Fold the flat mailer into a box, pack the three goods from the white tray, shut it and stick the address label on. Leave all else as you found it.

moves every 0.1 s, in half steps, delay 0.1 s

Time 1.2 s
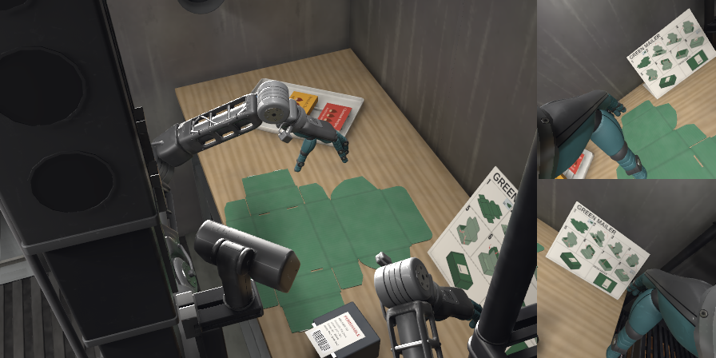C544 R565761413499600499597501524096t515488623i521606624m504606625r487607622e540744322 L517756528499600500403500476096t515512623i521394624m504394625r487393622e413748526

hold
B500502500
B500508500
B499516500
B499524501
B499533501
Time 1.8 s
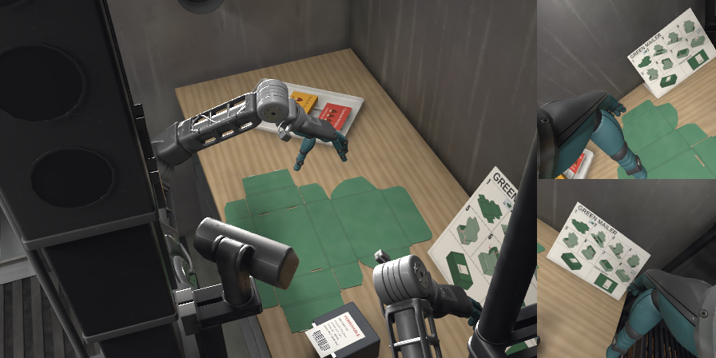C544 R564761417499600499597501524096t515488623i521606624m504606625r487607622e539744327 L516756532499600500403500476096t515512623i521394624m504394625r487393622e412748531

B498540501
B497548501
B498554502
B498560502
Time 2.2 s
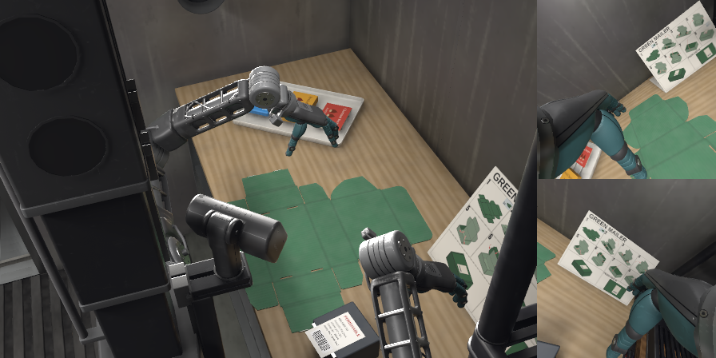C544 R559761433499600499597501525096t515488623i521606624m504606625r487607622e534744345 L511756548499600500403499476096t515512623i521394624m504394625r487393622e406748548

B497564502
B497569501
B498572502
B497575502
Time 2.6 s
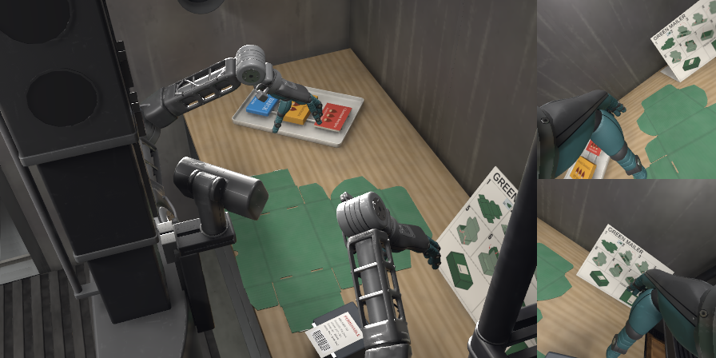C544 R551761459499600499597501525096t515488623i521606624m504606625r487607622e526744371 L503756573499600500403499476096t515512623i521394624m504394625r487393622e398748574

B497577502
B497578502
B498577502
B498576502
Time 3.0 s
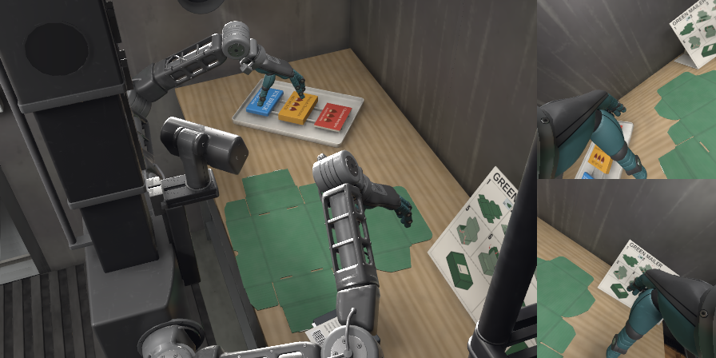C544 R542761490499600499597501526096t515488623i521606624m504606625r487607622e518744402 L493756604499600500403500475096t515512623i521394624m504394625r487393622e388748604

B498574502
B497571502
B498567502
B499562501
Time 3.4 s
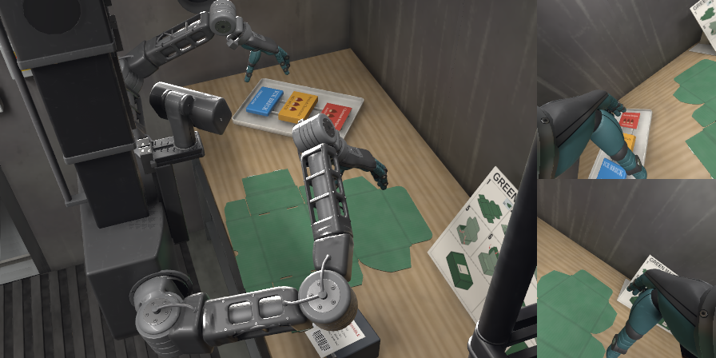C544 R533761519499600499596501526096t515488623i521606624m504606625r487607622e510744430 L483755633499600500403500474096t515512623i521394624m504394625r487393622e379748631

B499557501
B498551501
B499545501
B500537501
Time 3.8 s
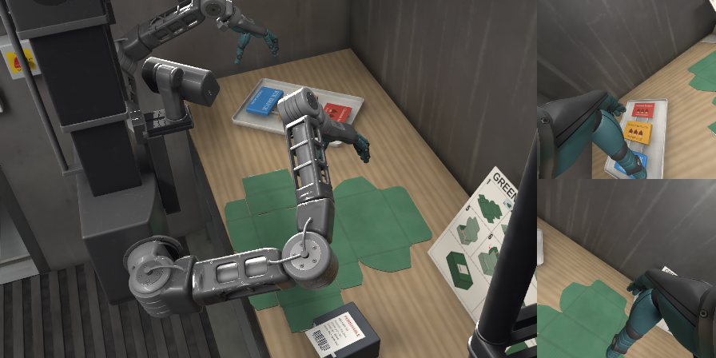C544 R527761541499600499596501527096t515488623i521606624m504606625r487607622e504744450 L477755654499600500403499474096t515512623i521394624m504394625r487393622e372748651

B499529501
B499521501
B500513501
hold
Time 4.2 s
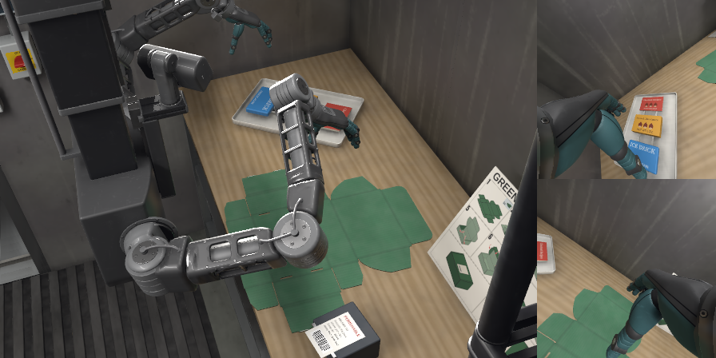C544 R524761552499600499596501527096t515488623i521606624m504606625r487607622e501744460 L473756665499600500403499474096t515512623i521394624m504394625r487393622e369748660

hold
hold
hold
hold
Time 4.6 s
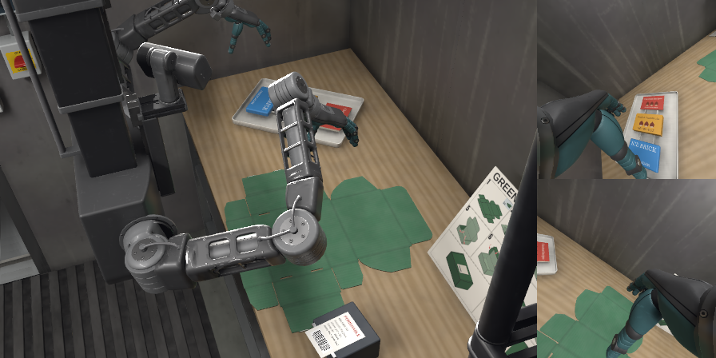C544 R524761552499600499596501527096t515488623i521606624m504606625r487607622e501744460 L473756665499600500404499474096t515512623i521394624m504394625r487393622e369748660

hold
R500498500
R500494500
R500490500e500490500 L500502500e504510505
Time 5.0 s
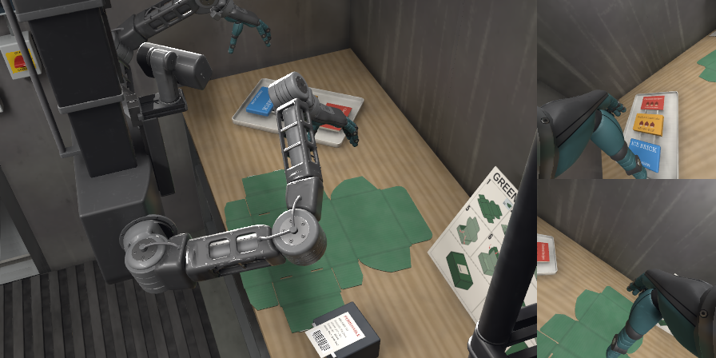C544 R524760552499600499596501527096t515488623i521606624m504606625r487607622e501744460 L473756665499600500404499474096t515512623i521394624m504394625r487393622e369748660

R500488500e500486500 Le508516507
R500486500e500484500 Le513522509
R500484500e500484500 L500502500e523540512
R500480500e500478500 Le538558511
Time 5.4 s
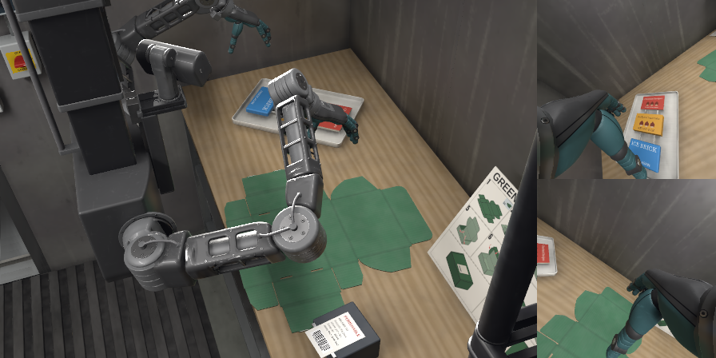C544 R524758552499600499596501527096t515488623i521606624m504606625r487607622e501741460 L473756665499600500404500474096t515512623i521394624m504394625r487393622e372753662

R500476500e500474500 L502502499e542558510
R502472499e500472500 Le532542503
R500470500e500470500 Le522526499
R500468500e500468500 Le514516496
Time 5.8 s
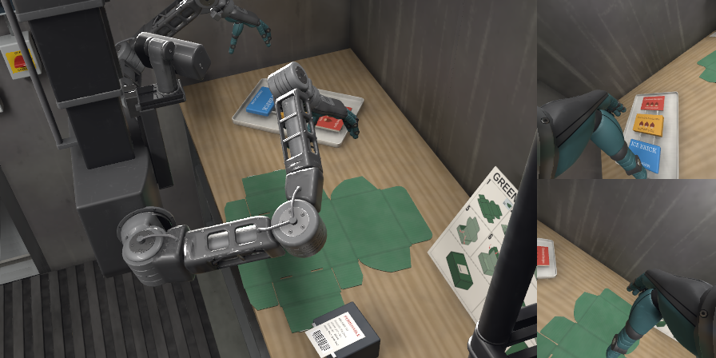C544 R524753552499600499596501527096t515488623i521606624m504606625r487607622e501735460 L473756665500600500404500474096t515512623i521394624m504394625r487393622e378762663

R500466500e500466500 L500502500e511512495
R500462500e500464500 Le507508492
R500460500e500460500 Le505506491
R500458500e500458500 Le504502489
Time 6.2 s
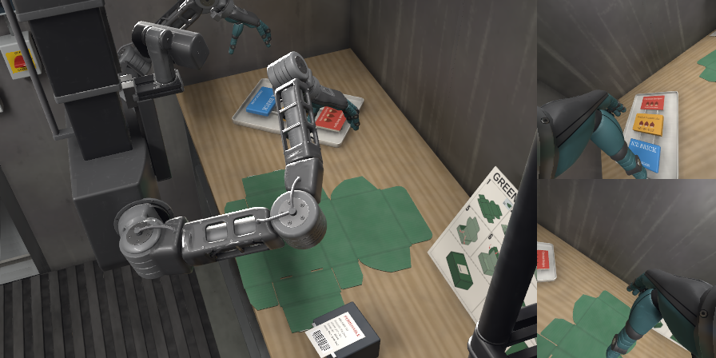C544 R524745552499600499596501527096t515488623i521606624m504606625r487607622e501728460 L473756665500600500404500473096t515512623i521394624m504394625r487393622e380764662

R500458500e500456500 Le501500488
R500454500e500454500 Le499496487
R500454500e500454500 L500502500e496494486
R500452500e500454500 Le496492486
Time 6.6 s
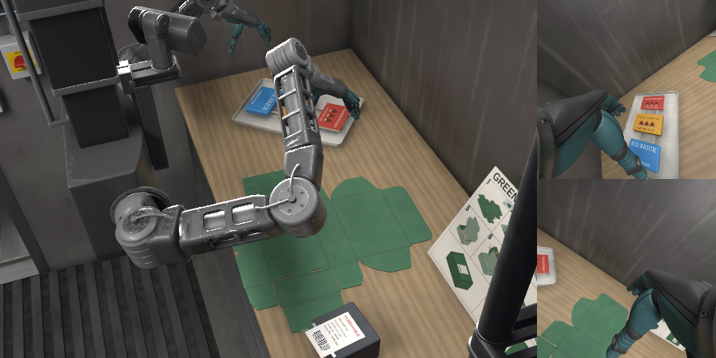C544 R524736552499600499596501527096t515488623i521606624m504606625r487607622e501719460 L473756665500600500404500473096t515512623i521394624m504394625r487393622e380764659

R500452500e500454500 Le496492486
R500450500e498452501 L502500499e496490486
R500452500e498454501 Le494488487
R500456500e501458502 Le493488485
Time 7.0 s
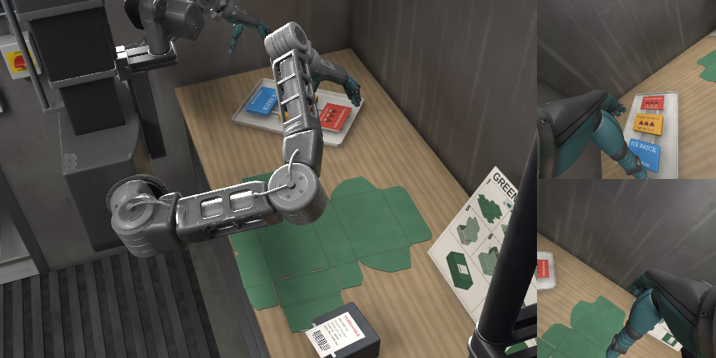C544 R524727552499600499596501527096t515488623i521606624m504606625r487607622e501709460 L473756665500600500404500473096t515512623i521394624m504394625r487393622e379762657

R500456500e501458502 Le491486484
R500458500e500458500 Le491484484
R500458500e500458500 L500502500e491484484
R500458500e500458500 Le491484484
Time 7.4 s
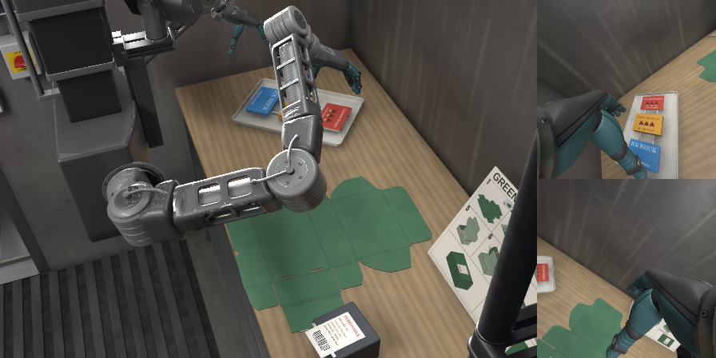C544 R524718552499600499596501527096t515488623i521606624m504606625r487607622e501701460 L473756665500600500404500473096t515512623i521394624m504394625r487393622e377759653

R500458500e500458500 Le491482484
R500460500e500458500 Le491480484
R500458500e500458500 L500500500e491478484
R500456500e500458500 Le489478485
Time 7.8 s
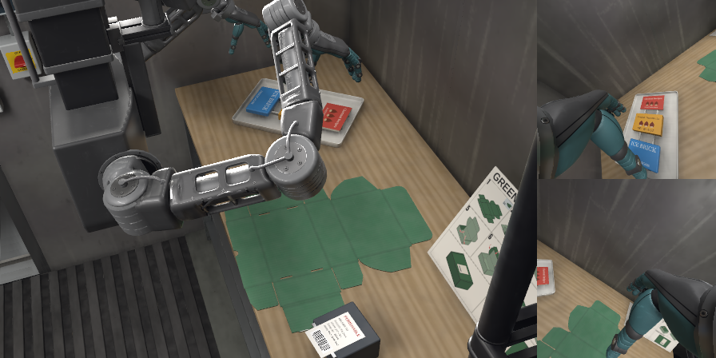C544 R524709552499600499596501527096t515488623i521606624m504606625r487607622e501693460 L473756665500600500404500473096t515512623i521394624m504394625r487393622e375756650

R500460500e500460500 Le489478485
R498462501e500460500 Le491478484
R500462500e500460500 Le491476484
R500460500e500460500 Le491474484
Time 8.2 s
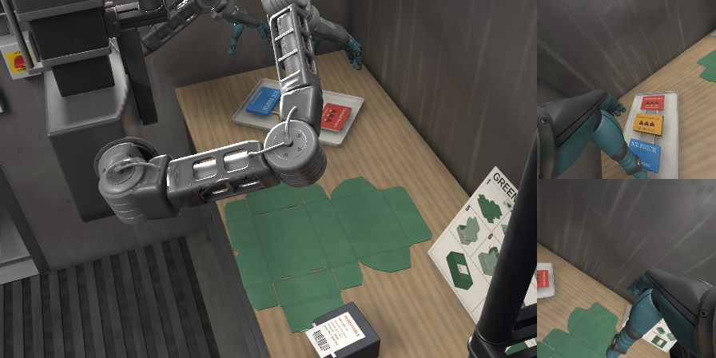C544 R524701552499600499596501527096t515488623i521606624m504606625r487607622e501684460 L473756665500600500404500473096t515512623i521394624m504394625r487393622e373751647

R500460500e502460499 Le491474484
R500462500e501460497 Le491472484
R500466500e501460497 Le491472484
R500468500e501464497 Le492474486
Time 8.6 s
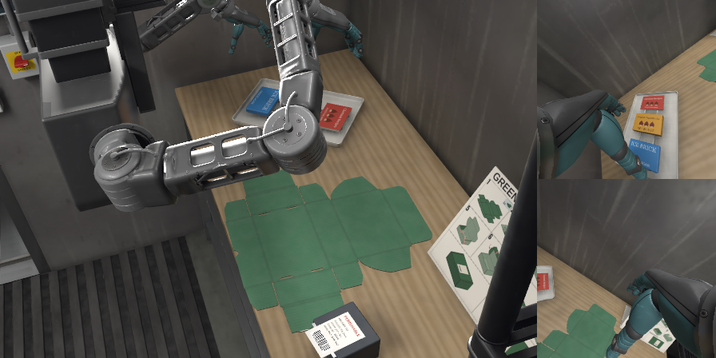C544 R524694552499600499596501527096t515488623i521606624m504606625r487607622e501676460 L473756665500600500404500473096t515512623i521394624m504394625r487393622e370746644

R500470500e500468500 Le492478488
R500474500e500474500 Le496482491
R500476500e500476500 Le497484493
R500478500e500480500 L500498500e498484495
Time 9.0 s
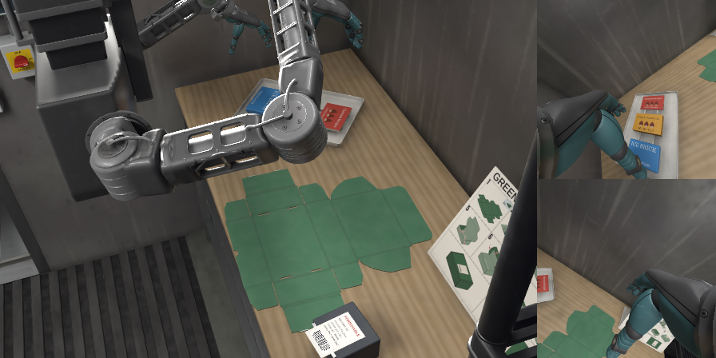C544 R524688552499600499596501527096t515488623i521606624m504606625r487607622e501671460 L473756665500600500404500473096t515512623i521394624m504394625r487393622e369742642

R500482500e500482500 Le498486495
R500486500e500486500
R500490500
R500492500
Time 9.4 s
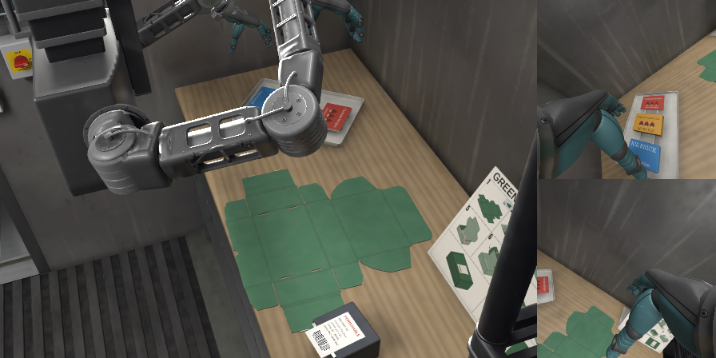C544 R524685552499600499596501527096t515488623i521606624m504606625r487607622e501668460 L473756666500600500404500473096t515512623i521394624m504394625r487393622e368740641

hold
hold
hold
hold
R498502501501500502500
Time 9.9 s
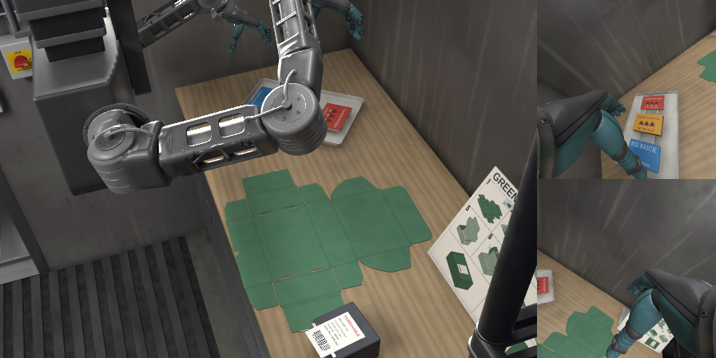C544 R524684552499600499596501527096t515488623i521606624m504606625r487607622e501668460 L473756665500600500404500473096t515512623i521394624m504394625r487393622e368740641

R495506502502500505500
R490514507507498510500
R485520511510498517500e503510492
R479528516513498523500e504514494
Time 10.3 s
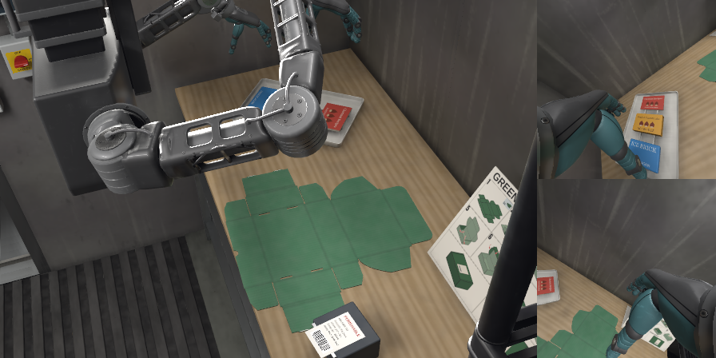C544 R522686554492600503596506528096t515488623i521606624m504606625r487607622e502670459 L473756665500600500404500473096t515512623i521394624m504394625r487393622e368740641

R473532519515498528500e504520489
R463536521520498535500e505530491
R458534523523498540500e504534485
R452532524526500548500e504536489
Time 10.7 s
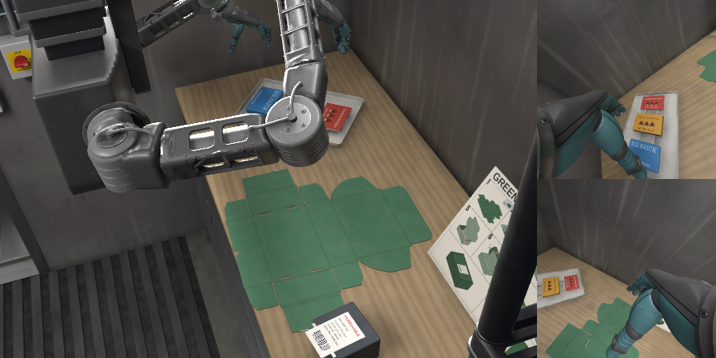C544 R514693558470594515592525531096t515488623i521606624m504606625r487607622e502674458 L473756665500600500404500473096t515512623i521394624m504394625r487393622e368740641

R446528527527502554500e503540488
R442520526527504560500e502542486
R439512525530508566500e501544482
R440500523530512572500e499548478
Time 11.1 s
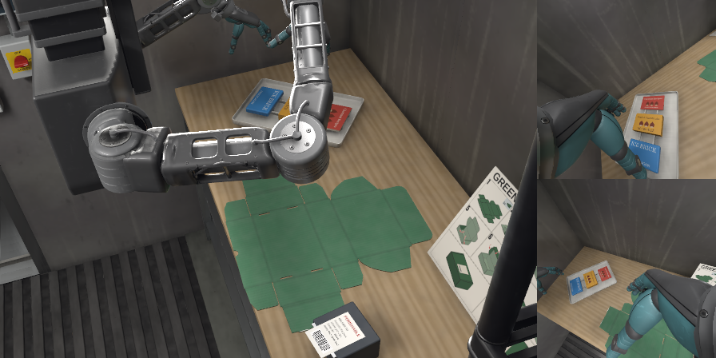C544 R501696564437570532577553535096t515488623i521606624m504606625r487607622e503683455 L473755666500600500404500473096t515512623i521394624m504394625r487393622e368740641

R444490521531514578500e497556479
R451474518530516585500e495558478
R463466515529520592500e491558471
R478454510525522598500e489556470
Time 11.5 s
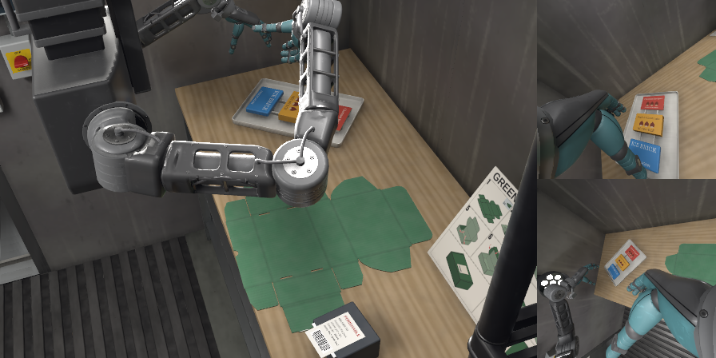C544 R490690569415518550542581542096t515488623i521606624m504606625r487607622e502694450 L473756665500600500404500473096t515512623i521394624m504394625r487393622e368739641

R499448503522524602500e486562474
R521444497519526605500e482562471
R543450489517526611500e479560468
R565458484515526614500e474562468
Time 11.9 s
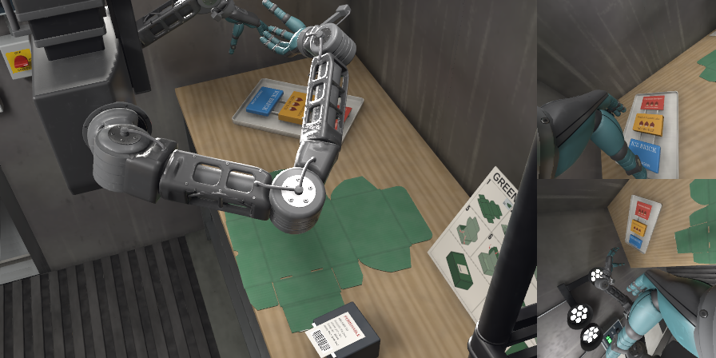C544 R493677569437454563487586550096t515488623i521606624m504606625r487607622e499705444 L473756665500600500404500473096t515512623i521394624m504394625r487393622e368740641

R587472478510524619500e472560467
R603490471509524621500e469556466
R618512464507522622500e466554465
R623538457505520623500e464552464
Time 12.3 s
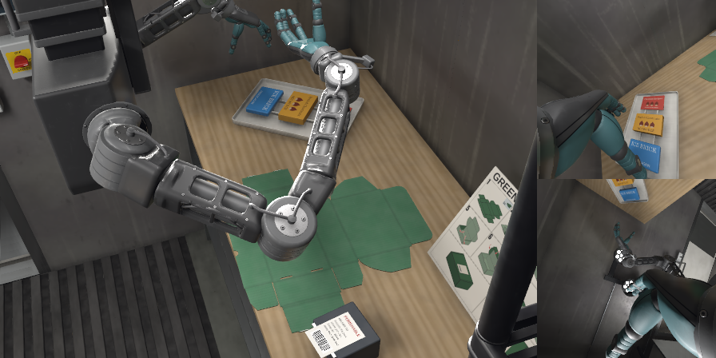C544 R516673564503424565437550560096t515488623i521606624m504606625r487607622e493716437 L473756665500600500404500473096t515512623i521394624m504394625r487393622e368740641

R624564454503518624500e462548465
R618588451503516624500e460544465
R607610449504514621500e458542466
R590628446504512619500e458538466
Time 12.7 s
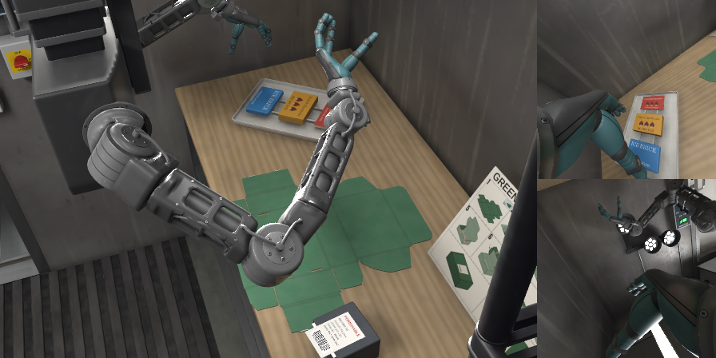C544 R542690555565455561428487568096t515488623i521606624m504606625r487607622e485725430 L473756666500600500404500473096t515512623i521394624m504394625r487393622e368740641

R572642445505510617500e456534467
R550650446506510614500e457530469
R530654449506508609500
R511652451506506605500
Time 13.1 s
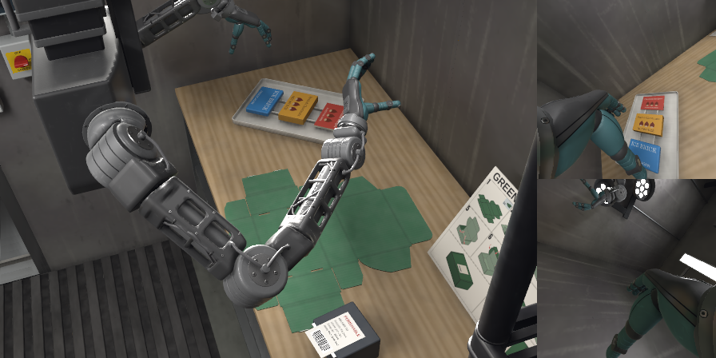C544 R554722544582515556463440571096t515488623i521606624m504606625r487607622e477731423 L473756666500600500404500473096t515512623i521394624m504394625r487393622e368740641

R496646452506508600500
R484642450503508593500
R473640446499510586500e461512472
R475640435495510575500e461510472
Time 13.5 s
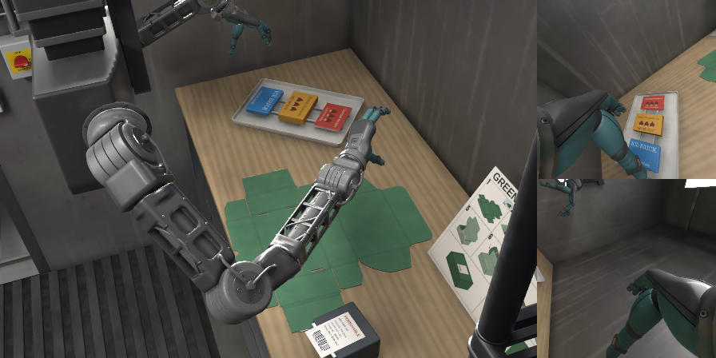C544 R550752534558562552512430570096t515488623i521606624m504606625r487607622e470733417 L473756665500600500404500473096t515512623i521394624m504394625r487393622e368739641

R472642423489510567500e461510472
R474642409481510555500e464502468
R474638395475510547500e464498470
R475630391473508537500e467494471
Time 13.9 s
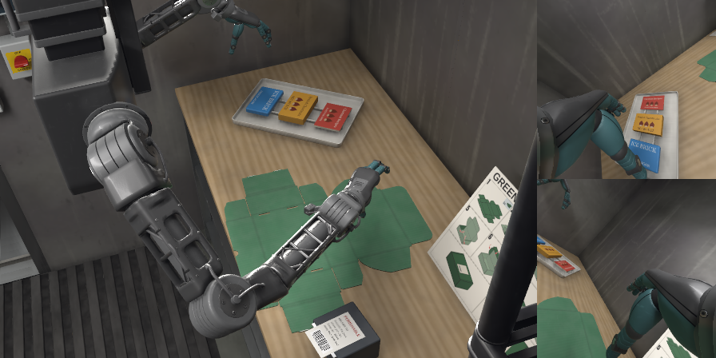C544 R544782516531586540542450576096t515488623i521606624m504606625r487607622e462734411 L473756665500600500404500473096t515512623i521394624m504394625r487393622e368740641

R474612395474504529500e471494474
R477590405477502522500e477492478
R480570421481500517500e483492481
R483552438485500511500e487492486
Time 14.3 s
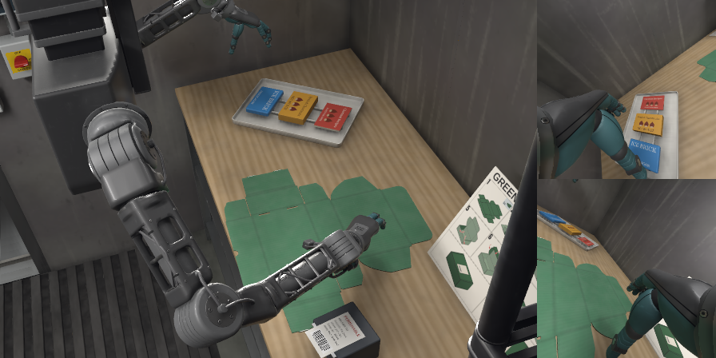C544 R538801496517595525550470581096t515488623i521606624m504606625r487607622e458733407 L473756665500600500404500473096t515512623i521394624m504394625r487393622e368739641

R486534460491500509500e491496491
R493516479
R499506492
R501500497498500501500
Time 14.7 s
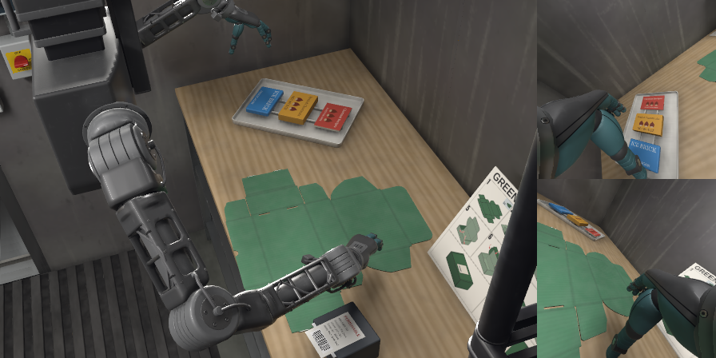C544 R536806490513597521551475582096t515488623i521606624m504606625r487607622e456732405 L473756665500600500404500473096t515512623i521394624m504394625r487393622e368740641

R500500500
hold
Rt500503501i500497501m500496500r500496500 Lt500497501i500503501m500504500r500504500
R500502500t500512501i500488501m500488500r500488500 L507510486500506500500t500489501i500512501m500512500r500512500
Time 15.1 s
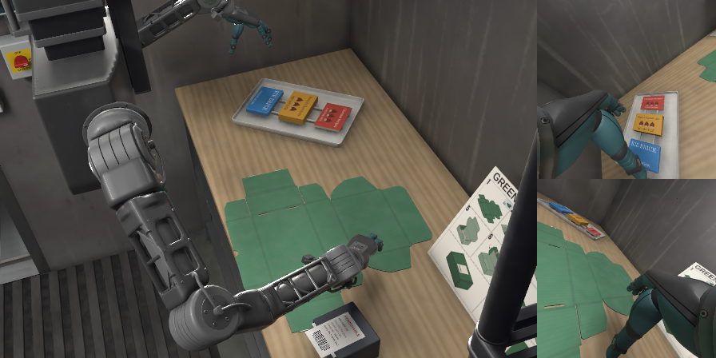C544 R536806490512597520551476582096t515488623i521605624m504605625r487606622e457732406 L473756665500600500404500473096t515511623i521395624m504395625r487394622e368740641

Rm500488500r500488500 L516524467499510498500t500488501m500512500r500512500
R500504500t500512500i500489500m500488500r500489500 L528542441498516496500t500488500i500511500m500512500r500511500
R500504500t500507501i500497500m500498500 L536556424499522494500t500493501i500502500m500502500
R500506500t500503500i500498500m500498500r500498500 L543562415499526492500t500498500i500502500m500502500r500502500
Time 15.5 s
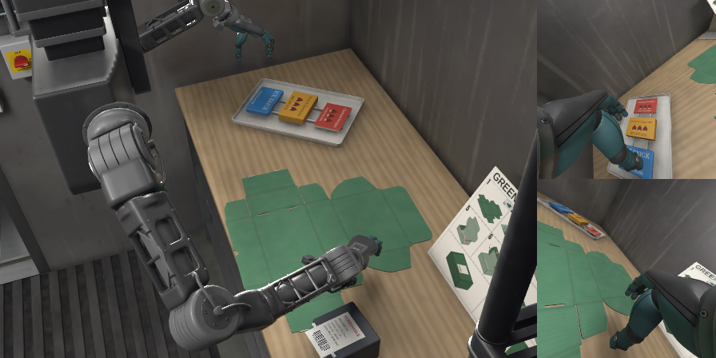C544 R536807490513597520551476582073t515503625i521591626m504591625r488591622e457732406 L478763655502600500401502484073t515497625i521409626m504409625r488409622e369742638

R500508500t500508500i500496500m500498500r500499500 L545566411499526492500t500492500i500504500m500502500r500501500
R500510500t501519499i500490500m500493500 L545564411499526492500t501481499i500511500m500507500r500501500
R500510500t500501500i500499500m500499500 L545566409499526492500t500499500i500501500m500501500
R500510500t500492500i500503500m500501500 L543564410498526490500t500507500m500499500
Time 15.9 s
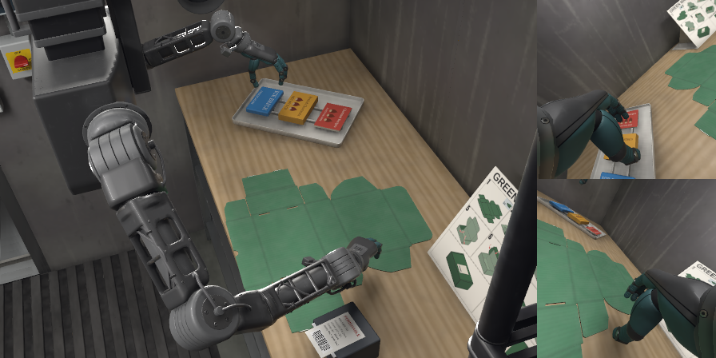C544 R536809490513597520551476582056t516516625i521584626m504588625r488590622e456733406 L488776638507600498400507502055t516485625i521416626m504413625r488410622e373747634

R500510500m500502500 L543566410498526490500m500498500
R500512500 L544566412499526492500
R500512500 L545566411499526492500
R500510500 L545564411499526492500e539528465
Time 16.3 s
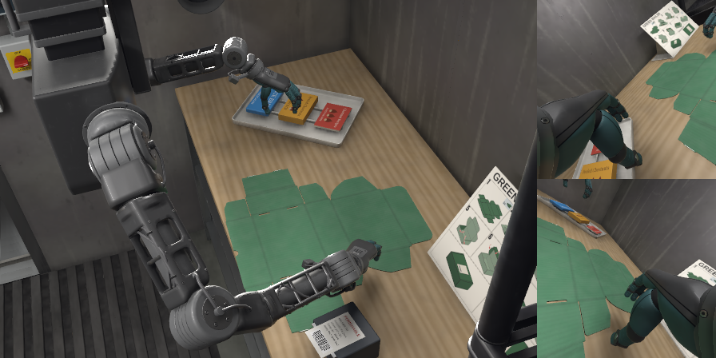C544 R536811490513597520551476582070t515504625i521589626m504590625r488590622e456735407 L497789620512599495403513520069t515495625i521411626m504411625r488410622e379753629

R500510500 L543564410499526492500
R500508500 L544566412499526492500
R500508500 L544566412498526490500
R500506500 L544564414498526490500
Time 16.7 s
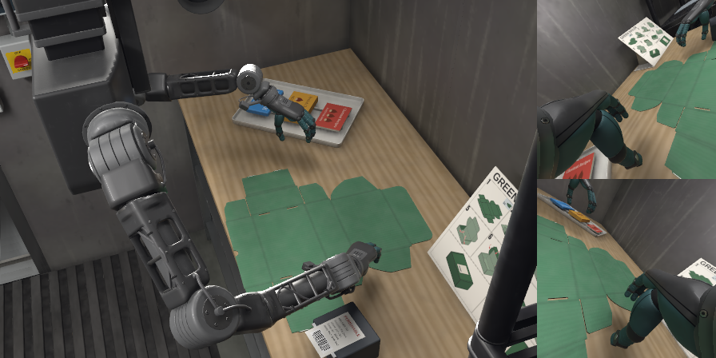C544 R536813490513597520551476582070t515504625i521589626m504590625r488590622e456735408 L506802602517598492409519537069t515495625i521411626m504411625r488410622e388757622

L543562415499526492500
R500504500499500498500 L538552428499522494500
L528538446499516494500
L515522469
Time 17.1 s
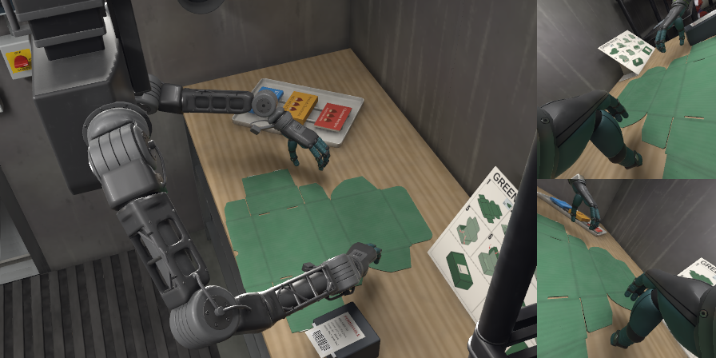C544 R536814490513597520551476582070t515504625i521589626m504590625r488590622e456736408 L514812587520597488417523550069t515495625i521411626m504411625r488410622e398760616

L504510489499504498500
hold
hold
hold
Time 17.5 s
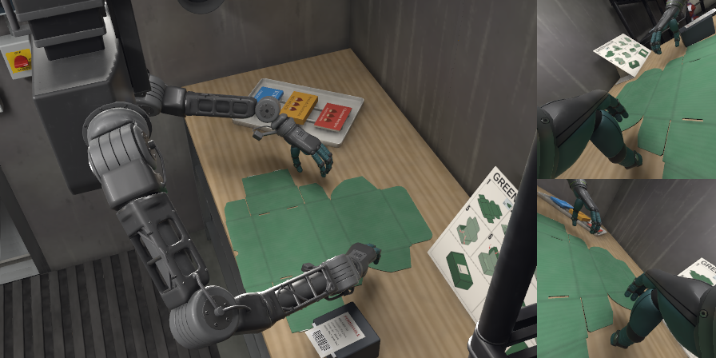C544 R536814490513597520551476582070t515504625i521589626m504590625r488590622e456736409 L515814585520597487418524552069t515495625i521411626m504411625r488410622e398760616

R497516499 L497516499
R494534501 L494532501
R490544502 L491544500501498502500
R492542501 L494542501
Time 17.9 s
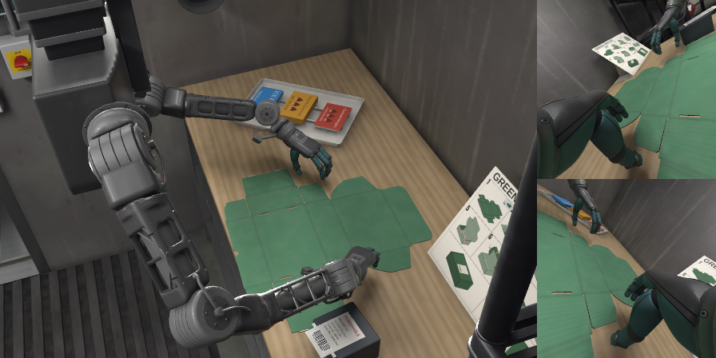C544 R535819490513597520551476582070t515504625i521589626m504590625r488590622e455739411 L513819585520597488418524552069t515495625i521411626m504411625r488410622e398760615

R496534500 L497534499
R497524499 L498524501
R500512500 L500512500
R500506500500498500500 L497512499
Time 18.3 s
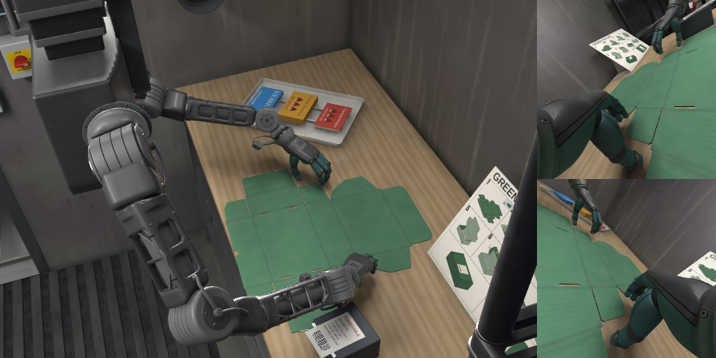C544 R535823490513597520551476582071t517504625i521589626m504590625r488590622e454741413 L514823585520597488417523551070t517496625i521411626m504411625r488410622e399760614

Rt498501500 Lt497500500
hold
R496506500
R491506504502500499500t497501500 L492510493t496500500
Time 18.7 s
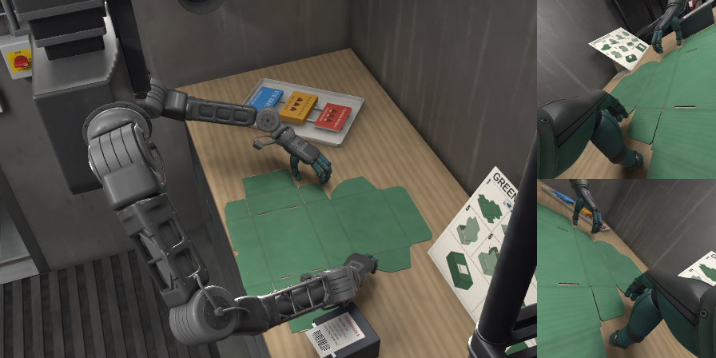C544 R535823490513597520551476583071t517504625i521589626m504590625r488590622e455741413 L514823585519597488417522551070t517496625i521411626m504411625r488410622e399760614

R482506508 L486506484
R474506514t497502500 L481504478t497500499
R471504518 L480504476
R468504517t503501500 L476504482
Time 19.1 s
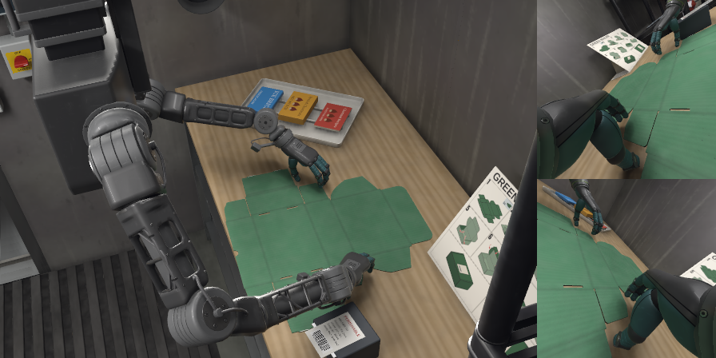C544 R532823492513597520551476583069t511505624i521589626m504590625r488590622e454741412 L511823582520597488417523551069t511495624i521411626m504411625r488410622e397761613

R469504514t504500500 L472504495t503501500
R464504512t504499500 L466504507t504501501e464502503
R459504516t505498500 L459504512t504502501
R455504516 L453504513
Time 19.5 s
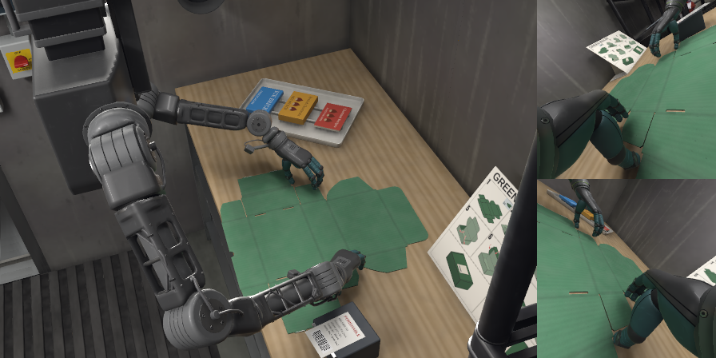C544 R526823494513597520551476583068t513506624i521589626m504590625r488590622e452740410 L506823582520597488417523551067t514493624i521411626m504411625r488410622e391762613

R451504518501498502500t505497500 L448504517500498500500t503504500
R449504519 L444504517t502505500
R446504520t505497500 L442504518
R442504522 L438504519t501505500
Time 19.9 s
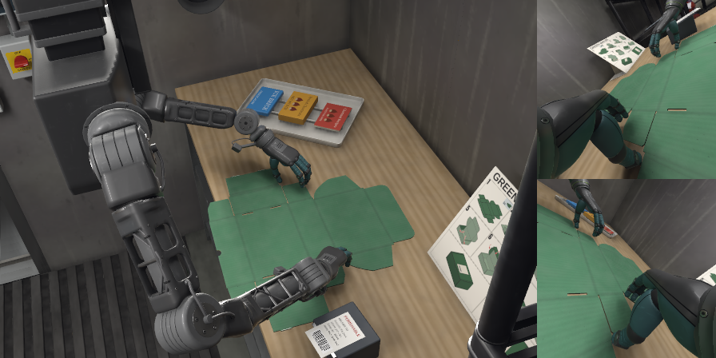C544 R517823498513597520550476583070t515505624i521589626m504590625r488590622e447741408 L496823585520597488417524550068t516494625i521411626m504411625r488410622e381760617

R436506523500498500500 L433506522500498500500t501505500
R434506523 L431506523
R434506523 L433506522
R441506520 L438506519
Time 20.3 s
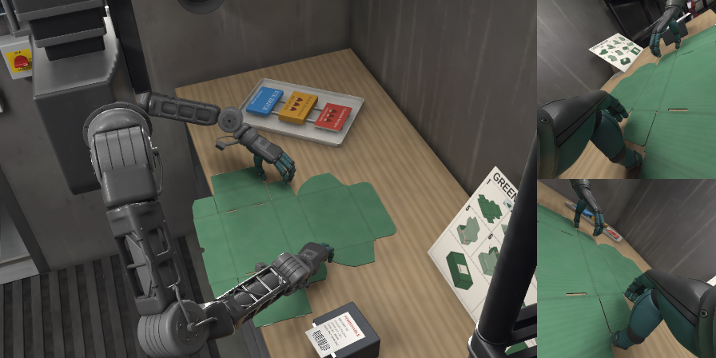C544 R506823502513597520549476584070t515504624i521589626m504590625r488590622e438744408 L484823589521597489416524550069t516495625i521411626m504411625r488410622e370756621

R449506519t503498501 L448506515t500505499
R460506514 L459506512498498501500
R469506510t503498501 L470506507t500506499
R480508505 L480506505
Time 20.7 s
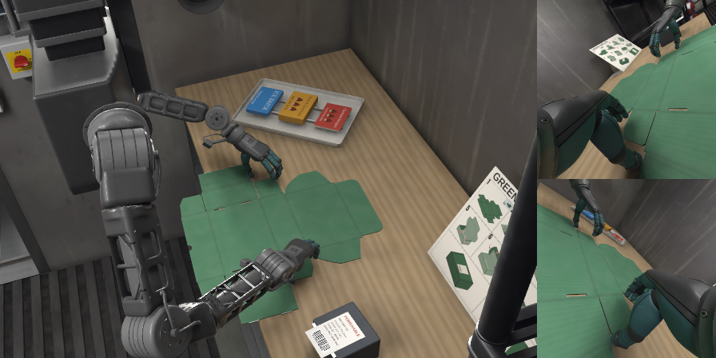C544 R499823505513597520549476584070t514505625i521589626m504590625r488590622e431746409 L476823592520597488416524549069t515495624i521411626m504411625r488410622e364752624

hold
Rt504497500
R492508501503498501500 Lt500506500
Rt504497499
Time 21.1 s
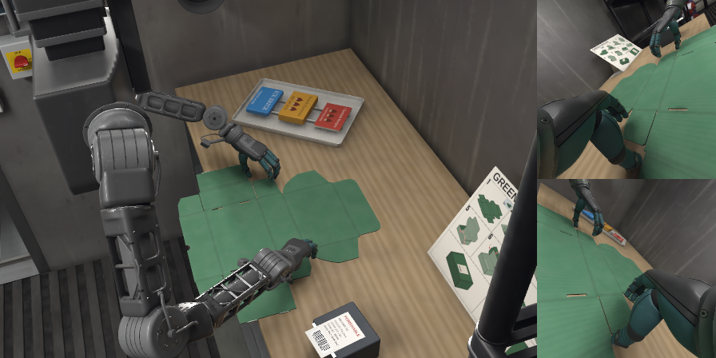C544 R498823505513597520548476584070t514505625i521589626m504590625r488590622e431746409 L476823592521597488416524549069t515495624i521411626m504411625r488410622e363752624

Rt505497499
R491504500 L494504501
R495490494 L497492499
R498472486 L501480497498498496500e489502490
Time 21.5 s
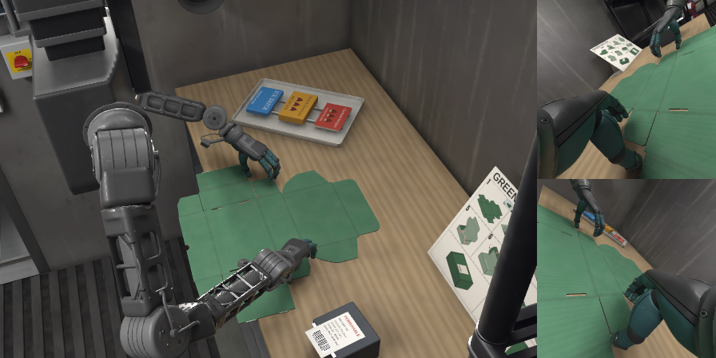C544 R497823505512597521548476584071t517503624i521589626m504590625r488590622e432745408 L476822592520597488416523549072t515498624i521411626m504411625r488410622e363752624

R492458486496502502500t501499500 L503476497498490490500t500501500e477502479
R475458494491502504500t498501501 L501484497495480485500t500497500
R437474511484502509500t497502501 L495490502495474478500t500496500
R414486524480502514500t497502500 L495492504494472476500
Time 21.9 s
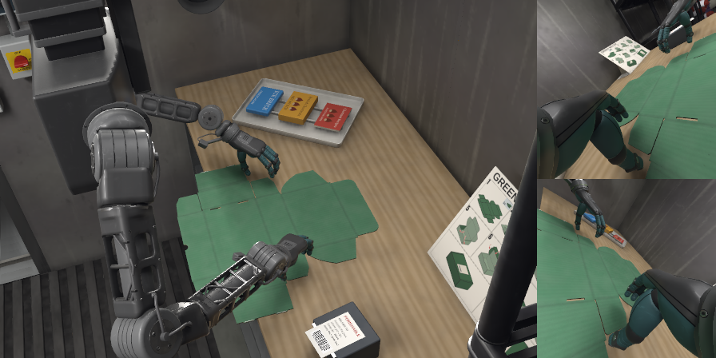C544 R492815503510598515549482585072t517503625i521589626m504590625r488590622e426744406 L476819592531594488414533538072t515498624i521411626m504411625r488410622e357752619

R397494534476506515500 L495492504493470475500t500498500
R397498538478512514500 L496492502493468475500
R399506539483522510500 L495492502495468474500
R409512537490530507500 L495492502495472474500
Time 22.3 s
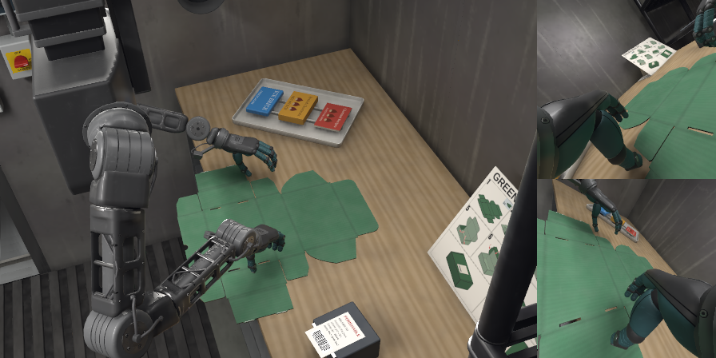C544 R471815509501600501557499582070t515504624i521589626m504590625r488590622e408751416 L476816593549587493415549518070t515496624i521411626m504411625r488410622e350752611

R423516533496536502500 L497494503494482476500
R435518532499538498500 L498496505493496479500
R443518530501540497500 L500498504496516486500
R447520528501538497500e400478579 L499502507497532493500
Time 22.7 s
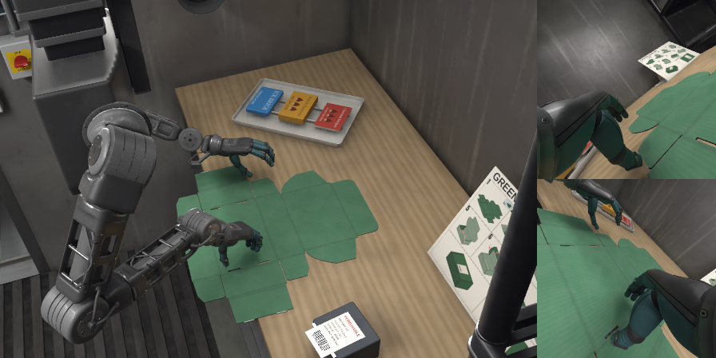C544 R458818516500600500577500564070t515504624i521589626m504590625r488590622e384750431 L476815593561579491422561512070t515496624i521411626m504411625r488410622e354747624

R457526522501530497500e434480554 L501504506499540498500
R470530516501522497500e469490529 L499506507499540498500
R484532507501512497500e500502504 L500506504500540500500
R495530502e520510486 L500504504498540501500
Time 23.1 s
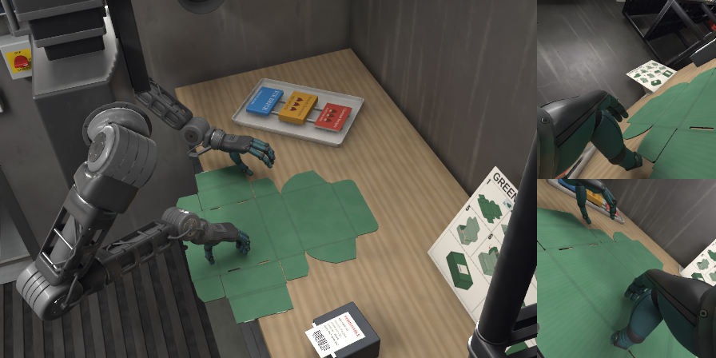C544 R451823519501600500586499550070t515504624i521589626m504590625r488590622e375748439 L475816593558578475429563532070t515496624i521411626m504411625r488410622e371736645

R501522497502500490500e517504479 L502504505498540501500
R498512496503500483500e497492488 L502504504497542499500
R493514494505500478500e481486498 L499506503499542498500
R494514496505500473500t500502500e476484504 L501504502500538500500
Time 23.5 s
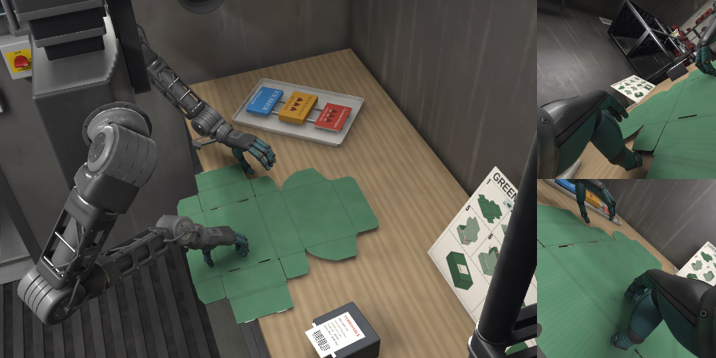C544 R451825519512599503586488550071t515503624i521588626m504589625r488590622e375747436 L475817593549577459442564550070t515496624i521411626m504411625r488410622e385730651

R494512496505500473500i500502500e480486505 L500504500498530501500
R495510498503500479500t500502501e486490504 L503502497498522501500
R497508499503498488500 L506502480500512500500
L515500460
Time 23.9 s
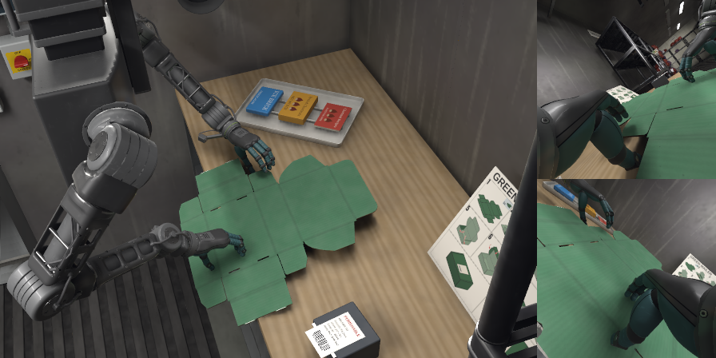C544 R450827519526596507583474549071t515504625i521590626m504590625r488590622e372745437 L475818592541577451451564559070t515496624i521411626m504411625r488410622e391729652

L519500450
R502504499499500503500t500505500i500498500m500498500 L519500454
R504502498497502508500t500511500i500494500m500497500 L511500471
R506500499494502516500t501516499i500491500m500495500
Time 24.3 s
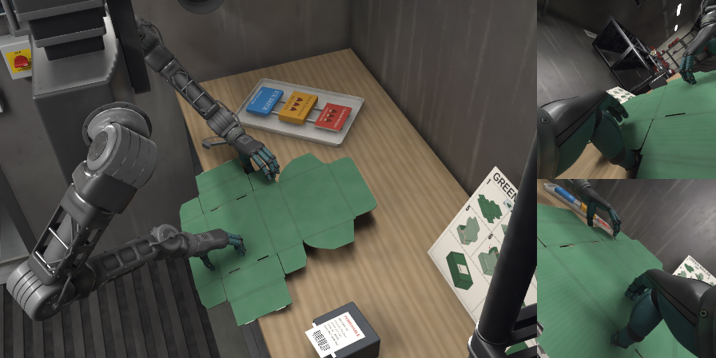C544 R450826519525597507583475549067t515507625i521589625m504589625r488590622e373745436 L478818584541577451451564559071t515497624i521411626m504411625r488410622e393732650

R508500499494500525500t501512499
R508500499491500528500t500503500i500496500m500498500 L501500497
R505502498491500528500t500496500i500498500m500501500
R504504498492500526500t499494500i499500500 Lt501498501
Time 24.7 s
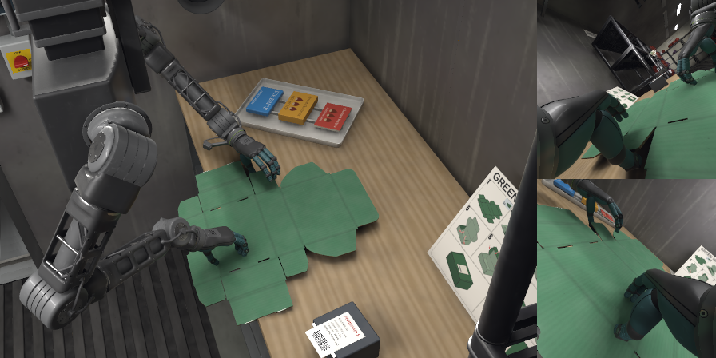C544 R451825520509600503587491549055t515516624i521586625m504586625r488590622e380749433 L479818583542577451451564559071t515497624i521411626m504411625r488410622e393732649

R503508497490498526500t500493500i500501500m500502500
R502510499487498525500t500494500i500501500m500502500 L499498498
R501512497489500518500t500494500i500501500 L505482496500502500500
R496514495492500510500t500494500i500503501m500503501r500499500 L508466490500506500500
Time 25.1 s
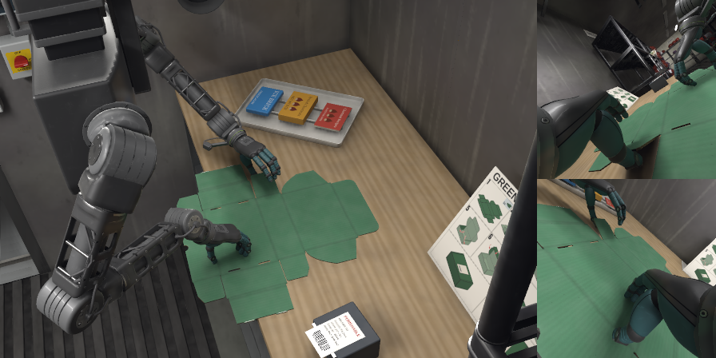C544 R452824520495600498587505550062t515509624i521585625m504586625r488590622e386753434 L479817583541577451451564559070t515496625i521411626m504411625r488410622e393732650

Ri500505501m500504501 L515456480500508500500
Rm500504501 L517456470501508502500t500499500
Ri500505500m500504501 L519460460499508503500
Ri500506500m500504501 L519468454500508500500t499498499
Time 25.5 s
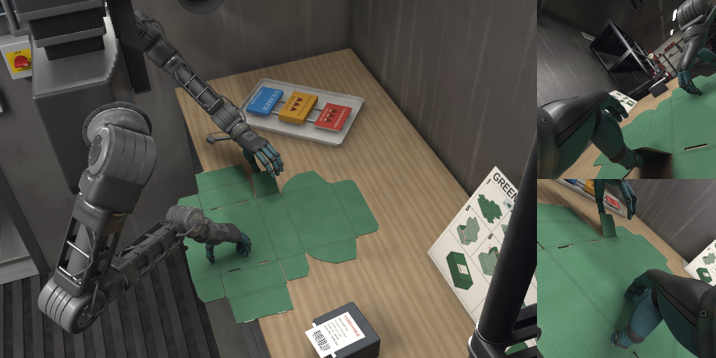C544 R451824520495600498587505550068t515505624i521587625m504588625r488589622e386753434 L482808577538577449454563562071t516497625i521411626m504411625r488410622e396728652

L517480446500508500500
Rm501505501 L514492443500508500500
Ri501507500 L516504442500508500500
L513516446500510500500
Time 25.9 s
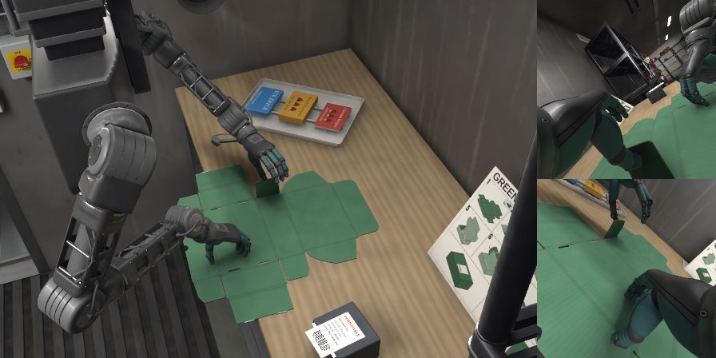C544 R451824520495600497587505550068t515505624i521587626m504588625r488589622e386753433 L485806566535577447458564565070t514496624i521411626m504411625r488410622e402731649

Rm500505501 L512526449500510500500
Ri500507499 L511534456500508500500
Ri500508499 L507540466t501498501
Rm500505500 L505538478500502500500
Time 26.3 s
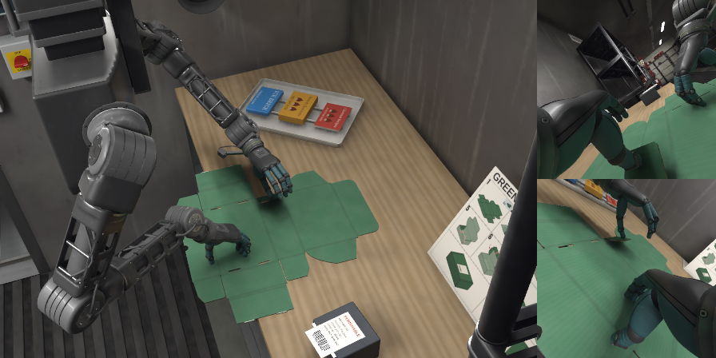C544 R451824519495600497587505550069t515505624i521588625m504589625r488589622e386753433 L487813557532577445461564567069t514495624i521411626m504411625r488410622e408736644

L504524489
Ri500508500m500505501 L502510495t501500500
Rm500505501
hold
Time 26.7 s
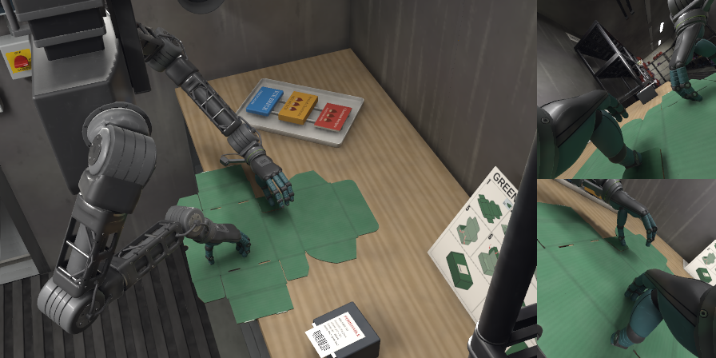C544 R451824519495600497587505550070t515505624i521588626m504590625r488589622e386753433 L488816555532577445462564567068t515494625i521411626m504411625r488410622e410738641

Lt500502500
L498488505
Ri500509499 L493468508503496501500
L489444514503490503500t500502500
L483422516506488504500
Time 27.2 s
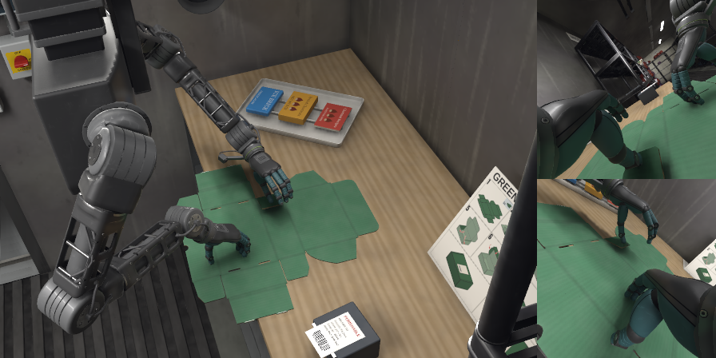C544 R451824519495600498587505550070t515505624i521589626m504590625r488589622e386753433 L486810557533578447459562567069t515495625i521411626m504411625r488410622e407735645

R501506497 L479420516508484507500
R501486497 L474434510511482510500
R510468493500498500500m500503501 L465462500514478516500
R521456484508494490500i500495500m500499500 L457488493517476519500
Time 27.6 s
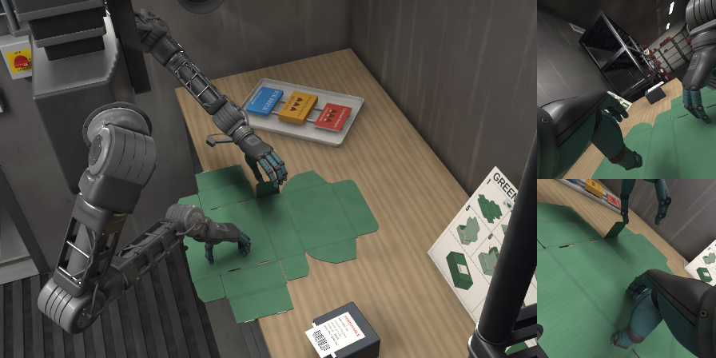C544 R452821519495600497586506550076t515505624i521597625m504594626r488589622e386752433 L481797559533584458447554565070t515496625i521411626m504411625r488410622e398727652

R534460474513492481500i500493501m500496500 L453504488518474520500
R541466468516490473500 L452512487519472522500
R547470468519488469500i500497500 L453512488519472522500
R547474468521488469500 L456510489521472521500
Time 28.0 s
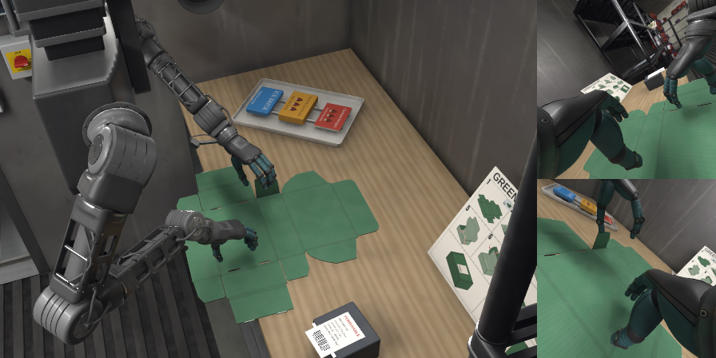C544 R460814514511599508582486555071t515504624i521590626m504590626r488589622e388747422 L471799558526593475428536559070t515496625i521411626m504411625r488410622e388731650

R549474467524488470500 L455512488521472521500
R549478467522486470500 L453516488518470520500
R550480466520482471500 L450526487514468520500
R552486470520478476500 L449536488511466519500
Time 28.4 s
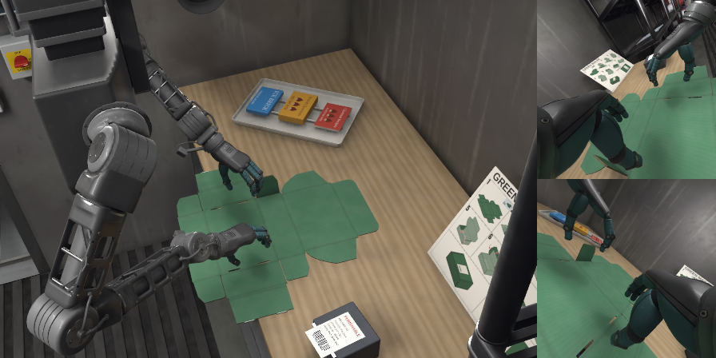C544 R471809508529592525571462559070t515504624i521589625m504590626r488589622e389742414 L462802556515598490413518545070t515496625i521411626m504411625r488410622e381738645

R553492472520472480500m500500499 L449544488509464516500
R552498474516468486500 L449550488508462512500
R551504477513464490500 L449554488505462511500
R551506481512464492500 L447556489503462512500
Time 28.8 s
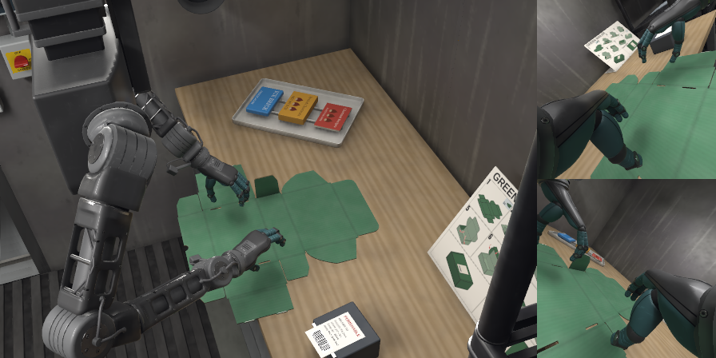C544 R481808504531585542553448567070t515504624i521589625m504590625r488589622e404739404 L451812554507600498403507522070t515496625i521411626m504411625r488410622e373747635

R551508481511464495500 L452554491502466510500
R547508483509462496500 L464552492503474507500
R549508482508462494500e586496492 L479546497502484505500
R549508482510462493500e575504505 L490540498502492504500
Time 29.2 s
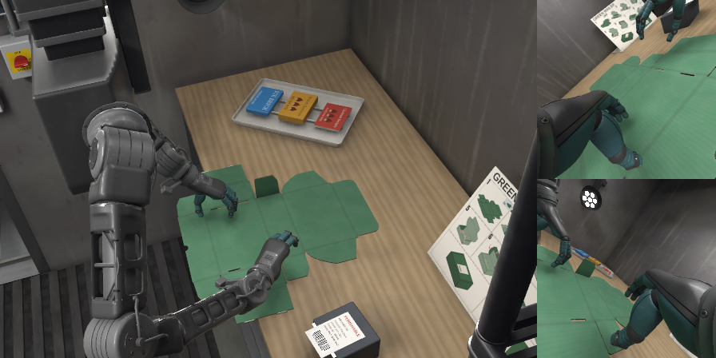C544 R490809501522581555532441574070t515504624i521589625m504590625r488589622e424737400 L444822553501600500400501503070t515496625i521411626m504411625r488410622e366751626

R542516485509466496500 L496528500501498497500
R536524488507472497500 L497516499503500488500
R523534496505480498500 L493514499504500480500t500499500i500498500
R508540503 L491516500506500475500t500498500
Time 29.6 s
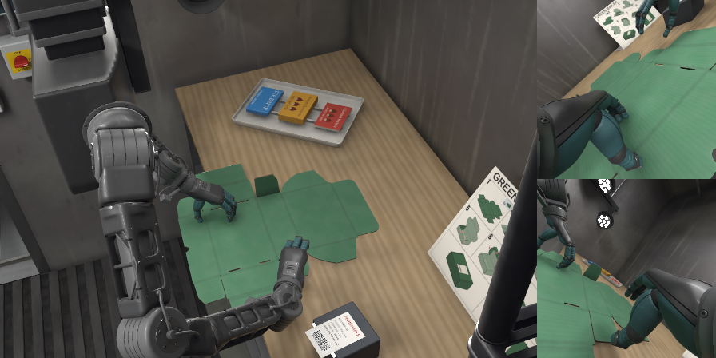C544 R497813499513577563515436575070t515504624i521589625m504590625r488589622e434741404 L443825553509600502400509501070t515497624i521412626m504412625r488410622e364751624

R501536506 L491516500508502474500
L493514499507502477500i500497500m500498501
R499504512 L496514500506500484500t500498500
R496500530 L498510501503500492500
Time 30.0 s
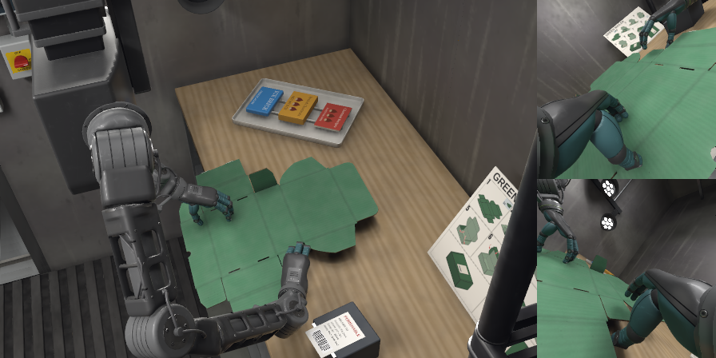C544 R497818500512576563514435575070t515504624i521589625m504590625r488589622e435744408 L443826553525597506403525502071t515496624i521410626m504411625r488410622e360751622

R495500546 Li500501500
R495500553
R494500540 L503508501498500505500t501499500
R497500521 L503506503498500514500
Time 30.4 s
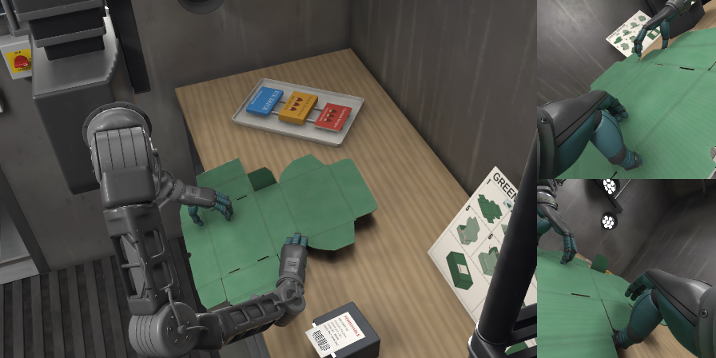C544 R496818509513577563514436575072t514502624i521589625m504590625r488589622e436747411 L442826553526596506403526502070t515496624i521410626m503410625r488410622e359751621

L506504504495500522500e521502512
L506504504493500527500
Rt502503500 L506504504494502529500
Rt503504500 L505506502495502527500
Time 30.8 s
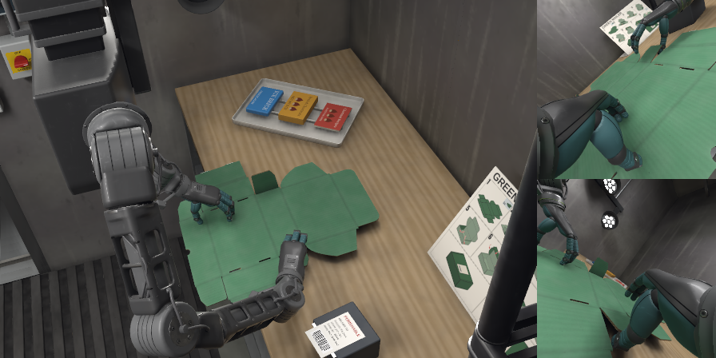C544 R496818510512576563514436575072t514503624i521589625m504590625r488589622e436747411 L443825553510599502401510501070t515496624i521411626m504411625r488410622e363752624

Rt503503501 L505508502496500526500t501498501m501498502
Rt502502501 L505510502498500529500
R501490502 L503512501499500527500
R504474509500496500500 Lt499500500i500499500
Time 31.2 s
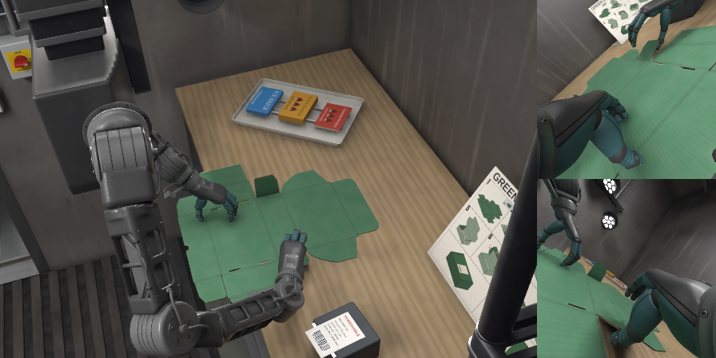C544 R496818510512576563514435575070t516505625i521589625m504590625r488589622e436747411 L444824553495600500400495501066t516494625i521413625m504414625r488410622e368753624

R504460518500494500500 Li500497500
R504452529500492500500 Lt499501499m501494501
R498458538500492500500t500501500
R497464546500492500500t499501500 Li501496500m501493502
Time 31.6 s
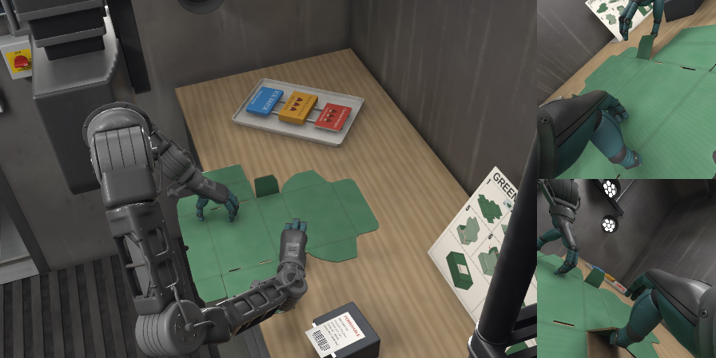C544 R496809516509576564510435576070t516504625i521589625m504590625r488589622e441744409 L444824553494600500400494501067t515495624i521412625m504413625r488410622e368753624

R492474550500492500500 Lm501493501
R488484556500492500500
R484498558500492500500t499502500 Li500496500m501492502
R484510556500490500500 Li500496500
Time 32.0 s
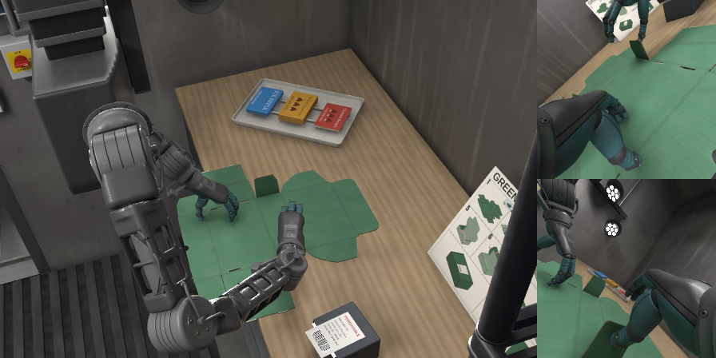C544 R494806526506576564506436576071t515504625i521589625m504590625r488589622e446745413 L444824553494600500400494501068t515495624i521412625m504412625r488410622e368753624

R486522550500490500500 Li500496500m501492502
R488532547500492500500 Lm501491502
R489538538500494500500 Li500495500
R491540528
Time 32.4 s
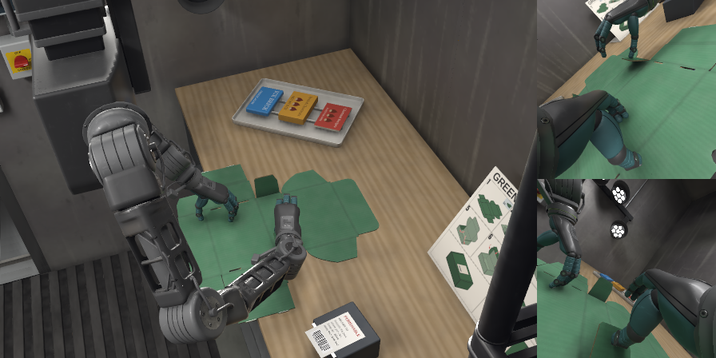C544 R491812536502576564501436576070t514505625i521589625m504590625r488589622e449750421 L444823553494600500400494501068t515495624i521412625m504412625r488410622e368753624

R496530515500498500500 Lm501490501
R499516507
Rt501500499
Lm501490501
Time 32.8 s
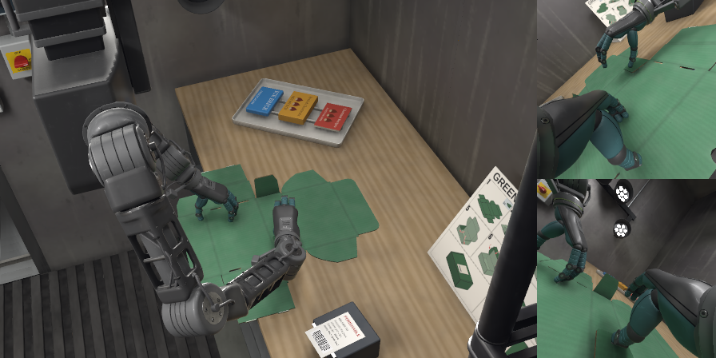C544 R490816538501576565501435576069t515506624i521589625m504590625r488589622e448753424 L444823553494600500400494501069t515495624i521411625m504411625r488410622e368753624

Rt501499499 Li500495499
Rt501498500
hold
R500500496t500498501 Lm501490502
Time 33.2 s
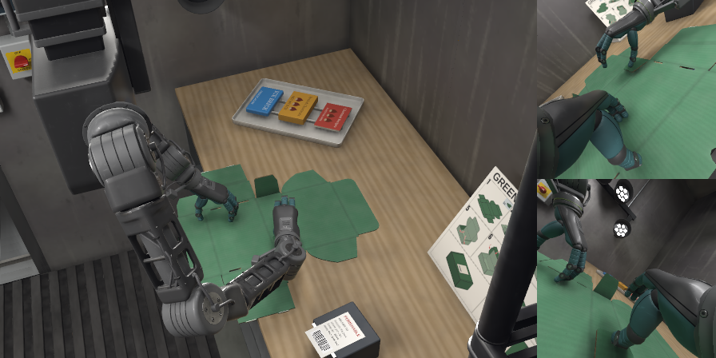C544 R490816538501576565501435576069t515505624i521589625m504590625r488589622e448753424 L444824553494600500400494501069t515495624i521410625m504411625r488410622e368753624

Rt500498501 Li500496500
R502500495
Lm501489502
hold
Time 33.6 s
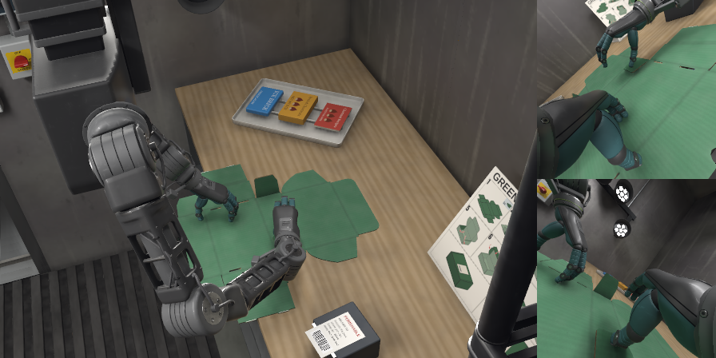C544 R490816538501576565501435576071t515504625i521589625m504590625r488589622e448752424 L444824553494600500400494501070t515495624i521410625m504411625r488410622e368753624

hold
R501478493500502500500
R500454485500506500500 L498514501i500498500
R501428478500510500500 L499498498
R497418473500512500500e487462442 L501480497i500498500m501489502
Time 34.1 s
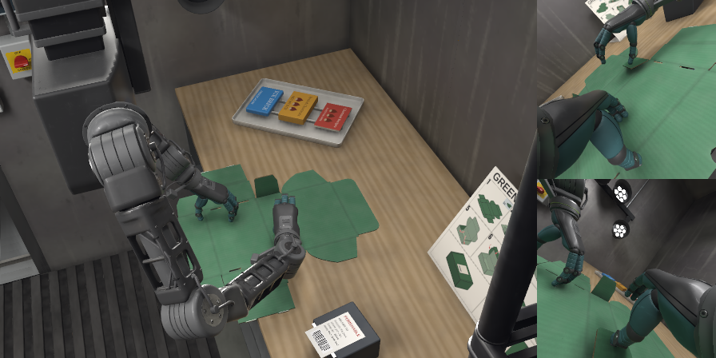C544 R490810536503577564503436576071t515504625i521589625m504590625r488589622e448748418 L444823553494600500400494501070t515495624i521409625m504411625r488410622e368753624

R482424466504508500500t500501499e472466443 L505470496500506504500i500501501
R459448459511502500500e452474452 L508468499502512504500i500503500m499504499
R431478450516494501500e432486461 L510480502501524502500i500503500m499509499
R410500442520486500500 L513490505499534503500m499508499
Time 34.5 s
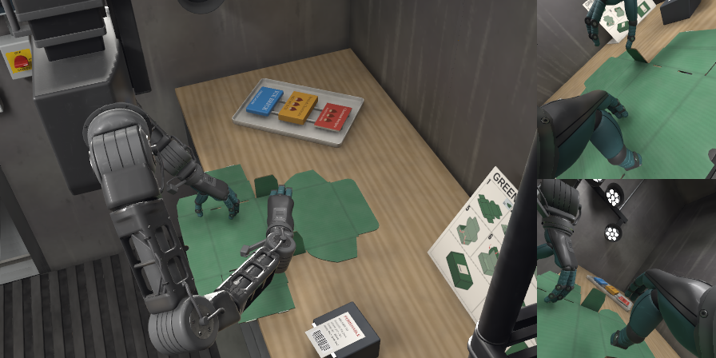C544 R485797529506574567506433574070t515505624i521589625m504590625r488589622e440743407 L445818552491600501401491506073t515495624i521410625m504404626r488410622e371752627

R398514439522484499500 L514496507498538501500m500505499
R397516442522488499500 L515494504500540500500
R395522447517498499500 L515496504500540500500m500501500
R392528455511508500500 L516496506500540500500
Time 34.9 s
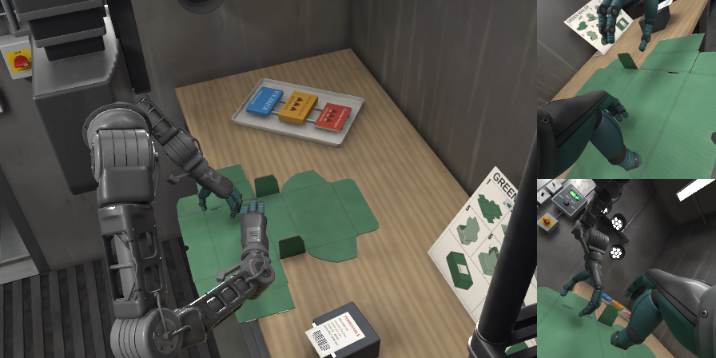C544 R466798517500564577500423564070t515505624i521589625m504590625r488589622e423740402 L447817553492600504406491532070t515495624i521411625m504411625r488410622e377749634

R393534467505522502500 L516496506498540501500e546476534
R402538478499534503500 L518498505498540501500
R408540487496540502500 L520500506500540500500
R411540488494540501500 L521502503500540500500
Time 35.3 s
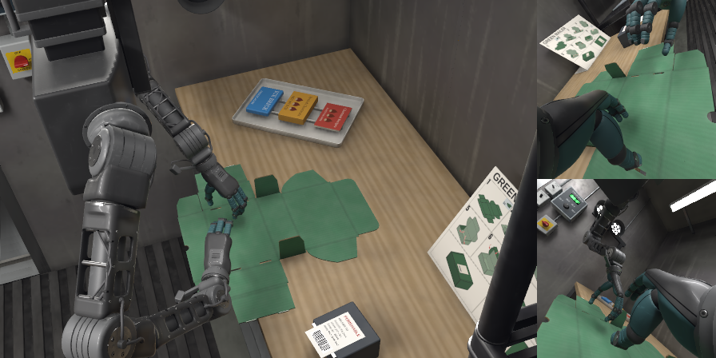C544 R446804511513562578511421561070t515505624i521589625m504590625r488589622e399736403 L451816554493600505419491557070t515495624i521411625m504411625r488410622e386744640

R414540489492540501500 L523504503500540500500
R416542490492540501500 L525504502498540501500
R427552494495538502500 L525506502501540502500
R441564500496534502500 L525504502500540500500
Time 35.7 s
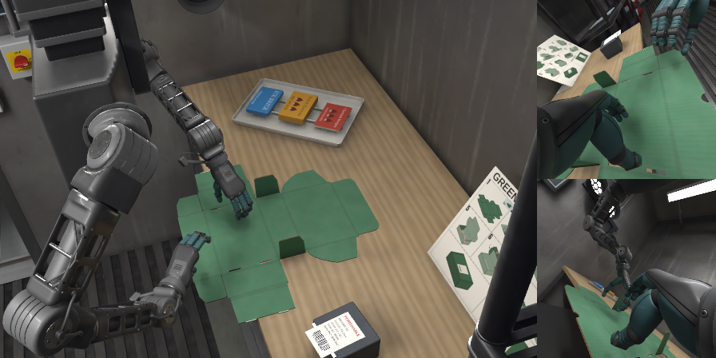C544 R430812508533565568529424559070t515505624i521589625m504590625r488589622e375732415 L455817555495600507438491578070t515495624i521411625m504411625r488410622e396741643

R471578509500524500500 L525504502500538500500
R497582517502512499500e499552571 L521506503498536501500
R528562523501504497500 L516518501500526500500
R543534527 L511530500500514500500
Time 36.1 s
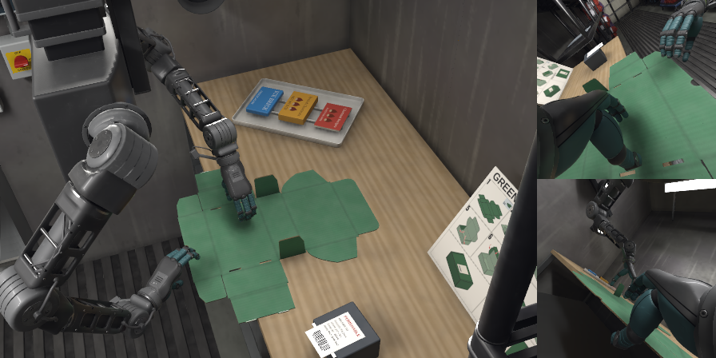C544 R426827510543565563537424554070t515504624i521589625m504590625r488589622e371741430 L460818555497600508460491591070t515495624i521411625m504411625r488410622e405739643

R547512525498500501500 L500538500500506500500
R543500522 L503534501
R527480516 L500522500
R510462507496500502500
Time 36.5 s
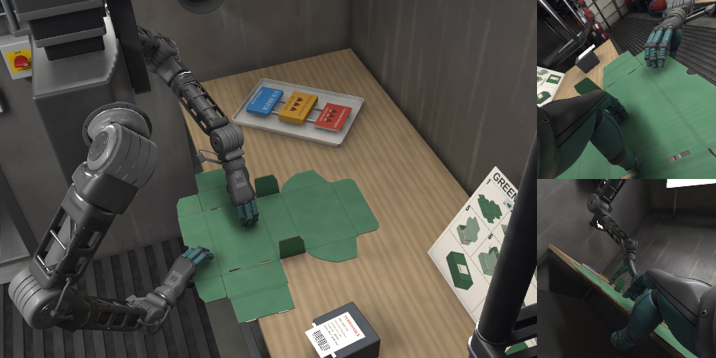C544 R434830515543565562537424554070t515504624i521589625m504590625r488589622e375744431 L461824555498600507464492593068t515495624i522413625m504413625r488410622e406740641

R499446498495500504500
R500438500494498505500 Li499497500m499496500
R508436503494498505500 Lm499496501
R519436507491496504500t499501501 Li499496501m499495501
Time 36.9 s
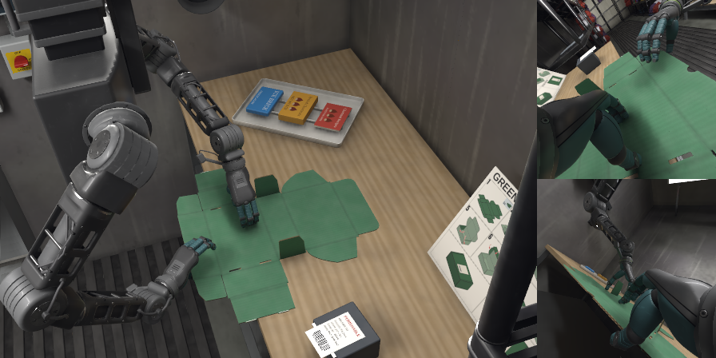C544 R434819516541569560539427557072t516503624i521589625m504590625r488589622e371737425 L461824555498600506464493593068t515495624i521412625m504413625r488410622e405740642

R532440512491496504500t498502501 L495514504
R542448514492496506500t498504501
R551460516492496506500t498508501 Li500497500m500496501
R560472517491494504500t498509501 Li501497500
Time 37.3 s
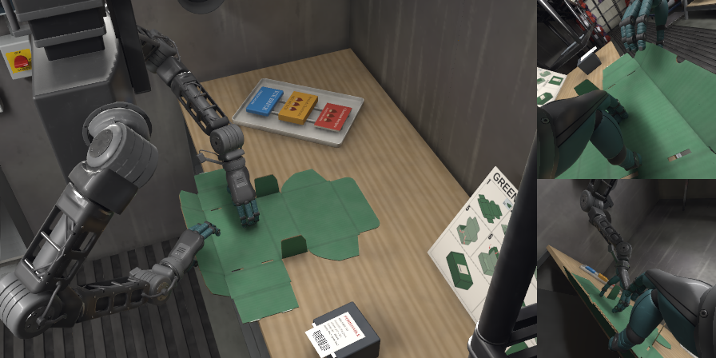C544 R440809518536574557540433562077t516498624i521589625m504590625r488589622e375735418 L461824555498600506464494593069t515495624i520411626m503411625r488410622e405740642

R566486519495494502500t498510501 L495514502506500504500i501497500
R566498519498496501500t498512501 Lm501497501
R558510516500496500500
R544516511t497511500
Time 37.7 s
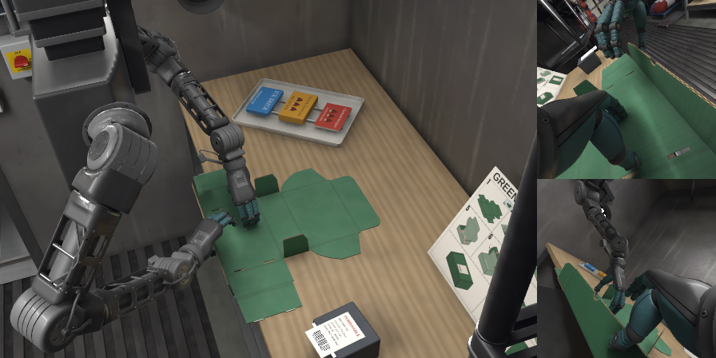C544 R452806521533577555539436566072t516502625i521589625m504590625r488589622e387741414 L461824555498600506464493593070t515495624i520410626m503410625r488410622e405740642

R514514498501496497500t497509500 Li501499499
R481508482501496497500
R451502465499496498500 Li501499500m501499501
R439500453500496500500 Li501500500
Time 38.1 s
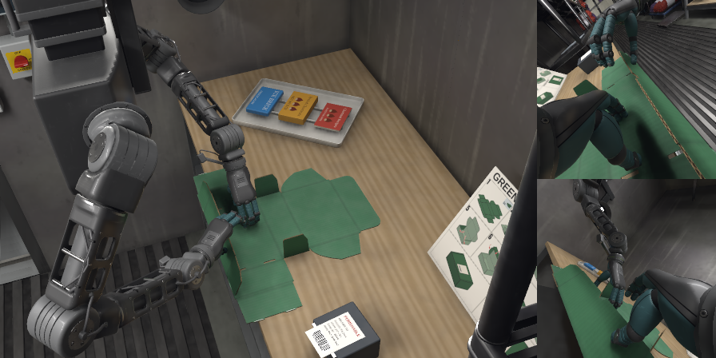C544 R453808520532576556537436567065t516510625i521589625m504590625r488589622e387739412 L461824555498600507464493593071t515495624i521409625m504410625r488410622e405740642

R443506438500492500500t496500499
R461510428500490500500t497498499
R486516421498488501500t499497499 L492514501i501501500
R506522421498490501500t502495500 Lm501499501
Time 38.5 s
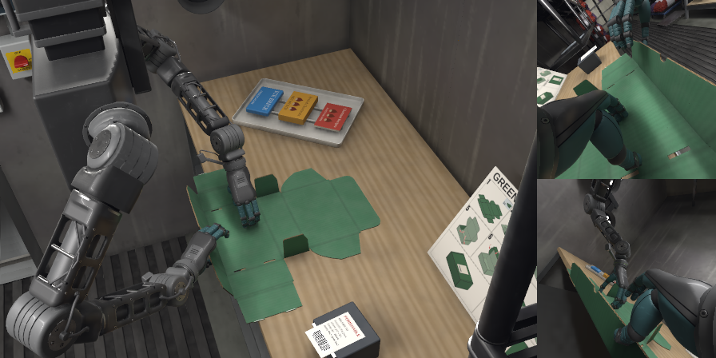C544 R443809508529577558534436569065t512510624i521589625m504590625r488589622e386730405 L462824555498600507464493593070t515495624i521409625m504410625r488410622e405740642

R516520433498490501500t503495500
R512516453498494501500 Li500501501
R506508475498496501500 Lm501499502
hold
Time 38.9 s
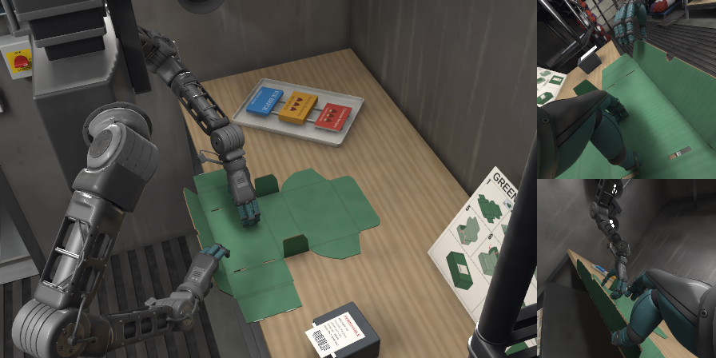C544 R446812496525577558530437571070t515505624i521589625m504590625r488589622e392727399 L462824555498600507464493593070t515495624i522410625m504411625r488410622e405740641

Li499501500
hold
Li499501500m501498501
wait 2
R496500502
hold
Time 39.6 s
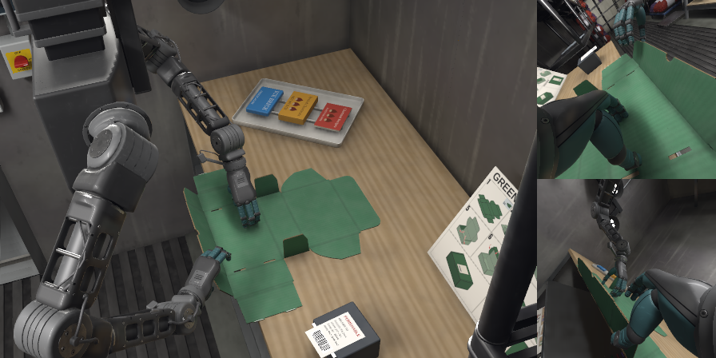C544 R446812495525578558530437572070t515505624i521589625m504590625r488589622e392727399 L462824555498600507464493593070t515495624i521410626m504411625r488410622e405740641

hold
R497500499
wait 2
R517498499500494500500
R537494499500488500500 Li499502499
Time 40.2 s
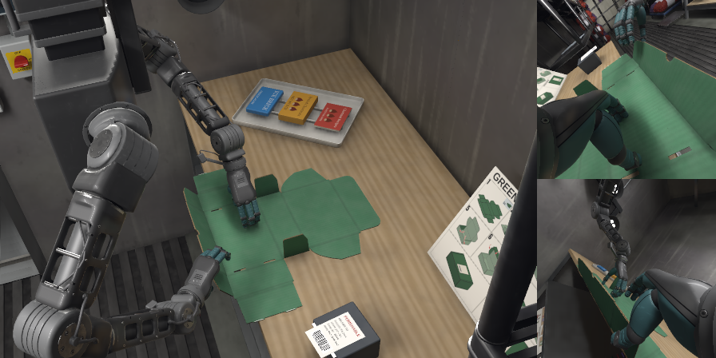C544 R446812496525578558530437572070t515505624i521589625m504590625r488589622e394727399 L462824555498600506464493593070t515495624i521410626m504411625r488410622e405740642

R554488504500480500500
R554482513500476500500
R552478527500472500500 Li500499501
R544476539500470500500e598510493
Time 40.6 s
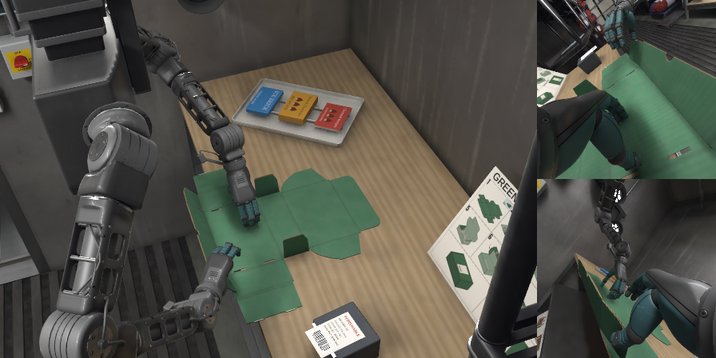C544 R455810498516578561519437575071t516504624i521589625m504590625r488589622e412729394 L462824555499600507464493593069t515495624i520412625m504411625r488410622e405740641

R530478552500470500500t498501501e589514503
R515482557500470500500 Li501498500
R500486559500472500500t498502501
R489492558500472500500
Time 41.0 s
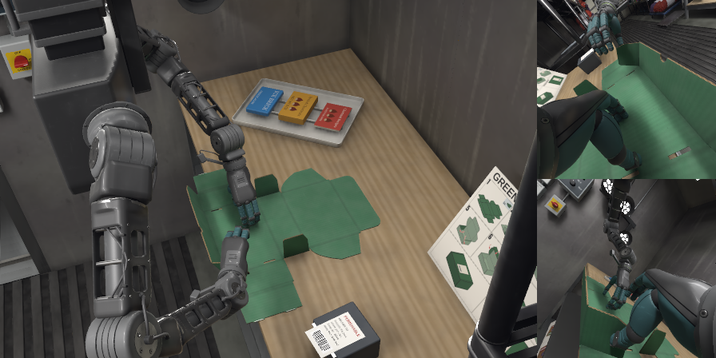C544 R460806508503578563503437578072t515503625i521589625m504590625r488589622e429732396 L462824555498600507464493593069t515495624i520412626m504410625r488410622e405740641

R473496556501472502500t499503500 Li501498500
R463500550501474502500
R454504543500476500500t499503500 Li501498500
R448510535500476500500t500503500
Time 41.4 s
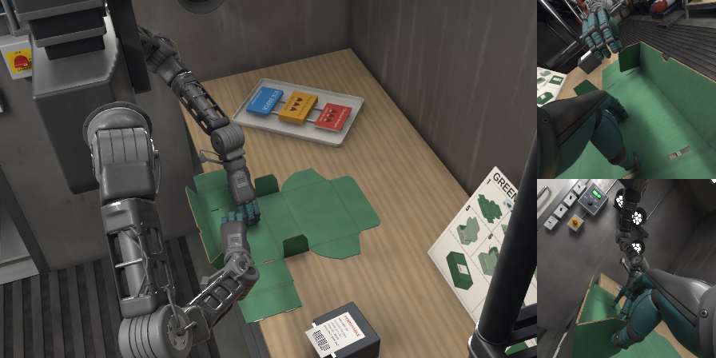C544 R454805518492578562489437577071t514504625i521589625m504590625r488589622e437736401 L462824555498600507464493593069t515495624i521412625m504410625r488410622e405740641

R452514524500478500500 Li501497500
R461512516501484502500
R491494504t501501500
R521474497501502502500
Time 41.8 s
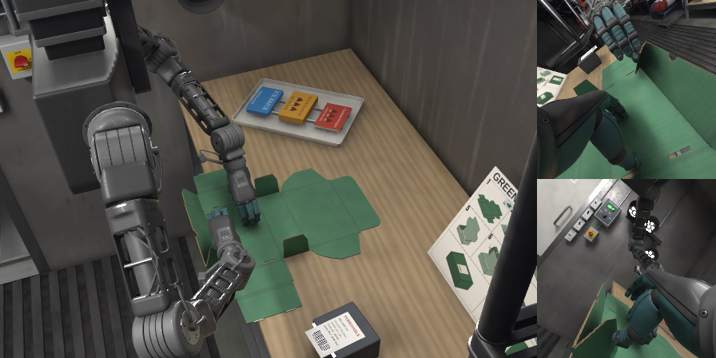C544 R446807523484578561479437575069t514505625i521589625m504590625r488589622e440739404 L462824555498600507464493593069t515495624i521411626m505410625r488410622e405740641

R549456491503508501500
R557450485503510501500t501500499 Lm500500502
R555460462507514501500
R547476435512516501500t501499500
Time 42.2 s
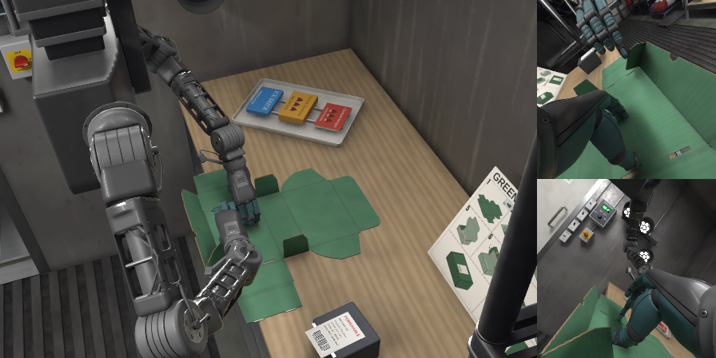C544 R455799521486577563483436575069t515506624i521589625m504590625r488589622e442733400 L462824555498600507464493593070t515495624i521411626m504410625r488410622e405740641

R532498406516518501500
R527508391518520501500
R517522382519524502500t500499500 Li500501499
R510530386514528502500e442478478 Li499502500
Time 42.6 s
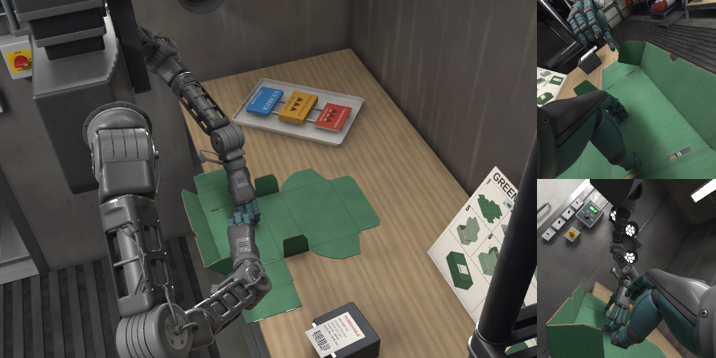C544 R463797503494569572493428569070t515505624i521589625m504590625r488589622e433726393 L462824555499600506464493593070t515495624i522409625m504411625r488410622e405740641

R494544404507534501500 Lm500498501
R481552421500540500500
R472558434496542502500
R471562436495542502500
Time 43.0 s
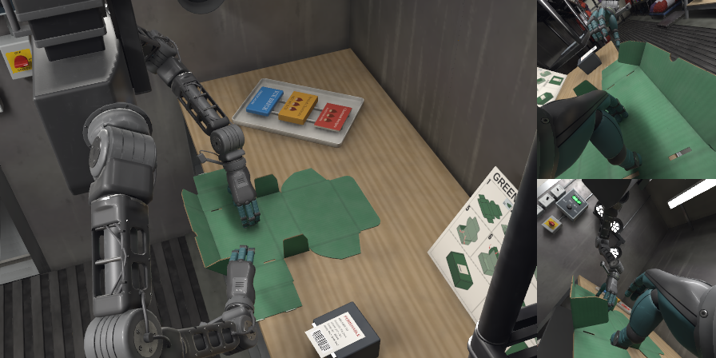C544 R463806485512566574510425565070t515504624i521589625m504590625r488589622e419724391 L462824555499600506464493593070t515495624i521410625m503411625r488410622e405740642

R474566442494540501500 Lm501498501
R477572449496540500500
R487580466499534498500 Li501501500
R500582487504526498500
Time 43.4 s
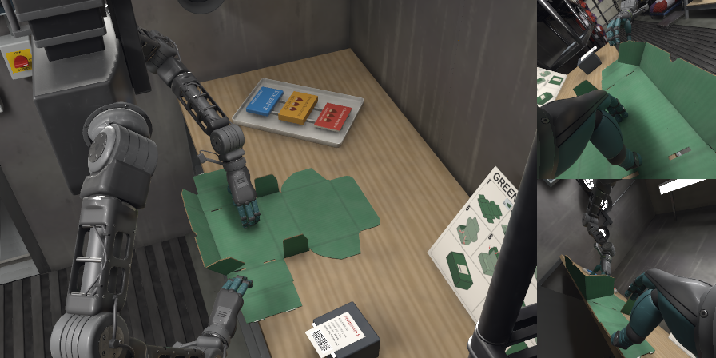C544 R459819473531568566529427562070t515504624i521589625m504590625r488589622e405731397 L462824555498600506464493593070t515495624i521410625m504411625r488410622e405740642

R526560508504516498500
R541532519
R550510519
R545500517 Li500502500
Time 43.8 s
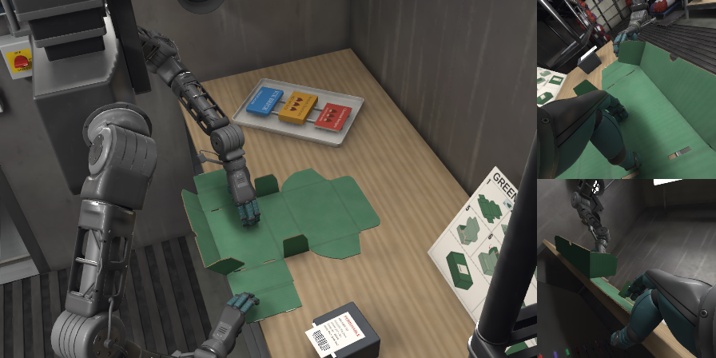C544 R465830475538566565534425557070t515504624i521589625m504590625r488589622e406740404 L462824555498600507464493593070t515495624i521410625m504411625r488410622e405740642

R526482510
R510460502496498502500 Lm501498502
R498438501495492502500
R497426503495486502500 Li500502501
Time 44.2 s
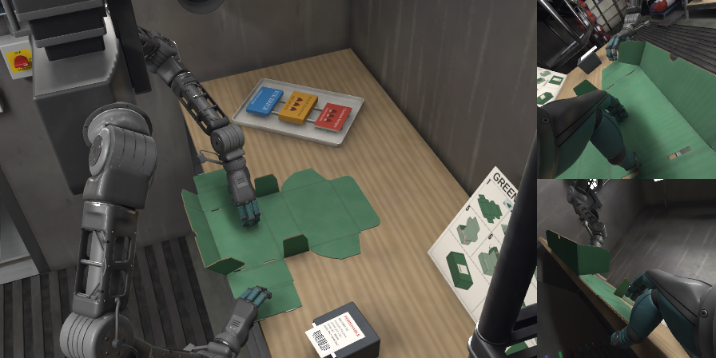C544 R470825476537568564534427559071t515504624i521589625m504590625r488589622e408736400 L462824555498600507464493593070t515495624i521410625m504411625r488410622e405740642

R498422510495482502500
R494422516493480503500
R490424526493478503500 Li500501500
R489428534495478502500
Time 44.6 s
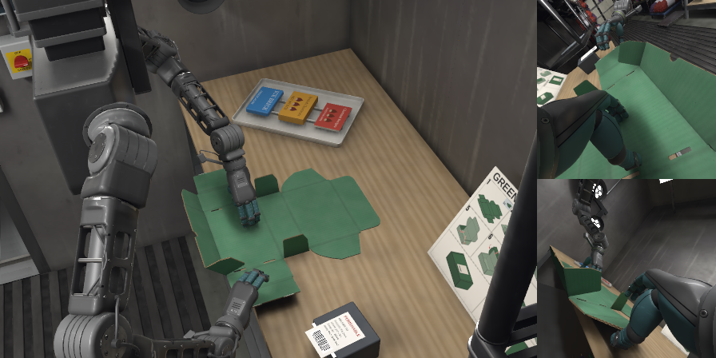C544 R469809479527572564527430566071t515503624i521589625m504590625r488589622e414722390 L462824555499600506464493593069t515495624i521411626m504411626r488410622e405740642

R486434542495478502500t500501500
R483438545494480501500 Lm501497501
R479444551495480502500t500502500
R479450556495480502500t500502501 Li500500499
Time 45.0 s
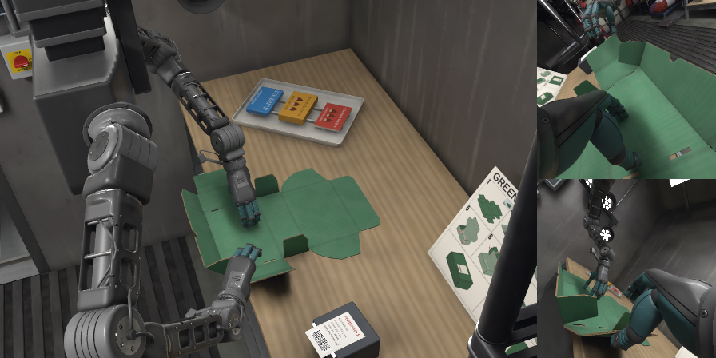C544 R466796487517575564518434573072t515503624i521589625m504590625r488589622e423713386 L462824555499600506464493593069t515495624i521411626m504411625r488410622e405740642

R480456562496478502500t500503501
R477462565498478501500
R476470568500480500500 Li500499500
R474478569500480500500
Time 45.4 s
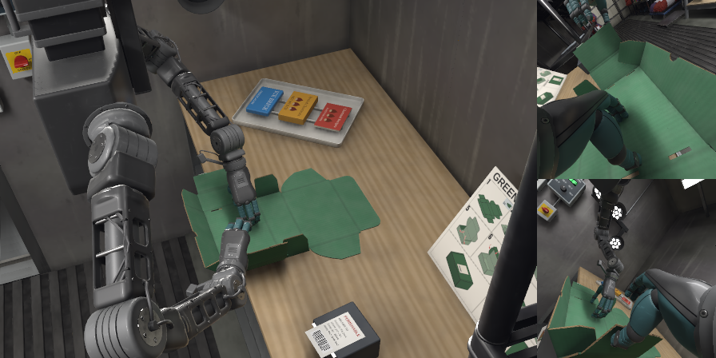C544 R461788500507577564507436576071t514504625i521589625m504590625r488589622e432712387 L462824555499600507464493593069t515495624i521412625m504411625r488410622e405740642

R473486572500480500500t501502500
R474494573500482500500 Lm501497502
R473502576501486502500t501502500
R474510573501490502500
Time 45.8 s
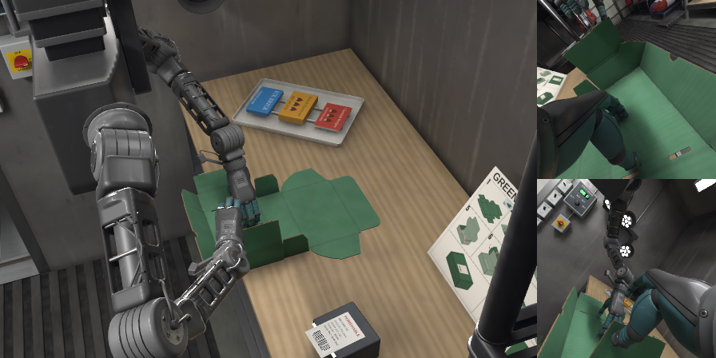C544 R456786514499577564497436577070t515504625i521589625m504590625r488589622e439721392 L462824555499600507464493593070t515495624i521411625m504411625r488410622e405740642

R478512563
R484514547
R490510526
hold
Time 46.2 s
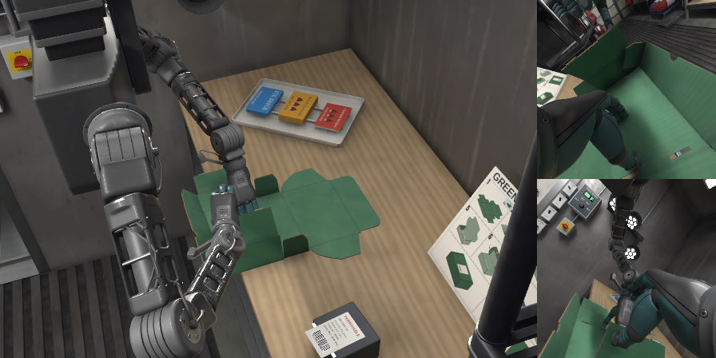C544 R452788526496577564495436577070t515504625i521589625m504590625r488589622e443729397 L462824555499600507464493593070t515495624i521411625m504411625r488410622e405740642

hold
Rt501502499
hold
R501496488
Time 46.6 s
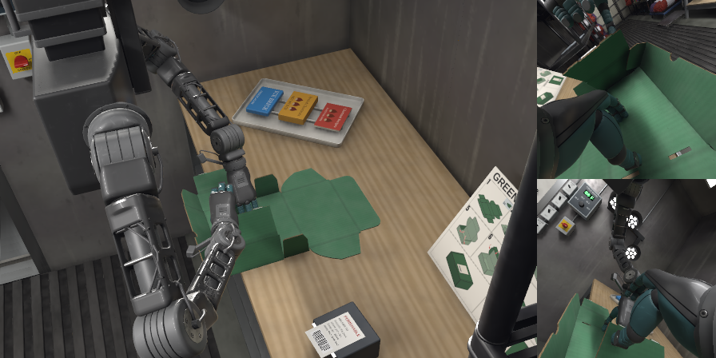C544 R452788526496577564495436577070t515505624i521589625m504590625r488589622e443729397 L462824555499600507464493593069t515495624i521411625m504411625r488410622e405740642

R507488468500502500500t501501500
R515482447499504498500
R519478430497504499500
R522474422498504501500t501500501
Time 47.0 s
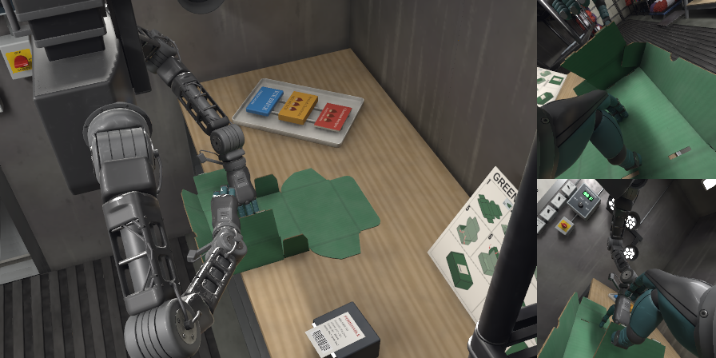C544 R455785517498577563496436577069t515506624i521589625m504590625r488589622e440721392 L462824555499600507464493593070t515495624i521411625m504410625r488410622e405740642

R524472417498506501500
R522472422498506501500t501500501
R520474427497504499500t500499500
R514482448496506500500t499499500
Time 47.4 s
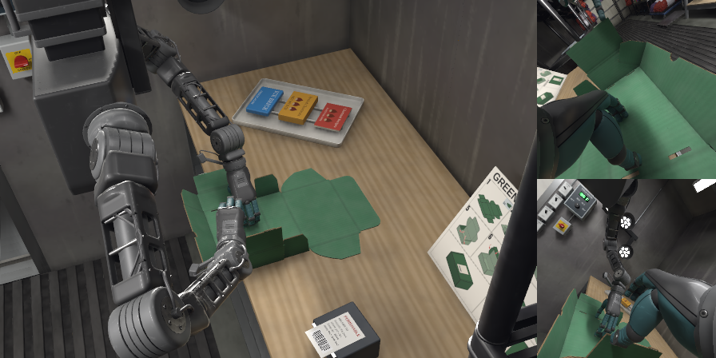C544 R460779501500578562499438578070t516505625i521589625m504590625r488589622e441702386 L462824555499600507464493593070t515495624i521411625m504410625r488410622e405740642

R499498483492512501500
R481518522484518503500
R469534552477524504500
R463540569473530503500
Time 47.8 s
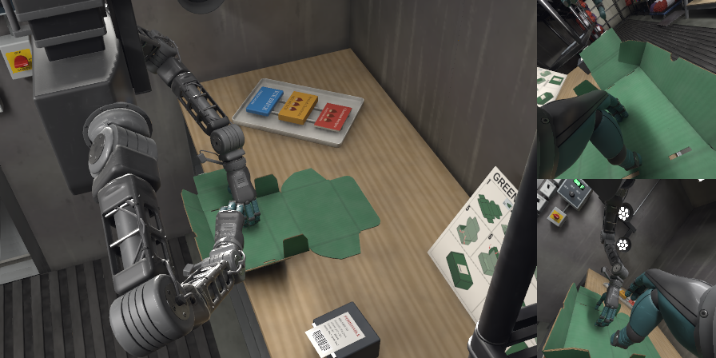C544 R458782503505584554509446584071t515504625i521589625m504590625r488589622e439703385 L462824555499600507464493593069t515495624i521411625m504411625r488410622e405740642

R461540573474532505500
R460536562475532507500e414612537
R465532540476532511500
R471528522477534513500
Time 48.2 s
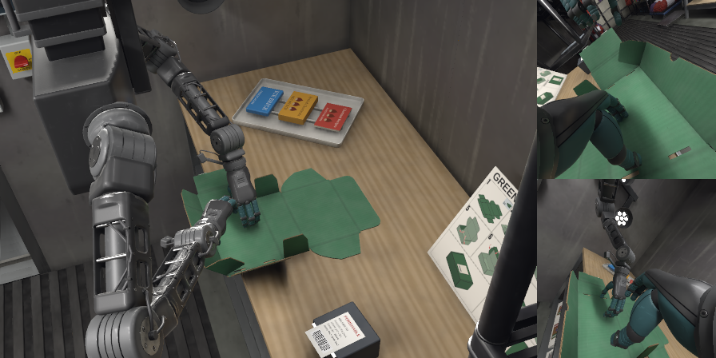C544 R451790514511593536530462588071t515504625i521589625m504590625r488589622e422725392 L462824555499600507464493593070t515495624i521411625m504410625r488410622e405740641

R472524511480534514500
R473522508481536515500
R475522507481536515500 Lm500497501
R475522507481534515500
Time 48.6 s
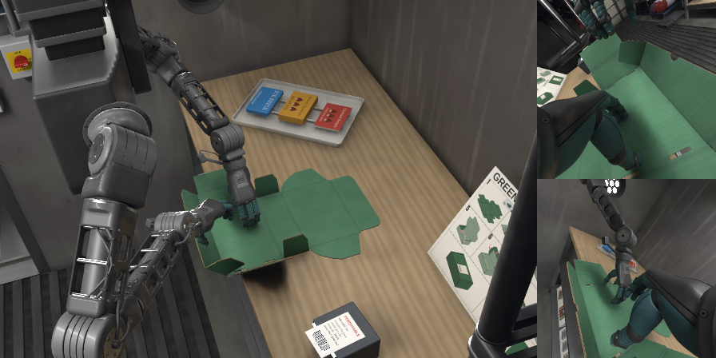C544 R446794516508598520554479581071t515504625i521589625m504590625r488589622e402735401 L462824555499600507464493593070t515495624i521411625m504410625r488410622e405740641

R475522507480534514500
R474524505480534514500 Lm500497502
R475524507481534515500
R476524506482534515500 Lm501497502
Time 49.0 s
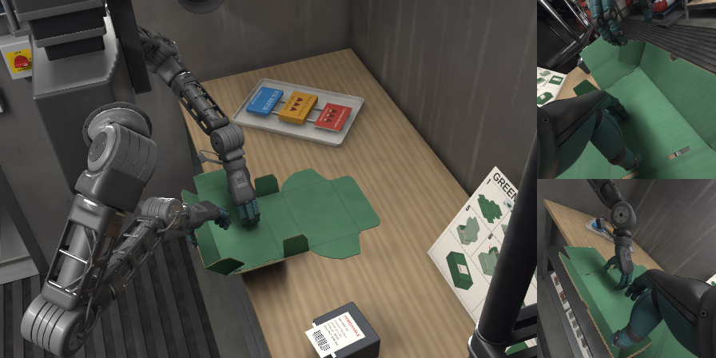C544 R441799517501600506573495568071t515504625i521589625m504590625r488589622e384740415 L461824555498600507464493593070t515495624i521411625m503410625r488410622e405740641

R479526507482532513500
R480540505485526511500 Lm501497502
R488564503490516507500
R498580501495508502500
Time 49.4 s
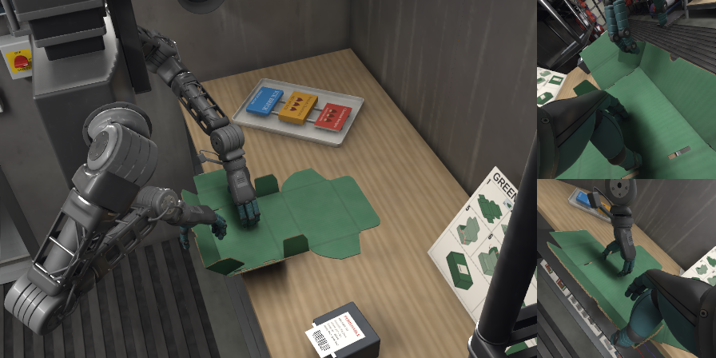C544 R437807517493600496584508554071t515504625i521589625m504590625r488589622e375742428 L462824555499600507464493593070t515495624i521411625m504410625r488410622e405740641

R518574505
R533554509
R546534514
R549522515
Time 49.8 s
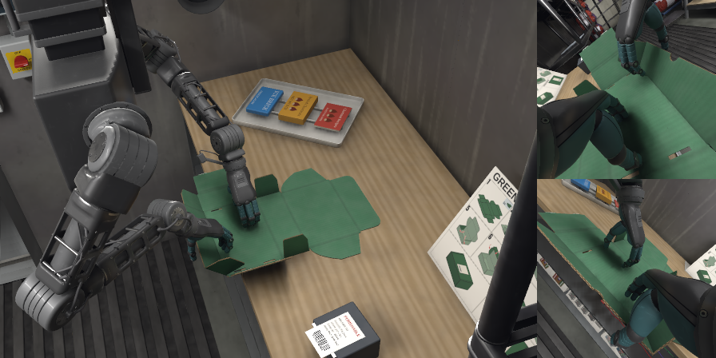C544 R442819519493600495585508553071t515504625i521589625m504590625r488589622e379748433 L462824555499600507464493593070t515495624i521411625m504411625r488410622e405740641

R549520515
R540524510t500502500
R520530506
R504530500t500503500 L491506504
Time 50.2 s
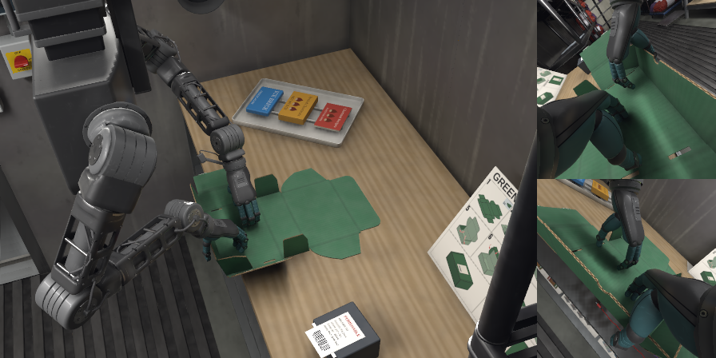C544 R450824522494600495585508553072t515503624i521589625m504590625r488589622e384753437 L462824555499600507464493593070t515495624i521411625m504410625r488410622e405740641

R499520498 L489488505
R496518495497500503500m500501501 L485464511501498502500m501498502
Rt500502500i501503501 L479438523494494496500m500501500
Ri501503501 L471430537485490491500m500503498
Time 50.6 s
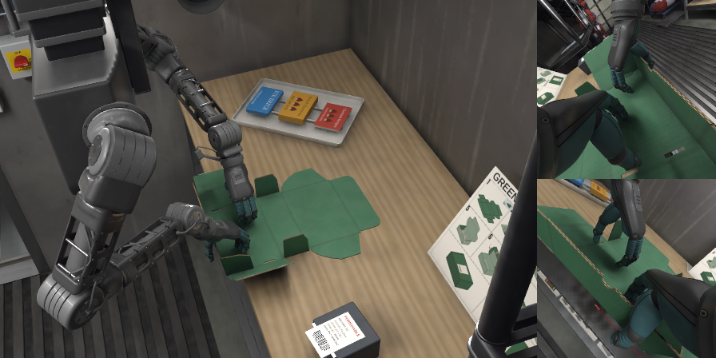C544 R451824522495600497585506553068t515504624i521587625m504588625r488589622e384753437 L459817557499600506462494592071t515495624i521411625m505408627r488410622e402736645

R494518496i501504501m499502501 L455436547477484488500
Rt499501500i501505500 L449446552472482486500m500501499
L445448553468480484500
Ri501506500m499503501 L447452553468480484500
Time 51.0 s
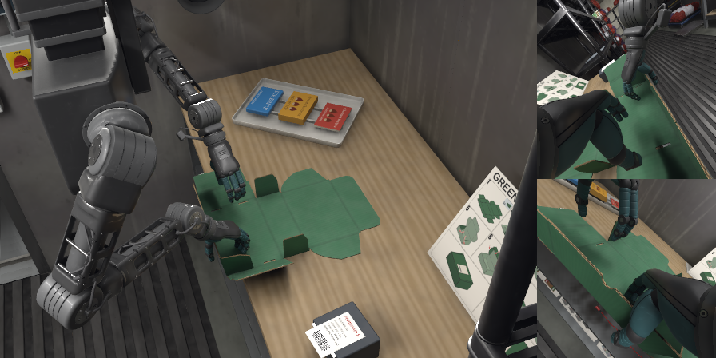C544 R451824522495600497585505553067t515505624i520587625m504588625r488589622e384753436 L450805566508599488452514587070t515495624i521411625m504410625r488410622e386721656

Rt500500501 L445458547470478483500
Ri501507500 L449468537475478483500
Ri502507500 L458482519481482487500
Ri502508500 L468494508486486489500
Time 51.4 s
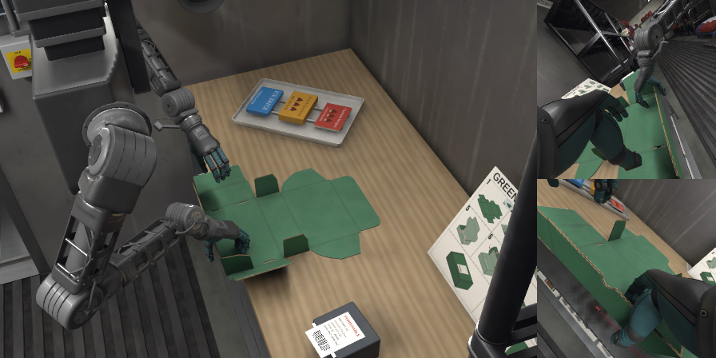C544 R451824522495600497585505553069t515504625i520587626m504589625r488589622e384753436 L441798572522594474444534575070t515495624i521411625m504410625r488410622e373707660

Rm500503501 L476498504489486490500
Rt500501500 L474500505490486492500
Ri502508499 L466504502488482488500
Rt500500499i502509499 L454508497486476484500
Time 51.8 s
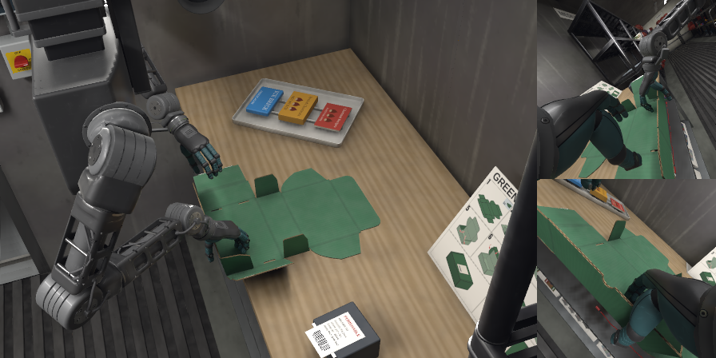C544 R451824522495600497585505553069t515505625i521587626m504589625r488589622e384753436 L436798573531590469439544566070t515495624i521411625m504410625r488410622e369705659

L447514494483470481500
L450516492483470481500
Rm499503501 L465528490486476484500
R497518497496500506500i502509499 L483540486490486487500
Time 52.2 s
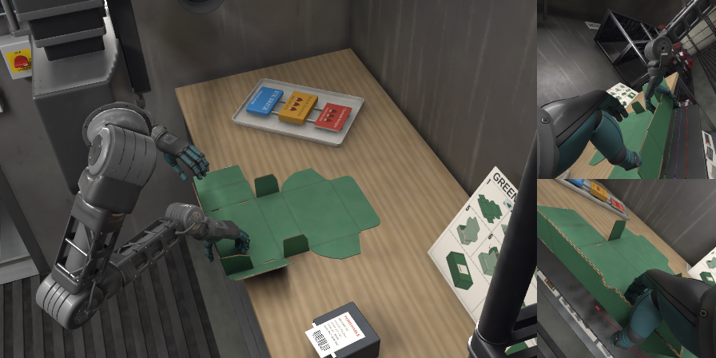C544 R451824522496600497585505553070t515504624i521589626m504589625r488589622e384753436 L427801571548581467434558547070t515495624i521411625m504410625r488410622e364711656

L504546485492494493500
L513544485496500495500
L512528492499502498500
Ri500499500 L505512496
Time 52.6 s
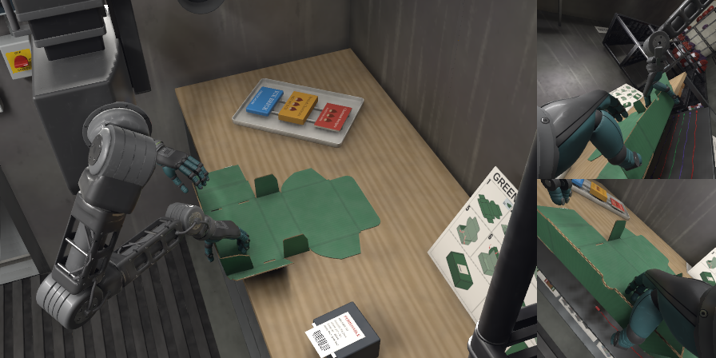C544 R451824522495600497585505553074t515504624i523596625m504589624r488589622e384753437 L428809568552578465436563544070t515495624i521411625m504410625r488410622e363721652

Rt500501501i499498500 L501502502
Ri499497500m499504502
Ri499495501
Rt500502500i499495501m500505502
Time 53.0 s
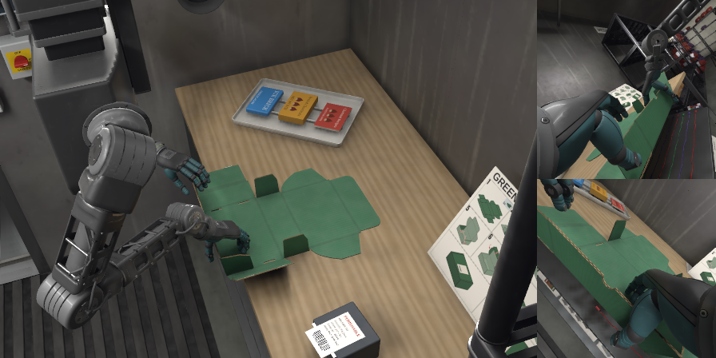C544 R451824522495600497585505553073t515503625i522595625m504588625r488589622e384753437 L429810568552578465436563544070t515495624i521411625m504410625r488410622e363721652

Ri499494501
Ri499494500m500506502 L500500500
R496518495i499493500 L514500507500504500500
R498518496i499493500 L531500515500508500500
R499518498i499494500m500507502 L548500520500514500500
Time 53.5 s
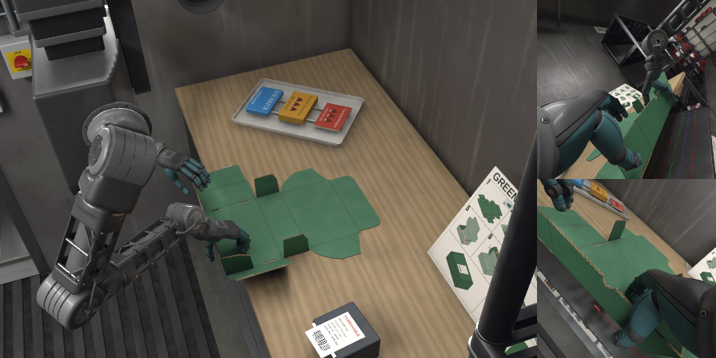C544 R451824522496600497585505553070t515504624i521591625m504588625r488589622e384753437 L430810569551578464436563545070t515495624i521411625m504410625r488410622e365721653

R499518498i499495501 L555500515500520500500
Rm500509502 L563498502500526500500
Rm500511502 L563498489500530500500
L558498474500530500500
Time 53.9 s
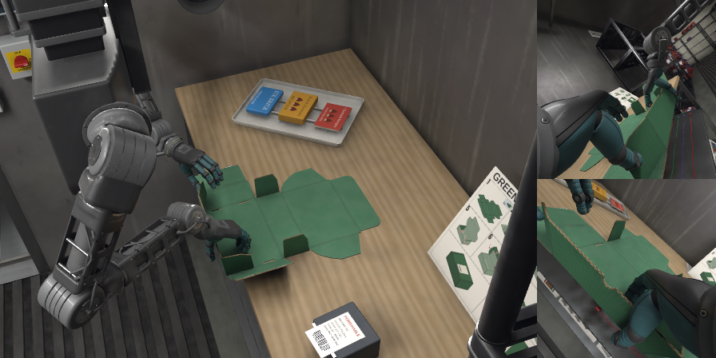C544 R451824523495600497585505552067t515505624i521588625m504586625r488589622e385754437 L441810570546578457444563554070t516496624i521411625m504410625r488410622e372722654

Rm500512502 L551498462500530500500t499500501
Rm500513501 L539498450500530500500
Ri500499500 L529500443501528502500
Rm500514501 L512500440499528503500t499498500
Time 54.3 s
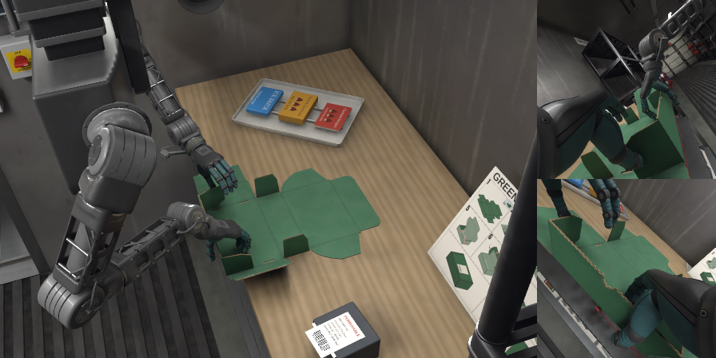C544 R451824523496600498585505552068t515505624i520588625m504586625r488589622e385754437 L450809562536578449457563565072t515497625i521411625m504410625r488410622e384726653

Rm500514501 L501500438498528501500e564514491
Rm500514501 L488500440500526500500e559512491
Ri501499501m500514501 L479500444500526500500t500498500e550510490
Rm500515501 L471502451500522500500t500497500e535510491
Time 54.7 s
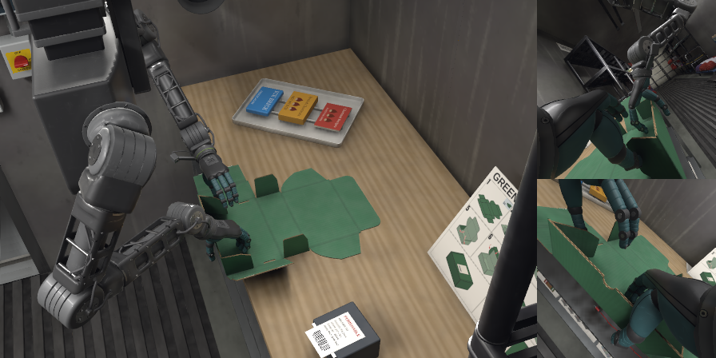C544 R451824523496600497585505552068t515505624i521588625m504587625r488589622e385754437 L449809549526578443469562572071t514497625i521411625m504410625r488410622e395729652

Rt501500501i501500501 L471500465500516500500t501497500
L483488486
L502468510498498501500
Rt500501500 L519450531497490499500t502499500
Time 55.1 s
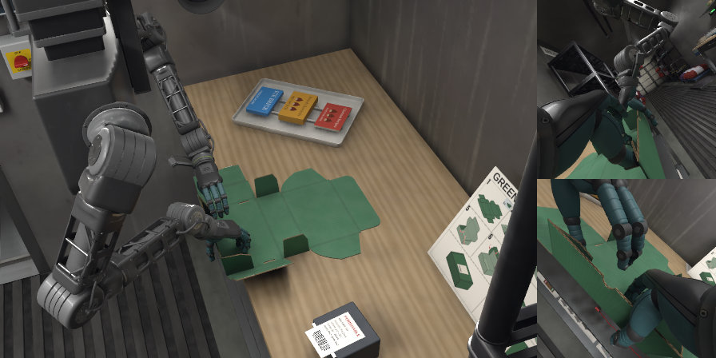C544 R451824523496600498585505552072t515504625i521588626m504592625r488589622e384753437 L444808543520578441476562574069t514495624i521411625m504410625r488410622e397728652

Ri500501500m499510501 L522440543497486499500t502500500
L512448556495480498500
Ri500501499m499509501 L498464569491476495500t501501500
Rt500501499m499509501 L478486582489470494500t500501500
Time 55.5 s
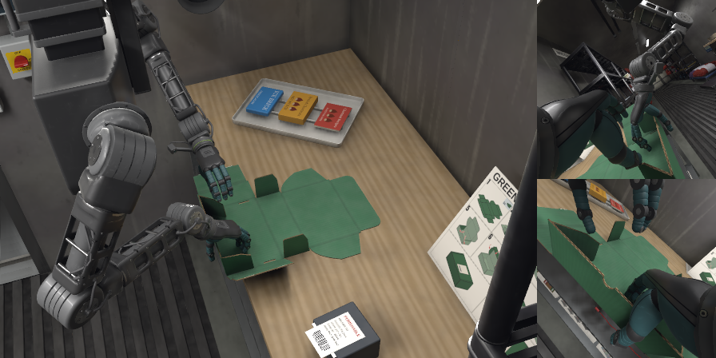C544 R451824523496600498585505552071t515504625i521588626m504592625r488589622e385753437 L448797553527576441468565569069t516494624i521411625m504410625r488410622e387720657

Rm499508501 L468502589487466491500
Ri501502500 L459512593487462491500t499501500
Rm499508502 L456518592489462490500
Rt499501500m499507502 L449528587492462493500
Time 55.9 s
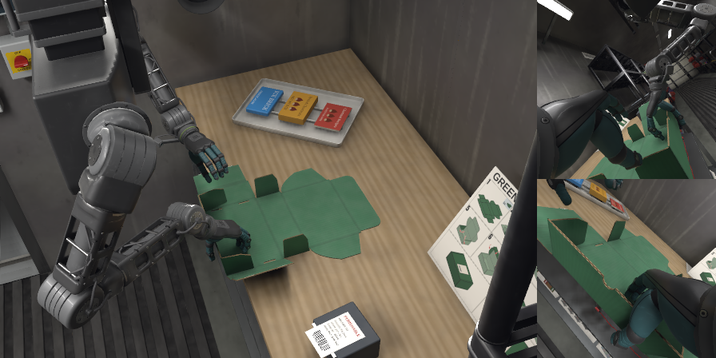C544 R451824523496600497585505553071t515504624i521589625m504592625r488589622e385754437 L442797570545569444457572554070t515495624i521411625m504410625r488410622e374714658

L443546577496464495500
L432562564500466500500
Rt500501501m500506502 L432570553503468503500
L437578544504470505500e489538481
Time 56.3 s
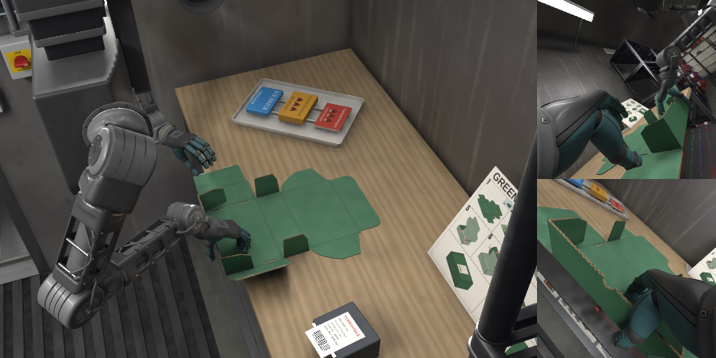C544 R451824523496600497585505553071t515505624i521589625m504591625r488589622e385754437 L430807585559567455447574541070t515496624i521411625m504410625r488410622e369716656

L449582537503472503500
Ri500502500m500505502 L471584524500476500500
L492582512499480498500
L524560509499486498500
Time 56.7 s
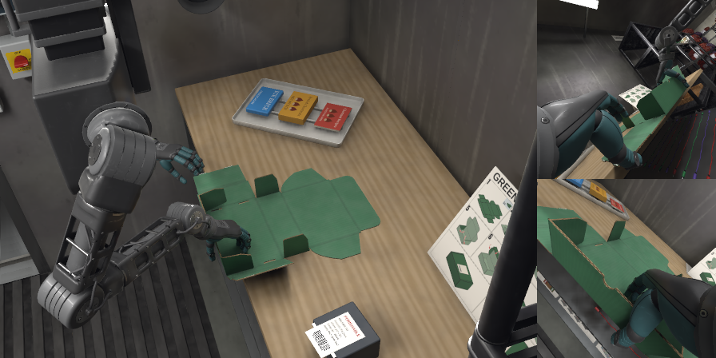C544 R451824523496600497585505553071t515505625i521589625m504591625r488589622e385753437 L422823592565568467440574531070t515496624i521411625m504410625r488410622e368728649

Rm499504502 L545530512
L555510515
Ri499501500 L549500511
Rm499504502 L531482506
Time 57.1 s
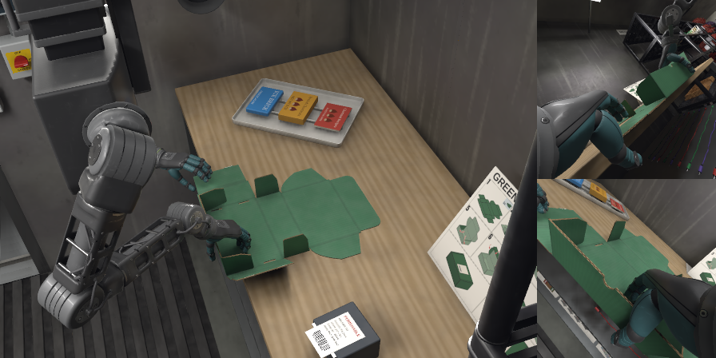C544 R452824523496600497585505553071t515505625i521590625m504590625r488589622e385753437 L430829594567567469439574528070t515496624i521411625m504410625r488410622e371733647

Rt501500500 L513458505501502502500
L503436501502508505500
Rm500503502 L501422497503514507500
L506416489503520507500
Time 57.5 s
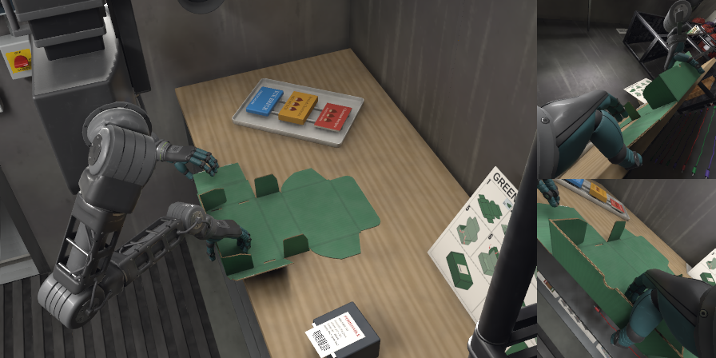C544 R452824523496600498585505553071t515504625i521590625m504590625r488589622e385754437 L433820595565569468438572531070t515496624i521411625m504410625r488410622e370722653

Ri500499500 L506416480502522505500
L508420470504524505500
L511424462505524506500
Rt499501499 L514430454503522507500
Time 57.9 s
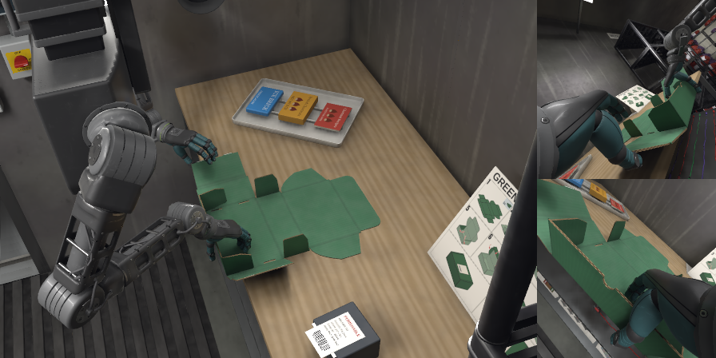C544 R452824523496600498585505553071t515504625i521590625m504590625r488589622e385754437 L434804590556573461441568543071t515496624i521411625m504410625r488410622e370707659

L517436446502522505500t501499500
Rt499501500 L517444440502522505500t501498500
L518450433503524503500
Rm499503502 L518458428501524502500
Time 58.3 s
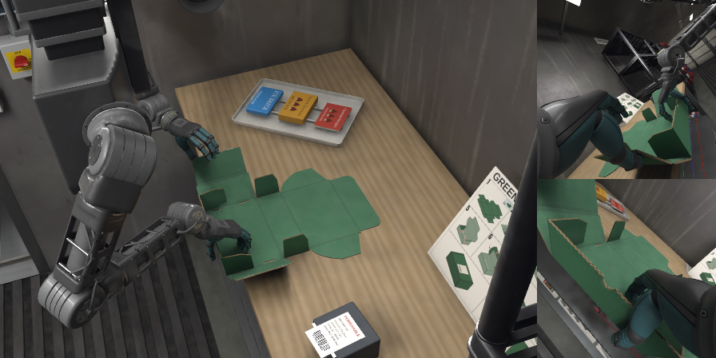C544 R452824523496600497585505553071t515504624i521590625m504590625r488589622e385754437 L437792579546577455445564554071t515497624i521411625m504410625r488410622e370701661

Ri501499500 L521466425500522500500
L522476422498522501500t501497500
L523484419498522501500
L520492427500518500500
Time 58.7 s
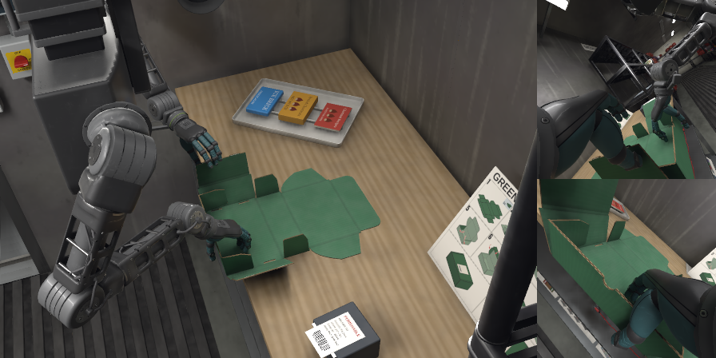C544 R452824523496600497585505553071t514504624i521589625m504590625r488589622e385754437 L441785564539577449454564562070t515496624i521411625m504410625r488410622e374708660

Rt501501500m500503502 L514498439500514500500e536542492
Rt501501501 L508500464e528526494
L506500484500504500500e517510499
Ri499500500 Le502502499
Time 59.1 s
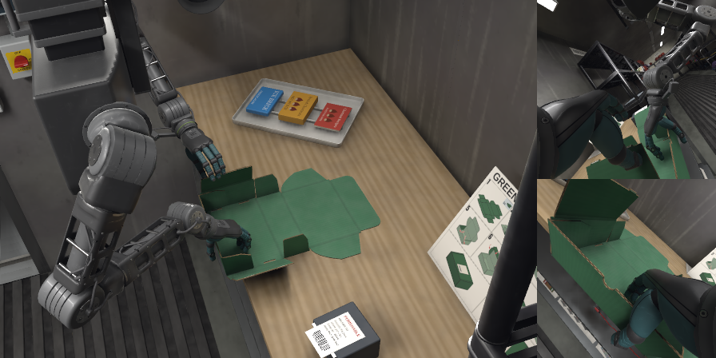C544 R452824523496600497585505553071t515504624i522589625m504590625r488589622e385754437 L444785553534577446460564565070t515496624i521411625m504410625r488410622e379714659

Rm500502502 Lt500498501
hold
Rt500502500
hold
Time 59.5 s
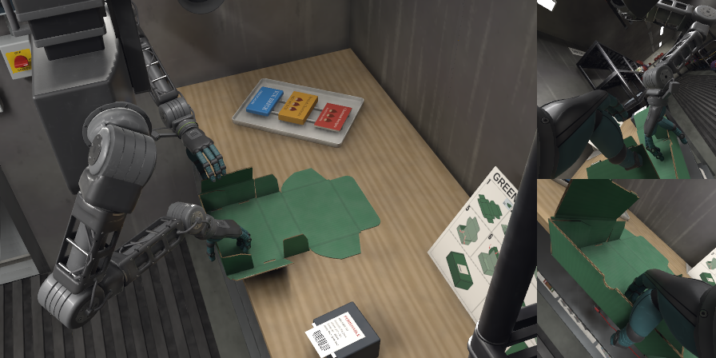C544 R452824523496600497585505553071t515503625i521589625m504590625r488589622e385753437 L444785553534577446460564566070t515496625i521411625m504410625r488410622e379714659

L497498508t500491500i500511501m500509500r500509500
Rt500502500 L492490526501498502500t500490500i500512501m500512500r500512500
L487482548501496502500i500505500
Rm500501503 L480474568501494502500t500503500i500503500
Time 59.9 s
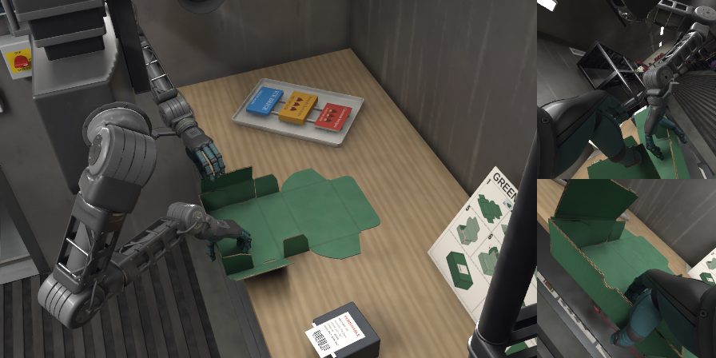C544 R452824523496600497585505553070t515505625i521589625m504590625r488589622e385754437 L443784556534578447459563566054t515489625i521421626m504420625r488420622e376709660

Ri500501501 L478472578503492501500t500497499i500503499m500500499r500504500
R493512494i500501500 L480470577503492503500m500499500
R496510495m499502502 L491476561507492506500t501492500i500504500m500501500r500499500
R506510499 L514490535511492510500t501493500i500504500m500504500r500498500
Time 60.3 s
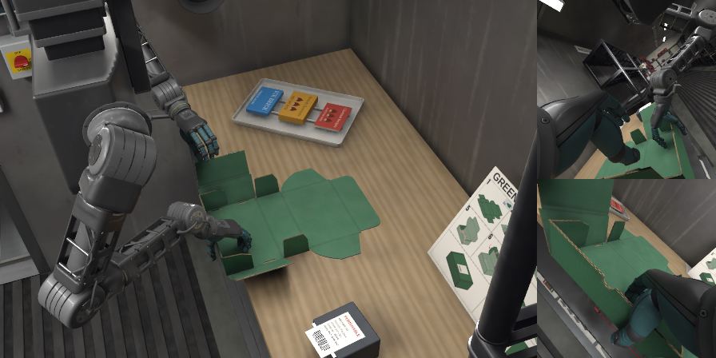C544 R452824523496600497585505553070t515505625i521590626m504590626r488589622e385754437 L439778571535579450454561565048t515486624i521424625m504421625r488424622e370693662

R516512501 L534502511516490515500t500499500i500499500m500501500
R523512503496502506500t500500499m500502501e526518510 L545510497519488518500i500497500
R523512503m499505501 L548510496522488519500
R523510503m499507501 L542510492518492516500
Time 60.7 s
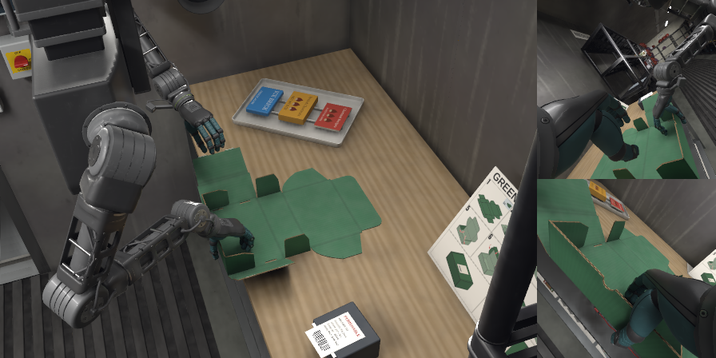C544 R455824524495600497585506552068t515505624i521590625m505585626r488589622e388756438 L445779574529588462444548567045t515484624i521423625m504423625r488422622e371694662

R516510501m499509500e512508508 L531506490514494511500e505532498
R513510500497502503500t500500501e511508510 L520504495508496507500e493532494
R509510500i500499500m499510501 L515504500508494507500e485532491
R509510500 L518504501507496506500
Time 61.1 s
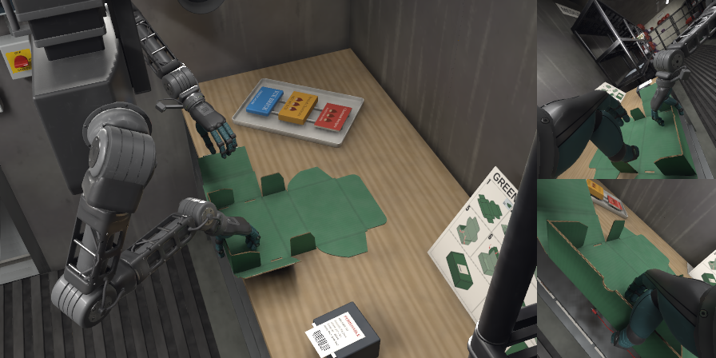C544 R458824525494600497585507552070t515504624i521591625m504587625r488589622e390757440 L450780573524593471438538569046t515484624i521423625m504423625r488422622e372700661

R511510500m499509501 L517504499507496506500
R509510500 L520504500509496505500
R509510500 L519504498508496507500
R510510502 L524504496509494509500
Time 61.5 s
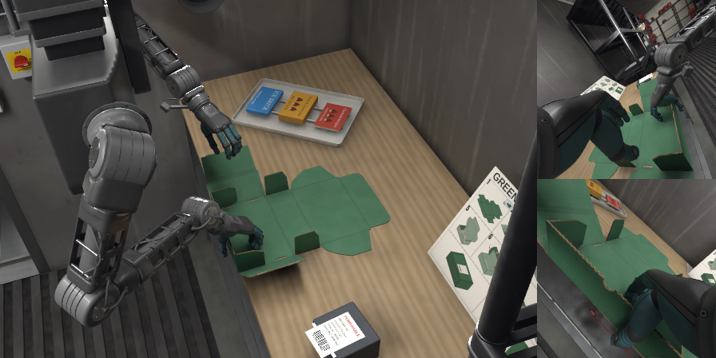C544 R460824525494600496585507552071t515504624i521590625m504589625r488589622e392758441 L453782573520595477434531569046t515484624i521423625m504423625r488422622e372706660

R514510502 L541510494517490514500
R513512500497502503500m499507501 L561518494523488522500
R508518499 L580524497522494529500
R504524498i501499500 L582526502517506532500
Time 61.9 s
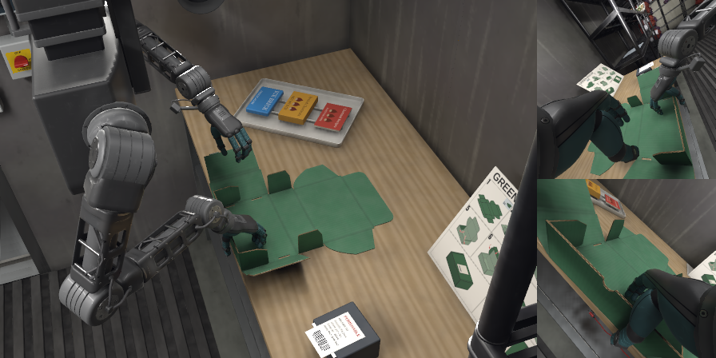C544 R463824526494600497586507551071t515504624i521589625m504590625r488589622e393759442 L462784573509599489427514567046t515484624i521423625m504423625r488422622e379724654

L575528510505520531500
L565530517495528527500
Ri501501501 L561530523489532525500
Rt500502500i501502501 L557530520487532524500
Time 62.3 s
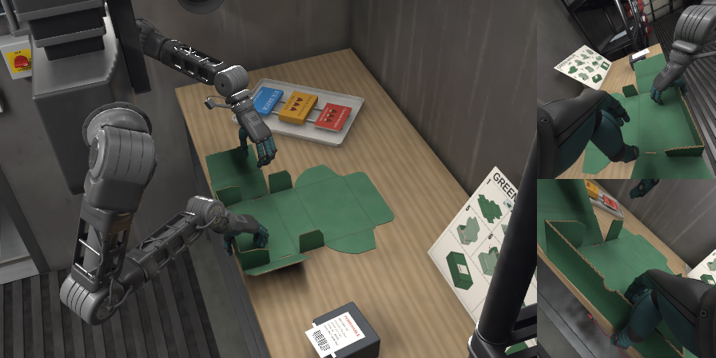C544 R463824527496600497586505551069t515504624i521587625m504588625r488589622e393759442 L476791575487599491436499577046t515484624i521423625m504423625r488422622e397733649

Rm499510501 L557528520487532524500
L556530521487532524500
Ri500504500m499509501 L557528520486532522500
L554528517488530521500
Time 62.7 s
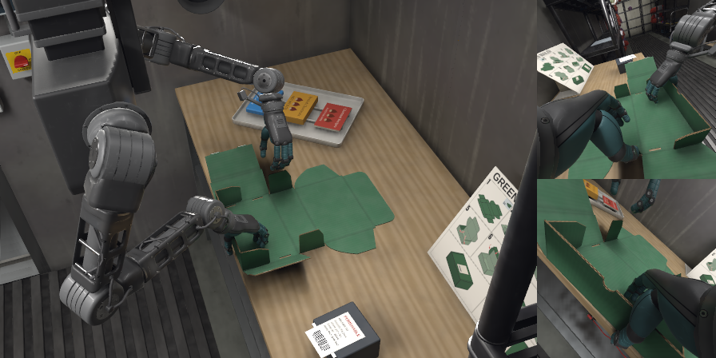C544 R463824527496600498586505551069t515505624i521587626m504590625r488589622e393759442 L487796579469594487456498590046t515484624i521423625m504423625r488422622e414738640

Ri500505500 L542522514490524518500
L529516511494516511500
Ri501506500
hold
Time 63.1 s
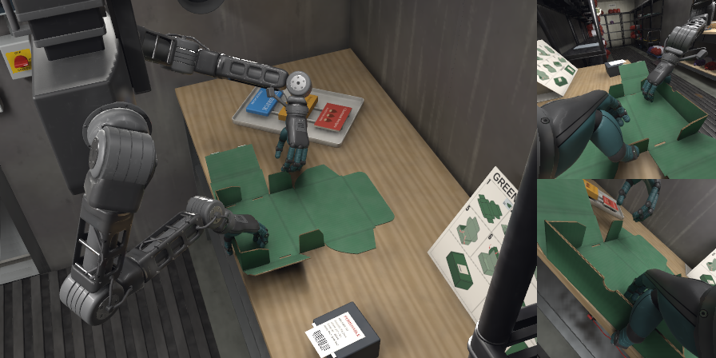C544 R463824527496600498586505551069t515505624i521587626m503590625r488589622e393759442 L494800581457589486470500595046t515484624i521423625m504423625r488422622e426739632

Rt500500501i501507500m500507502
hold
Ri500508500 Lt500498500i500502500m500502500r500502500
Rm500506502 L499510503501500502500t500495500i500505500m500505500r500505500
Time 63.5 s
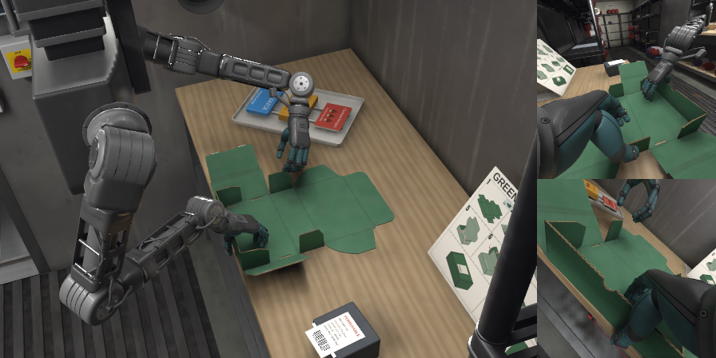C544 R463824527496600498586505551071t515503625i521587626m504591625r488589622e393759442 L494800581457589487470500595046t515484624i521423625m504423625r488422622e426739632

Ri500508499m500505501 L496526502500500504500r500505500
Rt500502499 L491542500499500507500t500496500i500504500m500505500r500505500
L489552500497500508500t500496500i500504500m499504500r500505500
Ri500506499 L489550500496500506500t500496500i500504500m499504500r500505500
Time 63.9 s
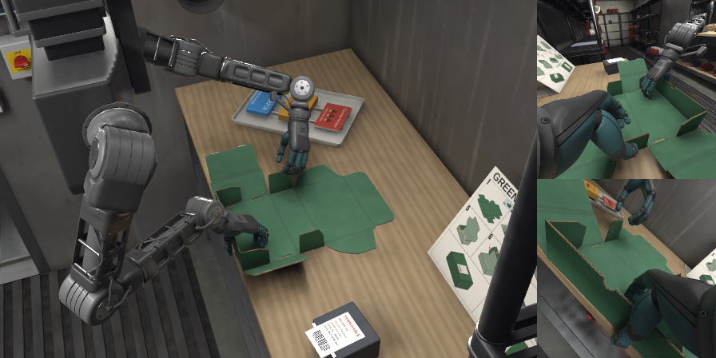C544 R463824527496600498586504551071t515504625i521591626m504590625r488589622e393759442 L493806581454588486470500595035t515479624i521428625m504429625r488428622e427741629

Rm500505502 L492544501498500505500t500496500i500504500m500505500r500505500
L494528501t500496500i500504500m500505500r500505500
L496514502501500502500t500496500i500504500m500505500r500505500
Ri500496500m500505502 L498502501t500496500i500504500m500505500r500505500
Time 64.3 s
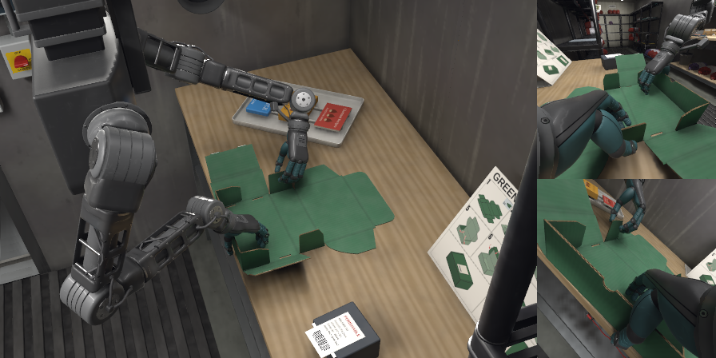C544 R464824527496600497586505551073t515504624i521595625m504589625r488589622e393759442 L491814581451586485470500595025t515474624i521434625m504435625r488435622e428743626

Ri500494501 Lt500496500i500504500m500505500r500505500
Lt500496500i500504500m500505500r500505500
Lt500496500i500505500m500505500r500505500
Ri500497500m500506502 Lt499496500i500505500m500505500r500505500
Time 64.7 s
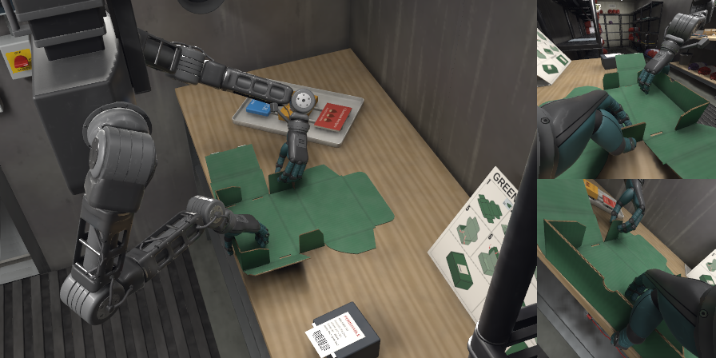C544 R464824527496600497586505551071t515504624i521592625m504589625r488589622e393759442 L491814581451586485470500595014t516469624i521439625m504441625r488441622e428743626

Rt500500501i500496500 Lt499495500i500505500m500505500r500506500
Lt500495500i500505500m500505500r500506500
Ri500496500 Lt500495500i500505500m500505500
L496500500502500495500t500499500i500505500r500501499
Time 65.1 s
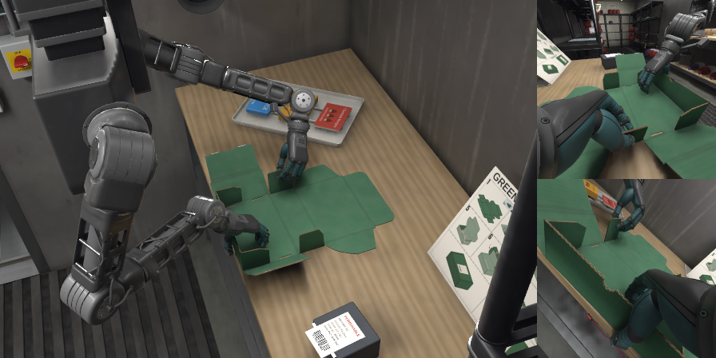C544 R464824527496600497586505551072t515503625i521590625m504589625r488589622e393759442 L491814581451586485470500595004t515465625i521445626m504447625r487447622e428743626

Rt501502500m500507502 L490496498505500487500t501490497i500504498m500502499r500503499
L482494495507500477500t503476490i499510494m501505496r501505498
Rt500502500 L477490493510500469500t505466483i499515491m501509494r501506497
Ri500498501 L473488493512500464500t505467483i499516492m501511494r501508496
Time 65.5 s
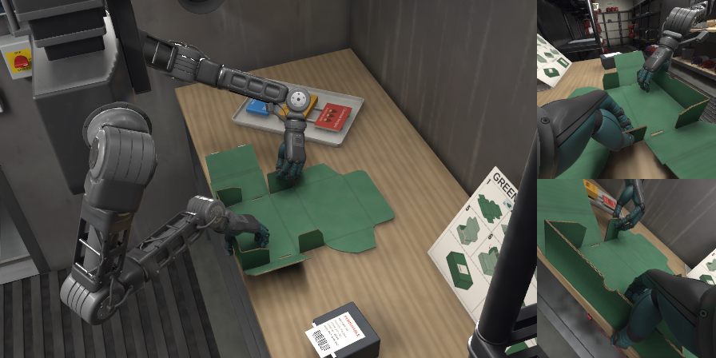C544 R464824527496600497586505551070t515504624i521589625m504589625r488589622e393759442 L490813581461591488470500595000t514462624i521449624m504448625r487447622e420743632

Rt500502500 L470488492513498461500
L468490493512498459500i503517492m501511494
Rm499508502 L467492491512500459500t507468484
L467494491513500461500i502517492
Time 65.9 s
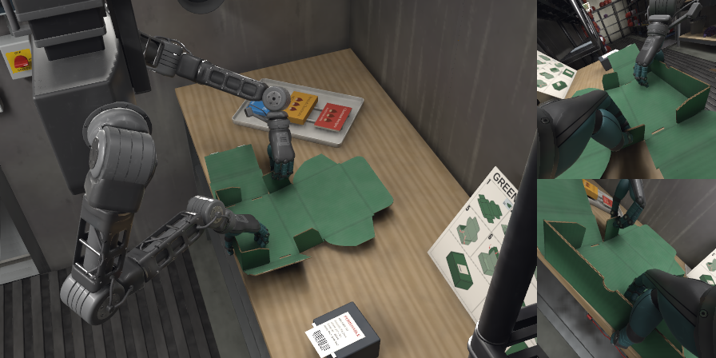C544 R464824527496600498586505551068t515505624i521588626m505589625r488589622e393759442 L485811579487599497470499595000t513461623i518449624m504448625r486448622e406741640

Ri499499500 L468496488513500461500
L466500489512500459500
Rt500500501i499500500 L465504490512500459500
Rm499509502 L465506490513500461500
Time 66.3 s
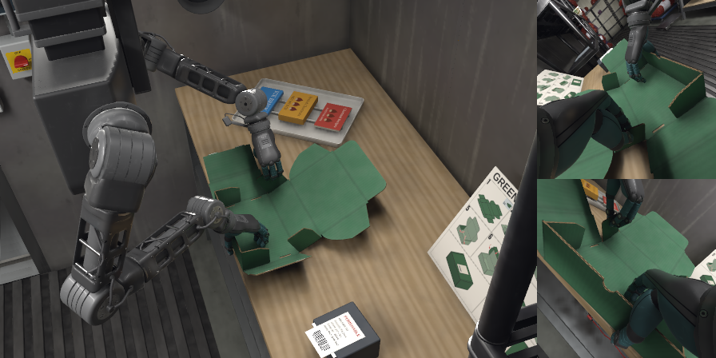C544 R464824527496600498586505551068t515505624i521588626m504588625r488589622e393759442 L481810577515599506470499595000t514461624i520449624m504448625r487448622e394739644

L465510490513500461500
Rt500501500 L466514489512500459500
Ri500501500 L466516489512500459500
L466518489513500461500
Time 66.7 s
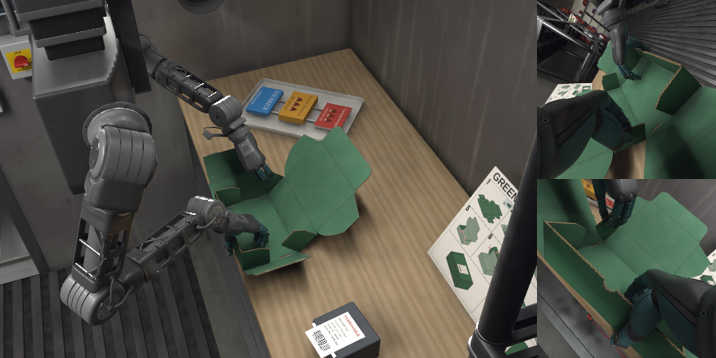C544 R464824527496600498586505551070t515504625i521588626m504589625r488589622e393759442 L476811576541590514469499595000t514461624i520449624m504448625r487448622e382739644

Rm499510501 L467522491513500461500
L470524492513500461500
Rt500501499 L472526491513500461500
Ri500501499 L477524493511500466500
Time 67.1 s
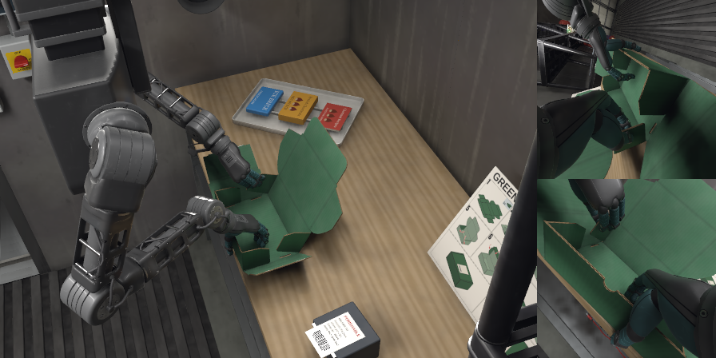C544 R463824527496600498586505551070t515504625i521589626m504589625r488589622e393759442 L472813574563575521469499595000t514461624i520449624m504449625r487449622e366744635

L481522498508500474500
Ri500501500 L489516500504500485500
Rm499510502
hold
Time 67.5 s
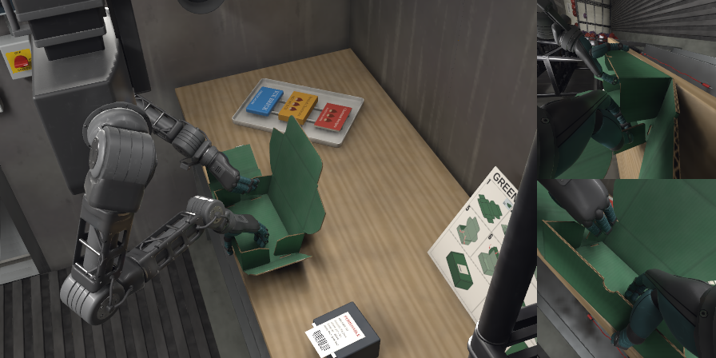C544 R463824527496600498586505551070t515505624i521589625m504590625r488589622e393759442 L469815573574563524470500595000t514461624i520449624m504449625r487449621e358746628

hold
Rt500500501 L494512501506498493500
L487518500511496486500
L481524498514496483500
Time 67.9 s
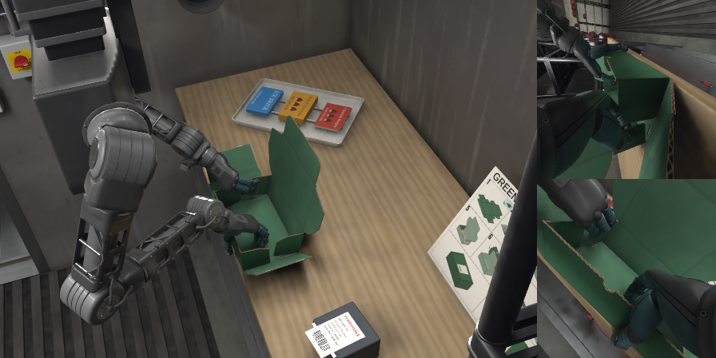C544 R463824527496600498586505551071t515504624i521589625m504589625r488589622e393759442 L469816573576560525469499595000t514461624i520449624m504449625r487449621e354748623

L484522499513496485500
Rt501502500 L487518501509498491500
Lt507468483r502505498
hold
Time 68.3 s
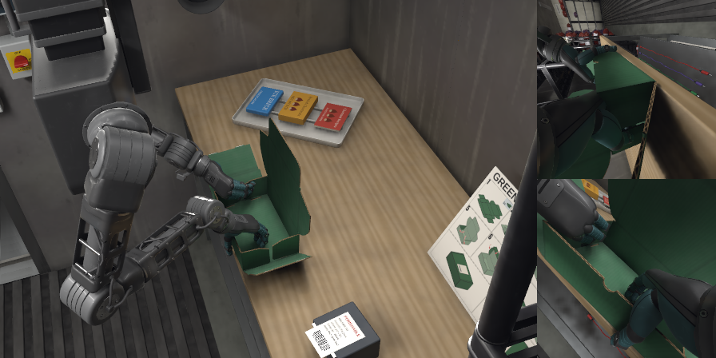C544 R463824527496600498586505551071t515504624i521589625m504590625r488589622e393759442 L467818573581551531468495594000t514461624i520449624m504449625r487450621e348749614

hold
R495520494
R492516493 Lr500504498
R490502492m498509502
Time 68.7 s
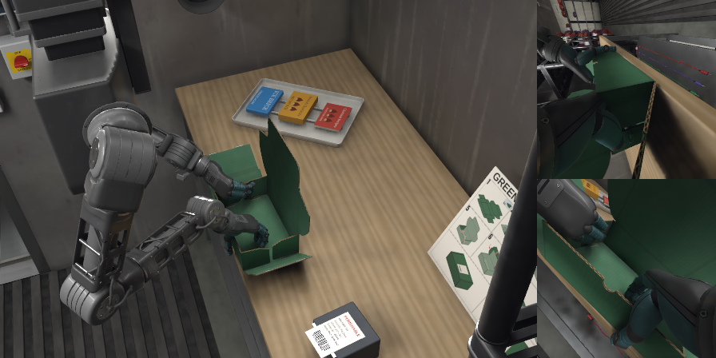C544 R463824527496600497586505551071t515504624i521590625m504590625r488589622e393759442 L467818573580551531467494594000t515461623i520449624m504449625r488449621e348749614

R488486492
R490466493
R492446497t500499500i500499500m500497500
R492422497499498503500m501493499
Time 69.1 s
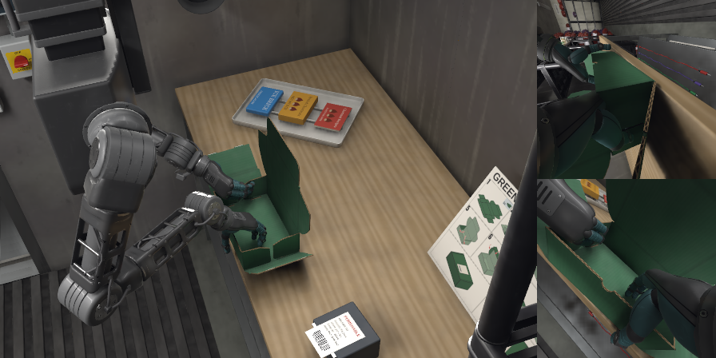C544 R462818526493600496586508551074t515505624i521590625m502597627r488589622e391758441 L467818573580551531467494594000t515461623i520449624m504449625r487450621e348749615

R494408492501496502500m502492498
R502422481502486499500
R510450469504474498500
R519472459505464498500
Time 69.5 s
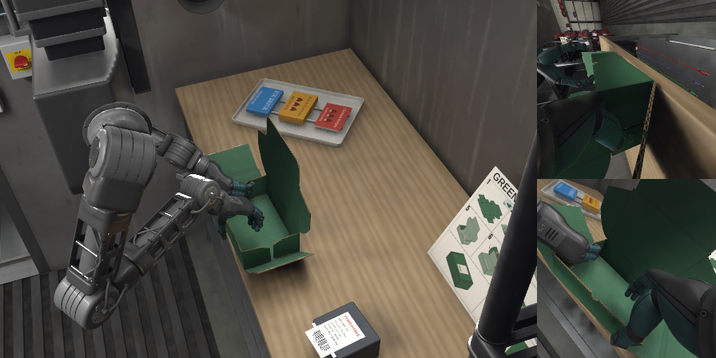C544 R462803522494600496581507559070t515504624i521589625m504590625r488589622e393757435 L467818573580551531467494594000t515461623i520448624m504449625r487450621e348749614

R521480455507460497500
R522484452507458497500
R522486452506458499500 Lt506469484m501511494r501503499
R523486454506458499500
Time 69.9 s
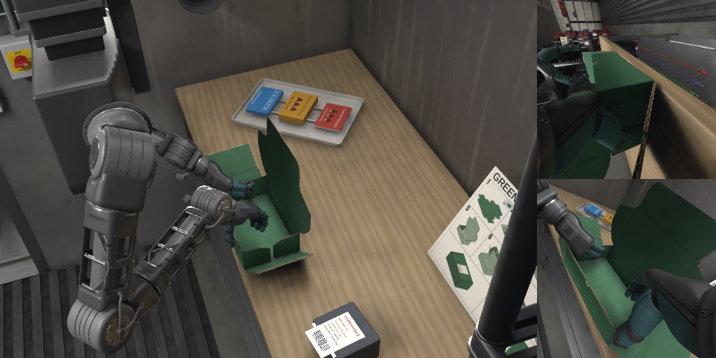C544 R466799513497600500561502580070t515504624i521589625m504590625r488589622e407751416 L467818573580551531467494594000t515461623i520449624m505449625r487450621e348749614

R521488455508458499500
R521486453507458497500 Lm499512493
R522486452507458497500
R523486454508458499500
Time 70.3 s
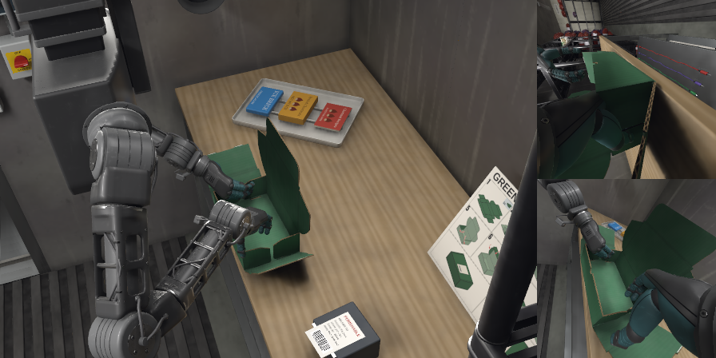C544 R471796504499600504535497594070t515504624i521589625m504590625r488589622e424738400 L467818573580551531467494594000t515461624i520449624m508449625r488450621e348749614

R523486454508458499500 Lm497513492
R521486453508458499500
R521486453506458499500
R521486453506458499500
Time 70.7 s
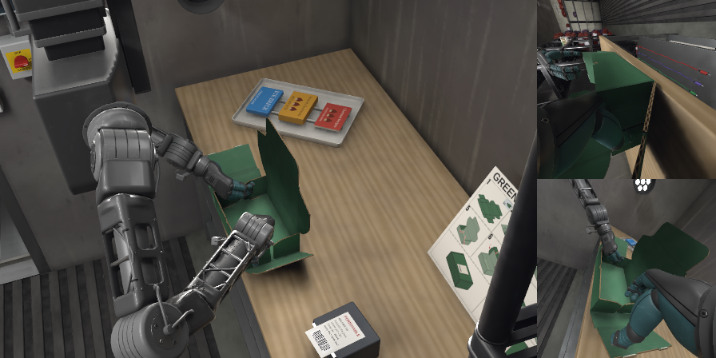C544 R476793495499600509506492599070t515504624i521589625m504590625r488589622e439720391 L467818573580551531467494594000t515461624i520449624m506449624r488450621e348749614

R522488452508460499500
R525494443515462500500
R528502432521464502500e499480492
R530514421529474506500e480504496
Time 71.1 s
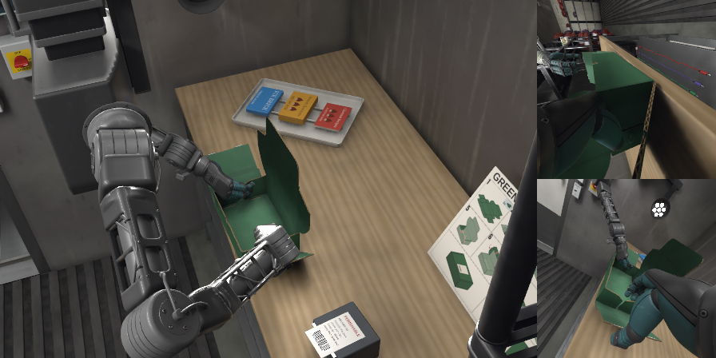C544 R481792484496598517480483596070t515504624i521589625m504590625r488589622e442711389 L467818573580551531467494594000t515461624i520449624m506449624r488450621e348749614

R529526419536484508500
R527534424541496508500
R520540438541506508500
R508544465536518506500
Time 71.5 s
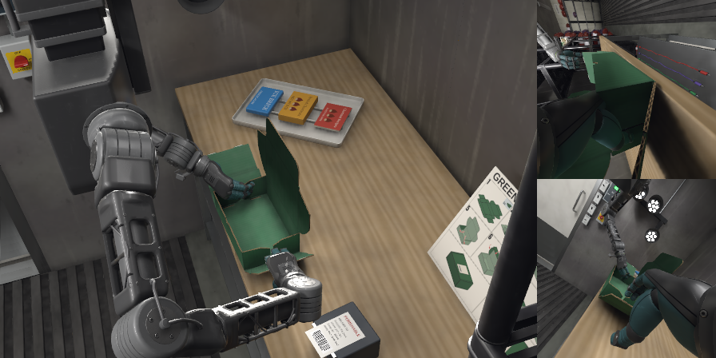C544 R487797470490590542477457587070t515504624i521589625m504590625r488589622e435720390 L467818573580551531467494594000t515461624i520449624m506449624r488450621e348749615

R498544490530526504500
R494542505526530504500
R493542508526530504500
R494534507521526503500
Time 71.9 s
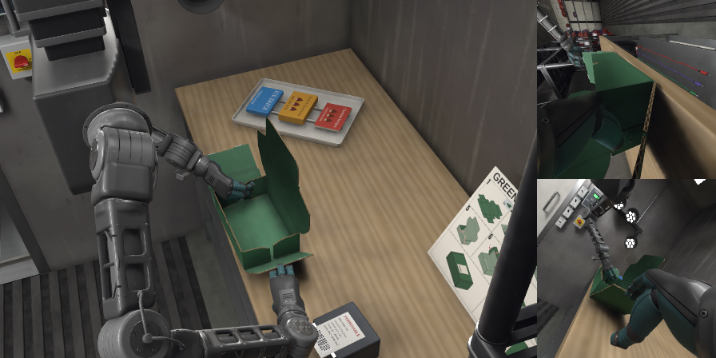C544 R487805470498579561495439579070t515504624i521589625m504590625r488589622e425732396 L467818573580551531467494594000t515461624i520449624m506449624r488450621e348749615

R494526505514518502500e474528521
R498512501507510501500e489510509
R500504500
hold
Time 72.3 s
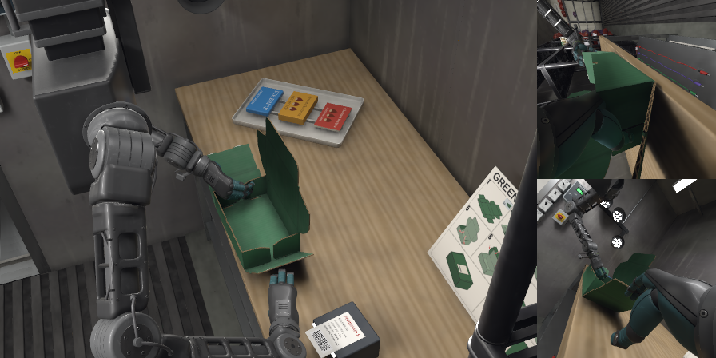C544 R487808471502575566503434575070t515504624i521589625m504590625r488589622e422736399 L467818573580551531467494594000t515461624i520449624m506449624r488450621e348749614

Lr500502500
hold
hold
Lt506468484r501504499
R500500500
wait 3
R498496519502498499500t500512500i500488500m500488500r500488500
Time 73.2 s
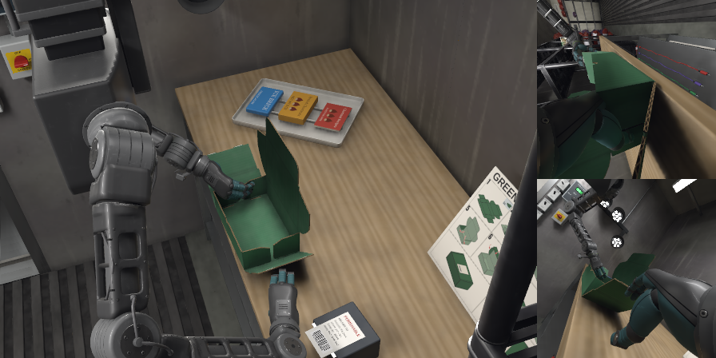C544 R487808471502575566502434575070t515504624i521589625m504590625r488589622e422736399 L467818573580551531467494594000t515461624i520449624m506449624r488450622e348749614

R494492540504494498500
R492486559506492499500t500506500i500499500m500494500r500495500
R490482564504492500500t500508499i500496500m500498500r500497500e510510507
R488476565500492500500t499502500i500497500m500498500e513500499
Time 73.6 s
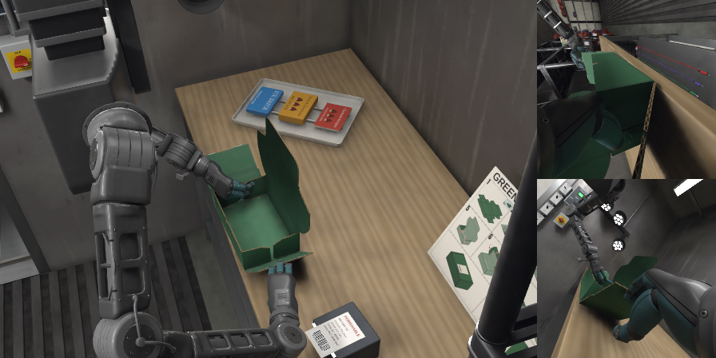C544 R486806481499573569499431573050t515515624i521581625m504579625r488579622e423738401 L467818573580551531467494594000t515461624i520449624m506449624r488450622e348749614

R484470562496490500500t500509499i500492500m500496500
R483464560491490500500t501521496i500486498m500492499
R482466563490490498500t500498500i500501500m499500500
R482472563489490496500
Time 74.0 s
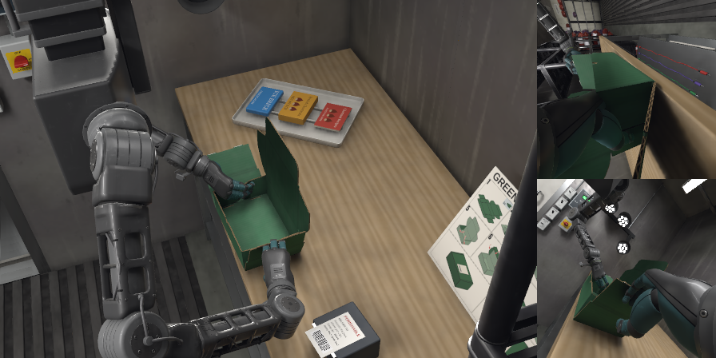C544 R482799493495576565493435576027t516529623i521569625m504573625r488577622e426737399 L467818573580551531468494594000t515461624i520449624m506449624r488450622e348749615

R482480563490490493500
R486490561491488491500i500502500m500503501e528506509
R489500558495486489500e528516518
R492512554500484485500e523528527
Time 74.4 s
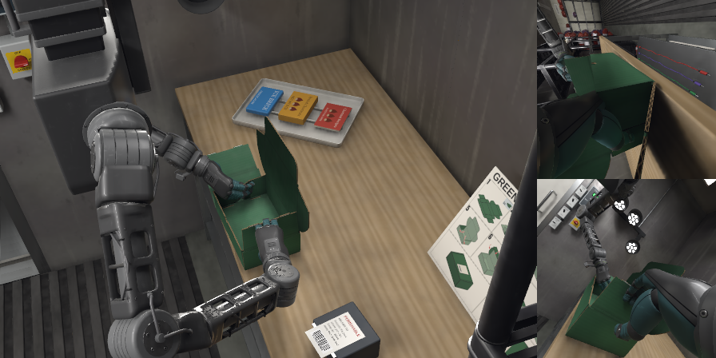C544 R479797505495580560483441579045t515517624i521577625m504577626r488577622e431738401 L467818573580551531468494594000t515461624i520449624m506449624r488450622e348749614

R493522552501484482500
R497534546502486481500m500499499
R499542538504488480500i500503500
R503546525502490479500i500503501m500499500 Lt507468483m499512493r500504498
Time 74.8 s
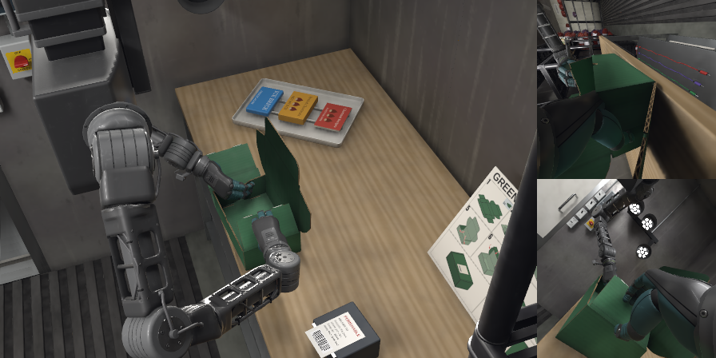C544 R479803514499579561468442575045t515517624i521576625m504577625r488577622e434745408 L467818573580551531467494594000t515461624i520449624m506449624r488450622e348749614

R507544516494494476500
R508538512484500474500 Lm500509495
R504532509477508473500i500498500 Lm502503499
R500526509472512473500i500497500
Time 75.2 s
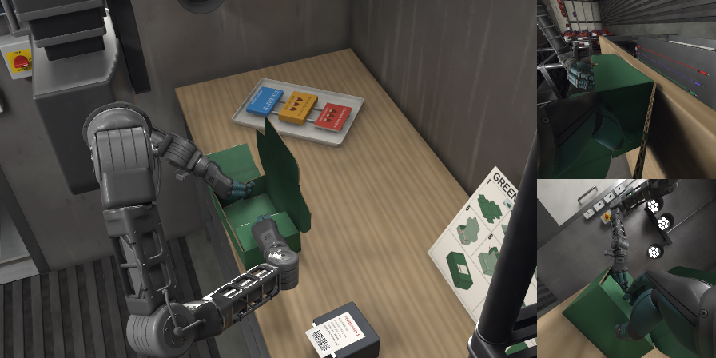C544 R480811517512583554458455579047t515517624i521580626m504577625r488577622e434747411 L466818573580551531467494594000t515461624i520449624m503449624r487451622e348749614

R499522507471514474500i500496499 Lm501506497
R500518509471514474500
R499516507471514476500 Lt506469484i499518490m501507496
R498512505478512481500i500497500
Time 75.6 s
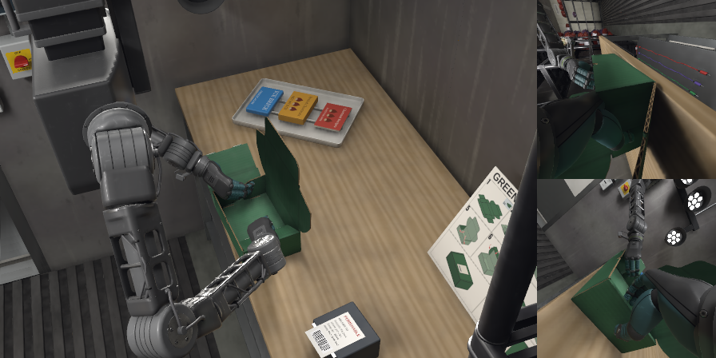C544 R481815518531588535460478589046t515517624i521578625m504577625r488577622e436745408 L467818573580551531467494594000t515461623i521448625m503449625r487450622e348749614

R499510503484510485500e491506504
Li498516492
hold
hold
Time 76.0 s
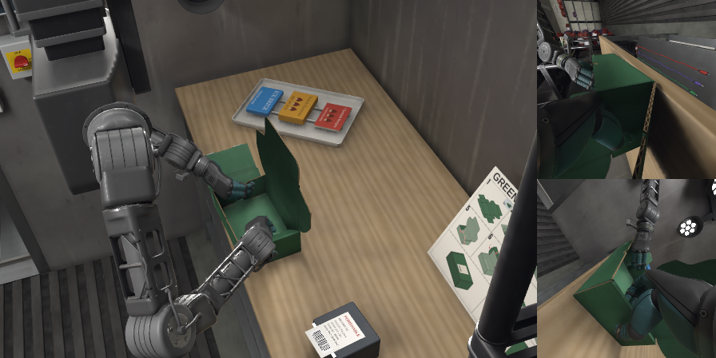C544 R481815518539588528463487592045t515517624i521577625m504577625r488577622e435745409 L466818573580551531467494594000t515460623i518448624m503449625r487450622e348749614

Li501520489r501505498
Li501521489
R499506498493500499500t500505500i500500501m500495500r500495500
R498512501482502495500i500501500 Lt505469484i499518491
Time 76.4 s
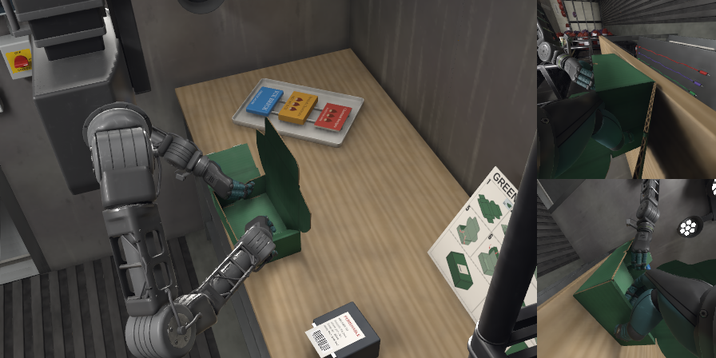C544 R481816518539588527463488592044t515518624i521577625m504575626r488576622e434746409 L467818573580551531467494594000t516461623i521448624m503449624r487451622e348749614

R499516503476506491500m500495500r500495500 Li498516492
R502516504474510490500t500504500i500499500m500499500r500495500
R504514505474512490500r500495500
R508514507474514490500t500503500i501500500r500494500 Li496514494
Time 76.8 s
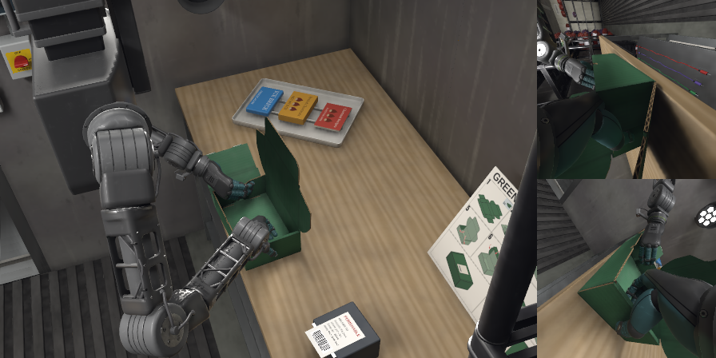C544 R481818519545589510468505595038t515523624i521578626m504573626r488569622e428752416 L467818573580551531467494594000t516461624i524449624m503449624r487451622e348749614

R507514506479514492500t500501500r500494500
R503512503484510494500t501512498i500492499m501495499r500502500 Li497516492
R502508499489506496500t501515496i499490498m501494498 Lt505470485i500521489r501506497
R499504498t501515496i499490498m500494498r500502500 Li499519490
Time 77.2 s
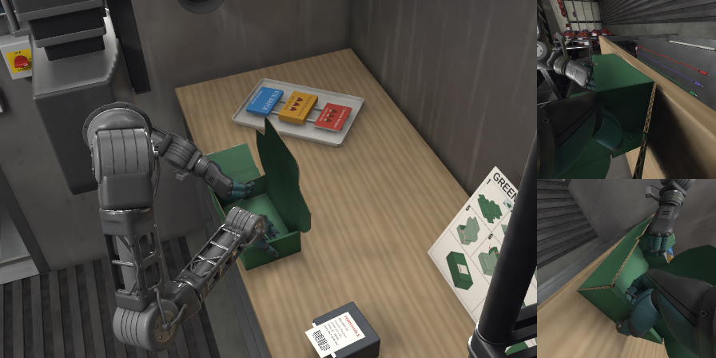C544 R483820519550587497475518595030t515527624i521573625m504571625r488568622e424756422 L467818573580551531467494594000t516460623i522448625m503449624r487451622e348749614

Rt501515496i500493499m500494499r500497499 Li497516492
R496500502t502514496m500495499
R498500501502498499500t502515496i500494499m500495499r500497499 L497508503
Rt502517495i500493499m500494499
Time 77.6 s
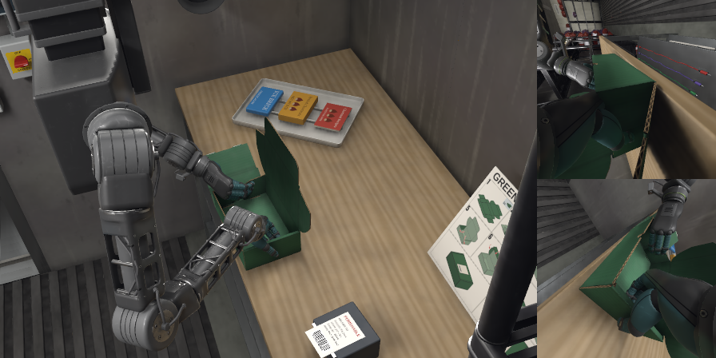C544 R483820518550586496476519595025t515529623i521570624m504568625r488565621e424756422 L467818573580551531467494594000t516461624i523448625m503449624r487451622e348749614

R497500499t502518495i500492499 Lt504469484i496514493
R497500499t503519494i500491498m500492498r500499500
R498500496502500499500t503521493i500490497m500491497 Li498517491
R498500496506498499500t503522493i499489497m500490497r500499500 Lt505470485i501522488
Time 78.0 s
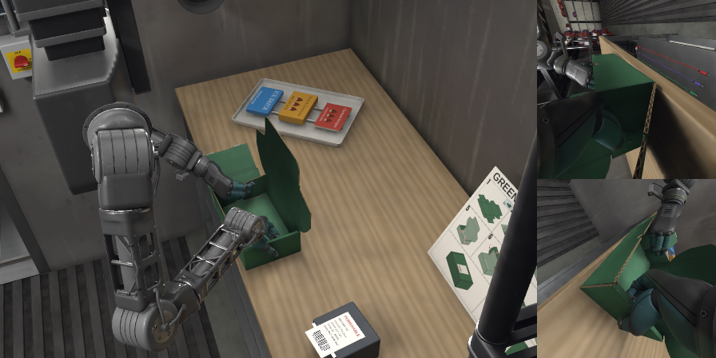C544 R483820518550586497475518595023t515531623i521569624m504568625r488564621e424756421 L466818573580551531467494594000t514460623i518448624m503449625r487450622e348749614

R498498496510494502500r500498500
R500498496512494501500i500489498 Li499519490
R500498496512494501500 Li498517491
R498500496512494501500t502523492i500487497m501489497r500497499
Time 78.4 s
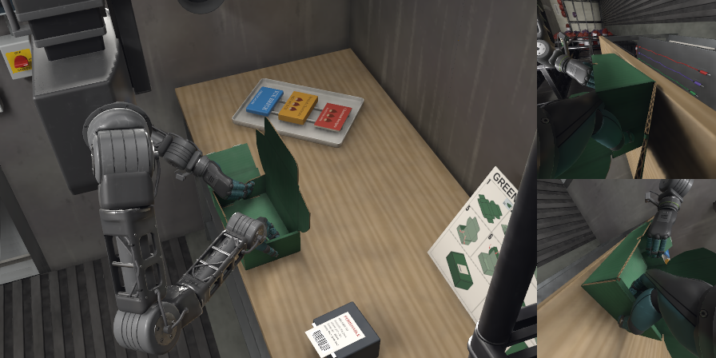C544 R482820517550587506471510595020t516533623i521569625m503567625r488563621e426753417 L466818573580551531468494594000t515461624i522448624m503449624r487451622e348749614

R500498496512494501500t502521493m501490497
R500498496511494500500i499488497 Lt503469485i497515493
R500498496511494500500
R501498493512492501500 Li497517492
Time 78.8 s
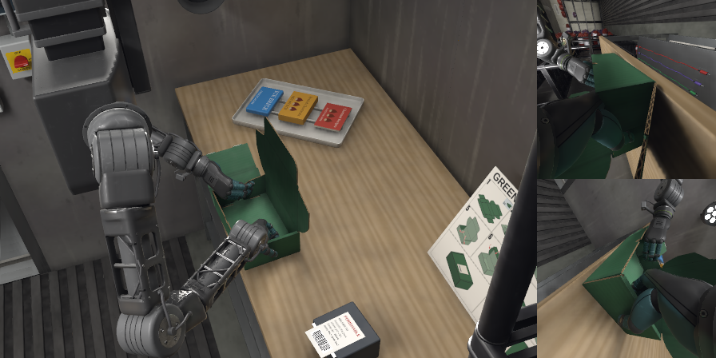C544 R483819517549586514467503594018t516534623i521568625m504566626r487563621e430750413 L466818573580551531468494594000t515460623i519448625m503449625r487450622e348749614

R501498493512492501500t502523491i499486496m500490496 Lt504471485i500521489r502506497
R501500493512494501500t502525489i499484495m500488495r501496499
R501500493512494501500t502527487i500481494m501487494 Lt503470485i498518491
R501498493513494500500r501495499 Li498519490
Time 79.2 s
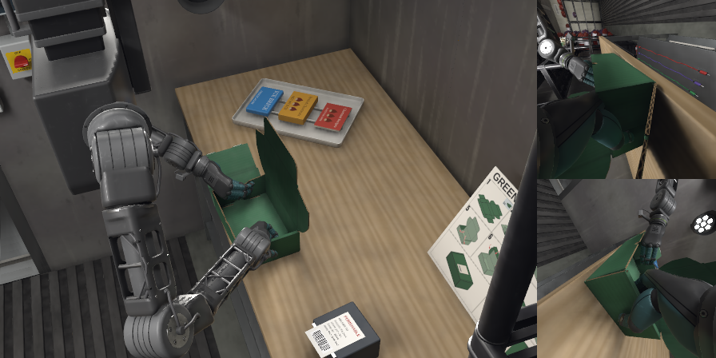C544 R483819516547585523463495593013t516537622i521566625m504565625r488563621e435745409 L466818573580551531468494594000t515460624i520448625m503449624r487450622e348749614

R502498495511494500500t502526488i500482494m501486495r500495498
R498500496r500494498
Rt502521491i499488496r500493498 Li497518491r501505498
Rm500489496
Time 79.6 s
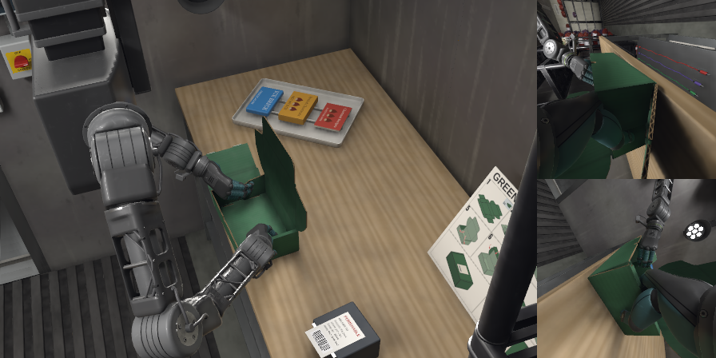C544 R483819515546584528460491591004t516542621i522560624m504560624r487561621e438742407 L466818573580551531467494594000t516461624i523448625m503449624r487451622e348749614

Rt502523490i499487496 Li497517492
R500500500500502500500i499486495m501488495r501493497
R501502502498504495500 Lt502470485i497518491
R501504502495508489500 Li499520489
R499506503493512479500
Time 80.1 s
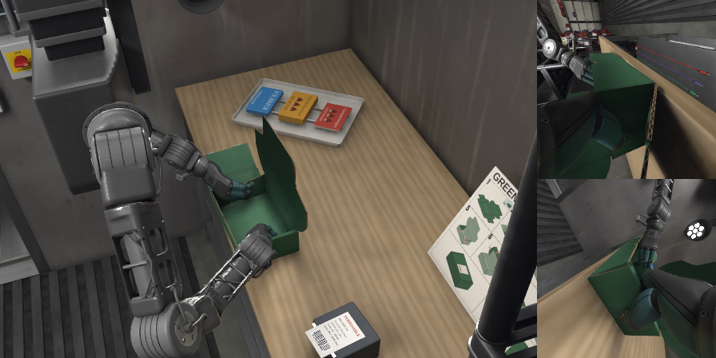C544 R483819516549583527461493592004t516541622i522560624m505560625r488560621e435744408 L466818573580551531467494594000t515460624i521448625m503449624r487451622e348749614

R501508502490514474500 Li498518491
R501510502491514476500
R502510499494512481500t502525488 Li498519490r501506497
R503512497495508489500
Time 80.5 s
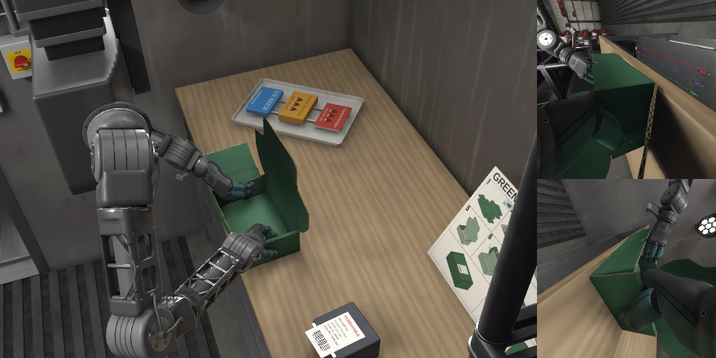C544 R483820516563576518469504595004t516541622i522559624m505560625r488560620e420750413 L466818573580551531467494594000t515460624i520448625m503449624r487451622e348750614

R503516497
R505520496
R505522496
Rt504528485i499486494m500490496r500498500
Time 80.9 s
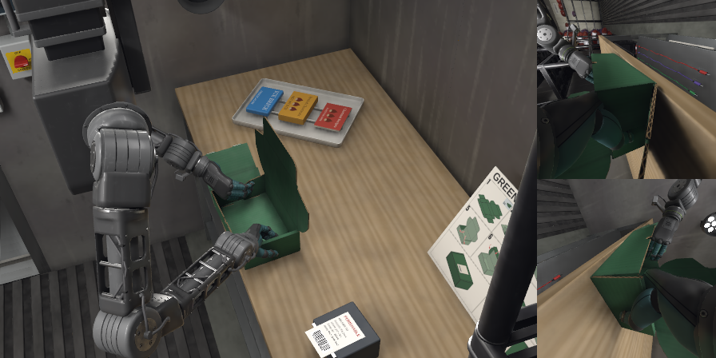C544 R483821516566574516471505596004t515541622i521559624m505559624r488560620e417751414 L466818573580551531467494594000t515460624i522448625m503449624r487451622e348749614

R504520494
hold
hold
L500500500
hold
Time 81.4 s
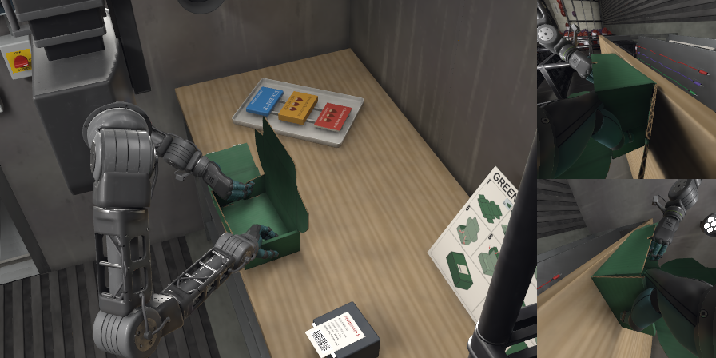C544 R483821516566573516471505596004t514541622i521559623m505560625r488560621e417751414 L466818573580551531467494594000t515460624i522448625m503449624r487451622e348750614

hold
hold
R504514494 L501502502495500509500t501474487i498517491m501506497
R504510494 L502502504491500519500t500487496i499508497m501503499r501502499
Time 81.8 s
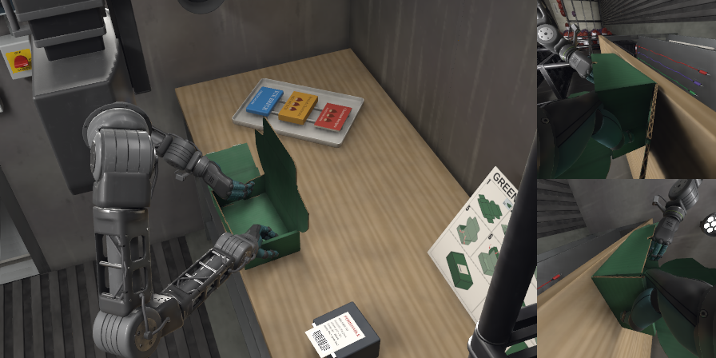C544 R483821516566573516471505596004t514541622i521559623m505560625r488560621e417751414 L466818573579553531467494594000t515460624i521448625m503449624r487451622e349749615

L502496505489500529500t500501500i501500500m500499500r500499500
L504490505488498532500t501502500i502497500m500497500r500497500
L502482504488496527500t501504500i501495500m499495500r500496500
L496472502488494521500t500512499i501486500m499485500r500485500
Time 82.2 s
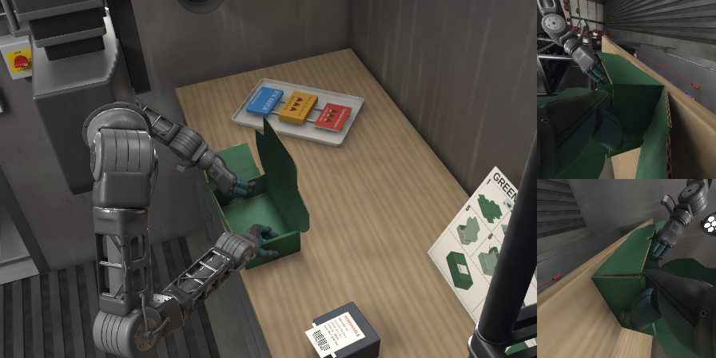C544 R484821516566574516471506596004t514541622i521559623m505560625r488560621e417751414 L466817573567569527467495594003t515464624i522445625m503446624r487448622e358746629

L490460502486490522500t500521500i499481501m500479501r500476500
L490448502483488525500t500517500i499482500r501481500
L488440503480486529500t500509500i499490500m501489500r501489500
L487440506478484530500m501496500r500495500
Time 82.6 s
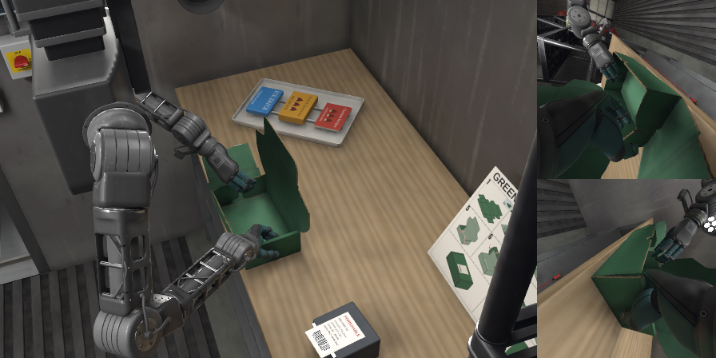C544 R484821516566574516471506596004t514541622i521559623m505560625r488560621e418751414 L464808574552582523460500592043t515483624i522425625m503425625r488425622e362741637

L483446512476484529500m501498500
L479454521474486525500
L470466536469486519500
L464478547466486511500
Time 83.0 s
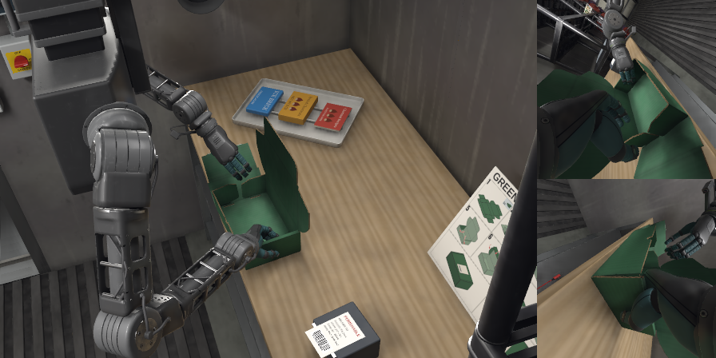C544 R484821516566574516471506596004t514541622i521559623m505560625r488561621e418751414 L458798577536593511451509587045t515483624i521424625m504423625r487423622e363730647

L461486555464486508500
L463488554463488506500
L470490545471490504500
L479492531479492503500
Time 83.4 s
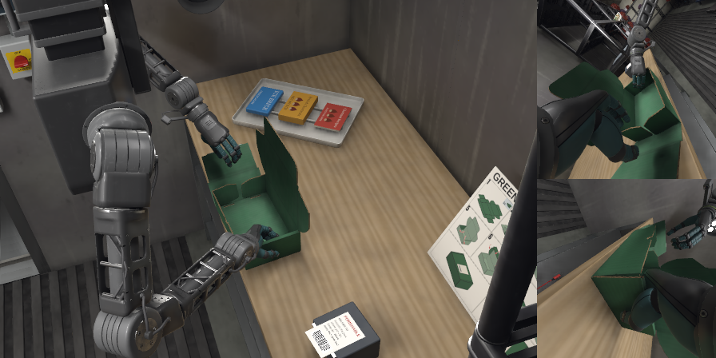C544 R484821516566574516471506596004t514541622i521559623m505560625r488560621e418751414 L451796586531595491443526578045t515483624i521424625m504423625r487423622e366707658

L482496524484494503500
L484496527484494503500
L478496539478494501500
L467498552471494498500
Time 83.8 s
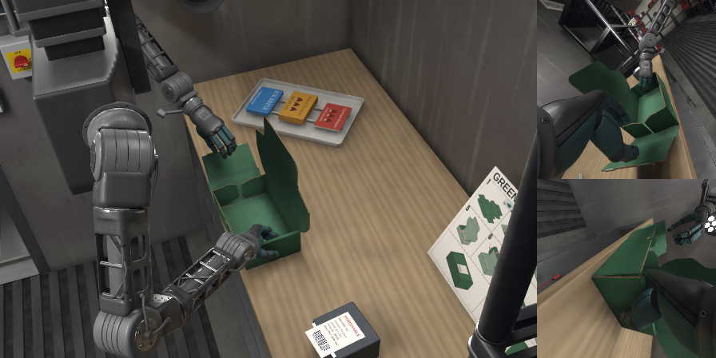C544 R484821516566574516471506596004t514541622i521559623m505560625r488561621e418751414 L447795592531593481439535571045t515483624i521424625m504423625r487423622e370696661

L459504569466496493500
L460512577465500485500
L467522577467502480500
L471530572471504476500
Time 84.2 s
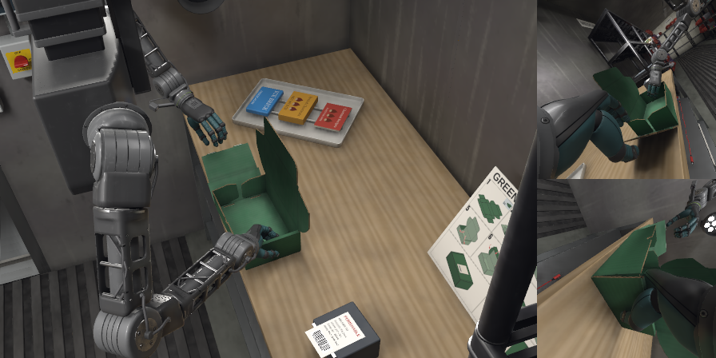C544 R484821516566574516471506596004t514541622i521559623m505560625r488560621e418751414 L440796605539583460443555560045t515483624i521424625m504423625r487423622e370693662

L479546551477504478500e500572489
L491566524482504484500
L504572500488504488500
L505566491492502493500
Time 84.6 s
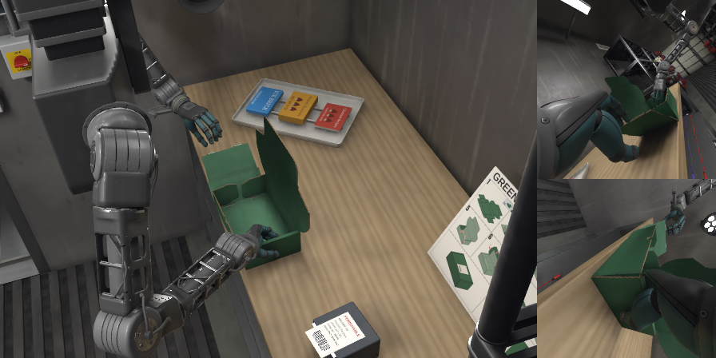C544 R484821516566574515471506596004t514541622i521559623m505560625r488560621e417751414 L438807611547572448452570553045t515483624i521424625m504423625r487423622e370709659

L505544491
L504520494499500498500
hold
L501500502
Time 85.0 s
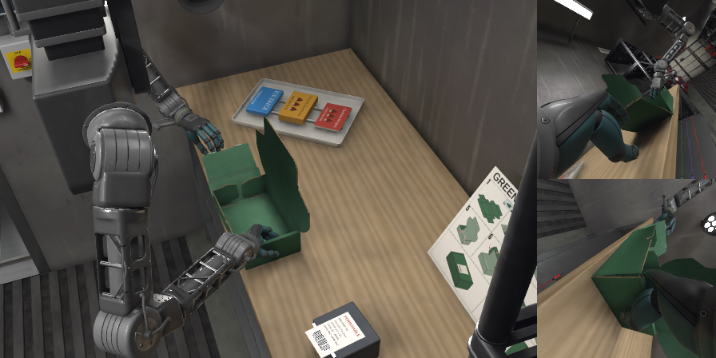C544 R484821516566574515471506596004t514541622i521559623m505560625r488560621e417751414 L438813610548570447454572552045t515483624i521424625m504423625r487423622e371716656

hold
L501498497
L507490481
L513482466501498502500
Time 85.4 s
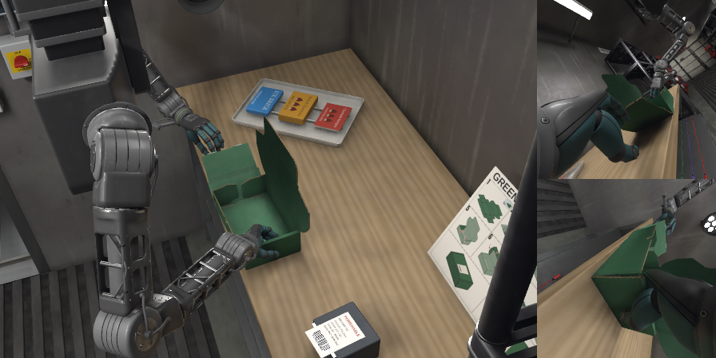C544 R484821516566574515471506596004t514541622i521559623m505560625r488560621e417751414 L439812609548570447454572552045t515483624i521424625m504423625r487423622e371716656

L518474452501496502500
L521468444503496503500
L521464440504496505500
L521462440505498506500
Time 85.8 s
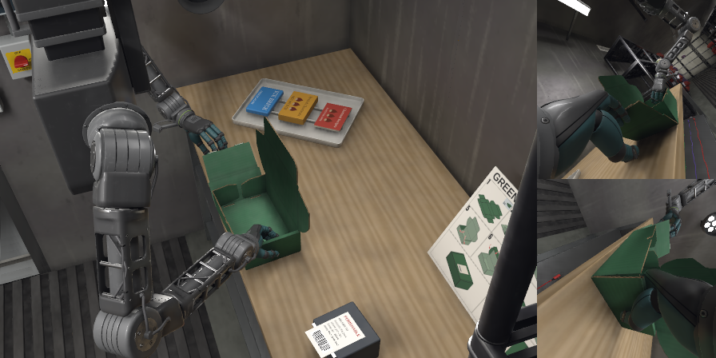C544 R484821516566574516471506596004t514541622i521559623m505560625r488560621e417751414 L443806599548572450451569553045t515483624i521424625m504423625r487423622e370712658

L521462440508500507500
L524462441510502507500
L525468438510502507500
L525476438511502506500i499499500
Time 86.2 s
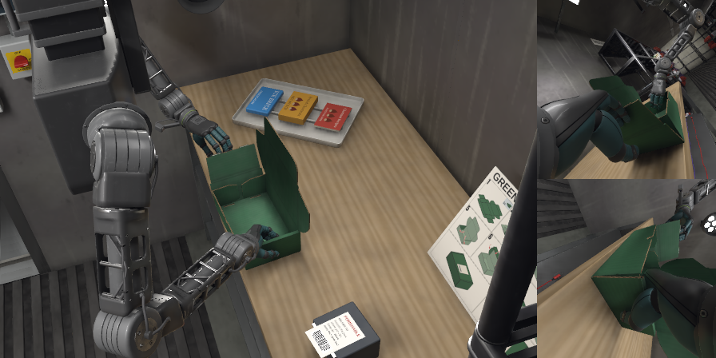C544 R484821516566574515471506596004t514541622i521559623m505560625r488560621e417751414 L447799587544577454448564557045t515483624i521424625m504423625r487423622e370709659

L525486440512502501500
L525496443512504497500
L526508446512506492500
L527518453513510490500i500498500
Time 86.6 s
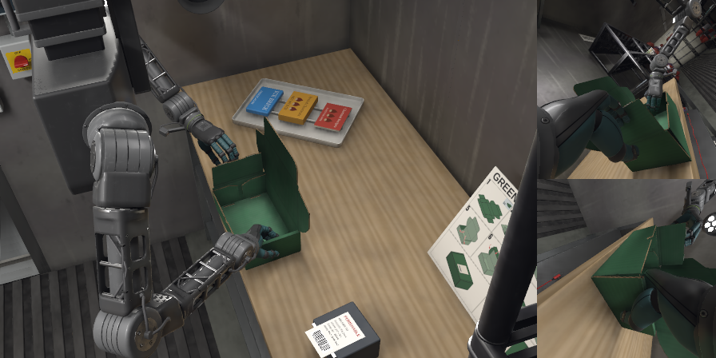C544 R484821516566574515471506596004t514541622i521559623m505560625r488560621e417751414 L452798576544580460450559563045t515483624i520424625m504423625r487423622e371714657

L526530462514512487500
L525540469513514485500i501498501
L521546479516512486500i501498501
L517546490519508489500
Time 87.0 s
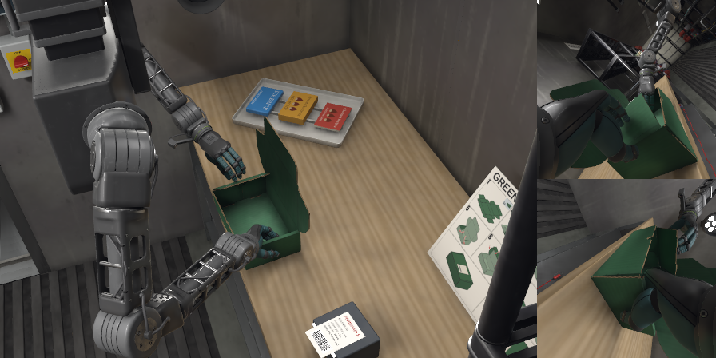C544 R484821516566574515471506596004t514541622i521559623m505560625r488560621e417751414 L458804570548579463462557573046t515483624i521422626m504423625r487423622e375724654

L513540494528502494500
L513534494535496500500i500502500
L510528493539496504500i500503499
L510524493540498506500i500504499
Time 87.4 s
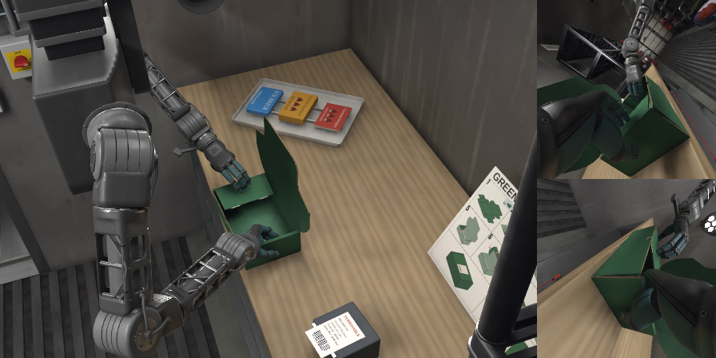C544 R484821516566574515471506596004t514541622i521559623m505560625r488560621e417751414 L460812570550585481462540583046t515483624i521421626m504423625r487423622e375729651

L510520493540498506500
L507520492538498507500
L505516496533498505500i499503500
L504510498523498503500
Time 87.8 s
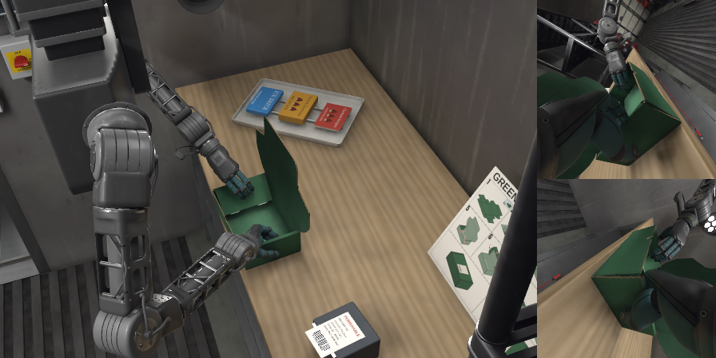C544 R484821516566574515471506596004t514541622i521559623m505560625r488560621e417751414 L462815569547588504460517590046t515483624i521422625m504423625r487423622e375734647

L501508502513498500500i500503501
Li500503501
hold
hold
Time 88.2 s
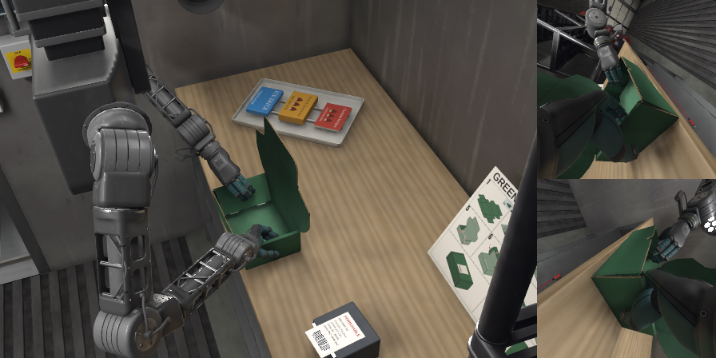C544 R484821516566574515471506596004t514541622i521559623m505560625r488560621e417751414 L462816569546588509460512591045t515483624i521423626m504423625r487423622e375736646

hold
L502506499509508505500t500496500i500503499m500505500r500505500e519500502
L506512499519514509500i500502499
L510514498525508511500t500496501m500505500r500505500
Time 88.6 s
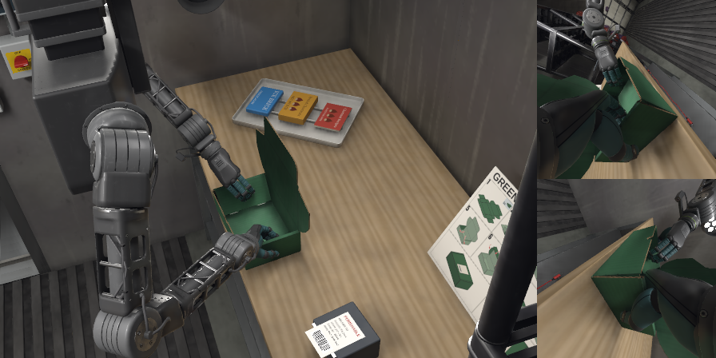C544 R484821516566574515471506596004t514541622i521559623m505560625r488560621e417751414 L463817569545589512464505593040t515481624i520424625m504427625r487426622e378736646

L508516499525496511500t500497500i501500500m500505500r500505500
L507516497524488509500t500496500m501500500r500505500
Rt504527486i499486495m500489495r501496499 L508514499526486508500t500496500m500499500r500506500
L506512499520488506500t500496500r500506500
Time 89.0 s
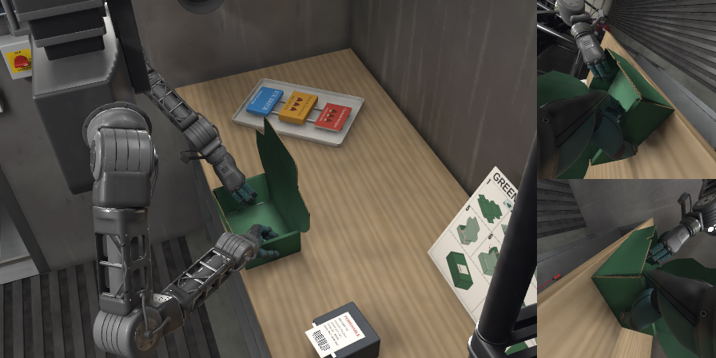C544 R484821516566574515471506596004t514541622i521559623m505560625r488560621e417751414 L464820570538588530459487590036t516476624i521424625m504428625r487433622e381742641

L504508500513492505500t499496500r500506500
Lt500495499i500503500m500502500r500496500
L501502502t501482495i499511498m500506498
L499502503t503470489i499518496m500510497
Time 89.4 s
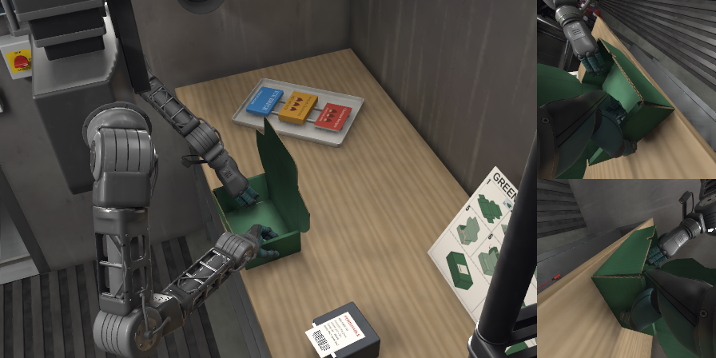C544 R484821516566574515471506596004t514541622i521559624m504560625r488560621e418751414 L464821570534587536457481588030t515473624i521426625m504429625r487432622e382745639

L498500501499500498500t503468487i499518496m500510497
R500510496498500501500 Lt504469487i500517496m501511497r501506498
L499498498i500517496m501511497
R499510498 L500498496500500500500t504471487i500517495m501511496
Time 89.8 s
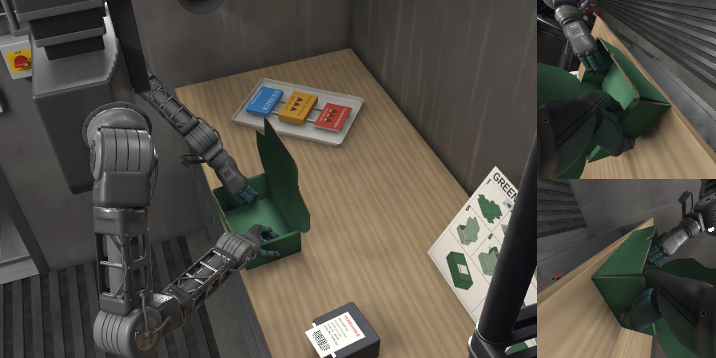C544 R484821515566573515471506596004t514540622i521559623m504560625r488560621e418751414 L464821571535586536456481588014t516464622i521435624m504436624r488436620e382744639

L499498494t503472488i499514496m500509498r500502500
L498496495496502495500i499512496m500508498
L496496495490506493500t503474488r500501500
L498496495489508494500t503474488i500511497m500508498r500502500
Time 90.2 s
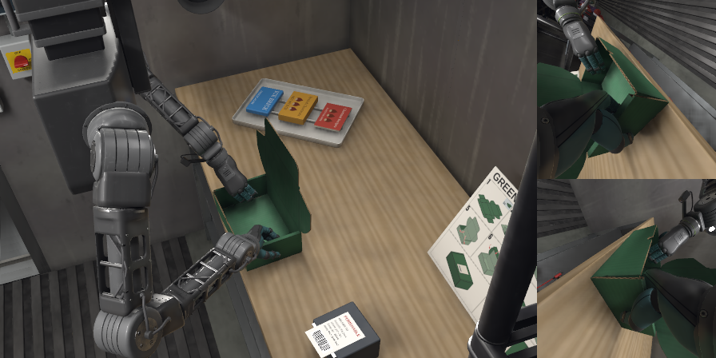C544 R484821515566573515471506596004t514540622i521558623m504559624r488560621e418751414 L464820572537586534457483589005t515460621i520440623m504440623r488438620e380743640

L498496495489506494500i500512496m500509497
L496494495488506492500t503474487i500513495r500502500
L497494497490506492500t503473487m501510496r500502500
L497496499490508493500i499513495
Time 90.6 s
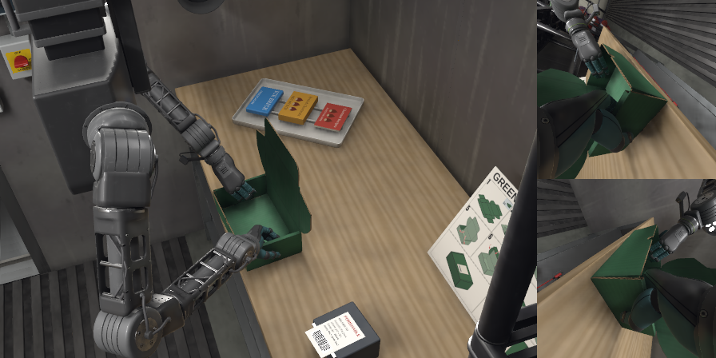C544 R484821515566573515471506596004t514540622i521558623m504559624r488559621e418751414 L463820572543586527460491591004t515459622i521440624m504440624r488439621e379740643

L496496500489508494500t503474487r500503499
L496496500488506492500
L494498501490506492500
L495498502490506493500
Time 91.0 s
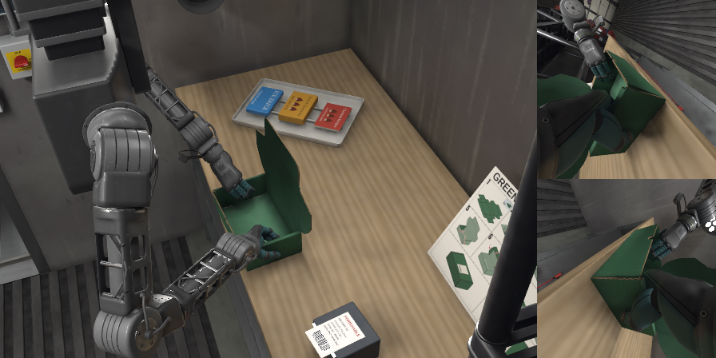C544 R484821515566573515471506596004t514540622i521558623m504559624r488559621e418751414 L463820572548586519464499593003t515458622i521440624m505439625r488439621e377737645

L495496504490508493500
Rt504529485i499488495m500491496r500497499 L498498505490506493500t503476488i500515494m500512494r500504499
L496500506490506493500
L498500505
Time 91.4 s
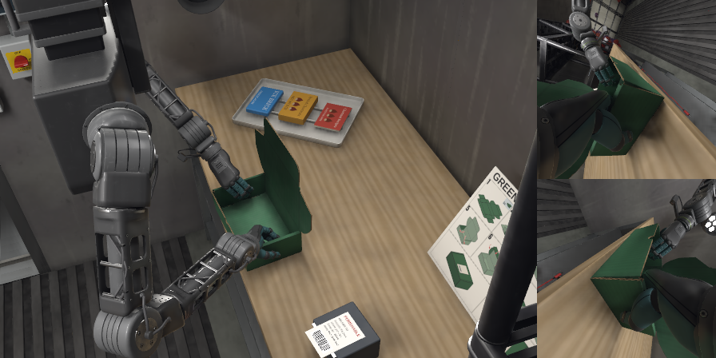C544 R484821515566573515471506596004t514540622i521558623m504559624r488559621e418751414 L463819572552585511469507595003t516457621i522439624m504439625r487438621e377735647

Lt502477489r501506498
L499498503499500498500
hold
hold
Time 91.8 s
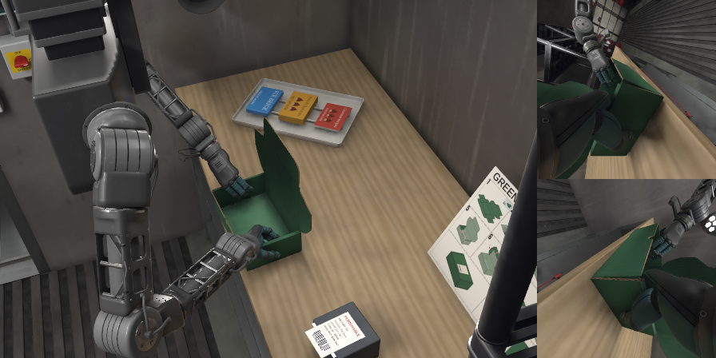C544 R484821515566573515471506596004t514540622i521559623m504559624r488560621e418751414 L462819572553584509470508595003t516457622i522439624m504439625r488438621e377734647

hold
L500502500505496498500
L502504499512494492500t502478490r500507497
L500508496519490489500
L501508497525486487500
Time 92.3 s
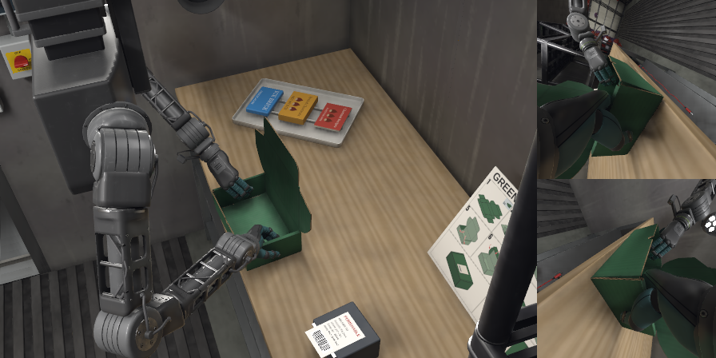C544 R484821516566573515471506596004t514540622i521559623m504559624r488560621e418751414 L463820573555581518467502594003t516458622i522439624m504439625r487439621e372738643

L501508497523486487500
L500508500517490490500
L501510502510494493500
L499514503t502476488i498513495
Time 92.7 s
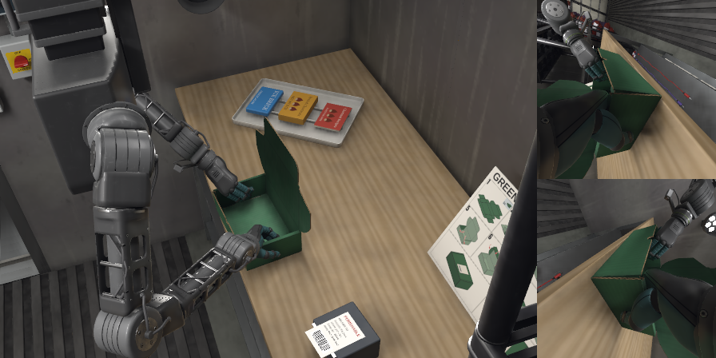C544 R484821516566573515471506596004t514540622i521559623m504559625r488560621e418751414 L463820573559575531460494591004t515459623i522441624m504440625r487440620e365744635

L500518504
L500520504
hold
Lt505472485i500513495m500508497r501502500
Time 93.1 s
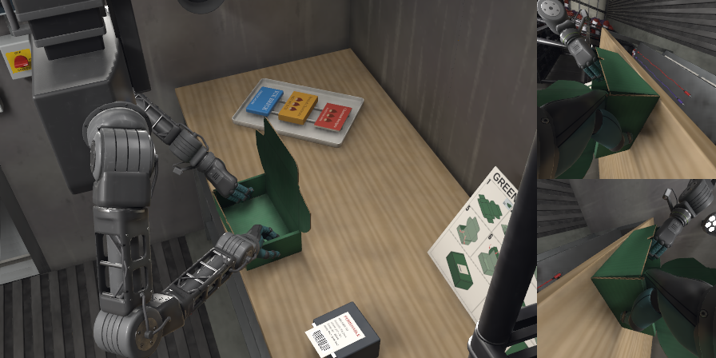C544 R484821516566573515471506596004t514540622i521559623m504559625r488560621e418751414 L463821573560574532460494591004t514459623i520441623m504441624r487441620e364745634

hold
hold
hold
L500518504
L500520504
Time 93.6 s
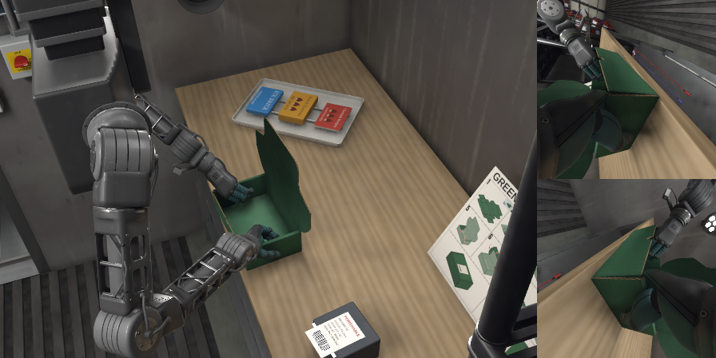C544 R484821516566573515471506596004t514540622i521559623m504559625r488560621e418751414 L463821573560574532459494591003t514459622i521441623m504440624r488440621e364745633

L500522504
L500522504
L500522504
hold
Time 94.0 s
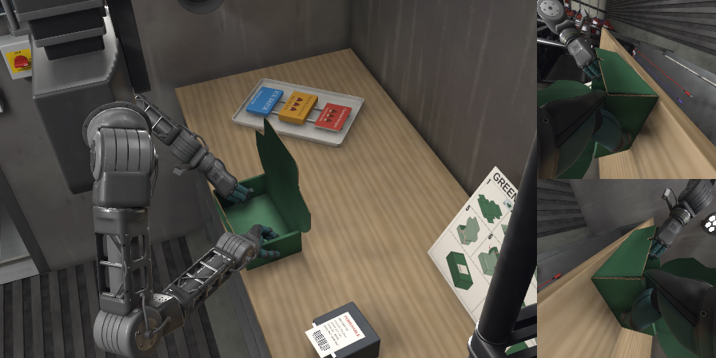C544 R484821516566573515471506596004t514540622i521559623m504559625r488560621e418751414 L463822573560574532459494591003t513459622i521441623m504440624r488440621e364745633

hold
R497500499500500500500 L501506502
R499494498 L502494499502500499500
R501492497 L505490498502502499500
R505490496500502500500 L511490495500504500500
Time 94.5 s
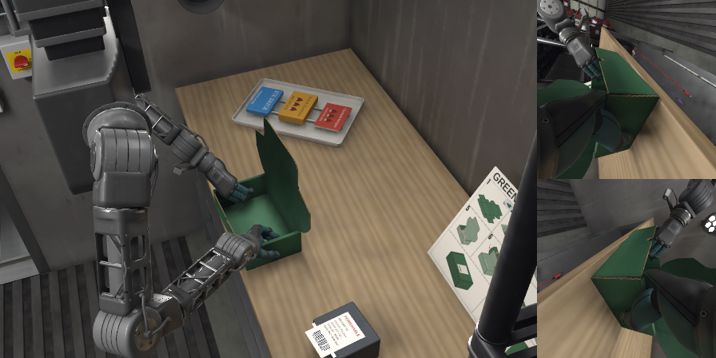C544 R484820515566573515471506596004t514540622i521559623m504560625r488560621e418751414 L463821573560574532459493591004t514459622i521440624m504440625r488440621e365745634

R510494493500506500500 L522494495500506500500t504475487i499512495m501508496
R510496489500508500500 L525498493500506500500t503480491i499509497m501506497r500502499
R515498484502510499500 L535498491500508500500t504477489i499511496m501507497r500503499
R518498481502512499500 L543498489500512500500t503482492i499508497m500506497r500502500
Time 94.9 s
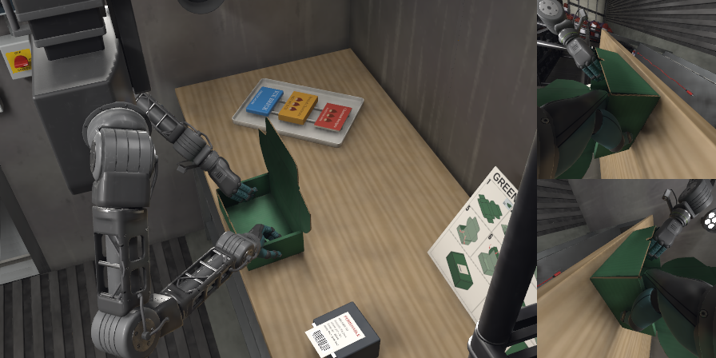C544 R486819513567573513475506597004t514540622i521559623m504560625r488560621e416750414 L467820571561574530463493593004t514459622i521440624m504440625r488440621e371745636

R521498479500514500500 L551498488500514500500t503479490i499510496m500507497
R523498478500516500500 L553498487500514500500t504475488i499512495m500508496r500503499
R524500476500516500500 L556498483498514501500t504472486i500514494m500509496r500504498
R526500475500518500500 L560498482498516501500
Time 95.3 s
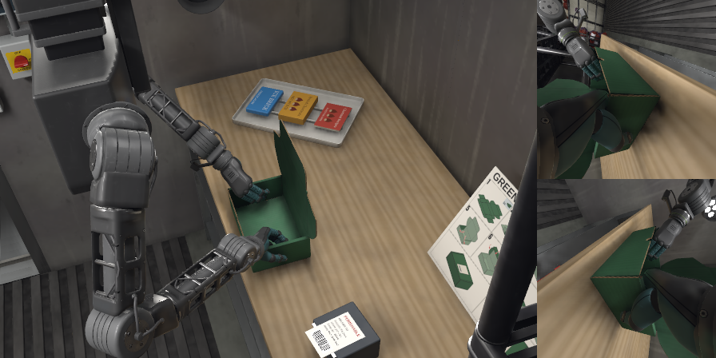C544 R490818509568573507484506599004t514540622i521559623m504560625r488560621e412751415 L478819569564573524472493596004t514459622i520440624m504440624r488440621e384745638

R528500474500518500500 L564500482500516500500i500515494m501510496r500504499
R528502474500518500500 L564500482500516500500t504472485
R526502475499518498500 L563500480500516500500
R525502478499518498500 L562500481500516500500
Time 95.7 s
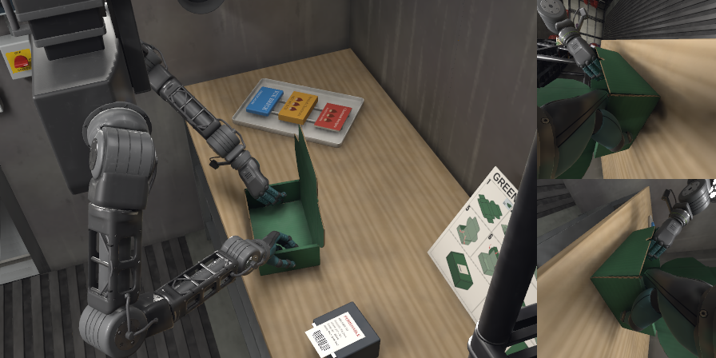C544 R496819504568573499496506600004t514540622i521559623m504560625r488560621e408753419 L490819564566574516483493598004t514459622i522440624m505440625r488440621e400744639

R524502480500516500500 L556502483500516500500
R524502480500514500500 L552502483498514501500
R520502482500512500500 L548502485498512501500
R515502484500512500500 L541502488500510500500
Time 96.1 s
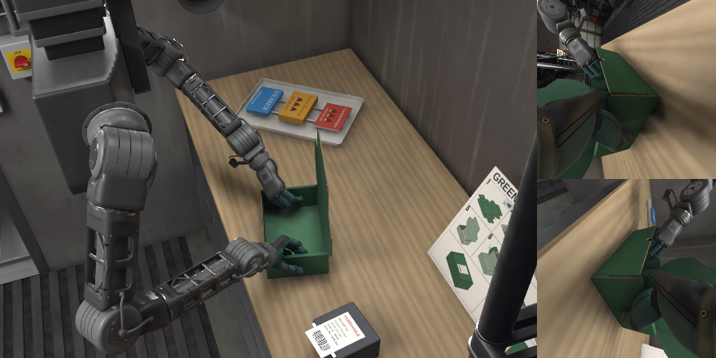C544 R501819500568573491506506600004t514540622i521559623m504560625r488560621e406754422 L501820560567573509494494600004t514459622i522440624m505440625r488440621e416739638

R512504488500510500500 L533504490500508500500
R509504491500508500500 L524504494501506502500
R508506494 L516506497
R503508497 L509508500
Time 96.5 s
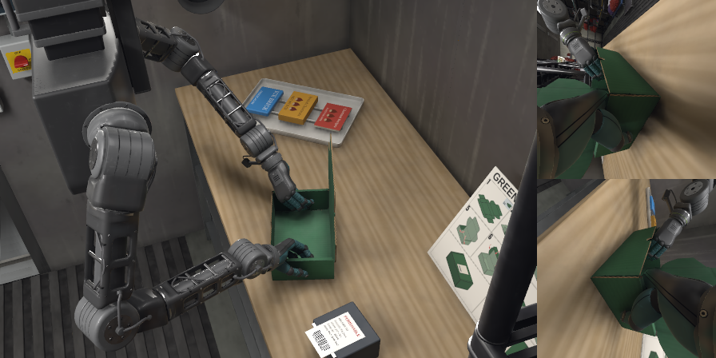C544 R503819497567573488512506599004t514541622i521559624m504560625r488560621e405755424 L507820558568574505500493600004t514459622i522440624m505440625r488440621e425735636

R501508497500502500500 L500508500500500500500i498515494r501505498
hold
hold
hold
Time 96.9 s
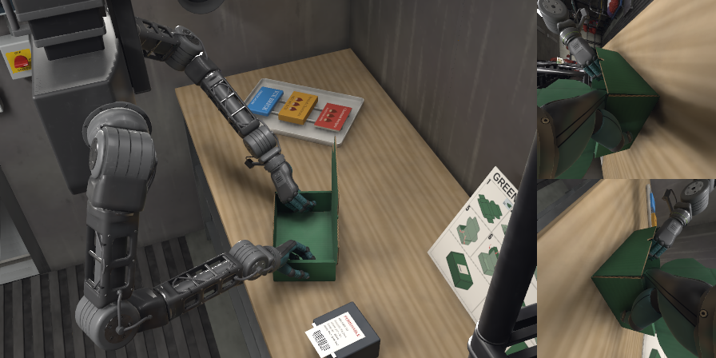C544 R504820497567573487513506599004t514541622i521560624m504560625r488560621e405756425 L508821558568574504501493600004t514459622i521440624m505440625r488440621e426735636

hold
R501500502 L500500504 B500500499
R502500504 L499502507500498500500 B500500497
R503502507499498498500 L498502510500496500500 B500501494
R502502510499496498500 L497500512 B500501492
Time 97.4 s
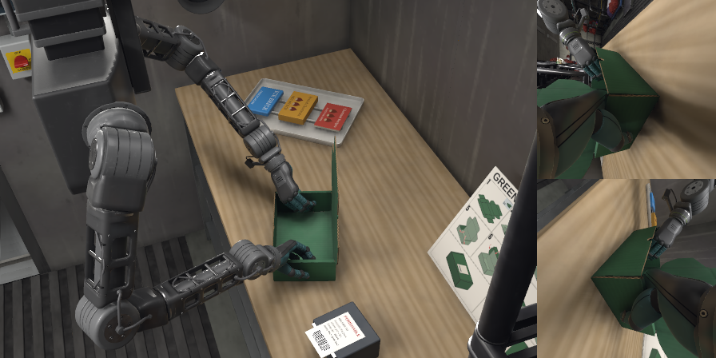C544 R504821497567573487513506599004t514541622i521559624m504560625r488560621e404756425 L508821558567574504501493600004t514459622i521440624m505440625r488440621e426735636

R503500512500496500500e506506504 L494500516500494500500 B500502490
R506500513500496500500 L495500518500494500500 B500502488
R507500516500494500500 L489502520500492500500 B500502486
R508500518500494500500 L493498523500492500500 B500502484
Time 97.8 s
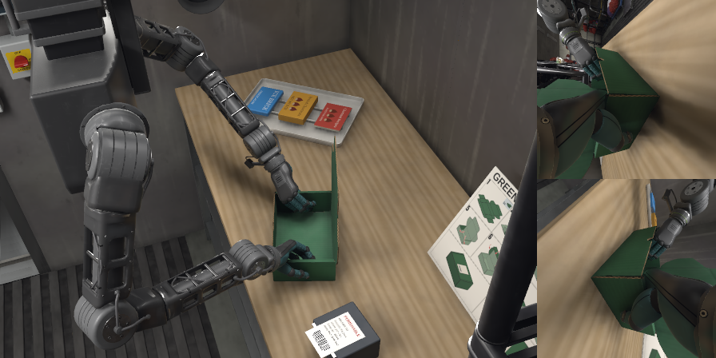C544 R504820497567573487512506599004t514541622i521560624m504560625r488560621e404757426 L508821558567574505501493600004t514459622i521440624m505440625r488440621e426737637

R507500521500494500500 L491502524500492500500 B500503482
R507502525500492500500 L493500527500492500500t503473486 B499503480
R510500526500492500500 L489500529500490500500 B499504479
R510500526500492500500 L489500529500490500500 B500504477
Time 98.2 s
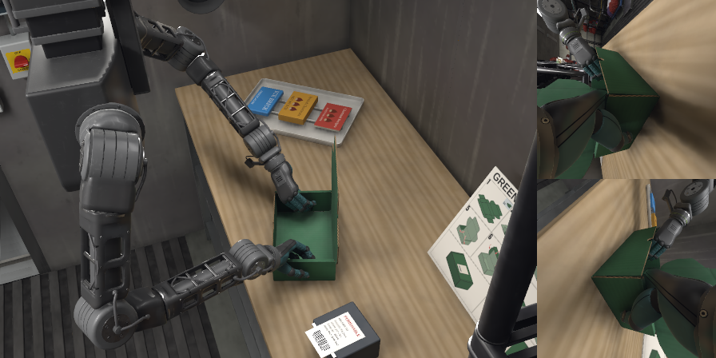C544 R503821497567573487512506599004t514541622i521560624m504560625r488560621e403758427 L508821558567574504501493600004t514459622i521440624m505440625r488440621e426738639

R511500528500490500500 L490500531499490498500 B500504476
R511500530500490500500 L492500535499490498500 B499503475
R511500528499490498500 L485502531500488500500 B499503475
R512500532500490500500 L489500534500488500500 B500504475
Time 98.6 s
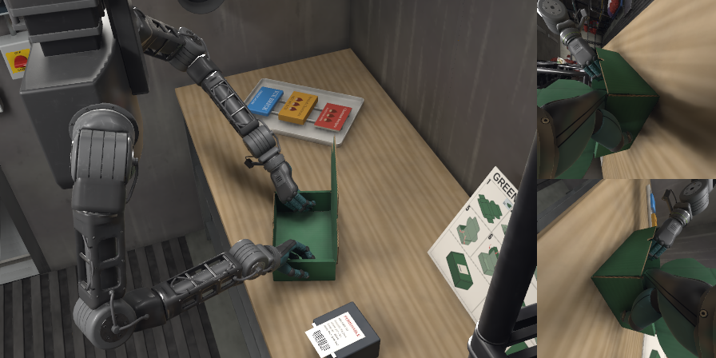C544 R503821497567573487512506599004t514541622i521560624m504560625r488560621e402759427 L508821558567574504500494600004t514459622i521440624m505440625r488440621e427739641

R515500533500490500500 L492500535500488500500 B500504475
R514500531500490500500 L492500535500488500500 B499504474
R511502530500490500500 L488500532500488500500 B499504474
R511502528500490500500 L488500532500490500500 B499504474
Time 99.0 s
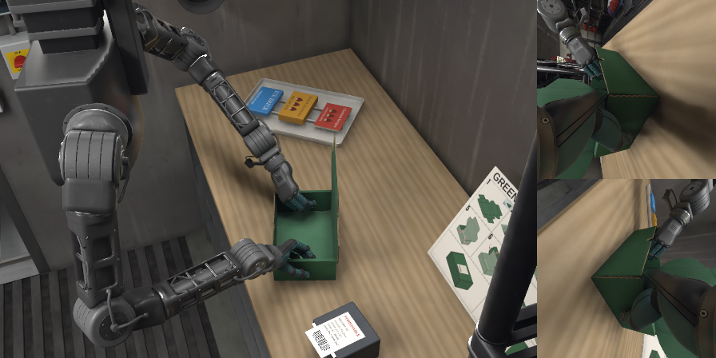C544 R504821498567573487512506599004t514541622i521560624m504560625r488560621e401760429 L508822558567574505500494600004t513459622i521440624m505440625r488440621e428740642

R512500532500490500500 L491500533502490499500 B499504475
R511500528500490500500 L490500531500490500500 B499504476
R511500528500492500500 L489500529500490500500 B499503478
R512500525500492500500t503528486i499486495m501489496r499496498 L494500529500490500500 B499503479
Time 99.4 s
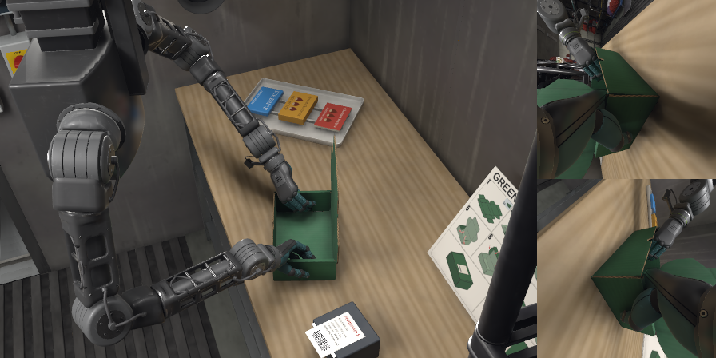C544 R504821498567573487512506599004t514541622i521560624m504560625r488560621e400760430 L508821559567574505500494600004t513459622i521440624m505440625r488440621e430741644

R509500524500492500500 L492502526500492500500 B499503480
R510500522499494498500 L496500524499492498500 B499503481
R507500521499494498500e512504512 L493500523500492500500 B499502483
R508500518500494500500t503528485r500497499 L494500520500494500500 B499502485
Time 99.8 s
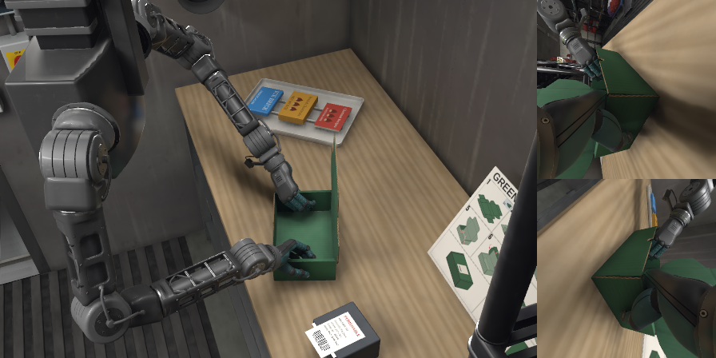C544 R504821498567573487512507599004t514541622i521560624m504560625r486560621e398761432 L508822559567574505500494600004t513459622i521440624m505440625r488440621e431741645

R508500514 L497500517500494500500 B499502487
R508500512500498500500 L498500514 B500502489
R502500510500498500500 L496500511502496499500 B500501491
R503500507 L500500509 B499501494
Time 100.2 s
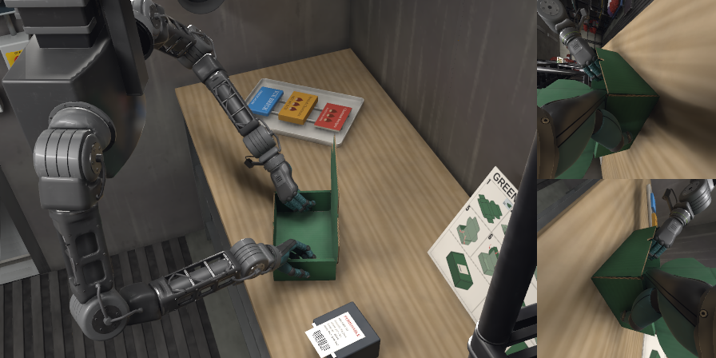C544 R504820498567573487512506599004t514541622i521560624m504560625r486560621e398761434 L508821559567574505500493600004t513459622i521440624m505440625r488440621e432740646

R501500502500498500500 L497500503500498500500 B499500496
hold
R502500499
hold
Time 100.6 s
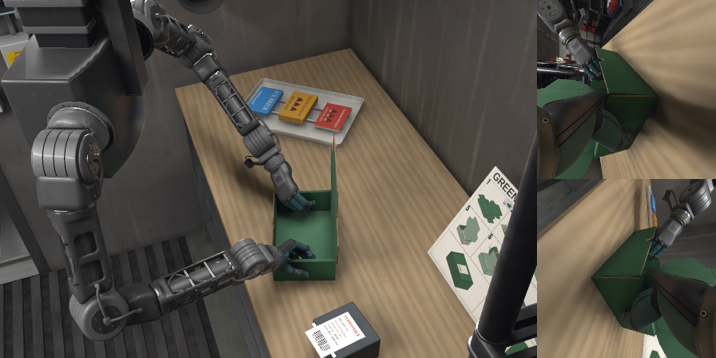C544 R504820498567573487512506599004t514541622i521560624m504560625r486560621e398761433 L508821558567574505500493600004t513459622i521440624m505440625r488440621e432740646

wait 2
R500500500500500500500t502526487r501497499 Lt502474487i500514495
R500498500t501513495i500493498m500495498r500499500 L500498500t501487495i500507498m500505498r500502499
R500496500t500499500i500501500m500501500r500501500 L500494500t500501500i499500500m500499500r500499500
R500492500t500498500i500502500m500502500r500502500 L498492501t500502500i499498500m500498500r500497500
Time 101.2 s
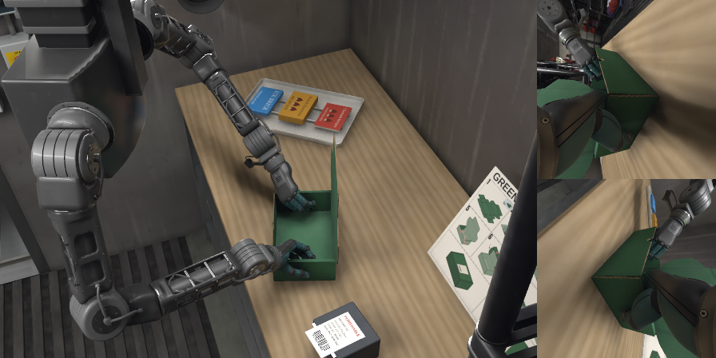C544 R504820498567574488511506599005t514540623i521560624m504560626r486561621e398761433 L508821558567574505500493600005t514460623i521440624m505440625r488440621e432740646

R497488499t500496500i500504500m500504500r500504500 L496490502t500504500i500496500m500496500r500496500
R491476500t500485500i500513500m500510499r500510500 L492478501t500515501i500487501m500490500r500490500
R484464499t500472501i500527500m500522499r500520500 L486462502t501528501i500473501m500478500r500480500
R477448497504502505500t501474501i500523501m500519500r501517501 L476444504496498506500t501536502i500465501m500473501r500474501
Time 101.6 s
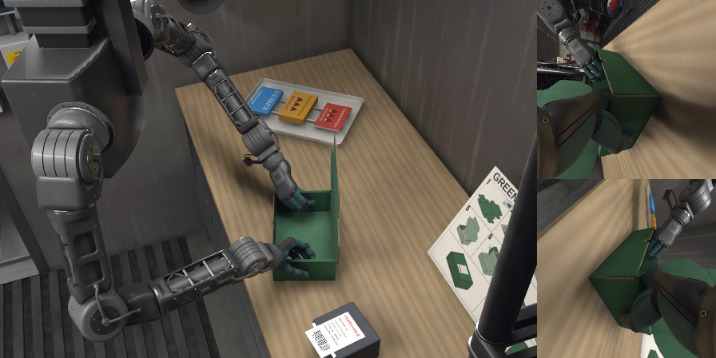C544 R502817498567573487512506599025t514530623i521570624m504569625r486569621e396760432 L507818559567574505500493600025t513470623i520430625m505431625r488431621e431738648

R472438495509504511500i500510501m500513500r501514500 L470434507491494513500t501530501m500478501r500479501
R469434494515508519500t501493500 L467432509486490522500t501518500m500482499r500483499
R469438490521510526500 L467438510484488527500t501508499r499488499
R469448475525512526500e483482468 L475448518484482527500
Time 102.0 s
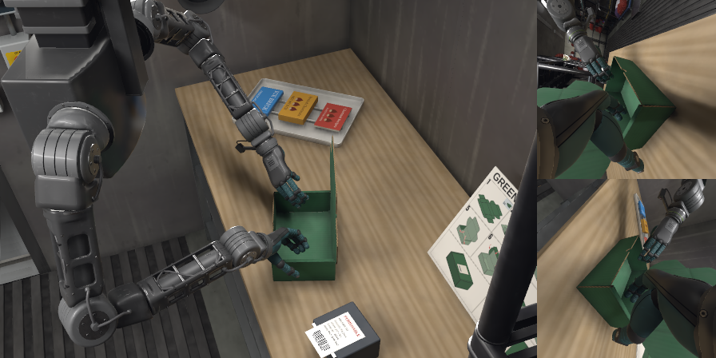C544 R496805497559580491515500599063t515508624i521586626m504586625r487586622e393758427 L500805560559581503496500600090t515505625i521399625m504402626r488404622e431728655

R471456451526512523500e477472455 L486460526485476524500t500502500
R472466425528514523500e469458442 L492476536488470521500
R476472408529514520500 L504484542490468518500
R476478399528516518500 L507492545492468517500
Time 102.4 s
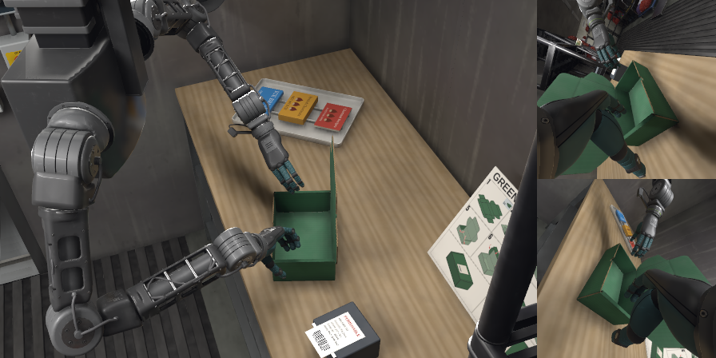C544 R490797486544590502525486596064t515507624i521586626m504586625r487587622e387750416 L497798566545589503478508597094t515508624i521399625m504399625r487398622e428721660

R475478397528516518500 L508494547493466519500
R476478399528516518500e462440449 L508494547493466519500
R478478404528516518500e460452465 L508492547492466517500
R481484425522512514500 L508492547494466516500
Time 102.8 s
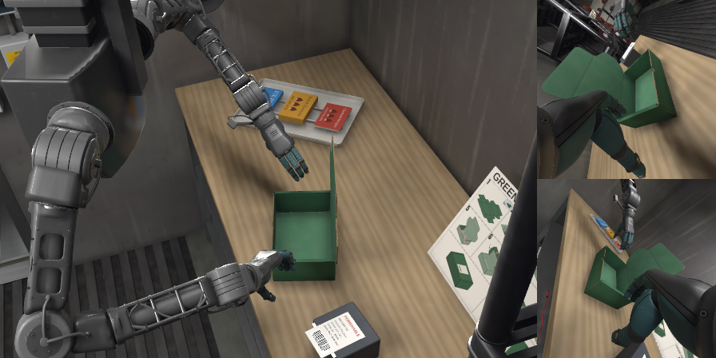C544 R485792466534593515538472588064t515507624i521586626m504586625r487587622e379738405 L498797575532595507455509589094t515508624i521399625m504399625r487398622e426717663

R487490447516508510500 L509492549494466516500
R494496472509504505500 L510492546494468516500
R498498490 L508492547494468516500
L506494537495474513500
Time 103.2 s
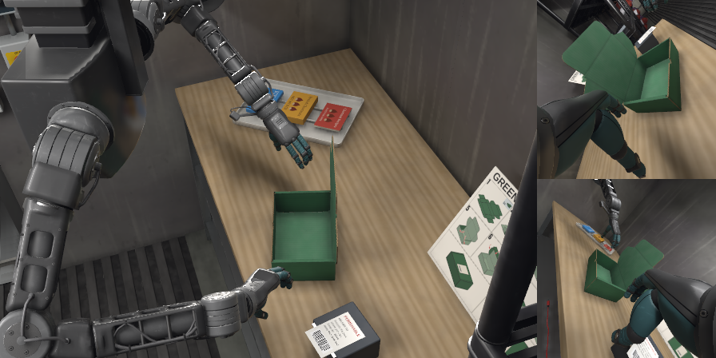C544 R483790457529593523544466583064t515507624i521586626m504586625r487587622e376735404 L499796585519598508435506576094t515508624i521399625m504399625r487398622e424711665

L504496524496482511500
L503498512
hold
hold
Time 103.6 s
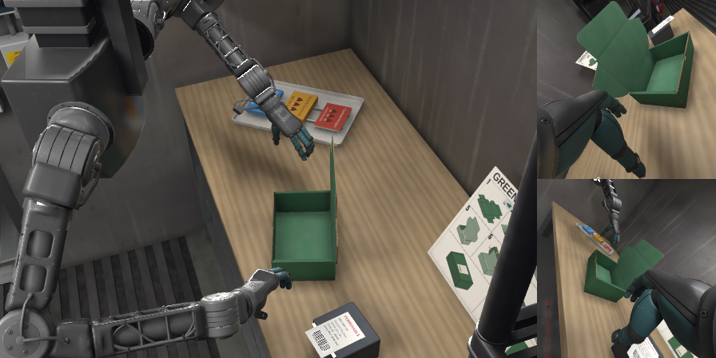C544 R483790457529593523544466583064t515507624i521586626m504586625r487587622e376735404 L499795589512599508427504568094t515508624i521399625m504399625r487398622e425709666

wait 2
L504500500
L514496502501498497500
L527492505504498494500e495522494
L539488509506498493500e492530493
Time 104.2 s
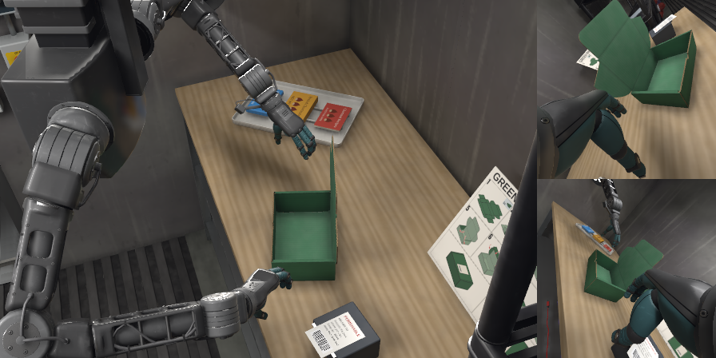C544 R483790457529593523544466583064t515507624i521586626m504586625r487587622e376735404 L502794590514599509427504568094t515508624i521399625m504399625r487398622e424710665

L545486512506496493500e491534491
L552480518506496493500e490540487
L556478527506494493500e485548482
L557478538506492493500e481554478
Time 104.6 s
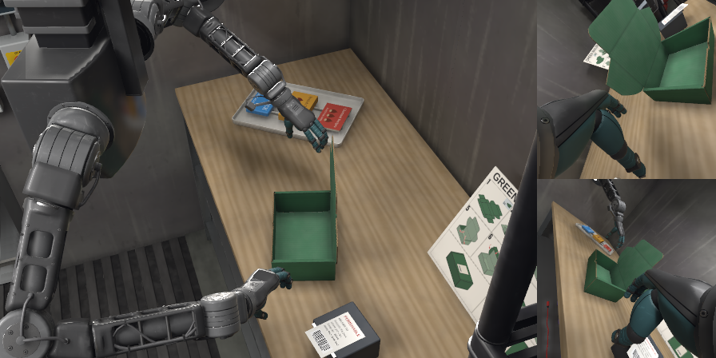C544 R483790457529593523544466583064t515507624i521586626m504586625r487587622e376735404 L512791594518598513425505566094t515508624i521399625m504399625r487398622e422718663

L556478551506490495500e478554477
L549480565505490498500e472558473
L540484578504488500500e468560468
L524490592503488503500e462560465
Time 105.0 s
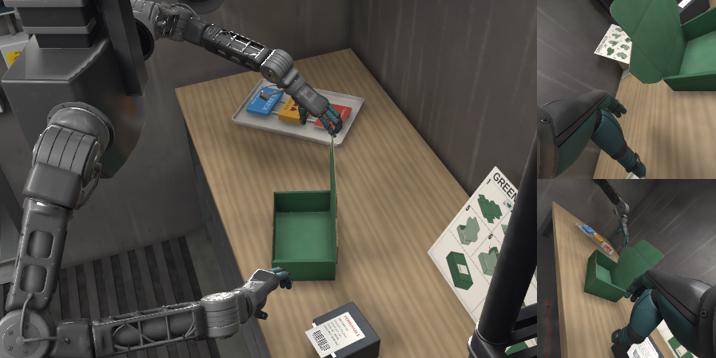C544 R483790457529593523544466583064t515507624i521586626m504586625r487587622e376735404 L522787607519597518421504561094t515508624i521399625m504399625r487398622e417729657

L510498603501488506500e458558462
L491506612498488510500e455556459
L472514618496488511500e452552456
L453522618494488511500e448548453
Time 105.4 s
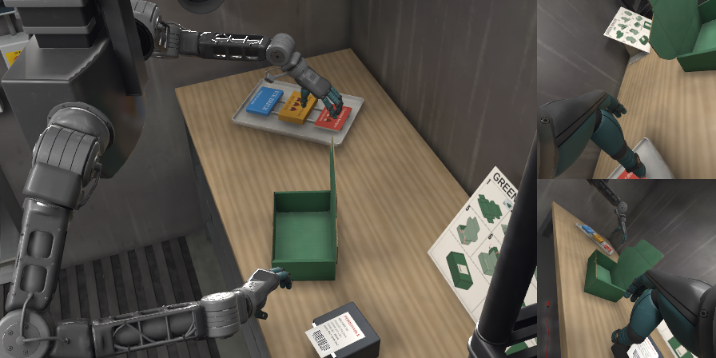C544 R483790457529593523544466583064t515507624i521586626m504586625r487587622e376735404 L521787629512598518416500554094t515508624i521399625m504399625r487398622e408741649

L435530618492488512500e445542452
L421534611492490510500e446536454
L409538605491492509500e446530454
L400538594488492508500e449526455
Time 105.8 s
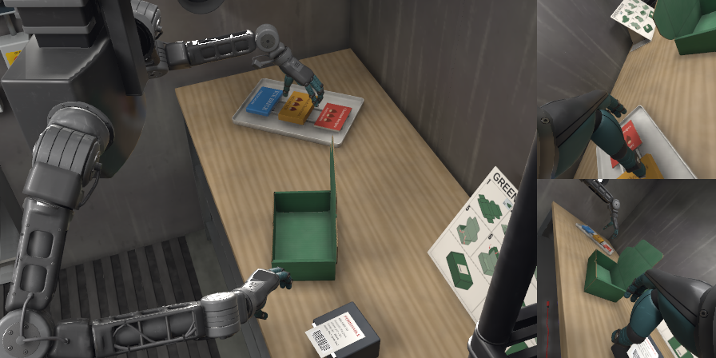C544 R483790457529593523544466583064t515507624i521586626m504586625r487587622e376735404 L505794651504599512412497548094t515508624i521399625m504399625r487398622e397748640

L397538582487492506500e452520458
L397534569489494505500e456516461
L405530556493494503500e460512465
L414524543492496501500e466510469
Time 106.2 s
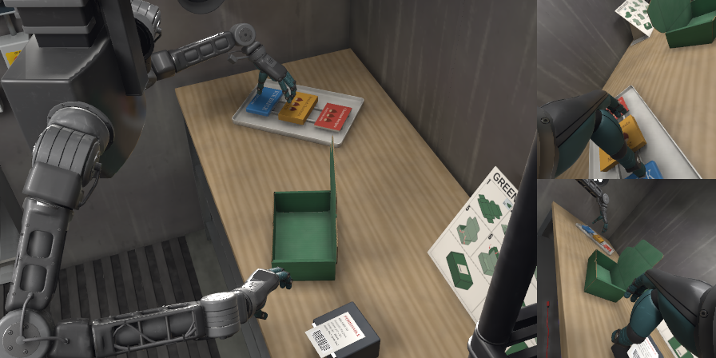C544 R483790457529593523544466583064t515507624i521586626m504586625r487587622e376735404 L485801665500600504410499544094t515508624i521399625m504399625r487398622e388752632

L427520533494496501500e473506475
L443516524496496500500e480504480
L461510516498498501500e486502489
L479506507
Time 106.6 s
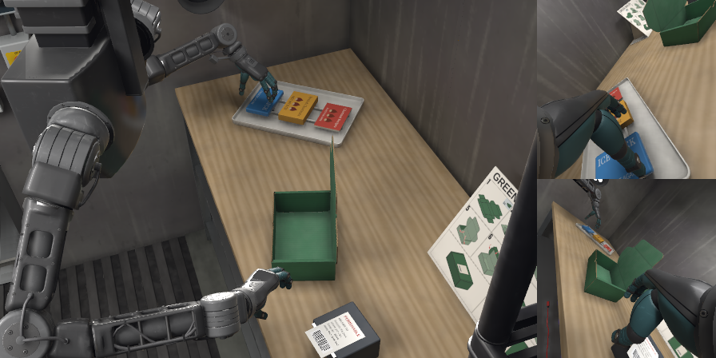C544 R483790457529593523544466583064t515507624i521586626m504586625r487587622e376735404 L472804670500600500409500542094t515508624i521399625m504399625r487398622e384753627

hold
hold
hold
L510510517t500498501i500501501m500502501r500501500
L518522536t500493502i500504501m500503501
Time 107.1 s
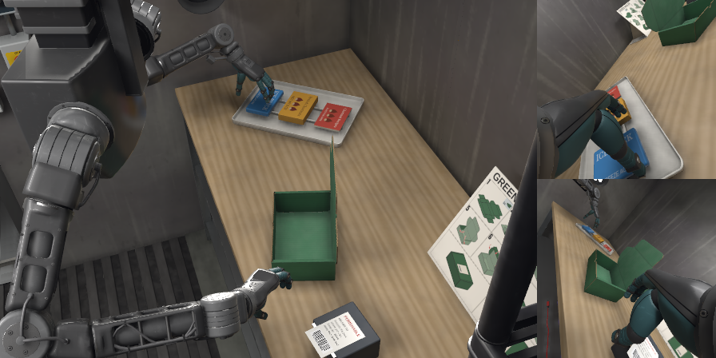C544 R483790457529593523544466583064t515507624i521586626m504586625r487587622e376735403 L472805671500600500409500542093t515507625i521398626m504399625r487398622e384753628

L528534551500498500500t500498500i500501500m500501500
L530540557t500495501i500502500m500502500
L528538553t500490501i500502500m500503500
L523532545t500488502i500503500m500504500
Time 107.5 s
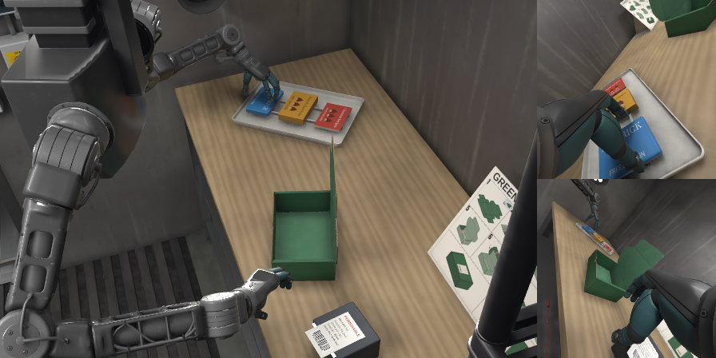C544 R483790457529593523544466583064t515507624i521586626m504586625r487587622e376735404 L477813682500600500409500541080t515500626i520407628m505402625r487399622e394752634

L513530525t500507499i501492498m499498500
L503530507i501489497
L500528500
L500524500
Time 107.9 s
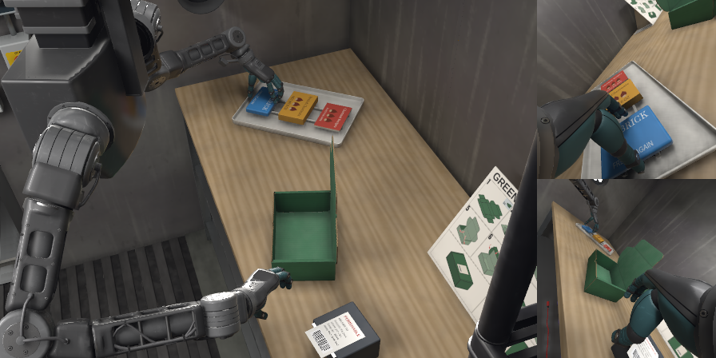C544 R483790457529593523544466583064t515507624i521586626m504586625r487587622e376735403 L479818685500600500409500542088t515505625i521404627m504401625r487399622e399752636

L504516498i500492498
L503508497i500492497
L506504495i500497498
L509500496i500500499
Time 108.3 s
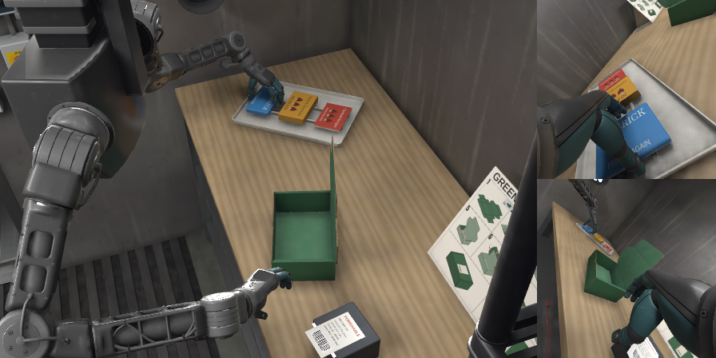C544 R483790457529593523544466583064t515507624i521586626m504586625r487587622e376735403 L480821685500600500409500541091t515506625i521400626m504400625r487399622e400752635

hold
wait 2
Lt500496500i500498499m500505500r500505500
Li500498499
Lt500501500m500505500r500505500
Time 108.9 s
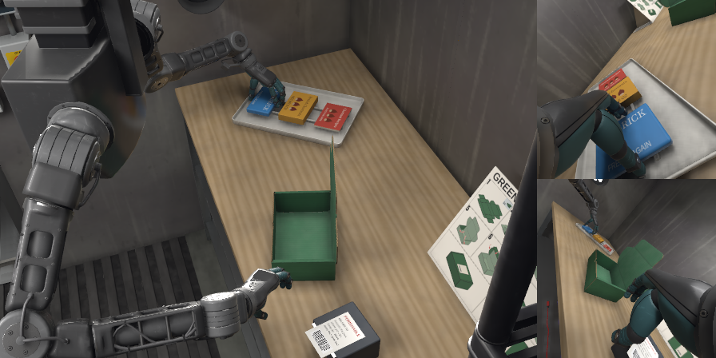C544 R483790457529593523544466583064t515507624i521586626m504586625r487587622e376735403 L480821684500600500409500541086t515505625i521404627m504403625r487402622e401752635

Lt500503500i500492498m500505500r500505500
Lm500505500r500505500
Lm500505500r500505500
Lt500495501i501500500m501500500r500499500
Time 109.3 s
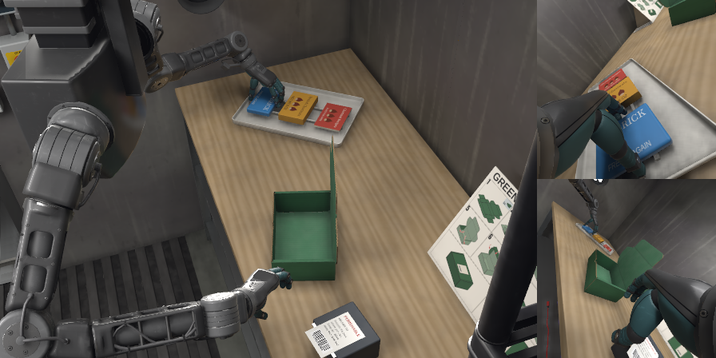C544 R483790457529593523544466583064t515507624i521586626m504586625r487587622e376735403 L481821684500600500409500541090t515508624i521398625m504408625r487408622e401752635

Lt500489503i500505502m500501500
Lt500484503i500507502m500502500
Lt500487502m500504499
L500500500t499489502m500507500r500503500
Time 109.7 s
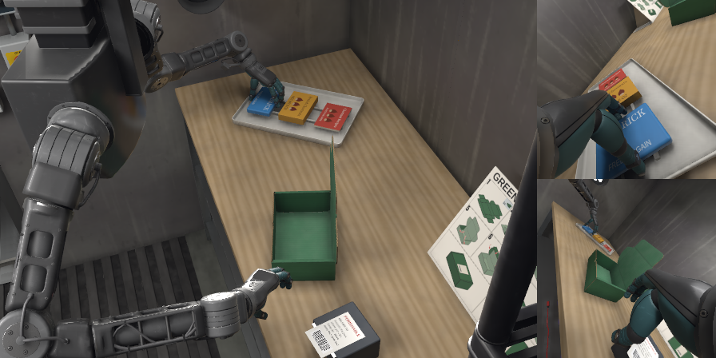C544 R483790457529593523544466583064t515507624i521586626m504586625r487587622e376735403 L480820685500600500409500541083t516503625i521403627m504406626r487406621e401752635

L502496499t499491502i500502501
L502480499r501504500
L500460500
L502444490t498490501r500502500
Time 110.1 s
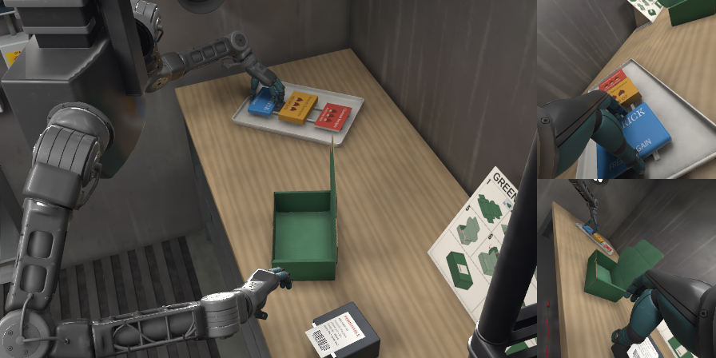C544 R483790457529593523544466583064t515507624i521586626m504586625r487587622e376735403 L481818684500600500409500541081t516502626i521405627m503408626r488408621e399752636

L507438473498498501500t500492500i500501500m501502499
L514450443499496503500t501495499i500502500m500500499
L520468418499494503500t500510497i500497498m500505500r500505500
L516490433501494502500t500509498i500497498
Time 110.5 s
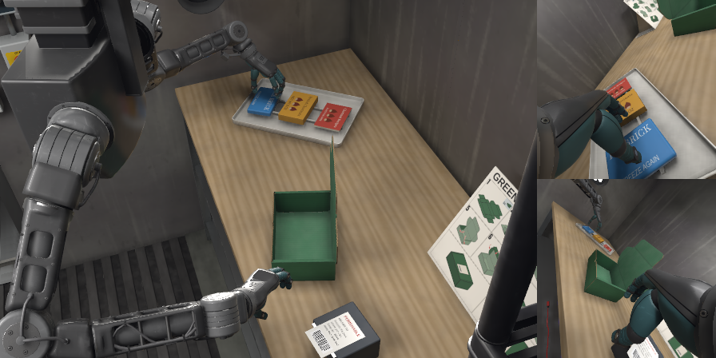C544 R483790457529593523544466583064t515507624i521586626m504586625r487587622e376735403 L482807677499600500408499540065t515490626i521407627m504413625r487409621e393753633

L510498469t500504498i500499498m500505500r500505500
Li500503499m500505500r500505500
Lt500496500i500505500m500505500r500505500
Lt500494500i500506500m500505500r500505500
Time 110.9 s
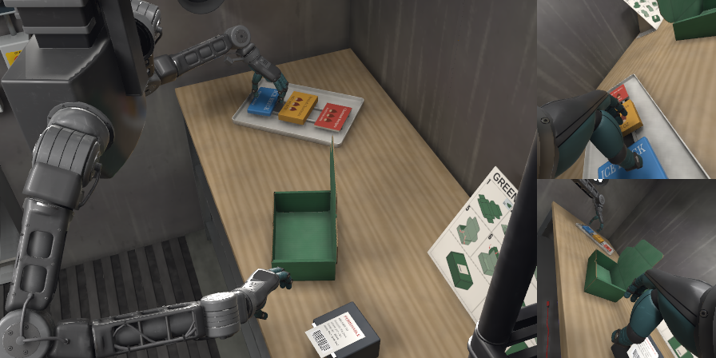C544 R483790457529593523544466583064t515507624i521586626m504586625r487587622e376735403 L484806671498600501407498538068t515497624i521407625m504420625r487417621e393754631

Lt500494500i500506500m500505500r500505500
Lt500495500i500506500m500505500r500505500
Lt500495500i500506500m500505500r500505500
Lt500495500i500506500m500505500r500505500
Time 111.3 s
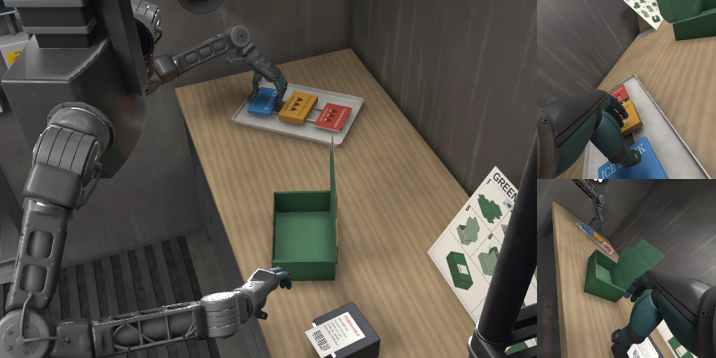C544 R483790457529593523544466583064t515507624i521586626m504586625r487587622e376735403 L484806671498600501407498538054t515490624i521414625m504427625r488423621e393754631

Lt500495500i500505500m500505500r500505500
Lt500495500i500505500m500505500r500505500
Lt500495500i500505500m500505500r500505500
Lt500495500i500505500m500505500r500505500
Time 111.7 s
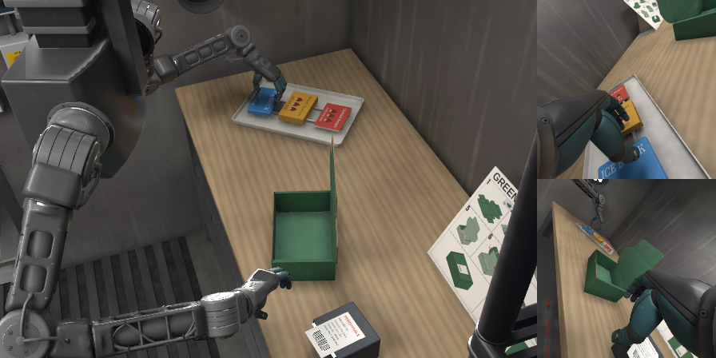C544 R483790457529593523544466583064t515507624i521586626m504586625r487587622e376735404 L484806671498600501407498538042t515484624i521421625m504433625r488429621e393754631

Lt500495500i500505500m500505500r500505500
Lt500495500i500504500m500505500r500505500
Lt500495500i500504500m500505500r500505500
Lt500495500i500504500m500505500r500505500
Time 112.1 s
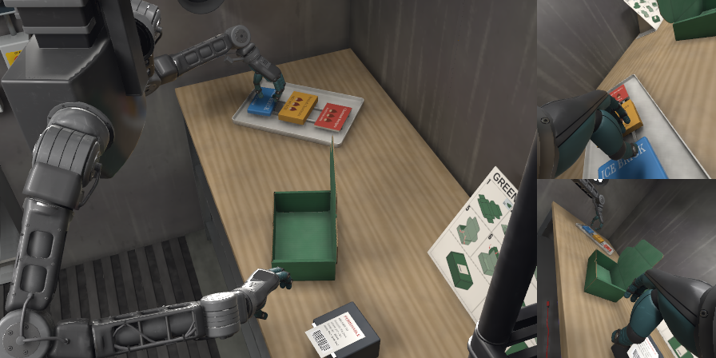C544 R483790457529593523544466583064t515507624i521586626m504586625r487587622e376735403 L484806671498600501407498538029t515478624i521427625m504440625r488436621e393754631

Lt500495500i500504500m500505500r500505500
L499500498t500495500i500504500m500505500r500505500
Lt500495500i500504500m500505500r500505500
Lt500495500i500504500m500504500r500505500
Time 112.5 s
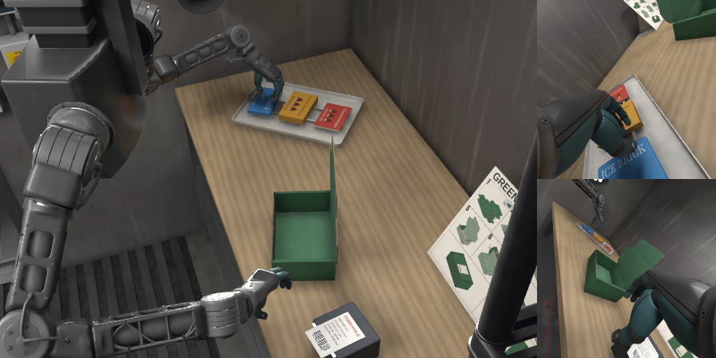C544 R483790457529593523544466583064t515507624i521586626m504586625r487587622e376735403 L484806671498600501407498538018t515472624i521432625m504446625r488442622e392754631

Lt500495500i500504500m500503500r500505500
Lt499495500i500504500r500505500
Lt499495500i500504500
Lt500495500i500504500
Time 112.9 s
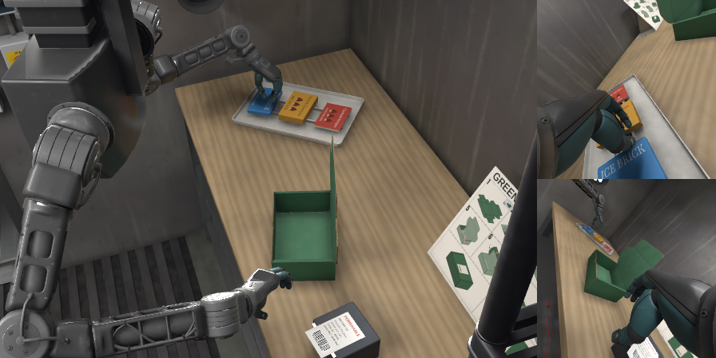C544 R483790457529593523544466583064t515507624i521586626m504586625r487587622e376735403 L484806671498600501407498538007t515466624i521437625m504450625r487448622e392754631

Lt500495500i500504500
Lm500498500r500498500
L499500503t500514500i500490500m500485500r500481501
Lt500527500i500480500m500474500r499468501
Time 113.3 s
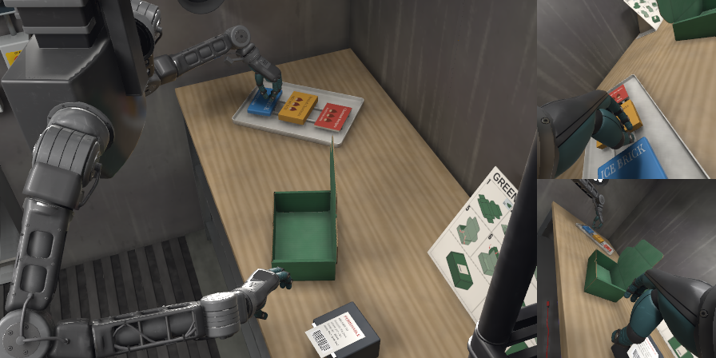C544 R483790457529593523544466583064t515507624i521586626m504586625r487587622e376735403 L484806671498600501407498538001t515461625i521441625m504448625r487448622e392754631

L497502503t500536499i500470500m500463500r500466500
L495502504t500531500i500471501m500464500r501473500
L494502507500498500500t500520499r501482499
L494502507t500511499i500489499m500488499r500487499
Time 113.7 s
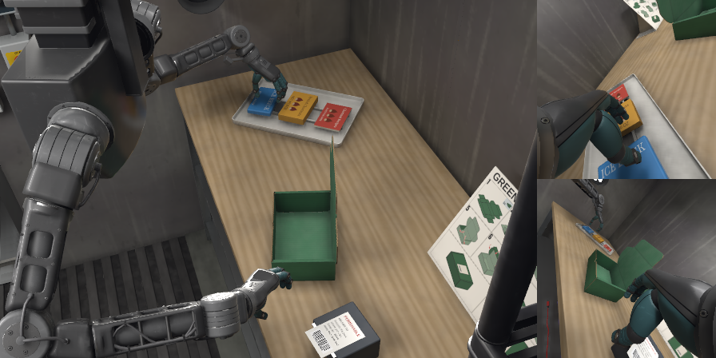C544 R483790457529593523544466583064t515507624i521586626m504586625r487587622e376735403 L484807672498600501407498538080t515501625i521406627m504405626r488407623e392754631

L495504509
L495506509m500499500
L495504509500498500500
L494504507
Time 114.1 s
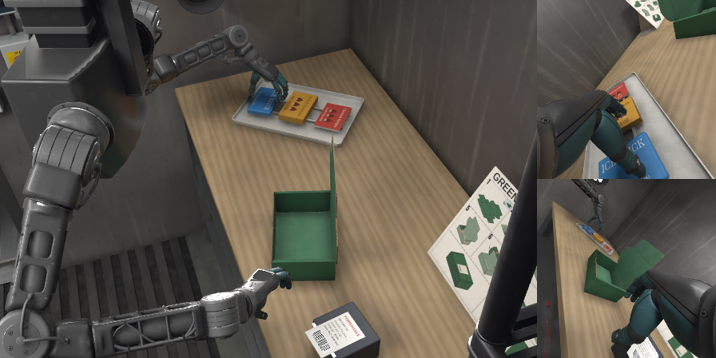C544 R483790457529593523544466583064t515507624i521586626m504586625r487587622e376735403 L483808673498600500407498537094t515508624i521399625m504399625r487398622e392753631

L494504507
L495504509
L495504509499498498500
L493504510
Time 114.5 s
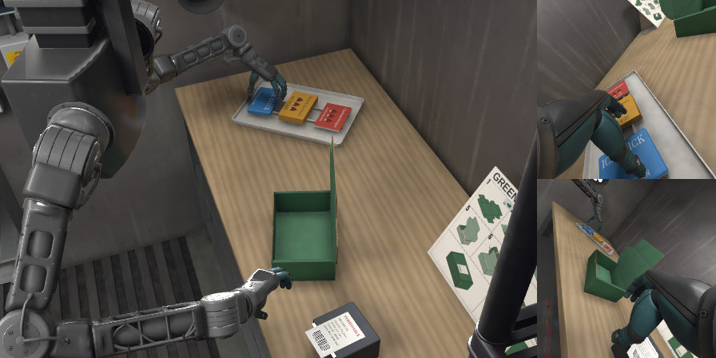C544 R483790457529593523544466583064t515507624i521586626m504586625r487587622e376735403 L481808675499600500407498536094t515508624i521399625m504399625r487398622e392753631

L493504508
L493502510
L495504509
L495504509500498500500
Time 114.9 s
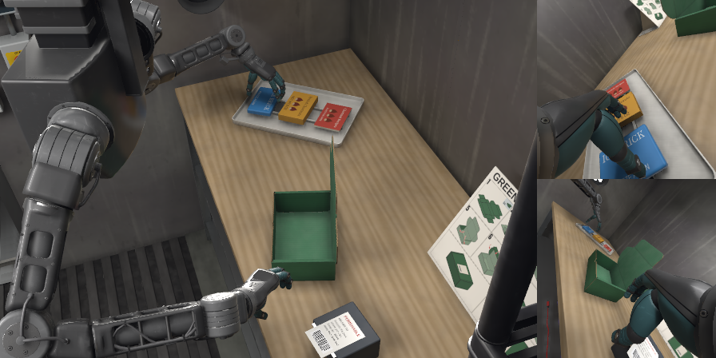C544 R483790457529593523544466583064t515507624i521586626m504586625r487587622e376735403 L480809677499600500406499535094t515508624i521399625m504399625r487398622e392753631

L495504509
L493504508
L493504508
L494504507
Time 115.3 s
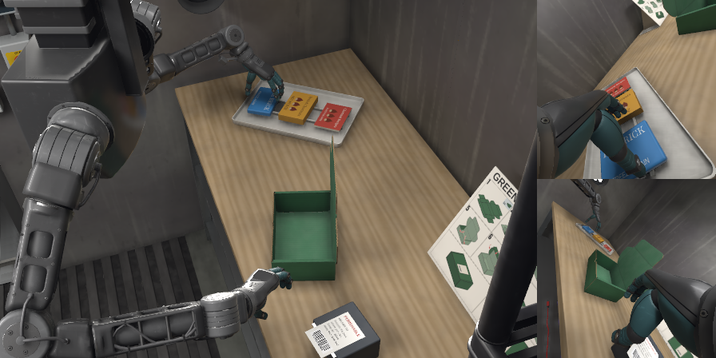C544 R483790457529593523544466583064t515507624i521586626m504586625r487587622e376735403 L479810678499600500406499534094t515508624i521399625m504399625r487398622e392753632

L495504509
L495504509500498500500
L496502506
L497502503
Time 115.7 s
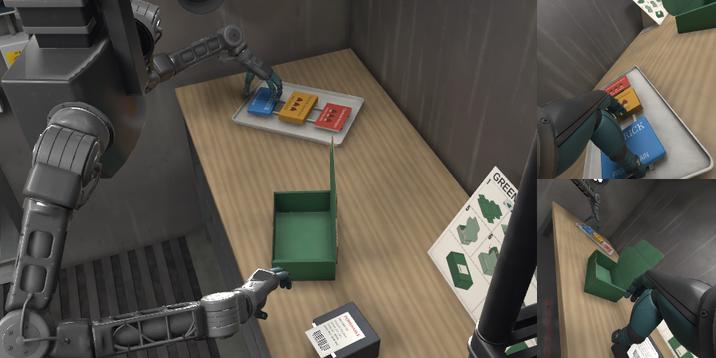C544 R483790457529593523544466583064t515507624i521586626m504586625r487587622e376735403 L478811680499600500406499534094t515508624i521399625m504399625r487398622e392753632

L497502503
L498502505
L497500503
hold
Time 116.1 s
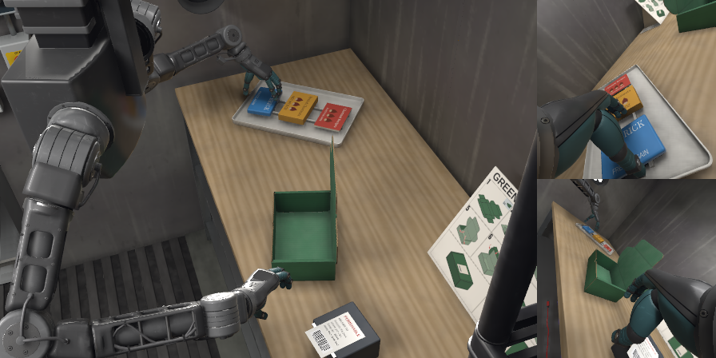C544 R483790457529593523544466583064t515507624i521586626m504586625r487587622e376735403 L477811681499600500406499534094t515508624i521399625m504399625r487398622e392753632

hold
hold
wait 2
L504512509
L506526519
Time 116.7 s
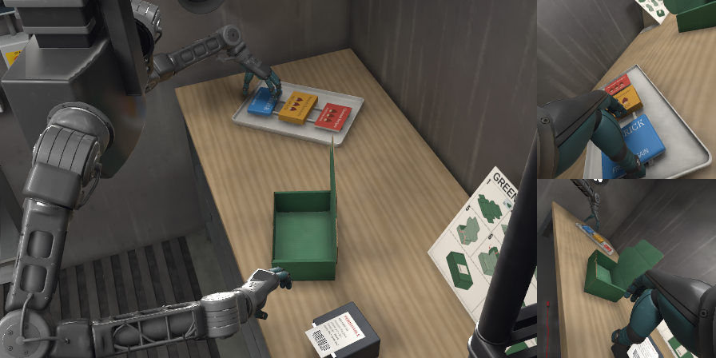C544 R483790457529593523544466583064t515507624i521586626m504586625r487587622e376735403 L477812681499600500406499534094t515508624i521399625m504399625r487398622e392753632

R500500500 L507536521
L505536515
L502534505
L501528502
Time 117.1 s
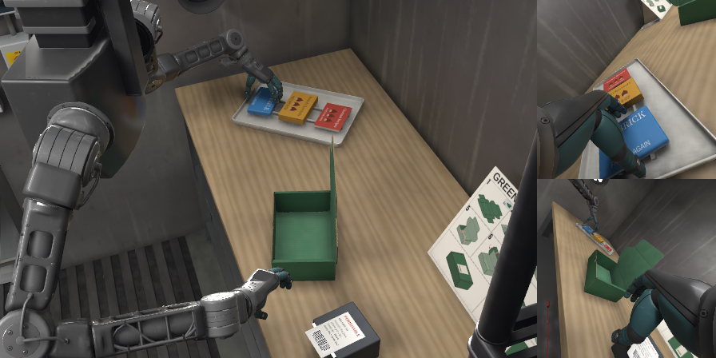C544 R483790457529593523544466583064t515507624i521586626m504586625r487587622e376735403 L478819684499600500406499534094t515508624i521399625m504399625r487398622e397753634

L500518500
hold
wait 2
Lt500494500i500505500m500505500r500504500
hold
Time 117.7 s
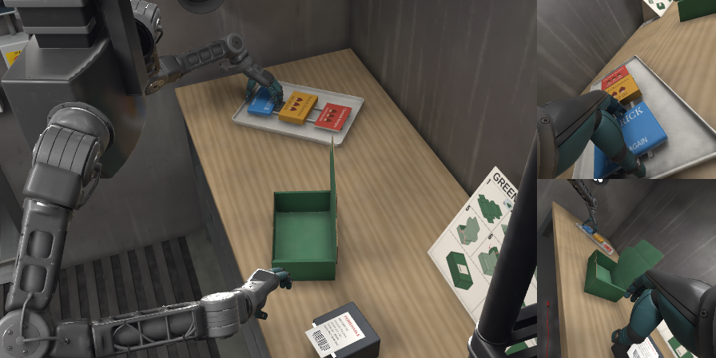C544 R483790457529593523544466583064t515507624i521586626m504586625r487587622e376735403 L478821684499600500406499534094t515508624i521399625m504399625r487398622e398753634

Lt500494500i500499500m500505500r500504500
Lt500494500i500497500m500505500r500504500
Lt500497500m501500500r500504500
Lt500493501i500505501m500501500r500505500
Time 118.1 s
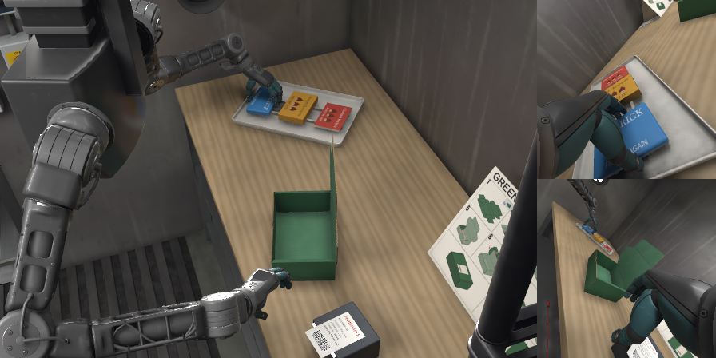C544 R483790457529593523544466583064t515507624i521586626m504586625r487587622e376735403 L478821684499600500406499534084t515501624i521400625m504404625r487404622e398753633

Lt500486501i500509501m500504500r500501500
Lt500481501i500511501m500506500r500502500
Lr500503500
Lt500481500i500509501m500507500
hold
Lr501504501
hold
L500498500
L500494500t499481500r500503500
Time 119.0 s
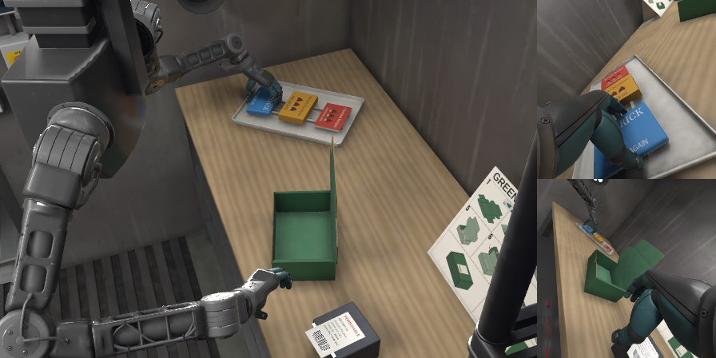C544 R483790457529593523544466583064t515507624i521586626m504586625r487587622e376735403 L478821684499600500406499534080t516499624i521404626m504404625r488404622e398753634

L500488500
L501476502
L501460502
L504444489499498498500
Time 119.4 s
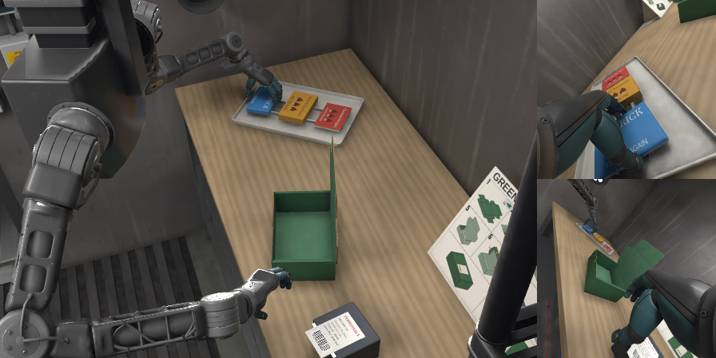C544 R483790457529593523544466583064t515507624i521586626m504586625r487587622e376735403 L478818684499600500406499534080t516499624i521404626m504404625r487404622e396752634

L510438469500498500500
L517450440501496502500
L525468414501496502500
L529484395499494503500
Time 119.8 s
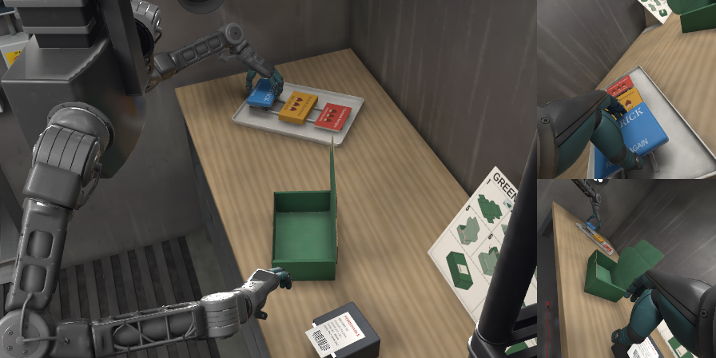C544 R483790457529593523544466583064t515507624i521586626m504586625r487587622e376735403 L481807677499600500405499532080t515499624i521404626m504404625r487404622e390754630

L533488388499494503500
L533488388502494504500e491522451
L533488388502494504500
L532488387499494503500
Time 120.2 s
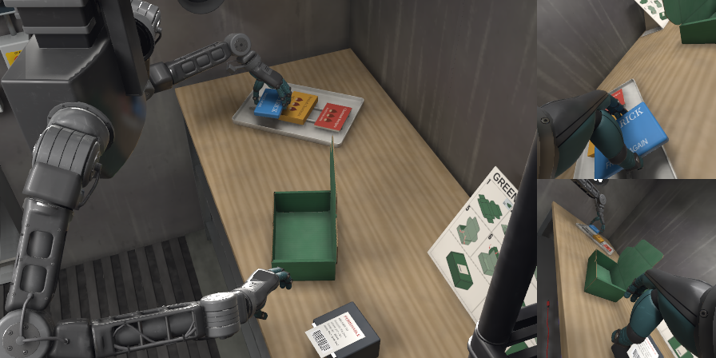C544 R483790457529593523544466583064t515507624i521586626m504586625r487587622e376735404 L487805655496600501404496527080t515499624i521404626m504404625r487404622e388758621

L533488388499494503500
L531488389499494503500
L533488388502494504500e504510480
L531488389502496504500e509508485
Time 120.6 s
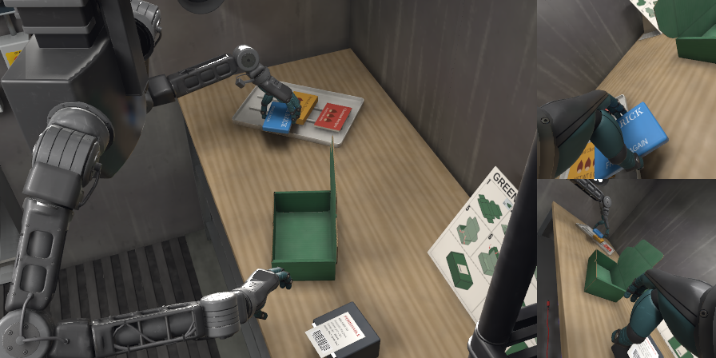C544 R483790457529593523544466583064t515507624i521586626m504586625r487587622e376735403 L494803632494600501403494523080t515499624i521404626m504404625r487404622e389761613

L531488389502496504500e515506493
L532488387499494503500e522508490
L530488387499494503500e528512485
L528488388501494502500e533510490
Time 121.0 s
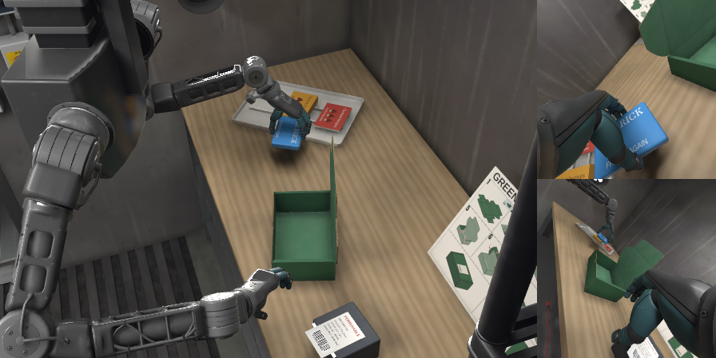C544 R483790457529593523544466583064t515507624i521586626m504586625r487587622e376735403 L500801610492600501402492519080t515499624i521404626m504404625r487404622e393763611

L526490387501494502500e533510485
L519492388500494500500e532506492
L511494385499494498500e527510481
L504496384499496498500e525508488
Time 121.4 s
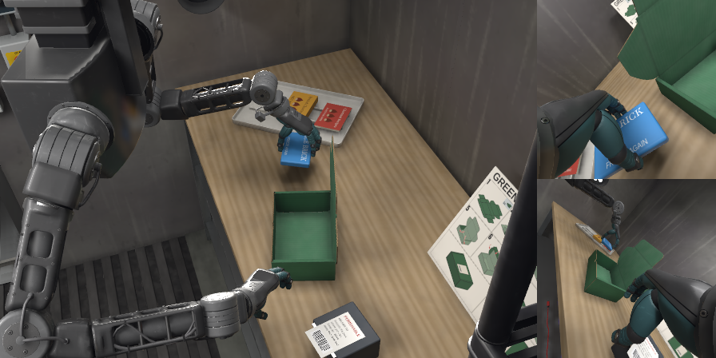C544 R483790457529593523544466583064t515507624i521586626m504586625r487587622e376735403 L505799587491600501401491514080t515499624i521404626m504404625r487404622e399764609

L498498384498496496500e526506490
L494500386500494496500e525504487
L492502385499494494500e525506478
L491500383499494494500e530506473
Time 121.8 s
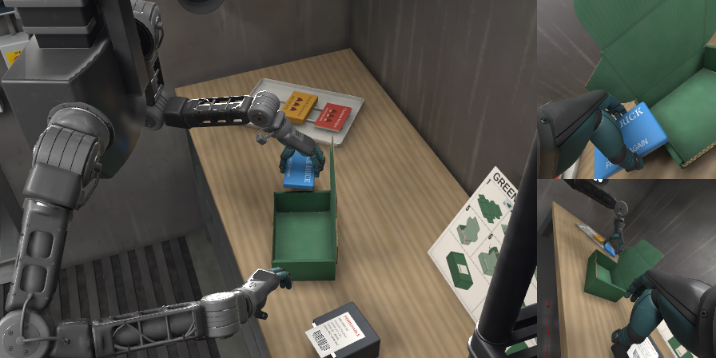C544 R483790457529593523544466583064t515507624i521586626m504586625r487587622e376735403 L505799564494600501401493510080t515499624i521404626m504404625r487404622e405766606

L492500385499496494500e543506483
L492500385499496494500e554504484
L493502387498496496500t498482500r501504500e559502480
L492500400498496496500e557500476
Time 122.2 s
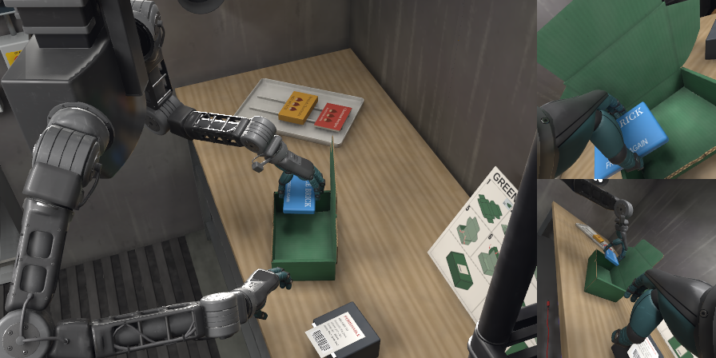C544 R483790457529593523544466583064t515507624i521586626m504586625r487587622e376735403 L503799541498600500400498507080t515499624i521404626m504404625r487404622e414767601

L494500424498496496500e552498483
L497500455e536498492
L500500480e518498496
L500500496500500500500e504498498
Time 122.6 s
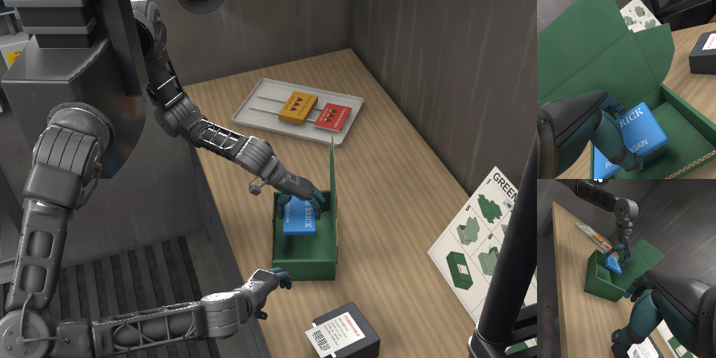C544 R483790457529593523544466583064t515507624i521586626m504586625r487587622e376735403 L503799527500600500400500505080t515499624i521404626m504404625r488404621e422766599

hold
hold
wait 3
L501498502t500482500r500504501
hold
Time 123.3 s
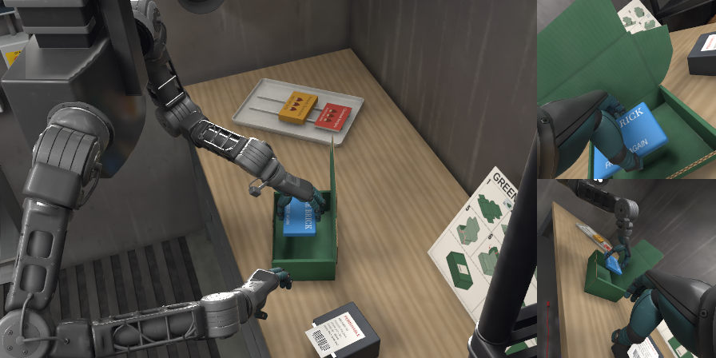C544 R483790457529593523544466583064t515507624i521586626m504586625r487587622e376735404 L503799527500600500400500505080t515499624i521404626m504404625r488404621e422766599

hold
hold
L502516499r501503500
L501536497
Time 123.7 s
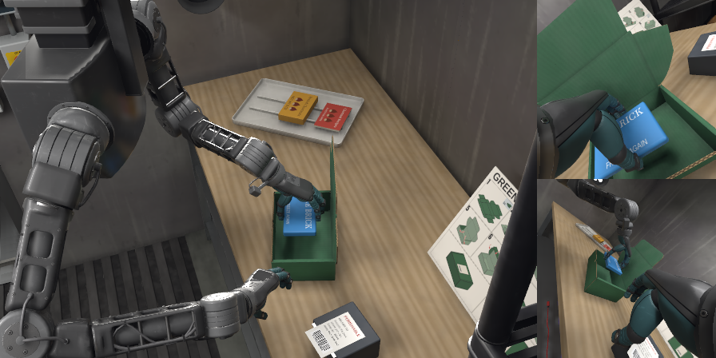C544 R483790457529593523544466583064t515507624i521586626m504586625r487587622e376735404 L503800527500600500400500505080t515499624i521404626m504404625r488404622e422766599

L498554496
L498562496e498500501
L501566497500498500500e508498507
L502564499e519496513
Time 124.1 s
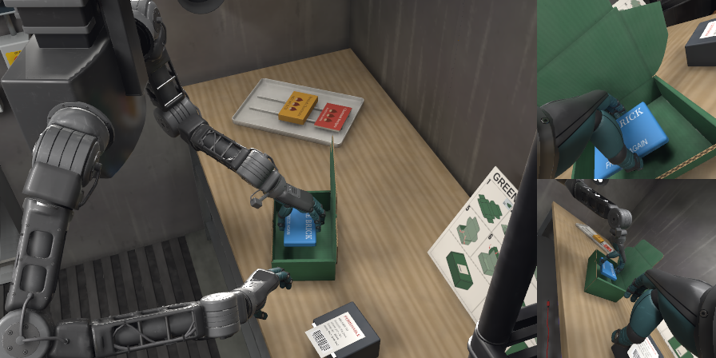C544 R483790457529593523544466583064t515507624i521586626m504586625r487587622e376735404 L503812526500600500400500504080t515499624i521404626m504404625r488404622e421766600

L502554499e517496508
L500544500e507500501
L499532498e501500497
L500524500
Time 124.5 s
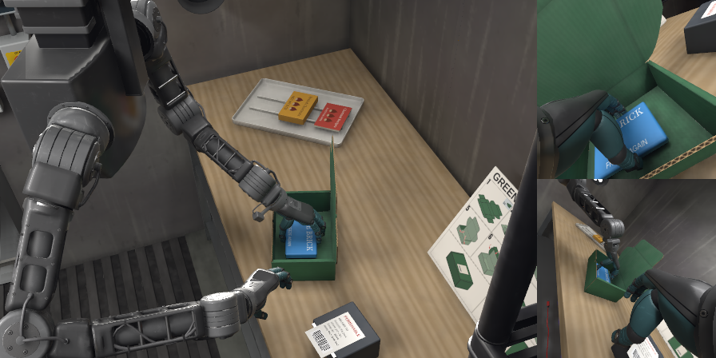C544 R483790457529593523544466583064t515507624i521586626m504586625r487587622e376735403 L503822526500600500400500504080t515499624i521404626m504404625r488404622e423766600

hold
R500500500
L500502500t501481500r500503501
hold
hold
L500498500
Lr500502500
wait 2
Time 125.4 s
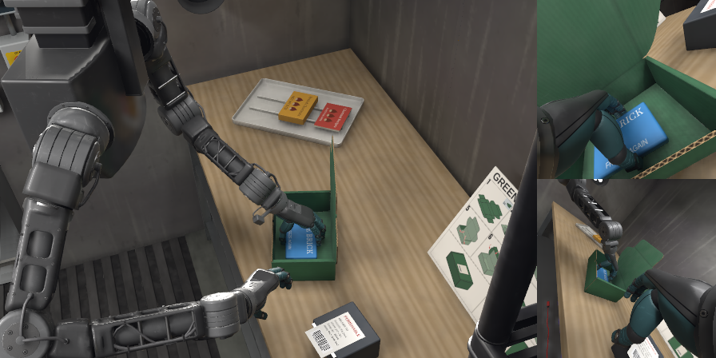C544 R483790457529593523544466583064t515507624i521586626m504586625r487587622e376735404 L503823526500600500400500504083t515501624i521403626m504403625r488403622e423766600

L500500500t500489501i500505501m500504500r500501500
L500502500t500498500i500501500m500501500
Lt500502500i500498500m500498500r500498500
Lt500503500i500497500m500496500r500496500
Lt500508500i500495500m500492500r500492500
Lt500511499i500493499m500491500r500493500
Lm500494500r500495500
Lt500503499i500497499
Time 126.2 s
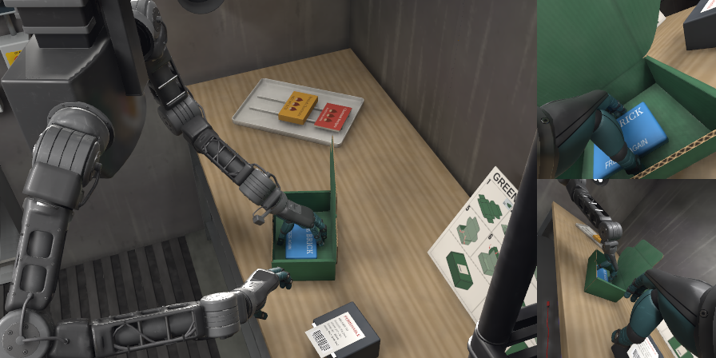C544 R483790457529593523544466583064t515507624i521586626m504586625r487587622e376735404 L503823526500600500400500504096t515512623i521396625m504394625r488395622e423766600

Lr500499500
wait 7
L500498500
L500494500
L500484500
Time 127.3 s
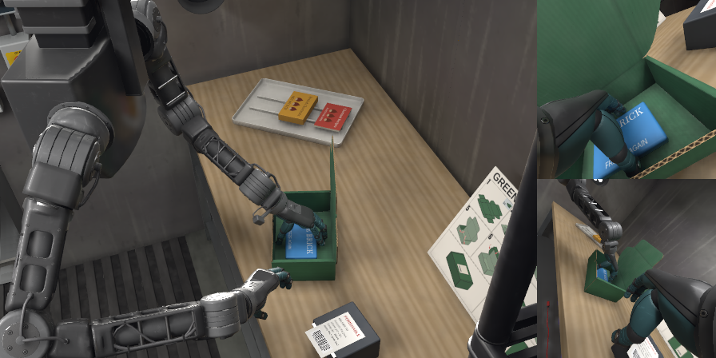C544 R483790457529593523544466583064t515507624i521586626m504586625r487587622e376735404 L503823526500600500400500504096t515512623i521394624m504393625r488394622e423766600

L499468503
L499446503
L500426504
L499414512
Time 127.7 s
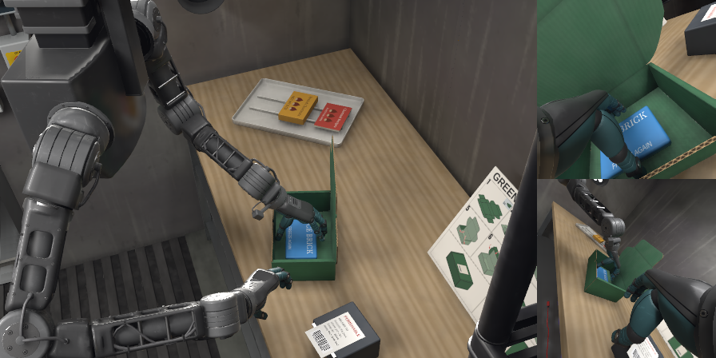C544 R483790457529593523544466583064t515507624i521586626m504586625r487587622e376735404 L503815526500600499400500504096t515512623i521394624m504393625r488394622e423765601

L499418527502496499500
L500436553500490500500e498494534
L502462582501484502500e488490551
L504480606501480502500
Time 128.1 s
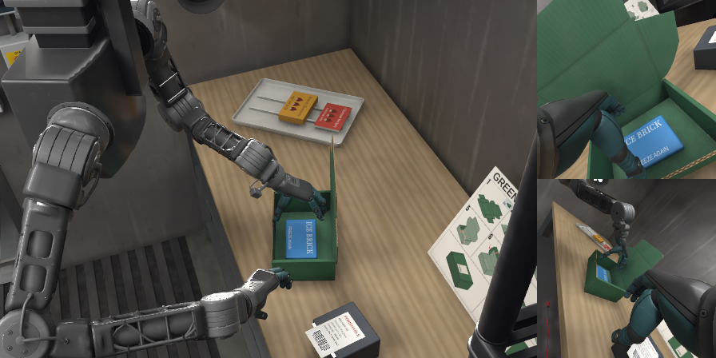C544 R483790457529593523544466583064t515507624i521586626m504586625r487587622e376735404 L502801534500600499400500500096t515512623i521394624m504393625r488394622e422764608

R498500501 L503488613500478500500
L503490613500478500500
L504490615502480499500
L508490615502480499500e474474564
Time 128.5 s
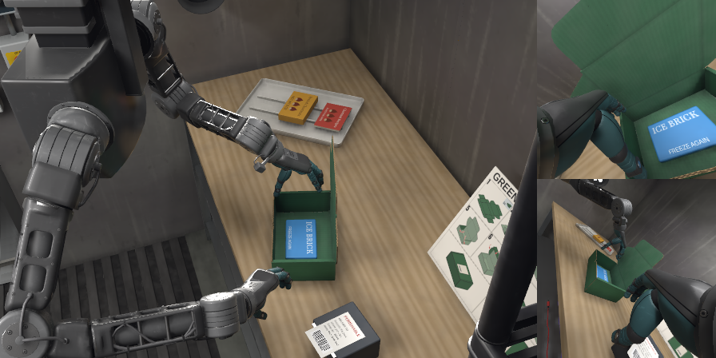C544 R482790457529593523544466583064t515507624i521586626m504586625r487587622e376735404 L503798556500600499401500485096t515512623i521394624m504393625r488394622e415761621

L514492612500484500500e481470564
L528494610500490500500e491468561
L545496603500498500500e503466556
L561496595500506500500e521464552
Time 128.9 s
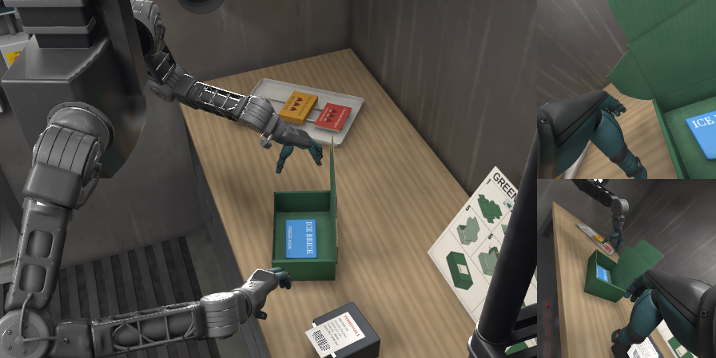C544 R482790457529593523544466583064t515507624i521586626m504586625r487587622e376735403 L507797578500600499403500476096t515512623i521394624m504393625r488394622e413754633

L575498587500514500500
L583500581500520500500
L588500577500524500500
L583500581500524500500
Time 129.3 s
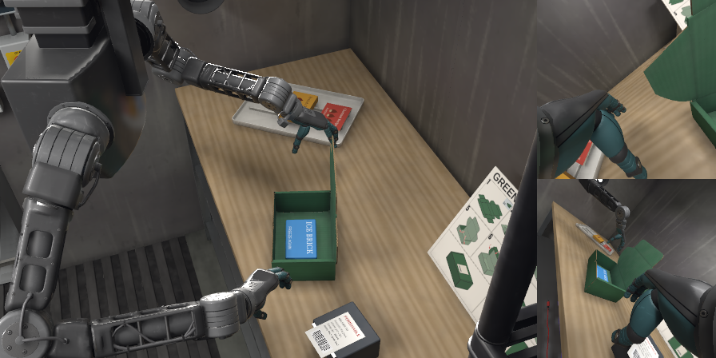C544 R482790457529593523544466583064t515507624i521586626m504586625r487587622e376735403 L521797596500600499401499487096t515512623i521394624m504393625r488394622e421747642

L569504589500526500500
L545506598499526498500
L511508607501526497500
L482508609501524497500
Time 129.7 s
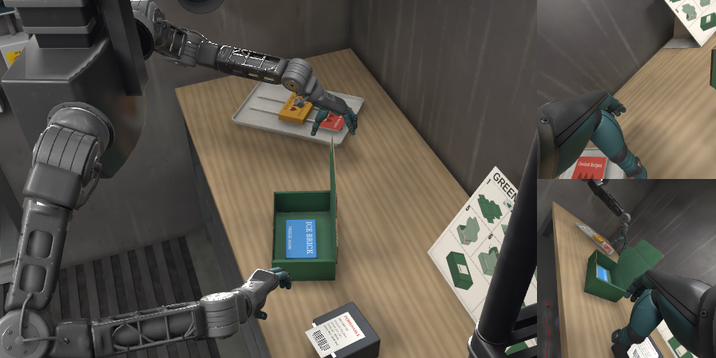C544 R482790457529593523544466583064t515507624i521586626m504586625r487587622e376735403 L533798614500600500400500505096t515512623i521394624m504393625r488394622e425737650

L458510605500522500500
L447510601500520500500
L439510598500520500500
L438510596500520500500
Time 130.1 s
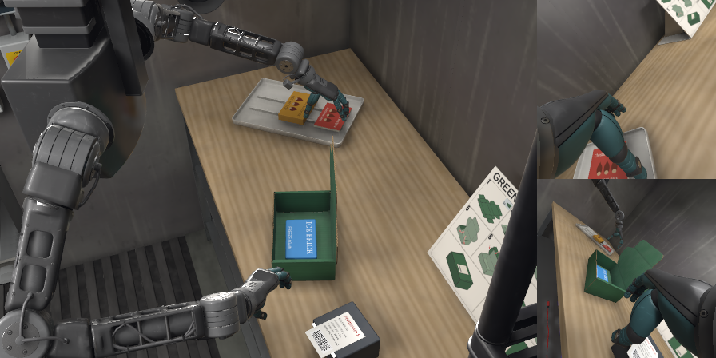C544 R482790457529593523544466583064t515507624i521586626m504586625r487587622e376735404 L525800635500600500402500520096t515512623i521394624m504393625r488394622e417721662

L441510597500518500500
L442510595498518501500e466454518
L440512595498518501500
L442512586498518501500
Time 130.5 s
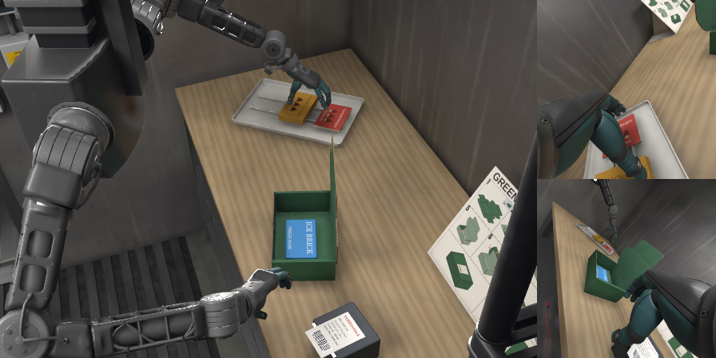C544 R482790457529593523544466583064t515507624i521586626m504586625r487587622e376735404 L513802654500600500406500533096t515512623i521394624m504393625r488394622e411711666

L455510566500514500500
L472504544500510500500
L488502521
hold
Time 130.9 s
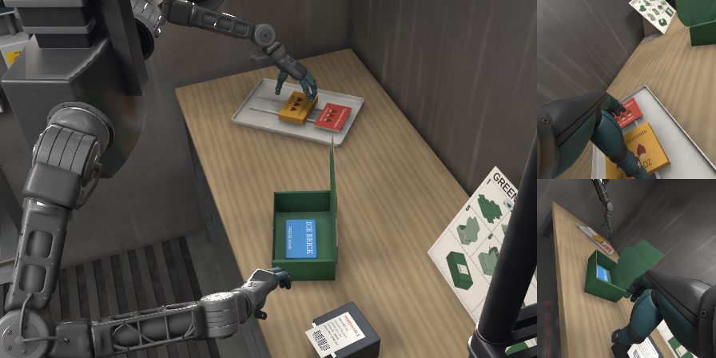C544 R482790457529593523544466583064t515507624i521586626m504586625r487587622e376735403 L505803666500600499409501541096t515512623i521394624m504393625r488394622e405716664

hold
hold
L502522510
L505544522
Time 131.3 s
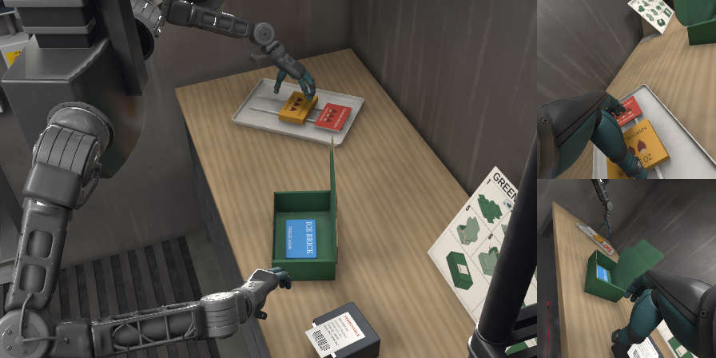C544 R482790457529593523544466583064t515507624i521586626m504586625r487587622e376735403 L505804667500600500409500541096t515512623i521394624m504393625r488394622e405717664

L508560527
L508562523502500499500
L506556513
L502546504
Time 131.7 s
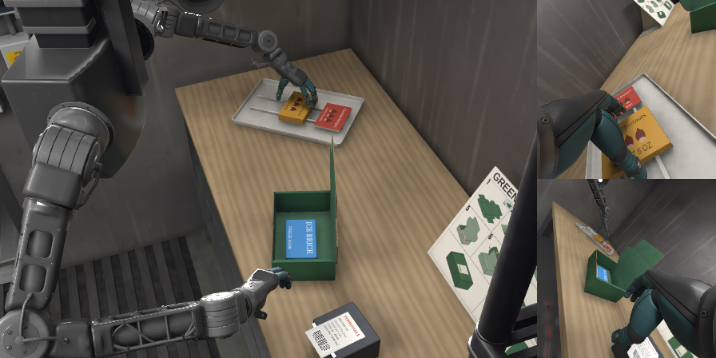C544 R482790457529593523544466583064t515507624i521586626m504586625r487587622e376735403 L506816671500600499409500541096t515512623i521394624m504393625r488394622e410727660

L501526502
hold
hold
hold
Lt500490501i500505501m500505500r500505500
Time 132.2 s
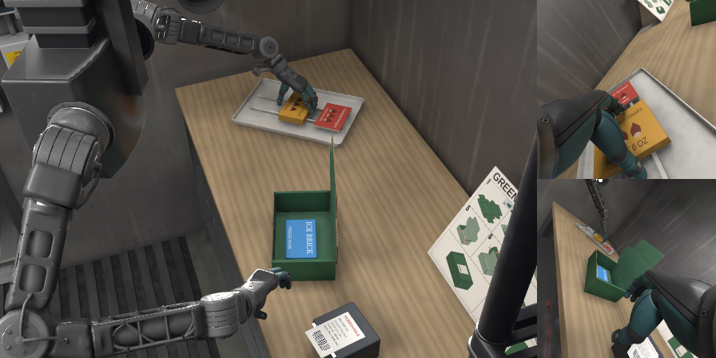C544 R482790457529593523544466583064t515507624i521586626m504586625r487587622e376735403 L506820671500600500409500541096t515512623i521394624m504393625r488394622e412729658

hold
Lt500491501i500499500m500505500
Lt499493500m500505500r500504500
Lt499498500m500505500r500504500
Lt500495501i500506502m500501500r499500500
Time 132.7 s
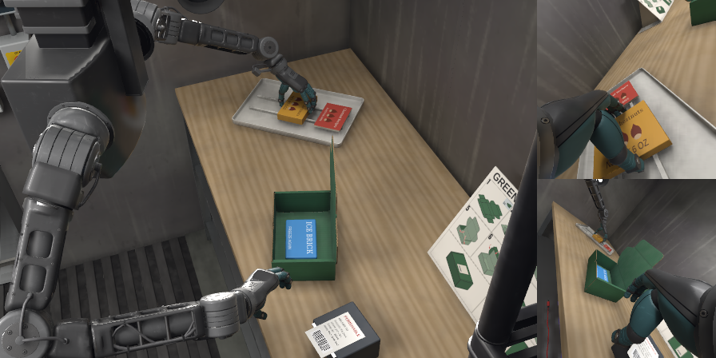C544 R482790457529593523544466583064t515507624i521586626m504586625r487587622e376735403 L506820671500600500409500541089t515501624i521394624m504399625r488399622e412729658

Lt500488501i500510502m500502500r500501500
Lt500480501i500513503m500504501r500502500
Lt500480501m500506501
Lt500480500r500504501
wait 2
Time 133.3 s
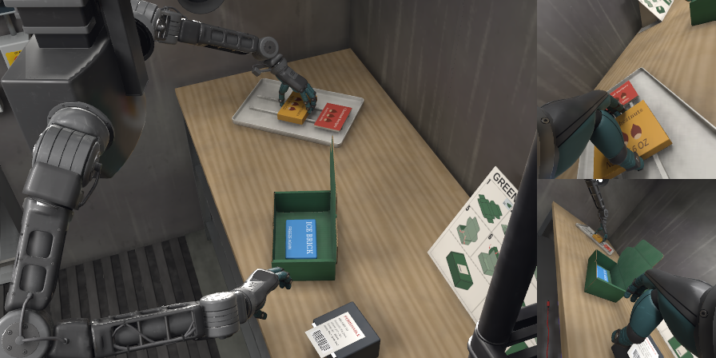C544 R482790457529593523544466583064t515507624i521586626m504586625r487587622e376735403 L506820671500600500409500541085t516500624i521399626m504399626r487399622e412729658

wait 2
L500496500e502490505
L500492500e501486508
L501484502e498484510
L500468500e491478513
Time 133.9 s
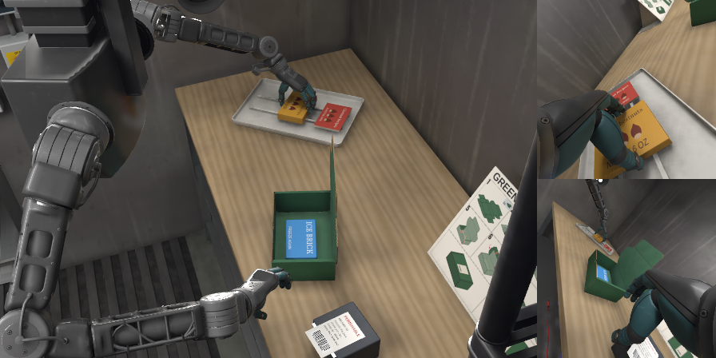C544 R482790457529593523544466583064t515507624i521586626m504586625r487587622e376735404 L506818671500600500409500541085t516500624i521399626m504399626r487399622e411727659

L502450499
L501432493
L501428478
L499444444
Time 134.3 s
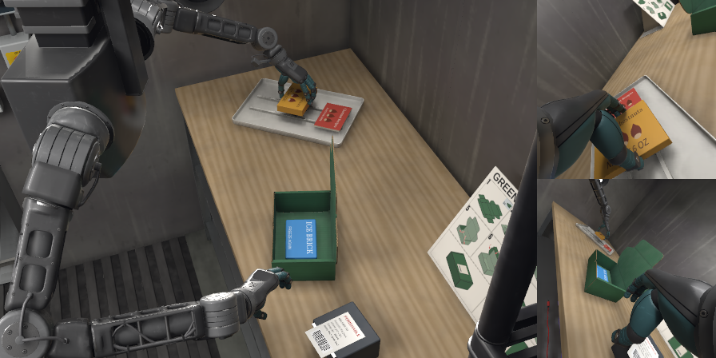C544 R482790457529593523544466583064t515507624i521586626m504586625r487587622e376735404 L506806670500600500409500541085t516500624i521399626m504399626r487399622e408718664

L498468413498502501500
L497486392498504501500e503458516
L497490387500504500500
L496492385500504500500
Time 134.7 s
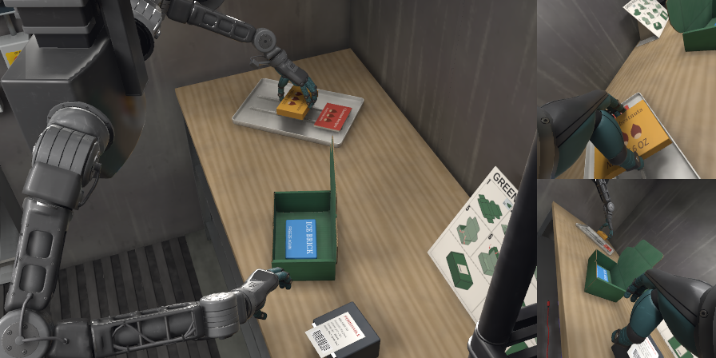C544 R482790457529593523544466583064t515507624i521586626m504586625r487587622e376735403 L506802650500600500410500543085t516500624i521399626m504399626r487399622e408709667

L495492383500504500500t498481500m501506500r501503500
L497492383
L495492383498502501500e513520494
L496492385498502501500e495556485
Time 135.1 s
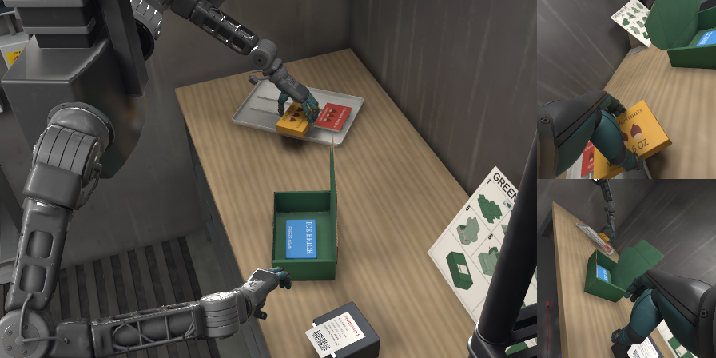C544 R482790457529593523544466583064t515507624i521586626m504586625r487587622e376735403 L505801627500600500411500545085t515500624i521399626m504399625r488399621e413706668

L495494383498504501500t500481500i499510501r501505501e488578475
L498492384e492584468
L495492383
L495494383
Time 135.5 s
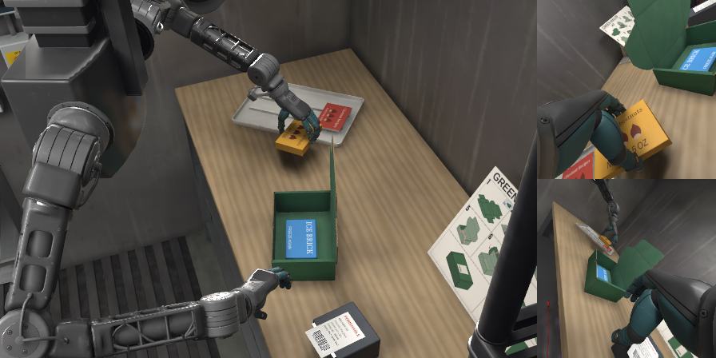C544 R482790457529593523544466583064t515507624i521586626m504586625r487587622e376735403 L504799604499600500411499546085t515500624i521400625m504400625r488399622e411723662

L495496383499498498500
L497498383499492498500
L495498383500488500500
L497498383500484500500
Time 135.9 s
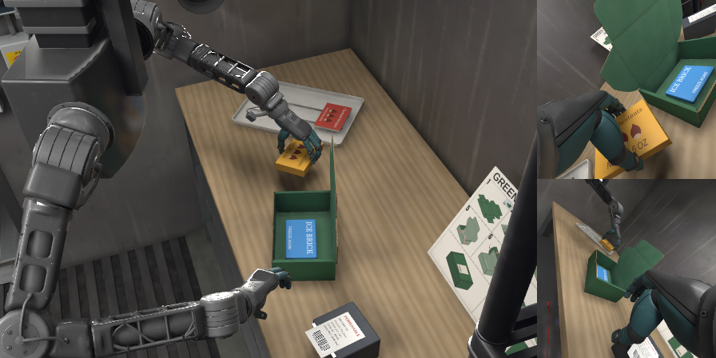C544 R482790457529593523544466583064t515507624i521586626m504586625r487587622e376735403 L504799581500600500409500542085t515500624i521400625m504400625r488399622e412742649

L497500383500480500500
L495502383500476500500t501480500r500504501
L495502383500476500500
L498500384500476500500
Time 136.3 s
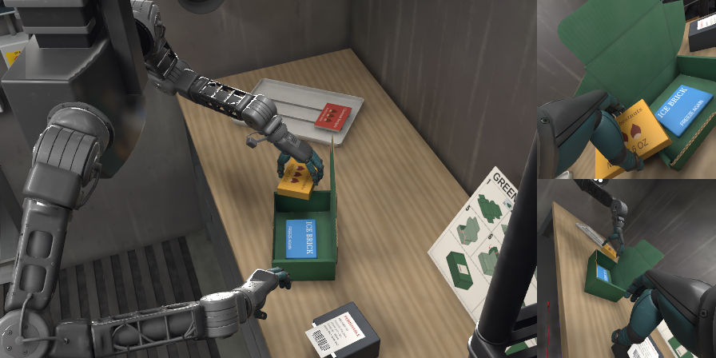C544 R482790457529593523544466583064t515507624i521586626m504586625r487587622e376735403 L503799557500600500404500527085t516500624i521400625m504400625r488399622e414758627

L497500383500476500500
L498500384502476499500
L496502390502478499500e518524391
L497500411499482498500e527512424
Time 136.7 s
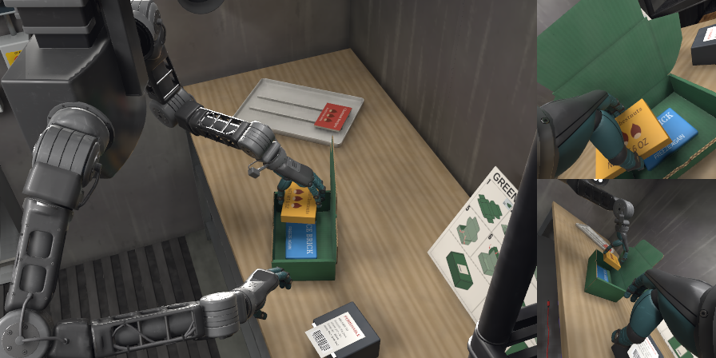C544 R482790457529593523544466583064t515507624i521586626m504586625r487587622e376735403 L503799534500600500401500510085t516500624i521400625m504400625r488399622e418766604

L498500437499486498500e532502459
L499500470e526500484
Le513498494
hold
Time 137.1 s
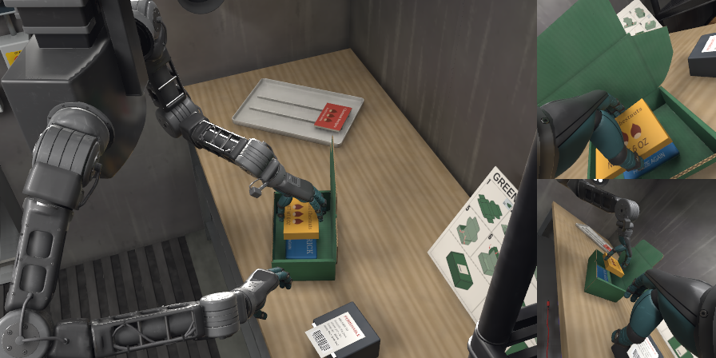C544 R482790457529593523544466583064t515507624i521586626m504586625r487587622e376735403 L503799526500600500400500504085t516500624i521400625m504400625r488399622e422766598

L500498500
hold
hold
L500518500501500502500e509496509
L500538500t499481500i500509502m500506500r500503500e508496512
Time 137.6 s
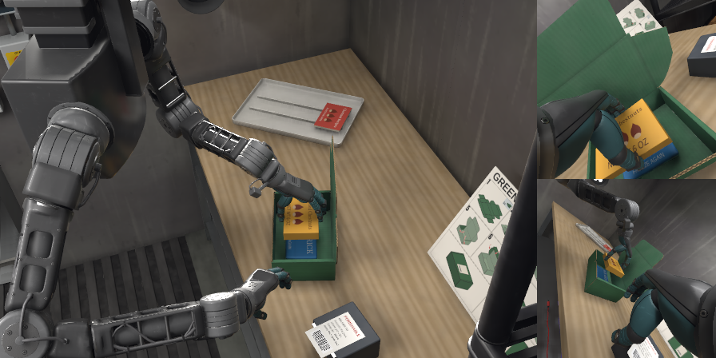C544 R482790457529593523544466583064t515507624i521586626m504586625r487587622e376735403 L503800526500600499400500504085t516500624i521400625m504400625r488399622e423766599

L501556502e508496514
L500562500e505498511
L500558500e503498507
L500548500e498500501
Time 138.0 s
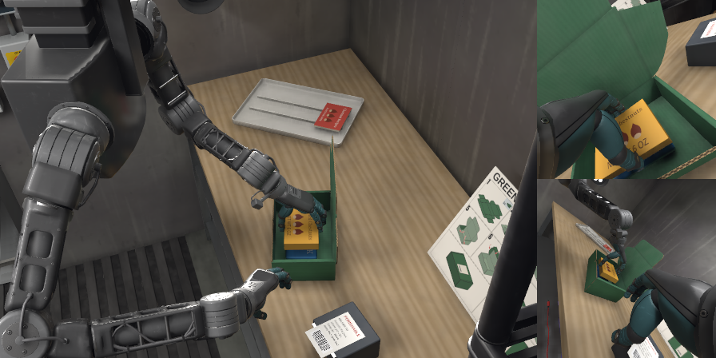C544 R482790457529593523544466583064t515507624i521586626m504586625r487587622e376735403 L503812526499600500400499504085t516500624i521400625m504399625r488399621e424765601

L500536500e497500499
L500526500e497500499
Le499500498
L500504500t498481500r501505501
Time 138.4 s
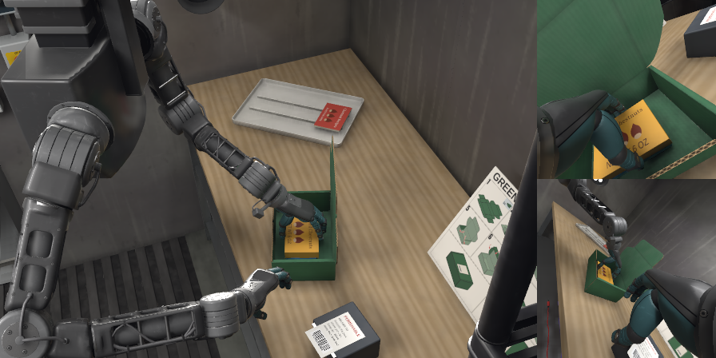C544 R482790457529593523544466583064t515507624i521586626m504586625r487587622e376735404 L503817526500600500400500504085t516500624i521400625m504400625r488399621e424765601

hold
hold
L500498500
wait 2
L500500500
L500502500t499488501i500505502m500504501r500502501
Lt500498500i500501500m500501500r500501500
L500504500t500502500i500499500m500498500r500498500
Lt500503500i500497499m500496500r500496500
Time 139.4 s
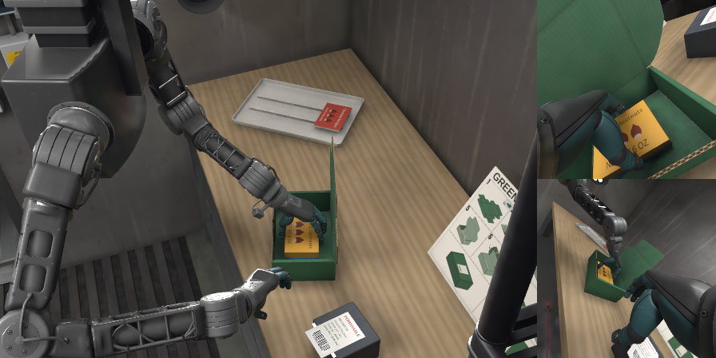C544 R482790457529593523544466583064t515507624i521586626m504586625r487587622e376735403 L503817526500600500400500504088t515502624i521399625m504399625r488399622e424765600

Lt500508500i500495499m500494500
Lt500512498i500496499r500496500
Lt500508498m500498500
Lt500503499
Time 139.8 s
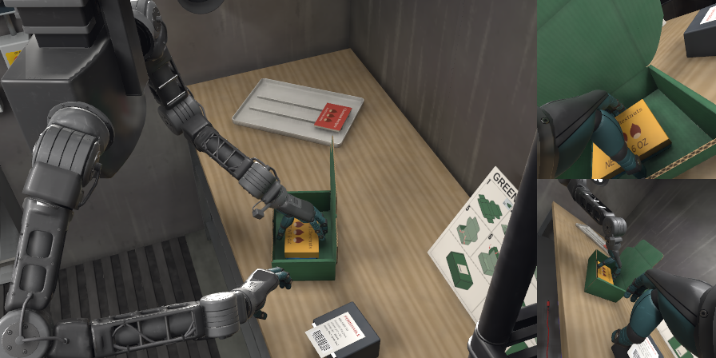C544 R482790457529593523544466583064t515507624i521586626m504586625r487587622e376735403 L503818526500600500400500504096t515513623i521393624m504393625r488393622e424765600

Li500501500
Lt500499500
hold
hold
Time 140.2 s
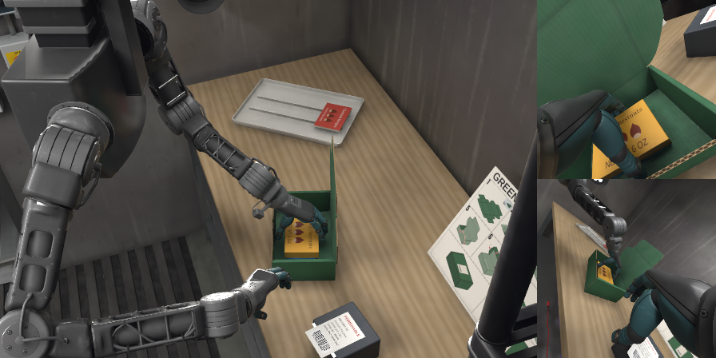C544 R482790457529593523544466583064t515507624i521586626m504586625r487587622e376735403 L503818526500600500400500504096t515512623i521394624m504393625r488393622e424765600

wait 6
L500498500
L500494500
L498484501
L499468503
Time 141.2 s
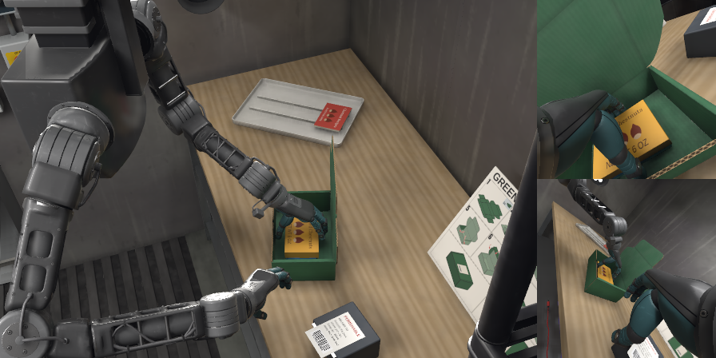C544 R482790457529593523544466583064t515507624i521586626m504586625r487587622e376735403 L503816526500600500400500504096t515512623i521394624m504393625r488393622e424765601

L499448507
L500428513
L498426529
L500444559
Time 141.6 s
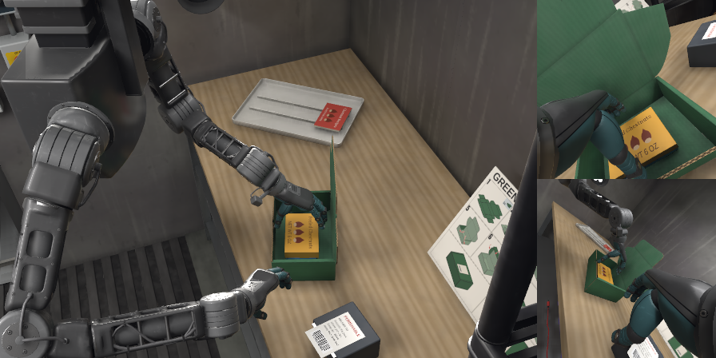C544 R482790457529593523544466583064t515507624i521586626m504586625r487587622e376735404 L503804528500600500400500504096t515512623i521394624m504393625r488393622e424765603

L501468590e487484574
L503482608e481476590
L503488613e479470593
L503490613e473464591
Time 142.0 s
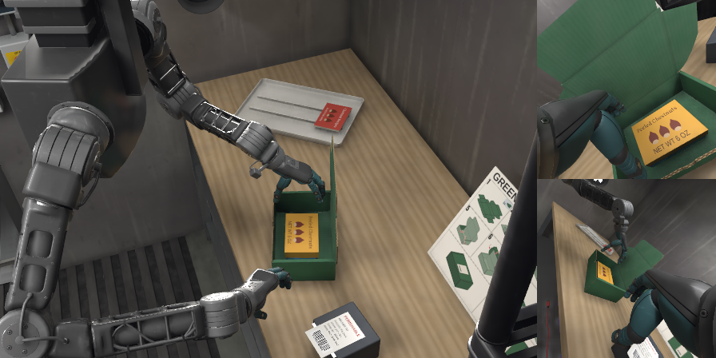C544 R482790457529593523544466583064t515507624i521586626m504586625r487587622e376735404 L503799548500600500400500504096t515512623i521394624m504393625r488393622e420761619

L504490615e475458590
L508490615e477452590
L516492612500502500500e483446584
L529492608500506500500e494440578
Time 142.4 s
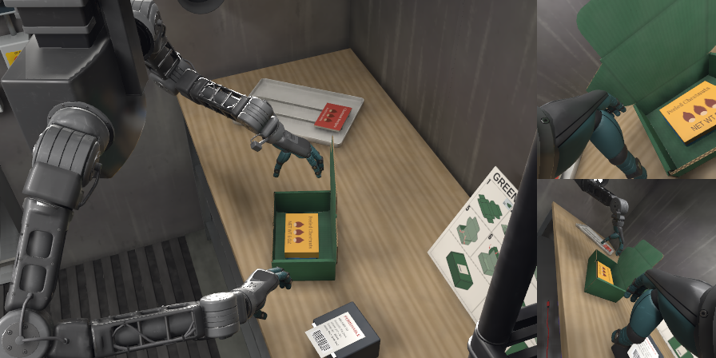C544 R482790457529593523544466583064t515507624i521586626m504586625r487587622e376735403 L504797571500600500400500505096t515512623i521394624m504393625r488393622e415751637

L546494602500510500500e509440568
L565498594500516500500
L576500584500520500500
L584500578500522500500
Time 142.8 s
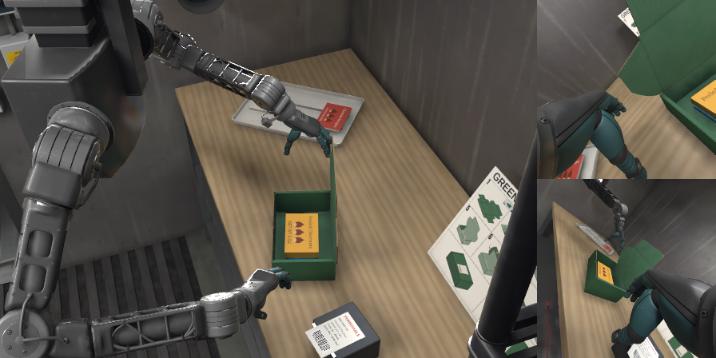C544 R482790457529593523544466583064t515507624i521586626m504586625r487587622e376735404 L515796590499600500401499516096t515512623i521394624m504393625r488393622e419740649

L586500577500522500500
L583502581499522498500
L574504585499520498500
L558508594499518498500
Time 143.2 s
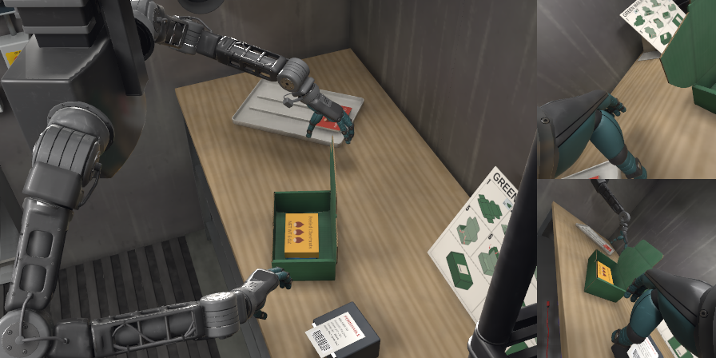C544 R482790457529593523544466583064t515507624i521586626m504586625r487587622e376735404 L532797606500600500405500531096t515512623i521394624m504393625r488393622e429733653

L544510601500516500500
L523514608500512500500
L506518609500508500500
L492520613
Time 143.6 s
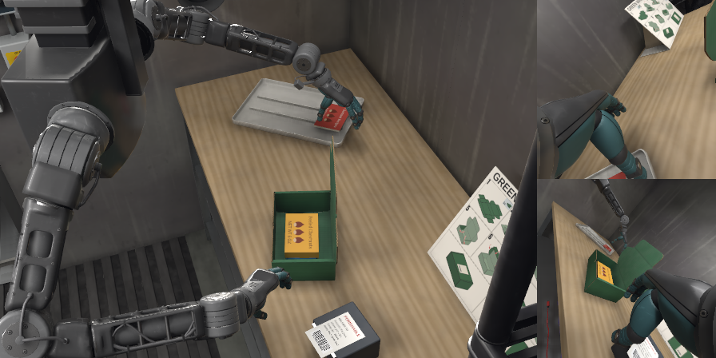C544 R482790457529593523544466583064t515507624i521586626m504586625r487587622e376735404 L537800627500600500408500539096t515512623i521394624m504393625r488393622e431727656

L487522611502502499500
L484520610502502499500
L486518599500504500500
L489514577
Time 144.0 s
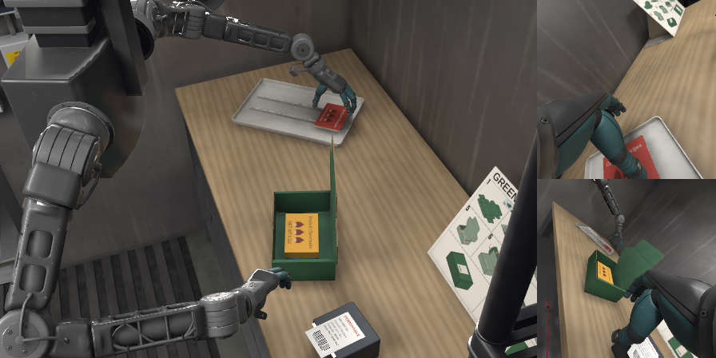C544 R482790457529593523544466583064t515507624i521586626m504586625r487587622e376735404 L534804649500600500409500541096t515512623i521394624m504393625r488393622e429725658

L494510549
L495506522
hold
hold
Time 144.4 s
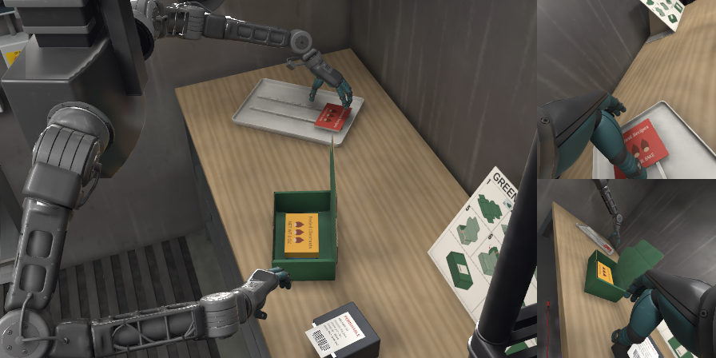C544 R482790457529593523544466583064t515507624i521586626m504586625r487587622e376735404 L533805655500600500409500542096t515512623i521394624m504393625r488393622e429726657

hold
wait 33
L502514504t500498501i500501501m500502500r500502500
L506530508
L508550512
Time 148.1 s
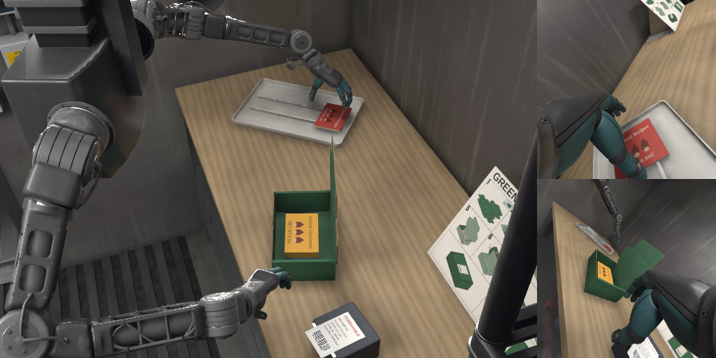C544 R482790457529593523544466583064t515507624i521586626m504586625r487587622e376735404 L533807656500600500409500541096t515511623i521395624m504394625r488394622e431728656

L508558514500502500500
L505554511
L503542507
L502530505
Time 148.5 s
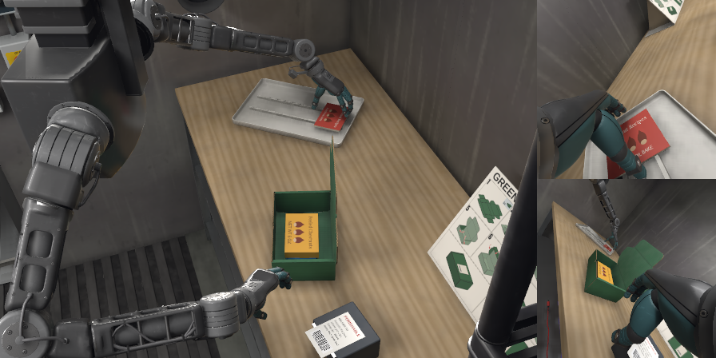C544 R482790457529593523544466583064t515507624i521586626m504586625r487587622e376735403 L535817658500600499409500542096t515510623i521395625m504395625r488395622e436734649

L502526504
L500520500
L500516500
L498510501
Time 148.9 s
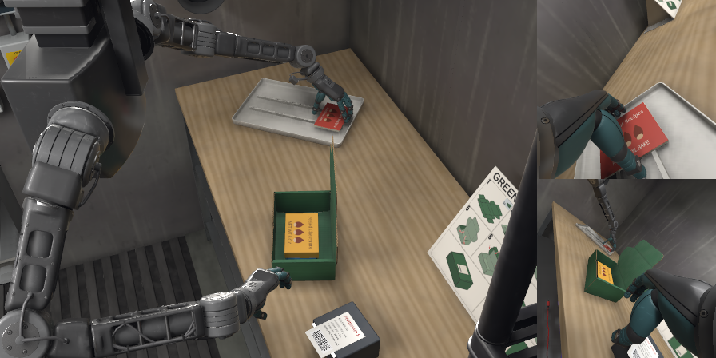C544 R482790457529593523544466583064t515507624i521586626m504586625r487587622e376735403 L535822658500600500409500542096t515510623i521395625m504395625r488395622e438736647

L495508504
L492506506
L491504504
hold
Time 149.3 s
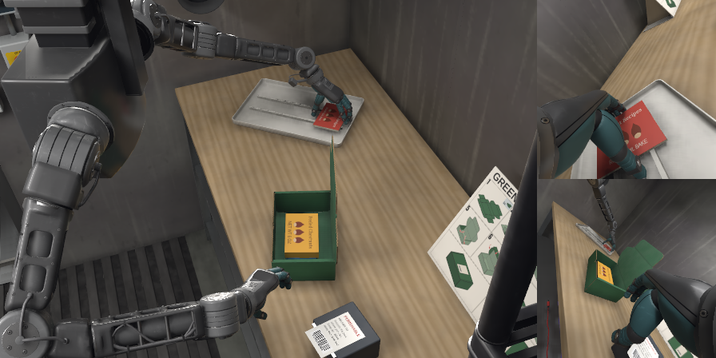C544 R482790457529593523544466583064t515507624i521586626m504586625r487587622e376735403 L534824659500600500409500542096t515510623i521395625m504395625r488395622e437737647

hold
hold
Lt500492501i500507501m500506500r500505500
hold
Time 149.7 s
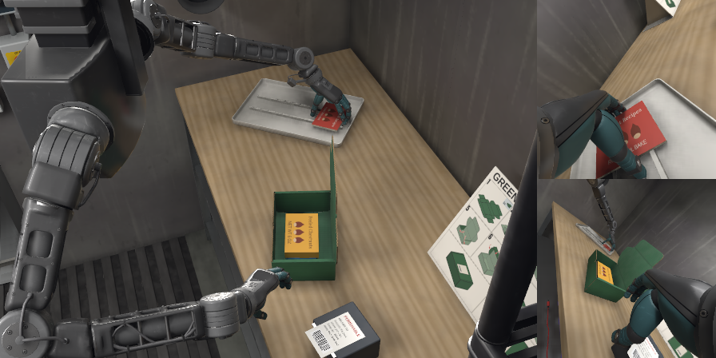C544 R482790457529593523544466583064t515507624i521586626m504586625r487587622e376735404 L534824659500600500409500542096t515508624i521397625m504397625r488396622e437737647

Lt500493500i500506500m500506500r499505500
Lt499500500i500499500m500506500r499505500
Lt500497500i500501500m500501500r500507500
Lt500490502i500504501m500501501r500501500
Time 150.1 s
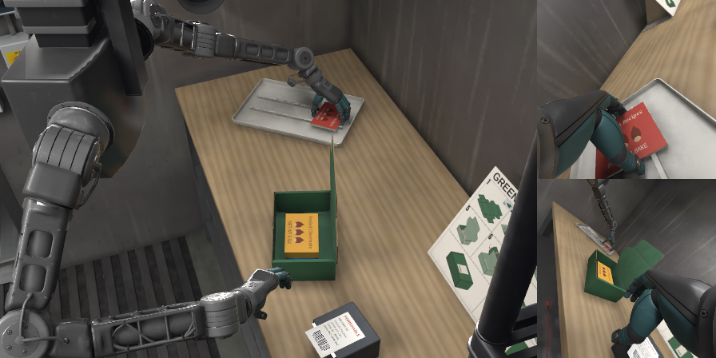C544 R482790457529593523544466583064t515507624i521586626m504586625r487587622e376735404 L534824659500600500409500542089t515506624i521401625m504402625r487403621e437737647

Lt500482502i500508501m500502500r500501500
Li500508501m500504500r500503501
Li500509501m500506500
hold
hold
Lr501503500
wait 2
L500498500
L500492500
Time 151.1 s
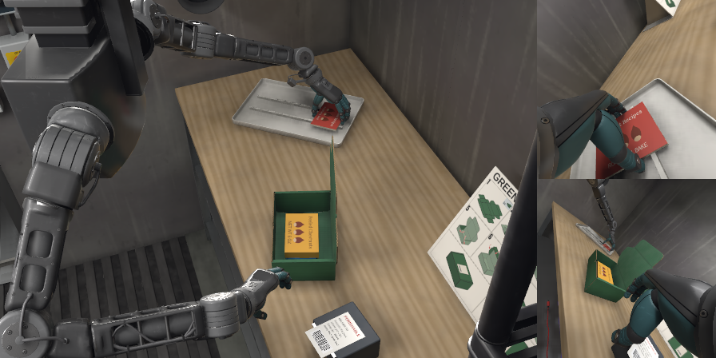C544 R482790457529593523544466583064t515507624i521586626m504586625r487587622e376735403 L534824659500600500409500542085t516503625i521403625m504402625r487402621e437737647

L501484502
L501468502
L499450498
L496432491
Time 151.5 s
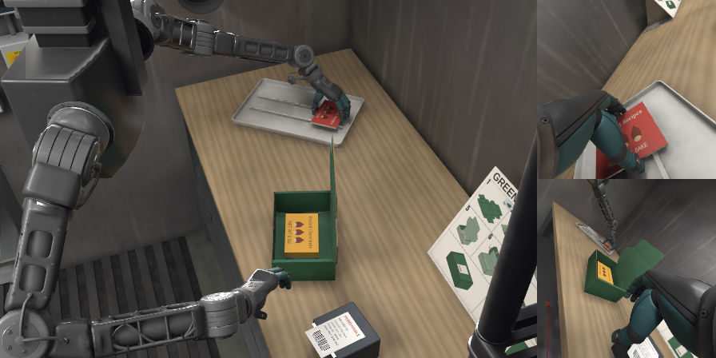C544 R482790457529593523544466583064t515507624i521586626m504586625r487587622e376735403 L534819659500600500409500542085t516503625i521403625m504402625r487402621e434734650

L492426477e464450547
L480442446501502502500
L466464415502504504500
R499500498 L456482393502504504500
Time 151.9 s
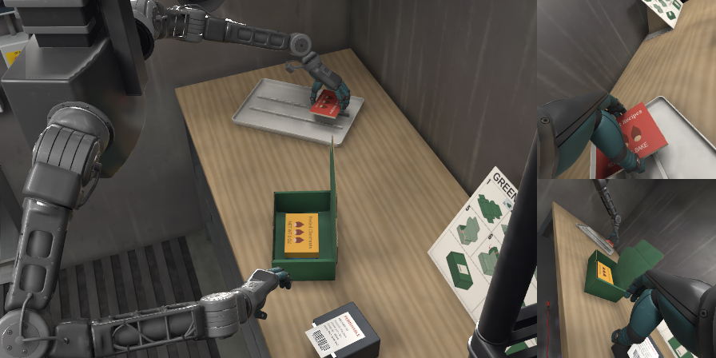C544 R482790457529593523544466583064t515507624i521586626m504586625r487587622e376735404 L531807652499600501410499543085t516503625i521403625m504402625r487402621e427724659

L454486389500502504500
L454486389500502504500
L454486389500504504500
L454486389502504505500
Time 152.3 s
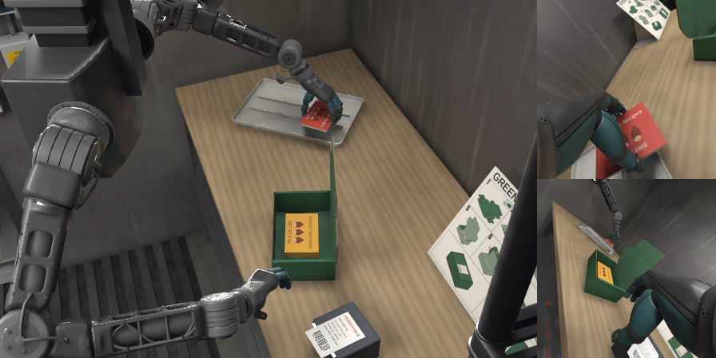C544 R482790457529593523544466583064t515507624i521586626m504586625r487587622e376735404 L522804630496600502411496544085t516503625i521403625m504402625r487402621e423718663

L454486389
L454486389500502504500
L454486389500502504500
L458488389
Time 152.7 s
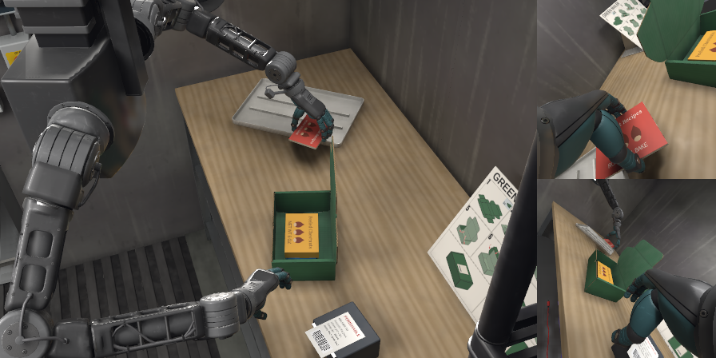C544 R482790457529593523544466583064t515507624i521586626m504586625r487587622e376735403 L512801608494600503412493546085t516503625i521403625m504402625r487402621e421722661

L464488387502498504500
L469492384501494502500
L475494382500490500500
L481500381499484498500
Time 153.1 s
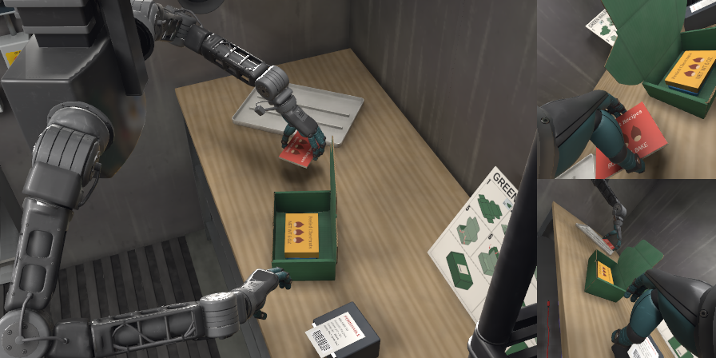C544 R482790457529593523544466583064t515507624i521586626m504586625r487587622e376735403 L506799585492600504410491544085t516503625i521403625m504402625r487402621e421736653

L487500380498480496500
L494500380498476496500
L496502379498476495500
L496502379499476494500
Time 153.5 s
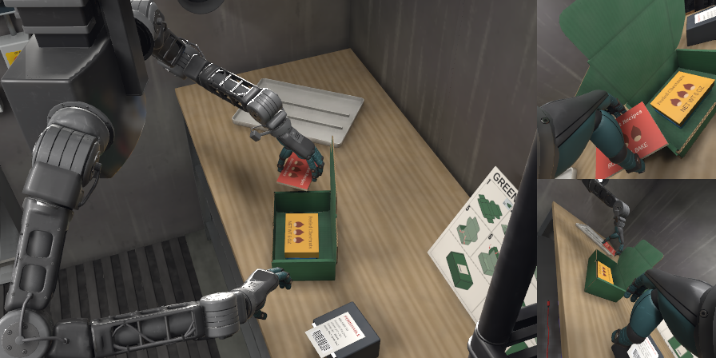C544 R482790457529593523544466583064t515507624i521586626m504586625r487587622e376735403 L504798562494600502405494530085t516503625i521403625m504402625r487402621e423753633

L496502379499476494500
L496502381499476494500t498485501i499508501m501505500r500504501
R500500500 L496502385499476494500
L495502408500480496500
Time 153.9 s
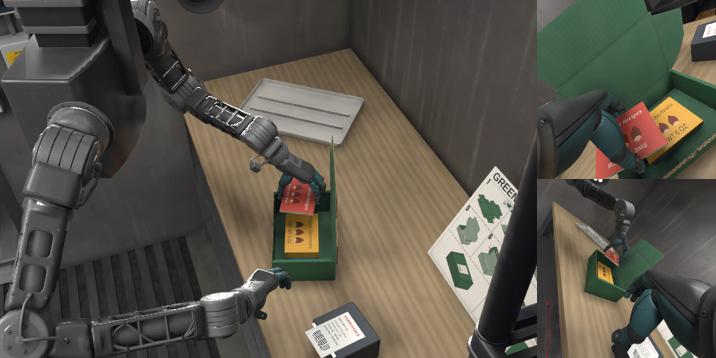C544 R482790457529593523544466583064t515507624i521586626m504586625r487587622e376735403 L503799538498600500401498513085t516503624i521403625m504402625r487402622e425763610

L496500434498486496500
L500500467
hold
L500500500500500500500
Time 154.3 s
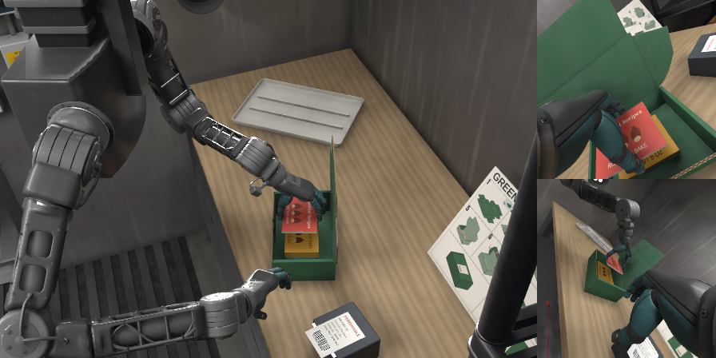C544 R482790457529593523544466583064t515507624i521586626m504586625r487587622e376735403 L503799526500600500400500504085t515503624i521403625m504402625r487402622e426765601

hold
hold
L502524499t500485501r500503500e502498505
L503550501e500500504
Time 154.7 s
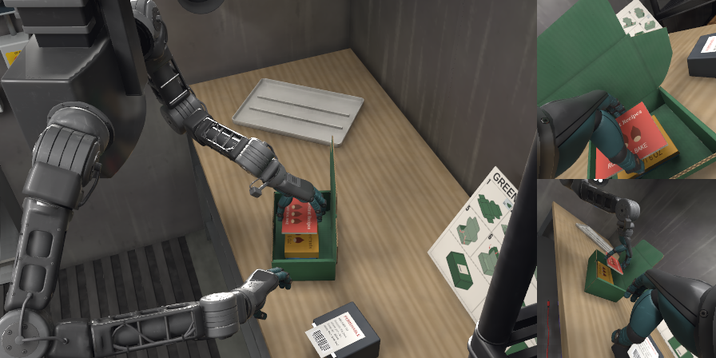C544 R482790457529593523544466583064t515507624i521586626m504586625r487587622e376735404 L503800525500600499400500504085t515503624i521403625m504402625r487402622e426765601

L503566501e496500502
L500564500e495502498
L500550500
L501536502
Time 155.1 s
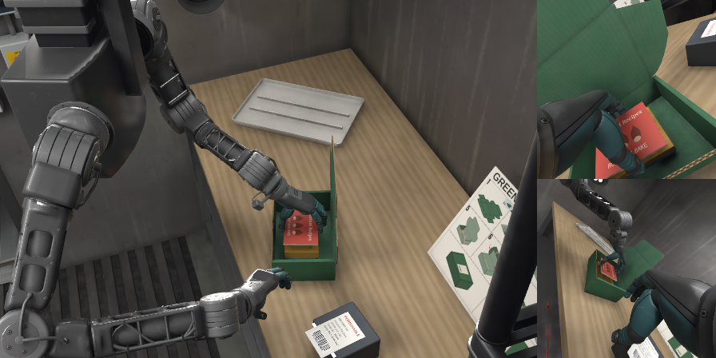C544 R482790457529593523544466583064t515507624i521586626m504586625r487587622e376735403 L503812526500600500400500505085t515503624i521403625m504402625r487402622e425765601

L500518500
hold
L500500500
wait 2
Lt500493501i500504501m500502500r500502500
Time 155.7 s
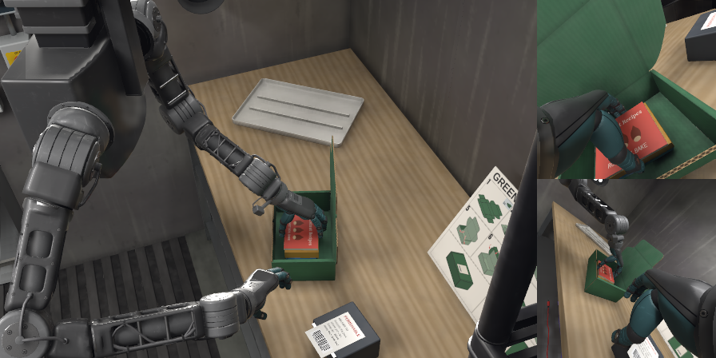C544 R482790457529593523544466583064t515507624i521586626m504586625r487587622e376735403 L503815526500600499400500505085t515503624i521403625m504402625r487402622e424765601

Lt500499500i500500501m500501500r500500501
Lt500502500i500498500m500498500r500498500
Lt500504500i500496500m500496500r500496500
Lt500506499i500496499m500493500r500494500
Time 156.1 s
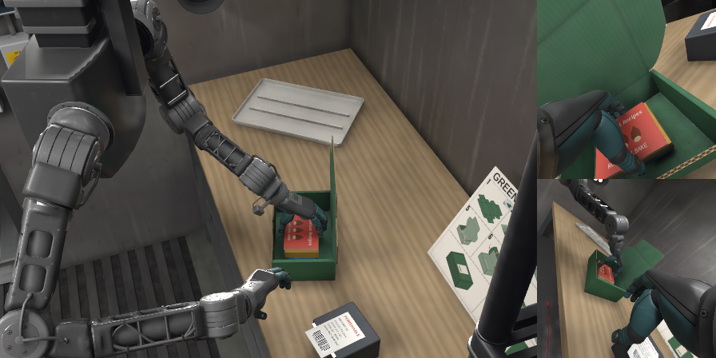C544 R482790457529593523544466583064t515507624i521586626m504586625r487587622e376735403 L503815526500600499400500505091t515506624i521400626m504400625r487400622e424765601

Li500496499m500496500r500496500
Lt500502500
Lr501500500
hold
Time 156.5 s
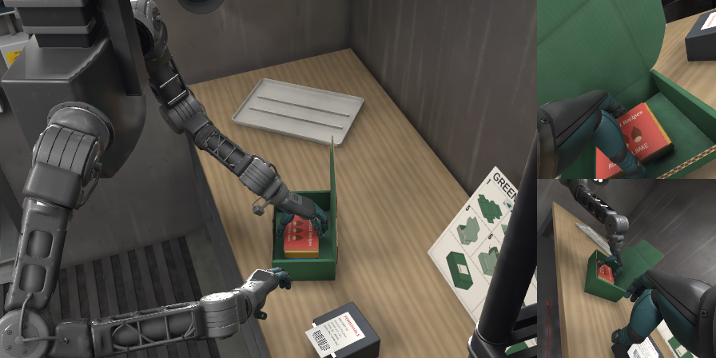C544 R482790457529593523544466583064t515507624i521586626m504586625r487587622e376735403 L503815526500600499400500505096t515511623i521399626m504396625r487396622e424765601

L500500500500498500500
hold
L500498500
L500496500
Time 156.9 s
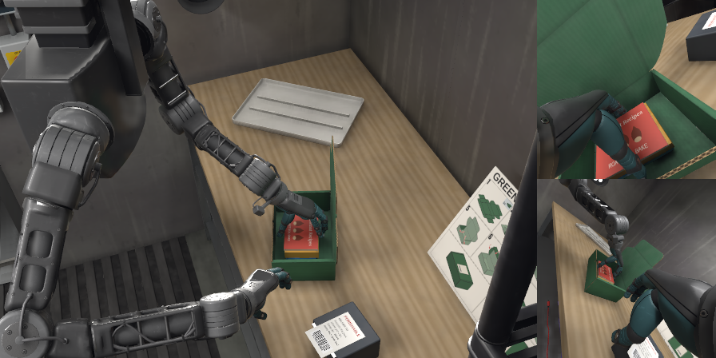C544 R482790457529593523544466583064t515507624i521586626m504586625r487587622e376735403 L503815526500600500400500504096t515510624i521399626m504396625r488395622e424765601

L500492500
L500482500
L499462503
L498442514502502499500
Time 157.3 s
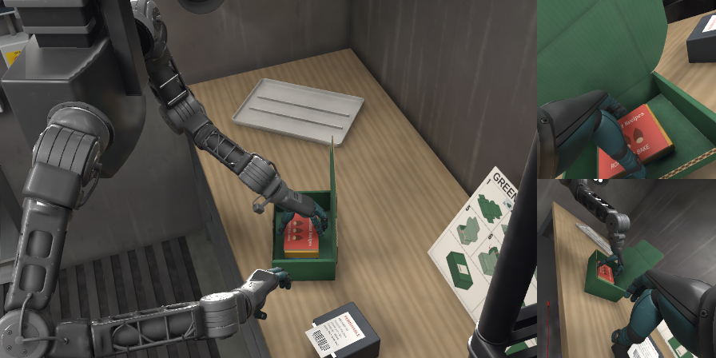C544 R482790457529593523544466583064t515507624i521586626m504586625r487587622e376735403 L503811526500600499400500504096t515510624i521399626m504396625r488395622e424765601

L494430531501506497500
L492438559499510494500
L489460591498514490500e476474607
L485478612497518488500
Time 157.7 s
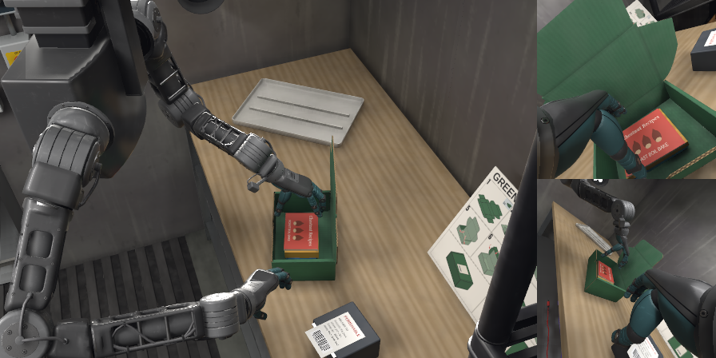C544 R482790457529593523544466583064t515507624i521586626m504586625r487587622e376735404 L502799536504600499401504510096t515510624i521399626m504396625r488395622e422763613

L484484619496520486500
L485484617496522486500
L485484617496522486500
L486482619498520486500e469386630
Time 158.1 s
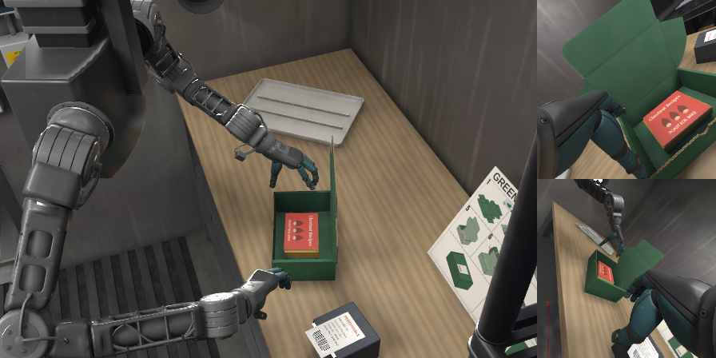C544 R482790457529593523544466583064t515507624i521586626m504586625r487587622e376735404 L499796560514599495404514524096t515510624i521399626m504396625r488395622e413748641

L485484617498518486500
L487486602497518488500
L490490579496514491500
L495492546498510495500
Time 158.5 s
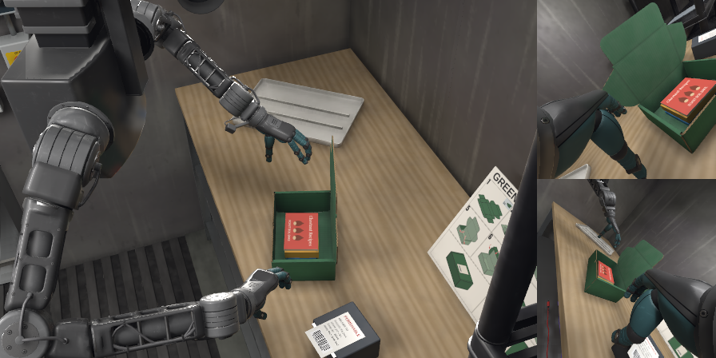C544 R482790457529593523544466583064t515507624i521586626m504586625r487587622e376735404 L496793580521597491409523535096t515510624i521399626m504396625r488395622e409724661

L498498519
hold
hold
L498500501
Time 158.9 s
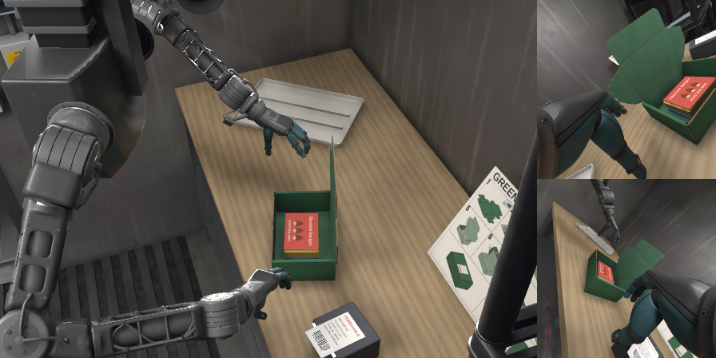C544 R482790457529593523544466583064t515507624i521586626m504586625r487587622e376735403 L496792582522597490410524537096t515510624i521399626m504396625r488395622e409721662

hold
hold
R505498502500496500500 L505498502499504494500t500492501i500502500m500506500r500505500
R508498503501492497500 L510494502498510486500t500486501i500508500m500512500r500511500
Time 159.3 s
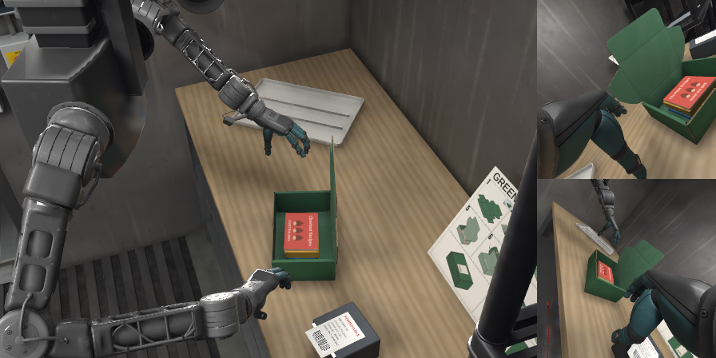C544 R482790457529593523543466583064t515507624i521586626m504586625r487587622e376735403 L496792583523597490411525538094t515508624i521401626m504398625r488397622e408721663

R515494504502484495500 L515490504495516478500t500487500i500507499m500512500r500511500
R518494505502480495500 L520486504495522474500t499490499i500506498m500511500r500511500
R523492507502476495500 L522484505495526469500t499496500i500506499m500505500r500504500
R521492508504474494500 L525484506495528469500t500498500i500504500m500504500r500504500
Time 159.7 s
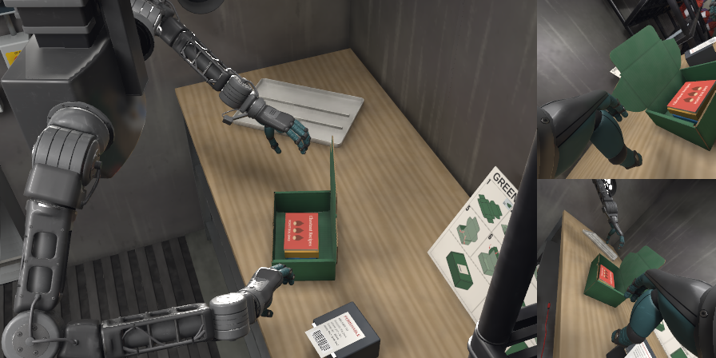C544 R486789458529592528531463588064t515507624i521586626m504586625r487587622e382738404 L501789583538591483423541549067t515494624i521411625m504412625r488410622e404721662

R521492508504472494500 L520486506494528472500t500496500i500501500m500501500r500503500
R524490509504472494500 L523486507495530474500t500491500i500502500m500501500
R526492508502472495500 L522488505496532476500t500498500m500501500
R525492506502474495500 L523488507497534479500t500503500i500501500
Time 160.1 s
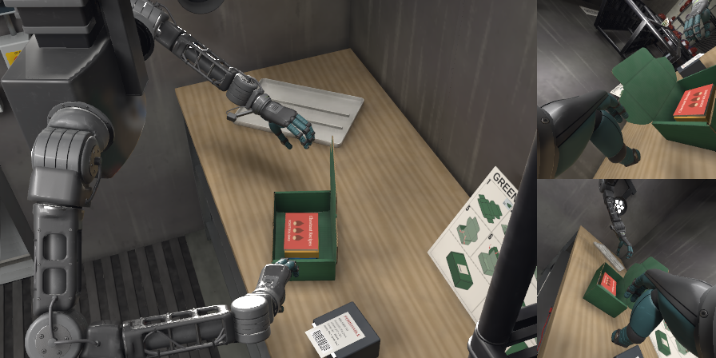C544 R490787460527590536512460591064t515507624i521586626m504586625r487587622e392742406 L505786584549582471443555561059t515488624i521414625m504413625r488413622e401724660

R523492507504474494500 L520490506499536483500
R524492509504472494500 L520490506503538488500
R526490508503472492500 L519492502504540489500
R529490506501472493500 L520492504505540491500
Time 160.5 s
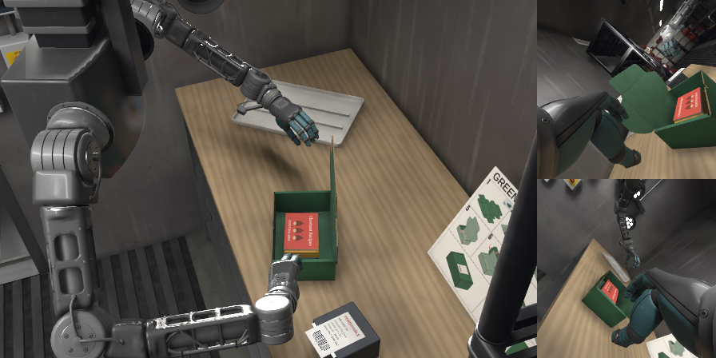C544 R495785462524587543493458590064t515507624i521586626m504586625r487587622e402744409 L509784584548578459467559574063t515492624i521414625m504414625r488413622e410722662

R527492507502474495500 L517494503504540494500
R528492509504474494500 L518492505505538496500e550500495
R531492510504474494500 L518492505506538493500e548508489
R530490508502472495500 L516494501506540493500
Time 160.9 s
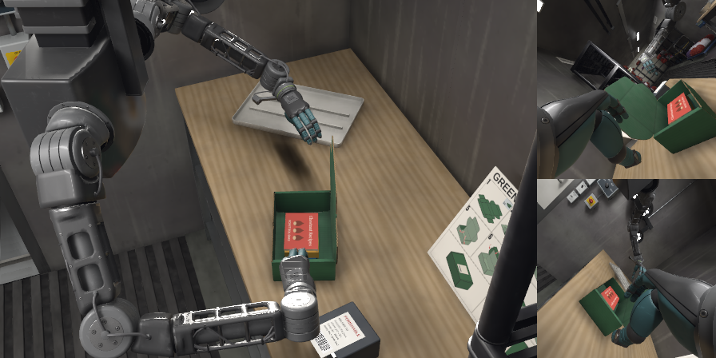C544 R501784464519585549474456586064t515507624i521586626m504586625r487587622e414745413 L512783585539577450491558581063t515492624i521414625m504414625r488413622e420722661

R534490507502472495500 L519494502506540493500
R534492507504472494500 L519492502506540493500
R532492507503474492500 L516494501506540493500
R533492509501474493500 L518494501506540493500
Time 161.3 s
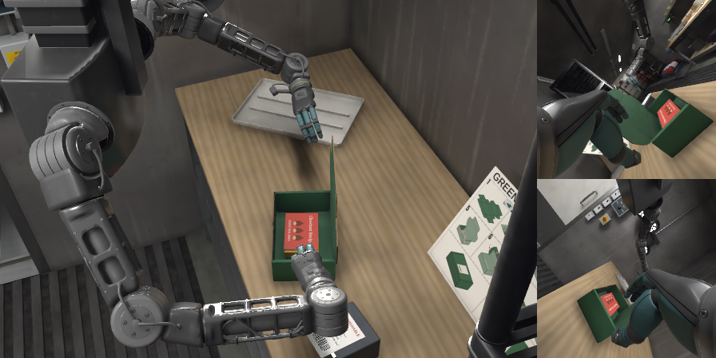C544 R507782466513583554456456578064t515507624i521586626m504586625r487587622e428743418 L515782585528577443518554582063t515492624i521414625m504414625r488413622e431725657

R535492508501474493500 L519494502506540493500
R535492508502472495500 L519492502504540494500
R533490509504472494500 L518492501506538493500
R533490514502474495500 L517492499506538493500
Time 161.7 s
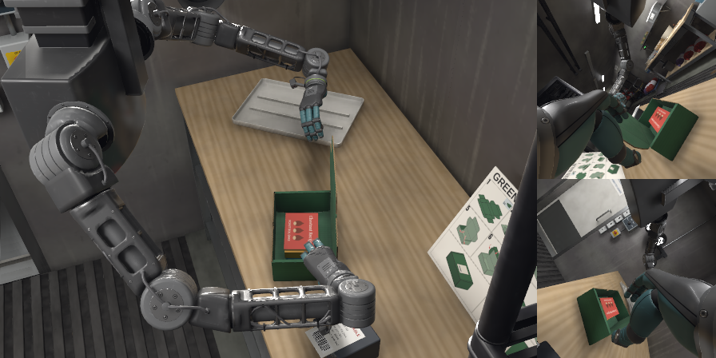C544 R514780468506582557440457568064t515507624i521586626m504586625r487587622e442739425 L518781585516578439542550575063t515492624i521414625m504414625r488413622e442729650

R530492528502478495500 L518492501506540493500
R526494543500484496500 L518494501506540493500
R520498553501490497500 L519494498506538493500
R512500556 L516494491506536493500
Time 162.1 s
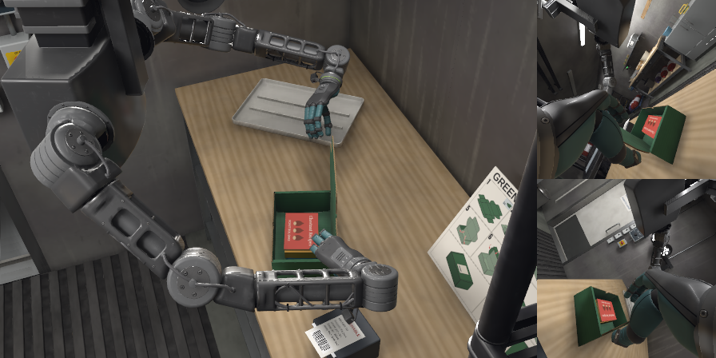C544 R519779475502581559431458559064t515507624i521586626m504586625r487587622e452735433 L522779585504579439564545563063t515492624i521414625m504414625r488413622e455729642

R508500547 L513494466505528496500
R505498535 L510496440504520498500
L506500431
R500500504 L505500443
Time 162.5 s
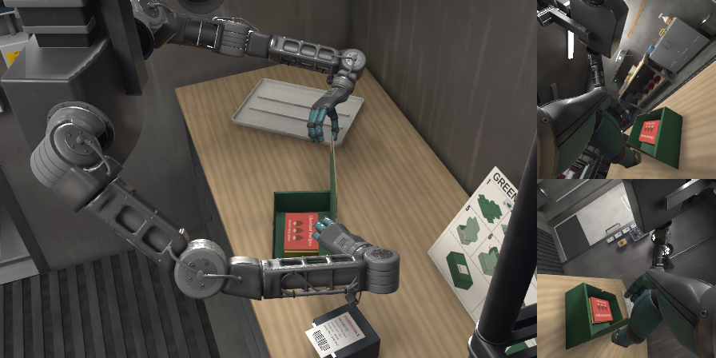C544 R520779482501581559431458559064t515507624i521586626m504586625r487587622e453736437 L524778576496581441574542553063t515492624i521414625m504414625r488413622e463730633

L501502469
L500500487
hold
hold
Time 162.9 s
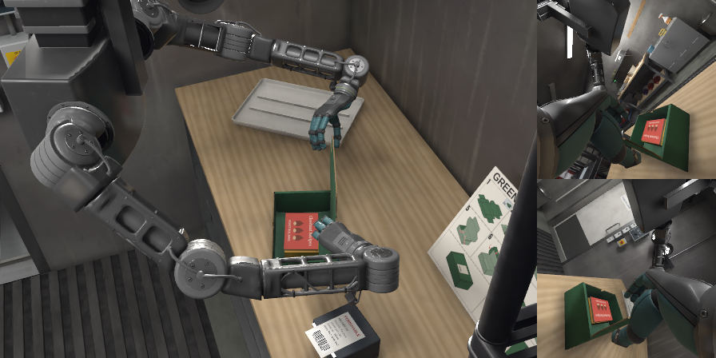C544 R520779482501581559431458559064t515507624i521586626m504586625r487587622e453736437 L524779572496581441574542553063t515492624i521414625m504414625r488413622e463730632

R500500500
hold
hold
R503500501
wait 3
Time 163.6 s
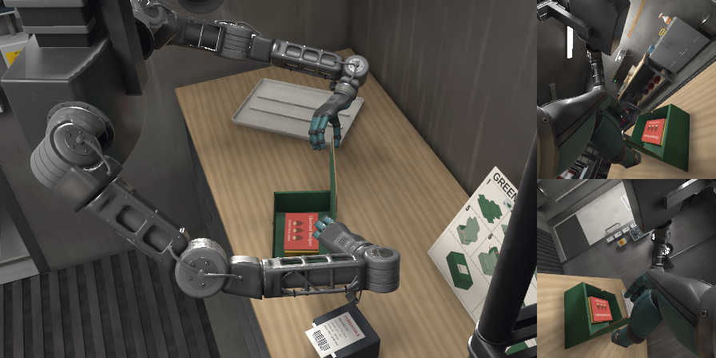C544 R520779483501581559431458559064t515507624i521586626m504586625r487587622e453735437 L524779572496581441573542553063t515492624i521414625m504414625r488413622e463730632

R502500519499500498500 L502500481501500497500
R504502538 L503500463
R504502547500502500500 L502500455500498500500
R503500540501508502500 L501502464499494503500
R500498524501516508500 L498500477500486509500
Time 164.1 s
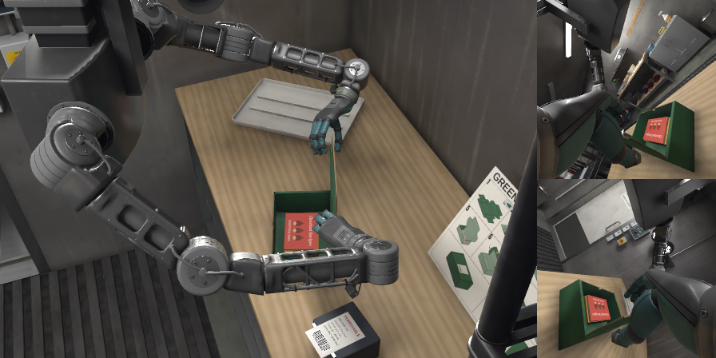C544 R521779489502581559431459560064t515507624i521586626m504586625r487587622e453737440 L524779565497581441573541554063t515492624i521414625m504414625r488413622e464731630

R498498510502524514500e477516484 L498498490500476515500
R497498503502530519500 L497498497499470518500
R495498502502532519500 L495498498499468518500
R491498504504534518500 L490498498498466519500
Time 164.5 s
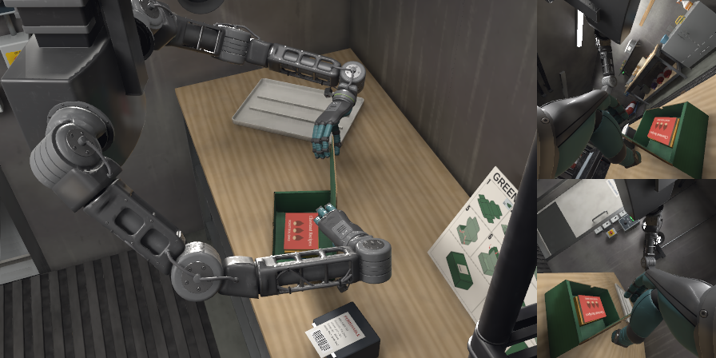C544 R520779492504581559447452570064t515507624i521586626m504586625r487587622e448741436 L524778563499581441559548565063t515492624i521414625m504414625r488413622e460733633

R488500503506536517500 L487498500496464520500
R485502505510536517500 L483500497493466519500
R483502506512534517500 L483502497490466518500
R484504507515534518500 L484504494488466517500r499500500
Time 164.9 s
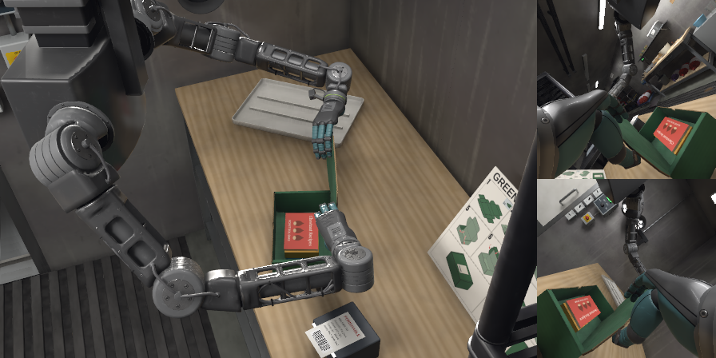C544 R518778493509579561471444577064t513507624i521586626m504586625r488587622e436748432 L522778562503579439536556575065t513493624i521414625m504414625r488413622e451735640

R484504507516534517500t503501501 L484506494486466517500t503499500
R484506509518532516500 L483506492484468518500t504499500
R485508511520530515500t504502501 L482506490482468519500t505498500r499502499
R486510513524530515500t505502500 L484508490479470516500r498502499e449528503
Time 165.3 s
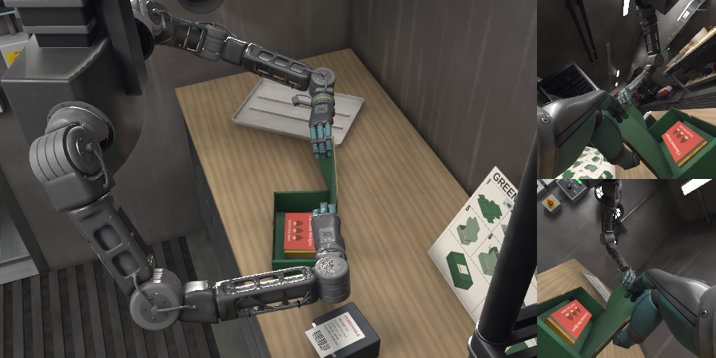C544 R515778494514574566495434575065t512506624i521586626m504586625r488588622e425754432 L519778561508574433511566574065t512493624i521414625m504414625r488412622e441737645

R485510516526528514500t504501500r500495500 L485510487474472516500t505499501
R485510520529526511500t503505500i500498500m500498500r500494500 L485512481471474513500t505499501
R487510525529524506500t502506500i500497500r500495500 L485510476472476511500r499502501
R488512536527516501500t502504500i500498500 L485512467476484504500
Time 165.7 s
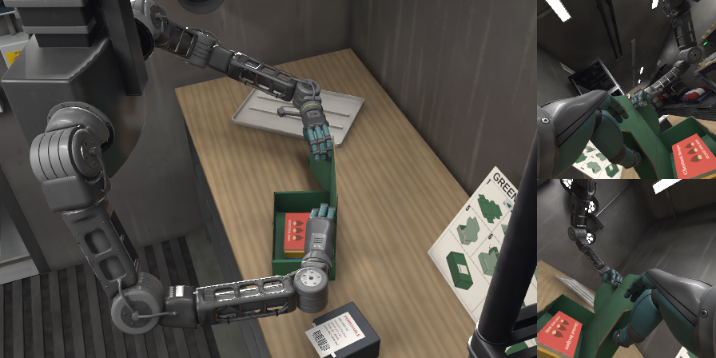C544 R513779498521563575515422561061t514509624i521585626m504585625r488583622e414760437 L516779558515562423491578562064t516493625i521414625m504414625r487413621e431743643

R489508544519508494500t501497500i500502499m500502500r500505500 L485510458481492498500
R495504542510500489500t501495500m500502500r500505500e496510526 L490504458489500490500
R496502535501494488500t501495500i500502500 L493502466495504489500t501500500
R500502520t501497500 L497500479499506492500r501499500
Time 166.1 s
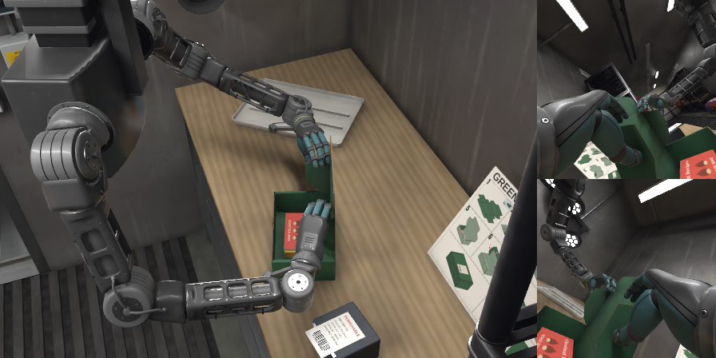C544 R511780505527553580514415551064t514507624i521586625m504586625r488586622e412762442 L514780551520554418490584553063t517492625i521414625m504414625r486415622e429748638

L500500489
Lt500499500r501499500
Rt501501501
R501500502
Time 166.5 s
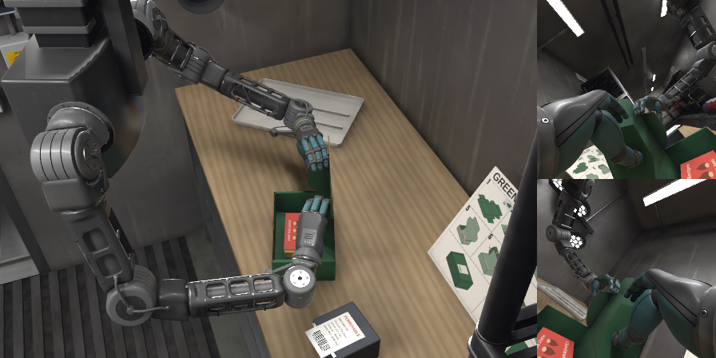C544 R511780507527553580512416552066t515505624i521586625m504586625r488586622e413762443 L514780549519553417494585553064t517493625i521414625m504414625r488414622e429749637

R499500494498498496500t500501500i500488500m500488500r500488500 L500500509504502498500t499500500i500512500m500512500r500511500
R496500477493494494500t500506500i500498500m500499500r500495500 L500500524508506494500t499496500i500502500m500501500r500505500
R499498463485486491500t500508500i500499500m500501500 L501498537516512491500t499492500i500501500m500499500
R503494459478480490500t501511500i500499500m500501500r500498500 L507494539521520488500
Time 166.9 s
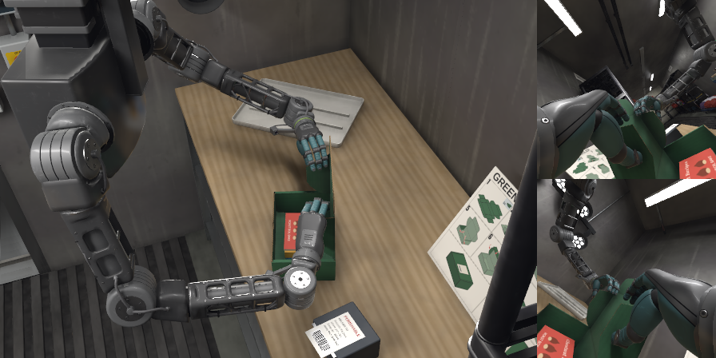C544 R511781504526555579508417555059t515508624i521581626m504582625r488580622e414761440 L513780552519556419497583556058t516492625i521419626m504418625r488420622e431746640

R508490465473474488500m500497500 L511492534525526487500t500492500i500503500m500502500r500503500
R510492474473474488500t500507500i500496500m500496500r500496500 L512492527525528487500t500494500i500504500m500504500r500504500
R507490473476478491500t500506499i500496499m500495499r500496500 L510490526521522488500t500494500i500505500m500504500r500504500
R503486463484484494500t500506499i500495499m500495499r500498500 L509484535516516491500t500494499i500505499m500505499r500503500
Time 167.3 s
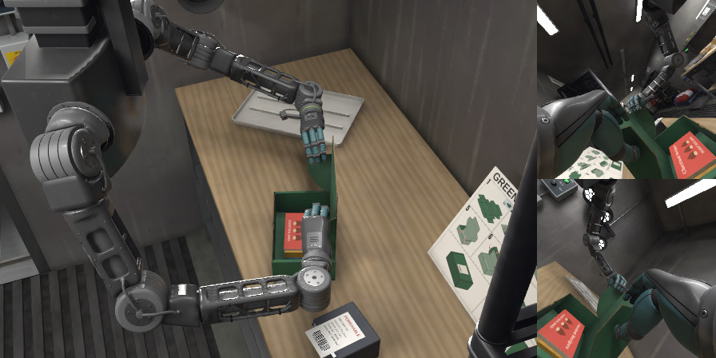C544 R512780497518567572491428569047t515517625i521578626m504580625r488577622e423755433 L515779558511567427515572568048t516483625i521421626m504419625r488422622e439740643

R501478449491492500500t500507499i500494500m500495500 L507478549510508498500t500492498i500506499m500505499
R501470438497500503500t500507499i500495500m500496500 L508470562503500503500t500492498i500506499m500506499
R504468446503508512500t500497501i500501501m500499501 L510468555499492512500t499501501i500500501m500499501r500501500
R507474468507516521500i500503500 L511474530497484521500t500498500i500502500m500500501
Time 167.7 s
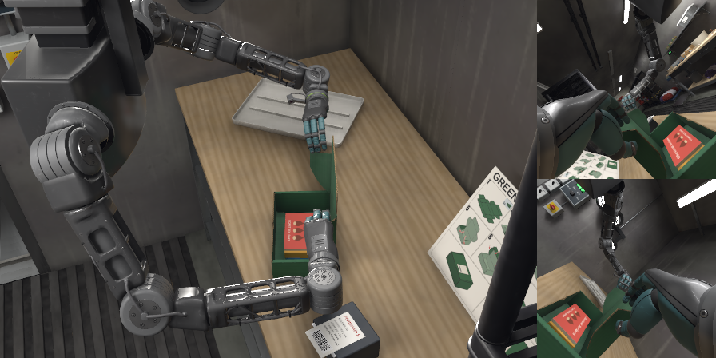C544 R512775487515571569488432573033t515525623i521571625m504574625r488575622e424752428 L517775569509571430518568571033t516475623i521428624m504425624r488424622e439734648

R514478492508520527500 L514478507495478528500t499506501i500498501m500501501
R515480500507524530500 L515480500494476531500m500502500
R518478501508524532500 L516480497494476531500
R517480499508526532500e489498490 L518480496494476531500
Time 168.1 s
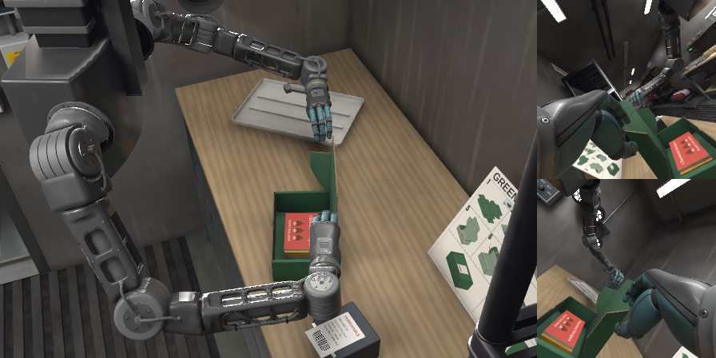C544 R515770484512570570512429569040t515520625i521575625m504575626r488575622e422752427 L519770571506570429494571570039t515480624i521426626m504425625r488425622e437732650

R518478501510526531500e488496488 L518478496495474533500
R518480501510526531500 L517480499495474533500
R518480501510526531500 L516480497495474533500
R518480501508526532500 L517480499494476531500
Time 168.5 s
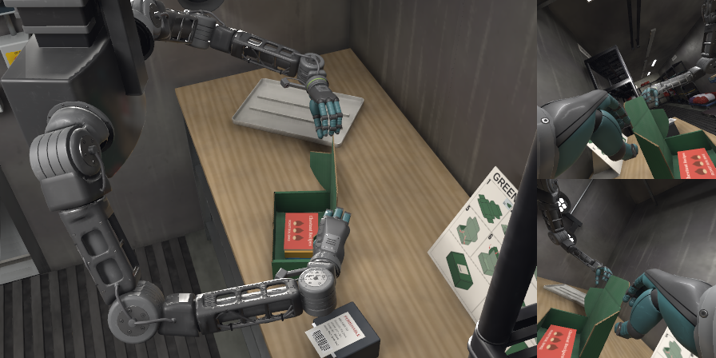C544 R518766485509568573539431560040t515519625i521575625m504575626r488575622e419752424 L523766570502568427466569564040t515481624i521426626m504426625r488425622e436729653

R517478499508524532500 L516478497494476531500
R516478501510524531500 L517478499494474531500
R517480508509524529500 L516480491494476531500
R514484520507522525500 L512484479495480527500
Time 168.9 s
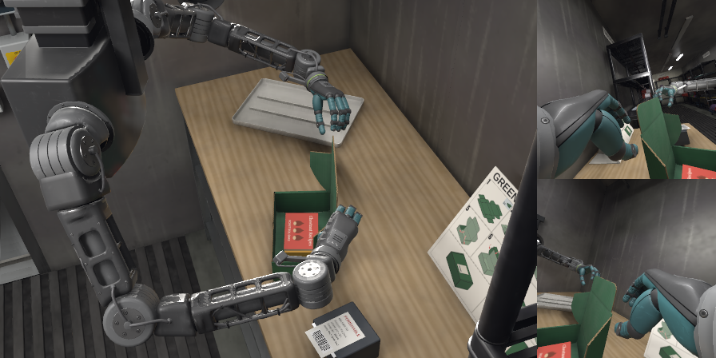C544 R522762485507566575563439548040t515519625i521575625m504575626r488575622e418751422 L526761570500566425441561553040t515481624i521426626m504426625r488425622e435724656

R513488534506516517500 L508488464498486519500
R508492547504508509500 L503494454500492509500
R504498542 L500496461
L498500477
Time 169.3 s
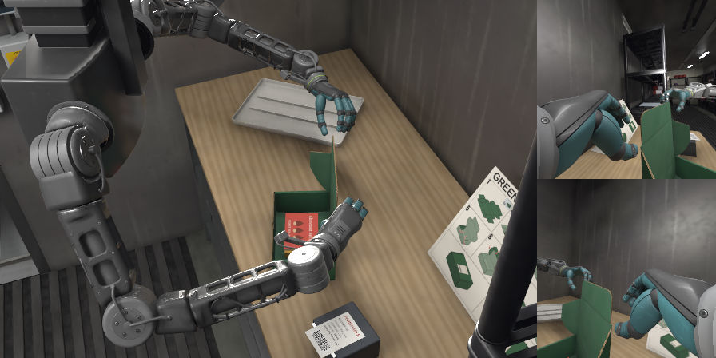C544 R524760492506564577574445540040t515519625i521575625m504575626r488575622e419751423 L527759562499564423430554547040t515481624i521426626m504426625r488425622e438724656

R500500504
L500500500
hold
R499502503 L501500497
R500502520 L500500480
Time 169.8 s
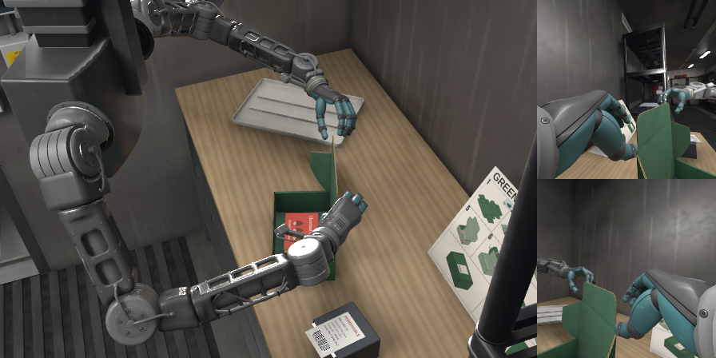C544 R524760494506564577574445540040t515519625i521575625m504575626r488575622e419751423 L527759561499564423431555547040t515481624i521426626m504426625r488425622e438724655

R501502541 L497502460
R504500557 L496502443
R502500558499498498500 L494502439499500498500
R502500543498492490500 L497498455500506491500e512524479
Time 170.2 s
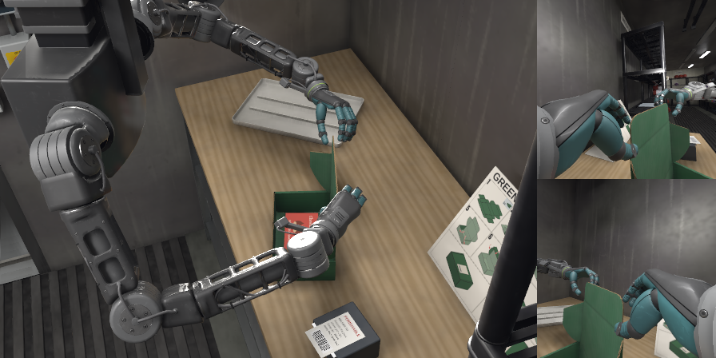C544 R524760502506564577574445540040t515519625i521575625m504575626r488575622e421753427 L527760552499564423431555547040t515481624i521426626m504426625r488425622e441726652

R499498522498486481500 L497498475500514485500
R501496506497480475500 L500498491500520476500
R502496504498476472500 L499496494500524471500
R502496504497474469500 L500496496499526468500
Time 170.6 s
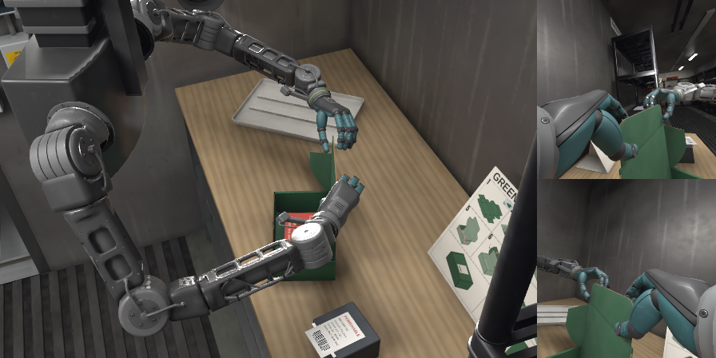C544 R524759506507564576561437548040t515519625i521575625m504575626r488575622e425754431 L526759547499564423443563553040t515481624i521426626m504426625r488425622e443732648

R497496503496476467500 L498496496499524468500
R490498502497484464500 L490498498499516463500
R483502501498494461500 L483500501500506461500
R477504502497498460500t499500500e468516506 L478504501499502459500
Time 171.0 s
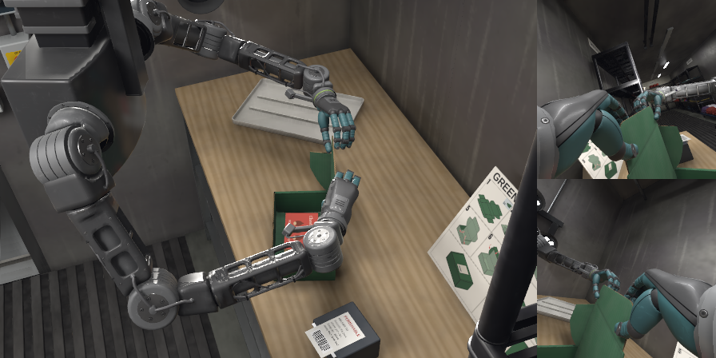C544 R523759507512564576537426556041t516519625i521575625m504575626r488575622e425755435 L525758547505564423468574559041t515481624i521426626m504426625r488425622e442736645

R479504503496500458500e468516506 L478506501499500459500
R481506502496500458500 L480506500498500457500t499499500i501501499
R479508503499500459500i501498501 L480508500498500457500t498499500
R479510503499498459500t496500500 L480510500496502458500
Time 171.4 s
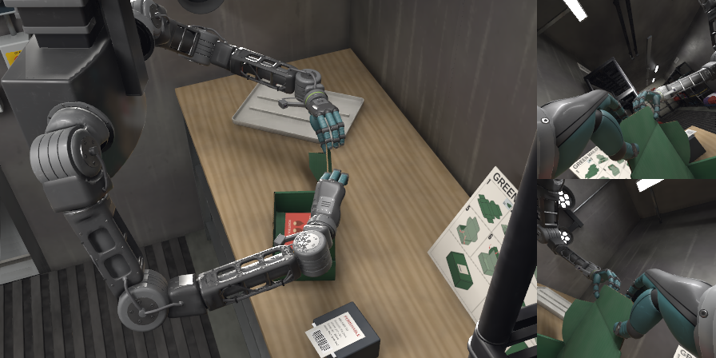C544 R520759507530559575515419557041t517519625i520576625m504575626r488575622e418759437 L522759547523559423490581558040t517481624i521425625m504426625r488425622e435741644

R481512502498498457500t496500499i501497500 L482510499496502458500t496500500
R484514503496500458500t495500499 L482512499498500457500
R484516503496500458500 L482514499499500459500t495500500i501503500
R486518502496500458500t494500500i501496499 L484516499499500459500
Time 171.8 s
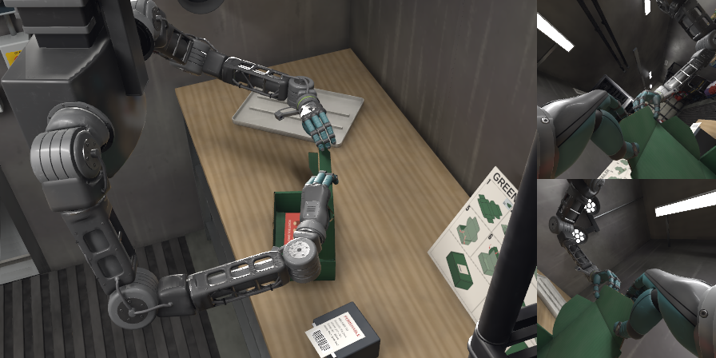C544 R517761507546549574492419558041t517520624i521576626m504575626r488575622e413762441 L519760547539549422514581557040t517480624i521424625m504426625r488425622e428747640

R486518502496498458500 L487516500498502457500t495500500i501504500
R487518501496498458500 L487516500498502457500
R489518500498498457500 L487518500498500457500t496500500
R489518500498500457500t496499500i501496500 L489518500498500457500i500503500e481524467
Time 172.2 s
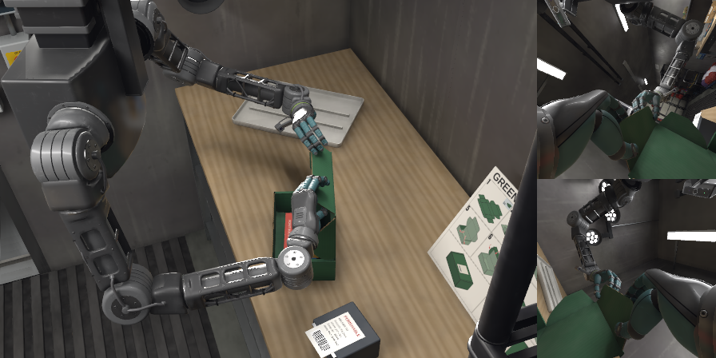C544 R514763508558535574468426559040t515520624i521575625m504575626r488575622e410764446 L516763547551535421537574556040t515481625i521425625m504426625r488425622e423752635

R489520500496500458500 L491518500498500457500t497500500e485524467
R492518501496500458500 L493518499499500459500e491520471
R494520501497500460500 L494518501500500461500
R496516500499500468500t497500500 L496514500499500468500
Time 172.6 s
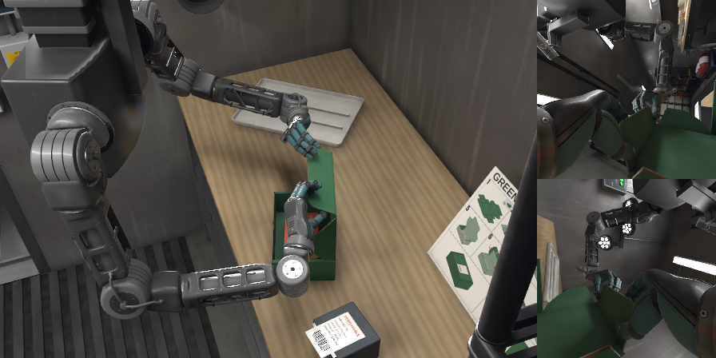C544 R513766508566517574449439560041t514519624i521574626m504575626r488575622e409765450 L515766547559518421556561555040t514481625i521426625m504426625r488425622e421756629

R497512499498498477500 L497510499500500476500t498499499
Rt498500500 L500506500500500487500
R500502500498500495500 Lt499499499
Ri500498499 Li500501500
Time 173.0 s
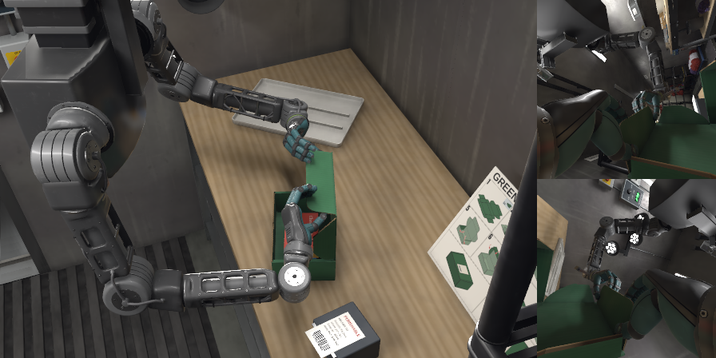C544 R512768508567508574441446560041t514519625i521574626m504575626r488575622e409765451 L514768547561508421565553555040t514481624i521427625m504426625r488425622e421757627

hold
Rt498501499 Lt499498500
R502498499500500504500t498492499i501506500m500507500r500507500 L502498499500500504500t499507500i500492500m500493500r500493500
R504494498500500511500t498491500i501508500 L503494501500500511500t499509500i500491500
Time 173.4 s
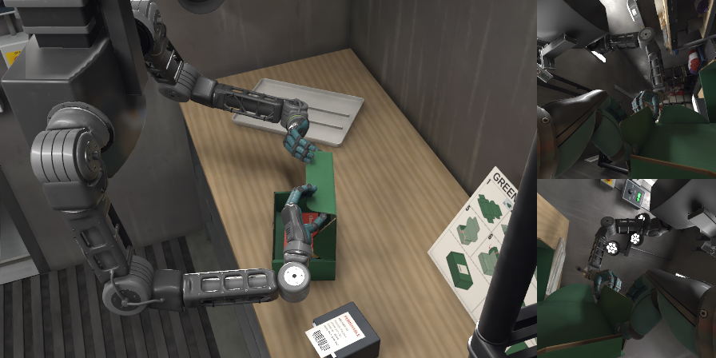C544 R512768508567509573441446560043t514518624i521575625m504576626r488577622e409765451 L514768547560509421564554555043t515482624i521425626m504424625r488423622e421757627

R506490499501500522500t499490500i501508500 L506490499501500522500t499509500i500491500m500494500
R507486501501500532500i501505500e502494479 L506486499502500534500i500495500
R510484502500500539500e504494476 L508482499503500540500t501500501r500499500
R511482500501500541500t500498500 L511482500504500542500t501498500i500501500
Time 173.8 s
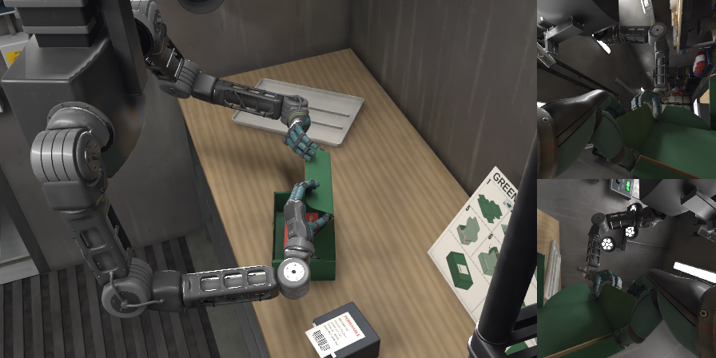C544 R513766507564522574453435560058t514509624i521583625m504581626r488582622e409764448 L515765547557522421552565556058t514490624i521415626m504418625r488418622e422755631

R511482500502500543500t500499500i500501500 L512482501501500541500t501498500i500502500
R511482500504500542500i500500501 L512480501501500541500i500503500
R511482500503500540500t500501500 L511482500501500541500
R511484500503500536500t501507500i500496500m500499499 L511484500502500539500i500501500
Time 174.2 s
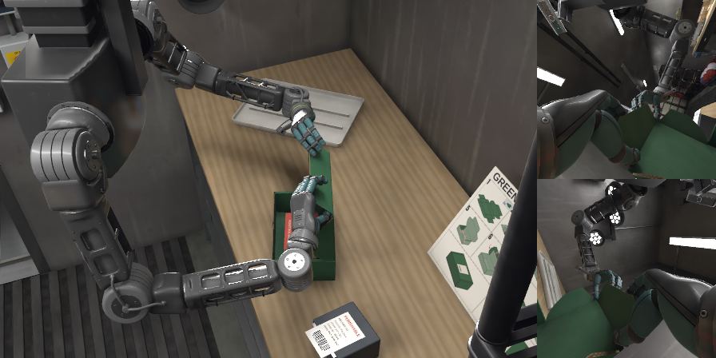C544 R515763508555539574474424559060t515508624i521584626m504582626r488582622e411763444 L517763547548539421531576557056t515489624i521418626m504418625r488418622e425750637

R508486490502500528500t501512499i499493499m500497499 L509486509502500530500
R504490474501500517500t501516499i499491499m500496499 L507490525501500517500
R500492452500500509500t500509499i500495500m500498500 L504492548500500509500
R496492427500500504500t499502500i500499500m500501500e493488461 L504492571e487484524
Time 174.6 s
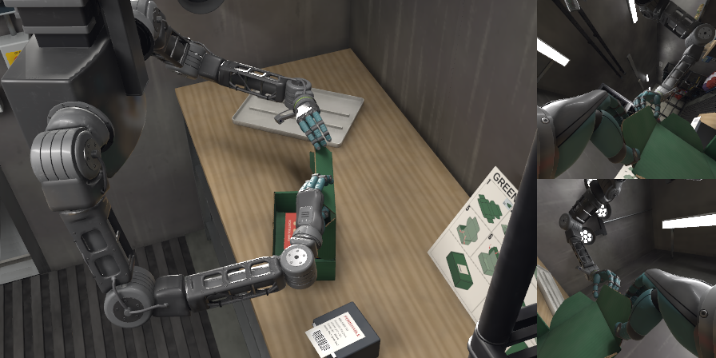C544 R516761503549546574486420559040t517523623i521576625m504578624r488582622e412761440 L518761552542546422519580557055t515489624i521418626m504418625r488418622e427746641

R498494424501502506500t499496500i500502500e493486459 L504494573501498506500
R502498442501504517500t499489501i500506500m500503501 L508500556500496515500
R506504469502506528500 L510504533501492526500
R510504484503510536500 L512506517500490535500
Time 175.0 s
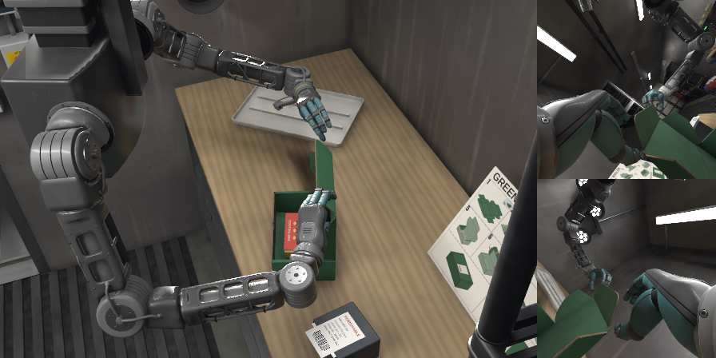C544 R516761491545551574496419558052t515514624i521581625m504581625r488582622e411759433 L520760564539550423509581558055t515489624i521418626m504418625r488418622e425742646

R509508491502512539500m500501500 L510508507503490540500
R510508493503512540500 L511508506501490541500
R510508493503510540500 L513508505501490541500
R513508494503510540500 L513508505501488541500
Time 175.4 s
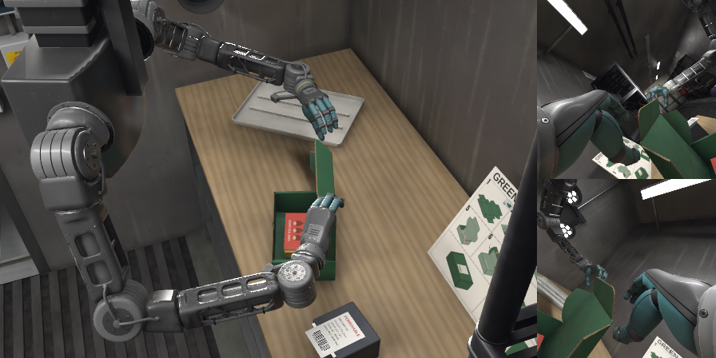C544 R518763489535561571523421556055t515512624i521582625m504582625r488582622e411757429 L521763565528560425482580558055t515489624i521418626m504418625r488418622e427737650

R513508494503512540500 L513508505503488540500
R513508494503512540500 L511510506503488540500
R510510493503512540500 L511508506501490541500
R512510492503510540500e515478471 L511508506501490541500
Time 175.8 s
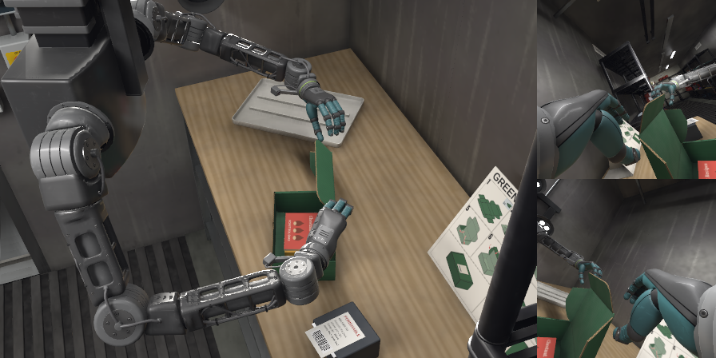C544 R520765488522568570548430552055t515512624i521582625m504582625r488582622e413754425 L523765566515568428456570556055t515489624i521418626m504418625r488418622e430730654

R512510492503510540500 L514508507502490539500
R512510492502510539500 L513510505502488539500
R510520502501510532500 L510520498501490532500
R507538515501506522500 L505538487501494522500
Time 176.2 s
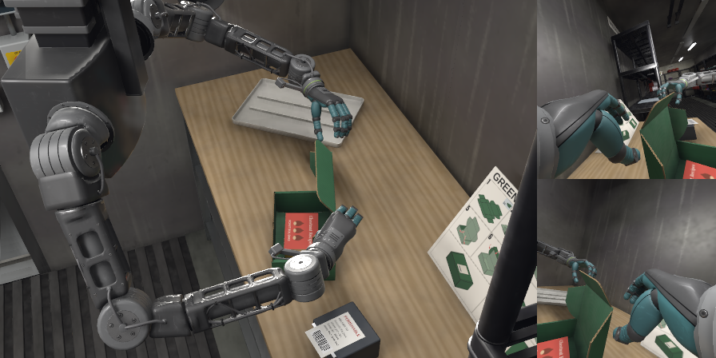C544 R522768487508571570568445548055t515512624i521582625m504582625r488582622e416750421 L525767567502570429436555553055t515489624i521418626m504418625r488418622e435725656

R504550523501504513500 L501550478500498511500
R503548525 L499550474
R501536522 L500536480
L499520487
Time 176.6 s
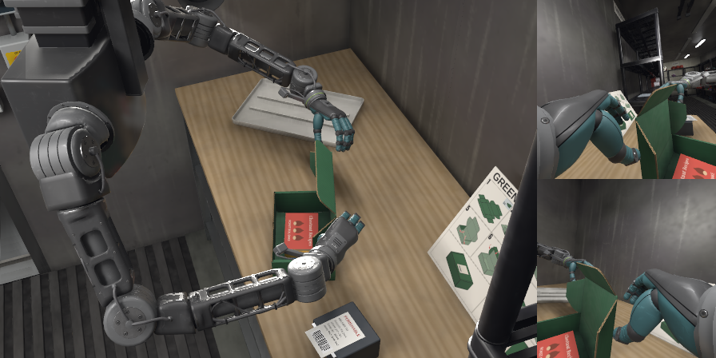C544 R522777492505571571572448546055t515512624i521582625m504582625r488582622e417753425 L525776562499570429433552552055t515489624i521418626m504418625r488418622e437730652

R499506503
hold
hold
R499500503500504504500 L497500499501494506500
R496502506500512511500 L494502496500488511500
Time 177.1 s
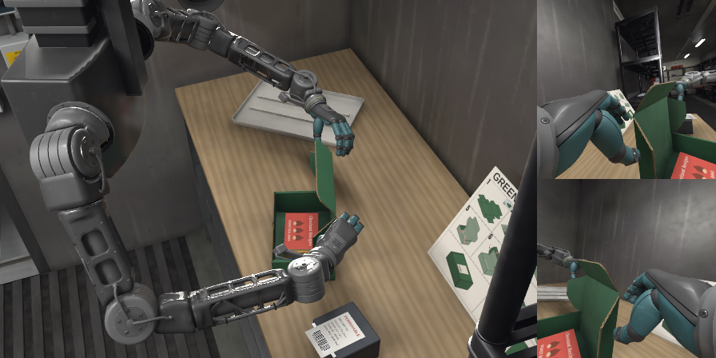C544 R522777492506571570572448546055t515512624i521582625m504582625r488582622e417753425 L525777562499571429433552552055t515489624i521418626m504418625r488418622e437730652

R490504511501518517500 L490504492499480518500
R486506517503522521500 L484506485501478522500
R483504525500520515500 L481504478501480517500
R480504533499516507500e481496487 L476504471502486505500
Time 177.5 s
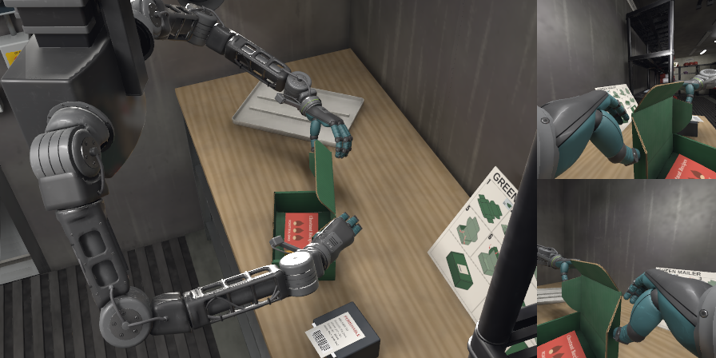C544 R520778495506571570583458536055t514512624i521582625m504582625r488582622e413752422 L523778560500571429420542543055t514489624i521418626m504418625r488418622e437725655

R475504531496510495500t501500500e476500491 L469506470502490495500
R470508525493506485500e470504496 L467508475504494485500
R464510518491502476500t502500500 L462510484506498475500t502500500
R459514512490502467500 L458514490509500467500
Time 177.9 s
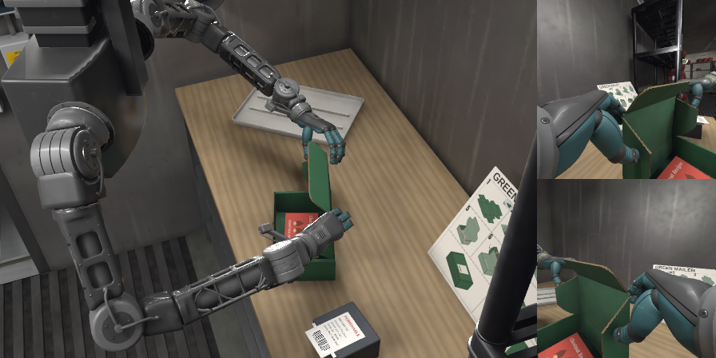C544 R515779500514573567583455532055t514512624i521582625m504582625r488582622e407753421 L518779555508572431420546539055t514488624i521418626m504418625r488418622e432728655

R459518506488502464500 L455518494509498463500
R456522505487504462500t502500500 L456522496509496461500
R460524505487504462500t502500500 L457524498509496461500
R459528507487504462500 L457528498509496461500t502500501e373586419
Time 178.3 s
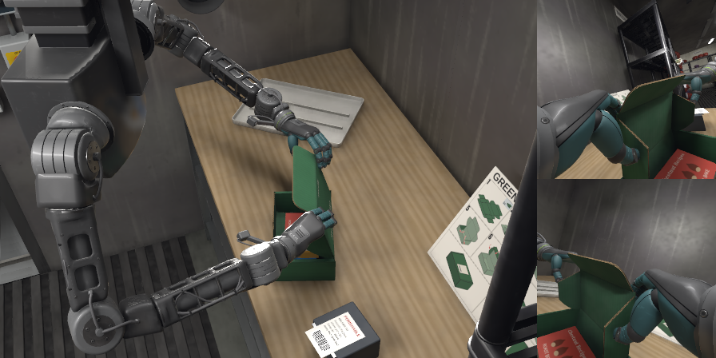C544 R508782501534572561570438535056t515512624i521582625m504582625r488582622e395755423 L510782554528572437433562541055t515488624i521418626m504418625r488418622e413741649

R464530508487504462500 L462530498508496459500e372582398
R463532506487506462500t502500501 L463534497506494460500
R468534506489506461500 L466534498507494462500t502499500
R468538506489508461500 L468538497507492462500t501499500r500503500
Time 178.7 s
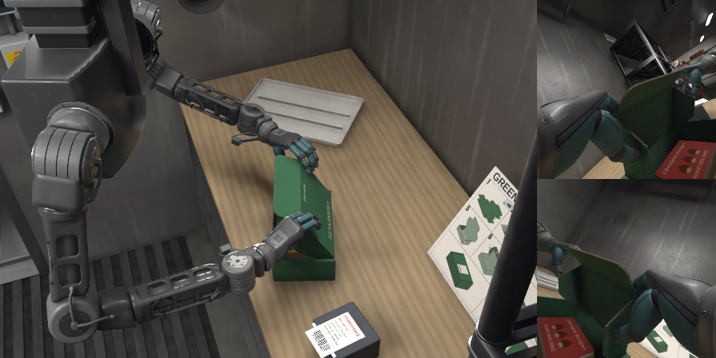C544 R501788502554565553553424538056t515512625i521582625m504582625r488582622e379762442 L504787554549565442451576543056t515489625i521417626m504418625r488418622e390754628

R472538506490508463500e453512609 L472538495507492462500t500495500i500503500m500502500r500505500
R476538506489508466500i501499501e472504583 L475538494505492463500t500491499i500506500m500503500e456522399
R485530505491506471500i501498501e487502554 L482530495504494470500t500492499e478512433
R489522505495504478500e494500536 L489522496502496479500t501495499m500503499r500503500e492506462
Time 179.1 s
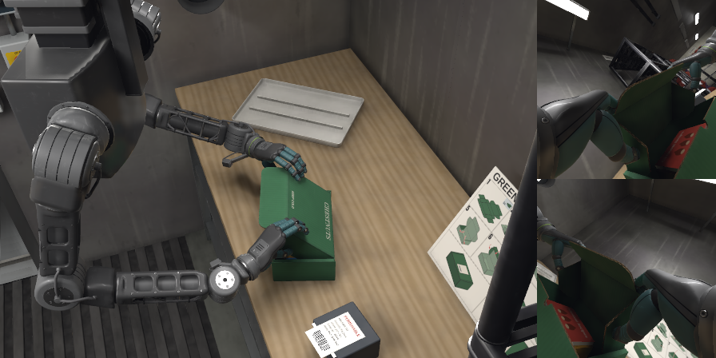C544 R497794502572553546535416541056t516511625i521583626m504582625r488582622e371764460 L499794554567552448469584545050t514485625i520419626m504420625r488422622e380759608

R495512502497502488500t500501499e499500516 L495512498501498488500m500503500r500504500e499504483
Lt501499500m500502500
R500500500i500499499 Lt501500500
Li500502499m500499500
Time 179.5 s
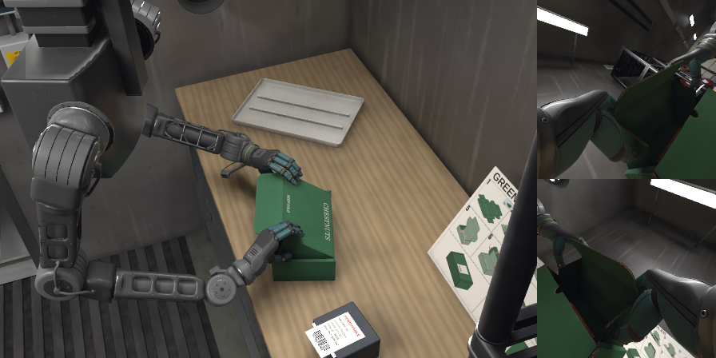C544 R496796502576548544530414542056t515511624i522582626m504582625r488582622e371764462 L498796554572548450475586545047t514484624i520420626m504423625r488426622e379759606

Rt500502500i499499499 Lt501501500i500502500
hold
R499494492t501489500i499512500m500512500r500513500e498498486 L500496509i500501500
R499486474t502480500i500524499m500524500r500523500e498496466 L501488526t500499500i500501500m500501500e500490533
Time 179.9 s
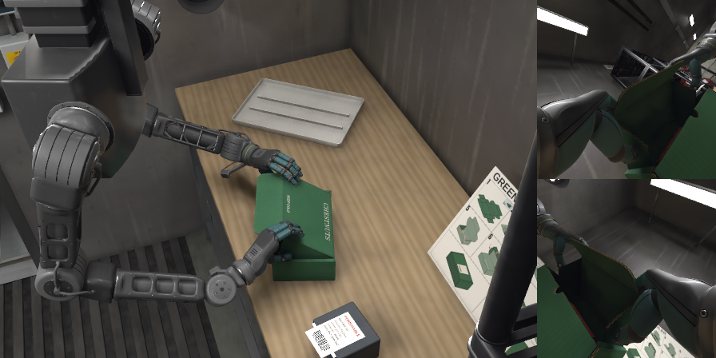C544 R496796502576548544530414543057t515510624i521582625m504582625r488583622e371764461 L498796554572548449475586545049t514485624i520420626m504422625r488426622e379759606

R503484463495496504500t502477498r500519500 L500480535501498506500t500502500i500498500m500498500r500498500e495484553
R515488469489490509500t500485497i500509499m500512499 L500474529504494514500t500504500i500496500m500496500r500495500e491478557
R526490479484484514500t499495499i500503500r500504499 L501464517505492522500t500510500i500490500m500489500r500486500e488472560
R535494484480480518500 L502456510507490530500i500491499r500486500e499460584
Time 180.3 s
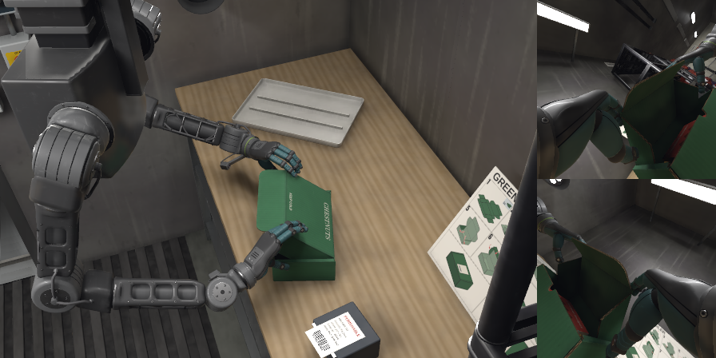C544 R497794497572553545531418548096t516487623i521605624m504606625r488604622e375762447 L498792560570553452468583546055t514488624i520415626m504419625r488423622e378755617

R536496488476480520500r500502500 L501450508509488533500t501506500i501493499
R536496488474480521500 L502450505509488535500i501501500
R534496489474478521500t500501500 L504450505509488533500
R538496487475478522500 L506452504509486533500
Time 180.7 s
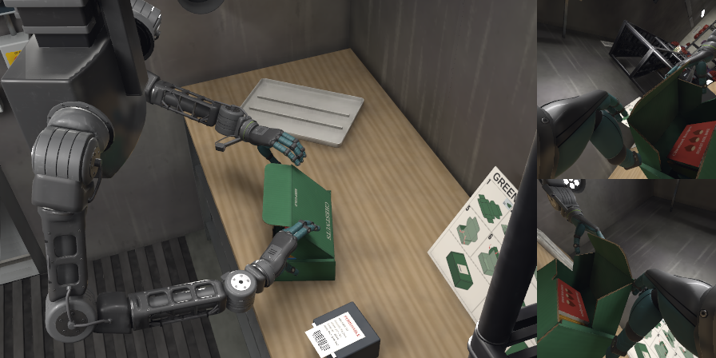C544 R503794494557569544533432565096t515487623i521605625m504606625r488607622e391756425 L498783561558571460446571546070t515495624i521409625m504411625r488410622e387742643

R538496487475478522500 L506452499509484533500e628404609
R538496487475478522500 L505456496509484535500e624416575
R539496489473478523500 L506460493510482537500
R539498489474478525500 L506460495510482537500
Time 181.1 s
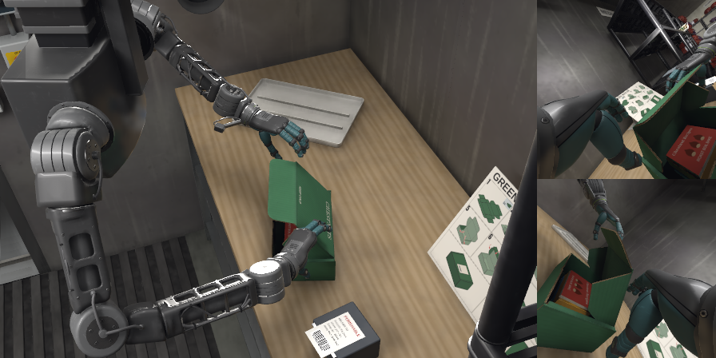C544 R510794492539584538531450581096t516488623i521604625m504606625r488607622e410748415 L498774561543585469427553543069t515495624i521411625m504411625r488410622e411726660

R539498489474478525500 L506458493509484535500
R537498490476478524500 L506460493508484536500
R538496492475478522500 L506462489508484536500
R538496492475478522500 L506466480508484538500
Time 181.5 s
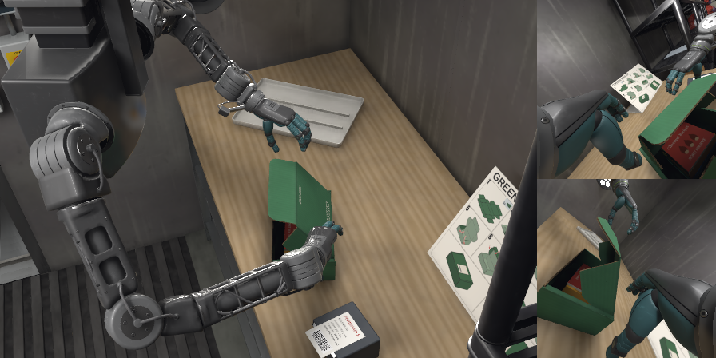C544 R517794489520595526524470592096t516488623i521604625m504606625r488607622e428743417 L499767560524595479411530536069t515495624i521411625m504411625r488410622e425724660

R536500497473482523500 L505478467508486538500
R530510508473492523500 L506496447507488539500
R521520526475506518500 L508508430507490539500
R508530542479522512500 L508514422507492539500
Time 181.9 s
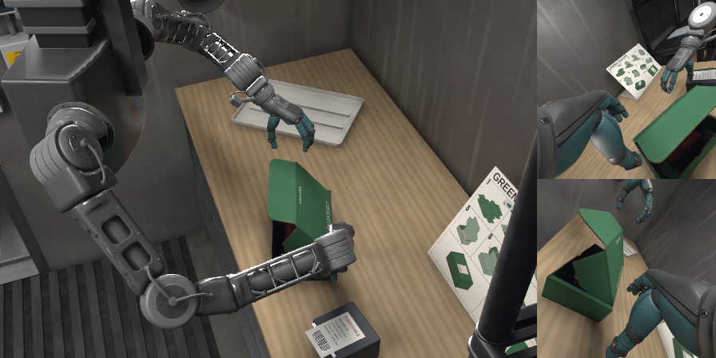C544 R523796489503600509518490598096t516488623i521604625m504606625r488607622e442738424 L499764552500599485404504528069t515495624i521411625m504411625r488410622e438738645

R500536553484532507500 L508516422507494539500
R496540559485536505500 L509518423507492539500
R495538557486536504500 L509516428507492534500
R493534547490530502500 L505512443506494528500
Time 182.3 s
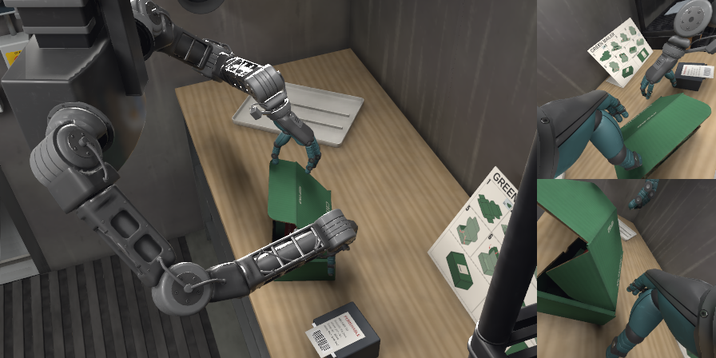C544 R523803499498600497538504592096t516488623i521604625m504606625r488607622e444741430 L500767537474596488405477522069t515495624i521411625m504411625r488410622e453747623

R486530533492522501500 L503508463504498518500
R478524519496512500500 L501504484501498508500
R477518508
R485510500
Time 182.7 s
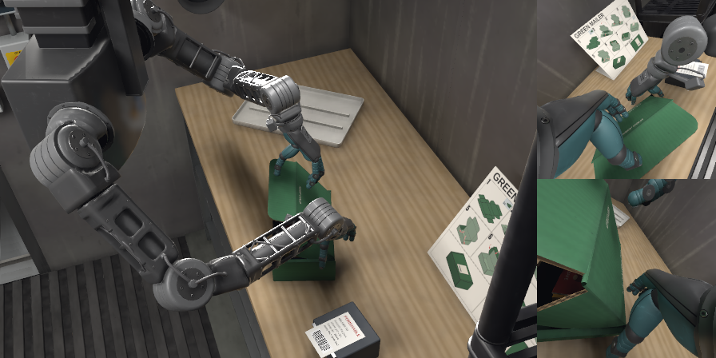C544 R520808505496600492550509586096t516488623i521604625m504606625r488607622e442744432 L500768530463593490408466520069t515495624i521411625m504411625r488410622e456748616

R496502500
hold
hold
Ri502502499
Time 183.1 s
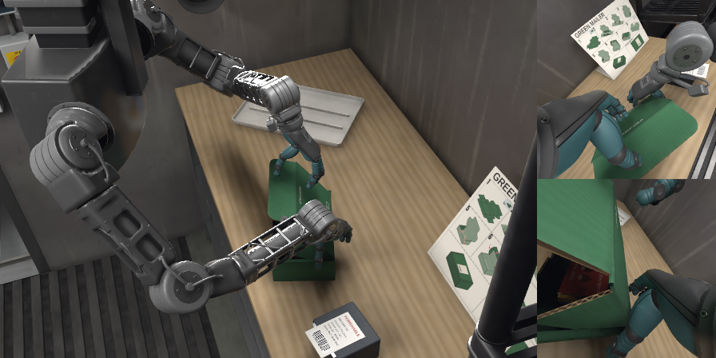C544 R519809505496600492550508586096t516488623i520605624m504606625r488607622e442744432 L500768530464593490408466520069t515495624i521411625m504411625r488410622e456748617

hold
hold
hold
hold
hold
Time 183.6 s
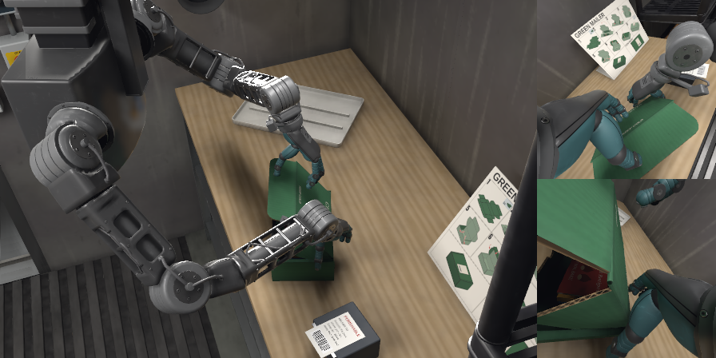C544 R519809505496600492550509586096t516488623i521605625m504606625r488607622e442744432 L500768530464593490408466520069t515495624i521411625m504411625r488410622e456748617

Ri501504498
Ri501505498
hold
Ri501505498
hold
Ri501505498
hold
Ri500504498
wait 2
L492516493500500496500
L483532486498502490500e483506510
Ri500502499 L474542481497502484500
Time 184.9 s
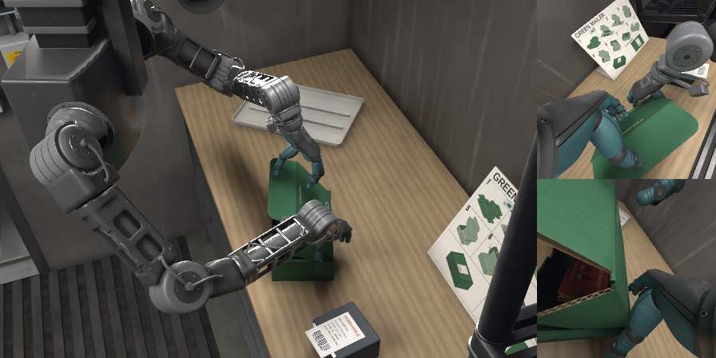C544 R519809505496600492550509586096t515488623i521606624m504606625r488607622e442744432 L499770530465593490407468520069t515495624i521411625m504411625r488410622e454748617

Ri500501499 L474538486495502480500
L476528491494500472500
L477520497491500465500
L477516502491500460500
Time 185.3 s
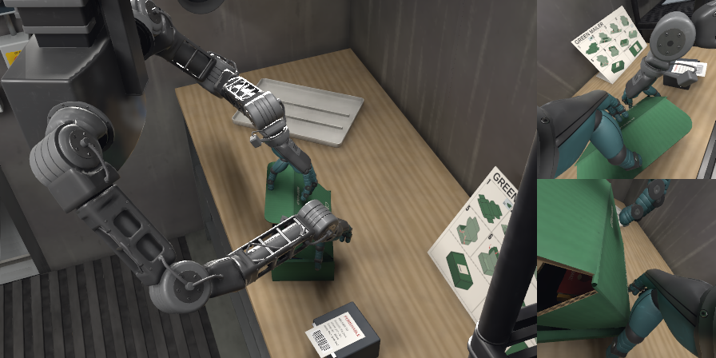C544 R519809505496600493550509586096t515488623i521604625m504606625r488607622e442744432 L495777527481597487404484522070t515496624i521411625m504411625r488410622e447750622

Ri501504498 L475516503490500458500
L476516504490500458500t500498501
Ri501505498 L476518504490500458500
L481522502490500458500
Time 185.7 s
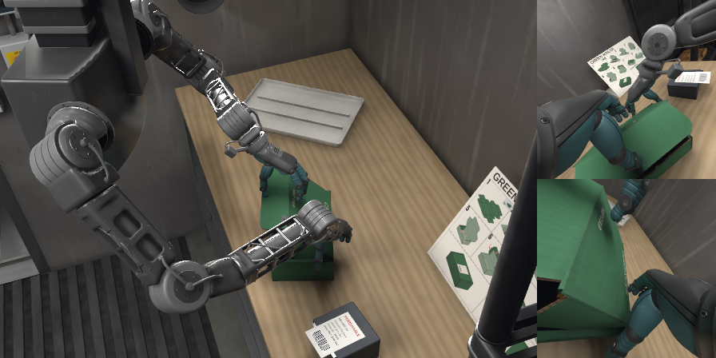C544 R519809505496600493550508586096t515488623i521604625m504606625r488607622e442744432 L491779527508598480403513522070t515496624i521411625m504411625r488410622e436751630

Ri501505498 L486528502490500458500t500498500
Ri501505498 L495534502492502462500e458500519
L503542503493500470500t501497500e470502511
L520546500497500488500
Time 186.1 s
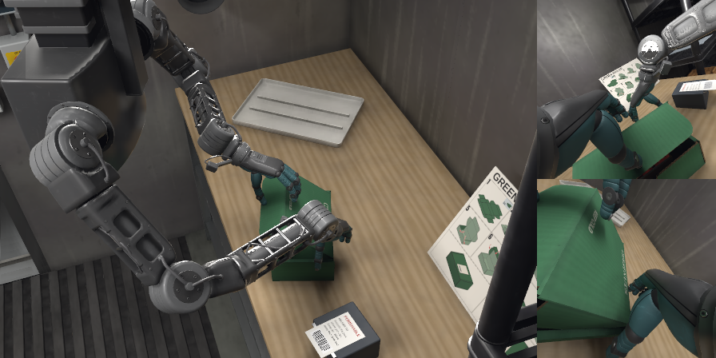C544 R519809505496600493550509586096t515488623i521605624m504606625r488607622e442744432 L490784527533591475410539521071t515497625i521411625m504411625r488410622e428752634

L530548499500500504500t500496500
L540540497504500518500t500495500
L539536498507498525500
L532538499505498522500t500495500
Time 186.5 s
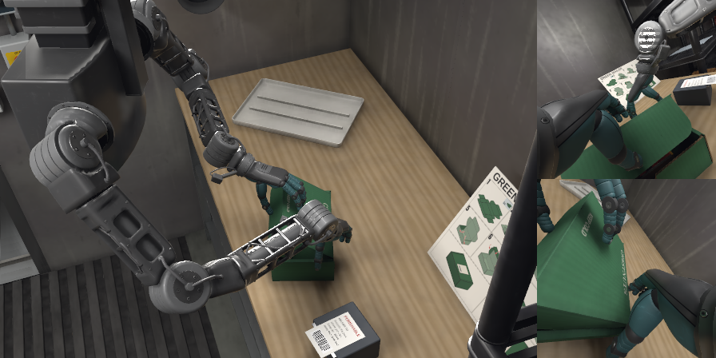C544 R519809505496600492550509586096t515488623i521606624m504606625r488607622e442744432 L495793527528593475408534521070t515496624i521411625m504411625r488410622e431752631

L522544501504498514500
Ri500502499 L501544502502500510500
L486536502503500507500t499495500i500501500
Ri500502499 L482528504
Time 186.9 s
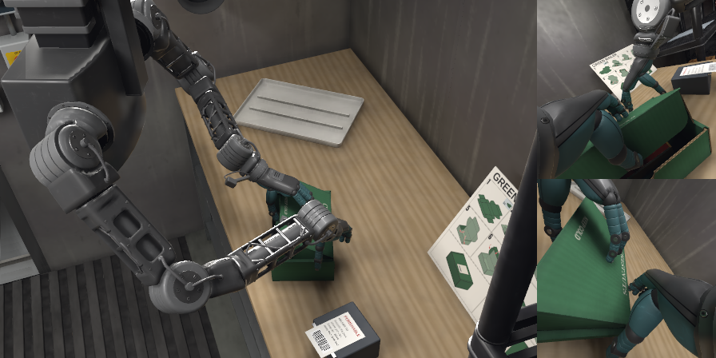C544 R519809505496600492550509586096t515488623i521605624m504606625r488607622e442744432 L497800527520595477406525522072t516497624i521410625m504408625r488410622e432753629

Ri500501499 Li499502500m500505501r500501500
Lt499493500m500504500r500500499
Lt499489500i500505500m500505500r500501500
Ri500504499 Lt499490500
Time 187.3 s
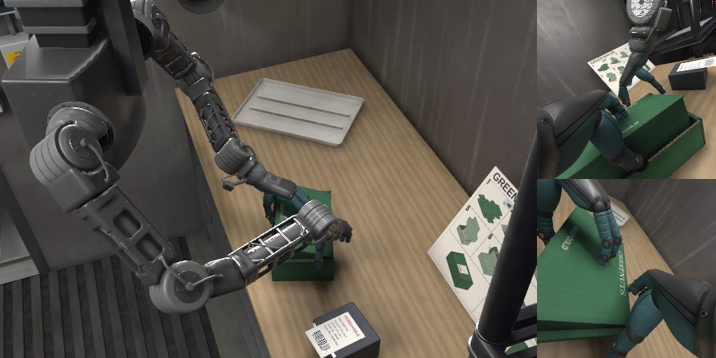C544 R519809505496600492550508586096t515488623i521603625m504606625r488607622e442744432 L495802527519596478405524522075t516497624i521409625m504405625r487409621e431753629

Lr500502500
Ri501505498
Ri500502499
Ri500501500
hold
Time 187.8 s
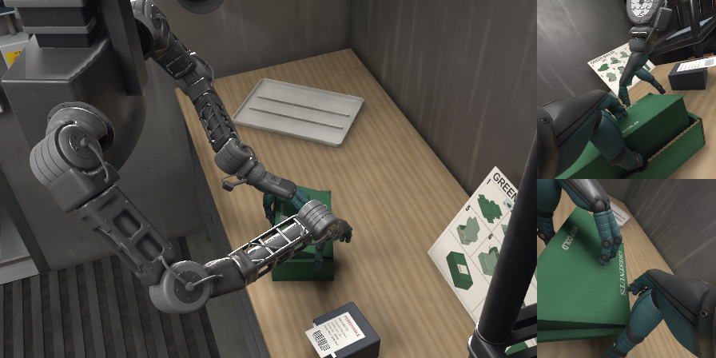C544 R519809505496600492550509586096t515488623i521604625m504606625r488607622e442744432 L495802527519596478405524522073t516496624i521410625m504405625r487409621e431753629

hold
hold
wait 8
L491506500505494506500t500495500i500503500m500503500
L479506498511490510500t500499500i500501500m500501500r500501500e504508480
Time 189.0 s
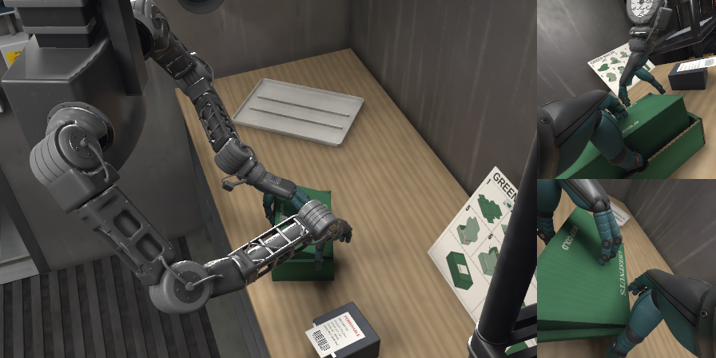C544 R519809505496600492550509586096t515488623i521606624m504606625r488607622e442744432 L495802527519596479405524521074t516496624i521409625m504405625r488409621e431754629

L468506497517486514500t500502500i500499500m500499500r500499500
L463506497517486514500t500503500i500498500m500499500r500498500
L460512499514488516500
L459520501508494514500
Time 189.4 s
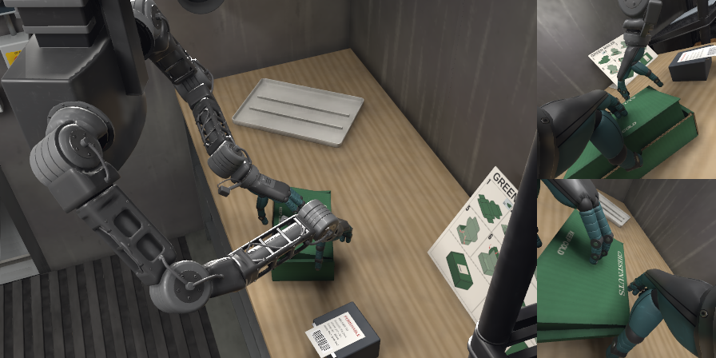C544 R519809505496600492550509586096t515488623i521606624m504606625r488607622e442744432 L488803527513599490402514514079t516497624i521406625m504400624r487407621e431757623

L467526504505498511500
L473528503m500504501
L483522501
Lm500505501
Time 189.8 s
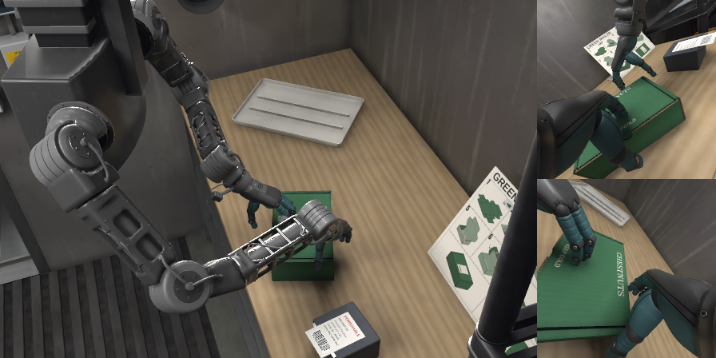C544 R519809505496600492550509586096t515488623i521606624m504606625r488607622e442744432 L483807527509599492401510514079t516498624i521407625m504401625r487407621e428758623

hold
Lm500505500
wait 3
L498502501499500503500
Lm500504501
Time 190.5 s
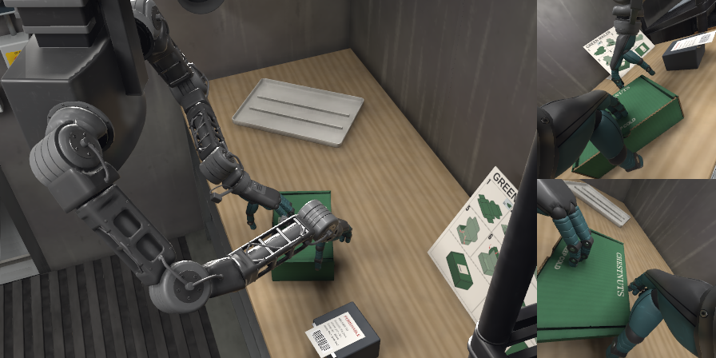C544 R519809505496600492550509586096t515488623i521606624m504606625r488607622e442744432 L483807527509599492401510514078t516498624i521407625m504403624r487407621e428758623

hold
hold
hold
hold
hold
Lm500503500
hold
hold
hold
hold
hold
hold
Lm500502500
hold
hold
hold
Lm500502501
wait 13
Lm500501500
hold
hold
hold
hold
hold
R505482491t500511502i500492501m500494500r500494500 L502482504501500502500t499492501i500509501m500508501r500507500
R509460481t500518501i500484501m500488500r500488500 L504462509501502502500t499486501i500515501m500513501r500513500
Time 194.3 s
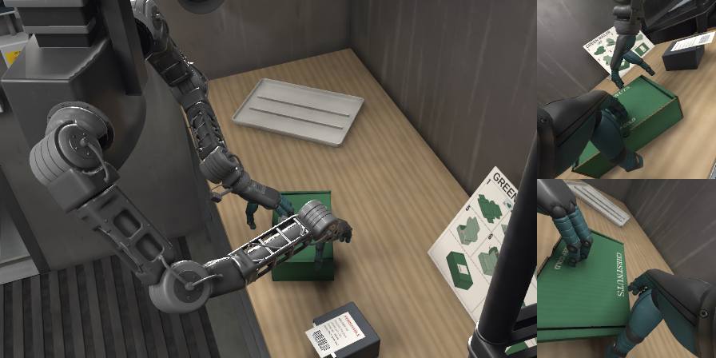C544 R519809505496600492550509586096t515488623i521605624m504606625r488606622e442743431 L482807527508599492401509514077t516498624i521407625m504403625r487407621e428757623

R511442466503502497500t499516501i500486501m500488500r500489500 L516454515502512504500m500512500r500513500
R504440456506506493500t499512500i500488500m500488500r500489500 L524464520504522505500t500491500i500511500m500512500r500512500e538470535
R489458448513512485500t500514500i500488500m500488500r500489500 L534476522505532506500t500492500i500512500m500512500r500512500
R475476441518514476500t500514500i500489500m500488500r500489500e427494426 L537484523505538506500t500492500i500506500m500512500r500505500
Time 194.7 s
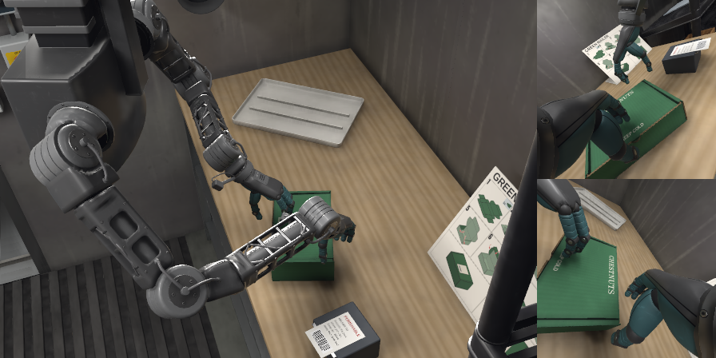C544 R520798498499600495553505585066t515508624i521587626m504590625r488591622e438740422 L485799530505600493403507524046t515483625i521424626m504420625r487424621e434752629

R465490437521516473500t500512500i500488500m500488500r500489500 L538488526505540506500t500499500m500504500r500505500
R467490436523518472500t500508500i500489500m500488500r500488500 L538488526505540506500t500495499i499505499m500502500
R465490437523520472500t500501500i500495500m500489500r500488500 L540488526506540508500i500503500m500504500
R465490437523520472500t500502500i500497500m500495500r500495500 L539490524506540508500t500494498i500504499m500502499
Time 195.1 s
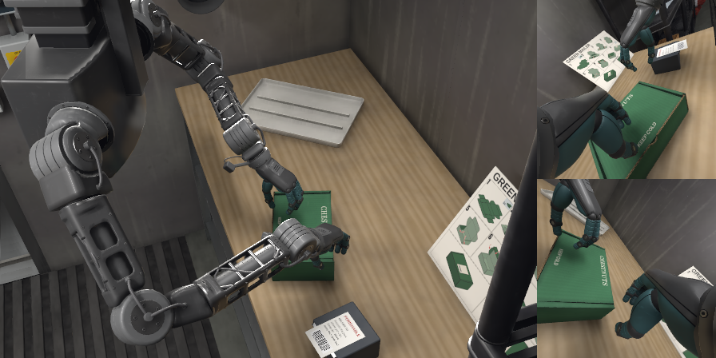C544 R515795486518598509561482577036t515522624i521572626m504575625r488576622e419739408 L493797536499600496414501550032t515477625i521432625m504428625r487431621e443743637

R465490437522518470500t500501500i500498500m500501500r500496500 L539490524506540508500t500499500i500499500m500503500
R465492437522518470500t501510498i500493498m500499499 L539490524505540506500t500497500i500502500m500501500
R463492438522518470500t500503500i500497500m500498500 L538488525505540506500t501493499i500504499m500502500
R463494438523518472500t501508498i500496499m500495499 L538488525506540508500t500501500i500499500m500501500
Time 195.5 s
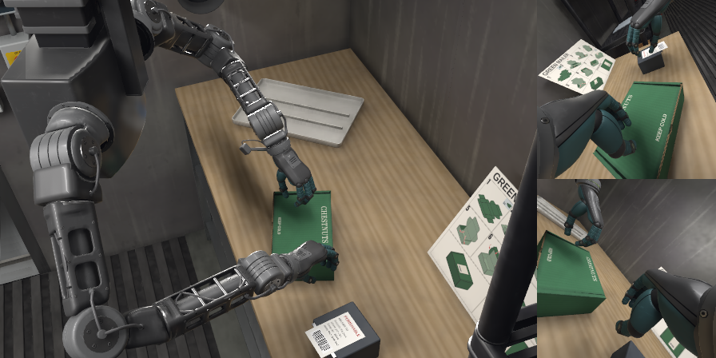C544 R509792474539590520565458564027t515527624i521567625m504571625r488570622e402733400 L500795540494600502431495572025t515473624i521434625m504431625r487431621e450735640

R467498436524518471500t500496501i500504501m500499501 L540488526506540508500
R466502434524516470500 L539488524505540506500
R463508429524516470500 L535490524505540506500t500502501
R462514425524514470500 L534490522505538506500
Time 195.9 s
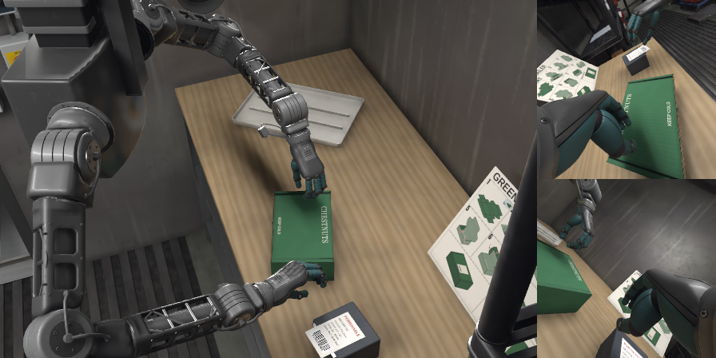C544 R503791461558576528561437548030t515525624i521570625m504570626r488570622e393725394 L507793546491599508454489588027t515474624i521432625m504432625r487431621e457729640

R463526423524512471500 L530492517505532506500
R461534419526510471500 L521494512504524505500
R460544417525506469500
R460550417525504469500
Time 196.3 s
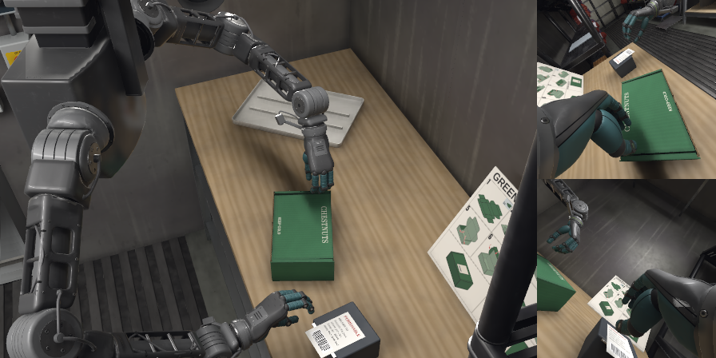C544 R496795445575557534549418530031t515524624i521570626m504570626r488570622e391727395 L513791549489599513474484595028t515475625i521432625m504432625r487431621e461727638

R476550432523504474500 L500500500
R494548452518504481500
R519540483510502489500
R530532504
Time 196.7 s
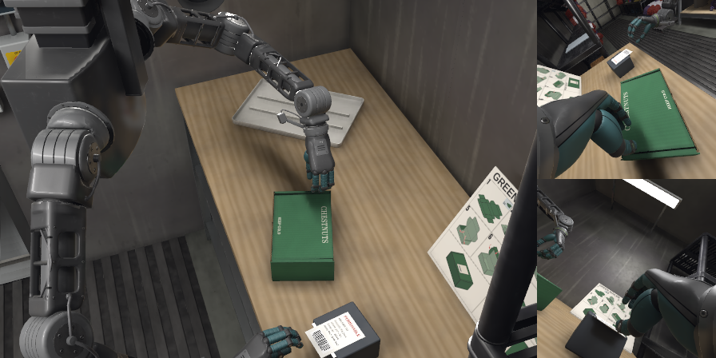C544 R492804433583539539535408517031t515524624i521570626m504570626r488570622e394738403 L513791549489598514474484595028t515475625i521432625m504432625r487431621e461727638

R525518511
R511506504
hold
hold
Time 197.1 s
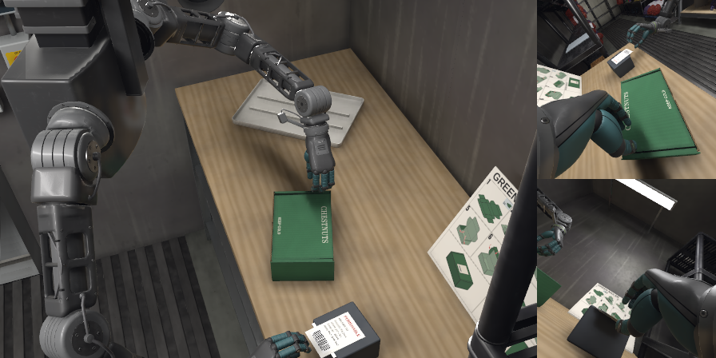C544 R496807435584538540534407516031t515524624i521570626m504570626r488570622e396741406 L513791549489598514474484595028t515475625i521432625m504432625r487431621e461727638

hold
R514508507
R527516512
R537516518
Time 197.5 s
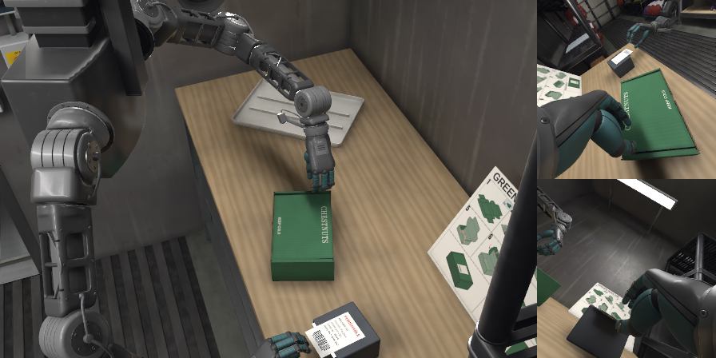C544 R498808435584538539534407516031t515524624i521570626m504570626r488570622e398743407 L513791549489598514474484595028t515475625i521432625m504432625r487431621e461727638

R535512519
R532506516
R528502514
R519500507
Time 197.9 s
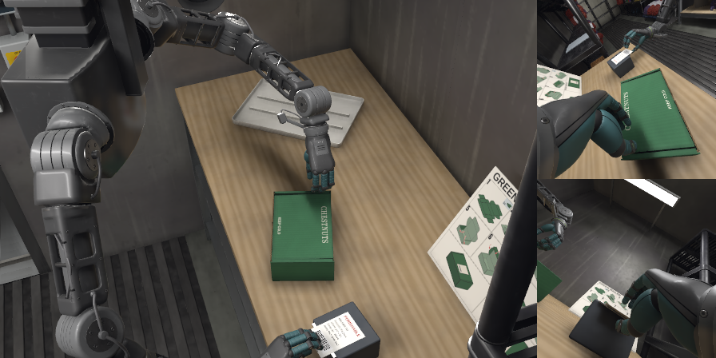C544 R504810439584538540534407516031t515524624i521570626m504570626r488570622e403746411 L513791549489598514474484595028t515475625i521432625m504432625r487431621e461727638

hold
hold
hold
R500500500t500505500i500494500m500494500r500494500
hold
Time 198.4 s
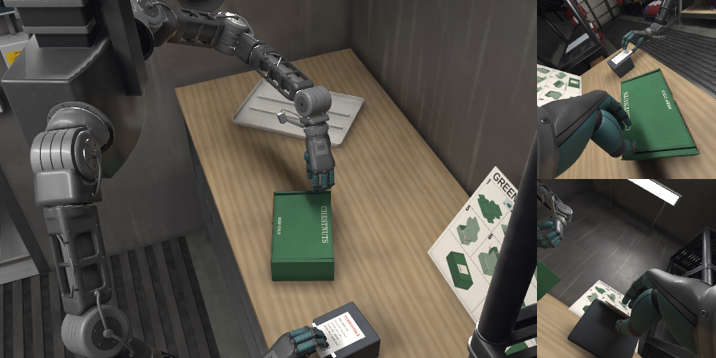C544 R506810439584538539534407516031t515524624i521570626m504570626r488570622e404746411 L513791549489598514474484595028t515475625i521432625m504432625r487431621e461727638

Rt500505500i500494500m500494500r500494500
Rt500505500i500494500m500494500r500494500
Ri500494500m500494500r500494500
Rt500504500i500494500m500494500r500494500
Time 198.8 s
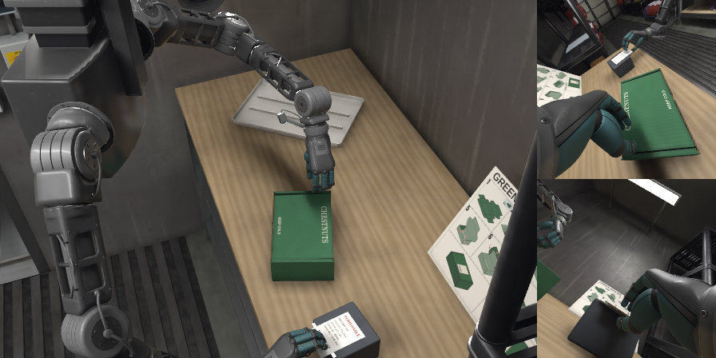C544 R506810439584538539534407516015t515531625i521561626m504561626r488561622e404746411 L513791549489598514474484595028t515475625i521432625m504432625r487431621e461727638

Rt499505500i500494500m500494500r500494500
Rt499505500i500494500m500494500r500494500
Rt500505500i500493500m500494500r500494499
Rt500505500m500496499
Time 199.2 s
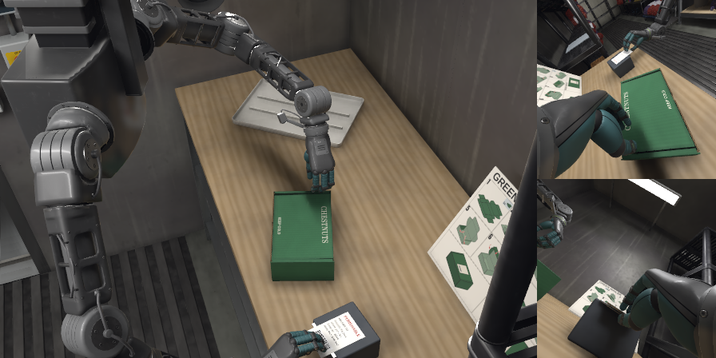C544 R506810439584538539534407516002t515536625i521554626m504553626r488554622e404746411 L513791549489598514474484595028t515475625i521432625m504432625r487431621e461727638

R500496500t500501499i500498499m500498499r500496500
R500488500t501507497i500496498m500497498r500496500
R497474499t501511496i500494497m500496498
R492458497t502514495i500493497
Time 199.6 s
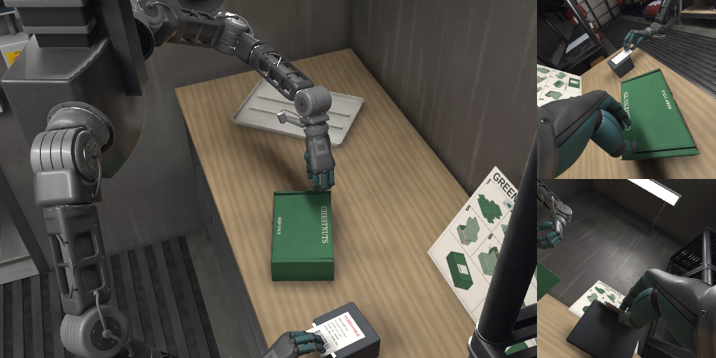C544 R506808439584538539534407516000t515538624i521551625m504551625r487549622e402745410 L513791549489598514474484595028t515475625i521432625m504432625r487431621e461727638

R489440494r500498499e474458457
R487422495t501511496m501496498e471444450
R483416512501504497500r500499499
R476422539503510497500
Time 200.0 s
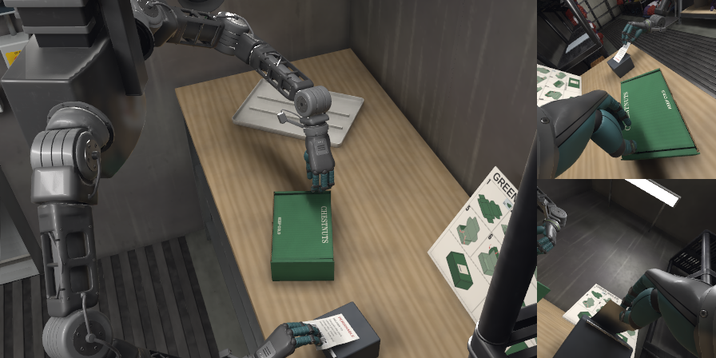C544 R504795439584538539535408516000t515540624i522551625m504551625r487547621e396735401 L513791549489598513474484595028t515475625i521432625m504432625r487431621e461727638

R470442575506520495500m500496498
R469466602506526495500
R468488618509530496500
R469496624509532496500e456574573
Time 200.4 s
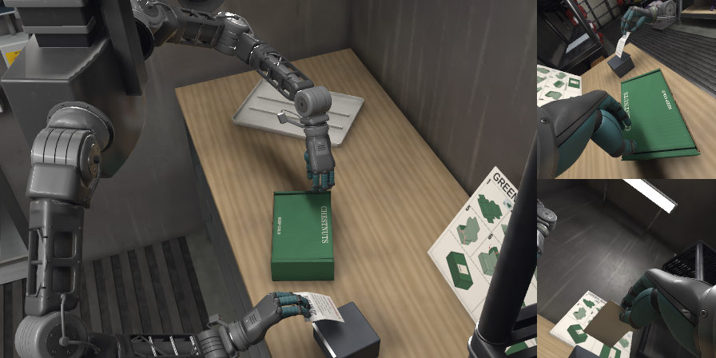C544 R498785454589535528534406508000t515540624i522551625m504551625r487546620e386739405 L513791549489598514474484595028t515475625i521432625m504432625r487431621e461727638

R470496623508532494500e462578590
R475496623506532495500e466578603
R479498624505528498500
R487502627504526500500
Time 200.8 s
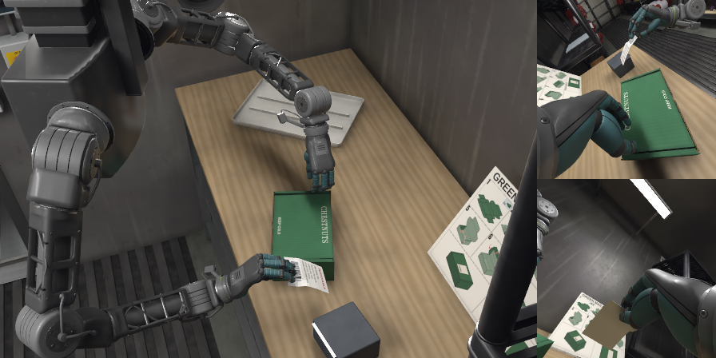C544 R493784477595531509532405495000t515540624i522551625m504551625r487546620e378754424 L513791549489598514474484595028t515475625i521432625m504432625r487431621e461727638

R495506625503520503500
R506508625503516503500
R513510621502514505500e520536616
R520512621501512508500e529526612
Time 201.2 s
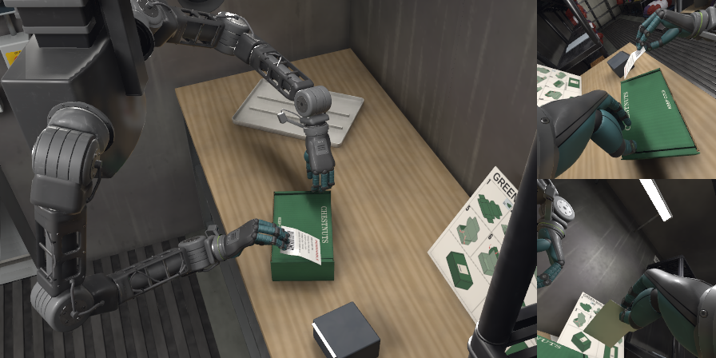C544 R492785502594533496532406488000t515540624i522551625m504551625r487546620e379764450 L513791549489598514474484595028t515475625i521432625m504432625r487431621e461727638

R518510606501508508500
R513508582501504506500
R509506549500502504500
R504504523
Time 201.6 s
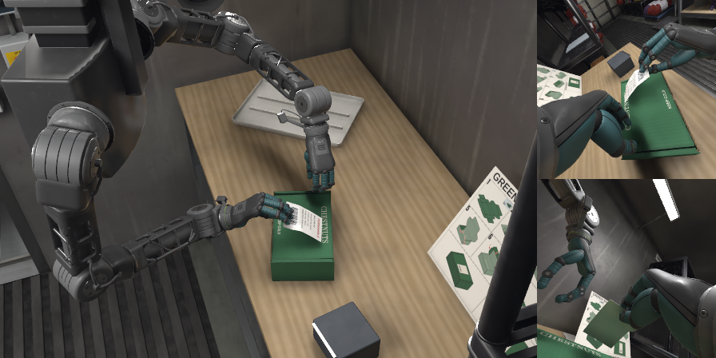C544 R495787521592537491536408486000t515540624i522551625m504551625r487546620e383766466 L513791549489598514474484595028t515475625i521432625m504432625r487431621e461727638

hold
hold
hold
hold
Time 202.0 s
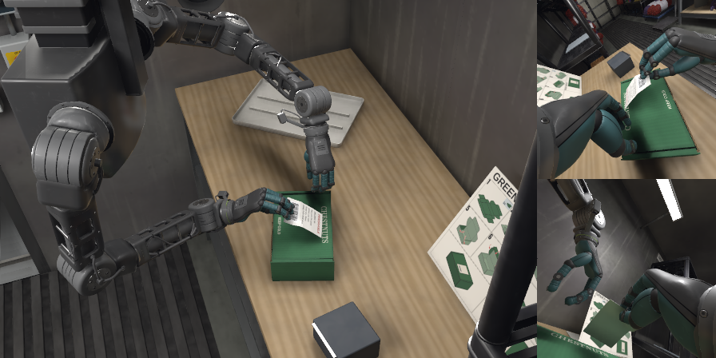C544 R495788523592538491536408486000t515540624i522551625m504551625r487546620e383766466 L513791549489598514474484595028t515475625i521432625m504432625r487431621e461727638

hold
R503506501495498504500
R503512503491494509500 L500500496
R504520505487492515500t502510497 L498504477
R502526504489492518500 L496508452500502500500
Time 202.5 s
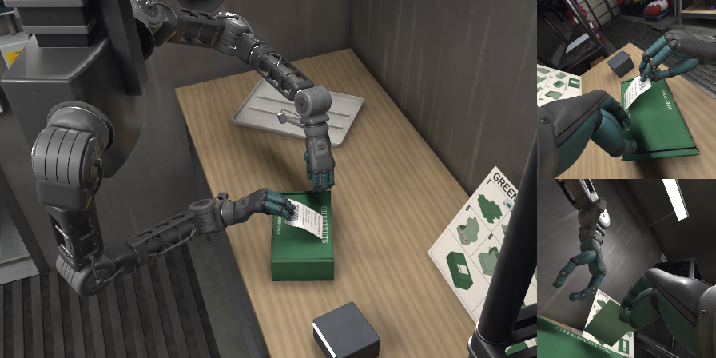C544 R496790523590542492542409492000t515540624i522551625m504551625r487546620e382766466 L513791548489598514474484595028t515475625i521432625m504432625r487431621e461727637

R499528503494494520500 L494514428e527518453
R496528502498498521500 L493516417
R494526501500500520500 L493520417
R492524501501500517500 L494526428
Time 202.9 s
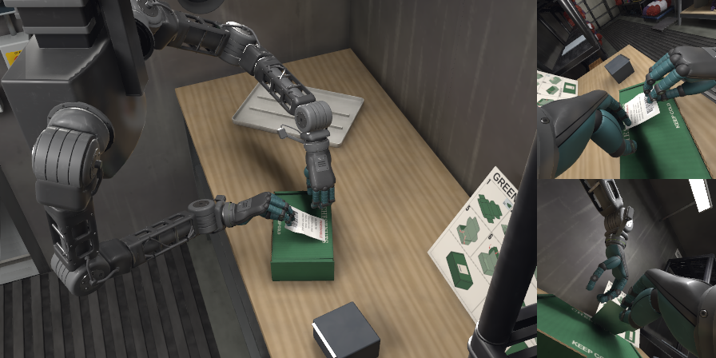C544 R495796524584554493554416495000t515540624i522551625m504551625r487546620e379766467 L511795533489598514475484595028t515475625i521432625m504432625r487431621e467732626

R493522499500500515500 L496534453
R494520501501500513500 L497538479
R496512502501500508500 L499536498500502500500
R498504501 L501530502
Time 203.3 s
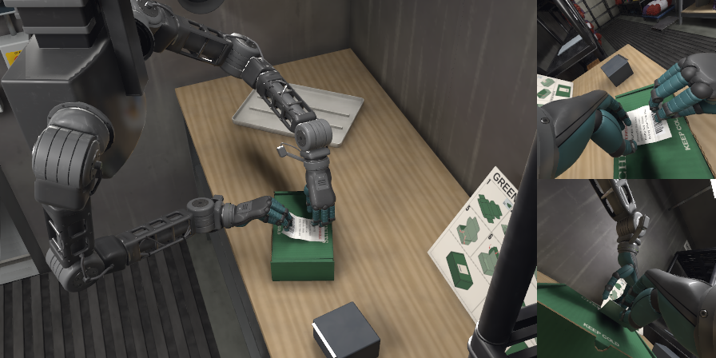C544 R494800524579561493561421495000t515540624i522551625m504551625r487546620e376765469 L511802527489598514475484595028t515475625i521432625m504432625r487431621e467735620

L502524499
Rm500495497 L500520500
L498512501
L499508503
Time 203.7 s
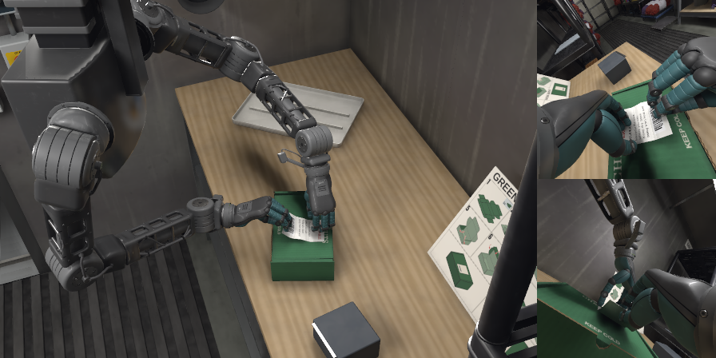C544 R494800524579561493561421495000t515540624i522551625m504551625r487546620e376765469 L511805526489599513475484596027t515475625i521432625m504433624r487431621e467736619

Lm500498501
Lm500497501
hold
Lm499496502
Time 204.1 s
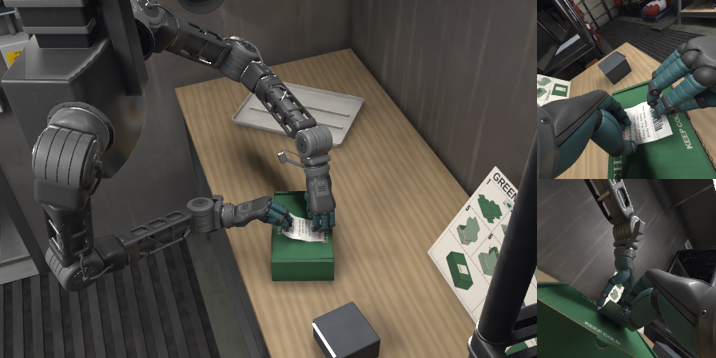C544 R494800524579561493561421495000t515540624i522551625m504551625r487546620e376765469 L511805526489599513475485596026t515475625i521433625m504433624r487431621e467736619

L499510503i500498501
L499512503
Lm500495503
hold
Li500496501m500493503
Li500495501
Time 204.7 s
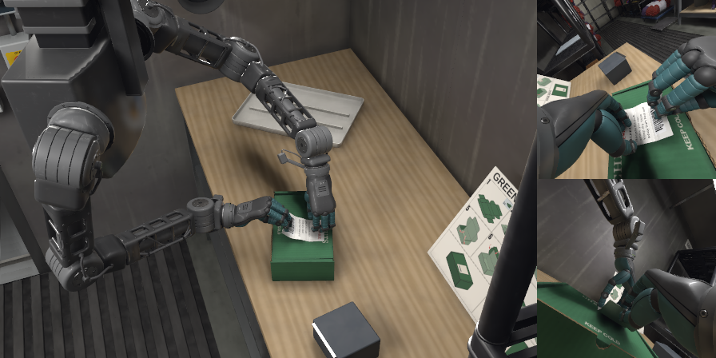C544 R494800524579561493561421495000t515540624i522551625m504551625r487546620e376765469 L511805526490599513475485596025t515475625i521434625m504435624r487431621e467737619

Rt501508497i499495498m501496498 Lm499492503
R500498500t500503499i500498499m500499499 L498512505m499491503
R500494500t500499500i500501500m500501500r500501500 Li500494501
Rt500497500i500503500m500503500r500504500 Lm500490503
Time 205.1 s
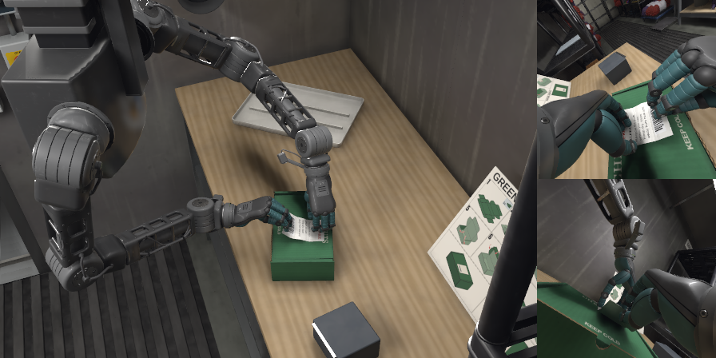C544 R494800524579561493561421495000t515539624i522551625m504552625r487547620e376765469 L511805526490599513475485596026t515475625i521433625m504434624r487431621e467737619

R497496499t500495500i500505500m500505500r500506500 Li500494501
R497498499t500483500i500516500m500512499r499520502 Li500494501
R496498500t500482500i500515501m500513500r500516501 Li500494501m500490504
R491498500t499484499m500512500 Lm500489504
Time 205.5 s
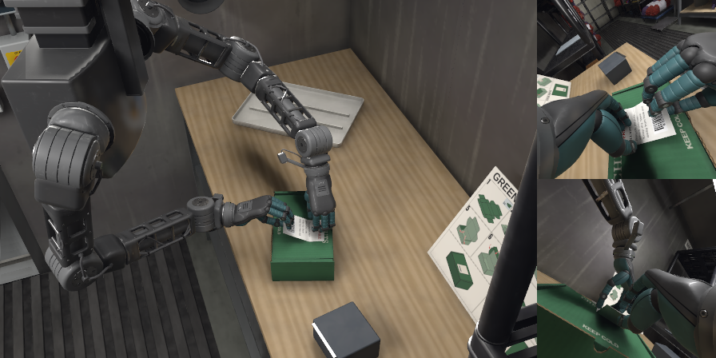C544 R494799524579561493561421495025t516524624i522565625m504563624r487563622e376765469 L511805526490599513475485596026t515475625i521433625m504434624r487431621e467737619

R486498502t499490499i499504500r501506500 Li500493501
hold
Rt498497500r500503500 Lm499489504
Rt498499499
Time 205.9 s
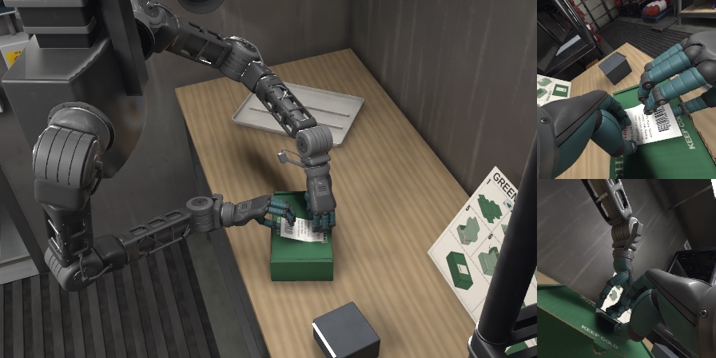C544 R494799524579561493560421495038t516517624i521569625m504569625r488569622e375765469 L511805526490599513475485596028t515475625i521430626m505432625r487431621e467737619

R489500500t498500499 Li500496500m498489503
Rt500507500 Li500497500
Rt501508501
Li500498501m499489504
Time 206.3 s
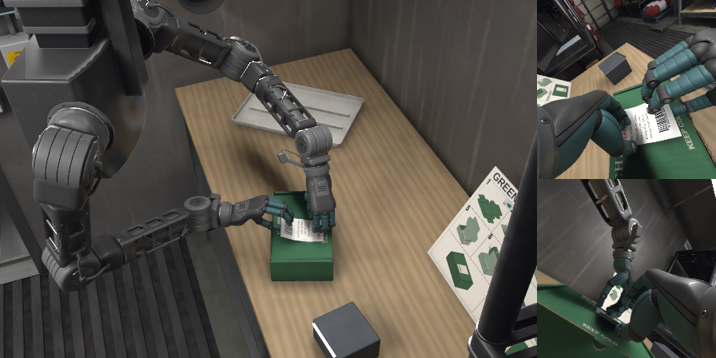C544 R492799524579561493561421495033t515521624i521569625m504569625r488569621e374765469 L511805526490599513475485596029t515475625i521429625m504432625r487431621e467737619

Li500499501
R494498501 Lm499488504
R477496502e487496491 Li500500501
R458494499501500502500e473492484
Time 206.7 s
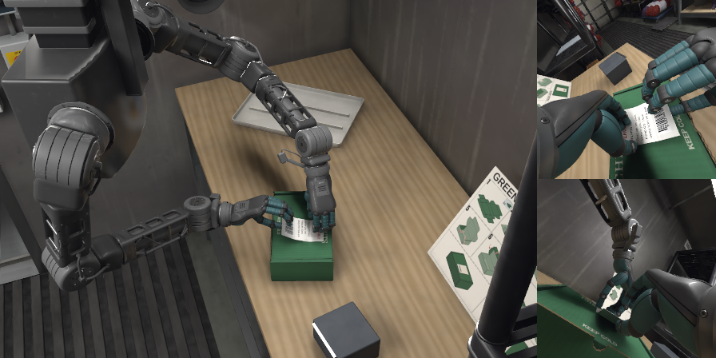C544 R491798524579561493561421495030t515524624i521569625m504569625r488569621e373764468 L511805526490599512475485596029t515475625i521430626m504432625r487431621e467737619

R443490491500498504500
R433486478501494506500 Li501500500
R425482460500490509500
R422478443499490512500 Li500501499m500489503
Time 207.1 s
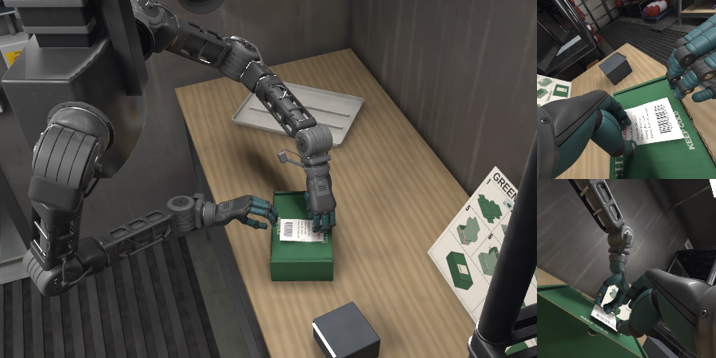C544 R478796520576565496565424497030t515524624i521569625m504569625r488569621e362760461 L511805526490599512475486596029t515475625i521430626m504432625r487431621e467737619

R421476437499488512500
R421474437500488511500e436444413 Lm500488504
R422476439501488513500e445438408 Li500501500
R429478445501490513500
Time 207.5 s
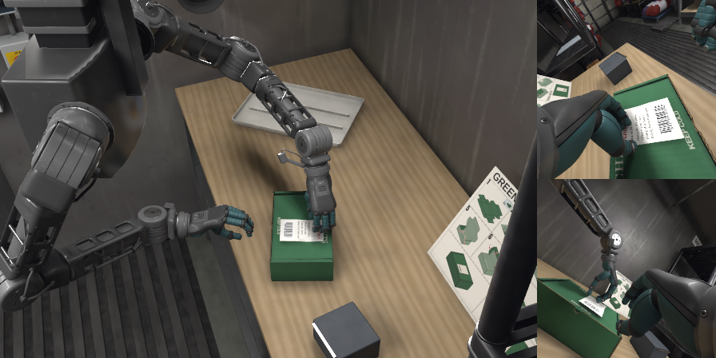C544 R462791507570571502571430503030t515524624i521569625m504569625r488569621e349749444 L512805526490599513475485596028t515475625i521431625m504432625r487431621e467737619

R443482456500492509500
R462488469500494504500
R483494486
hold
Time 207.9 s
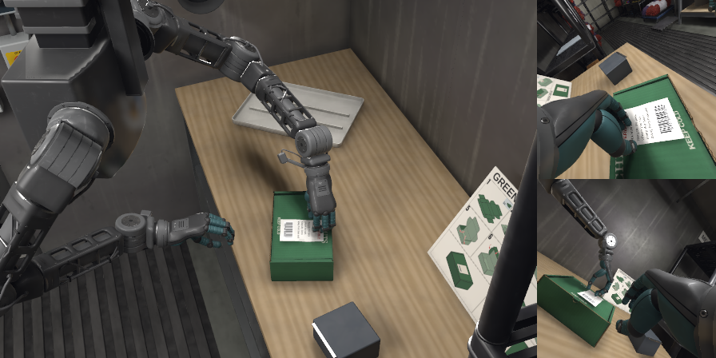C544 R454788501567574506574433506030t515524624i521569625m504569625r488569621e344741433 L512805526490599513475485596028t515475625i521432625m504432625r487431621e467737619

hold
hold
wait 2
R497502499
Lm499488505
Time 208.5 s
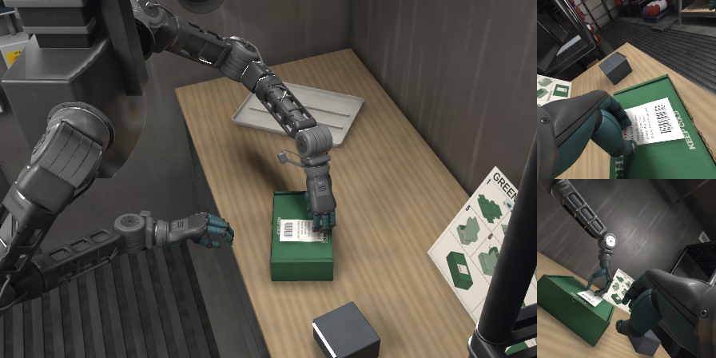C544 R454788501567574506574433506030t515524624i521569625m504569625r488569621e344741433 L512805526490599513475485596028t515475625i521432625m504432625r487431621e467737619

hold
R497500499
hold
hold
L496506506m499487504
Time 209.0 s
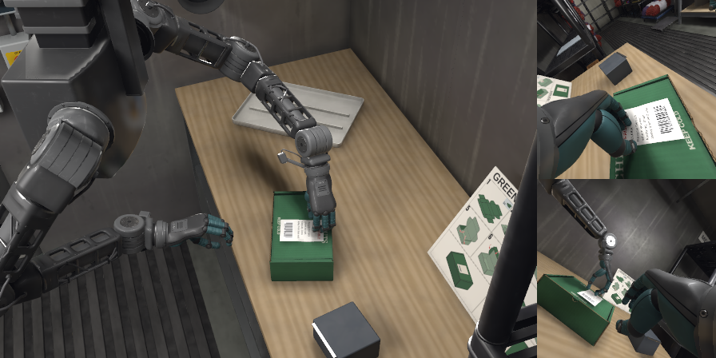C544 R454788501567574506574433506030t515524624i521569625m504569625r488569621e344741433 L512805526490599513475485596028t515475625i521432625m504432625r487431621e467737619

L492496506
L467492504
L444492501
L445502501m501495502
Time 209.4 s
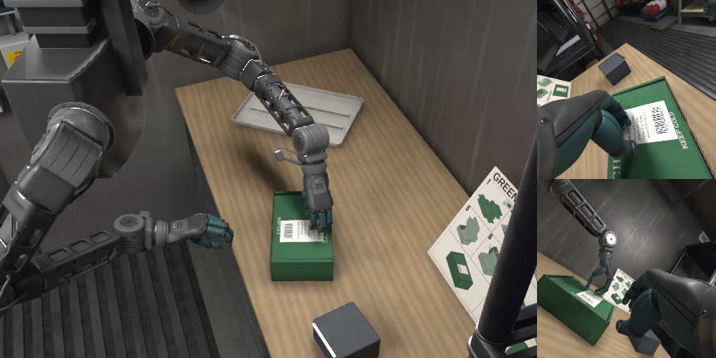C544 R453788501567574506574433506030t515524624i521569625m504569625r488569621e344741433 L506803526490599513475484596034t515475625i521432625m503420629r487431621e465737622

L470510502m501505499
L489518500m501508498
L492524501m501509497
L494520505m501506498
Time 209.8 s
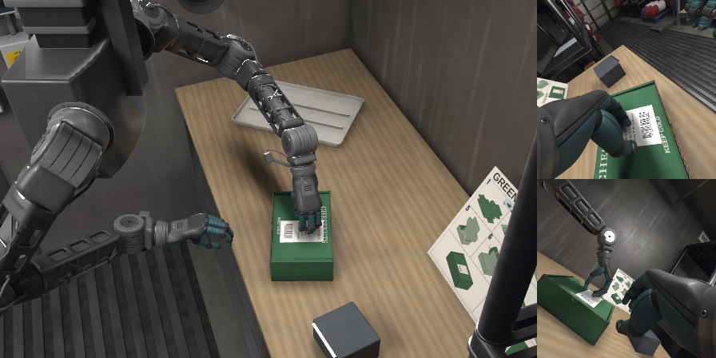C544 R454788501567574506574433506030t515524624i521569625m504569625r488569621e344741433 L502804526490599513475485596030t515475625i521432625m504428626r487431621e464737623

L494514507m500505499
L494502507
L494490505m500502500
L471486504
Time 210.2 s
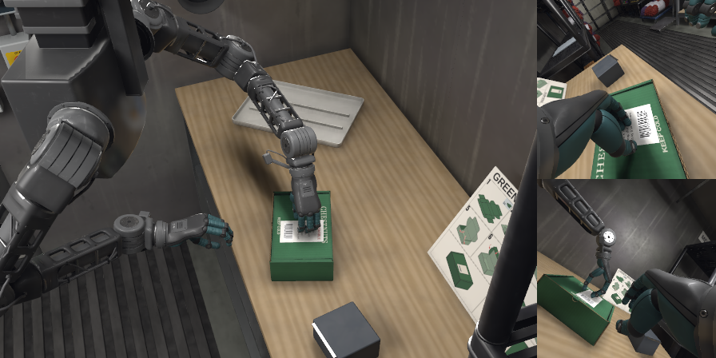C544 R453788501567574506574433506030t515524624i521569625m504569625r488569621e344741433 L501805527489599513475484596027t515475625i521432625m504433625r487431621e463737623

L449488503m500499500
L449502503e487498519
L470510502
L491518500
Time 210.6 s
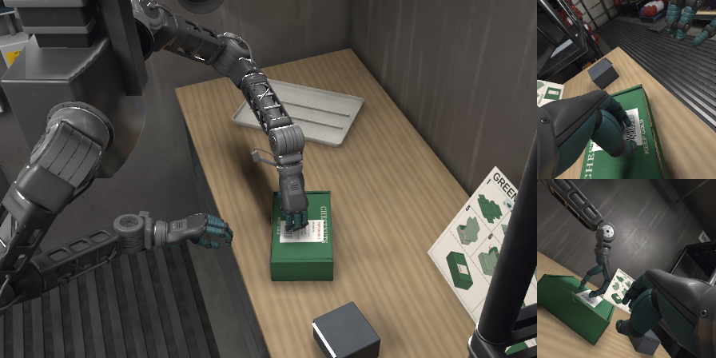C544 R453788501567574506574433506030t515524624i521569625m504569625r488569621e344740433 L493804527489599514475484596027t515475625i521432625m504432625r487431621e461737627

R500502500 L496522500
hold
L499510503
Li500498501m500496502
Li500497501
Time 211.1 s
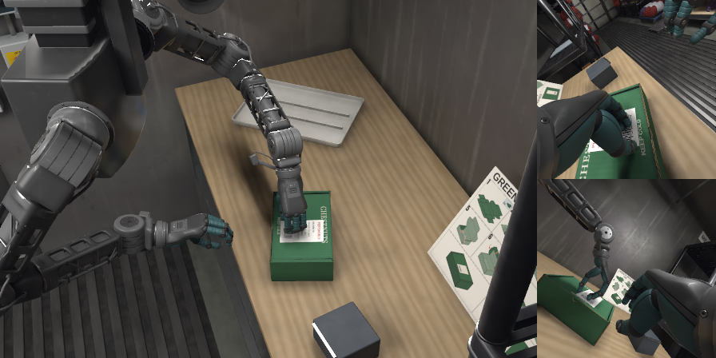C544 R454788501567574506574433506030t515524624i521569625m504569625r488569621e345740433 L493806527489599513475485596025t515475625i521434625m504435624r487431621e461738626

Lm500495502
Rt500487500i500513500m500513500r500512500 L498502505t500511500i500484501m500484502r500489500
Rt500480500i500520500m500518501r500517501 L497492503t500521500i500471500m500473502r500482501
Ri500517500m500517500 L498476501i500467498m500472501
Rr500510500 L497464499i500476496m500473498r500489500
Rm500503500r500505499 L500454513497498497500i500499499m500490498
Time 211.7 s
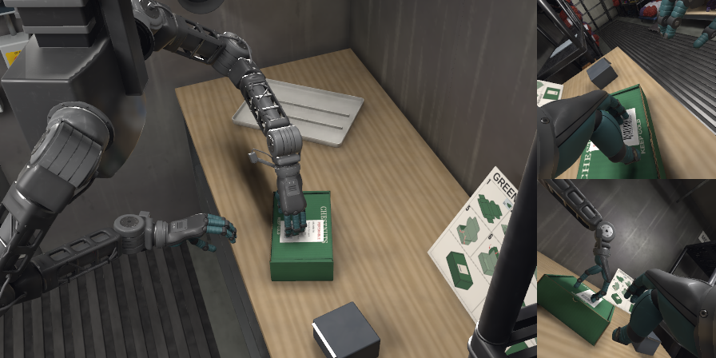C544 R453789501567574506574433506067t515506624i521588625m504588625r488586622e344740433 L493803527489599513475484596073t515493625i521404624m504408626r487414622e461737627

L503450540490494493500i500509502m500504500
L506454567483492492500i500510502m500510501
L510460585478490490500m500508501
L514466593476488487500i500502500
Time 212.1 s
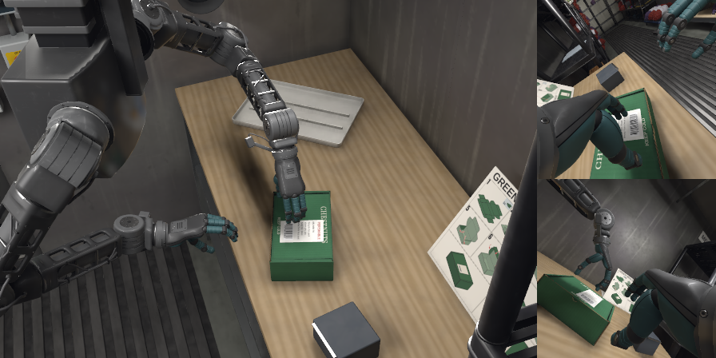C544 R453788501567574506574433506070t515504624i521589625m504589625r488590622e345740433 L493793536493600505471493595072t515496625i521409625m504408625r487410622e454730642

L515468596476488485500
L514470595476488487500
L514470595475488487500
L511474583477490488500
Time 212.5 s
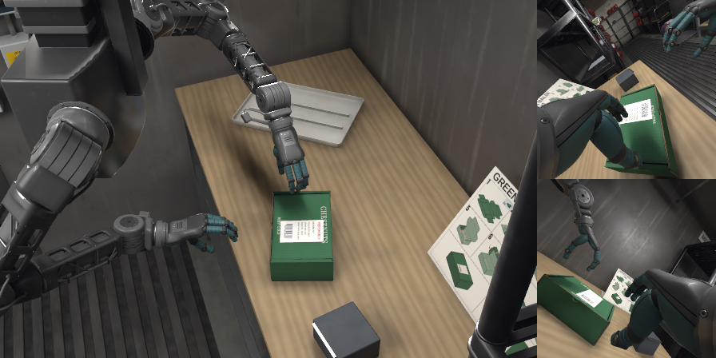C544 R453788501567574506574433506070t515504624i521589625m504589625r488590622e345740433 L496787554503599488463512592070t515496625i521410625m504411625r487410622e441716658

L510478566482492490500
L508488538490494493500
L504496518
hold
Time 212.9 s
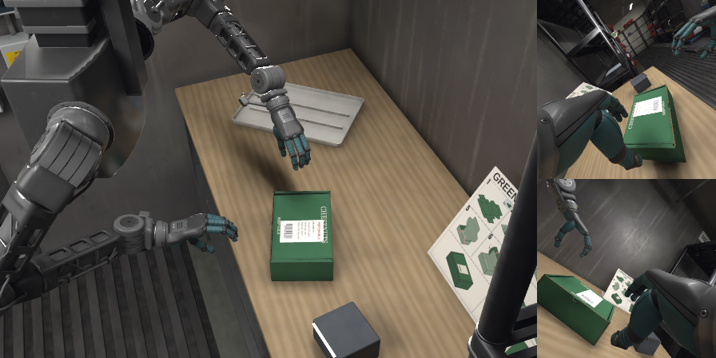C544 R453788501567574506574433506070t515504624i521589625m504589625r488590622e345740433 L498783565510597478460524588070t515496625i521410625m504411625r487410622e435707664

hold
hold
hold
hold
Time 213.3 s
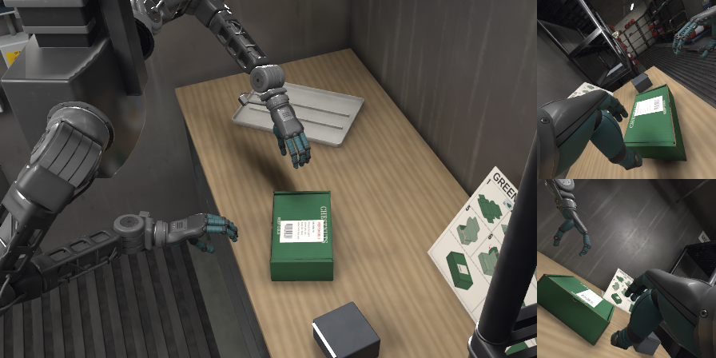C544 R453788501567574506574433506070t515504624i521589625m504589625r488590622e345740433 L498783565510597478460524588070t515496625i521410625m504411625r487410622e435707664

hold
hold
hold
hold
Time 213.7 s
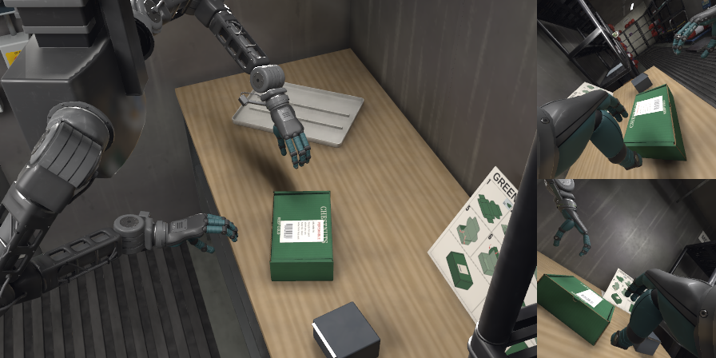C544 R453789501567574506574433506070t515504624i521589625m504589625r488590622e345740433 L498783565510597478460524588070t515496625i521410625m504411625r487410622e435707664

done
